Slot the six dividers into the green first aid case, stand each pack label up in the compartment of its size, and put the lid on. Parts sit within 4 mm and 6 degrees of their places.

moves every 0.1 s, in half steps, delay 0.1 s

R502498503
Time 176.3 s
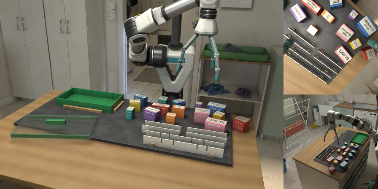C522 R558571499500600500599500486175t500404700i583548700m417548700e493539550

hold
R503500501
Re502500499
hold
Re500496500
R502502503
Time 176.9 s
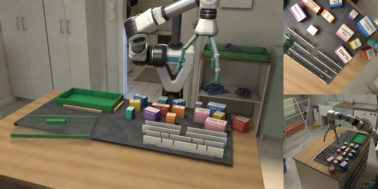C522 R558571499500600500599500486175t500404700i583548700m417548700e493538550

Re497492502
Re496488505
Re497482507
Re497482507
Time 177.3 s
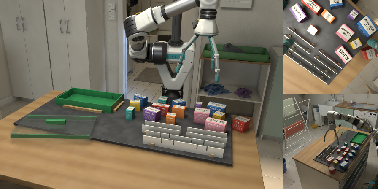C522 R558572499500600500599500486175t500404700i583548700m417548700e492537551

Re497482507
Re496482505
Re497480507
Re496480505
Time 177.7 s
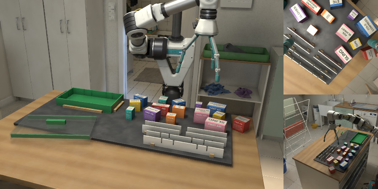C522 R558572499500600500599500486175t500404700i583548700m417548700e491532553

Re496478508
Re497478507
Re496482505
Re498480504
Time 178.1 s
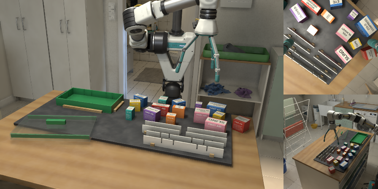C522 R558572499500600500599500486175t500404700i583548700m417548700e491527554

Re494476506
Re497472507
Re494472506
Re496474505
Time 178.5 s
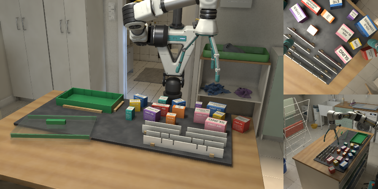C522 R558572499500600500599500486175t500404700i583548700m417548700e490522556

Re496474505
Re496474505
Re495474503
Re497474502
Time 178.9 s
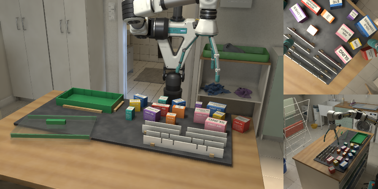C522 R558572499500600500599500486175t500404700i583548700m417548700e489519556

Re497474502
R502498503e497474502
Re497474502
Re498476501
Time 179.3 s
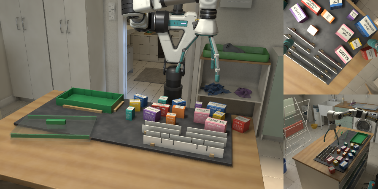C522 R558572499500600500599500486175t500404700i583548700m417548700e488512557

Re498478501
Re497482499
R502496503e497478499
Re497476499
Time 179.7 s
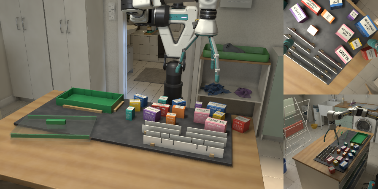C522 R558572499500600500599500486175t500404700i583548700m417548700e488508557

Re499478498
Re499482498
hold
Re502488499
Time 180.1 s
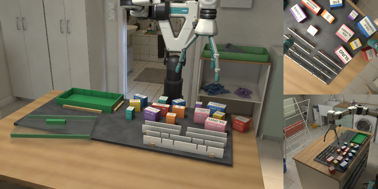C522 R558572499500600500599500486175t500404700i583548700m417548700e487505557

Re502492499
R503494501e502492499
Re502496499
hold
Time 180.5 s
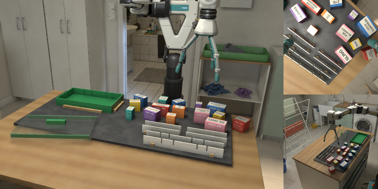C522 R558571499500600500599500486175t500404700i583548700m417548700e487503557

hold
hold
R502496503
B501505498
B504516493
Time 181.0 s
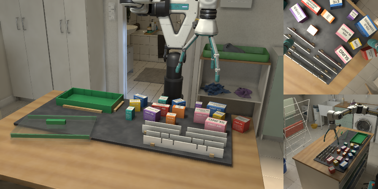C522 R558571499500600500599500486175t500404700i583548700m417548700e487503557

B507530487
B510542482
B512552479
B514557477
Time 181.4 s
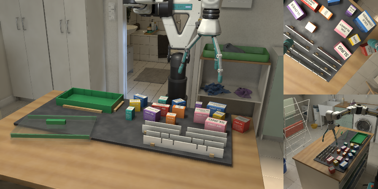C522 R562571494501600500598499482175t500404700i583548700m417548700e497503555

B514557475
B513553476
B512546480
B510537484
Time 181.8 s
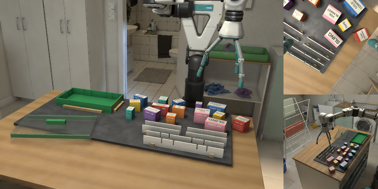C522 R579572482499600500597501474175t500404700i583548700m417548700e516503548

B506525489
B503511495
hold
hold
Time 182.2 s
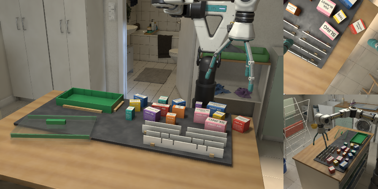C522 R583571478499600500596501472175t500404700i583548700m417548700e518503547

hold
hold
hold
hold
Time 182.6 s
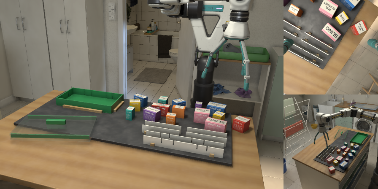C522 R580571478500600500596500472175t500404700i583548700m417548700e518503546

hold
hold
hold
R485514496500516500500t500501500i499499500m501499500
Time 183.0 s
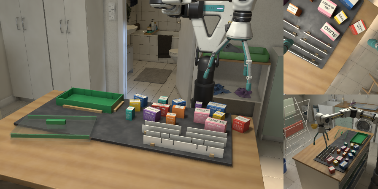C522 R582571478500600500596500472175t500404700i583548700m417548700e519503546

R467532486500536500500t500507500i494497500m506497500
R443554476500558500500t500512500i490494500m510494500
R427568467500574500500t500511500i490495500m510495500
R418578464500584500500t500511500i491495500m509495500e475536505
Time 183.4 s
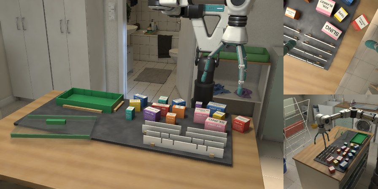C522 R575578475500600500587500450158t500414700i574543700m426543700e516507547

R415580463500588500500t500511500i491495500m509495500
R415580463498588501500t500511500i491494500m509494500
R415580463498588501500t500511500i491494500m509494500
R413582465499588503500t500511500i491494500m509494500
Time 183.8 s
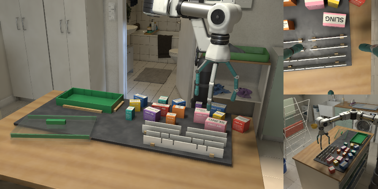C522 R560592468500600500550500413130t500429700i562536700m438536700e512514547

R413580465498588501500t500511500i490495500m510495500
R416580465498588501500t500511500i490495500m510495500e512546492
R419578466498584501500t500511500i490495500m510495500
R438572472498566501500t500511500i490494500m510494500
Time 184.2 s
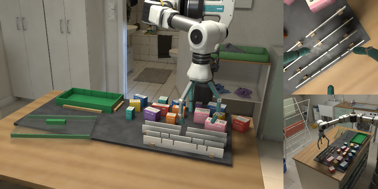C522 R546605462500600501505501400104t500442700i551530700m449530700e512521547

R457564483498546501500t500512500i490494500m510494500
R478540493498524501500t500512500i490494500m510494500
R492516498t500512500i490494500m510494500
Rt500512500i489494500m511494500
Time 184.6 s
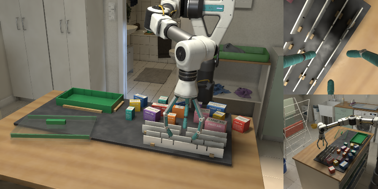C522 R537617458500600500472501404070t500461700i536521700m464521700e515528546

Rt500513500i489494500m511494500
Rt500513500i489494500m511494500
Rt500512500i489493500m511493500
Rt500506500i490494500m510494500
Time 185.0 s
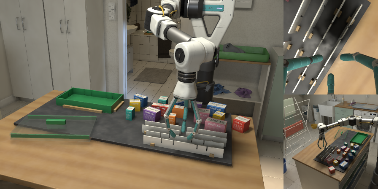C522 R536617457500600500471500404036t500478700i522513700m478513700e515528546

R504496502t500503500i495497500m505497500
R507494503t500504499i496498499m504498499
Rt500501500i499499500m501499500
hold
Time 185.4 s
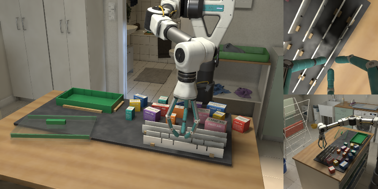C522 R537617457500600500471500404020t500485699i514508699m486508699e515528546

hold
R502502503
R503522505
R503544505
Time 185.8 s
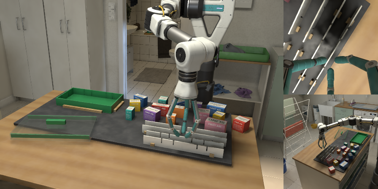C522 R537617458500600500471500404020t500483700i514508700m486508700e515528546

R503556505
R503554505
R502536503
hold
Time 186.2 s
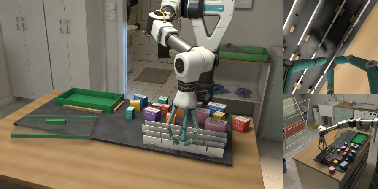C522 R537626458500600500471500404020t500483700i514508700m486508700e517533546

hold
hold
Rt500504500i497498500m503498500
Rt500506500i495497500m505497500
Rt500506500i495497500m505497500
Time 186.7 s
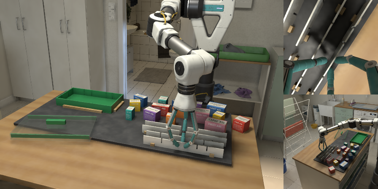C522 R537628458500600500471500404013t500487700i512506700m488506700e518534546

Rt500506500i495497500m505497500
Rt500506500i495497500m505497500
Rt500501500i495497500m505497500
Rt500503499i498498499m502499499
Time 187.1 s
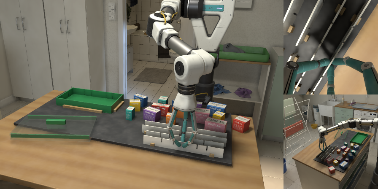C522 R537628458500600500471500404004t500491701i507504701m493504701e518534546

Rt500508497i494496497m506496497
Rt500512496i490493495m510493495
Rt500514495i487490494m513490494
Ri488490494
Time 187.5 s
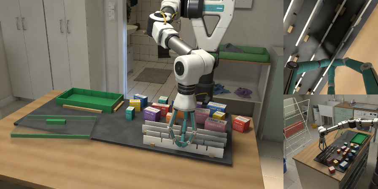C522 R537628458500600500471500404000t500493700i505504700m495504699e518534546

Rt500512495
Rm511490494
hold
hold
R504468502e501480494
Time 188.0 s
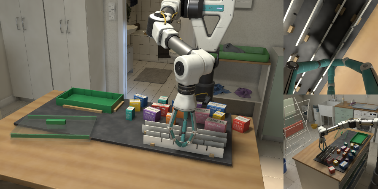C522 R537628458500600500471500404000t500493700i505504699m495504699e518534546

R502438503
R501408504
R493402514i489489494m510489494
R466420542
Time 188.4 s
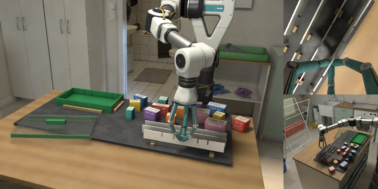C522 R537620458500600500471500404000t500493700i505504699m495504699e515529547

R435448575502502499500e385460551
R410476602e363470573
R400490613e365482586
R400496616e375488594
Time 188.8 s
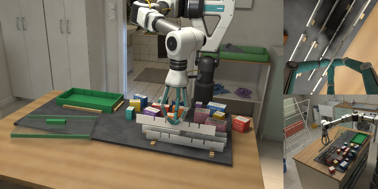C522 R525609471500600500471500404000t500492700i505503699m495503699e490520559

R401498618t500513495i490490495m509490495e387492598
R403498617e398494603
R401498615e407496609
R401498615503500498500e416496615
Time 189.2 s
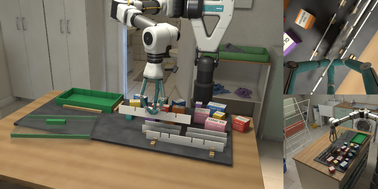C522 R507609490500600499471499404000t500492700i505503699m495503699e470518577

R400498616e426494615
R401498615
R401500615
R401498615
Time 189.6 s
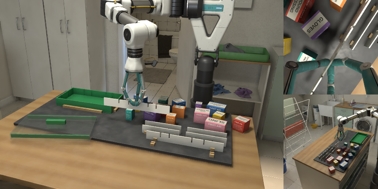C522 R488609510501600500471501404000t500492700i505503699m495503699e457518598

R400498616
R400498616502500499500i491489495m508490495
R400498616
R401498615
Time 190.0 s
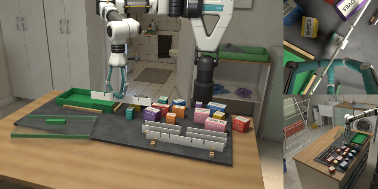C522 R472610528502600500471501404000t500492700i505503699m495503699e452519616

R401498615i487493494m513493494
R401498615
R401498615502500499500
R403498614
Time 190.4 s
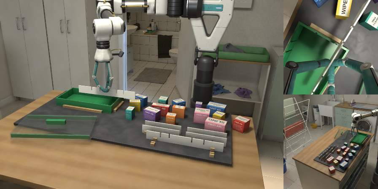C522 R454610548502600500471501404000t500493699i505504699m496504699e449520638

R407500609
R431516583
R457532554
R481528522
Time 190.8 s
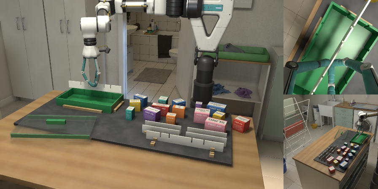C522 R437612567503600501471502404000t500493699i505504699m496504699e451520656

R494514509
R502502503501500502500
R504498502
hold
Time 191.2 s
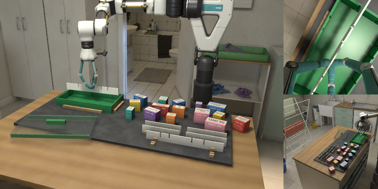C522 R435615569503600501471502404000t500493699i505504699m496504699e451520656

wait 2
R503496501
hold
R503496498
hold
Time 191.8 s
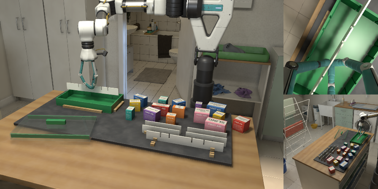C522 R435615569503600502471502404000t500493699i505504699m496504699e451520656

hold
hold
R505502504502500499500
R506508506505500497500
R506510506
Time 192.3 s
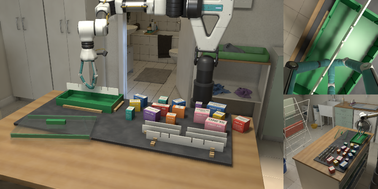C522 R435615568503600502471502404000t500493699i505504699m496504699e451520655

R505510504
R502506503
R502504503
R501502502
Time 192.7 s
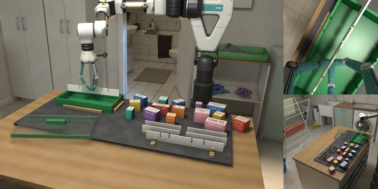C522 R435617569504600504471505405000t500493699i505504699m496504699e450521654

R501502502
R501502502499500503500
R503504501501500504500
R506504501
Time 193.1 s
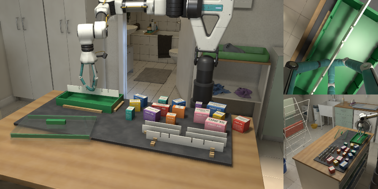C522 R435618569503600504471505404000t500493699i505504699m496504699e450521654

R506504498
R506504501501500502500
R504504502
R502504503
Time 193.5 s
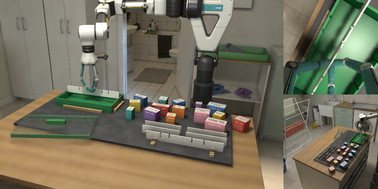C522 R435620569502600504471505405000t500493699i505504699m496504699e450521653

R503502501
R503500501
hold
hold
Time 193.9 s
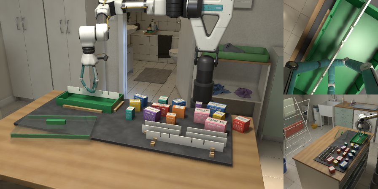C522 R435621569502600505471505405000t500493699i505504699m496504699e450521653

R504506502
R504514502
R501520502
R501522502
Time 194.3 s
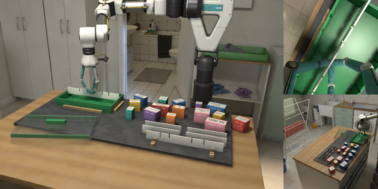C522 R435623569502600505471505405000t500493699i505504699m496504699e450522652

R503522501
R504518502
R503512501
hold
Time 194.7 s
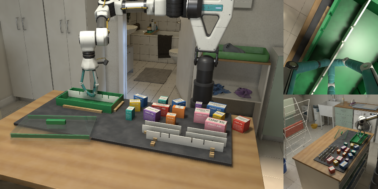C522 R435627569502600505471505405000t500493699i505504699m496504699e450522651

hold
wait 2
Rt500506498i494496497m506496497
Rt500499500i500500501m500500501
Ri501500500m499500500
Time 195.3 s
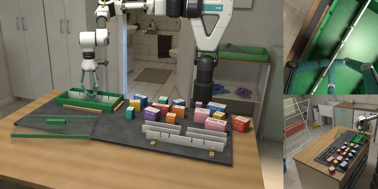C522 R435627569502600505471505405002t500492699i505505700m495505699e450522651

Rt500499500i501500500m499500500
Rt500499499i502501499m498501499
Rt500498500i502501500m498501500
Rt500492500i508504500m492504500
Rt500494500i507503500m493503500
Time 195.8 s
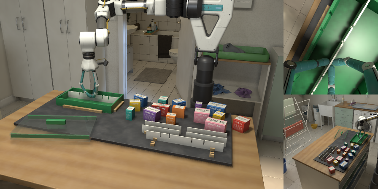C522 R435627569502600505471505405011t500487699i509507700m491507699e450522651

hold
Rm498500500
hold
hold
R504468502
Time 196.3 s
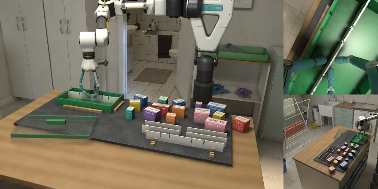C522 R435627569502600505471505405020t500484699i514509699m486508699e450522651

R506440498500498500500
R520420484499484498500
R541422465499468498500
R567446438499446498500
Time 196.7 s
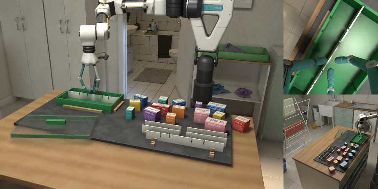C522 R437618568502600504476504403020t500484699i514509699m486508699e450521653

R585472418499428498500
R599490407498418497500
R602496404498414497500
R604498403496414498500e499502406
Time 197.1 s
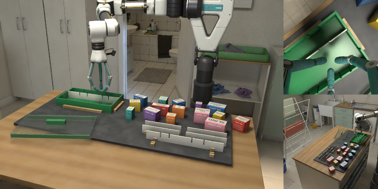C522 R453613551502600504524503403020t500484699i514509699m486508699e449522639

R604498403496412498500e504500396
R604498403496412498500
R602498404498414497500
R602498404498414497500
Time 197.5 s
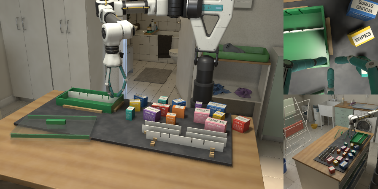C522 R471613534501600503571501429020t500484699i514509699m486508699e451522620

R602498404496414498500
R602498404496412498500e534504390
R602498404496414498500e539502394
R604498403497414499500e546502394
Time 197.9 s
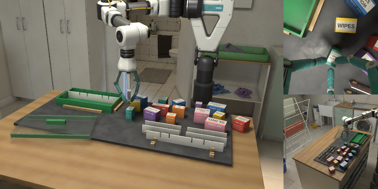C522 R489613517501600503597499474020t500484699i514509699m486508699e457523600

R603498406497414499500e554504394
R603498406497412499500e560506396
R602498404497412499500e567504399
R604498403497412499500
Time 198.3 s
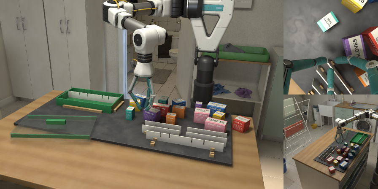C522 R507613501501600502596499527020t500484699i514509699m486508699e468523581

R604498403497414499500
R602498404496414498500
R602498404496414498500
R600498406496414501500e604506418
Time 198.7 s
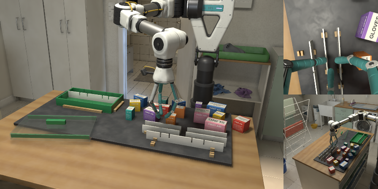C522 R522614485501600502574498567020t500484699i514509699m486508699e479525567

R598500412496418501500e609504422
R578510430496434501500
R556520450497452499500
R529518475497474499500
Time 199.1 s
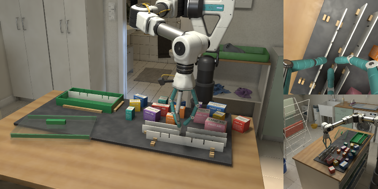C522 R539615470500600501534499594020t500484699i514509699m486508699e501527552

R512508489498488501500
hold
hold
hold
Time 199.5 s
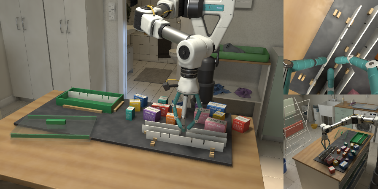C522 R540617468500600500529500596020t500484699i514509699m486508699e503528551

R504522502
R504546499
R506562501
R503556501
R501534502
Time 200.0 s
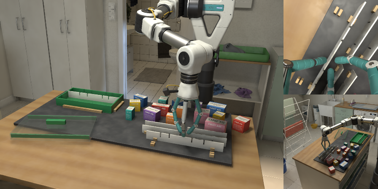C522 R540625468500600501529499596020t500484699i514509699m486508699e505533551

R502516503
hold
hold
hold
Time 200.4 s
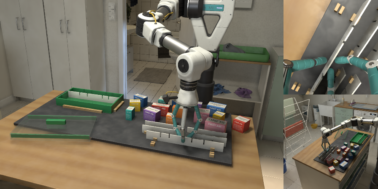C522 R540628468500600500529500596020t500484699i514509699m486508699e506534551

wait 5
Rt500504500i496497500m504498500
hold
Rt500504500i496497500m504498500
Rt500504500i496498500m504498500
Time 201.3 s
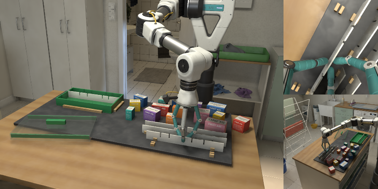C522 R540628468500600500529500596012t500487699i511506699m489506699e505534551

Rt500504500i496498500m504498500
Rt500504500i496498500m504498500
Rt500499500i496497500m504497500
Ri500499500m504497500
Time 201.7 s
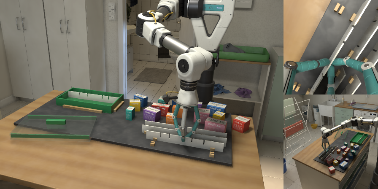C522 R540628468500600500529500596004t500491700i507505700m493505700e505534551

Rt500501500i499499500m501499500
Rt500506498i494496497m505497497
Rt500510497i488493495m510494495
Rt500512496i486492494m513492494
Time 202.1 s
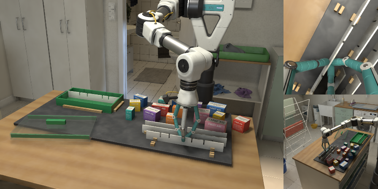C522 R540628468500600500529500596001t500491699i505503699m496503699e505534551

hold
Ri487492494
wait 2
R502468503
R501436504e485466503
R496406505499504498500e476448504
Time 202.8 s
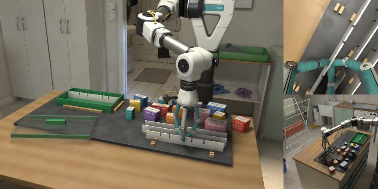C522 R540626468500600500529500596000t500492699i505503699m496503699e504532551

R487398513500512500500
R457420536500536500500
R426452562500562500500
R401480582502582499500e396486571
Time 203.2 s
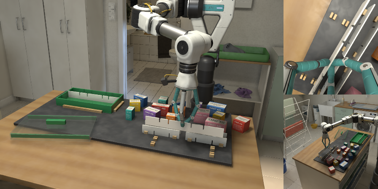C522 R537612470500600500537500593000t500492699i505503699m496503699e498525554

R392492587502588499500e398490578
R394498589502590499500e405494584
R394500589502590499500e411498589
R395498588502592499500e419498591
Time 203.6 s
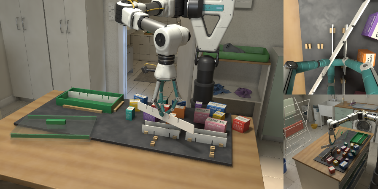C522 R519610484500600499577500563000t500492699i505503699m496503699e479522567

R395498588504592499500e427498593
R395498588504592499500e434498595
R394498589503590501500e440500596
R394498589503590501500e444500603
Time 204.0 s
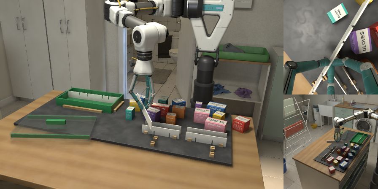C522 R497610501501600500600499506000t500492699i504503699m496503699e462522589

R394498589503590501500e452502600
R392498587503592501500e457498604
R392498587503592501500e463500600
R394498589503592501500e470498595
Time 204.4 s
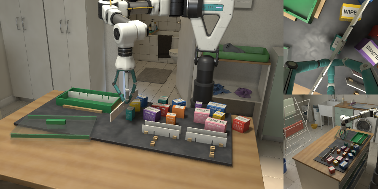C522 R478610516501600500588499452000t500492699i504503699m496503699e454521607

R394498589504590499500e476498593
R394498589503590501500e481496593
R394498589503590501500
R394498589504590502500
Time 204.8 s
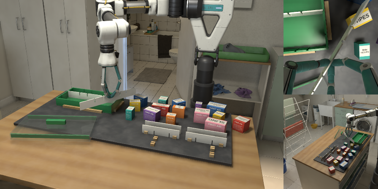C522 R458610532502600501550500413000t500492699i504503699m496503699e450521624

R392496587504590502500
R394498586504590502500
R401500582503586501500
R424516566503566501500
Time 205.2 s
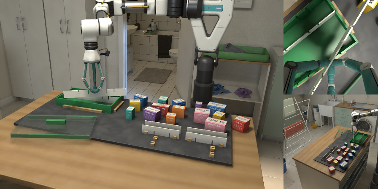C522 R439610546502600502497502400000t500492699i504503699m496503699e449521637

R451532542501542502500
R479528522501520502500
R493514507
hold
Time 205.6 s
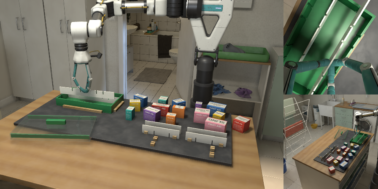C522 R430615553503600502472503404000t500492699i504503699m496503699e449522640

hold
hold
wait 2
R506496501
hold
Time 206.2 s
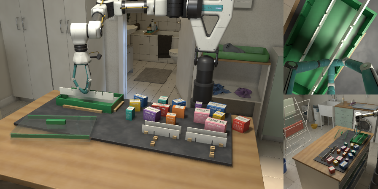C522 R430615553503600502472503404000t500492699i504503699m496503699e449522640

hold
R503496501
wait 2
R505500504497502499500
R507504507496504501500
R507508507
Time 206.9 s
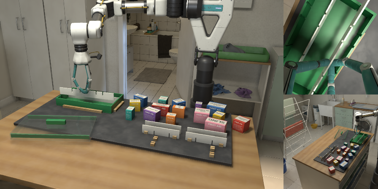C522 R430616553503600501471502404000t500492699i504503699m496503699e449522641

R503508505
R501506502
R501504502
R501502502
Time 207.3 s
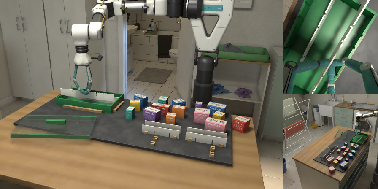C522 R430617554503600500470501405000t500492699i504503699m496503699e449522641

R501502502
R501502502501500504500
R506504501502500506500
R507504500
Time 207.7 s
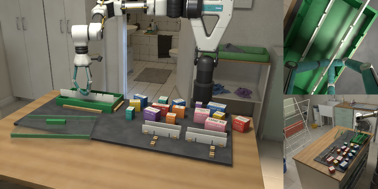C522 R430618554502600500470501405000t500492699i504503699m496503699e449522641

R507504500
R506504501
R504504502
R502502503
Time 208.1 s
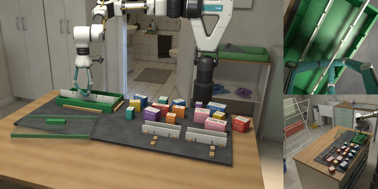C522 R431620554500600501470501405000t500492699i504503699m496503699e449523641

R501502502
hold
R503500501
hold
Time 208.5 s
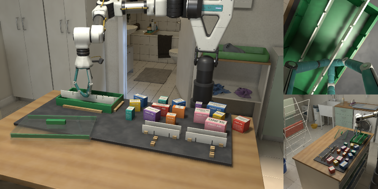C522 R430621554500600501470501405000t500492699i504503699m496503699e449523641

hold
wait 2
R504506502
R504514502
R504520502
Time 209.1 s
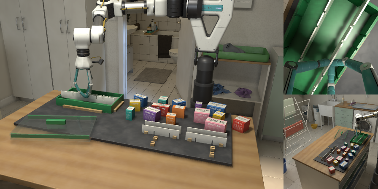C522 R431621554500600501470501405000t500492699i504503699m496503699e449523641

R503520501
R503520501e499500488
R503518501
R503510501
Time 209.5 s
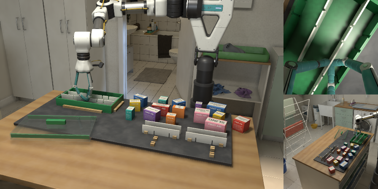C522 R430626554500600501470501405000t500492699i504503699m496503699e449524639

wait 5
R502498503
hold
hold
Rt500505498i493496497m506496497
Rt500499500i500500501m500500501
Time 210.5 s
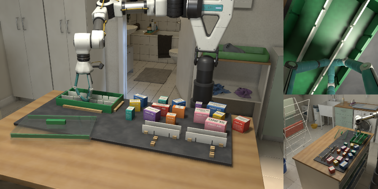C522 R430627554500600501470501405000t500492699i504503699m496503699e449524639

Ri501500500m499500500
Rt500499500i501501500m499501500
Rt500498500i502501499m498501499
Rt500497500
Rt500493500i508504500m492504500
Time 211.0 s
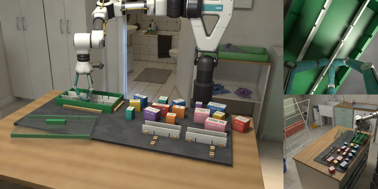C522 R430627554500600501470501405006t500489699i507505699m494505699e449524639

Rt500495500
hold
Rm498500500
hold
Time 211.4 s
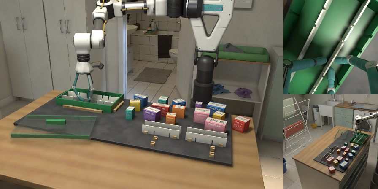C522 R430627554500600501470501405020t500483699i514509700m486508699e449524639

hold
R501468502
R506438498
R528420484
R554422466
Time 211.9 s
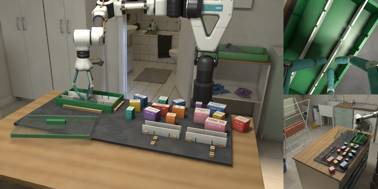C522 R431619553500600500470500405020t500483699i514509700m486508699e449522641

R589448442
R614472425
R629492415e502498421
R632498413
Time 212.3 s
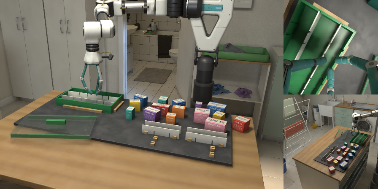C522 R449613542500600501470501405020t500483699i514509700m486508699e449522632

R634498412
R635498414
R635498414
R632498413e529508393
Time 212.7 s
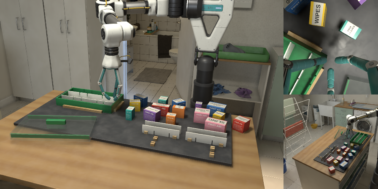C522 R472613526500600501470501405020t500483699i514509700m486508699e452523614

R632500413e535502392
R634500412497498499500
R635500414
R633498415
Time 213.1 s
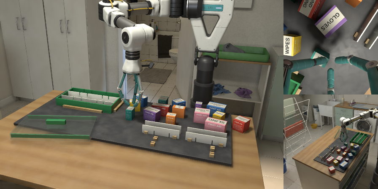C522 R495614511500600501471500404020t500483699i514509700m486508699e460524593

R631498416
R627500419e572506396
R603510435
R573520455
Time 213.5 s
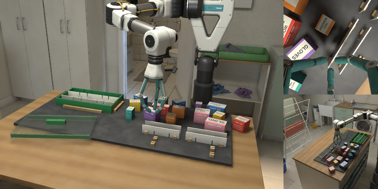C522 R517614497500600501471501404020t500483699i514509700m486508699e472525575

R539518476
hold
hold
hold
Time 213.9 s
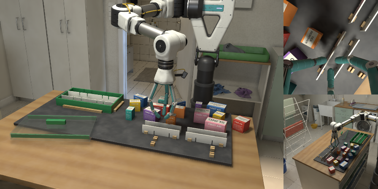C522 R521617494500600500471500404020t500483699i514509700m486508699e476527571

hold
R504522502
R505546504
R505560504
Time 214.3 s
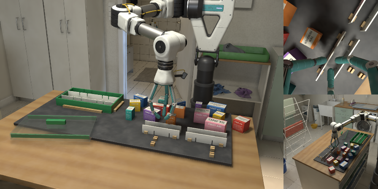C522 R522620494500600500471500404020t500483699i514509700m486508699e476529571

R504554502
R504534502
R504516502
hold
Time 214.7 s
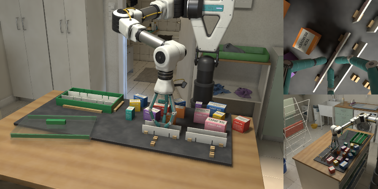C522 R522628494500600500471500404020t500483699i514509700m486508699e477532571

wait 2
Rt500504500i496497500m504498500
hold
Rt500504500i496497500m504498500
Rt500504500i496497500m504498500
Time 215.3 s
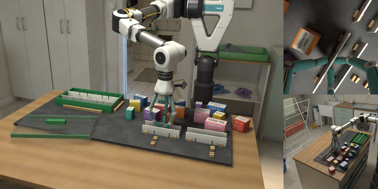C522 R522628494500600500471500404013t500487699i511506700m489506699e477533571

Rt500504500i496497500m504498500
Rt500504500i495497500m504498500
Rt500499500i495497500m504498500
Rt500499500i495497499m504497500
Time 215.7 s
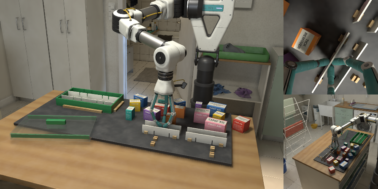C522 R522628494500600500471500404004t500490700i506504700m494504699e477533571

Rt500501500i498498499m501499500
Rt500506498i493496496m505497497
Rt500510497i488493495m510494495
Rt500512495i485491493m513492493
Rt500511496m513492494
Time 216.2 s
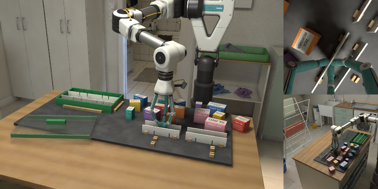C522 R522628494500600500471500404001t500491699i504503699m495503699e477533571

hold
hold
R501472502
R501442502
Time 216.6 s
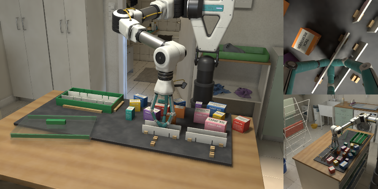C522 R522628494500600500471500404000t500492699i504503699m495503699e477532571

R501414502e489456505
R497406509500494500500e483448511
R469420533503476501500
R439446563503456501500
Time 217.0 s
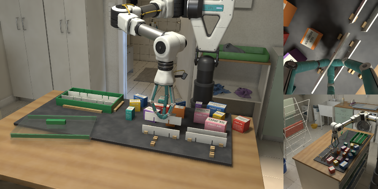C522 R522616494500600500472500404000t500492699i504503699m495503699e475526572

R412472588503440501500
R400486599502432499500
R397496601504428499500
R397498601504428499500e442488614
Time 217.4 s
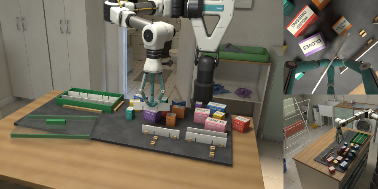C522 R508609507500600500503500400000t500492699i504503699m495503699e464522586

R398500603504426499500
R398498603504426499500
R398500603504426499500
R398498603503426498500
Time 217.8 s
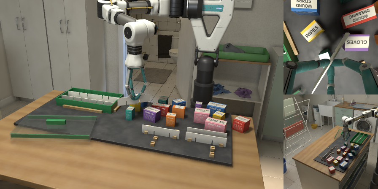C522 R489610525500600502546502411000t500492699i504503699m495503699e454521607

R398500603503426498500
R398498603503428498500
R400498602503428498500
R405502595503432498500
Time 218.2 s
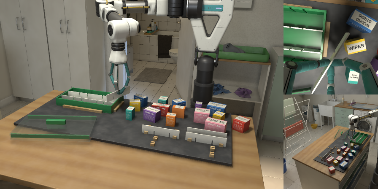C522 R470610542500600503580502439000t500492699i504503699m495503699e450521628

R430518571503448501500
R458532545503468501500
R483528521e500498510
R494514506501494502500
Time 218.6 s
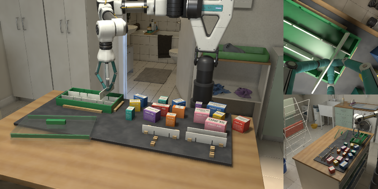C522 R456614556500600505595502470000t500492699i504503699m495503699e449521642

hold
hold
hold
hold
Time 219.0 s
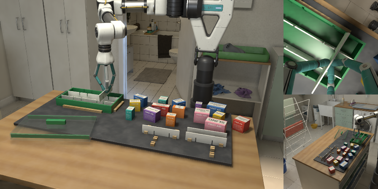C522 R455615556499600505596502471000t500492699i504503699m495503699e449521642

hold
R505502504
R506508506502500499500
R506510506
R504508502
R503506501
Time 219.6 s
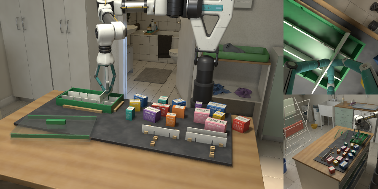C522 R456617557500600506596502471000t500492699i504503699m495503699e449521641

R503506501
R502504499
R502502499498500501500
R503502501495500503500
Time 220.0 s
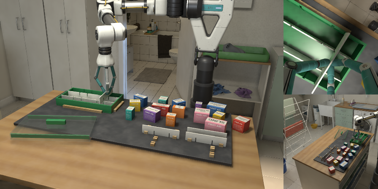C522 R456618556500600506596502471000t500492699i504503699m495503699e449521641

R504504507491500504500
R506504508
R504504507
R504504502
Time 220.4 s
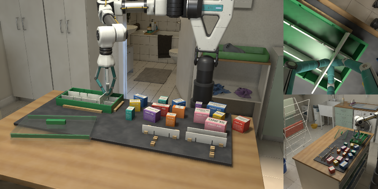C522 R456619557498600502596502471000t500492699i504503699m495503699e449522644

R501504502
R501504502
R503504501
hold
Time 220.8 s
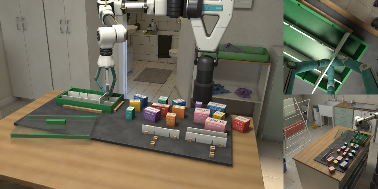C522 R456620557498600502596502471000t500492699i504503699m495503699e449522644

hold
hold
hold
R504504502
R504510502
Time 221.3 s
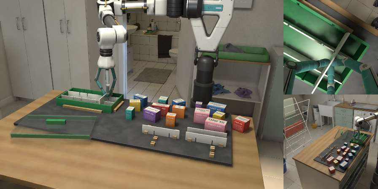C522 R456621557498600502596502471000t500492699i504503699m495503699e449522643

R503512501
R501512502
R503512501
R503510501
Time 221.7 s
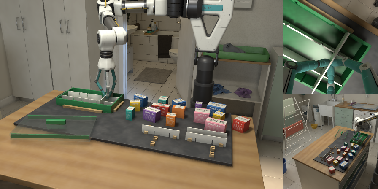C522 R456624557498600502596502471000t500492699i504503699m495503699e449523643

R503506501
hold
hold
hold
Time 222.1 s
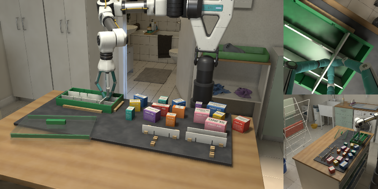C522 R456625557498600502596502471000t500492699i504503699m495503699e449523642

Rt500508497i490493495m510494496
Rt500503499i496498499m503498499
Rt500499500i501500500m499500500
Rt500499500i501501500m499501500
Rt500498500i502501500m499501500
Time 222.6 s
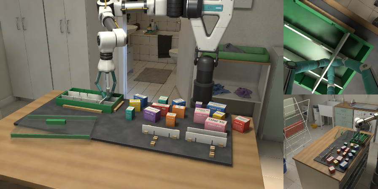C522 R456625557498600502596502471003t500490699i505504700m494504699e449523642

Rt500498500i502501500m498501500
Rt500495500i506503500m495503500
Rt500494500i508504500m493503500
Rt500497500
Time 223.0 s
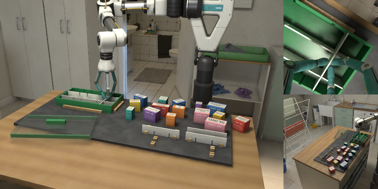C522 R456625557498600502596502471009t500487699i508506700m491506699e449523642

Rt500499500m497501500
hold
Ri502500500
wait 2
R503468501i503500500
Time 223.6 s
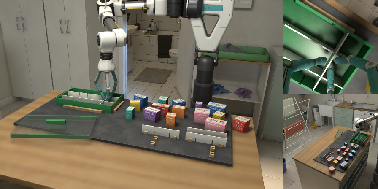C522 R456625557498600502596502471019t500484699i513508699m486508699e449523642

R508442497500496500500
R527428472500482500500i501500500
R554436444502464499500i499500500
R579460413502446499500
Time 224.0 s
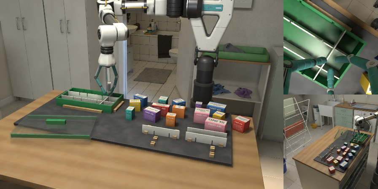C522 R458616554498600501597502477021t500484699i516508699m486508699e449522643

R593480394501436497500e503494387
R600494387501430497500
R603496385499428498500
R604498386499426498500
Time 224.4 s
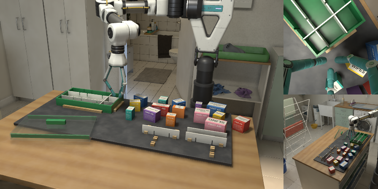C522 R474613536499600502599501515020t500484699i515508699m486508699e450521624

R604498386499426498500
R604500386499428498500
R604500386499428498500
R604498386498428497500e562504378
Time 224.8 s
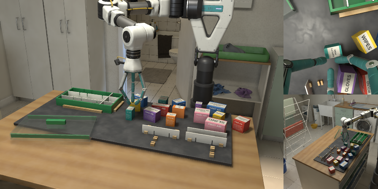C522 R492613516499600502582500557020t500484699i515508699m486508699e456522601

R604498386496428498500e570502382
R602498387497428499500e580504386
R599502392497432499500e582510396
R580512415497444499500e572514417
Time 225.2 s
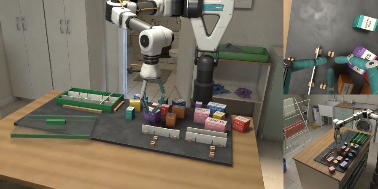C522 R510614496500600501550499586020t500484699i515508699m486508699e469522579

R556520440497460499500
R530516470
hold
hold
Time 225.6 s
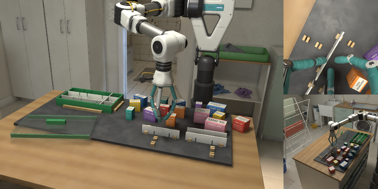C522 R519617485500600500530500595020t500484699i515508699m486508699e480524567

hold
R503524501
R503548501500498500500
R503562501
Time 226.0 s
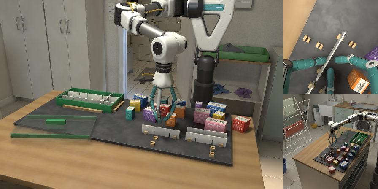C522 R519619485500600500530500596020t500484699i515508699m486508699e480525567

R503554501
R503534501
hold
hold
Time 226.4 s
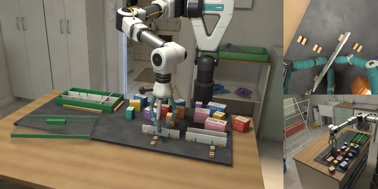C522 R519628485500600500529500596020t500484699i515508699m486508699e482531566

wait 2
Rt500504500i496498500m504498500
hold
Rt500504500i496498500m504498500
R501498502t500504500i496498500m504498500
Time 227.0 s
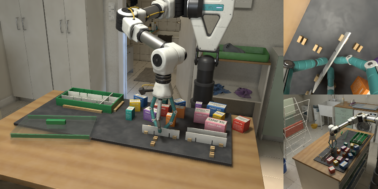C522 R519628485500600500529500596012t500487699i511506699m489506699e482531566

Rt500504500i496498500m504498500
Rt500504500i496498500m504498500
Rt500499500i496497500m504497500
Ri496497500m500499500
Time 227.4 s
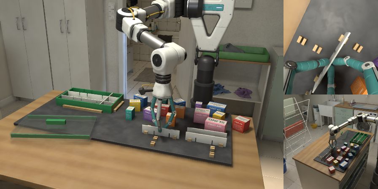C522 R519628485500600500529500596004t500491699i507505700m494505700e482531566

Ri495497500
Rt500505499i495497498m505497498
Rt500510497i491494495m511493495
Rt500512496i488492493m515491493
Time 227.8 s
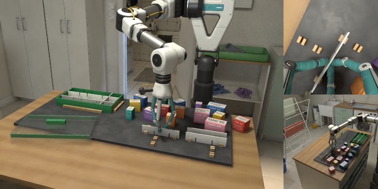C522 R519628485500600500529500596003t500490699i504503700m493504700e482531566

hold
hold
R504468502
R502436503
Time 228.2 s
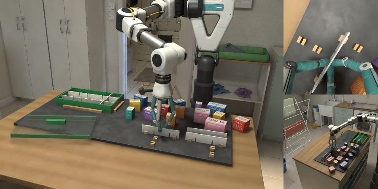C522 R519628485500600500529500596000t500491699i504503699m495503699e482531566

R497404507500504500500e482450510
R488396518500510500500e475446517
R459420547500528500500e451458545
R426454579503548501500e428474580
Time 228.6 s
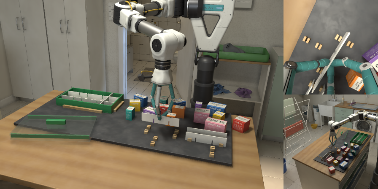C522 R516611488500600500535500594000t500491699i504503699m495503699e477522570

R402482605503562501500e417488602
R391492614503568501500e419494613
R391498617503570501500e424498624
R393500616504572502500e434498627
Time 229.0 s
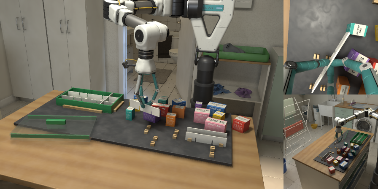C522 R500610504500600500564500577000t500491699i504503699m495503699e465520584

R393500616504572502500e444500625
R394500618504570502500e453498626
R394500618504570502500
R393498616504570502500
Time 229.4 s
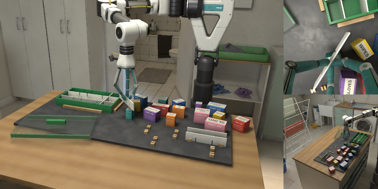C522 R478610527500600502593500537000t500491699i504503699m495503699e453520612

R393498616504570502500
R393498616504570502500
R394498615502568503500
R400502609503566505500
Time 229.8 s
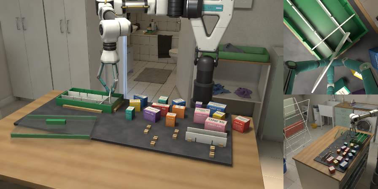C522 R461610544500600503600500501000t500491699i504503699m495503699e449520629

R423518586503550505500
R450532555502532503500
R477528527501516502500
hold
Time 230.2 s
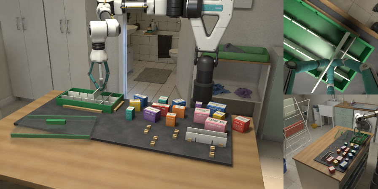C522 R447614558499600505596502473000t500491699i504503699m495503699e449521644

hold
hold
hold
R507502503501498504500
R509508503
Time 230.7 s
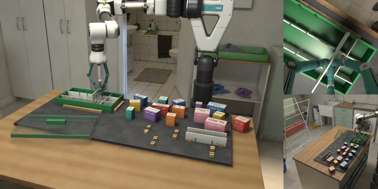C522 R447615559499600505596502471000t500491699i504503699m495503699e449521645

R511510505501498504500
R507508503
R504506502
R503506501
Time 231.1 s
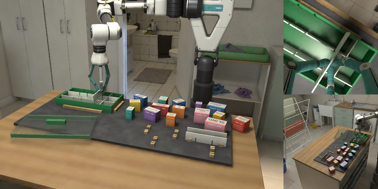C522 R448617559497600505596505472000t500491699i504503699m495503699e449522645

R502504499
R502502499498500501500
R501502502494500502500
R503504505491500504500
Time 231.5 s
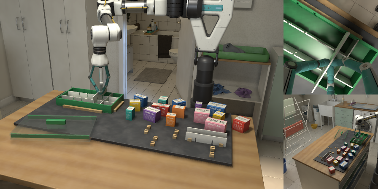C522 R448618559497600505596505472000t500491699i504503699m495503699e449522644

R504504507
R506504506
R504504502
R501504502
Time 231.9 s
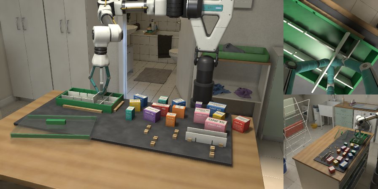C522 R448620559495600501596505472000t500491699i504503699m495503699e450522647

R501504502
R504504502
hold
hold
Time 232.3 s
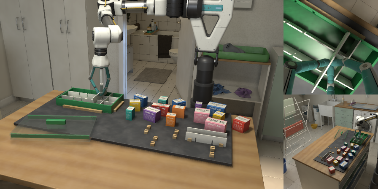C522 R448621559495600501596505472000t500491699i504503699m495503699e450522647

hold
R501502502
R501508502
R503512501
R503514501
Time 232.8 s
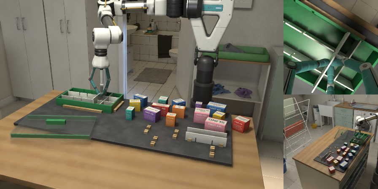C522 R448622559495600501596505472000t500491699i504503699m495503699e450522647

R503512501
R503512501
hold
hold
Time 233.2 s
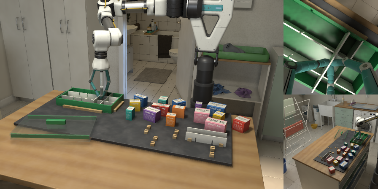C522 R448625559495600501596505472000t500491699i504503699m495503699e450523646

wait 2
Rt500505498i494496497m507496497
Rt500499500i500500501m500500501
Ri501500500m499500500
Rt500499500i501501500m499501500
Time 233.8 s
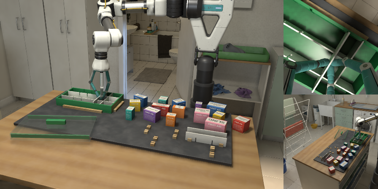C522 R448625559495600501596505472003t500490699i505504700m494504700e450523646

Rt500498500i502501499m498501499
Rt500498500m498501500
Rt500494500i508504500m493504500
hold
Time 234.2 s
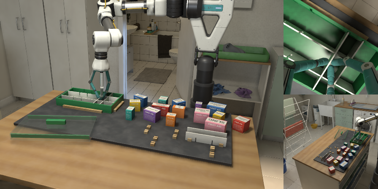C522 R448625559495600501596505472008t500487699i507505699m492505699e450523646

Rt500498500
Ri502501500m498501500
hold
hold
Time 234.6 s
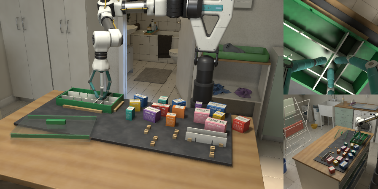C522 R448625559495600501596505472020t500484699i514508699m486508699e450523646

R504468502t500499500
R509440499500498500500
R536428478500486500500e497484492
R569436456502474499500
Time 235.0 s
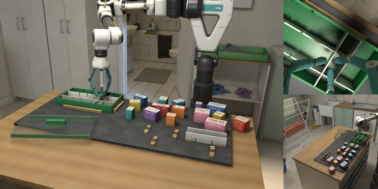C522 R448619559495600501596505473020t500483699i514508699m486508699e450522647

R603460431502462499500
R624480419503454498500
R631494416503450498500e502502392
R635498414501450497500e509502385
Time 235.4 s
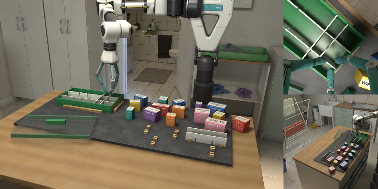C522 R466613547496600501600504496020t500483699i514508699m486508699e449521631

R634498412501450497500e516500378
R634498412501450497500e524500375
R634498412501450497500e531500375
R635498414501450497500
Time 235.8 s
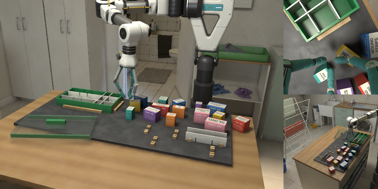C522 R486613534497600501597503522020t500483699i514508699m486508699e452521615

R635498414501450497500
R635498414499450498500
R635498414499450498500
R635498414499450498500e576506384
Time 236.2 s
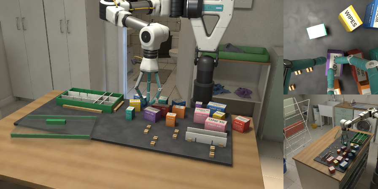C522 R512613516498600501584502554020t500483699i514508699m486508699e464522586

R635498414501448497500e584502388
R634500412499448498500e589502396
R632500413498450497500e597504401
R633498415498450497500
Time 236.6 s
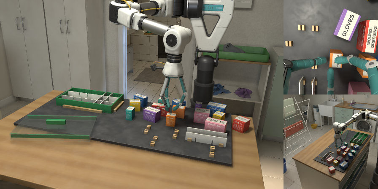C522 R536614501498600501563500577020t500483699i514508699m486508699e481523566

R631498416499450498500
R627500419499452498500
R603510435499462498500
R575520454497472499500
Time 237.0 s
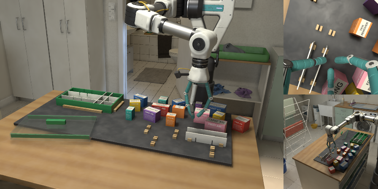C522 R556614488499600501541499591020t500483699i514508699m486508699e496524555

R539518476
R518508490497494499500
R504500499
hold
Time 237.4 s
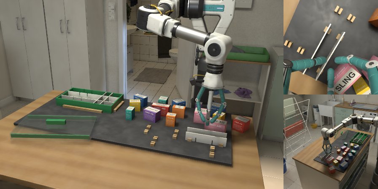C522 R565617482500600500529500596020t500483699i514508699m486508699e506527550

hold
R503524501
R502548499e511524498
R503562501e513530498
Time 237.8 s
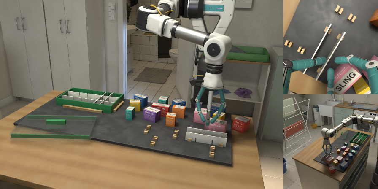C522 R565619482500600500529500596020t500483699i514508699m486508699e506529550

R502554499
R501536502
hold
hold
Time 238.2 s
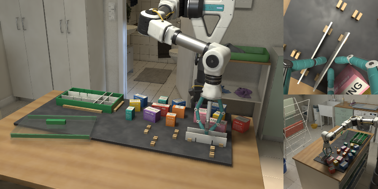C522 R565628481500600500529500596020t500483699i514508699m486508699e508532550

hold
R504498502
Rt500502500i498499500m502499500
Rt500504500i496497500m504498500
Rt500504500
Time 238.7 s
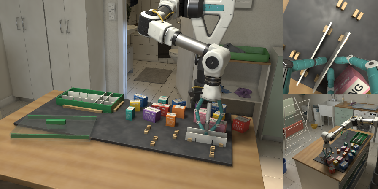C522 R565628481500600500529500596018t500484699i513508699m487508699e508532550

Rt500504500i496498500m504498500
Rt500504500i496498500m504498500
Rt500504500i496498500m504498500
Rt500504500i496498500m504497500
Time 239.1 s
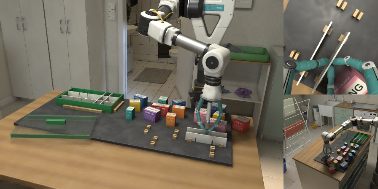C522 R565628481500600500529500596006t500490699i508505699m492505699e508532550

Rt500499500i496497500m504497500
Ri501500500m504497500
Rt500504499i497498499m502498499
Rt500509497i492495496m507495496
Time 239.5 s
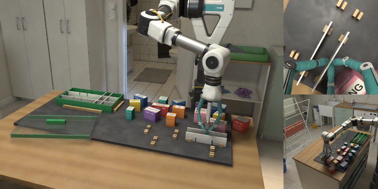C522 R565628481500600500529500596003t500490699i507504700m495503700e508532550

Rt500512496i486492494m512493494
Rt500511496i486492494m513492494
Ri487492494
Rt500511496
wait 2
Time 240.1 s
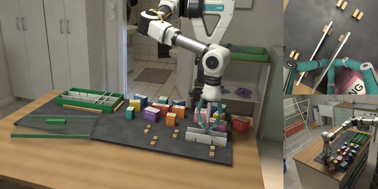C522 R565628481500600500529500596000t500492699i504503699m496503699e508532550

R501470502
R501440502
R499410503
R490402509500504500500
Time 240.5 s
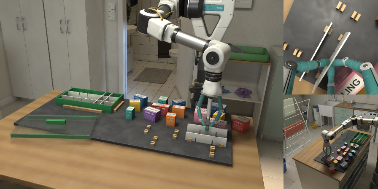C522 R565620481500600500529500596000t500492699i504503699m496503699e506528550

R457422529500514500500e445454525
R419450552503528501500e417466544
R388476571503536501500e396478563
R377490578503540501500e390488577
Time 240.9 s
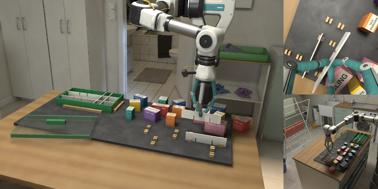C522 R556610487500600500539500592000t500492699i504503699m496503699e498523554

R373496581503542501500e392494587
R375498582503542501500e400496592
R376498581503542501500e408496596
R376500581503542501500e414496602
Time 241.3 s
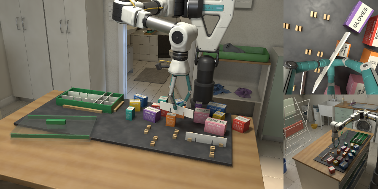C522 R533610501500600500561500579000t500492699i504503699m496503699e478521569

R375498580503542501500
R375500582504542502500
R373498581504542502500
R375498582502542503500e445496612
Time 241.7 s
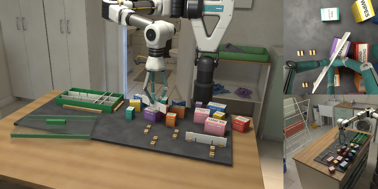C522 R507610516500600502581499559000t500492699i504503699m496503699e460520592

R375498582501542502500
R375498580501542502500
R375498580502542503500
R373498581502542503500
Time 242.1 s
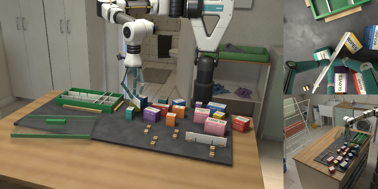C522 R488610528500600502592499539000t500492699i504503699m496503699e454520608

R373498581502542503500e481498607
R373498581501542502500e486496601
R373498581502542503500e492496595
R376500581502542503500
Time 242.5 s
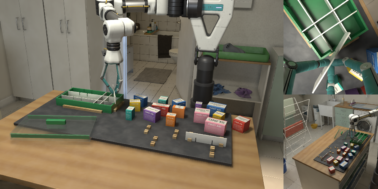C522 R462610543500600503599500511000t500492699i504503699m496503699e449520631

R375498580502542503500
R375498580502542503500
R375496580502542503500
R383500577502540503500
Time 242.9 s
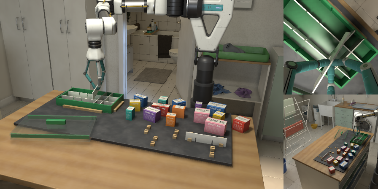C522 R439610557499600504599501485000t500492699i504503699m496503699e449520644

R412516559501530502500
R446530539501518502500
R478528517
hold
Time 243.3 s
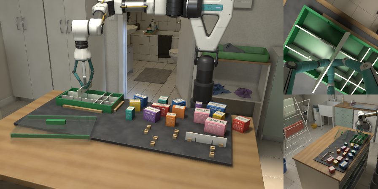C522 R427614565500600505596501472000t500492699i504503699m496503699e450520648

R501502502499502503500
hold
hold
R504502502499500498500
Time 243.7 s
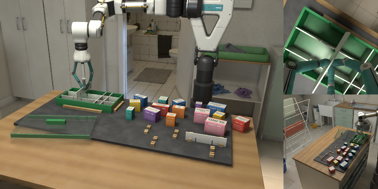C522 R426615565499600505596502471000t500492699i504503699m496503699e450521649

R505506504499498496500
R505508504
R505508504
R504506502499500498500
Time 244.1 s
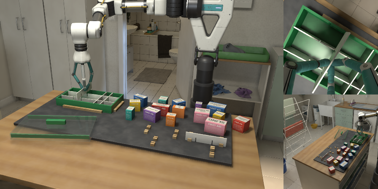C522 R427617565501600505596500472000t500492699i504503699m496503699e450521649

R503506501
hold
R502502499498500501500
R503502501495500503500
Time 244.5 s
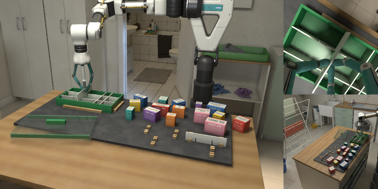C522 R427618565502600504596500471000t500492699i504503699m496503699e450521648

R503504505491500504500
R504504507
R506504506
R502504503
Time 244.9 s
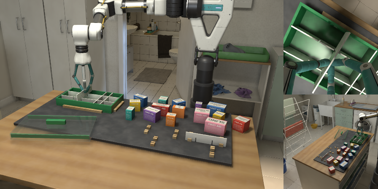C522 R427620565500600500596500471000t500492699i504503699m496503699e450521651

R501504502
R501504502
hold
R503500501
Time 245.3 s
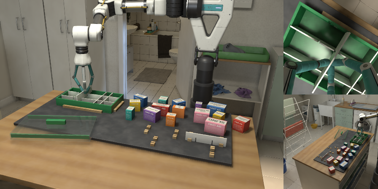C522 R426621566500600500596500471000t500492699i504503699m496503699e450521651

hold
R504498502
R504498502
hold
hold
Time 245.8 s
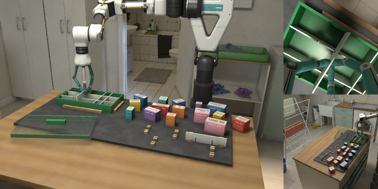C522 R427621566500600500596500471000t500492699i504503699m496503699e450521651

R503502501
R503508501
R503514501
R504514502
R504512502
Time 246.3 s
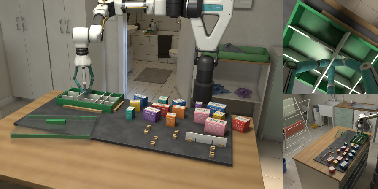C522 R427623565500600500596500471000t500492699i504503699m496503699e450522650

R504510502
R503508501
hold
hold
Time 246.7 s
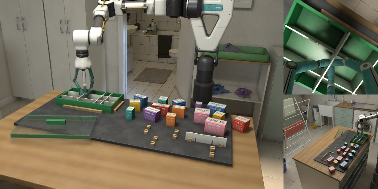C522 R427625565500600500596500471000t500492699i504503699m496503699e450522650

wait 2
Rt500505498i494496497m506496497
Rt500499500i500500501m500500501
Ri501500500m499500500
Rt500499500i501501500m499501500
Rt500499500i502501499m498501499
Rt500498500i502501500m498501500
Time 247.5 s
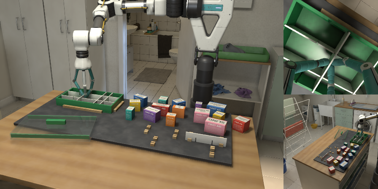C522 R427626565500600500596500471004t500490699i506505700m494505700e450522650

Rt500493500i507504500m492504500
Rt500494500i507503500
Rt500497500
hold
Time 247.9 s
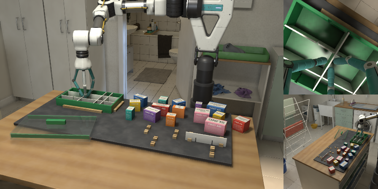C522 R427626565500600500596500471019t500483699i513508699m487508699e450522650

hold
hold
R504468502
R509440499500502500500
R533424480500510500500
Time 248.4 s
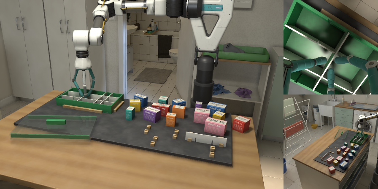C522 R427623565500600500596500471020t500483699i514508699m486509699e450522651

R563432457500520500500
R595456433500530500500e493494454
R617480419500538500500e491496433
R626492412500542500500e494496420
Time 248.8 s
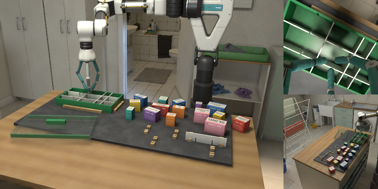C522 R435614559500600500592500462020t500483699i514508699m486509699e450521649

R630496410500544500500
R630496410500544500500
R631500412500544500500
R631500412500542500500
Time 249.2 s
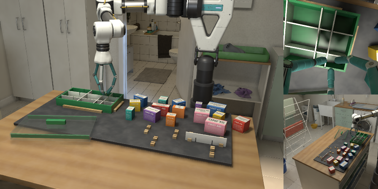C522 R457613544499600500580501439020t500483699i514508699m486509699e449520633

R630498410499542498500e516502392
R630498410499544498500e525502384
R628498411499544498500e533502381
R630498410500544500500e540504381
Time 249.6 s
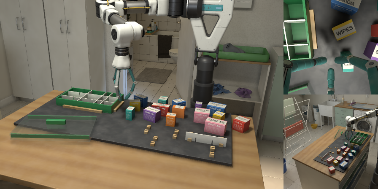C522 R483613526500600500559501419020t500483699i514508699m486509699e454521607

R631498412500542500500
R631498412498542501500
R631496412497544499500
R631498412497544499500e571512391
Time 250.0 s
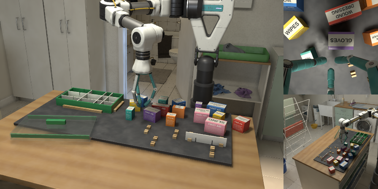C522 R502613512499600501539501408020t500483699i514508699m486509699e461522591

R628498411499544498500e581510392
R630498410500542500500e591508395
R630498410498542501500e599508400
R631498412498542501500e606512407
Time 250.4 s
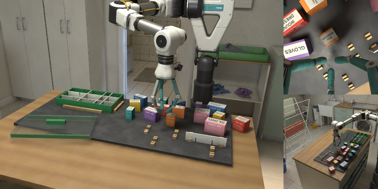C522 R528613494500600501510501400020t500483699i514508699m486509699e480524567

R629498413497542499500e614512411
R628498414497542499500
R621500418497540499500
R598510434498532501500
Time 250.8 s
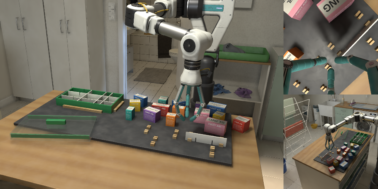C522 R550614479500600501484501401020t500483699i514508699m486509699e502526552

R571520455498524501500
R539518476
hold
hold
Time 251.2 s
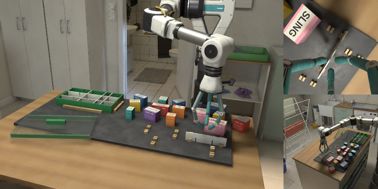C522 R562617471500600501471501404020t500483699i514508699m486509699e513529547

hold
hold
R503524501
R503548501e509524503
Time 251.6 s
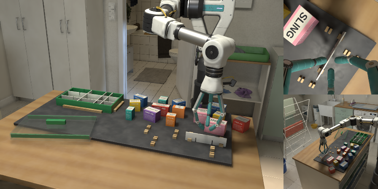C522 R562617471500600500471500404020t500483699i514508699m486509699e513530547

R502562503e513530501
R502554503
R504536502
hold
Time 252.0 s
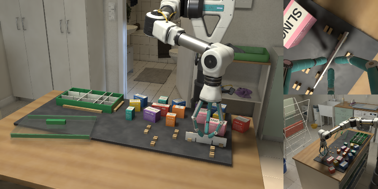C522 R562627471500600501471501404020t500483699i514508699m486509699e515534547

R503502501
hold
hold
Rt500504500i496498500m504497500
hold
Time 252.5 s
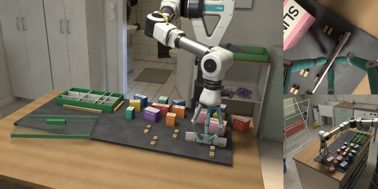C522 R562628471500600500471500404020t500484699i514508699m486509699e515535547

Rt500504500i496498500m504497500
Rt500504500i496498500m504497500
Rt500504500i496498500m504498500
Rt500504500i496498500m504498500
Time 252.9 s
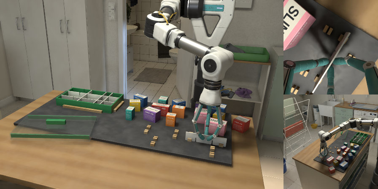C522 R562628471500600500471500404007t500490699i508505699m492505700e515535547

Rt500499500i496497500m505497500
Ri496497500m500499500
Rt500502499i499499499m502498499
Rt500507498i494496497m507496497
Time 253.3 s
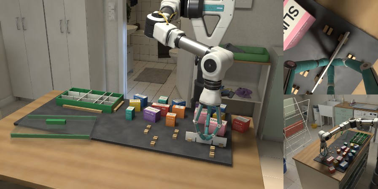C522 R562628471500600500471500404003t500489699i505503700m494503700e515535547

Rt500511497i489493495m512493495
Rt500512496i487492493m514492493
Ri487492494
hold
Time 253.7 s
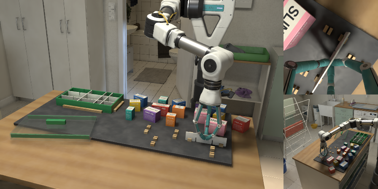C522 R562628471500600500471500404000t500492699i504503699m496503699e515535547

Rm513492494
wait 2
R503470501
R501440502
R499410503
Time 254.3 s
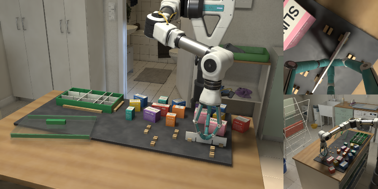C522 R562626471500600500471500404000t500492699i504503699m496503699e514533547

R491402511500496500500e473448504
R459422532500486500500e436454524
R421450558502476499500e402466544
R390476577502468499500e383482560
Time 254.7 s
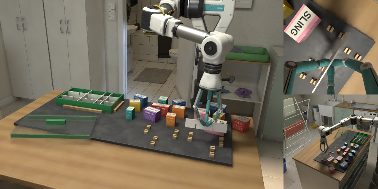C522 R558611474500600500476499403000t500492699i504503699m496503699e504525551

R379490585502462499500e379490575
R378496587503460501500e386496582
R378498587503460501500e396496585
R380498586503462501500e404492589
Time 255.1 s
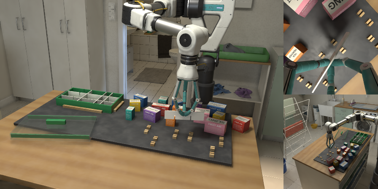C522 R536610488500600500498500400000t500492699i504503699m496503699e482523565

R380498586503462501500e410492595
R378498587503462501500e416492600
R378498587504460499500
R378498587504460499500
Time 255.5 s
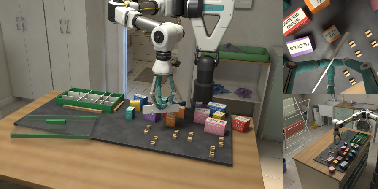C522 R514610502500600501521501402000t500492699i504503699m496503699e466521583

R378498587503460501500
R378498587503462501500e445494612
R378498587503462501500e452490612
R377498586503462501500
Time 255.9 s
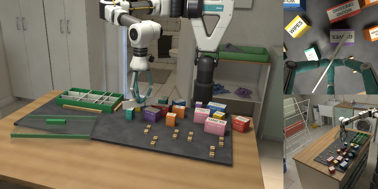C522 R492610517500600502544502410000t500492699i504503699m496503699e456520602

R380500586502460499500
R378498587502460499500
R378498587502460499500
R378498587503462501500e486494594
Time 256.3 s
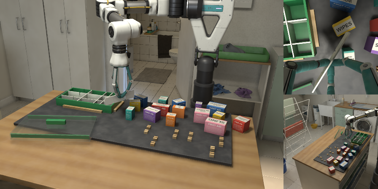C522 R470610532500600503564502423000t500492699i504503699m496503699e450521621

R378498587503462501500
R377498586503460501500
R378498587502460499500
R377498586502460499500
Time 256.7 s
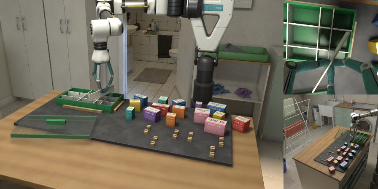C522 R447610547500600504580502441000t500492699i504503699m496503699e449520637

R378498587501462502500
R380498586501462502500
R386500582501464502500
R416514562502472499500
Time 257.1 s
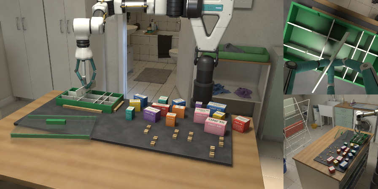C522 R428611560500600504591502458000t500492699i504503699m496503699e449520645

R449530539503482501500
R478528517501490502500
hold
hold
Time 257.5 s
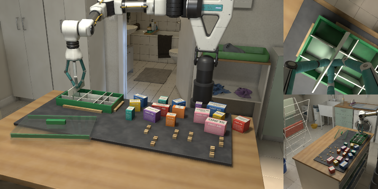C522 R416615568500600505596502471000t500492699i504503699m496503699e450521648

hold
hold
hold
hold
R505502504
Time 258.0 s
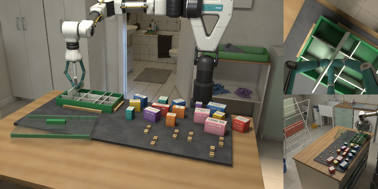C522 R415615568499600505596502471000t500492699i504503699m496503699e450521648

R506506506498500501500
R506508506
R505508504
R504506502
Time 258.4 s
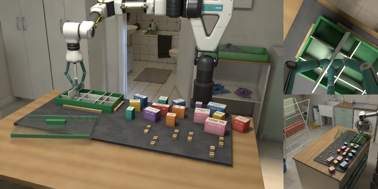C522 R416617569499600505596502471000t500492699i504503699m496503699e450521649

R503506501
R502502499
R502502499498500501500
R504502502494500502500
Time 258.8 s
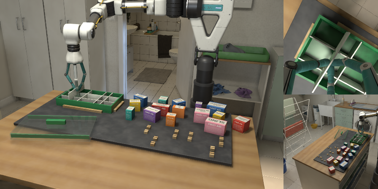C522 R416618568499600504596502471000t500492699i504503699m496503699e450521649

R506504506491500504500
R506504508
R506504506
R504502502
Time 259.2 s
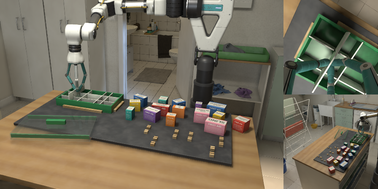C522 R416619569497600500596503471000t500492699i504503699m496503699e450521652

R501504502
R501504502
R503504501
hold
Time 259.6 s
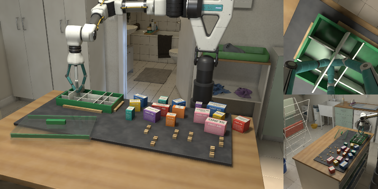C522 R416621569497600500596503471000t500492699i504503699m496503699e450521652

hold
hold
R504502502
R504508502
R503512501
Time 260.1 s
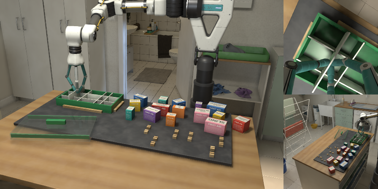C522 R416622569497600500596503471000t500492699i504503699m496503699e450522651

R501514502
R501514502
R504512502
R504506502
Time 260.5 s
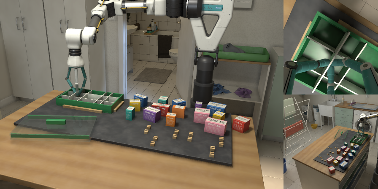C522 R416625569497600500596503471000t500492699i504503699m496503699e450522651

hold
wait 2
Rt500505498i494496497m507496497
Rt500501500i500500501m500500501
Rt500499500i501500500m499500500
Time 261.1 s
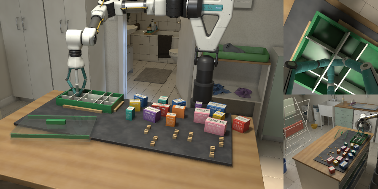C522 R416625569497600500596503471001t500491699i505504699m495504700e450522651

Rt500498500i501500500m499500500
Ri502501499m498501499
Rt500498500
Rt500493500i508504500m492504500
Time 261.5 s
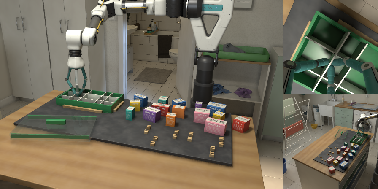C522 R416625569497600500596503471006t500489699i507505699m493505699e450522651

Rt500494500
Rt500497500
hold
hold
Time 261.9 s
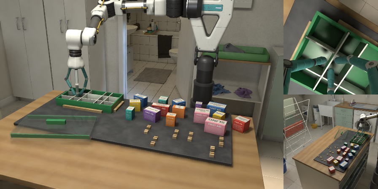C522 R416625569497600500596503471020t500483699i514508699m486508700e450522651

hold
R504470502
R509442499500502500500
R537428490500510500500
R569434477500520500500
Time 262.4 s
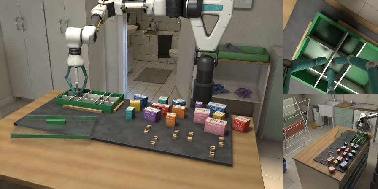C522 R416620568497600500595503470020t500483699i514508699m486508700e450521653

R605456463499532498500
R628476454499540498500
R641492451499544498500
R645496450499544498500e492500460
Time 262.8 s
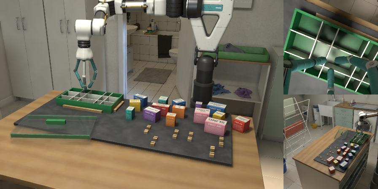C522 R434613562497600500588502453020t500483699i514508699m486508700e450521651

R647498449499546498500e494498451
R647498449499546498500e494498441
R647498449499546498500e496502433
R645498450499546498500e497502425
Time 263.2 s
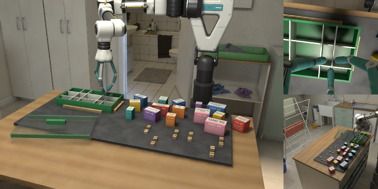C522 R457613554497600500574502433020t500483699i514508699m486508700e449521644

R645498450499546498500
R645498450499546498500
R645498450499546498500
R645498450499546498500
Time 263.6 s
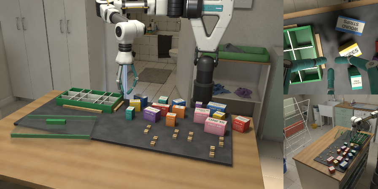C522 R485613545498600500550501413020t500483699i514508699m486508700e450522624

R646498452499546498500
R646500452499546498500e533510384
R647498449499546498500e540510381
R647498449499546498500e549510380
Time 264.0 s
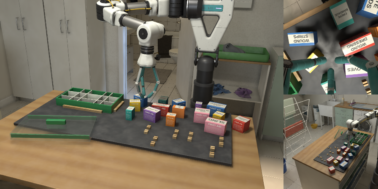C522 R510613536498600500524501403020t500483699i514508699m486508700e456524602

R647498449499546498500e559514380
R645498450499546498500
R645498450499546498500
R645498450499546498500
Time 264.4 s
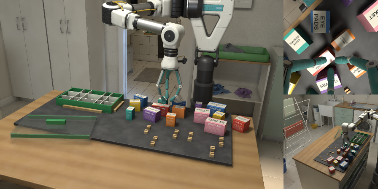C522 R532613528499600500500500400020t500483699i514508699m486508700e465526586

R646500452499546498500e590518398
R646500452497546499500e598514402
R645498450497546499500
R645498450497546499500
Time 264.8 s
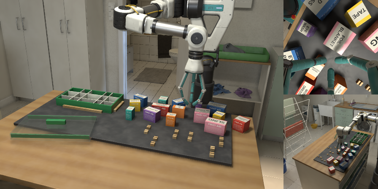C522 R561614518499600501469500405020t500483699i514508699m486508700e486529562

R645498450499546498500
R645498450499546498500
R643498451499544498500e627514441
R637502456497542499500e620508453
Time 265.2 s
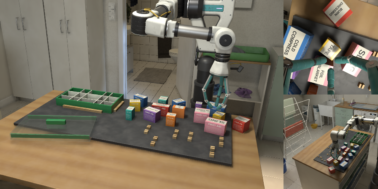C522 R583614510499600501447500415020t500483699i514508699m486508700e503532552

R609510465497534499500
R575520476497524499500
R540518488
R517510496
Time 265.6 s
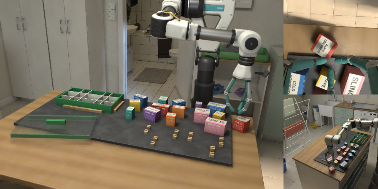C522 R603615504499600501430500429020t500483699i514508699m486508700e522534545

hold
hold
hold
Rt500490501i508504500m493504500
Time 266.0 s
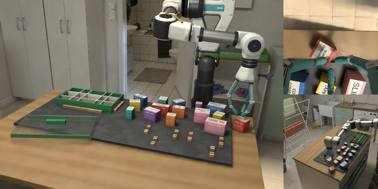C522 R605617503500600500428500430020t500483699i514508699m486508700e524535545

Rt500486503
Rt500486503i508504500m493504500
Rt500486502i507504500m492504500
Rt500488501m494503500
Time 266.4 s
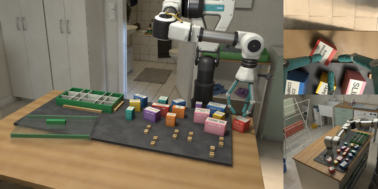C522 R605617503500600500428500430044t500467702i523513699m478513700e523535545

Rt500489500
Rt500491499
Rt500491499
Rt500491499
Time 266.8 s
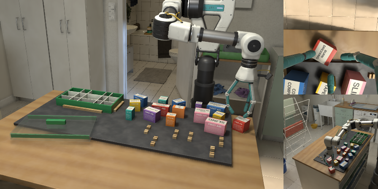C522 R605617503500600500428500430060t500454702i527515699m473515700e524535545

Rt500490499
Rt500491498
Rt500491498
hold
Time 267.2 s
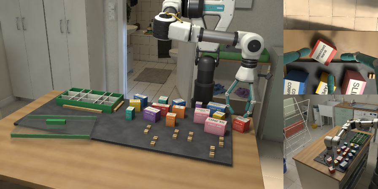C522 R605617503500600500428500430069t500439700i527515699m473516700e524535545

R503502501
R504524502500502500500
R506548501
R504560502500502500500
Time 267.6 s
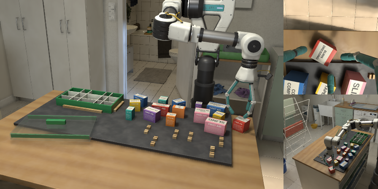C522 R605619503500600500428500431072t500435699i527515699m473516700e524537545

R503554501
R501536502
hold
hold
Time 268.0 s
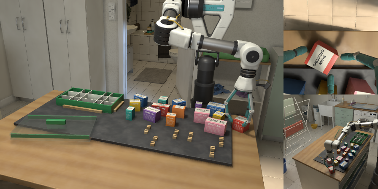C522 R605628503500600500428500431072t500435699i527515699m473516700e525542546

hold
hold
Rt500514500i495497502m505497502
hold
Rt500514500i494497501m506496501
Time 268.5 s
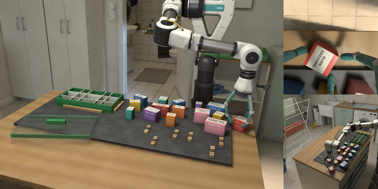C522 R605628503500600500428500431068t500440699i526515700m474515700e525542546

Rt500514499i492495499m509495499
Rt500514499i492494499m509494498
Rt500512499i494493499m506493499
Rt500510499i497493499m502492499
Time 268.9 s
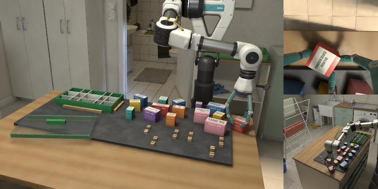C522 R605628503500600500428500431054t500449699i520515702m480515702e525542546

Ri499493500m500493500
hold
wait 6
R504502502
hold
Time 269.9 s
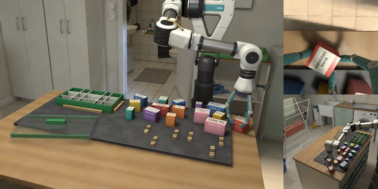C522 R605628503500600500428500431055t500449699i521515702m479515702e525542546

hold
R501500502
hold
R501484502
R503456501e497476495
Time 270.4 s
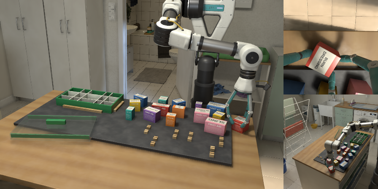C522 R605628503500600500428500431055t500449699i521515702m480515702e525542546

R503426501e494458492
R503402501e492446491
R484400508e470446499
R454412517502496499500
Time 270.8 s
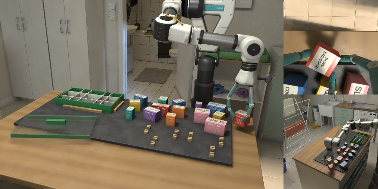C522 R605616503500600500428500431055t500449699i521515703m479515703e523533545

R415438528502492499500
R382466539502488496500
R363486547502486496500e363490561
R353496551502484496500
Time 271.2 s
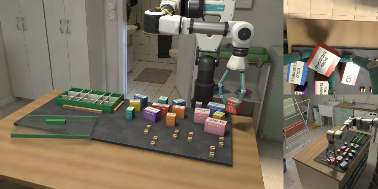C522 R590606508502600500431501427055t500449699i521515703m479515703e503530552

R351498550503484498500
R352500549503484498500
R355500550503486498500
R355500550503486498500e391490607
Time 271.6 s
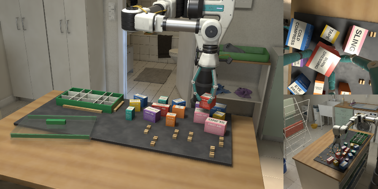C522 R566606515504600501438503422055t500449699i521515703m479515703e486529563

R355498550502486496500e400484613
R352498549502484496500
R352498549502484496500
R352500549502484496500
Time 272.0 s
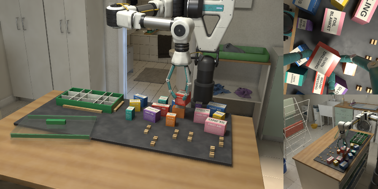C522 R540606523506600502445505417055t500449699i521515703m479515703e467527582

R353500551501486497500
R353498551501486497500
R353498551501486497500e460482616
R352498549502484499500
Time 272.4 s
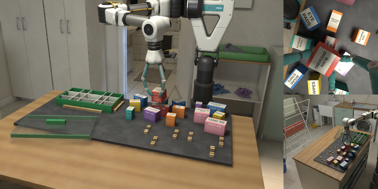C522 R510606532509600503454507411055t500449699i521515703m479515703e453525609

R354498548501484497500
R354498548501484497500
R355498550501486497500
R355498550501486497500
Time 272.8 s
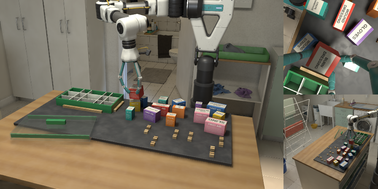C522 R484606540511599504463508407055t500449699i521515703m479515703e450523627

R370500544501486497500
R395504537501488497500
R430504525
R466502514
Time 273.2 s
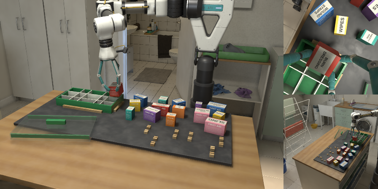C522 R464607547513599506470509405055t500449699i521515703m479515703e449523634

hold
hold
hold
hold
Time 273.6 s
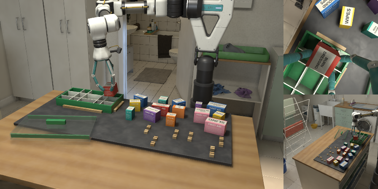C522 R459608548513599506471509405055t500449699i521515703m479515703e449523636

hold
hold
R504496499
hold
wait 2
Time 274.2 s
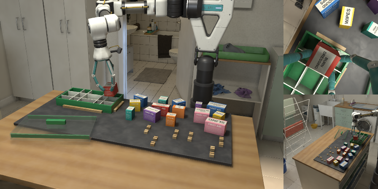C522 R459608548513599506471510405055t500449699i521515703m479515703e449523635

R503504505497498502500
R506510506492498503500
R506518506
R503520505
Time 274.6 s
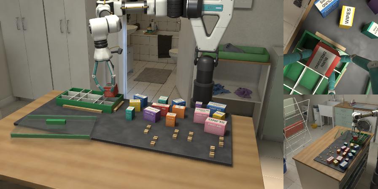C522 R459609549512599503472506404055t500449699i521515703m479515703e449523637

R503520501498500501500
R503518501
R503514501
R501510502
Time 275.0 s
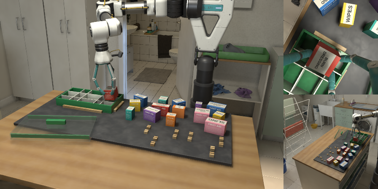C522 R460613549512599503472506404055t500449699i521515703m479515703e449524637

R497504499
R493502497
R495502496498500501500
R500506500498500504500
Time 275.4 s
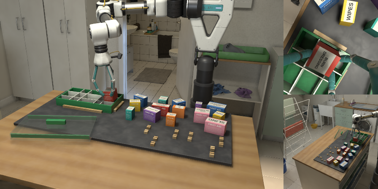C522 R458614548512599503472506404055t500449699i521515703m479515703e449524637

R508510504495500511500
R514514507494500516500
R518518509491500518500
R518518509492500517500
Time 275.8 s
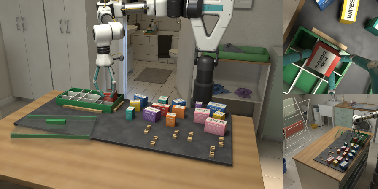C522 R459617549504600499472500404055t500449699i521514703m479514703e449525639

R513518505493500512500
R509516503
R506518501e500500500
R504516502e500498493
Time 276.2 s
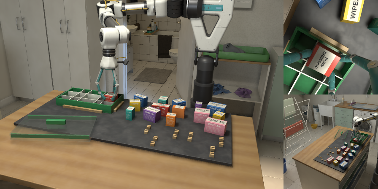C522 R460620549499600496472496404055t500449699i521514703m479514703e449526640

R503510501
hold
hold
hold
Rt500486500i508505500m492505500
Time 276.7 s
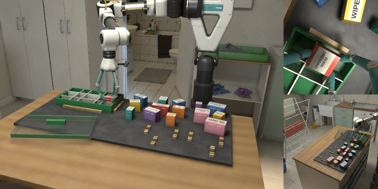C522 R460622549499600496472496404055t500449699i521514703m479514703e449525640

hold
Rt500486499i509505500m491505500
Rt500493499i509506500m493505500
Rt500499500i511506501m491505501
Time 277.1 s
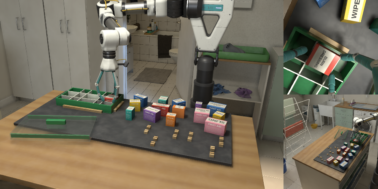C522 R460622549499600496472496404075t500433699i527518702m474518702e449525640

Rt500502500i509505501m491504501
Rt500503501i498499501m495501502
Ri494496499m501498500
Ri495496498m504497498
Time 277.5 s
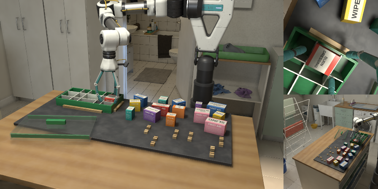C522 R460623549499600496472496404087t500435699i535522703m464522704e449525640

Ri498497498m503498498
Ri498497498m503498498
Ri497496498
Ri499499499
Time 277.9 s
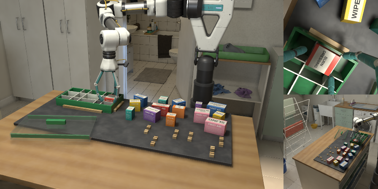C522 R460623549499600496472496404078t500435699i531518701m469519701e449525640

Rm500499499
R504494502i501501500
R506470501i501501500
R515446497
R549440484
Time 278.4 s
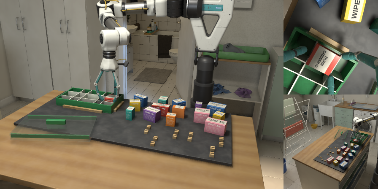C522 R460621549499600496472496404077t500435699i530517700m470518700e449525640

R591452470
R623472458503500501500
R639486452e504508413
R645496450e508512405
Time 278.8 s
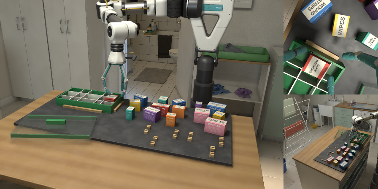C522 R473613545499600496472496404078t500435699i531518700m469518700e449525634

R646498452502500499500e515516398
R647498454e522518393
R646498452
R646498452502500499500
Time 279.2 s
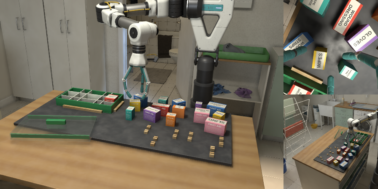C522 R498613536499600498471497404078t500435699i531518700m469518700e452527615

R646498452
R646498452e556518383
R646498452e564514384
R646498452502502499500e572512386
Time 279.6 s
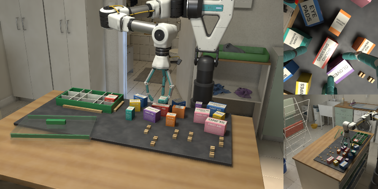C522 R523613528499600499471498404078t500435699i531518700m469518700e461531594

R646498452e580514390
R643498451e586516398
R638498455e588516409
R617498462e579512427
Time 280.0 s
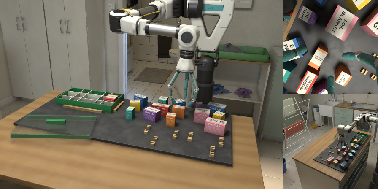C522 R552613518499600500471500404078t500435699i531518700m469518700e480534569

R592498472499500498500e562504446
R554498483e536504471
hold
R507498500
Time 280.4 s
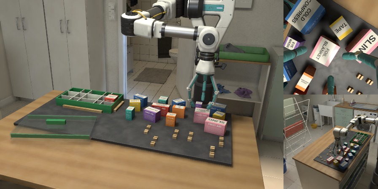C522 R566613513500600500470500404078t500435699i531518700m469518700e489535561

hold
hold
hold
R504522502
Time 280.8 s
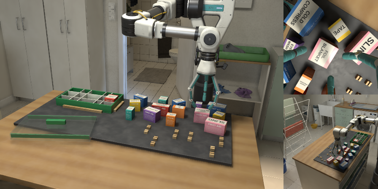C522 R566613513500600500470500404078t500435699i531518700m469518700e488535561

R504546502
R504560502
R504556502
R501536502
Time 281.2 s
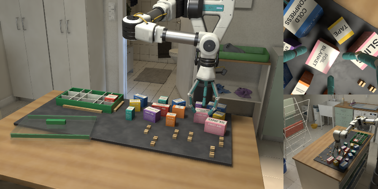C522 R567622513500600500471500404078t500435699i531518700m469518700e489540562

hold
R501504502500500500500
hold
hold
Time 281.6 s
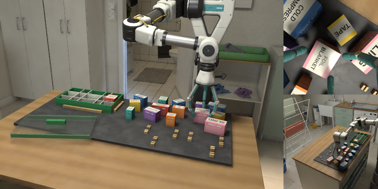C522 R567624514500600500471500404078t500435699i531518700m469518700e490541562

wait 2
Rt500514500i494496501m506497501
hold
Rt500514500i493496501m507496501
Rt500513500i492496500m508495500
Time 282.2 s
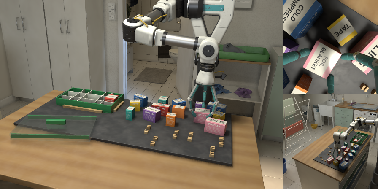C522 R567624514500600500471500404062t500447699i526515701m474515701e490541562

Rt500514499i492495500m508494500
R503498501i493493499m507493499
Rt500511499i496492499m504492499
Ri497492499m503492499
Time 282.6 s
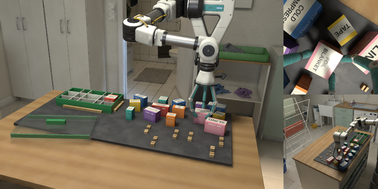C522 R567624514500600500471500404056t500450700i522516702m478516702e490541562

Ri498493499m502492499
Ri499493499
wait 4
R501500502
hold
hold
R501470502
R501440502
R500408500e488448496
R490400507
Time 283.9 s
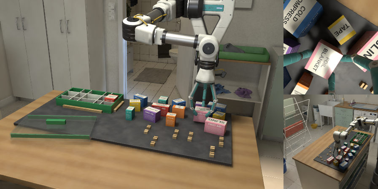C522 R566620514500600500471500404057t500450700i522515702m477515702e489539562

R450418519
R407448534502498499500
R370476544503500498500
R357490549503500498500e400484609
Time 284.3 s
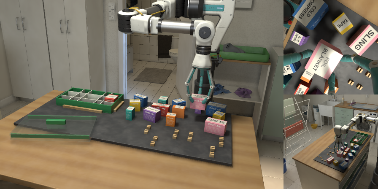C522 R559607516500600500471500404057t500450700i522515702m477515702e482531566

R353496551503500498500
R355498550503500498500
R356498551503500498500
R356498551
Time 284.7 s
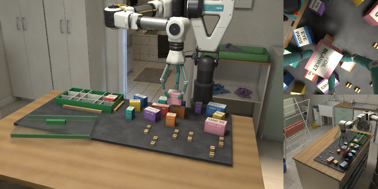C522 R530606525503600501471502404057t500450700i522515702m477515702e461529592

R355498550502500499500e446482623
R355498550503500498500
R355498550
R355498550502500499500
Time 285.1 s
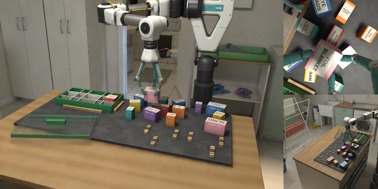C522 R504606534505600503471504404057t500450700i522515702m477515702e453526612

R355498550502500499500
R355498550502500499500
R353498551503500498500
R353498551e494484574
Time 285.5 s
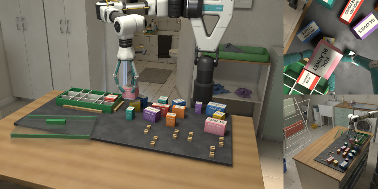C522 R478606542506600503471505404057t500450700i522515702m477515702e450524629

R354498553502500499500
R355498550502500499500
R356498551
R355498550502500499500
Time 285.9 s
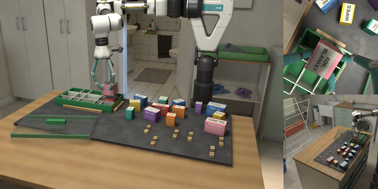C522 R452606550508600505471507404057t500450700i522516702m478515702e449522639

R353498551502500499500
R356496551502500499500
R358496550502500499500
R364498549502500499500
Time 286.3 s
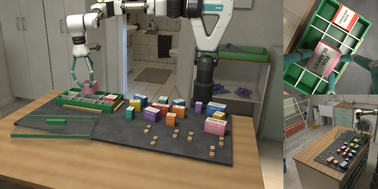C522 R425606559510599506472508405056t500450700i522516702m478515702e449522641

R385502541e499500469
R415504531
R452500518
R480498509
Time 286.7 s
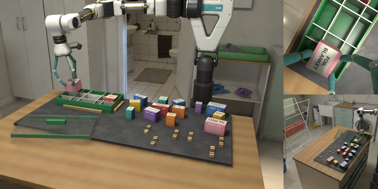C522 R406607565512599506472509405056t500450700i522516702m478515702e449522637

R498498504501500502500
hold
R503496501501500502500
R506494498
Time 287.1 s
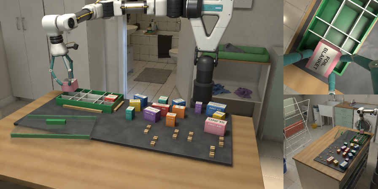C522 R404608566511599507472510405056t500450700i522516702m478515702e449522637

R520488484
R540482466498500501500
R560484445497500502500
R571490433
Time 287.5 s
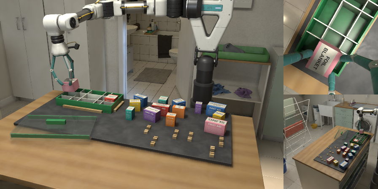C522 R406606563510599507471509405056t500450700i522516702m478515702e449522636

R578494426498500504500
R578496423497502502500
R579496425495502503500
R578496426
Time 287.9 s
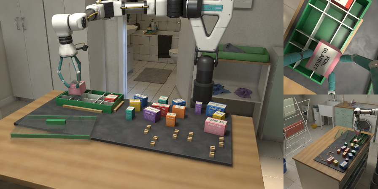C522 R419606550508600505471507404056t500450700i522516702m478515702e449523632

R579496425497500502500e506504455
R579498425497500502500e506500448
R579498425495500503500
R579496425
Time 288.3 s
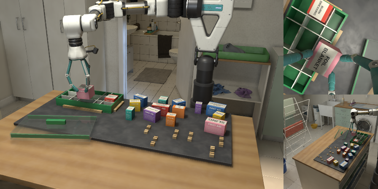C522 R432606537507600503471505405056t500450700i522516702m478515702e450523624

R579496425495500503500
R578496423
R579498425495500503500
R579496425
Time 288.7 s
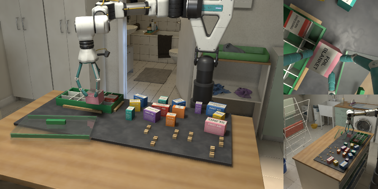C522 R446606523505600500470502404056t500450700i522516702m478515702e452524615

R579496425496502505500
R579496425e526500427
R579498425496500505500
R577498424495500503500
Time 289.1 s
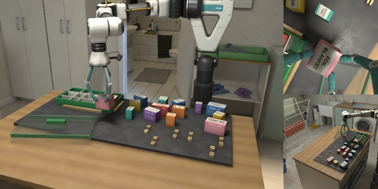C522 R459606510503600499470500405056t500450700i522516702m478515702e456526603

R574504431495500503500
R567512438
R545528460
R524540479498500501500
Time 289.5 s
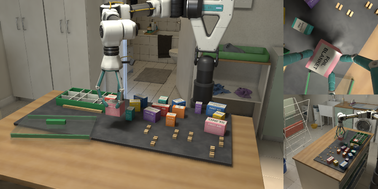C522 R472607497501600497470497405056t500450700i522516702m478515702e461527591

R509550496
R503550501
R501548502
R503544501
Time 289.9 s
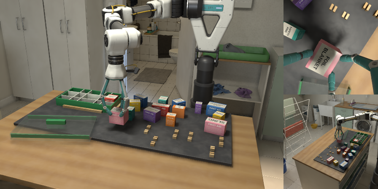C522 R474616494501600496470497405056t500450700i522516702m478515702e464532588

R504534502
R504524502
R502512503
hold
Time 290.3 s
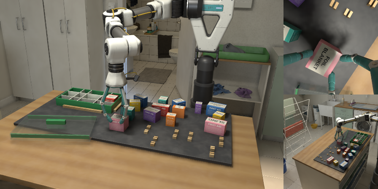C522 R475622494501600496470497405056t500450700i522516702m478515702e464534588

hold
Rt500489500i509505500m491505500
Rt500486500
Rt500486499i509506500m491506500
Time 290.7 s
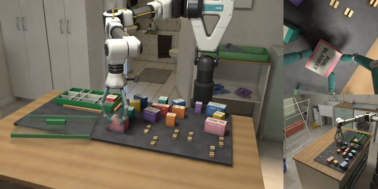C522 R474623494501600496470497405072t500441700i529519702m471518702e464534588

Rt500496500i505503499m494503499
R503496501t500503500i502500498m498500498
Rt500506500i500498498m500498498
Rt500504500
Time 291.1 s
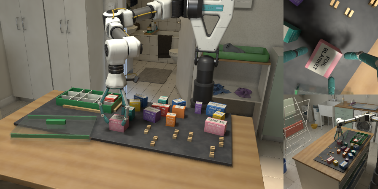C522 R474623494501600496470496405078t500440699i533520700m468520700e464534588

hold
hold
Rt500501500m499500500
hold
R504496502e501494497
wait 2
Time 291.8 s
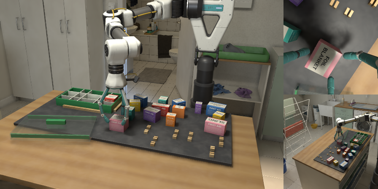C522 R475623494501600496470497405076t500442699i532520700m467519700e464533587

hold
R501496502
hold
R501494502
R503482501
R504466502
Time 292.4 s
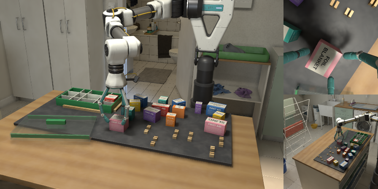C522 R474623494501600496470496405076t500442699i532520700m467519700e464533588

R504456502
R503454505
R503456501506500501500
R503458498508500502500
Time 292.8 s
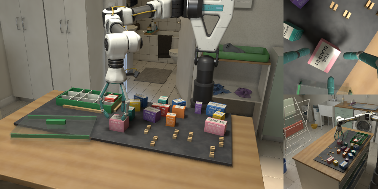C522 R474616494501600496470496405076t500442699i532519700m467519700e464530588

R505470497508500502500
hold
hold
hold
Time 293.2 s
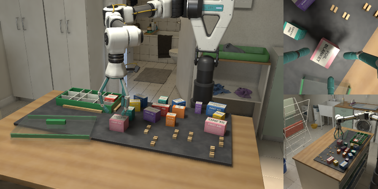C522 R474612494500600500470500405076t500442699i532520700m467519700e465529586

hold
R506498501500484500500
R509498503500466500500
R512500504500444500500
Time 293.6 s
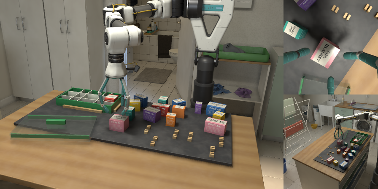C522 R475612494500600500478500403076t500442699i532519700m467519700e465529585

R515500504500430500500e500496500
R516500506500420500500e500498500
R518500505500416500500e499496503
R519502507500414500500e499500503
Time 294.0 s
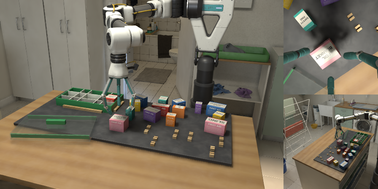C522 R477612495500600500523500403076t500442699i532519700m467519700e465528586

R519502507500414500500
R518500505500414500500
R518500505500414500500
R516500506500416500500
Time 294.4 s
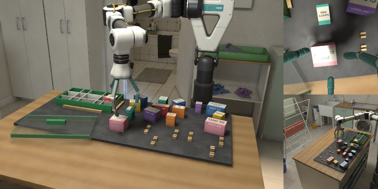C522 R480613495500600500564500423076t500442699i532519700m467519700e465528586

R516500506500420500500e501498497
R515500504500432500500e500496500
R512498504500446500500e500496500
R509500503500468500500
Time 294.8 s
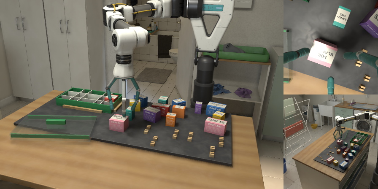C522 R482613496500600500591500459076t500442699i532519700m467519700e465528586

hold
R504498502500496500500
hold
hold
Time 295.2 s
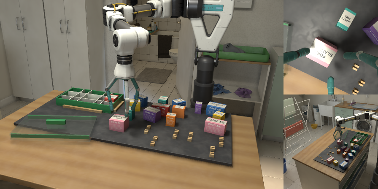C522 R482614496500600500595500469076t500442699i532519700m467519700e465528586

R501496502t500489500i499498500m502499500
hold
Rt500490500
Rt500493500i499500500
hold
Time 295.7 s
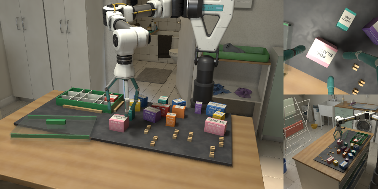C522 R482613496500600500595500469082t500430699i532518700m469518700e465528586

Rt500498500
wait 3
R504522502
R502546503
R502560503500498500500
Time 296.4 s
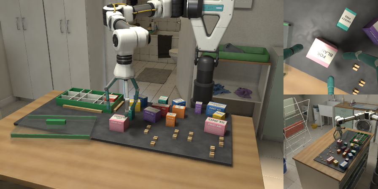C522 R482615496500600500595500468085t500426699i531518700m469518700e465529586

R503552501
R503534501
hold
hold
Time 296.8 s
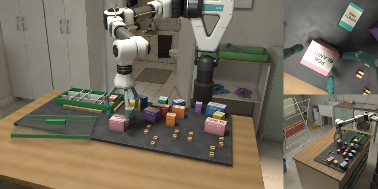C522 R482624496500600500595500469084t500426699i531518700m469518700e466533585

hold
hold
Rt500515501i494496501m506496501
hold
Rt500513501i493496501m507496501
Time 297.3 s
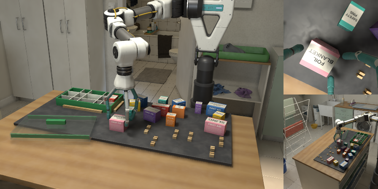C522 R482624496500600500595500469073t500436700i528516700m472516701e466533585

Rt500510500i492496500m508495500
Rt500512500i492495500m508495500
Ri493493499m507494499
Ri496493499m504494499
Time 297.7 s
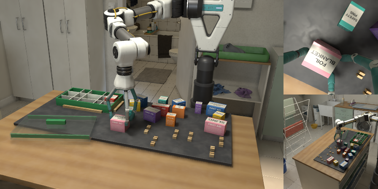C522 R482624496500600500595500469061t500441700i521515702m478515702e466533585

Ri498494500m501494500
Ri499494500m500494500
Ri500494500
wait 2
R503470501
R501440502
R499408503e491458504
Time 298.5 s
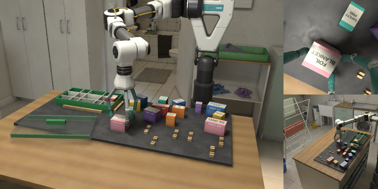C522 R482622496500600500595500469062t500441700i522515703m478515702e465531586

R493398512
R466418540501500502500
R436448573504500502500
R410474599506500501500
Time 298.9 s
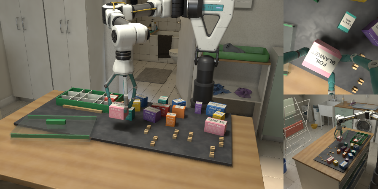C522 R479607500499600500595500469062t500441700i522515703m478515702e461525592

R400488609506500501500
R396496611507500503500e462490598
R398498610507498503500
R398498610507498503500
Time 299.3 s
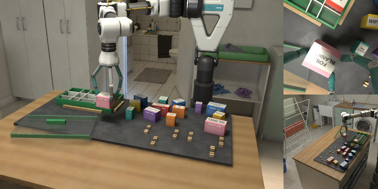C522 R460606518498600503595503469062t500441700i522515703m478515702e453523610

R399498612
R398498613507500503500
R398498613507500503500
R398498613507500503500
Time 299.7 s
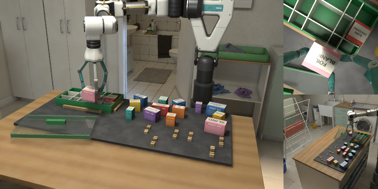C522 R441606538497600506595504470062t500441700i522515703m478515702e450522627

R398498613507500503500
R398498610507500503500
R402498605505498504500
R420502588505498504500
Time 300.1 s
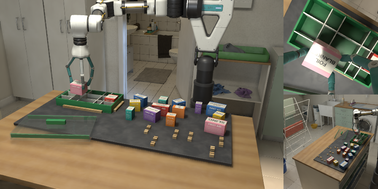C522 R423606557496599510595506471062t500441700i522515703m478515702e449522640

R439504568
R466504540
hold
R499498506501500502500
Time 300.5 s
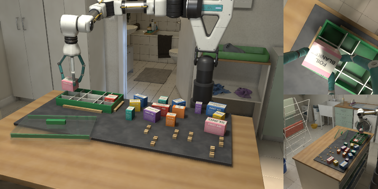C522 R412607568495599511595508471062t500441700i522515703m478515702e449522645

R504496502
hold
hold
hold
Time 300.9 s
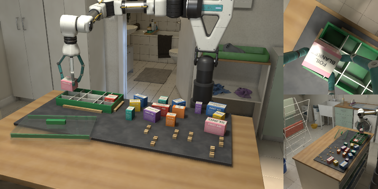C522 R412607568495599512595509471062t500441700i522515703m478515702e449522645

R501504502501500497500
R498512501501500494500
R498518501e498500482
R501520502e499498488
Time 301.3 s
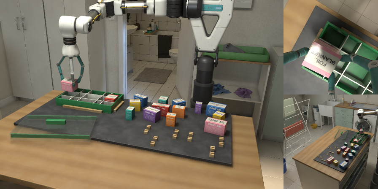C522 R411610568497599512596506471062t500441700i522515703m478515702e449522644

R503518501499498498500
R504516502
R504514502
R504510499
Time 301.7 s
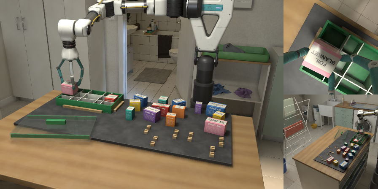C522 R411613568498599512596505472062t500441700i522515703m478515702e449522643

R507506496
R509502492
R507502493498502501500
R504504499496500501500
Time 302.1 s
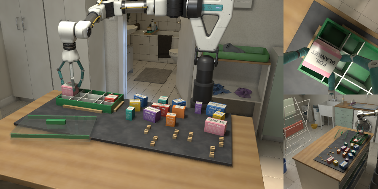C522 R412615567498599512596505472062t500441700i522515703m478515702e449522642

R500510507491500497500
R497514514487500495500
R496516515483500492500
R496516515484500494500
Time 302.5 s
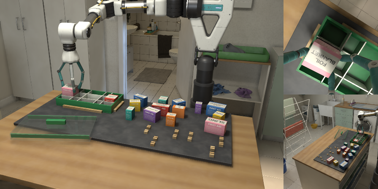C522 R412617568501600505596501472062t500441700i522515703m478515702e450522646

R498516511488500496500
R500516507
R502516503
R504516502
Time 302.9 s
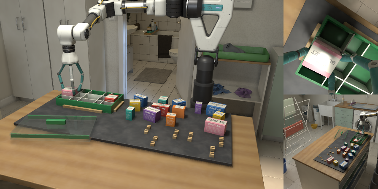C522 R411620569503600500596498472062t500441700i522515703m478515702e450522649

hold
hold
hold
Rt500494500i508504500m492504500
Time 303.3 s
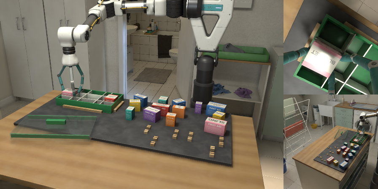C522 R411622569503600500596498472062t500441700i522515703m478515702e450523648

Rt500490500i509505500m491505500
Rt500489499i509505500m491505500
R503498501t500497500i505503500m491506500
Rt500504500i499500500m494504501
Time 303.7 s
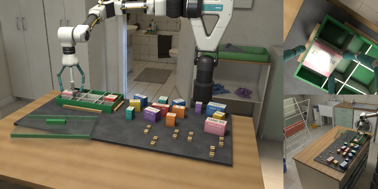C522 R411622569503600500596498472084t500431700i532520702m468520702e450523648

R503498501i497499500m499502501
Rt500504500i495498500m506497501
Ri497498500m507496501
Ri499499500m508495500
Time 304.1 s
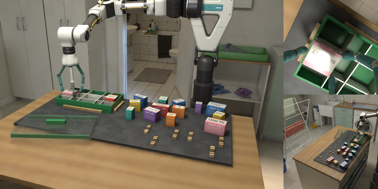C522 R411622568503600500596497472076t500437700i528519703m469521703e450523648

Rm509493499
Rm508493498
Ri501500500m502495498
Rm497497498
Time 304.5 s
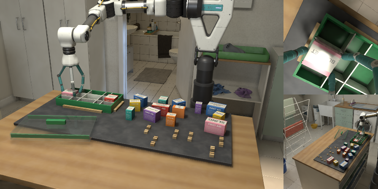C522 R411623568503600500596497472071t500437700i528518703m477517702e450523648

Rm492499498
Rm490500499
Rm493502501
Rm499503502
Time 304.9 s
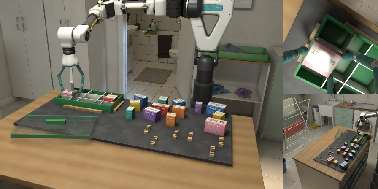C522 R411623569503600500596498472077t500437700i528518703m467517701e450523648

R503492501m504502501
R504476502i500500499m508502501
R506458501499500503500t500499500
R506448501501500504500t500498500i501500499m500499499
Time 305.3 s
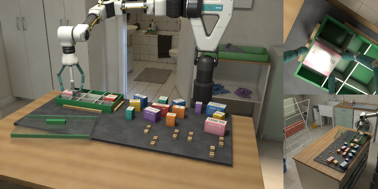C522 R411621569502600500596498472074t500437700i529518702m473519702e450522648

R506452501501500504500t500497499i502500498m496498498
R503470501m496499498
R503484501
Rt500499500m499500499
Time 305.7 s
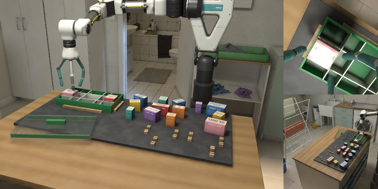C522 R411614569500600500596500472078t500434699i530518700m470518700e450521651

hold
hold
B498499500
B490493500
B479485500
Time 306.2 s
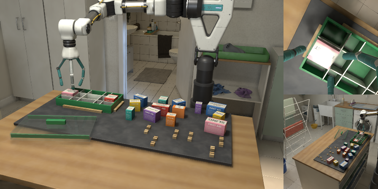C522 R411614569500600500596500471079t500433699i530518700m470518699e450521651

B473480501
B475481501
B485489500
hold
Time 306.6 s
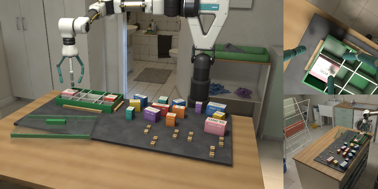C522 R406614582501600500596499472079t500433699i530518700m470518699e445521664

hold
hold
hold
hold
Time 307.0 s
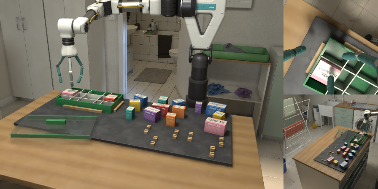C522 R408613581500600500596500472079t500433699i530518700m470518699e446521664

hold
hold
hold
hold
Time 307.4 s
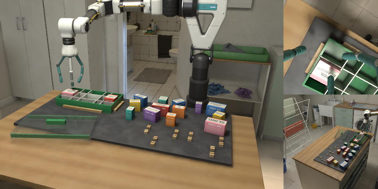C522 R407614582500600500596500472079t500433699i530518700m470518699e445521664

hold
R533496495500496500500
R563496486500490500500
R601496478500484500500
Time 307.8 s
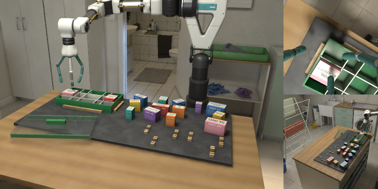C522 R409614581500600500596500473079t500433699i530518700m470518699e446521665

R626496473500480500500
R643496469500476500500
R649496467500476500500
R651496466500476500500
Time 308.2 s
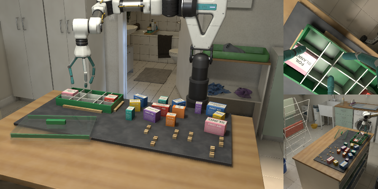C522 R431614576500600500599500485079t500433699i530518700m470518699e446521665

R651496466499476498500
R652498467499476498500
R651498466499476498500e495510450
R651498466502476499500e495508438
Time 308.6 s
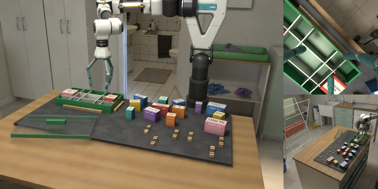C522 R453613571499600500600501498079t500433699i530518700m470518699e445523661

R651496466502476499500
R652496467502476499500
R652496467499476498500
R651498466499476498500
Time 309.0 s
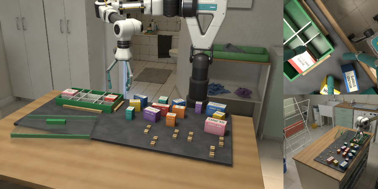C522 R483613565499600500599500514079t500433699i530518700m470518699e445526644

R649498467499476498500e516518395
R651498466500474500500
R651496466500474500500
R652496467500476500500
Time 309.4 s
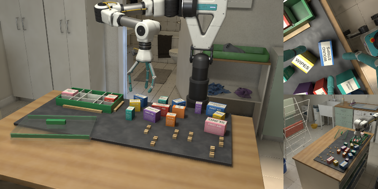C522 R509613559499600500596501529079t500433699i530518700m470518699e449529622

R652496467499476498500
R647498468499476498500e561518379
R641498470499478498500e569512384
R620498474500482500500
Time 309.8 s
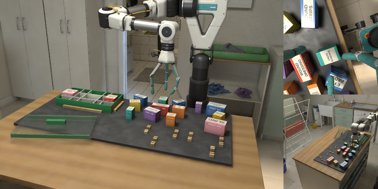C522 R532613554500600500591500541079t500433699i530518700m470518699e457533605

R596498481500486500500
R557498491499490498500
R527496496
hold
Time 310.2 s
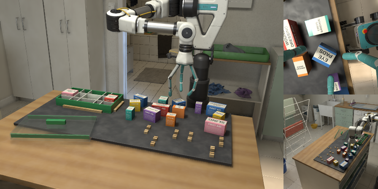C522 R549613550499600500587501550079t500433699i530518700m470518699e468534590

R501498502500500500500
hold
R503502501
R504524502
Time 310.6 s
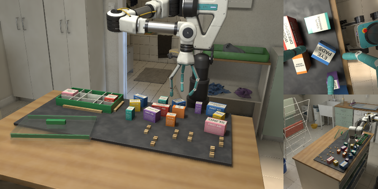C522 R550613549500600500586500550079t500433699i530518700m470518699e468534589

R504546502
R503560501
R503554501
R503536501
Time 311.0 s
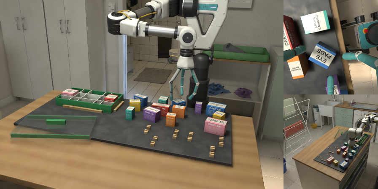C522 R550621549500600500587500550079t500433699i530518700m470518699e469539590

hold
hold
hold
hold
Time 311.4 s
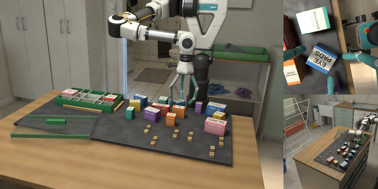C522 R550624549500600500586500550079t500433699i530518700m470518699e469541590

hold
hold
R501498502
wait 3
Rt500512500i492495500m508495500
Rt500515501i495497502m505497502
Rt500514500i495497502m505497502
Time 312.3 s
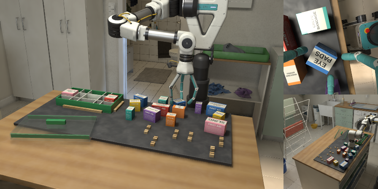C522 R550624549500600500586500550063t500444700i525515701m475515700e469541590

Rt500514499i494496501m506497501
Rt500512499i492495499m507496500
Rt500511500i492494499m508495500
Rt500511500i492493499m507493500
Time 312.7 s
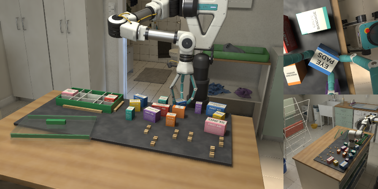C522 R550624549500600500587500550051t500454700i520514702m480514702e469541590

Rt500513499i494493499m506492499
Rt500514499i496494499m504492499
Rt500514498i497494499m503493498
Rt500514498i498494499
R503500501t500514498m502493499
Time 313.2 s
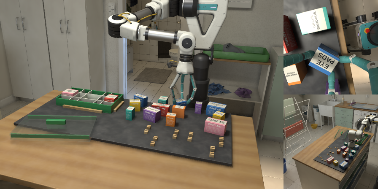C522 R550624549500600500587500550049t500455700i519515702m480514703e469541590

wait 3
R503472501
R503444501
R501414502
R493406504500502500500
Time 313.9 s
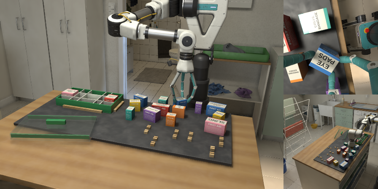C522 R550619549500600500587500550049t500456700i519515702m480514703e469537590

R459418511503514501500
R417442517507526503500
R381470525508534504500e435466590
R365488529508540504500e435474604
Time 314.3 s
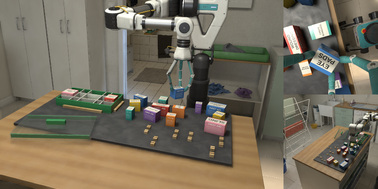C522 R541606551499600501591500542049t500456700i519515702m480514703e461530598

R362496531506542506500e440480611
R359498530506542506500e448486612
R359500530507542507500e456484607
R359500530507542507500
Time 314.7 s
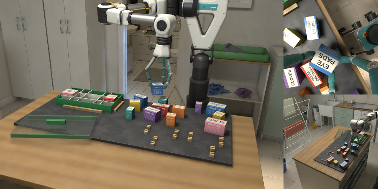C522 R519605555498600505598501521049t500456700i519515702m480514703e453527613

R360500529507542510500
R360500529507542510500
R360500529507542510500
R366500527506540508500
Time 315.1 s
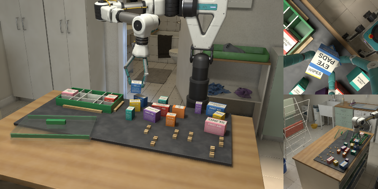C522 R490606561495599511600506492049t500456700i519515702m480514703e446524633

R390502523503534508500
R419504519503526508500
R455504511
R480500506
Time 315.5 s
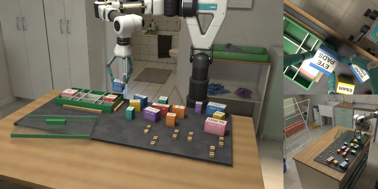C522 R471607565494599514596510473049t500456700i519515702m480514703e445524641

R497498502
hold
hold
R501504502499500498500
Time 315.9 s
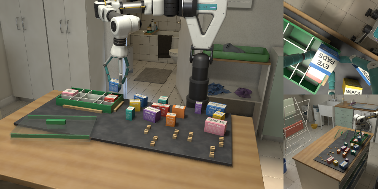C522 R470607565493599515595511472049t500456700i519515702m480515703e445524641

R499512503498498497500
R499518503
R501520502
R503520501499500498500
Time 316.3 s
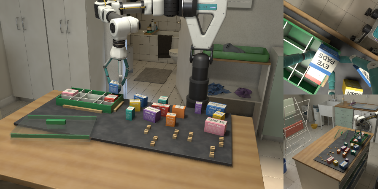C522 R469610565495599514596509473049t500456700i519515702m480515703e445525642

R503518501
R503514501
R504510499
R507506496
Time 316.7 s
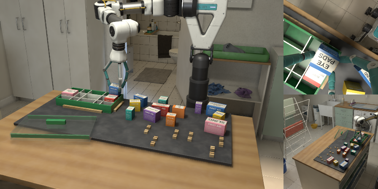C522 R469613565496599514596508472049t500456700i519515702m480514703e445526641

R509502492498500501500
R506502494497500499500e501496497
R503506501494500499500
R498510508489500495500
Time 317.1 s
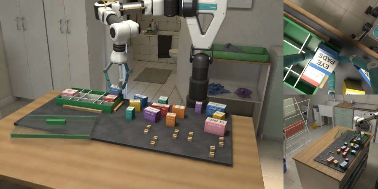C522 R470615564496599512596507472049t500456700i519515702m480515703e445526641

R497514517483500492500
R495514518480500492500
R495512518480500492500
R496512512487500495500
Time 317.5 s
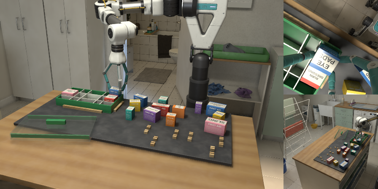C522 R469618566501600502596500472049t500456700i519515702m480514703e445525651

R500512507
R501512502
R503512501
R504508502
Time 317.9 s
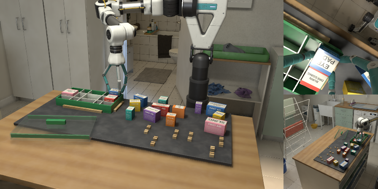C522 R469620566502600499596498472049t500456700i519515702m480514703e445525653

hold
hold
hold
Rt500491500i505503500m495503500
Rt500487500i508505500m492505500
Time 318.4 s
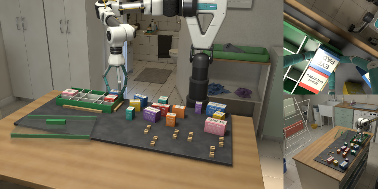C522 R469621566502600499596498472051t500454700i519515702m480515703e445525653

Rt500486500i508505500m492505500
Rt500496500i503502500m497502500
Rt500504500i500498499m501498499
Rt500506500i499497498m501497498
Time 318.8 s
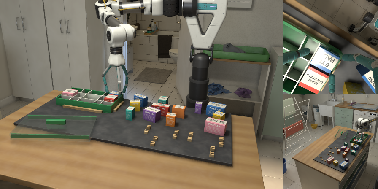C522 R469621566502600499596498472070t500443700i527520702m472519703e445525653

Rt500504500i500497498m500498498
Rt500502500m500499499
Rm500499499
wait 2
R512470497500504500500
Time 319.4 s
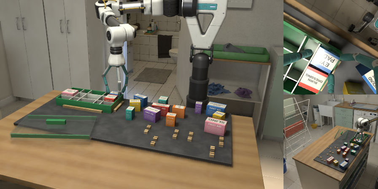C522 R469621566502600499596498472063t500448700i526516700m474516700e445525653

R528446491500508500500
R569446477501522502500
R612466463501534502500
R640486454502542503500e507516399
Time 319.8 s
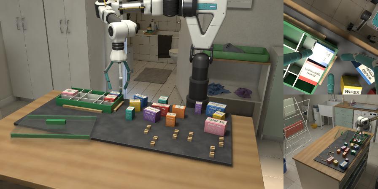C522 R473615565502600499594498467063t500448700i526516700m474516700e445525651

R645496450502544503500e511518388
R626498458501540502500m499500499
R600498469501532502500
R561498483500520500500
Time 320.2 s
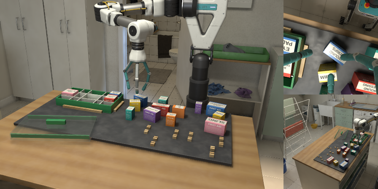C522 R497613557500600500583500444063t500448700i526516700m474516700e447528632

hold
hold
hold
hold
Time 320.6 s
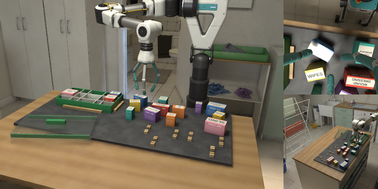C522 R504613554500600500578500437063t500448700i526516700m473516699e449529626

Rt500486499i493495499m507496500
hold
Rt500487499m506496500
Rt500492500
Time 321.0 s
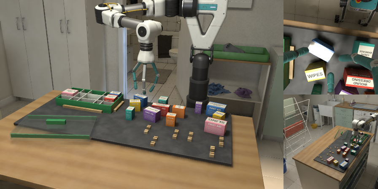C522 R504613554500600500578500437062t500437699i521512699m478513699e448529626

Rt500494500
Rt500495500
Rt500495500
Rt500496500
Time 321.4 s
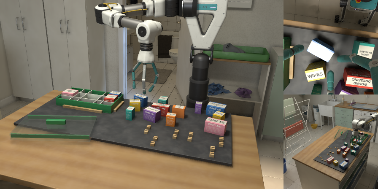C522 R504613554500600500578500437066t500427699i520511699m481511699e448529626

Rt500496500
Rt500496500
Rt500496500
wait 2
R504522502
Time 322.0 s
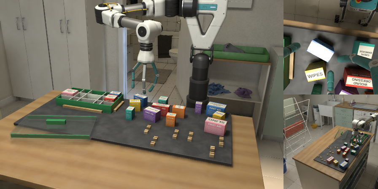C522 R504613554500600500578500437071t500420699i520511699m481511699e448529626

R505546504500502500500
R506560506
R505556504
R505536504
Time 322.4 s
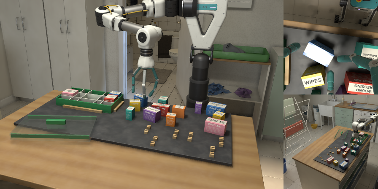C522 R505622555500600500577500437071t500420699i520511699m481511699e449533625

hold
R503502501
hold
hold
Rt500514502i495497502m505498502
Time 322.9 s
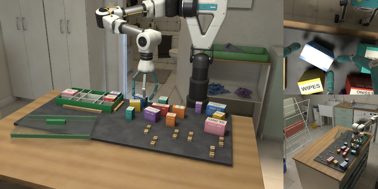C522 R505624555500600500577500437071t500420699i520511699m481511699e449534625

hold
Rt500512501i494497501m506497501
Rt500507500i492495499m508495499
Rt500508499i491494498m509494498
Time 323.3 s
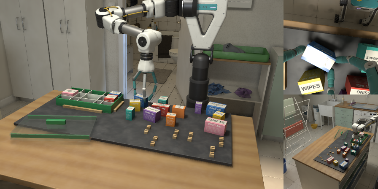C522 R505624555500600500577500437052t500433701i513509701m487509701e449534625

Rt500509500i492494498m508494498
Ri497495499m502495499
Ri501495500m498496500
Ri502495500m497496500
Ri503495500m496496500
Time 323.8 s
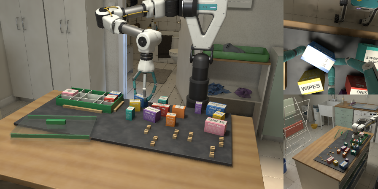C522 R505624555500600500577500437049t500434700i510508701m489508701e449534625

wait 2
R503472501
R501442502
R501414502
R492404503e491458516
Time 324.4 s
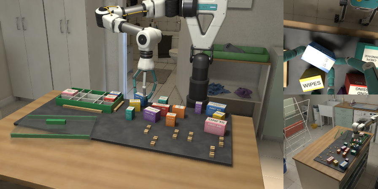C522 R504619555500600500577500437050t500434700i511508701m488508701e449531626

R458420502503494501500e489458529
R415444499506488501500e488464542
R379470500508486502500e487474552
R363486501508484502500
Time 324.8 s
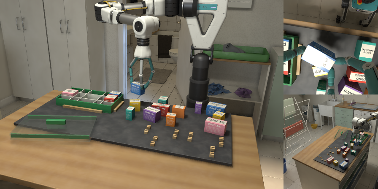C522 R495606555500600501580501440050t500434700i511508701m488508701e447525632

R356496501508484502500
R354498502508482502500
R354500502508482502500
R354500502508482502500
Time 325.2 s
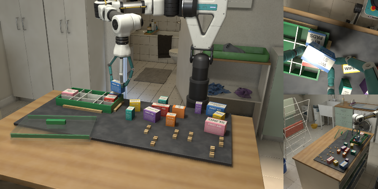C522 R473606554499600506585504447050t500434700i511508701m488508701e446524637

R356498501508482502500
R356498501508482502500e501494494
R356498501508482502500
R356498501508482502500
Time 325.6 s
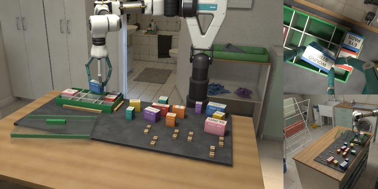C522 R443606554499599512591506458050t500434700i511508701m488508701e446523637

R359498501508484502500
R364498503507484503500
R387502501506486501500
R417506503504490502500
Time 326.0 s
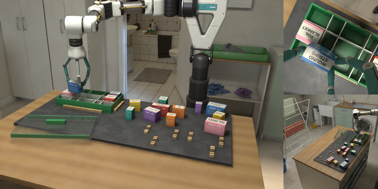C522 R418606554498599517594507468050t500434700i511508701m488508701e447524630

R453504503
hold
R497496502499498503500
hold
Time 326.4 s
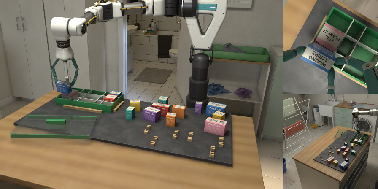C522 R409608554497598518595508471050t500434700i511508701m488508701e448525627

hold
R502506503502498499500
R501514504501498497500e503502483
R501520502499498496500
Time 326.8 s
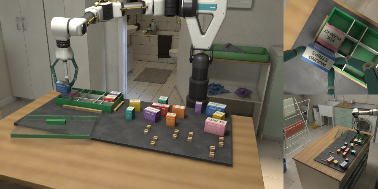C522 R409608555497598518596508472050t500434700i511508701m488508701e448525626

R503520501
R504520499
R504518502
R503512501
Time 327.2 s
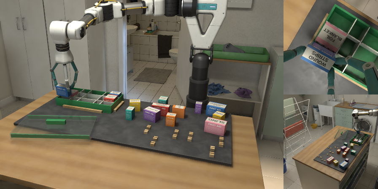C522 R409612555499598518596506473050t500434700i511508701m488508701e448525625

R503508501
R507504496
R510502493
R508502494
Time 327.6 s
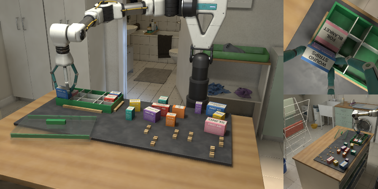C522 R409615554499598518596506473050t500434700i511508701m488508701e449527624

R506504501496500501500
R502510511487500499500
R499514520478500496500
R497514524475500495500
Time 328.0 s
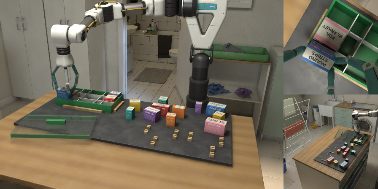C522 R410616554499599514596505472050t500434700i511508702m488508701e447527629

R497512521475500495500
R500514514483500497500
R502514506
R502510503
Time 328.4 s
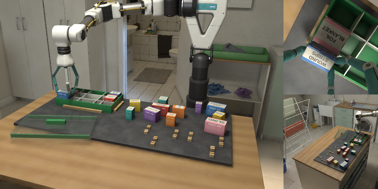C522 R409619556502600502596499472050t500434700i511508702m487508701e446527637

hold
hold
hold
hold
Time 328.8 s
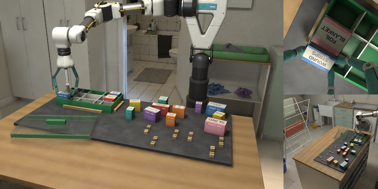C522 R409621556502600501596498472050t500434700i512508702m487508701e446527638

Rt500492500i507504500m493504500
Rt500490499i505503499m494504499
Rt500488499i505503499m494503499
Rt500494500i506503499m493504500
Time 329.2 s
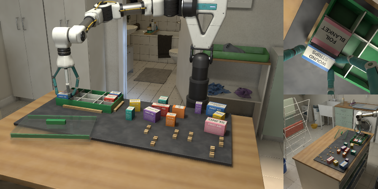C522 R409621556502600501596498472062t500428700i516511701m482511701e446527638

Rt500499500i507503499m494503499
Rt500502500i506503499
Rt500502500
Ri502500500
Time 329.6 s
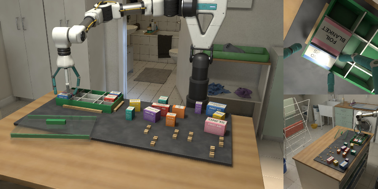C522 R409621556502600501596498472075t500423699i523514700m476514700e446527638

hold
hold
R512470499
R526448492498502501500
R565446478498506501500
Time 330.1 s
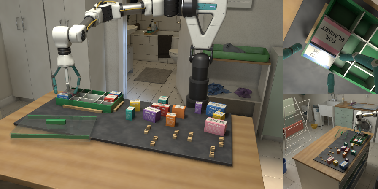C522 R409619556502600501596498472076t500424699i525514700m476515700e446527638

R605464463500510500500
R632482452500512500500e500496483
R642492445501512502500
R646496445500512500500
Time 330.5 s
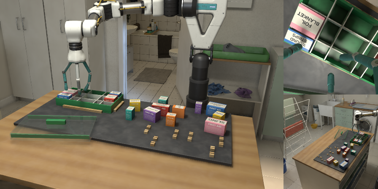C522 R427613549501600500594499467076t500424699i525514700m475515700e446525639

R647498446500512500500
R647498446500514500500
R647498446500514500500e513510441
R647498446500514500500e516504434
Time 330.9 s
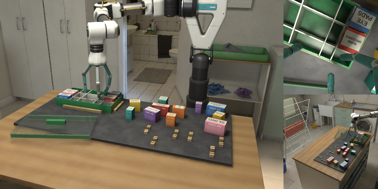C522 R452613540500600500591500459076t500424699i525514700m475515700e447527632

R644498446500512500500
R644498446500512500500
R647498446500512500500
R647498446500514500500
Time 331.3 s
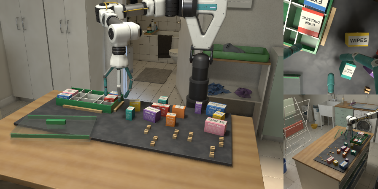C522 R481613529500600500587500452076t500424699i525514700m475515700e452529615

R647498446500514500500e543514410
R643498447500514500500e549510409
R638498448500512500500e555512410
R618498457500510500500e551512425
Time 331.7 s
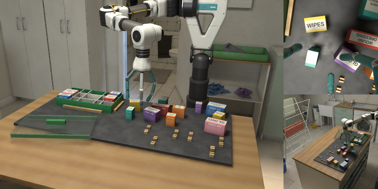C522 R505613520500600501583501444076t500424699i525514700m475515700e461531599

R592498469499508498500e540508444
R555498482
hold
hold
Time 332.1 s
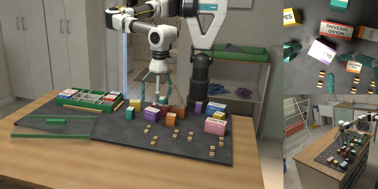C522 R518613515500600500581500441076t500424699i525514700m475515700e466532591

hold
R502522503
R503546505
R503560505
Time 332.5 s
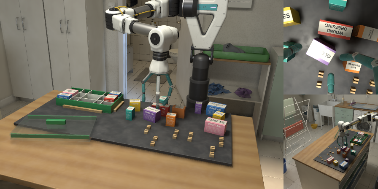C522 R518617515500600500581500442076t500424699i525514700m475515700e467534591

R503554501
R503536501
hold
hold
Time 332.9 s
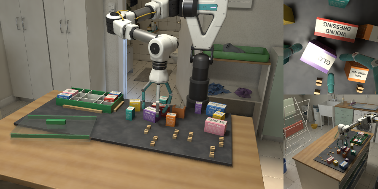C522 R518624515500600500581500442076t500424699i525514700m475515700e468537591

R502498503
hold
Rt500510500i493496500m507496500
Rt500515502i495497502m505497502
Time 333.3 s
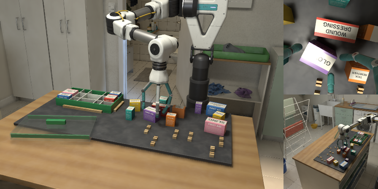C522 R518624515500600500581500442075t500424699i525514700m476514700e467537591

Rt500514501i495497502m505497502
Rt500511500i493496501m506496501
Rt500511500i492495499m507494500
Rt500513500i492494498m507493499
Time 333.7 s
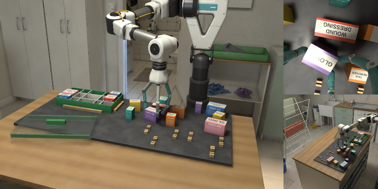C522 R518624516500600500581500442057t500438700i518512702m482512702e467537591

Rt500515500i496494499m505493499
Rt500514500i498494499m503493499
Ri499494499m502493499
Ri499494499m501493499
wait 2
R503468501
R501436502
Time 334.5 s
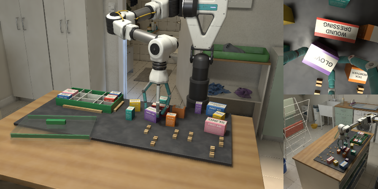C522 R518624516500600500581500442056t500439700i517512702m483512703e467537591

R498404504498498501500
R487398513501498502500e482450512
R451420535503494501500e463454542
R411452560506492501500
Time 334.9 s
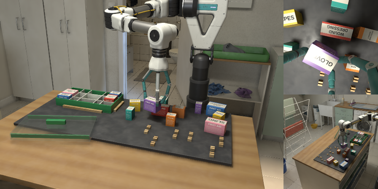C522 R514608517500600500582500443056t500439700i517513702m483512703e464529594

R381480581506488501500
R372492589506488501500
R370498590507488503500
R370498590507488503500e456486607
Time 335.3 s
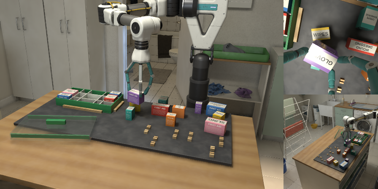C522 R495606530499600502585502448056t500439700i517513702m483512703e455527607

R369498588507488503500e461484611
R370498590506488501500e469486608
R370498590506488501500e476488603
R370498590507488503500
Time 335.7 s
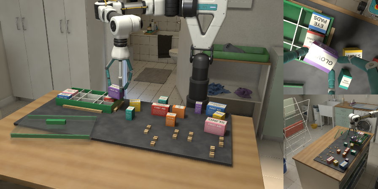C522 R471606545498600506589504454056t500439700i517513702m483512703e448525627

R369498588507486503500
R369498588507486503500
R369498588506488501500
R370498590506488501500
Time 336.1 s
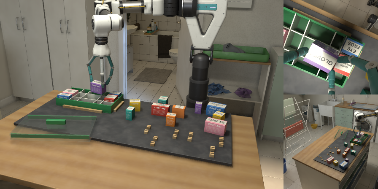C522 R445606562497600509593506463056t500439700i517513702m483512703e445523647

R370498590507488503500
R375498587507488503500
R395502573506490501500
R422504555504492502500
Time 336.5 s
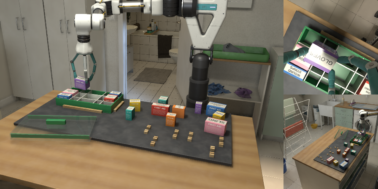C522 R422607577496599513595507470056t500439700i517513702m483512703e445522658

R455504533
R481500515501498502500
hold
hold
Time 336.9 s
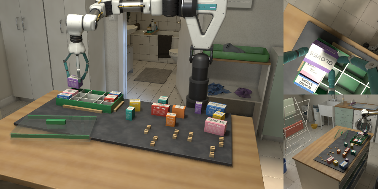C522 R416608581496599513596508472056t500439700i517513702m483512703e445522660

hold
R502504499499500498500
R501510497498500494500
R499518498
R502520499
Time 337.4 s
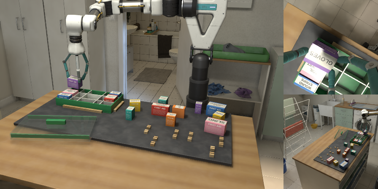C522 R416609581498599513596506471056t500439700i517513702m483512703e445522659

R503520501
R504516502
R504514502
R503510501
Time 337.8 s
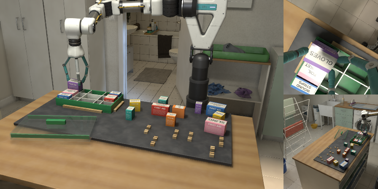C522 R416613581499599513596505472056t500439700i517513702m483512703e445523658

R507506496
R509504492
R507506493499500498500
R503508498496500498500
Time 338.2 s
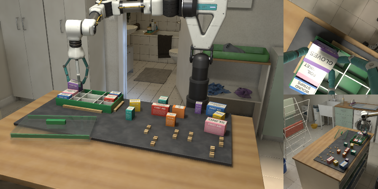C522 R416614580498599513596506471056t500440700i517513702m483513703e445523657

R500512507489500495500
R498516516484500494500
R496518519478500493500
R493520519479500495500
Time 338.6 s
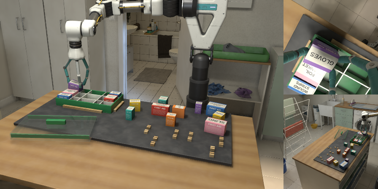C522 R417616580500600508596503471056t500440700i518514703m485514702e445523660

R495520513485500496500
R497520509
R501516504
hold
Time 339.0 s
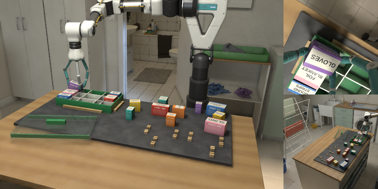C522 R416619581502600499596498471057t500440700i517515703m484514703e446522666

hold
hold
R502486503
R502468503
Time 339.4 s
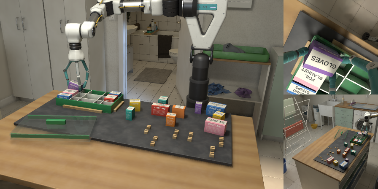C522 R416620581502600499596498471057t500440700i517515703m484514703e446522666

R502454503
R504446502
R504446499
R504450499
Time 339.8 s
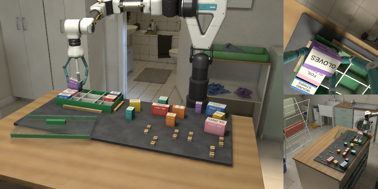C522 R415614582502600499596497471057t500440700i517514703m483514703e446521667

R503464501502500499500
hold
hold
hold
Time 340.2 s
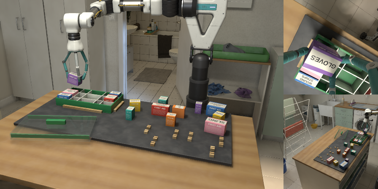C522 R415608582503600499596497471057t500440700i517514703m483514703e446520668

R506496494515500504500
R507494486528500510500e488508433
R507494486527498508500
hold
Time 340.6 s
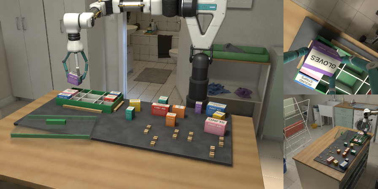C522 R416608581500600509596502471057t500440700i517514703m483514703e445521660

R502496503
R503496505501500502500
hold
hold
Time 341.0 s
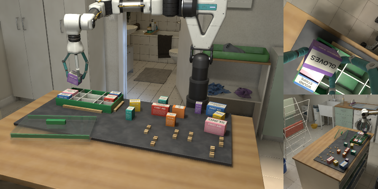C522 R416607581499599513596505472057t500440700i517514703m483514703e445521659

R498492487497512502500
R492486474492524503500
R486486458491534504500
R483490454489538505500
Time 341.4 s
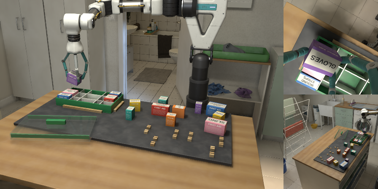C522 R415606578499599512594505466057t500440700i517514703m483514703e445521657

R482494449489540505500
R482496449489540505500
R484496451488542503500
R482496449488542503500
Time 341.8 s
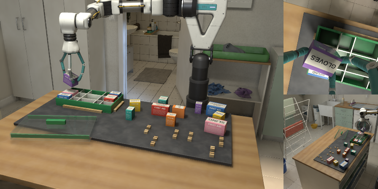C522 R411606568498600505582504442057t500440700i517514703m483514703e445522650

R482496452488542503500
R482496449487542502500
R482496449487542502500
R482496449487542502500
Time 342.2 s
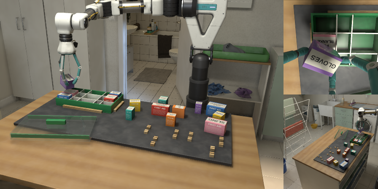C522 R408606558498600498564500423057t500440700i517514703m483514703e445523644

R484496451488540501500
R484496451487540499500e504502459
R482496449486542497500
R482496449486542497500
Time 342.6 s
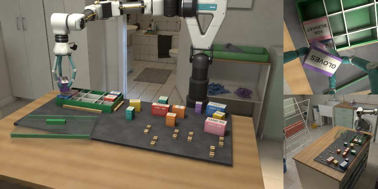C522 R404606549497600492543494410057t500440700i517514703m483514703e446524638

R482496452486542497500
R484496451486540497500
R484496451488540496500
R482498449488540496500
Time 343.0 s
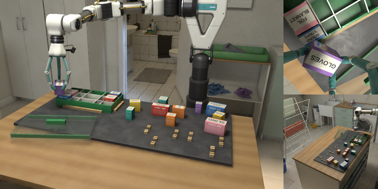C522 R401606540497599485522486403057t500440700i517514703m483514703e446525633

R482500449487542495500
R483504454487540495500
R488518465489530495500
R494534477493520497500
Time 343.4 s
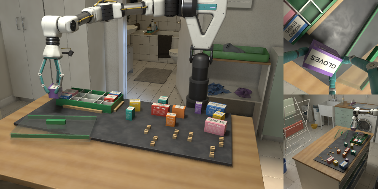C522 R397606530496598478494478403057t500440700i517514703m483514703e449527624

R499546488
R502550496e509518474
R503550501498502501500
R502548503
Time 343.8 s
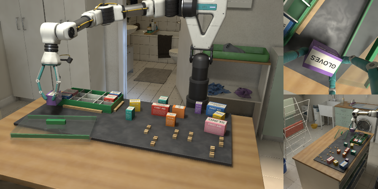C522 R396614527496597477488476404057t500440700i517514703m483514703e450529622

R505546504
R505544504
R504532502500500500500
R504524502
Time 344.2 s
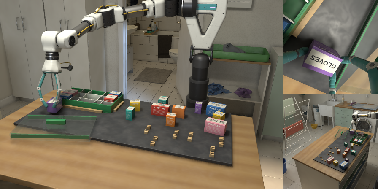C522 R396624527495597476487476404057t500440700i517514703m483514703e451533620

hold
hold
hold
hold
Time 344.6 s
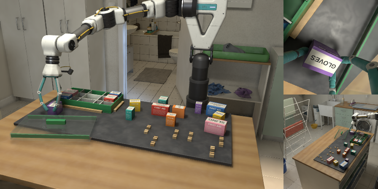C522 R396626527496597476487476404057t500440700i517514703m483514703e451534619

hold
hold
R507494503
hold
hold
R505496504
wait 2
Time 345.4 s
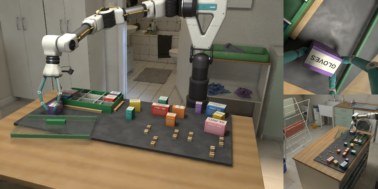C522 R396626527496597476487476404057t500440700i517514702m483514703e451534619

Rt500491500i508505500m492505500
Rt500489500
Rt500487499i508505500m492505500
Rt500495499i506502499m494502499
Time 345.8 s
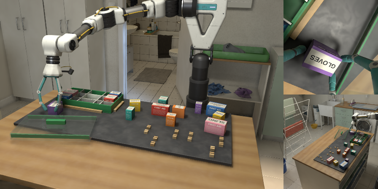C522 R396626527496597476487476404074t500430700i524519703m476518703e451534619

Rt500502500i504499498m496499498
Rt500504500i502498498
Rm499499498
Ri500499499m499499499
hold
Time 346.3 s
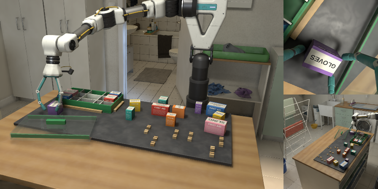C522 R396626527496597476487476404078t500430700i528517700m471517700e451534619

hold
R504478507i501500500
R505462511
R505448514502500499500
R506446513504500499500
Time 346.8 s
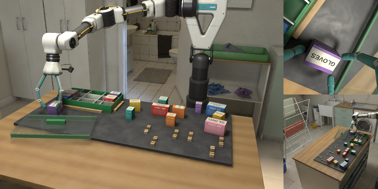C522 R396622529496597477487476404078t500430700i529517700m471517700e450532622

R503446501517500496500
R502452492528500495500
R503460483533500495500
R508472487528500495500
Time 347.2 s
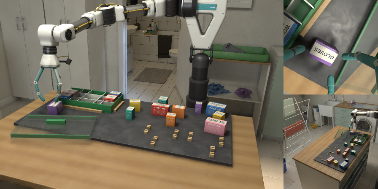C522 R396614528498599489487489401078t500430700i529517700m471517700e455529609

R511480498518500498500
hold
hold
R508496509
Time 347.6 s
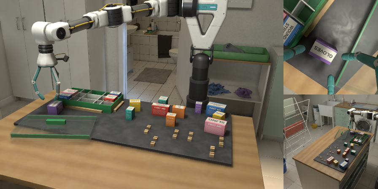C522 R396612527500600497487497401078t500430700i529517700m471517700e463529595

hold
hold
hold
B502494500
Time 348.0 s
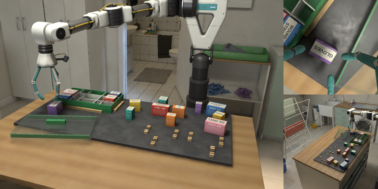C522 R396612527499600497487497401078t500430700i529517700m471517700e464529594

B506482500
B510468499
Re516504477 B513459499
B514457499
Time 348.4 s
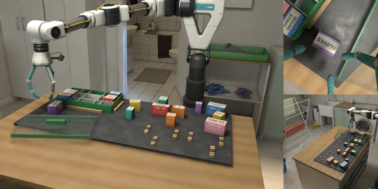C522 R385611527499600497487497401078t500430700i529517700m471517700e452529593

B512463500
B508477500
B503492500
hold
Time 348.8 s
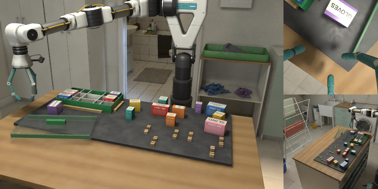C522 R367614528501600497486497401078t500430700i529517700m471517700e441529591

hold
R527488511501500502500e501504504
R518498519
R511500524501500497500
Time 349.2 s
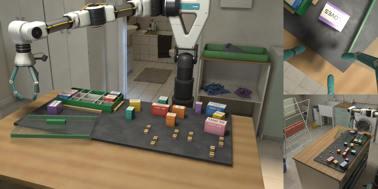C522 R373612526499600498487498401078t500430700i529517700m471517700e441528592

R506500523
R505500511499500498500
R507498503
R510496500
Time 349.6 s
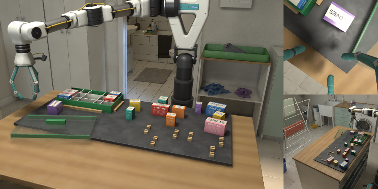C522 R371613528500600498487498401078t500430700i529517700m471517700e439529594

R509492503
Re512504489
R511494509
Re497506509
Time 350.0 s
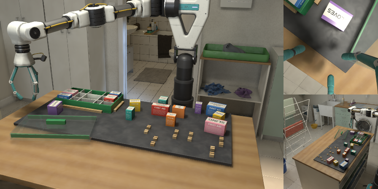C522 R372612527500600497487497401078t500430700i529517700m471517700e442528591

R511496509
R518496505
R533500502e463498556
R544498504e447494582
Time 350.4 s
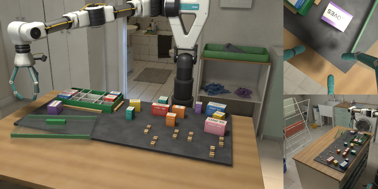C522 R373612526500600498487498401078t500430700i529517700m471517700e439529594

R556500511
R582498500500502500500
R607502490502502499500
R610502491
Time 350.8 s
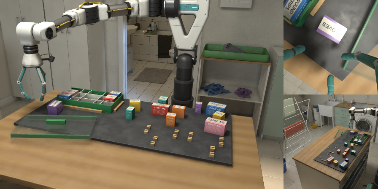C522 R382613527499600498486498401078t500430700i529517700m471517700e431527606

R592500496502502499500
R557498498
R529498500502500499500
hold
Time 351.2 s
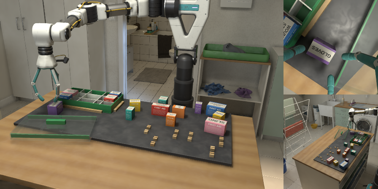C522 R396613526499600499485499401078t500430700i529517700m471517700e428527613

hold
hold
Rt500493500i496497500m504498500
hold
Ri497498500
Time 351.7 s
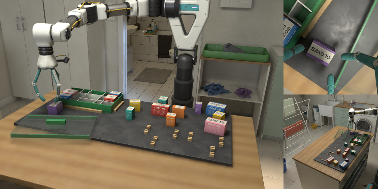C522 R397613526500600499486499401078t500426700i527515700m473516700e428527613

hold
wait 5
R502520503
R502544506e505516487
R502558506
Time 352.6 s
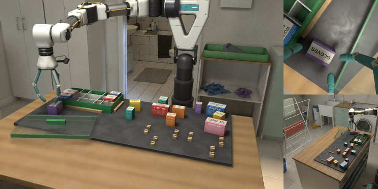C522 R397617526500600500486500401077t500424700i525514700m475515700e428529613

R501552504
R502534503
hold
hold
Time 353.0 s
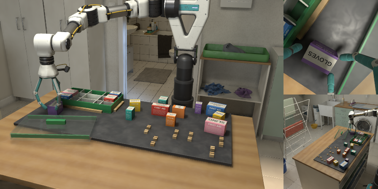C522 R397624526500600500486500401077t500424700i525514700m475515700e429531612

hold
Rt500509501i492496500m508495500
Rt500514502i495497502m505497502
Rt500513501i495497501m506497501
Rt500509500i494496501m507496500
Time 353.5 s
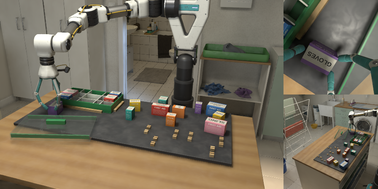C522 R397624526500600499486499401061t500435701i520512701m480512701e429531612

Rt500508500i493495500m508494499
Rt500510500i493494500m507494499
Rt500511500i493493498m504495499
Rm503495499
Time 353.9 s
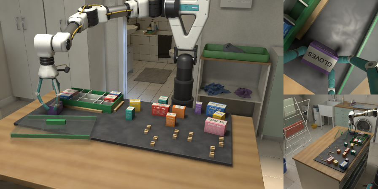C522 R397624526500600499486499401054t500437701i516511702m485511702e429531612

Ri496493498m502495499
Ri497493499m501494499
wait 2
R504470502
R504440502
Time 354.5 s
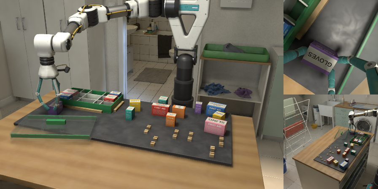C522 R397624526500600499486499401054t500438701i515511703m484511702e429531612

R504410502
R506402513502494499500
R518418541504470499500e484466540
R532446575507444500500e475472570
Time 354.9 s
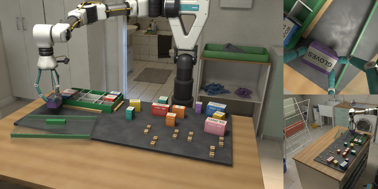C522 R397610527500600500488499401054t500438701i515511703m484511702e427525616

R541472603508426502500
R546488614509418499500
R547496616511416498500
R548498615512414497500
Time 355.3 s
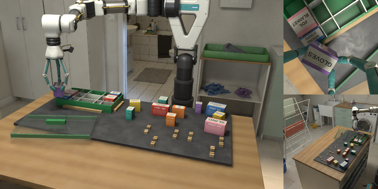C522 R403606545498600503531504405054t500438701i515511703m484511702e422523635

R548498615511414495500
R548498615513416494500
R546500614513418494500
R544500608512420492500
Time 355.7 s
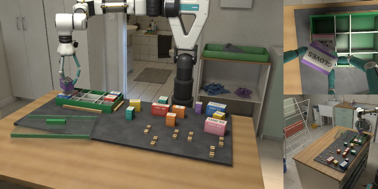C522 R410606562497600508570508429054t500438701i515511703m484511702e420522648

R538504592510432493500
R531506571508448494500
R519504543507468496500
R511502519
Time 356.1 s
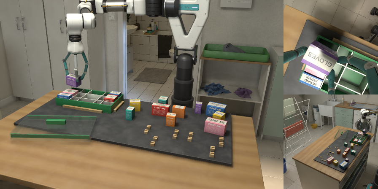C522 R416607579495599512593509465054t500438701i515511703m484511702e421521662

hold
hold
hold
hold
hold
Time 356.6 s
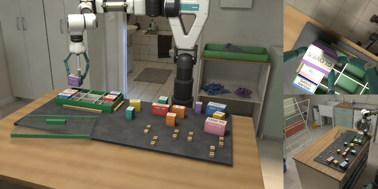C522 R417607582496599514595508471054t500438701i515511703m484511702e421521663

hold
R502498499
hold
hold
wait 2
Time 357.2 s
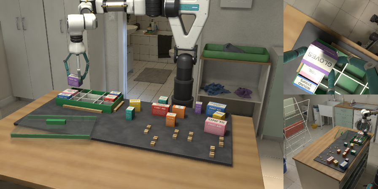C522 R417608582496599514595508471054t500438701i515511703m484511702e421521663

R502502503498498497500
R502510503497498495500
R502516503
R503520501
R503520501
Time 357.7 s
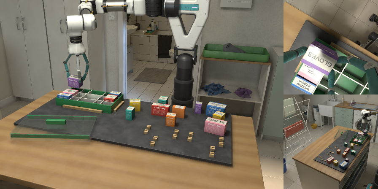C522 R417609582498599513596505472054t500438701i515511703m484511702e421522663

R503518501
R504514502500500500500
R503510501
R507504496
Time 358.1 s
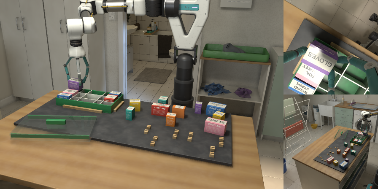C522 R417613582499599513596505472054t500438701i515511703m484511702e421522663

R506502491
R507502493497500499500
R504506499
R501510509491500497500
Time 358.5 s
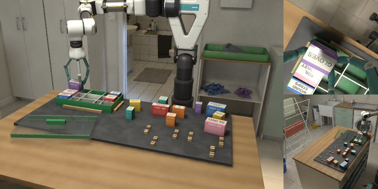C522 R417614580499599512596505472054t500437701i515511703m484511702e421523662

R498514516484500494500
R498516518479500495500
R498516518479500495500
R498516511
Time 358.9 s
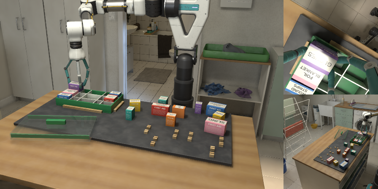C522 R417618582502600503596499472054t500437701i515511703m484511702e422521670

R500518507
R501520502497500499500
R503518501
R504510502
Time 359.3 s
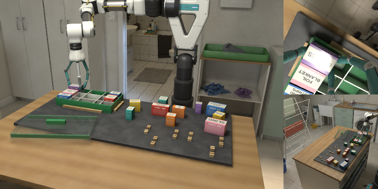C522 R417621583503600499596497472054t500437701i515511703m484511702e423521671

hold
hold
R503500501
hold
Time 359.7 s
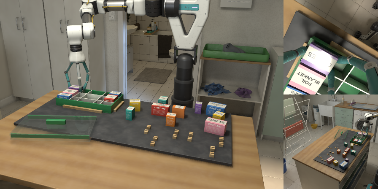C522 R417622583503600498596496472054t500437701i515511702m484511702e423521671

Rt500490498i508504500m492505500
Rt500488498i507504500m493504500
Rt500487498i507504500m493505500
Rt500498500i509506501m491505500
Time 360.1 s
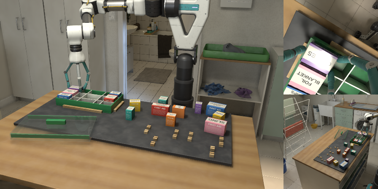C522 R417622583503600499596496472069t500427699i519513702m478514702e423522671

Rt500504501i510507501m491505500
Rt500506501i511508502
Ri512508501m500500501
Ri512506501m502499500
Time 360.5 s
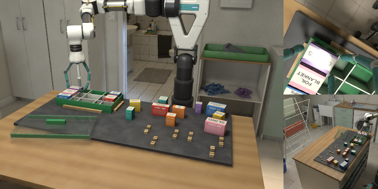C522 R417622583503600499596496472081t500429699i527519702m469519702e423522671

Ri505501500
Ri496496499m502499498
Ri493495498m502498498
Rm502498498
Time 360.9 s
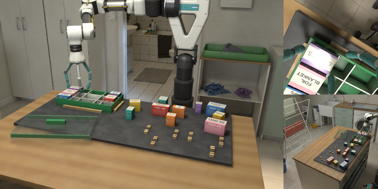C522 R417623583503600498596496472085t500430699i535522703m470518702e423522671

Ri498498499m499500499
Ri500499499m498501500
R503492501i500499499m498501500
R504468499m498501500
R515442494500506500500
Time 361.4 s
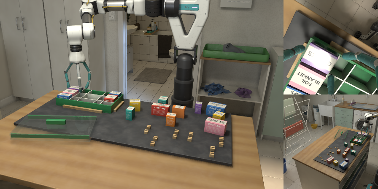C522 R417622583503600499596497472080t500430699i530518700m470518700e423522671

R552440477501522502500i501500499
R592454454503538501500
R624474438503552501500
R636488430503558501500e485512421
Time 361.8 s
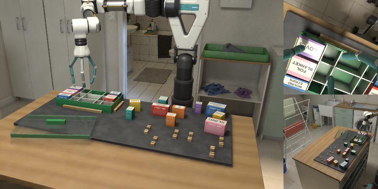C522 R426613578502600499591497458081t500430699i531518699m469518700e422521670

R642496431503560501500e488508407
R643498430503562501500e491508397
R643498430500562500500
R643498430500562500500
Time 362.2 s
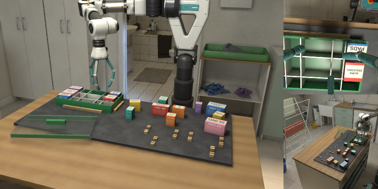C522 R454613564501600499566499425082t500430699i531518699m469518700e421524648

R643498430500562500500
R643498430502562499500
R645498429500562500500
R643498430500562500500
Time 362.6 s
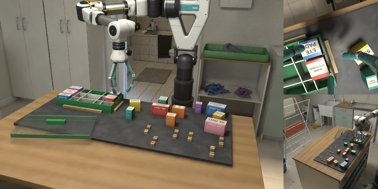C522 R476613553501600500539499408082t500430699i531518699m469518700e423526630

R643498430500562500500e553518365
R643498430500562500500e561516369
R642498431500562500500e574514370
R637498434500560500500
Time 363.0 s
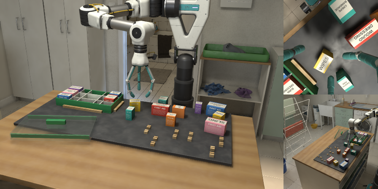C522 R503613539500600500498500400082t500430699i531518699m469518700e436531599

R617498445498550501500
R592498457498540501500
R554498476
R525498490
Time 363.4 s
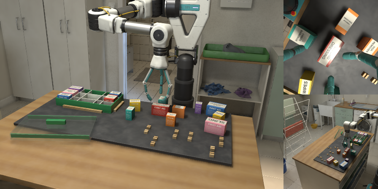C522 R520613531499600500473500404082t500430699i531518699m469518700e446533586

R507498500499504498500
hold
hold
Rt500512500
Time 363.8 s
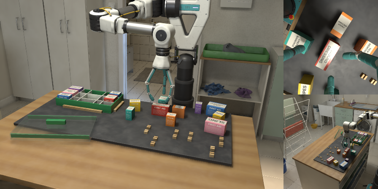C522 R521613530500600500470500404082t500430699i531518699m469518700e448533584

Rt500515501
Rt500515500
Rt500514500
Rt500512499
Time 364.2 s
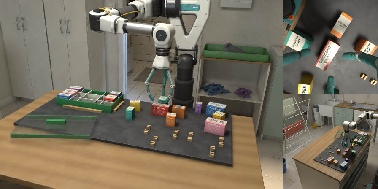C522 R521613530500600500470500404068t500450700i531518699m469518700e448533584

hold
Rt500503500
hold
hold
R504522502
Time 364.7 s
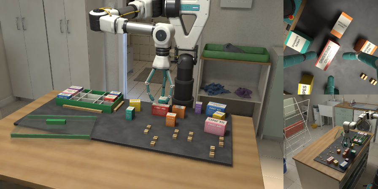C522 R521613530500600500471500404063t500458700i531518699m469518700e448533584

R505548504
R503562505
R502556503
R502534503
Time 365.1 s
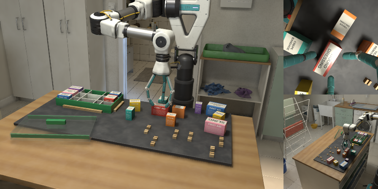C522 R521621531500600500470500404063t500458700i531518699m469518700e448537585

R504516502
hold
hold
hold
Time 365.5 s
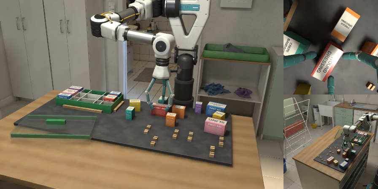C522 R522624531500600500471500404063t500458700i531518699m469518700e449540585

Rt500510500i492496500m509495500
Rt500509500i495497501m506496501
Rt500508501i495497502m506496501
Rt500508500i494496501m507496500
Rt500509500i492496500m508495500
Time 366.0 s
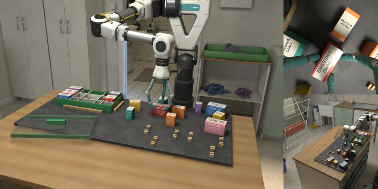C522 R522624531500600500471500404048t500467700i526515701m476514701e449540585

Rt500510499i491495499m508495499
Ri493494499m508493499
Ri496494500m506492499
Ri499494500m504492499
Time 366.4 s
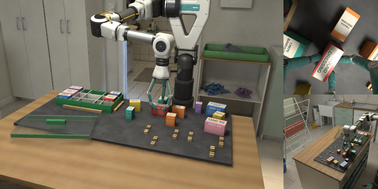C522 R522624531500600500470500404038t500470701i520513701m482513702e449540585

Ri500495500m502493499
Ri501495499m501493499
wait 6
R501470502e496478498
R501438502
R497406502
R486398505
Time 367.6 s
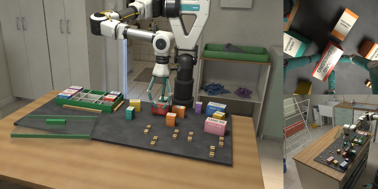C522 R521618531500600500471500404038t500470701i520513701m482513702e448535585

R442418510503500498500
R395452520505500497500
R358480526507500496500e426478598
R346492529508500494500e429482606
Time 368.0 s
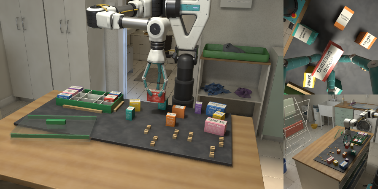C522 R513606532501600501471501404038t500470701i520513701m482513702e442530591

R342498527508500494500e440488604
R345500528508500494500e449492600
R345500528507500496500e457492594
R345498528507500496500e465490587
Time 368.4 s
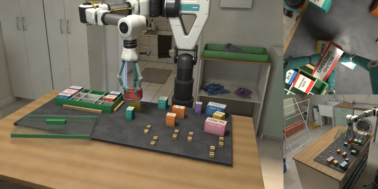C522 R482606537505600506471507405038t500470701i520513701m482513702e428527613

R343498529507500496500e472490577
R343498529507500496500e479490565
R345498528507500496500
R351500526507500496500
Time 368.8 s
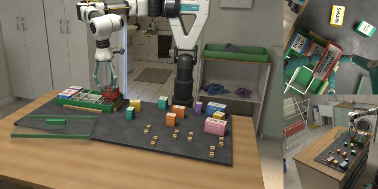C522 R454606542509599510471512405038t500470701i520513701m482513702e424525625

R375502522506500498500
R406504518504500499500
R446504513
hold
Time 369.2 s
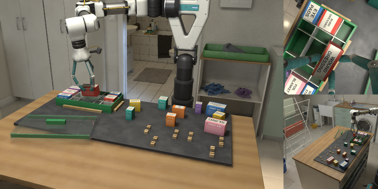C522 R433607545512598513471516405038t500470701i520513701m482513702e423525628

hold
hold
hold
R503504501499500503500
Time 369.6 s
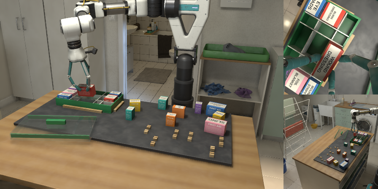C522 R431608546511598513471516405038t500470701i520513701m482513702e423525628

R503512501
R503518501499500503500
R503522501
R503520501
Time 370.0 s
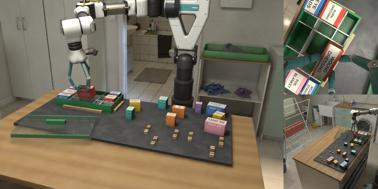C522 R431610546510599513471516405038t500470701i520513701m482513702e423526628

R503518501
R503512501
R501510502
R497504499
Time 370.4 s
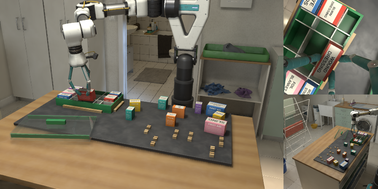C522 R431614546510599513471515405038t500470701i520513701m482513702e423527628

R493502497
R495502496498500501500
R500506500496500505500
R507510507490500509500
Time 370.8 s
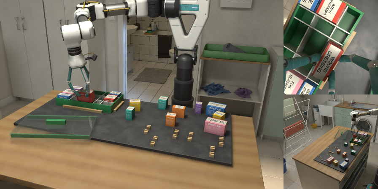C522 R430615545509599513471515405038t500470701i520513701m482512702e424528627

R512514514485500513500
R516518516481500515500
R516518516481500515500
R512518511e495498532
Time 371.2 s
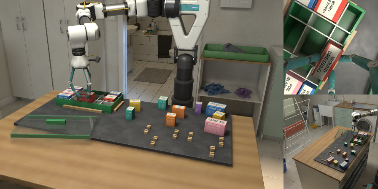C522 R430617546503600505470506405038t500470701i520512701m482512702e422528633

R509516506
R504518502
R503518501
hold
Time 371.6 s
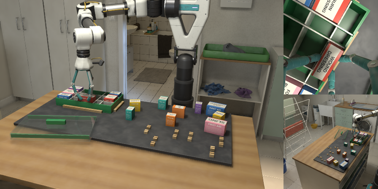C522 R431621547499600500470500404038t500470701i520513701m482512702e422528636

R504502502498500501500
R504500502
hold
hold
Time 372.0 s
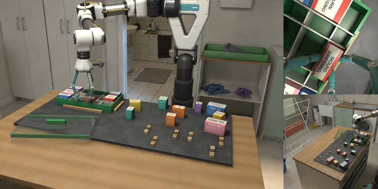C522 R431622547498600499470499404038t500470701i520512701m482512702e422529637

Rt500487501i508505500m492505500
Rt500486502
Rt500486501i508505500m492505500
Rt500490500i509506501m491506501
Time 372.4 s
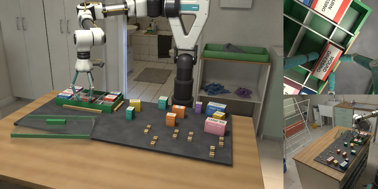C522 R431622547498600499470499404052t500459702i524515701m477515701e422529637

Rt500492499i511506501m490506501
Rt500493498i511506501m490506501
Rt500493498i506503500m496502500
Rt500497499i497498499m502497499
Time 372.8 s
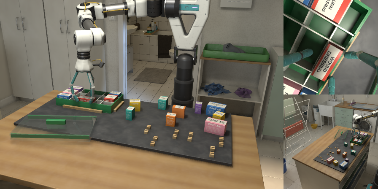C522 R431623547499600499470499404077t500447701i536522702m466522702e422529637

Rt500500499i494496498m504496498
Rt500502499m503497498
Ri497498499m502498498
Rt500501500m502497498
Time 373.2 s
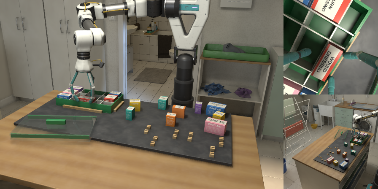C522 R431623547499600500470499404073t500445699i532519700m469519700e422529637

Rm501499499
Ri499498500
Ri499498500m499501501
R503482501i500499500
R507454500
R531440489i500501500
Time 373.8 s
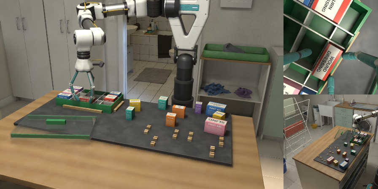C522 R432620547499600499470499404070t500446700i531517700m469518700e422528637

R571444473500502500500
R611464457502504499500
R634482445e517506418
R643492444501504502500e524508407
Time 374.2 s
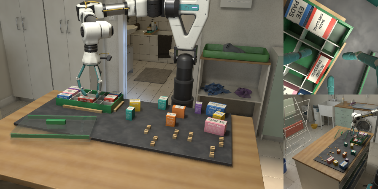C522 R447613541499600500469499405070t500446700i530518700m469518700e423528628

R646496445500506500500e528510406
R646498445500506500500e535512402
R646498445499506498500
R645498443
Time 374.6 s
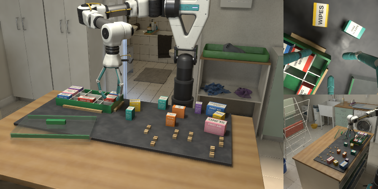C522 R472613531498600500466500406070t500446700i530518700m469518700e430530610

R645498443499504498500
R645498443500506500500e566512395
R646498445500506500500e573510397
R646498445e581508399
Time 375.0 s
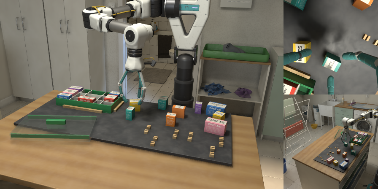C522 R494613522499600500463500407070t500446700i530518700m469518700e438532596

R646498445499504498500e588510405
R646498445499506498500
R646498445
R646498445499506498500
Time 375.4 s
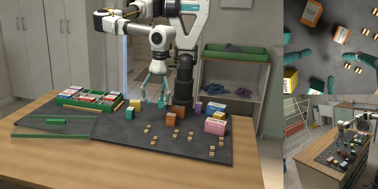C522 R523613511499600501460500408070t500446700i530518700m469518700e459534575

R646498445
R643498444497506499500e623504432
R643498444e630500439
R643498444497506499500e634500448
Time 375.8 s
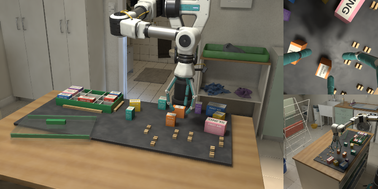C522 R548613501499600501457500410070t500446700i530518700m469518700e481535562

R643498447e643500454
R629498451497504499500e635500467
R606496460497504499500e615496478
R573498475
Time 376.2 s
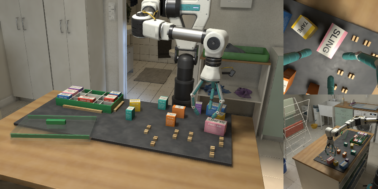C522 R569613493500600501455500411070t500446700i530518700m469518700e500535557

R538498489
hold
hold
hold
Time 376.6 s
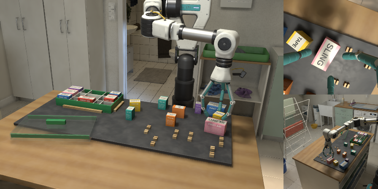C522 R576613490500600500454500411070t500446700i530518700m469518700e510535555

hold
hold
R501524502
R501548502
R501560502
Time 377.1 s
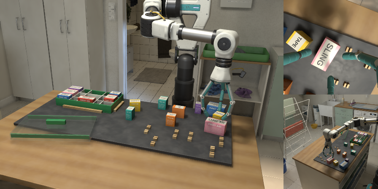C522 R575615491500600500454500411070t500446700i530518700m469518700e510537556

R501554502
R501536502
hold
hold
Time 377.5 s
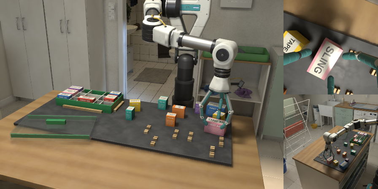C522 R576624491500600500454500411070t500446700i530518700m469518700e511541556

hold
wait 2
Rt500512500i492495500m509495500
Rt500513500i494496501m506496501
Rt500512500i494496501m506496501
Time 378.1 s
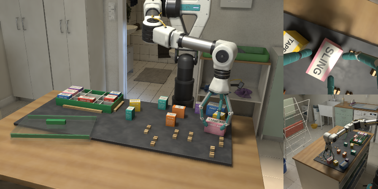C522 R575624490500600500454500411058t500454700i526515700m474515700e511541556

Rt500510500i493496501m507496501
Rt500511499m508496500
Ri493494500m508494499
Ri493492499m506493499
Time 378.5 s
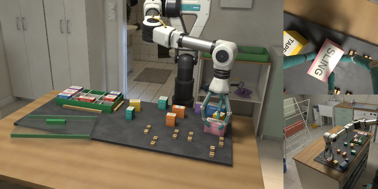C522 R575624490500600500454500411047t500460700i521515702m480515702e511541556

Ri495492499m504493499
Ri497493499m502494499
Ri498494499m501494499
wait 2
R502470503
R501438502
R498408504e486450490
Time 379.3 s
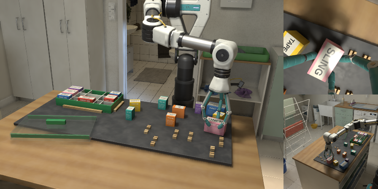C522 R575622490500600500454500411046t500460700i520514702m480514702e511540556

R488398511
R454420531502498499500
R413450554503496498500
R381478573505496497500e355498535
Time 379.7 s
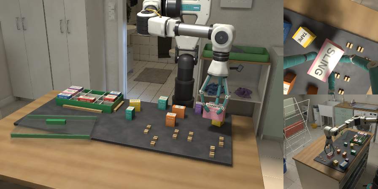C522 R571607493500600500455500411046t500460700i520514702m480514702e505532555

R366490581505496497500e347498548
R364496585505494497500
R367500585
R367500585504494499500
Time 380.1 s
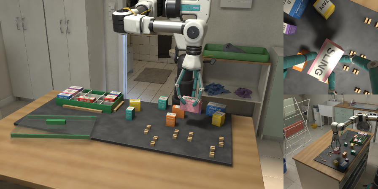C522 R545605508503600501458502409046t500460700i520514702m480514702e471532566

R367500582504494499500
R369498581505494497500e382496594
R369498581505496497500e390492601
R367498582505496497500e397488608
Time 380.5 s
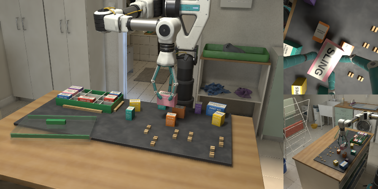C522 R524606521504600503460504408046t500460700i520514702m480514702e455533578

R369500584504496499500
R367500582503494498500
R367498582503494498500
R367498582503494498500
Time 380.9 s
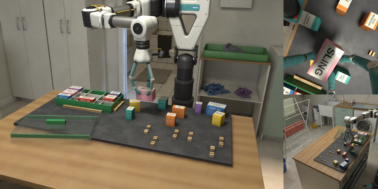C522 R497606537506600505464506407046t500460700i520514702m480514702e433531603

R369498584503494498500
R370498583503496498500
R369498581503496498500e463478627
R367498582504494499500
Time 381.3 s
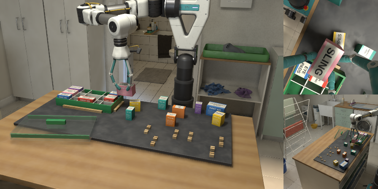C522 R476606549508600506466508406046t500460700i520514702m480514702e425529621

R367498582503494498500
R369498581503494498500
R374498578503496498500
R395502566503496498500
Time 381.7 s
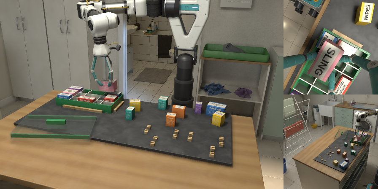C522 R449606565509599508470511405046t500460700i520514702m480514702e421525647

R420504549
R455504530
hold
R496498505501500502500
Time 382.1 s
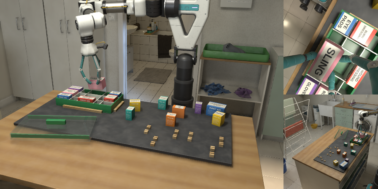C522 R439607571510599509471512405046t500460700i520514702m480514702e421524655

hold
hold
R504504502498498501500
R504512502
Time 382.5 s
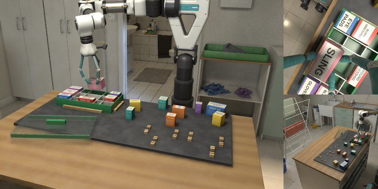C522 R438608571510599509471512405046t500460700i520514702m480514702e421524655

R504518502
R504520502497500499500
R503520501
R502518503
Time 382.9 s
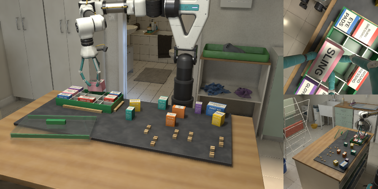C522 R438611571510599508472511405046t500460700i520514702m480514702e421524655

R501514502
R502510499
R496506498
R493502497
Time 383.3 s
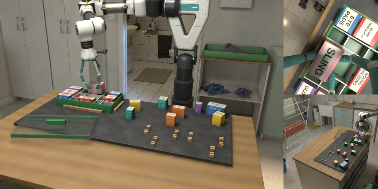C522 R438614571510599508472510405046t500460700i520514702m480514702e421525655

R494504499499500503500
R501506502498500504500
R506512506494500509500
R511514509489500512500
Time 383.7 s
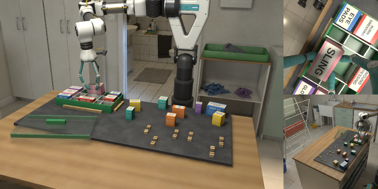C522 R437616571508599507472509404046t500460700i520514702m480514702e421525656

R513516513486500515500
R515516512486500515500
R511518509
R508518504
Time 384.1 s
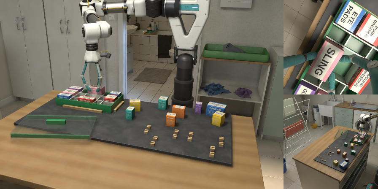C522 R439619572501600500471500404046t500460700i520514702m480514702e421525660

R506518501
R503516501
R503510501
hold
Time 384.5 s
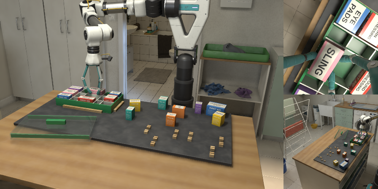C522 R439622572500600499471499404046t500460700i520514702m480514702e421526660

R504500502
hold
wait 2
Rt500486501i508505500m492505500
hold
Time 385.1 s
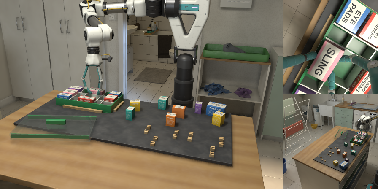C522 R439622572500600498471498404047t500460700i520514702m480514702e421526660

Rt500486500i509505500m491505500
Rt500485500i510506501m490506501
Rt500485499i510505501
Rt500486499i504502500m499500500
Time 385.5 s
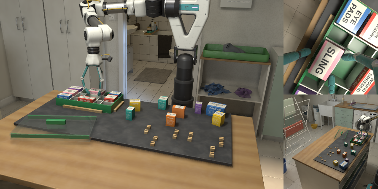C522 R439623572500600499471499404080t500437701i532521702m467521702e421526660

Rt500490499i498497498m503497498
Rt500493500i497497498m502497498
Rt500495500i498497498m501498498
Rt500495500
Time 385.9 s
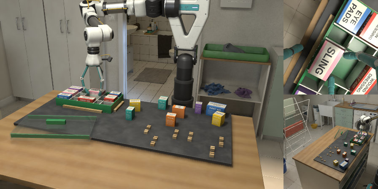C522 R439623572500600499471499404087t500424700i532519701m469519701e421526660

Rt500495500
Rt500495501
Rt500495500
R503492501t500494500
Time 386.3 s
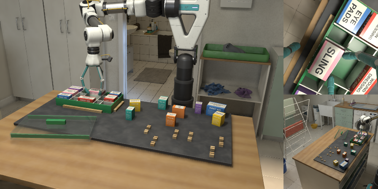C522 R439623572500600499471499404090t500418700i531518700m469518700e421526660

R506470501t500494499
R515446497500496500500
R550442488500488500500
R591452477500478500500
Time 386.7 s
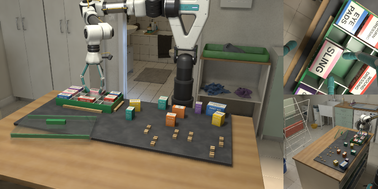C522 R440617572500600498473498404094t500411699i531518700m469518700e421525660

R626474468501470502500e495510436
R641486462501466502500e498516415
R646494462501464502500e502520402
R647498464500464500500e509524395
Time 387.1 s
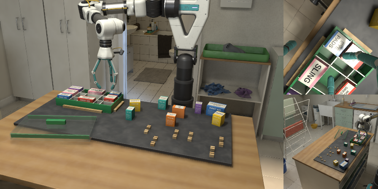C522 R461613566499600499490499401095t500410699i531518700m469518700e421528645

R648498462500464500500e515524386
R648498462500464500500
R646498462502464499500
R646498462502464499500
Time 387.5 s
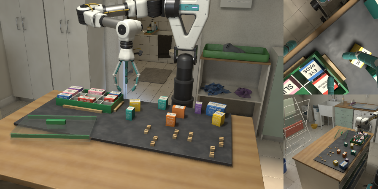C522 R486613560499600499512499401095t500410699i531518700m469518700e425533623

R647498464500464500500
R648498462500464500500e564524373
R648500462499464498500e575518375
R647498464499464498500
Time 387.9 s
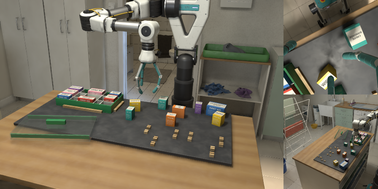C522 R512613553499600499534500406095t500410699i531518700m469518700e437537599

R647498464500464500500
R647498464500464500500
R647498464500464500500
R647498464499462498500
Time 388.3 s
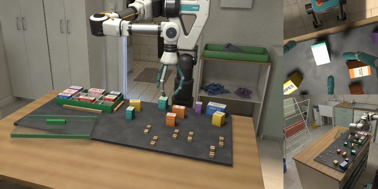C522 R534613547499600499551500414095t500410699i531518700m469518700e451539583

R647498464499462498500e618502418
R647498464499464498500e621496425
R647498464500464500500
R647498464500464500500
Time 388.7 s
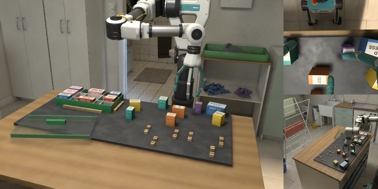C522 R560613541499600500569500428095t500410699i531518700m469518700e473540567

R645498465499464498500
R638498465499466498500
R616498472499472498500
R589498478499478498500
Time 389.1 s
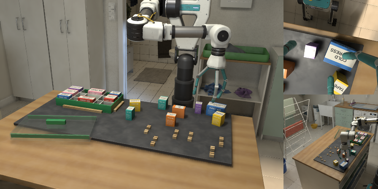C522 R587613534499600500584501446095t500410699i531518700m469518700e502539557

R554498487
R525498495
hold
hold
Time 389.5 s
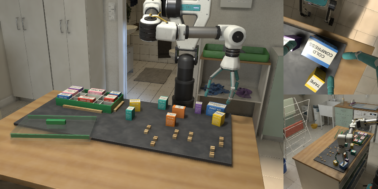C522 R597613531500600500588500453095t500410699i531518700m469518700e508539556

hold
hold
hold
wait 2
R500524500500498500500
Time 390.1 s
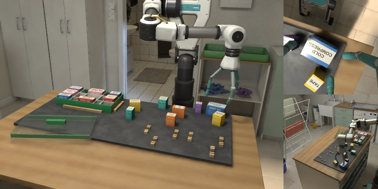C522 R597613531500600500588500453095t500410699i531518700m469518700e508539556

R500548500
R498560501
R501556502e503522505
R501536502
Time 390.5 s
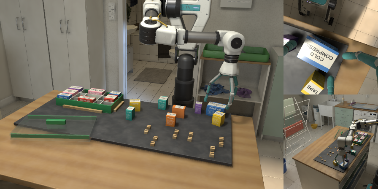C522 R596621531500600500588500453095t500410699i531518700m469518700e508543557

hold
hold
hold
hold
Rt500507501i494496501m506496501
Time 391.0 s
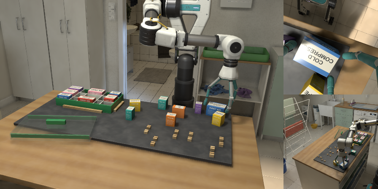C522 R596624531500600500588500453095t500410699i531518700m469518700e508544557

hold
Rt500506501i493496501m507496501
Rt500505500i492496500m508496500
Rt500505500i492496500m508496500
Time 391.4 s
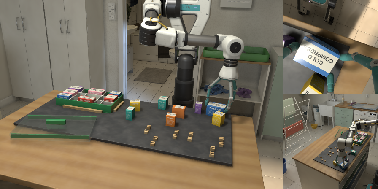C522 R596624531500600500588500453075t500419701i522513701m478513701e508544557

Rt500505499i491495499m508495499
Rt500506500i491494499m508494499
Rt500507501i494495499m506494499
Rt500507501i499496500m503495500
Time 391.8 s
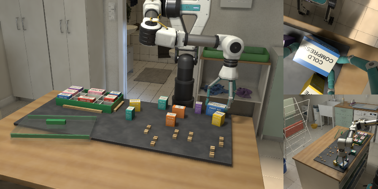C522 R596624531500600500588500453065t500420699i515511701m484511701e508544557

Ri502497500m500496500
Ri503497500m498496500
Ri504497500m498496500
hold
R504494502
R503470501
R501442502
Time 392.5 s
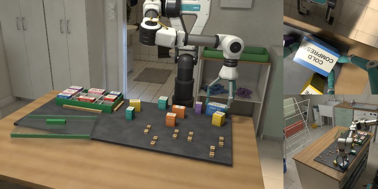C522 R596623531500600500588500453067t500421699i518511702m483511702e508543557

R498414501
R489402505
R450420512501498502500
R405446521501496502500
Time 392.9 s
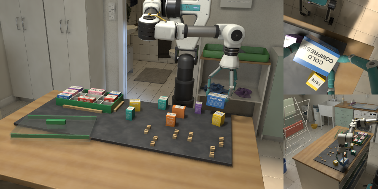C522 R594608532500600500589500454068t500421699i518511702m483511702e505536556

R368474526504496502500
R355488528506494501500e364490539
R350498529e364492549
R352500530504494502500e368494558
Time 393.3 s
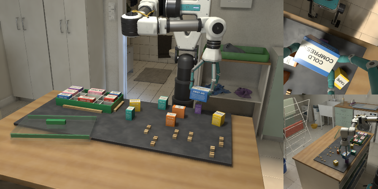C522 R573605535500600501590501456068t500421699i518511702m483511702e488535560

R352500530504494502500e372494567
R352498530504494502500e377492576
R352500530504494502500e379486585
R352500530505494504500e387488591
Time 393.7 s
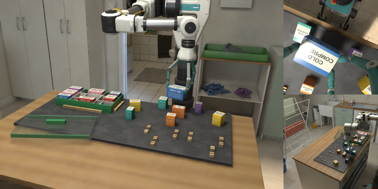C522 R546606540500600503591501459068t500421699i518511702m483511702e464534571

R352500530e395488598
R353498529504496502500e402486605
R353498529504494502500
R352498528504494502500
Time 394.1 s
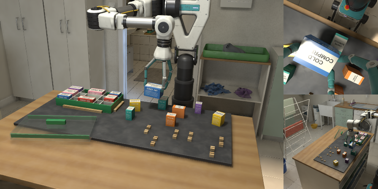C522 R516606545499600505593503462068t500421699i518511702m483511702e440531592

R350498529504494502500
R352498530504494502500
R352498530504496502500
R352498530504496502500e458482606
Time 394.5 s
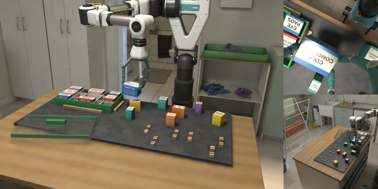C522 R489606550498600507594504466068t500421699i518511702m483511702e429529612

R353498529504494502500e465478601
R353498529504494502500
R353498529504494502500
R358498529504496502500
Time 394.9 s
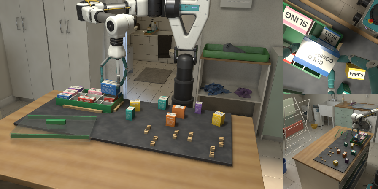C522 R462606555498600509595505469068t500421699i518511702m483511702e423526630

R381502525504496502500
R411504519
R452504511
R479500505
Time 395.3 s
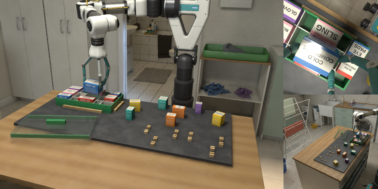C522 R445607558498599511595506471068t500421699i518511702m483511702e421525637

hold
hold
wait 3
R506496501
hold
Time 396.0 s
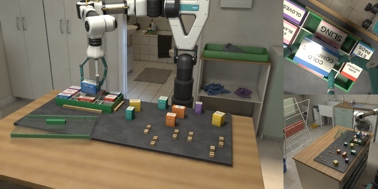C522 R444607558497599511595506471068t500421699i518511702m483511702e421525638

hold
hold
R515488480
R527482458
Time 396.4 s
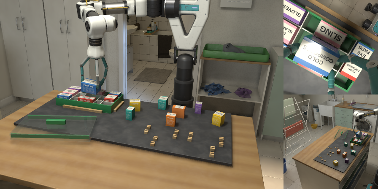C522 R444607558497599511595506471068t500421699i518511702m483511702e421525637

R541484432502500499500
R549490416501502497500e518498413
R555496410501502497500e523502409
R554496408501502497500e530506405
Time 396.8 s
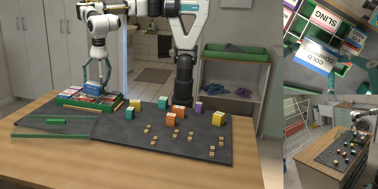C522 R451605546498599512595505470068t500421699i518511702m483511702e423526627

R555496407e534506407
R555498407501502497500
R555498407
R554496408498502497500
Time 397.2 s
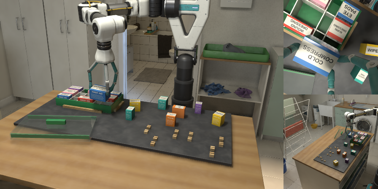C522 R460606530500599513595504470068t500421699i518511702m483511702e430526609

R555496410
R555496410498502497500
R555498410501502497500
R555498407
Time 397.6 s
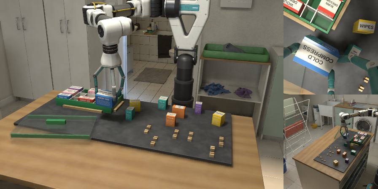C522 R471605511503599513595502468068t500421699i518511702m483511702e442528590

R555496407499500498500
R553498411498502497500e579498420
R547508423
R536524439
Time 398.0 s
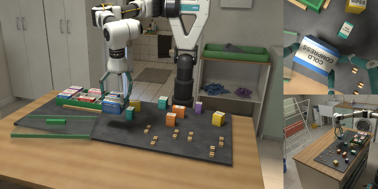C522 R480606495505599513595500467068t500421699i518511702m483511702e456528576

R523538465
R512546485
R503548498
R501550502
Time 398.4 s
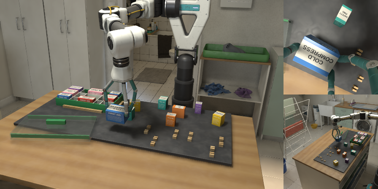C522 R483614491505599513595499467068t500421699i518511702m483511702e462532572

R502548503
R503544501
R502534503
R502524503
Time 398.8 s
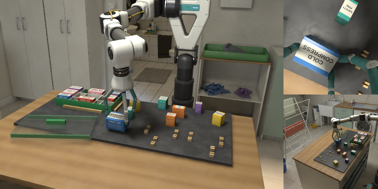C522 R483621491505599513595500467068t500421699i518511702m483511702e463535572

hold
R504504502
hold
hold
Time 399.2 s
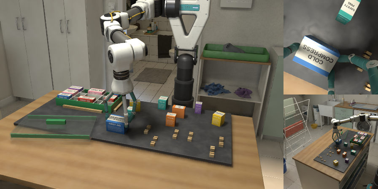C522 R483624491505599512595499467068t500420699i519511702m484511702e463537572

Rt500496501i508505500m492504500
Rt500497501m493504500
Rt500497501i507505500m493504500
Rt500494499i505503499m494504499
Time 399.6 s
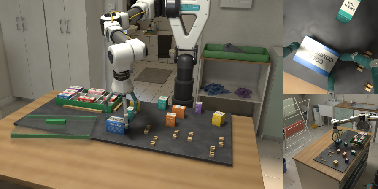C522 R483624491505599512595500467082t500417700i526516702m476515702e463537572

Rt500495499i502501498
Rm497501499
Rm499500499
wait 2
R502480499
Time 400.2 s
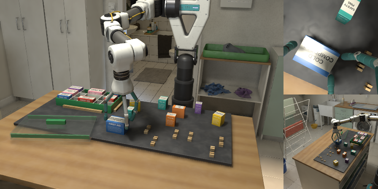C522 R483624491505599512595500467090t500412699i528517700m472517700e463537572

R501460497
R501444497498500501500e494470499
R500442500494500502500
R502448506485500506500
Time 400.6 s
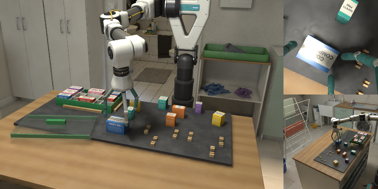C522 R483619490505599512595500467090t500412699i528517700m472517700e463535572

R506462513478500510500
R506476513480500509500
hold
hold
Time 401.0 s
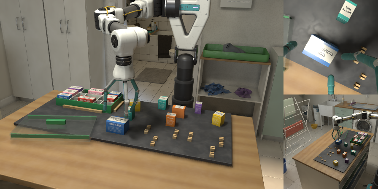C522 R482612491500600501595500468090t500412699i528517700m472517700e455531577

R506498501
hold
hold
R504504502
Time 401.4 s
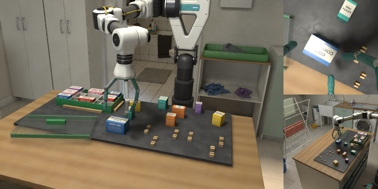C522 R483612491500600500595500467090t500412699i528517700m472517700e454531578

R504510502500498500500
hold
hold
hold
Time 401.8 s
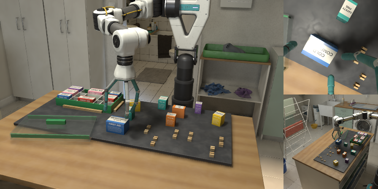C522 R483613491500600500595500468090t500412699i528517700m472517700e454532578

R504522502
R504546502500502500500
R504560502
R504554502
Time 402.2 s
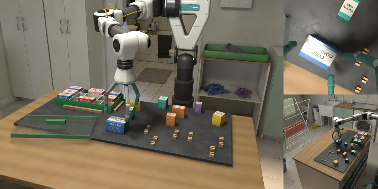C522 R483620491500600500595500468090t500412699i528517700m472517700e455535578

R504534502
R502516503
hold
hold
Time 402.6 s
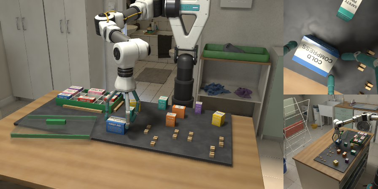C522 R483624491500600500595500467090t500412699i528517700m472517700e455538578

hold
Rt500506501i492495500m508495500
Rt500508501i494496501m506496501
Rt500507501i494496501m506496501
Rt500506500i493496500m507495500
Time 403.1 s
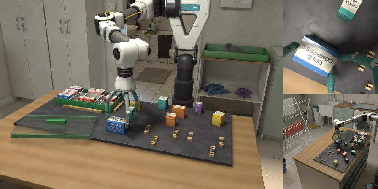C522 R483624491500600500595500467076t500419700i522513700m478513701e455538578

Rt500507500i492495499m508495499
Ri492495500m509494499
Ri493494500m508494499
Ri495494499m504494499
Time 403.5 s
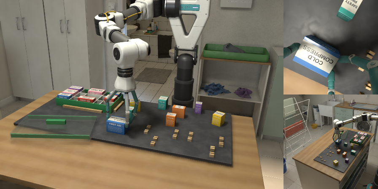C522 R483624491500600500595500467066t500420699i516511701m484511701e455538578

Ri498495499m501495499
Rt500507501i501496499m499496499
Ri502496500m498496500
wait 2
R503468501e498480497
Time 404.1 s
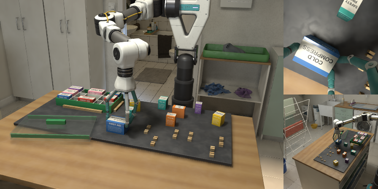C522 R483624491500600500595500467066t500420699i516511702m484511701e455538578

R501436502
R499404506
R495396518502500499500
R475420556503500501500
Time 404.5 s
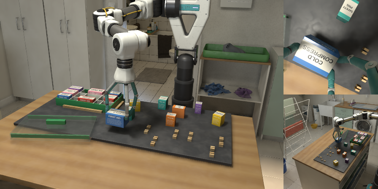C522 R483611492500600500595500467066t500420699i516511702m484511701e453531579

R450452594506498501500e428474573
R431480626508498502500
R424490638508498502500
R424498641508498502500
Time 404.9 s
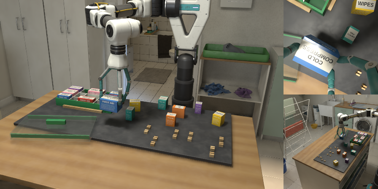C522 R472606510499600503595502468066t500420699i516511702m484511701e439527594

R425500640508498502500
R425498640508498502500
R425498640508498502500e449488621
R426500637508498502500e458486623
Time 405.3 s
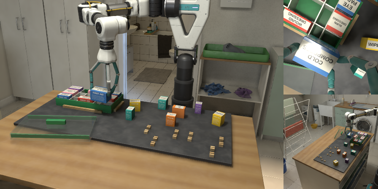C522 R459606532498600506595504469066t500420699i516511702m484511701e429527611

R428500633508498502500
R441504612508498502500
R456506585
R476504550
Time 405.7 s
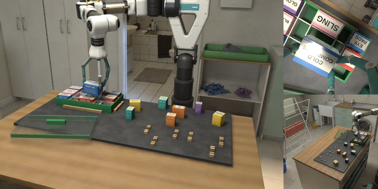C522 R446607555497599510595506471066t500420699i516511702m484511701e422525635

hold
hold
hold
R503498501501500502500
hold
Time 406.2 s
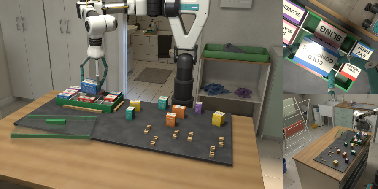C522 R444607558497599511595506471066t500420699i516511702m484511701e421525638

R501504502499498498500
R499512503499498496500
R499518503
R501522502
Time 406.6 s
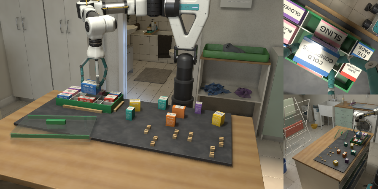C522 R444609558498599511596505472066t500420699i516511702m484511701e421525638

R503520501
R503518501
R503514501
R503510501
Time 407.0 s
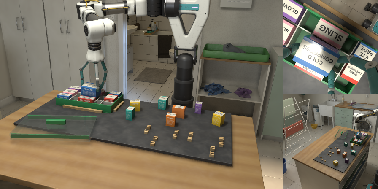C522 R444613558499599511596505472066t500420699i516511702m484511701e421526638

R505506497
R507502493
R508502494497500499500
R506506498494500499500
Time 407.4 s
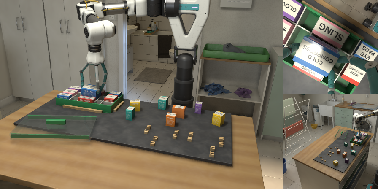C522 R444614557499599511596504472066t500420699i516511702m484511701e422527637

R500510507491500497500
R497514514488500496500
R497516517485500496500
R498516516485500496500
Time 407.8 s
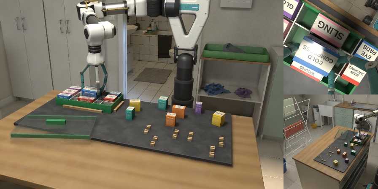C522 R444616558500600507596502472066t500420699i516511702m484511702e421527640

R500516510489500498500
R501516504
R501516502497500499500
R503516501
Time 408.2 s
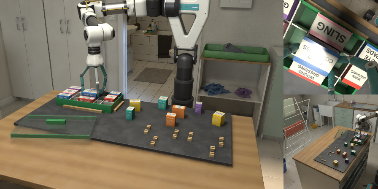C522 R444620559502600500596498472066t500420699i516511702m484511702e421528646

hold
R504504502
hold
hold
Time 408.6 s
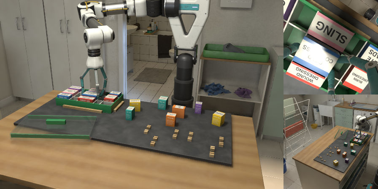C522 R444622559503600499596497472066t500420699i516511702m484511702e421528646

hold
hold
hold
R501498502
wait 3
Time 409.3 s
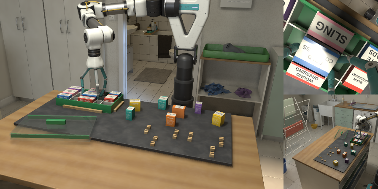C522 R444622559503600499596497472066t500420699i516511702m484511702e421528646

Rt500496501i507504500m493504500
Rt500497501i506504499m494504499
Rt500497501i506503499m494503499
Rt500494499i506503499m494503499
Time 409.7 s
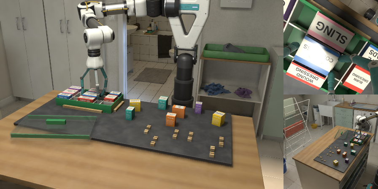C522 R443623559503600499596497472077t500417700i522514701m478514701e421528646

Rt500495499i504501499m497501499
hold
hold
Ri500499500m500499500
Rt500501501
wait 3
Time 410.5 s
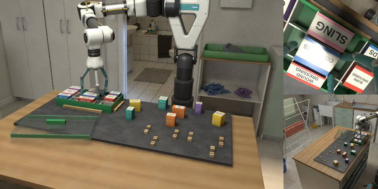C522 R444623559503600499596497472084t500413700i525514700m475514700e421528646

R507468500500502500500
R515442494500506500500
R550438471501524502500
R587456446503544501500e505502429
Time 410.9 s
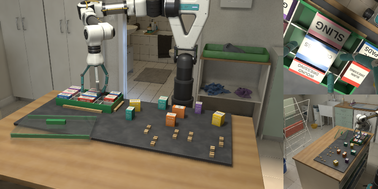C522 R445617558503600499595497469084t500413700i525514700m475514700e421527647

R618476425503558501500e512508396
R630488417503566501500e520512380
R635496418501568502500e530518373
R635498418501570502500
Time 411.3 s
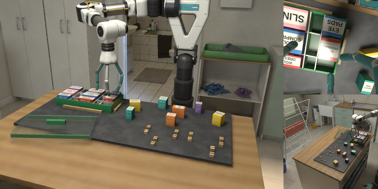C522 R467613544502600500576499435084t500413700i525514700m475514700e424529625

R635498418500570500500
R634498416500570500500
R635498418500570500500e567520378
R637498417501570502500e577516378
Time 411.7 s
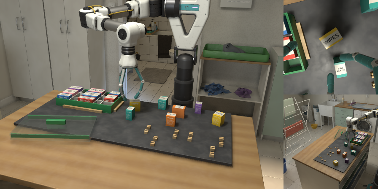C522 R488613531501600500547500412084t500413700i525514700m475514700e431532607

R636498415500570500500e584518385
R634498416498570501500e593518391
R633498418498568501500e599516400
R629498423498566501500e603516409
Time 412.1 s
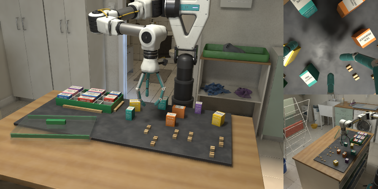C522 R514613515500600501501501400084t500413700i525514700m475514700e451536581

R611498435498556501500e592512426
R586498449498544501500e576506444
R550498471498526501500e543504471
R524498489
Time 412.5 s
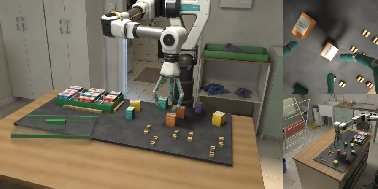C522 R529613505500600501474501403084t500413700i525514700m475514700e464537571

hold
hold
hold
Rt500507501i496498500m504498500
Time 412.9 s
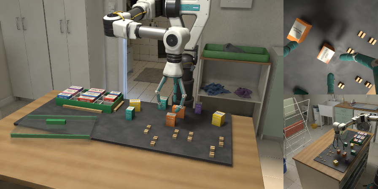C522 R531613504500600500471500404084t500413700i525514700m475514700e467537570

Rt500515503
Rt500515503
Rt500513502
Rt500509501
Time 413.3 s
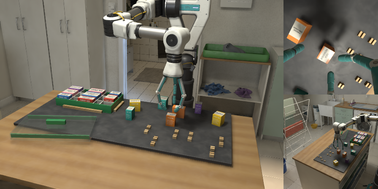C522 R531613504500600500472500404066t500431703i522512700m479512700e466537570

Rt500506500
Rt500505499
Rt500504499
Rt500505499
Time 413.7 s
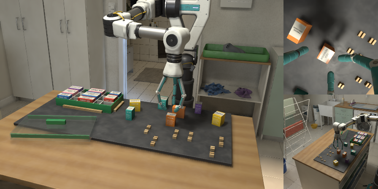C522 R531613504500600500472500404061t500439703i522512700m479512700e467537570

Rt500505499
Rt500505499
Rt500505499
Rt500505499
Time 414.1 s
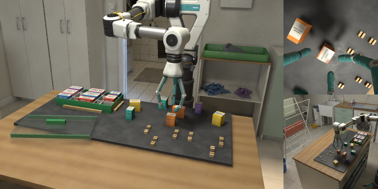C522 R531613504500600500472500404057t500445702i522512700m479512700e467537570

R503502501t500505499
R504522502t500505499
R502546503t500504499
R502558503t500502499
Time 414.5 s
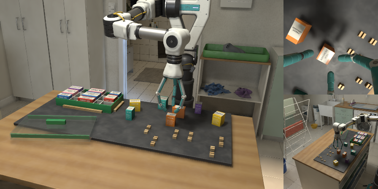C522 R531617505500600500472500404052t500453700i521512700m479512700e467539570

R503554501
R504536502
hold
hold
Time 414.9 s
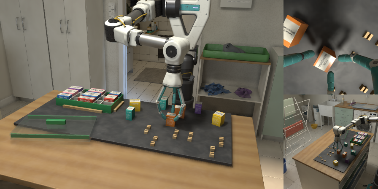C522 R531624504500600500472500404051t500453699i521512700m479512700e468543571

hold
R501498502
Rt500511500i493496500m507496500
Rt500510500i495497501m505497501
Rt500510500i494497501m505497501
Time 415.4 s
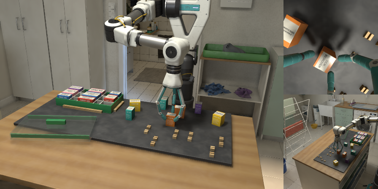C522 R531625505500600500472500404046t500456700i520511700m481511700e468543571

Rt500509500i493496500m506496500
Rt500509500i492495499m507496499
Rt500509500i492494499m507495499
Rt500509499i493493498m507493499
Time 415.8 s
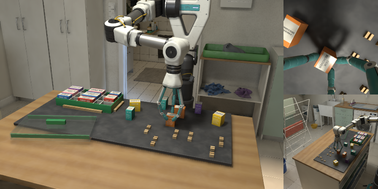C522 R531624505500600500472500404030t500466700i512509701m488509701e468543571

Ri496493499m505493499
Ri498494499m503494499
Ri499494499m502494499
Rm501494499
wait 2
R503472501
R501442502
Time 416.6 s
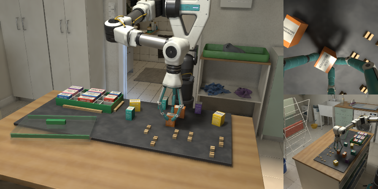C522 R531624505500600500472500404029t500466701i511508702m489508702e468543571

R499410503e486454497
R490400507e478448503
R455418519502500496500e450458526
R413448535504500495500e424474552
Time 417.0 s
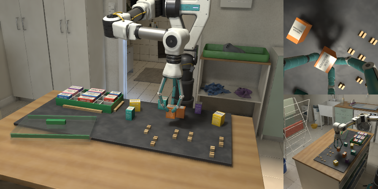C522 R530612505500600500471500404029t500465701i511508702m489508702e466537570

R378474548504502495500e403488578
R364488556504500495500e402494588
R361496558506500494500e409494593
R361498558506500494500
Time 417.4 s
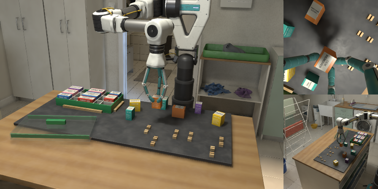C522 R512606512503600501471502404029t500465701i511508702m489508702e451533581

R359500556506500494500
R361500558506500494500
R359498556506500494500
R361498558504500495500e450486590
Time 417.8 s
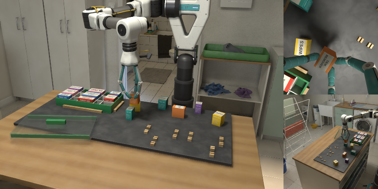C522 R487606521507600504472506404029t500465701i511508702m489508702e436533599

R359498556504500495500
R359498556504502495500
R359498556506502494500
R361498558
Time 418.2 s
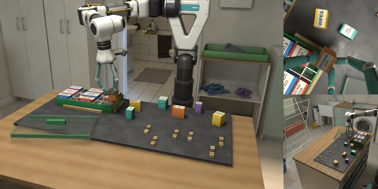C522 R462606531511599506472509405029t500465701i511508702m489508702e428530615

R361498558505500497500
R361500558505500497500e485490553
R362498557504500495500e489488544
R367500554504500495500e492490532
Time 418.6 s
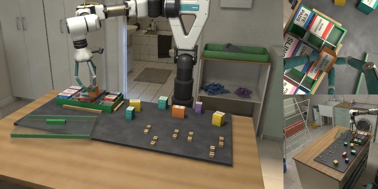C522 R437606541514599509471513405029t500466701i511508702m489508702e424529626

R390502545504500495500
R420506535
R454504521
hold
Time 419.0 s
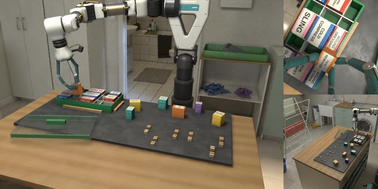C522 R416607549518598511472516405029t500466701i511508702m489508702e423528631

hold
hold
hold
hold
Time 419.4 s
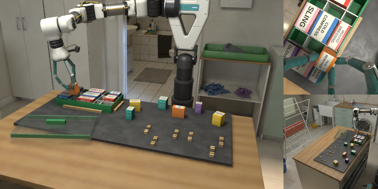C522 R413608550518598511472516405029t500465701i511508702m489508702e423528631

hold
R504496499
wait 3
R504504502498498501500
R505512504
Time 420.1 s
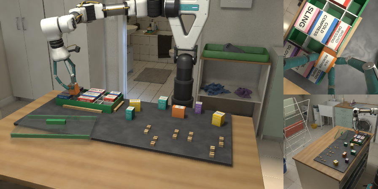C522 R413608549518598511472516405029t500465701i511508702m489508702e423528631

R505520504498498501500
R502522503
R503520501
R503516501
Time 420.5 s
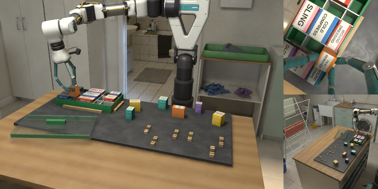C522 R414611550517598511473515405029t500465701i511508702m489508702e423529632

R504514502
R501510502
R497506499
R493502497
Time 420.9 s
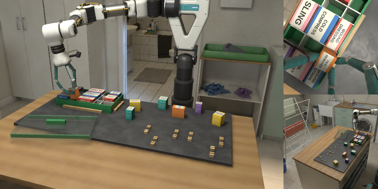C522 R414614550517598511473515405029t500465701i511508702m489508702e423530631

R496502498498500501500
R501504502496500505500
R510508508492500513500
R518512512486500522500
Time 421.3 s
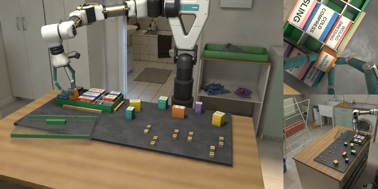C522 R413615549516598510473514405029t500465701i511508702m489508702e423530633

R521516513484498526500
R522516512485498525500
R517516508490500517500
R511516505
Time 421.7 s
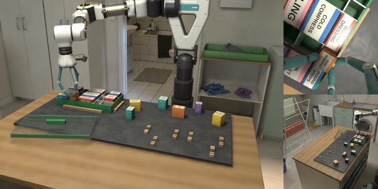C522 R415619550502600501472501404029t500465701i511508702m489508702e421530641

R505518504
R504516502
R503510501
hold
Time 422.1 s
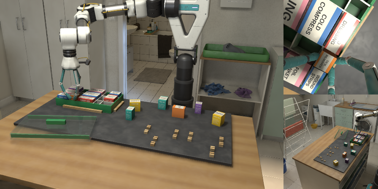C522 R415622551499600500472499404029t500465701i511508702m489508702e421531642

R504500502
hold
hold
Rt500486501i507504500m493504500
Ri506503499m494503499
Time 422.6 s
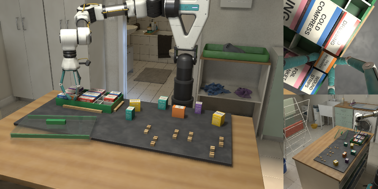C522 R415622551500600499472499404029t500465701i511508702m488508702e422531642

Rt500486501
Rt500485500i507505500m493505500
Rt500486499i507505501m493505501
Rt500489498i506505502m494504502
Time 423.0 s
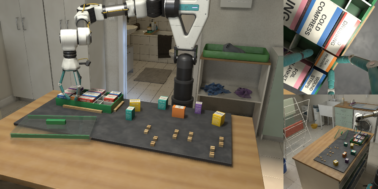C522 R415623551500600499472499404056t500443702i519513701m481513701e422531642

Rt500491498i499500502m501500502
Ri495497502m505498502
Rm506497501
Ri492495500m508496500
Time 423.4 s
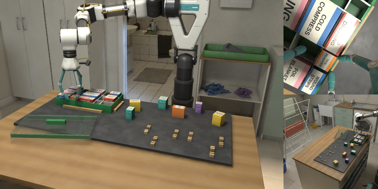C522 R415622551500600499472499404064t500432700i519513703m480513703e422531642

Ri492494498m508495498
hold
Ri503502499m496501499
R504494502i507505500m493502499
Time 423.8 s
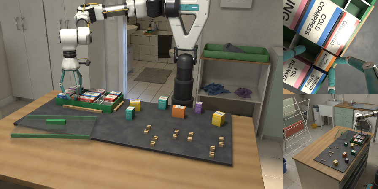C522 R415622551500600499472499404052t500431700i512508701m488508701e422531642

R506470501m493503500
R513446498500506500500i507505500m495503500
R549440494500524500500t500502500i502500499m499501500
R590452490500544500500t500503500i500498499m500500499e499486491
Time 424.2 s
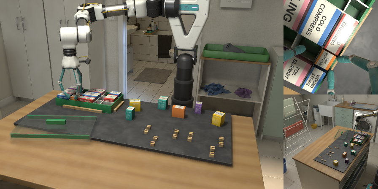C522 R416617551500600500470499405065t500431700i520514701m480512701e421530642

R625472485500560500500i499497499m501499499
R641486484500570500500
R649494484500574500500t500501500
R651498485501574497500
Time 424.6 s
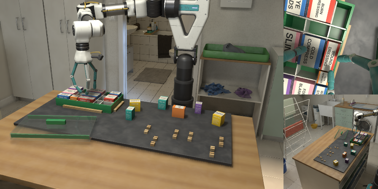C522 R437613548499600499438499421061t500434700i519511700m481511700e422530638

R651498485501574497500
R650498483501574497500i500500499m500500499
R647500485500574500500e519522432
R641498484500572500500e521518431
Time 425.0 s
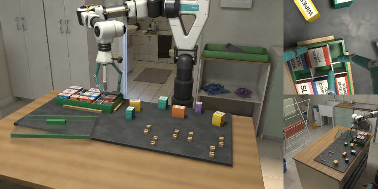C522 R460613546500600500413500451060t500435700i519511700m481511700e424533630

R620498489500560500500
R594498492500546500500
R555498496499528498500
hold
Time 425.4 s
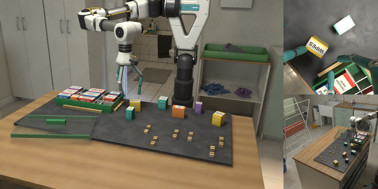C522 R481613544499600500401499486060t500435700i519511699m481511699e428536617

hold
hold
hold
hold
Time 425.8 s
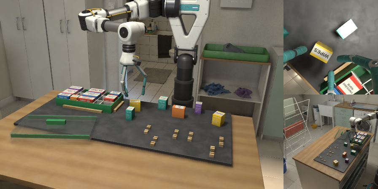C522 R484613543500600499400500492060t500435700i519511699m481511699e428537616

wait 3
R504524502501502502500
R506548506
R506562506
R505556504500502500500
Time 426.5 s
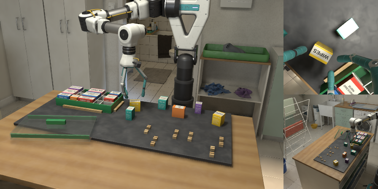C522 R484617544500600500400500493060t500435700i519511699m481511699e429539616

R502536503
hold
hold
hold
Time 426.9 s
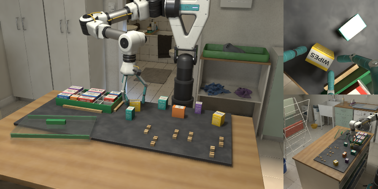C522 R485624544500600500400500494060t500435700i519511699m481511699e430542616

hold
Rt500515501i495497502m505497502
hold
Rt500514500i494497501m506496501
Rt500513499i492495499m508495499
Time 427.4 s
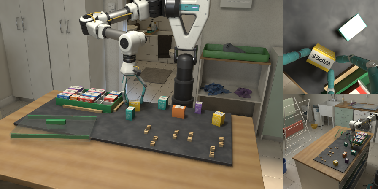C522 R485624544500600500400500494046t500447701i516509701m485509701e430542616

Rt500514499i491494498m509493498
Rt500514499i494494498m506493498
Rt500514499i498494499m502494499
Rt500514499i500494500m500494500
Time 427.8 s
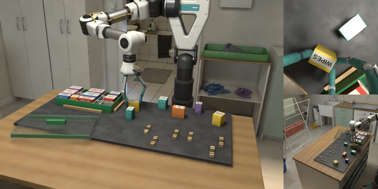C522 R485624544500600500400500494040t500450700i512510701m488510702e430542616

Rt500514499i501495500
Rm499494499
hold
hold
R503470501
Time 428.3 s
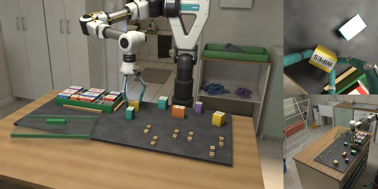C522 R485624544500600500400500494042t500451700i512511702m487511702e430542616

R503438501500498500500
R500410500500490500500
R496404501503478501500e490454500
R491424497503454501500e493460497
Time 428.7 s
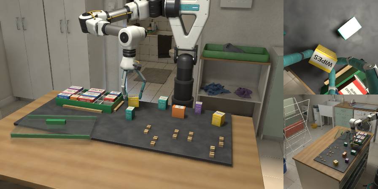C522 R484614544500600500400500490042t500452700i512511702m487511702e428537616

R484450494504430499500e494466499
R479476495507416500500
R477488494507410500500
R479494495508410497500
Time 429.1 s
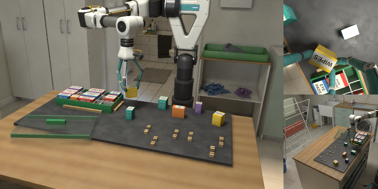C522 R481606543499600503413501451042t500452700i512511702m487511702e428533615

R478496493508410497500
R477498494508408497500
R477500494507408496500
R477500494508408494500
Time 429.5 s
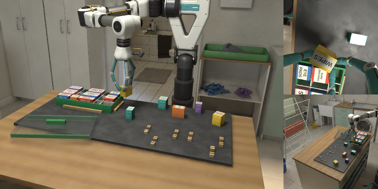C522 R477606542498600506445504416042t500452700i512511702m487511702e428532614

R477498494508410494500e501492494
R477498494508410494500e501490494
R479498495507408493500e501492494
R478498493509408492500e501494494
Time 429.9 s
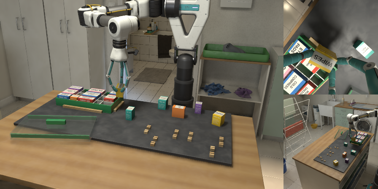C522 R472606541497599511504511401042t500452700i512511702m487511702e429531613

R478498493509408492500
R477498494509410489500
R478498493509410489500
R477498494509410489500
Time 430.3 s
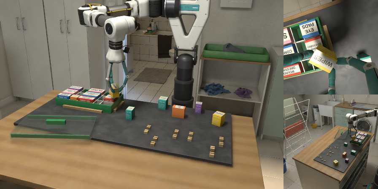C522 R468606540496599514556514419042t500452700i512511702m487511702e429530611

R479500495509412489500
R481504496509420489500
R483506497508432490500e503496493
R489506498504454492500
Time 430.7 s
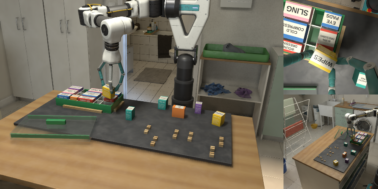C522 R463607539495598518590512458042t500452700i512511702m487511702e430530609

hold
hold
hold
hold
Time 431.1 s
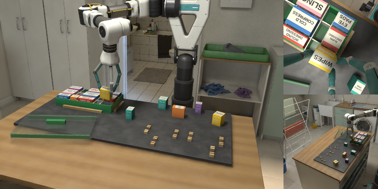C522 R462608538495598519595510472042t500452700i512511702m487511702e430530609

R502504503497500499500
R502510503496500498500
R502516503496500498500
R501520502
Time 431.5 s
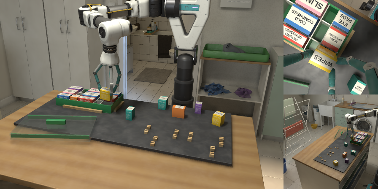C522 R462609538496598517596509472042t500452700i512511702m487511702e430530610

R501520502499500498500
R503520501
R503514501
R503510501
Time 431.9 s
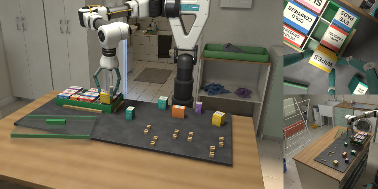C522 R462613538497599517596508472042t500452700i512511702m487511702e430532611

R505504497
R507502493
R508504494497500499500
R504506499494500499500
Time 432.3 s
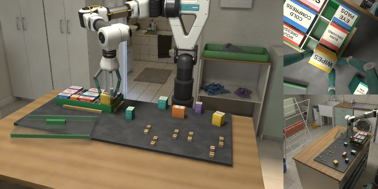C522 R463615537497599516596508472042t500452700i512511702m487511702e430533610

R500510510486500497500
R498514518478500496500
R496516522474500494500
R496516522474500494500
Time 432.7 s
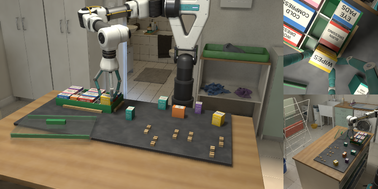C522 R462617539499600506596502471042t500452700i512511702m487511702e427534618

R498516516482500495500
R500516507491500497500
R503510501
R503504501
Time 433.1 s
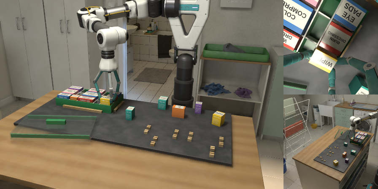C522 R462620540502600498596498471042t500452700i512511702m487511702e425535625

hold
R504498502
hold
Rt500489500i507504500m495503500
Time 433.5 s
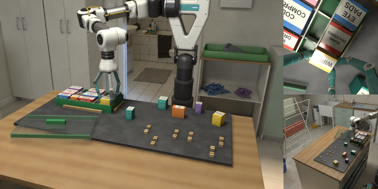C522 R462621540502600498596497471042t500452700i512511702m487511702e425535625

Rt500485500m493504500
Rt500485500m493504500
Rt500496499i504501499m496501499
Rt500505499i502499498m499499498
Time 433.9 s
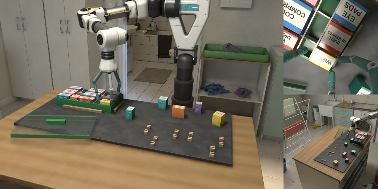C522 R462621540502600498596497471062t500436700i519515702m480515702e425535625

Rt500507499i501498498m500498498
Rt500505500
hold
Rm499500500
hold
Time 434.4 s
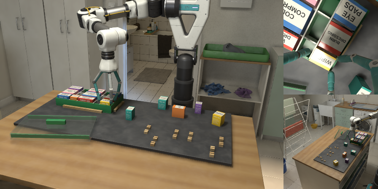C522 R462621540502600498596497471057t500444700i520513700m479513700e425535625

hold
R510472500500498500500
R525448498500494500500
R567446488500482500500i501500500
R609464479501472502500e517496440
R639484474501464502500
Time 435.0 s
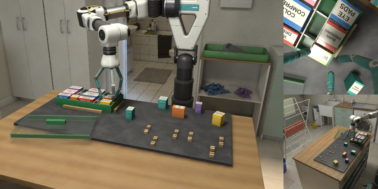C522 R466615539502600498597497475057t500444700i521513700m479513700e425534623

R650492471501460502500
R652498472501460502500
R653498473498460501500
R652498472498460501500e564512399
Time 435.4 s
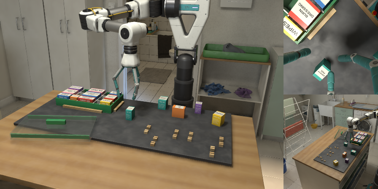C522 R491613534502600499600498498057t500444700i521513700m479513700e432536606

R653498473500458500500e571508399
R654498471500458500500
R653498473500460500500
R653498473500460500500
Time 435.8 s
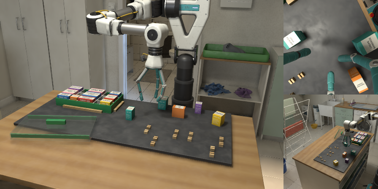C522 R520613529501600499597499526057t500444700i521513700m479513700e450538583

R653498473500460500500
R652498472500460500500
R652498472498460501500e620500424
R652498472498460501500e623494432
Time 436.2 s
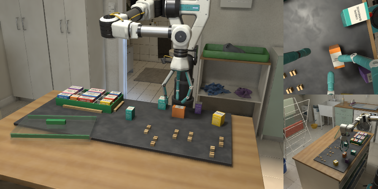C522 R544613525501600500589499545057t500444700i521513700m479513700e465539572

R653498473498460501500
R651500473500460500500
R645498475499462498500
R624498479499468498500
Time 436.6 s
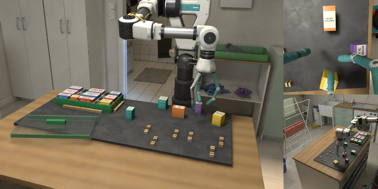C522 R570613520500600500575500566057t500444700i521513700m479513700e488538560

R595498484499474498500
R557498491
R525498498
hold
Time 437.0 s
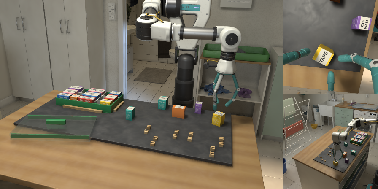C522 R589613517500600501563499578057t500444700i521513700m479513700e506538556

hold
hold
hold
R503524501498498501500
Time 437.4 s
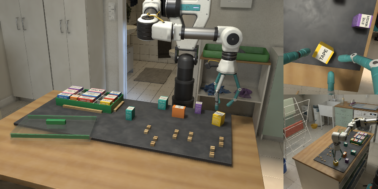C522 R589613517500600500563499578057t500444700i521513700m479513700e506538556

R502548499
R502562499
R502554499
R501536502
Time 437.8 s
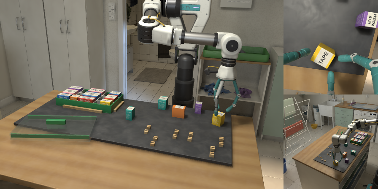C522 R589622516500600500562500578057t500444700i521513700m479513700e507543557

hold
hold
hold
hold
Rt500514499i495496501m505497501
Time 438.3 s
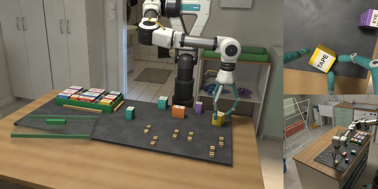C522 R589624516500600500562500578057t500444700i521513700m479513700e507544557

hold
Rt500512500i494496501m506496501
Rt500509501i493496500m506495500
Ri492495499m506494500
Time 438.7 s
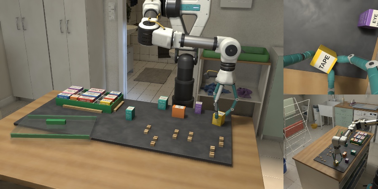C522 R589624516500600500562500578042t500456700i516510702m484511702e507544557

Ri493494499m507492499
Ri497494499m505493499
Ri499495499m503493499
Rt500508499i501496500m502494499
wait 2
R501470502e498480494
R501438502e494464492
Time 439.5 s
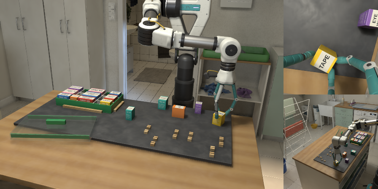C522 R589624516500600500562500578039t500456700i514510702m486510703e507544557

R498406504e491450490
R487398509500498500500e478448493
R447420526501496502500e437458504
R402452544501494504500
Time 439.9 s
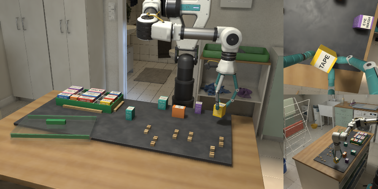C522 R587609517500600499562500579040t500456700i514510703m486510703e502535556

R371480559499492506500
R358492565499490506500
R355498567501490504500
R356498566501490504500
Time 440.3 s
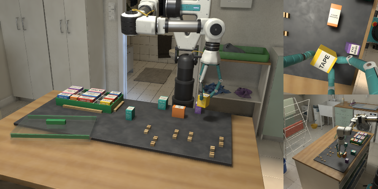C522 R565605526498600498558503582040t500456700i514510703m486510703e478533563

R356500566501490504500
R359500566500490507500
R357500567500490507500
R359498566500490507500e385484604
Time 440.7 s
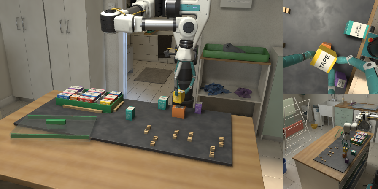C522 R538606537495600497553505585040t500456700i514510703m486510703e455533577

R356498566500490507500e388482617
R358498565500490507500e395478624
R359500566502490506500
R359498566501490504500
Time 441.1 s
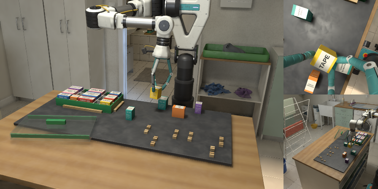C522 R512606548492600496547507588040t500456700i514510703m486510703e436529598

R359498566501490504500
R357498567500492507500
R357500567500492507500
R358500565500490507500
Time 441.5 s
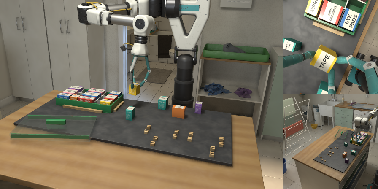C522 R490606558491599495542508590040t500456700i514510703m486510703e426528619

R358500565499490506500
R358498565499490506500
R356498566500490507500
R356498566500490507500
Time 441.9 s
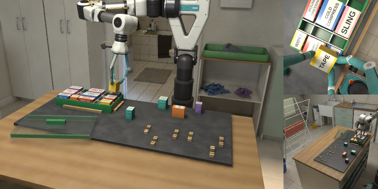C522 R461606570488599494536510593040t500456700i514510703m486510703e421524654

R359498566500492507500
R364498563500492507500
R386500553499492506500
R414504541
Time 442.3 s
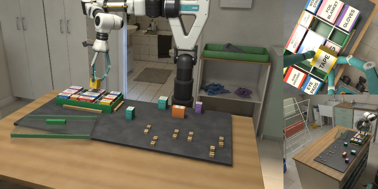C522 R438606579485599493531511594040t500456700i514510703m486510703e423522671

R451504524499496503500
R479502512
R497500502499500503500
R503498501
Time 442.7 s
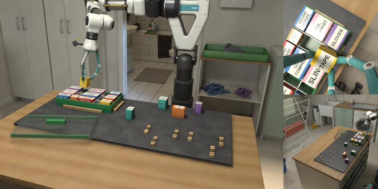C522 R426608585484598493528512595040t500456700i514510703m486510703e425520679

hold
R504498502
R506504501
R507512500500502500500
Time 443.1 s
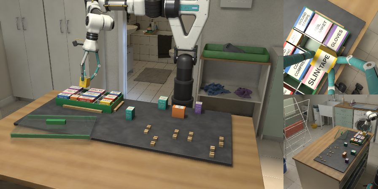C522 R426608585483598492528512595040t500456700i514510703m486510703e425520679

R507518500
R506520501
R503520501
R504518502
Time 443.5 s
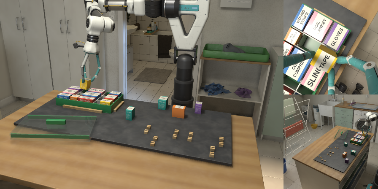C522 R427611584483598493529512595040t500456700i514510703m486510703e424520678

R504514502
R504510502
R508506504
R512502507499500498500
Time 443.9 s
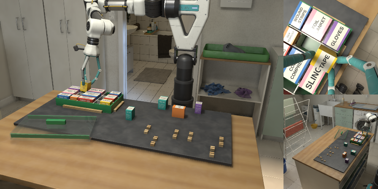C522 R427614585483598493529512595040t500456700i514510703m486510703e424521678

R511502505501500497500
R504506502501500494500
R494512499505500487500
R487514495509500482500
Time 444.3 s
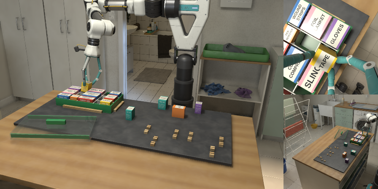C522 R428615585485599493529511595039t500455700i514509702m486509703e424521677

R484514494510500476500
R486514493510500479500
R491512494506500484500
R498512497503500493500
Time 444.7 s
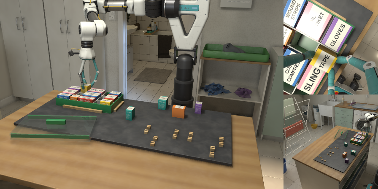C522 R426618584497600499530502595039t500455700i514509703m486510703e423521674

R502512499
R504514502
hold
hold
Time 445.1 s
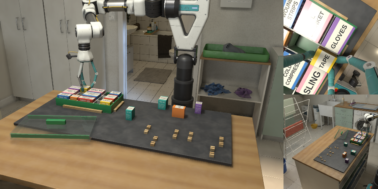C522 R426621584500600500530500595039t500455700i514509703m486510703e423522672

hold
R501498502
hold
Rt500487500i508504500m492504500
Rt500486500i507504500m493504500
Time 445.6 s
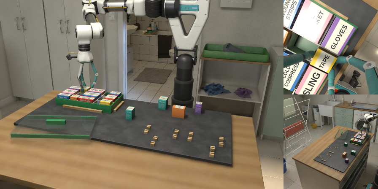C522 R426622584500600500530500595043t500453700i516510702m485510702e423522672

Rt500485500i507504500m493505500
Rt500489499i503502499m497502499
Rt500496499i501500498m498500498
Rt500501500
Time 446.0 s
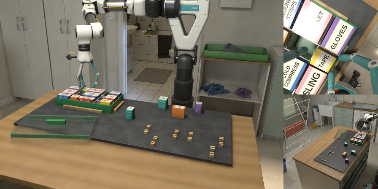C522 R425622584500600500530500595065t500436700i522514701m478514701e423522672

Rt500503500i501500498
Rt500502500i501500499m500500499
Rm500500499
Rt500501500
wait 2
R503480501
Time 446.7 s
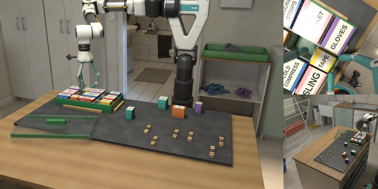C522 R425622584500600500530500595063t500439700i523513700m477513700e423522672

R503464501
R503454501
R504456502
R504470499
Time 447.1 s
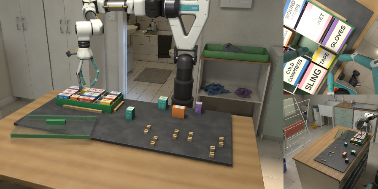C522 R425616584500600500530500595063t500440700i523513700m477513700e423521673

hold
R504494502
hold
hold
hold
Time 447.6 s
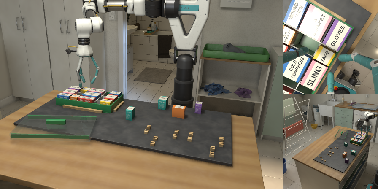C522 R426614584500600500530500595063t500440700i523513700m477513700e423521674

B499501500
B491505500
B479511500
B471516501
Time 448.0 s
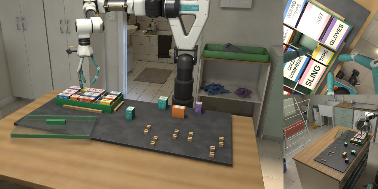C522 R428615587501600500530500595063t500440700i523513700m477513700e427521677

B471516501
B480511500
hold
hold
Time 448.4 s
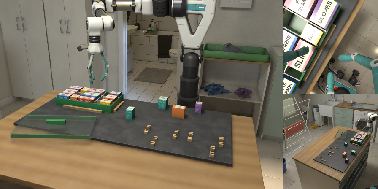C522 R438613594499600500530501595063t500440700i523513700m477513700e434521684

hold
hold
hold
hold
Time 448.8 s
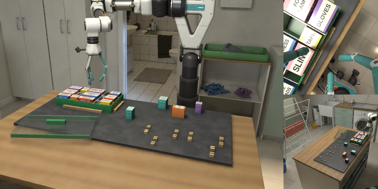C522 R435614595500600500530500595063t500440700i523513700m477513700e433521684

hold
hold
hold
hold
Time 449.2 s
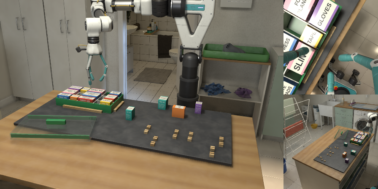C522 R436614594500600500530500595063t500440700i523513700m477513700e434521684

hold
R520496477
R543496449
R568498415
R585498394
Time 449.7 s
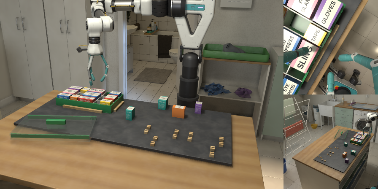C522 R439614591500600500530500595063t500440700i523513700m477513700e433522680

R597496379
R599496375500498500500
R601496374e507526357
R601496374e516518359
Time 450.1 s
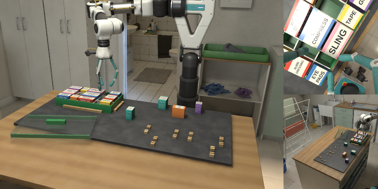C522 R456614568500600500530500596063t500440700i523513700m477513700e431528652

R602496376
R600494377
R598494378
R596496382498498501500
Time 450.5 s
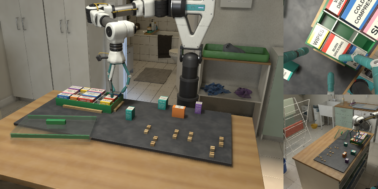C522 R474613546500600501529499596063t500440700i523513700m477513700e438531626

R583496398
R566496422
R539496454
hold
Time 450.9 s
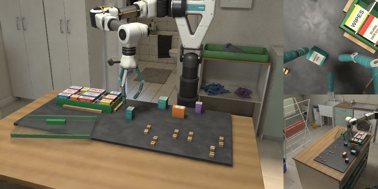C522 R487613529500600501529499596063t500440700i523513700m477513700e446533609

hold
hold
Ri494497500m505497500
hold
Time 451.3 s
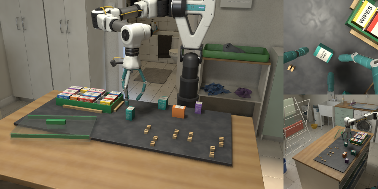C522 R488613528500600500529500596062t500440700i523513700m478513700e446534609

Rm504497500
hold
hold
hold
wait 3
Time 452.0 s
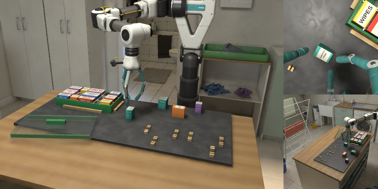C522 R488613528500600500529500596054t500440700i517510700m483510700e446534609

R504522502
R507546503500502500500
R505562504e504522499
R504554502
R504536502
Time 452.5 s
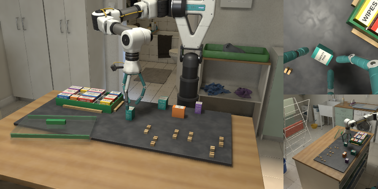C522 R488620528500600500529500596054t500440700i517510700m483510700e447536609

hold
hold
hold
hold
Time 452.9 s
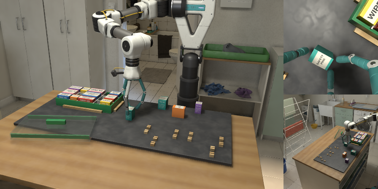C522 R489625528500600500529500596054t500440700i517510700m483510700e448538609

Rt500514500i494497501m506497501
hold
Rt500514499i494496500m506496500
Rt500512500i493495499m508495499
Rt500513499i492494498m508494499
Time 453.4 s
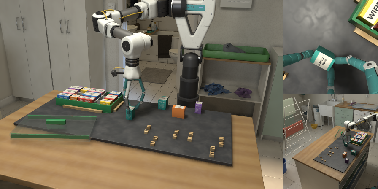C522 R489624528500600500529500596038t500452700i512508701m488508701e447538609

Rt500514499i492492498m508493498
Ri492489496m508489496
Rt500513498i492487495m508487495
Ri493485495m507485495
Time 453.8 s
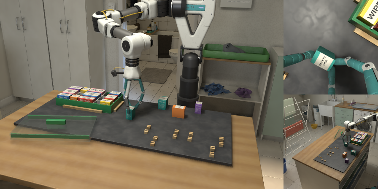C522 R489624528500600500529500596033t500455700i509508701m491508701e447538609

Ri493485495m507485495
hold
hold
R503470501
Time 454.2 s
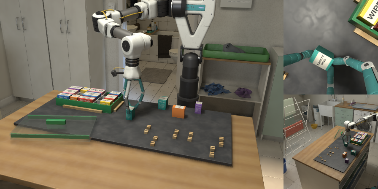C522 R489624528500600500529500596032t500451700i508504700m492504700e447538609

R501440502
R501412502
R496404512
R479420543499500506500
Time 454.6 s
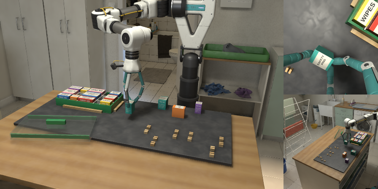C522 R488612528500600500529500596032t500451700i508504700m492504700e446533610

R456446581498500508500
R438472612496500512500
R428488626496500515500
R427498631496500515500e454486635
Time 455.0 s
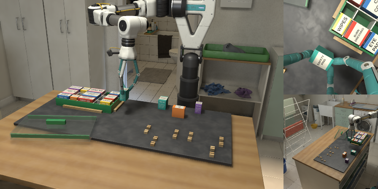C522 R478606544493600497529505595032t500451700i508504700m492504700e437529626

R428502629497500514500e462484639
R429502627497500514500e472484640
R433502622497500514500e482488638
R444504603499500513500e490490618
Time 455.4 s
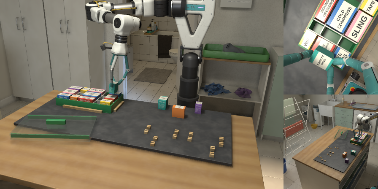C522 R464606566485599494529510595032t500451700i508504700m492504700e431527651

R461508577500500510500e496490590
R479508543
hold
hold
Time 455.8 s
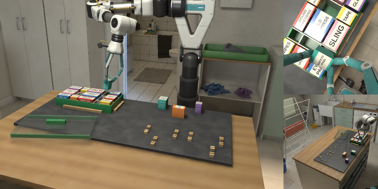C522 R458608576481598493528512595032t500451700i508504700m492504700e431526661

hold
hold
R502504503500498500500
R502512503
R502520503498498501500
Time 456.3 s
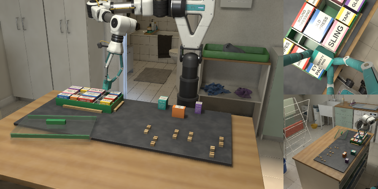C522 R458608576481598494528512595032t500451700i508504700m492504700e431526662

R502522503
R503522501
R504518502
R503514501
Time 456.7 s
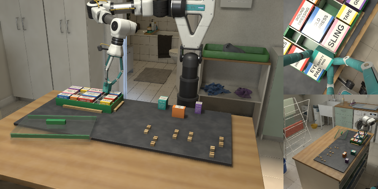C522 R458613576481598493527512596032t500451700i508504700m492504700e431527662

R504510502
R508506504
R512502507499500498500
R511502505501500497500
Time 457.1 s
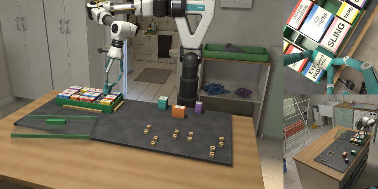C522 R458615576480598493527512596032t500451700i508504700m492504700e431528661

R504506502501500494500
R494510499505500487500
R485514496509500477500
R479514495508500473500
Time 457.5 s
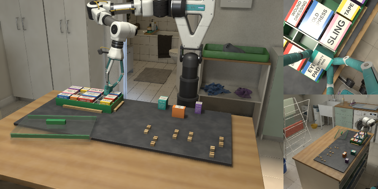C522 R458616577486599495528509596032t500451699i508503700m492503700e431527662

R481516493508500473500
R488516496504500481500
R496518498
R501520502
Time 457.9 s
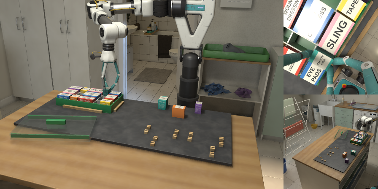C522 R456619576499600499528501596032t500451699i508503700m492503700e431527662

R504518502
R503512501
R503504501
Ri497500500
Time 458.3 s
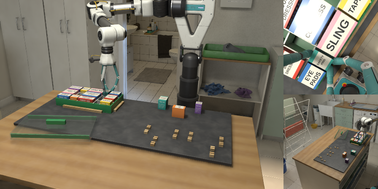C522 R456623576501600499528501596032t500451699i508503700m492503700e431528662

Rm506490497
hold
Ri498498499m505489496
Rt500487500i506504500m494503500
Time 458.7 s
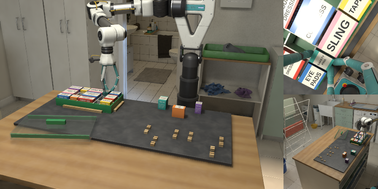C522 R456623576501600499528501596031t500452699i507505700m492504700e431528662

Rt500486500i505503499m495503499
Rt500486500i505502499m495503499
Ri506503499m495504499
Rt500501500i507504500m493505500
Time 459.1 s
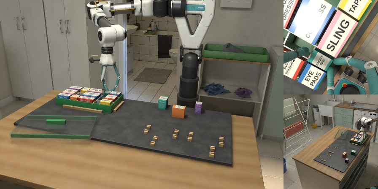C522 R456623576501600499528501596048t500437700i511507698m488507699e431528662

Rt500504500i509505502m491506502
Ri512507503m489506502
Ri512507503m488506502
Rt500501500i510506501m491505500
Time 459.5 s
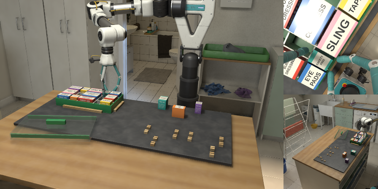C522 R456623576501600499528501596065t500440700i524515701m476514700e431528662

Rt500501500i506503499
Rt500501500i503501499m499501499
Rt500501500i500500499
hold
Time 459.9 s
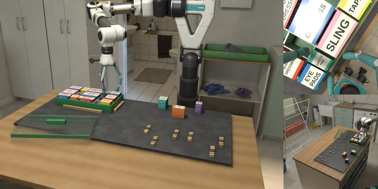C522 R456623576501600499528501596073t500441700i531518700m470518700e431528662

hold
R504470499
R511446498500506500500
R543438488500524500500
R578448476503546501500
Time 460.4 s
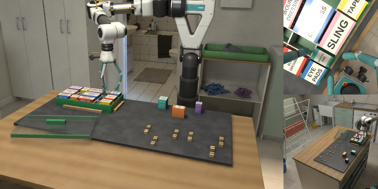C522 R458617575501600499533501594073t500442700i530518700m470518700e431527662

R611468464503564501500
R626484458503576501500e506512409
R633494458500582500500
R636496459500584500500
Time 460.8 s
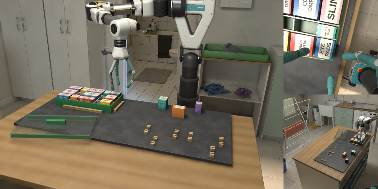C522 R478613569500600499569500573073t500442700i530518700m470518700e432529647

R637500460500584500500
R638500457500582500500
R638500457500582500500e543528384
R635498457500584500500e551526383
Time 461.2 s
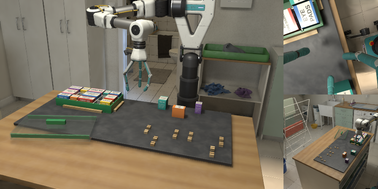C522 R502613561500600500595500531073t500442700i530518700m470518700e438534626

R633498458500582500500e558528389
R628498461500580500500e560530399
R609498468500566500500e555522417
R584498477499552498500
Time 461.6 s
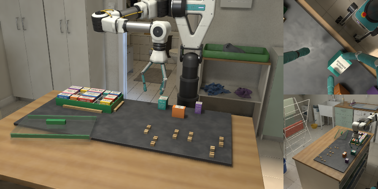C522 R521613555499600500599501489073t500442700i530518700m470518700e447538610

R550498488499530498500
R524498496499514498500
hold
hold
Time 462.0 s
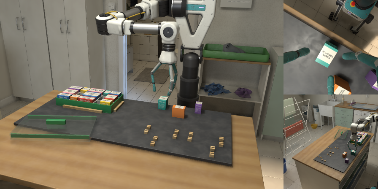C522 R530613553500600500596500471073t500442700i530518700m470518700e453540602

hold
R501524502
R504548502
R502560503
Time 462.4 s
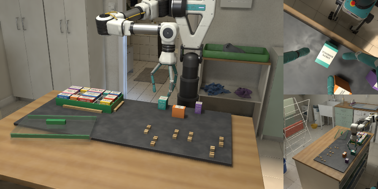C522 R530617553500600500596500471073t500442700i530518700m470518700e453542602

R503554501
R501536502
hold
hold
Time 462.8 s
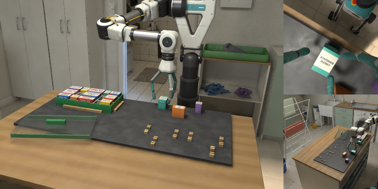C522 R530624553500600500596500471073t500442700i530518700m470518700e454546603

R504498502
hold
Rt500513500i492495500m508495500
R503498501t500514500i494496501m506496501
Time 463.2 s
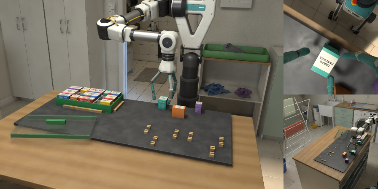C522 R530624553500600500596500471068t500446700i529517700m472517700e454546603

Rt500513500i494496501m506496501
Rt500510500i493496500m507496500
Rt500510500i492495500m508496500
Rt500509500i492495499m508495499
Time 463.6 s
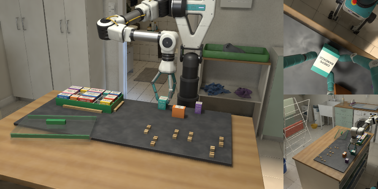C522 R530624553500600500596500471043t500462700i519512701m481512701e454546603

Rt500509500i492495499m508495499
Rt500509500i492493499m508493499
Ri495494499m505493499
Rt500509499i499494499m502494499
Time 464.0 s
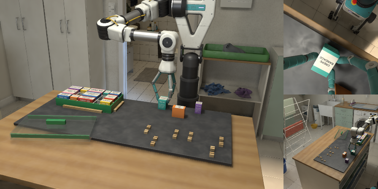C522 R530624553500600500596500471037t500463701i515511702m485511702e454546603

Ri501495500m500495500
Ri501495500m499495500
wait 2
R503470501
R501438502
R496406501
R483398504501500502500
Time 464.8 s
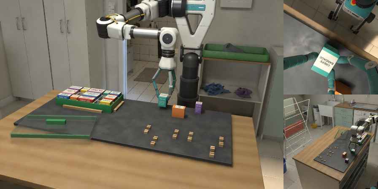C522 R530618553500600500596500471037t500463701i515511702m485511702e453544603

R442418508504500502500
R395452513505500504500e445458569
R360480518506500506500e434466595
R346492519506500506500e439472602
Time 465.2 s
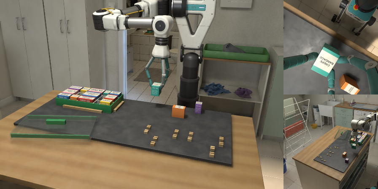C522 R514606554498600502596502471037t500463701i515511702m485511702e445534612

R345498520506500506500e447476601
R344498519506500506500
R344498519506500506500
R344498519506500506500
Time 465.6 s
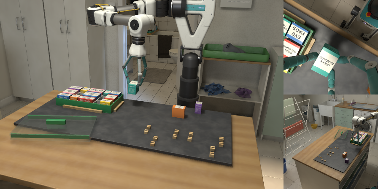C522 R486606557496600505596505471037t500463701i515511702m485511702e437531629

R345500520506500506500
R345500520506500506500
R345500520506500506500e486482558
R344498519504500507500
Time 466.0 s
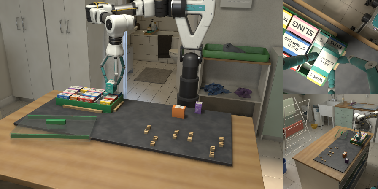C522 R458606560494599509595508472037t500463701i515511702m485511702e433528641

R344498519504500507500
R351498519504500507500
R374502517504500507500
R407504512503500505500
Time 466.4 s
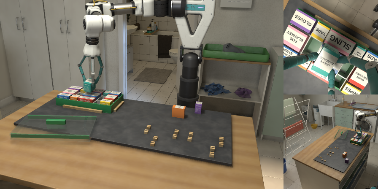C522 R431607563491599512595512472037t500463701i515511702m485511702e432527646

R445504508
hold
hold
hold
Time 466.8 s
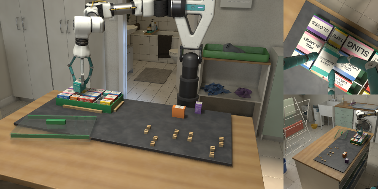C522 R424608564490599513595513472037t500463701i515511702m485511702e432527647

hold
hold
R502504503
R501512504498500497500
R499518503
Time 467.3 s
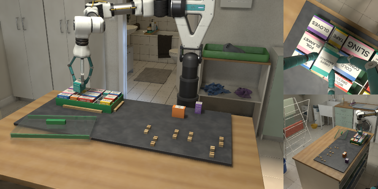C522 R424608564490599513595513472037t500463701i515511702m485511702e432527647

R499520503
R503520501
R503518501
R504514502
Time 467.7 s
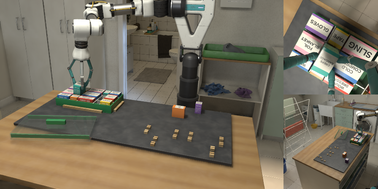C522 R423612564492599512595512472037t500463701i515511702m485511702e432529647

R503510501
R507504496500500500500
R509502492
R507502493499500498500
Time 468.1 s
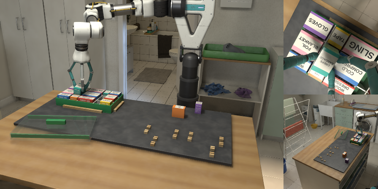C522 R424614564492599512595512472037t500463701i515511702m485511702e432529647

R502506499496500498500
R497510507490500492500
R493512514485500488500
R491512518481500486500
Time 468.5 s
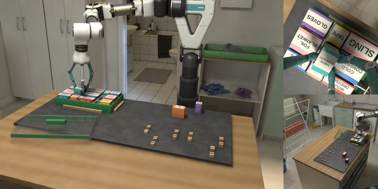C522 R424616563495599509596508472037t500463701i516511702m485511702e432529649

R492508517481500486500
R496506512486500490500
R500506507
hold
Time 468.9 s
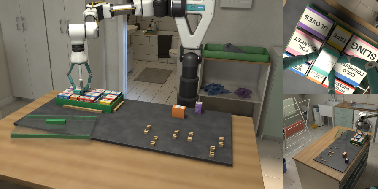C522 R423618565502600500596498471037t500463701i516511702m485511702e431529656

hold
hold
Rt500489500i508504500m492504500
Rt500487501i507504500m493504500
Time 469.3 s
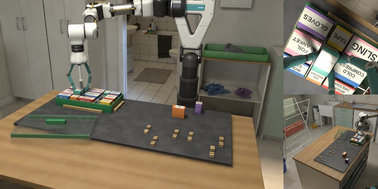C522 R423619565502600499596497471037t500463701i516511702m485511702e431529656

Rt500486501i507504500m494504500
Rt500486500i502502500m498502500
Ri499500500m500501500
Rt500495498m501499500
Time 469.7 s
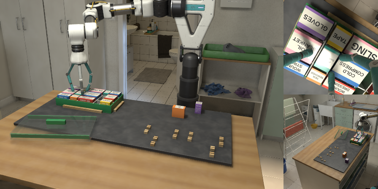C522 R423619565502600499596498471062t500443701i523515702m477515702e431529656

Rt500504498
Rt500508499
hold
Rt500504501
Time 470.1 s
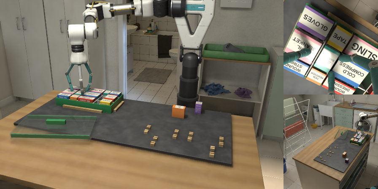C522 R423619565502600499596498471057t500447700i522514702m478514702e431529656

hold
hold
R518474498501504502500
R539456493501512502500
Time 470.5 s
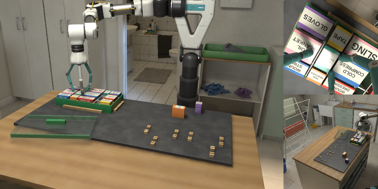C522 R423619565502600499596498471055t500450701i522514702m478514702e431529656

R581456484501524502500i500499499m500500499
R618474478500536500500t500500499i501499498m499499498e501498480
R645490472502544499500t500501499e503504464
R653496469502546499500e505510453
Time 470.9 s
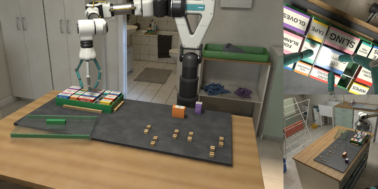C522 R437613562501600499590498457055t500450700i522513700m478513700e431528655

R656498467502548499500e507514442
R656498470502548499500e512518432
R656498470501548502500e514518425
R656498470500548500500
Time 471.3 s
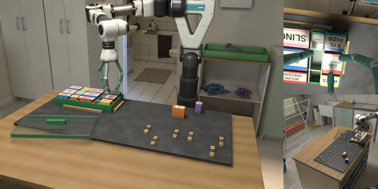C522 R467613556501600500572499430055t500451700i523513700m477513700e433531641

R656498470500548500500
R656498470502548499500
R656498470502548499500
R656498470500548500500e549524397
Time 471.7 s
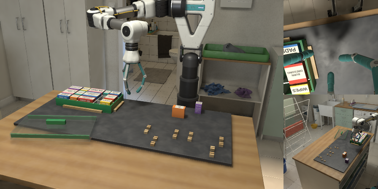C522 R491613552501600500552500414055t500451700i523514700m477513700e437534629

R656498470500548500500e556524397
R656498470500548500500e565522396
R656498470500548500500
R656498470500548500500
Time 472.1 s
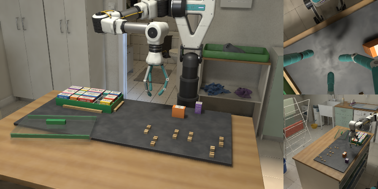C522 R521613545500600500522500402055t500451700i523514700m477513700e451540604

R656498470500548500500
R656498470500548500500
R653498469500548500500e608520413
R647498471498546501500e609514422
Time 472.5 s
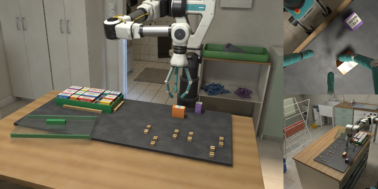C522 R548613540500600501492501400055t500451700i523513700m477513700e470545587

R626498475498538501500
R597498483498530501500
R559498491499518498500
hold
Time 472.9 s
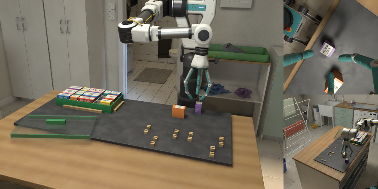C522 R565613537499600501474501403055t500451700i523514700m477513700e483546578

hold
hold
Ri494496500m505497500
hold
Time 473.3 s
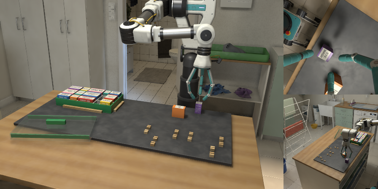C522 R567613536500600500472501404053t500451700i521513700m479513700e485547578

hold
hold
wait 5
R504522502500502500500
R507544503
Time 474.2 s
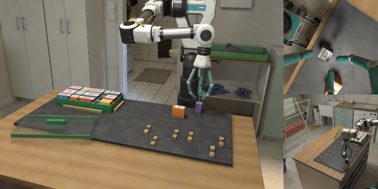C522 R567613536500600500472500404046t500451700i517510700m482510700e485547578

R505558504
R504552502
R503534501
hold
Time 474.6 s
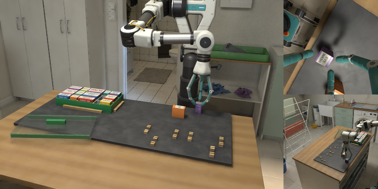C522 R568622537501600501471501404046t500451700i517510700m482510700e486551579

hold
hold
hold
Rt500511500i494497501m506497501
hold
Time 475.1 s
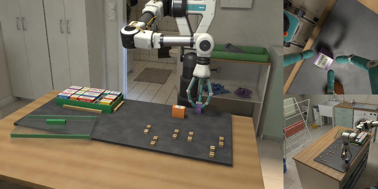C522 R568624536501600500471501404046t500452700i517510700m483510700e486552579

Rt500510500i493496500m507496500
Rt500509500i493496499m508495499
Rt500510500i491494498
Ri491492497m508494498
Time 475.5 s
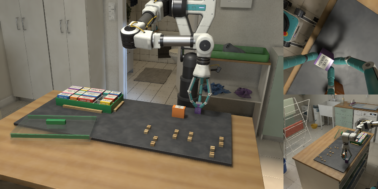C522 R568624536501600500471501404028t500463700i510507701m490507701e486552579

Ri491490496m509491497
Ri492487495m509489496
Ri494486495m507488495
R502500503i495486495
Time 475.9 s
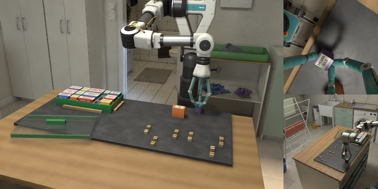C522 R568623536501600500471501404022t500461701i506504700m495504700e486552579

hold
hold
hold
R503472501
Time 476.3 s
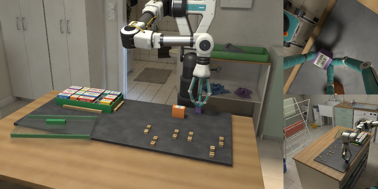C522 R568623537501600500471501404022t500459701i506501699m495501699e486552579

R503444501
R500412500e491452487
R489402502
R446420503502500499500
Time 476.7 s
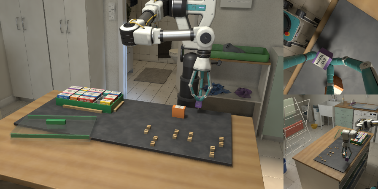C522 R567614536501600500471500404022t500459701i506501699m495501699e486548578

R404450505502500496500
R368478505504502495500
R354490505504500492500
R349496505506500494500
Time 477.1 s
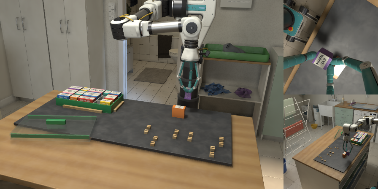C522 R550605537503600501471502404022t500459701i506501699m495501699e474543583

R349498505506500494500e405486588
R352500506504500495500e413486590
R351500504503500493500e424484588
R352500506504500495500e433484584
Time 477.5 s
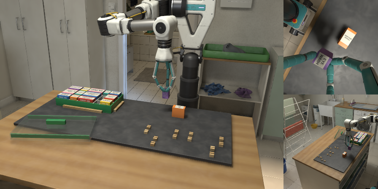C522 R520606537508600504471506404022t500459701i506501699m495501699e453540602

R351498504504500495500
R352500506504500495500
R349500505503502493500
R349498505503502493500
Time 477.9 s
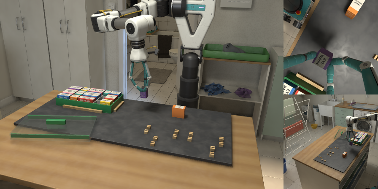C522 R494606538512599506471510405022t500459701i506501699m495501699e444538615

R349498505503500493500
R352498506504500495500
R352498506504500495500e485482527
R354498505504500495500
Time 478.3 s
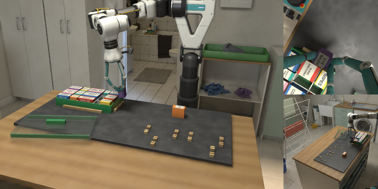C522 R468606538517598509472513405022t500459701i506501699m495501699e440536623

R358498504503500493500
R384506506
R414510505501500497500
R455508504
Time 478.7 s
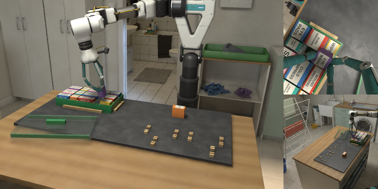C522 R446607539521597510472516405022t500459701i506501699m495501699e439535624

R482502502501500502500
hold
hold
hold
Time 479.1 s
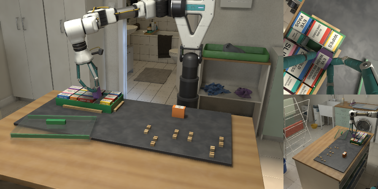C522 R443608539521597511472516405022t500459701i506501699m495501699e439535623

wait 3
R503496501
hold
hold
R504500499503500498500
R503506498508500494500
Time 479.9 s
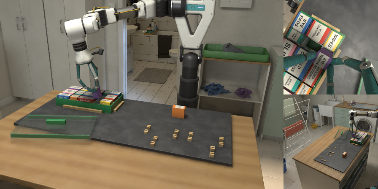C522 R443608539520597511472516405022t500459701i506501699m495501699e440535623

R502510496512498492500
R502512496512498492500
R503514498
R503518501
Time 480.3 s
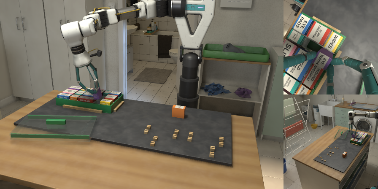C522 R443610538525595517474524406022t500459701i506501699m495501699e443536617

R502520503
R502518503501500502500
R502514503
R501510502
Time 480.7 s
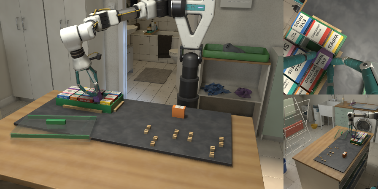C522 R443614538525595518474525407022t500459701i506501699m495501699e443537616

R497506499
R493502497
R496502498498500501500
R503504501496500505500
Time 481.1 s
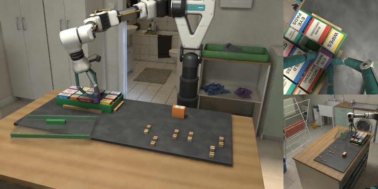C522 R442615538525595518474525407022t500459701i506501699m495501699e444538615

R513508505491500516500
R518510509488500525500
R524512510484500530500
R525514512486500529500e481500544
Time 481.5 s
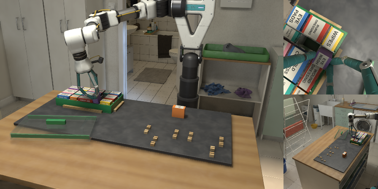C522 R443617538515598514472518406022t500458701i506500699m496500699e441538622

R520518508489500519500e487498528
R511520505e495502511
R504520502e500506500
R502518503e502510496
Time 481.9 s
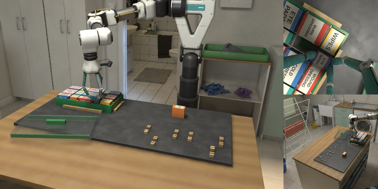C522 R445621539504600508471509405022t500458701i506500699m496500699e439539625

R504512502
hold
hold
Ri499506501m498505501
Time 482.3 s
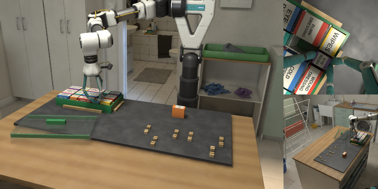C522 R445623539504600508470509405022t500458701i506500699m496500699e439539625

Ri498508501m497508502
Rt500488500i505506500m494505500
Ri507499499m493500499
Rt500485501i508497499m491496499
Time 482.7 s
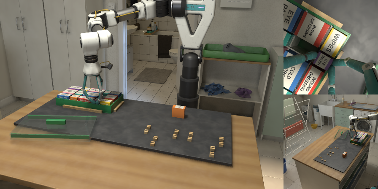C522 R445623539504600508471509405031t500454701i508507699m492506699e439539625

R501498502t500493499i508496498m491496498
Rt500499499i508497498m492498498
Rt500502499i507503500m493504500
Rt500503500i508509502m492510502
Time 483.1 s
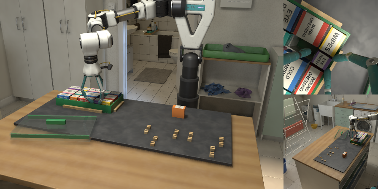C522 R445623539504600508471509405049t500446701i519503697m481503696e439539625

Rt500503500i508511503m491512503
Rt500503500i508510502m491512503
Rt500502499i507507500m491510501
Rt500502499i504504500m496504500
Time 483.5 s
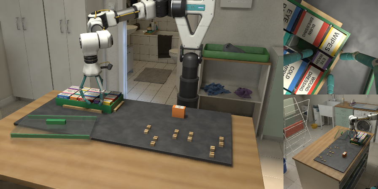C522 R445623539504600508470509405066t500449700i529516700m470518700e439539625

Rm499500500
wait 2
R506468501
R514444500
R549434494
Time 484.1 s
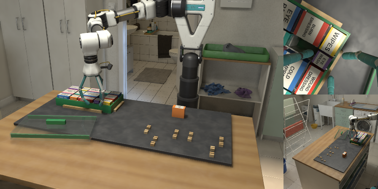C522 R445621539504600508470509405068t500451700i531517699m469518700e439538626

R590448490498500501500
R627470484
R645484482497500502500
R654494481497502502500e524512453
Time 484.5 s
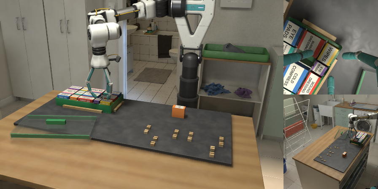C522 R460613537504600507470507405068t500451700i531517699m469518700e441538622

R654496481497502502500e527512448
R654498481e535514440
R654498481497500502500e541518436
R655498480e548520431
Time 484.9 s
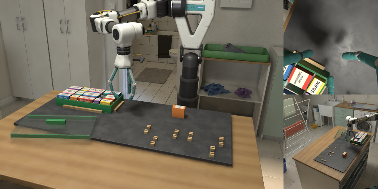C522 R484613534502600505469505405068t500451700i531517699m469518700e445540614

R656498481496502501500e552520431
R655500482496502501500e558520429
R654498481e566518426
R651498480496500501500e573516426
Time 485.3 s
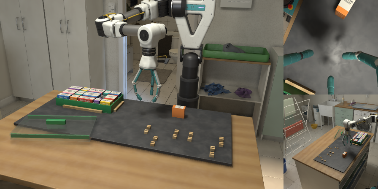C522 R510613530501600503469503405068t500451700i531517699m469518700e454543601

R645498482497500502500
R624498486497502502500
R595498491
R557498495
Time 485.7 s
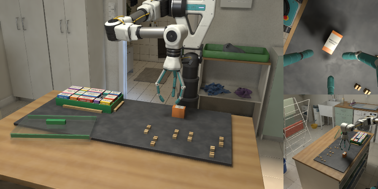C522 R535613527500600501468501405068t500451700i531517699m469518700e468545588

R528498498
hold
hold
hold
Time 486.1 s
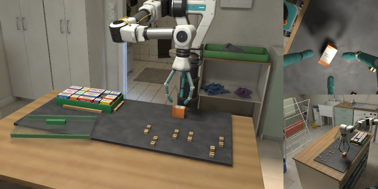C522 R542613526500600501468500405068t500451700i531517699m469518700e473546585

R502522503
R502548503
R502562503
R504556502498500501500
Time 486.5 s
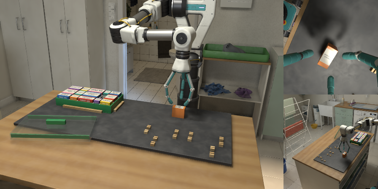C522 R542618527500600501468501405068t500451700i531517699m469518700e473550586

R504536502
hold
hold
hold
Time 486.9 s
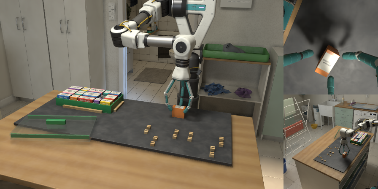C522 R542624527500600500468500405068t500451700i531517699m469518700e474552587

hold
hold
Rt500511500i492496500m508495500
Rt500509501i494497502m506496502
Rt500508501i494497501m506496501
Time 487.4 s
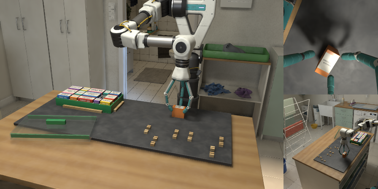C522 R542624527500600500468500405057t500457700i526515700m473515700e473552587

Rt500508500i493496500m507496500
Rt500509500i492495499m509495499
Rt500509500i492495499m508495499
Rt500508500i492496499m508495499
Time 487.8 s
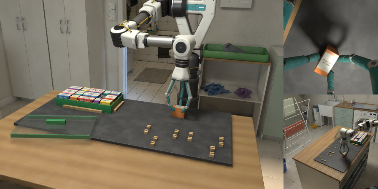C522 R542624527500600500468500405034t500469700i517510700m483510700e473552587

Rt500509500i493496500m508496499
Rt500510499i494495500m508495499
Rt500509499i494493500m507493499
Ri493490498m507491498
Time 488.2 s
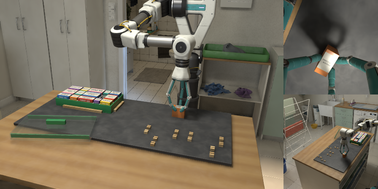C522 R542624527500600500468500405027t500471701i513509701m488509701e473552587

Ri491488496m508488496
Ri493487496m507487496
R503494501i495487496m505486496
R503474501
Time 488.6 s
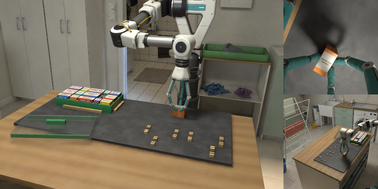C522 R542624527500600500468500405023t500468702i510505701m490505700e473552587

R503446501e491470494
R501418502
R493406504500496500500
R461418514503478501500
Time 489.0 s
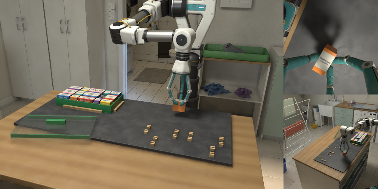C522 R542613527500600499468499405024t500467702i510504700m490504700e472546586

R424442527505458504500
R390468538508442504500
R373486545509434503500
R366494545509430503500e421474575
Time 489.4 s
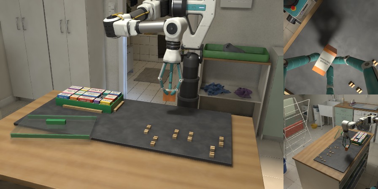C522 R525605532498600502498502400024t500467702i510504700m490504700e461541593

R366498547509428503500e426474579
R367500546509426503500e433474579
R367500546511428502500
R367500546513428501500
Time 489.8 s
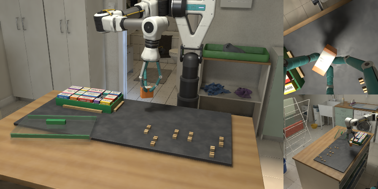C522 R501606540494600506541508409024t500467702i510504700m490504700e448536607

R367498546513428501500
R367498546513428501500
R367498546514428500500
R367500546514428500500
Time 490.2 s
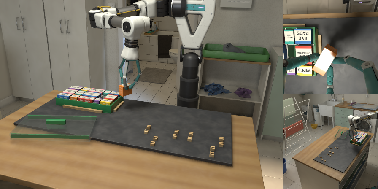C522 R480606547491599510571513431024t500467702i510504700m490504700e442534618

R375500544513432498500e471478568
R397504536512444499500e478482556
R423506528509458499500e487492538
R455504516506474501500
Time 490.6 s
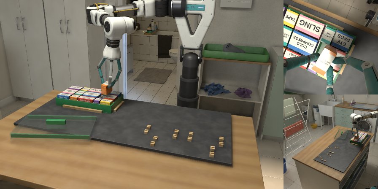C522 R457607554488598514593516467024t500467702i510504700m490504700e436530631

hold
hold
hold
R504498502
hold
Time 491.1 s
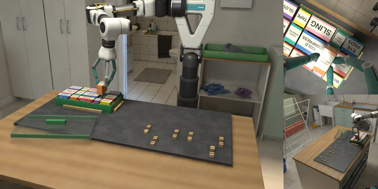C522 R454607555487598514594517472024t500467702i510504700m490504700e435531632

hold
R506502501502500503500
R509506499503498508500
R512512497505498511500
R512512497505498511500
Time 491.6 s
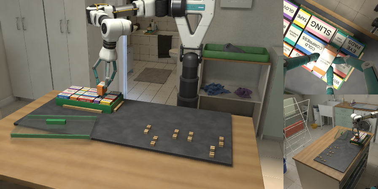C522 R454609555483597516594521473024t500467702i510504700m490504700e436531630

R509516499
R504518499
R504520502
R503518501
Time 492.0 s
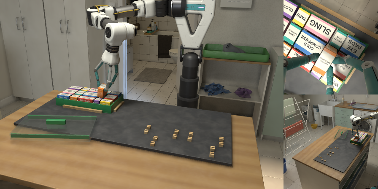C522 R455612555480596517593524474024t500467702i510504700m490504700e437533628

R503514501
R504510499
R507506496
R507502493
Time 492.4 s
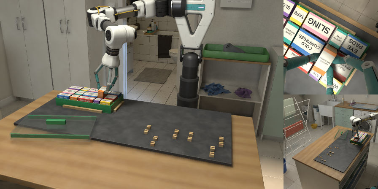C522 R455615554480597517593524474024t500467702i510504700m490504700e438534627

R506502494499500498500
R503506501495500496500
R497510509489500491500
R491512516483500485500
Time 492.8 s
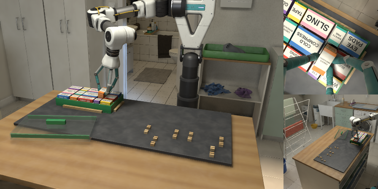C522 R455616554482597515594521473024t500466702i510503700m490503700e437535629

R490510517480500482500
R490508517480500482500
R493506512487500487500
R497506507
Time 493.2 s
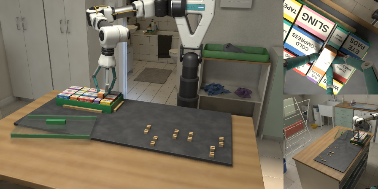C522 R454618555492600504595508471024t500466702i510503700m490503700e434534640

R502504503
hold
hold
hold
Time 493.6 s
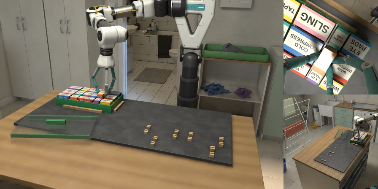C522 R454619556493600503596507471024t500466702i510503700m490503700e434534641

hold
Rt500491499i506503499m494503499
Rt500490500i505503499m495503499
R503498501t500490500i505503499m495503499
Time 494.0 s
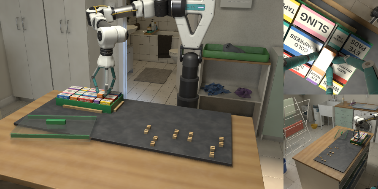C522 R454619556493600503596507471034t500459702i514505699m486505699e434534641

Rt500491499i507505500m493505500
Rt500497499i508506501m492506501
Rt500502499i508506501m491506501
Ri509507501m490507502
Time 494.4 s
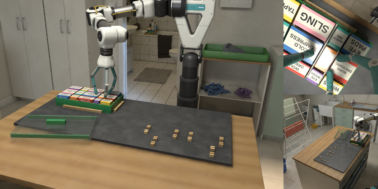C522 R454619556493600503596507471050t500453701i522511699m479510699e434534641

Rt500503500i509507501m490508502
Ri510507501m489509502
Ri510506501m489509502
Ri505502500m489508502
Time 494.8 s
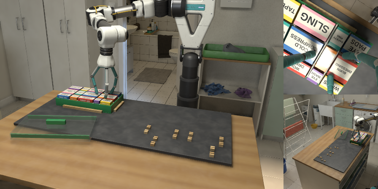C522 R454619556493600503596507471063t500456701i532519700m471516700e434534641

Ri499498500m489507501
Ri495496499m491505500
Rm494502500
Ri495496499m497498500
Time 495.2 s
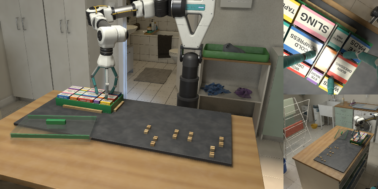C522 R454619556493600503596507471067t500456701i531517700m466520700e434534641

Ri498499500m501495500
R501492502499500498500i500501500m503493500
R499470503496500491500i502501500m506492500
R499456503493500486500i502501500m505497500
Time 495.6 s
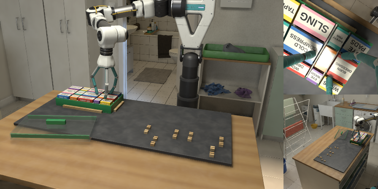C522 R454618556495600503596505471062t500456701i530516700m469513700e433534642

R499462503t500502499i501501500m501503500
Rt500503499m498506500
hold
hold
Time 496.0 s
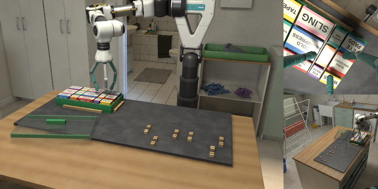C522 R454614556500600500596500471061t500459700i531517700m469517700e433532644

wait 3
R501498502
Ri500501500
Rt500501499
hold
hold
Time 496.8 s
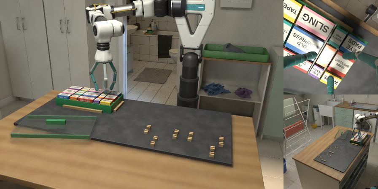C522 R454614556500600500596500471061t500460699i531518700m469517700e433532645

B501498500
B507490500
R501500502 B516478500
B523467500
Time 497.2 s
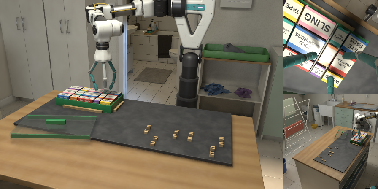C522 R452613554499600500596501471061t500460699i531518700m469517700e431532644

B528458500
B532454500
B531456500
B527463500
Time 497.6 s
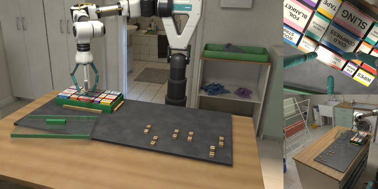C522 R425614547500600500596500471061t500460699i531518700m469517700e405532636

B521473500
B513485500
hold
hold
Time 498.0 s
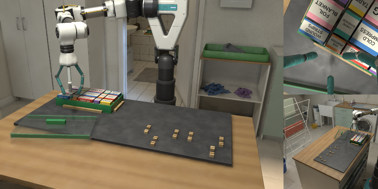C522 R416614543501600500596499471061t500460699i531518700m469517700e396532631

hold
hold
hold
hold
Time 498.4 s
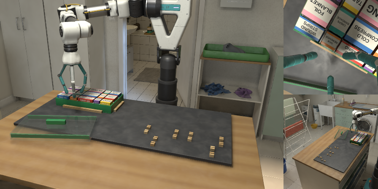C522 R418614543500600500596500471061t500460699i531518700m469517700e396532632

hold
hold
hold
hold
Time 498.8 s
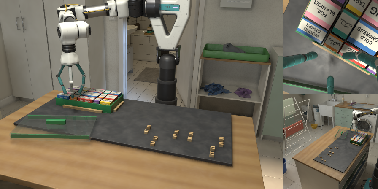C522 R417614543500600500596500471061t500460699i531518700m469517700e396532632

R501496480500516500500
R497496453500534500500
R493498422500554500500
R492498402501570502500
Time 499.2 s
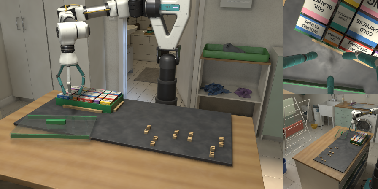C522 R416614536501600500590500456061t500460699i531518700m469517700e398533626

R490496389499580503500
R491494383499584503500
R491496383498584501500e546512394
R491498383498584501500e554506391
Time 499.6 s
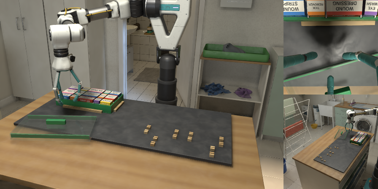C522 R414614516501600501558500418061t500460699i531518700m469517700e405536607

R489496384498584501500e563504390
R490496389499580503500e573504390
R492496409499568503500e569502405
R495496431498552504500e556496426
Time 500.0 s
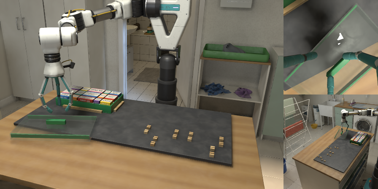C522 R412614497501600501513501401061t500460699i531518700m469517700e417537588

R498494461497530502500e535498455
R499496484497514502500
hold
R501498502
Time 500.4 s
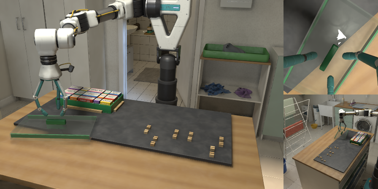C522 R412614491500600500499500400061t500460699i531518700m469517700e421536583

hold
Rt500510501
Rt500509501
Rt500510500
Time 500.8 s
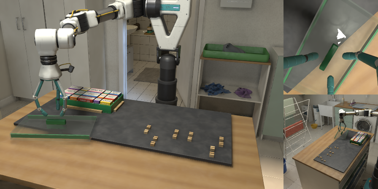C522 R412614491500600500499500400056t500468700i531518700m469517700e421536584

Rt500510500
hold
Rt500504500
hold
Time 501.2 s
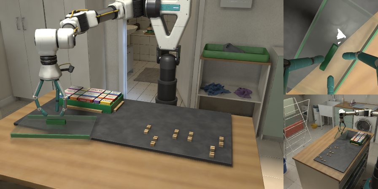C522 R412614491500600500500500400049t500478700i531518700m469517700e421536584

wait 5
R502496503
hold
hold
R502520506
R498546508
R498560508
R499554506
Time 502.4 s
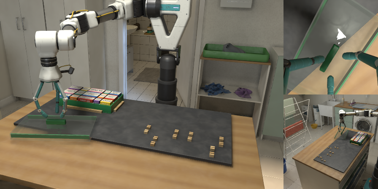C522 R411619492500600500500500400049t500478700i531518700m469517700e421539584

R502534503
hold
hold
hold
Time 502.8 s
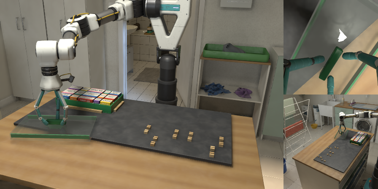C522 R411625492500600500500500400049t500478700i531518700m469517700e422541584

hold
Rt500507501i493496501m508496501
hold
Rt500508500i492495501m508496501
Rt500510499i491495500m509495500
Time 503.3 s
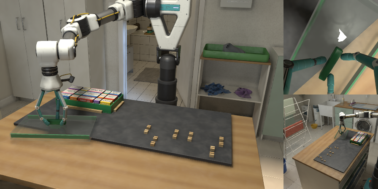C522 R411625492500600500500500400037t500484701i526515700m475514701e422541584

Rt500510499i491495500m510494500
Rt500511498i490494499m510493499
Rt500514496i491492498
Rt500516494i495493498m505493498
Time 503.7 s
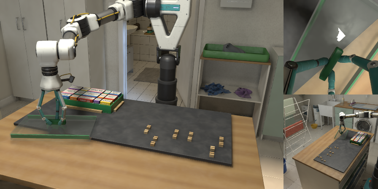C522 R411625492500600500499500400024t500488702i518513701m483513702e422541584

Ri498493499m503493498
Rt500516494i499493499m502493498
Rt500516494i500492500m502492499
hold
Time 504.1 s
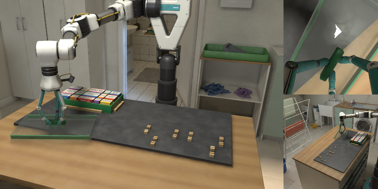C522 R411625492500600500499500400023t500490701i517514702m482514702e422541584

hold
R504468502
R504436502
R502402503
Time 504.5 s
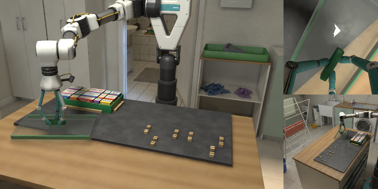C522 R411623492500600500500500400024t500491700i518514702m482514702e421540584

R503390512500502500500e482452505
R516408549502506499500e457460544
R530434591502512499500
R541466629503516498500
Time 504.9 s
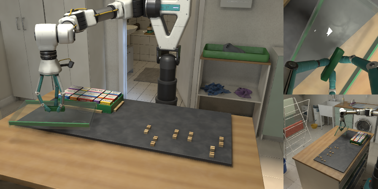C522 R412607496500600500497500400024t500491700i518514703m483515702e413533592

R546484647503518498500
R550494652503518498500
R551498654505518497500
R550498657505518497500e455488627
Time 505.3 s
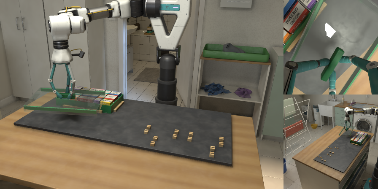C522 R419604521500600500487500401024t500491700i518514703m483515702e401534614

R550500657505518497500e463480627
R552500656505518497500
R550502649505518497500
R541506622503514498500
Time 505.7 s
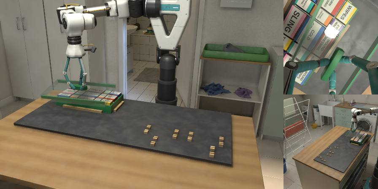C522 R427604548502600502476502403024t500491700i518514703m483515702e395531636

R532514590503510498500
R519512550
R510506522
R504500507502502499500
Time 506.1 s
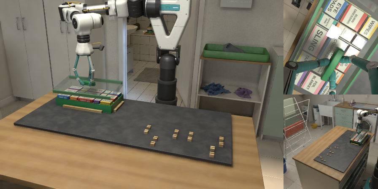C522 R432607562503600503471504404024t500491700i518514703m483515702e395529644

hold
hold
R503496505487502502500
R504496509475502505500
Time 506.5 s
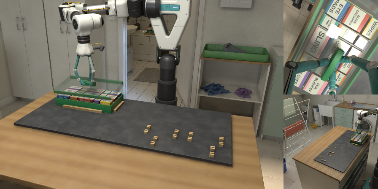C522 R432607563503600504470504405024t500491700i518514703m483515702e395529645

R505494511476502504500
hold
hold
hold
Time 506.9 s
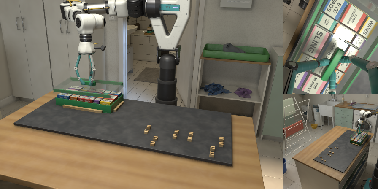C522 R432607564501600491469492405024t500491700i518514703m483515702e394528653

hold
R505504504
R505514504
R504524502
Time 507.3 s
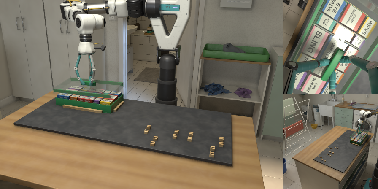C522 R432608564501600491469492405024t500491700i518514703m483515702e394528653

R500526500498500501500
R500522500
R501518502
R503512501
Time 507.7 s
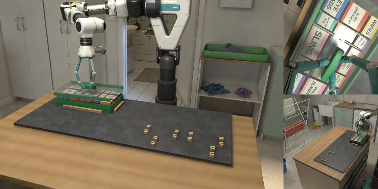C522 R432613564501600491469492405024t500491700i518514703m483515702e395529653

R504508499
R509504503
R514502507
R516502509
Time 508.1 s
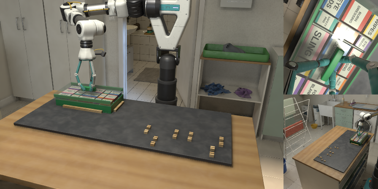C522 R433614563501600491469492405024t500491700i518514703m483515702e395530653

R510502508499500503500
R508502504
R507502503498500504500
R505502504497500502500
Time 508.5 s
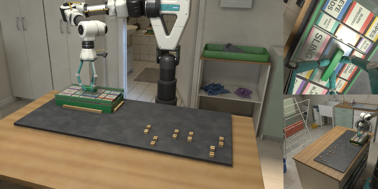C522 R434616564500600490469491405024t500491700i518515703m482515702e395530653

R504504502495500503500
R502504503
R501504502498500504500
R500502500
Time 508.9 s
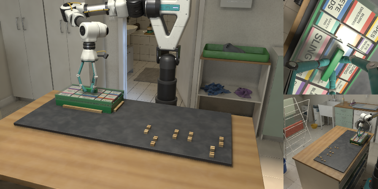C522 R434617564498599488469488406024t500491700i518515703m483515702e395530654

R503502501
R503500501
hold
hold
Rt500495498i510506500m490506500
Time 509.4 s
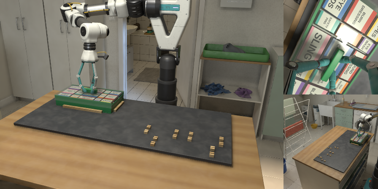C522 R433617564497599488470488406024t500491700i518515703m483515702e395531653

hold
Rt500495498i510506500m490506500
R503498501t500491500i509504499m491504499
Rt500489501i505500498m494500498
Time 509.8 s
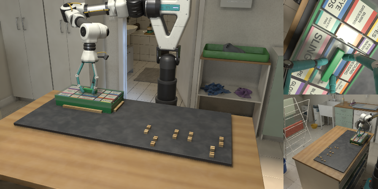C522 R433618564497599488470488406044t500485698i529521702m472521702e395531653

Rt500492502m497498498
Ri500498498
Rt500496502i500499499
Rt500495502
Rt500494502
Rt500493502
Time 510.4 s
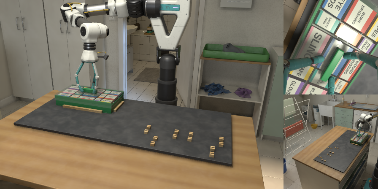C522 R433617564497599488470488406054t500476700i532519700m468520700e395531653

Rt500493501
hold
R502498503t500492499i496497499m504497499
R502470503504500499500t500486499i501500500m499499500
R503434501508500497500t500479499i507503500m493503500
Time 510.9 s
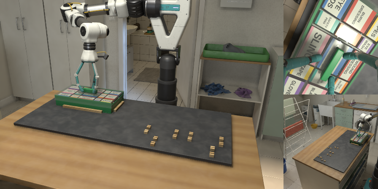C522 R433616564497599489469489405058t500465699i530518699m470518700e395530653

R503398498512500497500t500483500i513507500m488507500
R503380498515500497500t500486500i514508500m486508500
R503384498515500497500t500488500i515508500m485508500
R503402498513500498500t500486500i515508500m485508500e496474476
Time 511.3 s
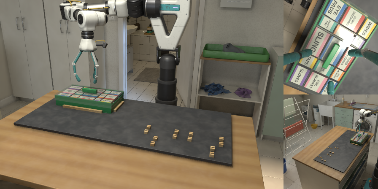C522 R433598564499600496469496405098t500443699i548527700m452527700e394527649

R503436501t500487500i512507499m487507499e499480484
Ri507505499
R504488502i503502500m497502500
R503496501502500499500
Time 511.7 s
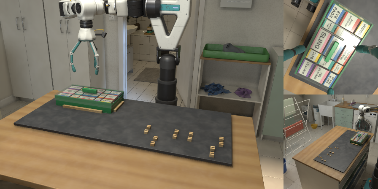C522 R433590564500600500469499405125t500431699i559534699m440534699e394525647

hold
R503498501
hold
hold
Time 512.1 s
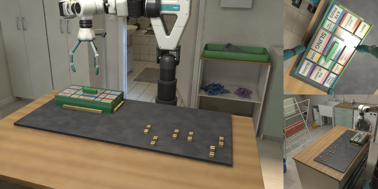C522 R433590564500600500469500405126t500431699i560535699m440534700e394525646

hold
hold
hold
hold
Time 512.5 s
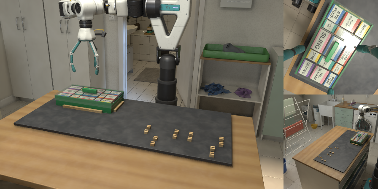C522 R433590564500600500469500405126t500431699i560535699m440534700e394525646

hold
hold
hold
hold
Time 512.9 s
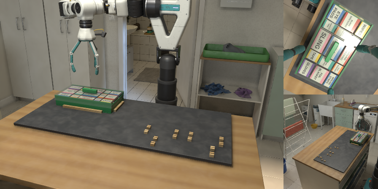C522 R433590564500600500469500405126t500431699i560535699m440534700e394525646

done
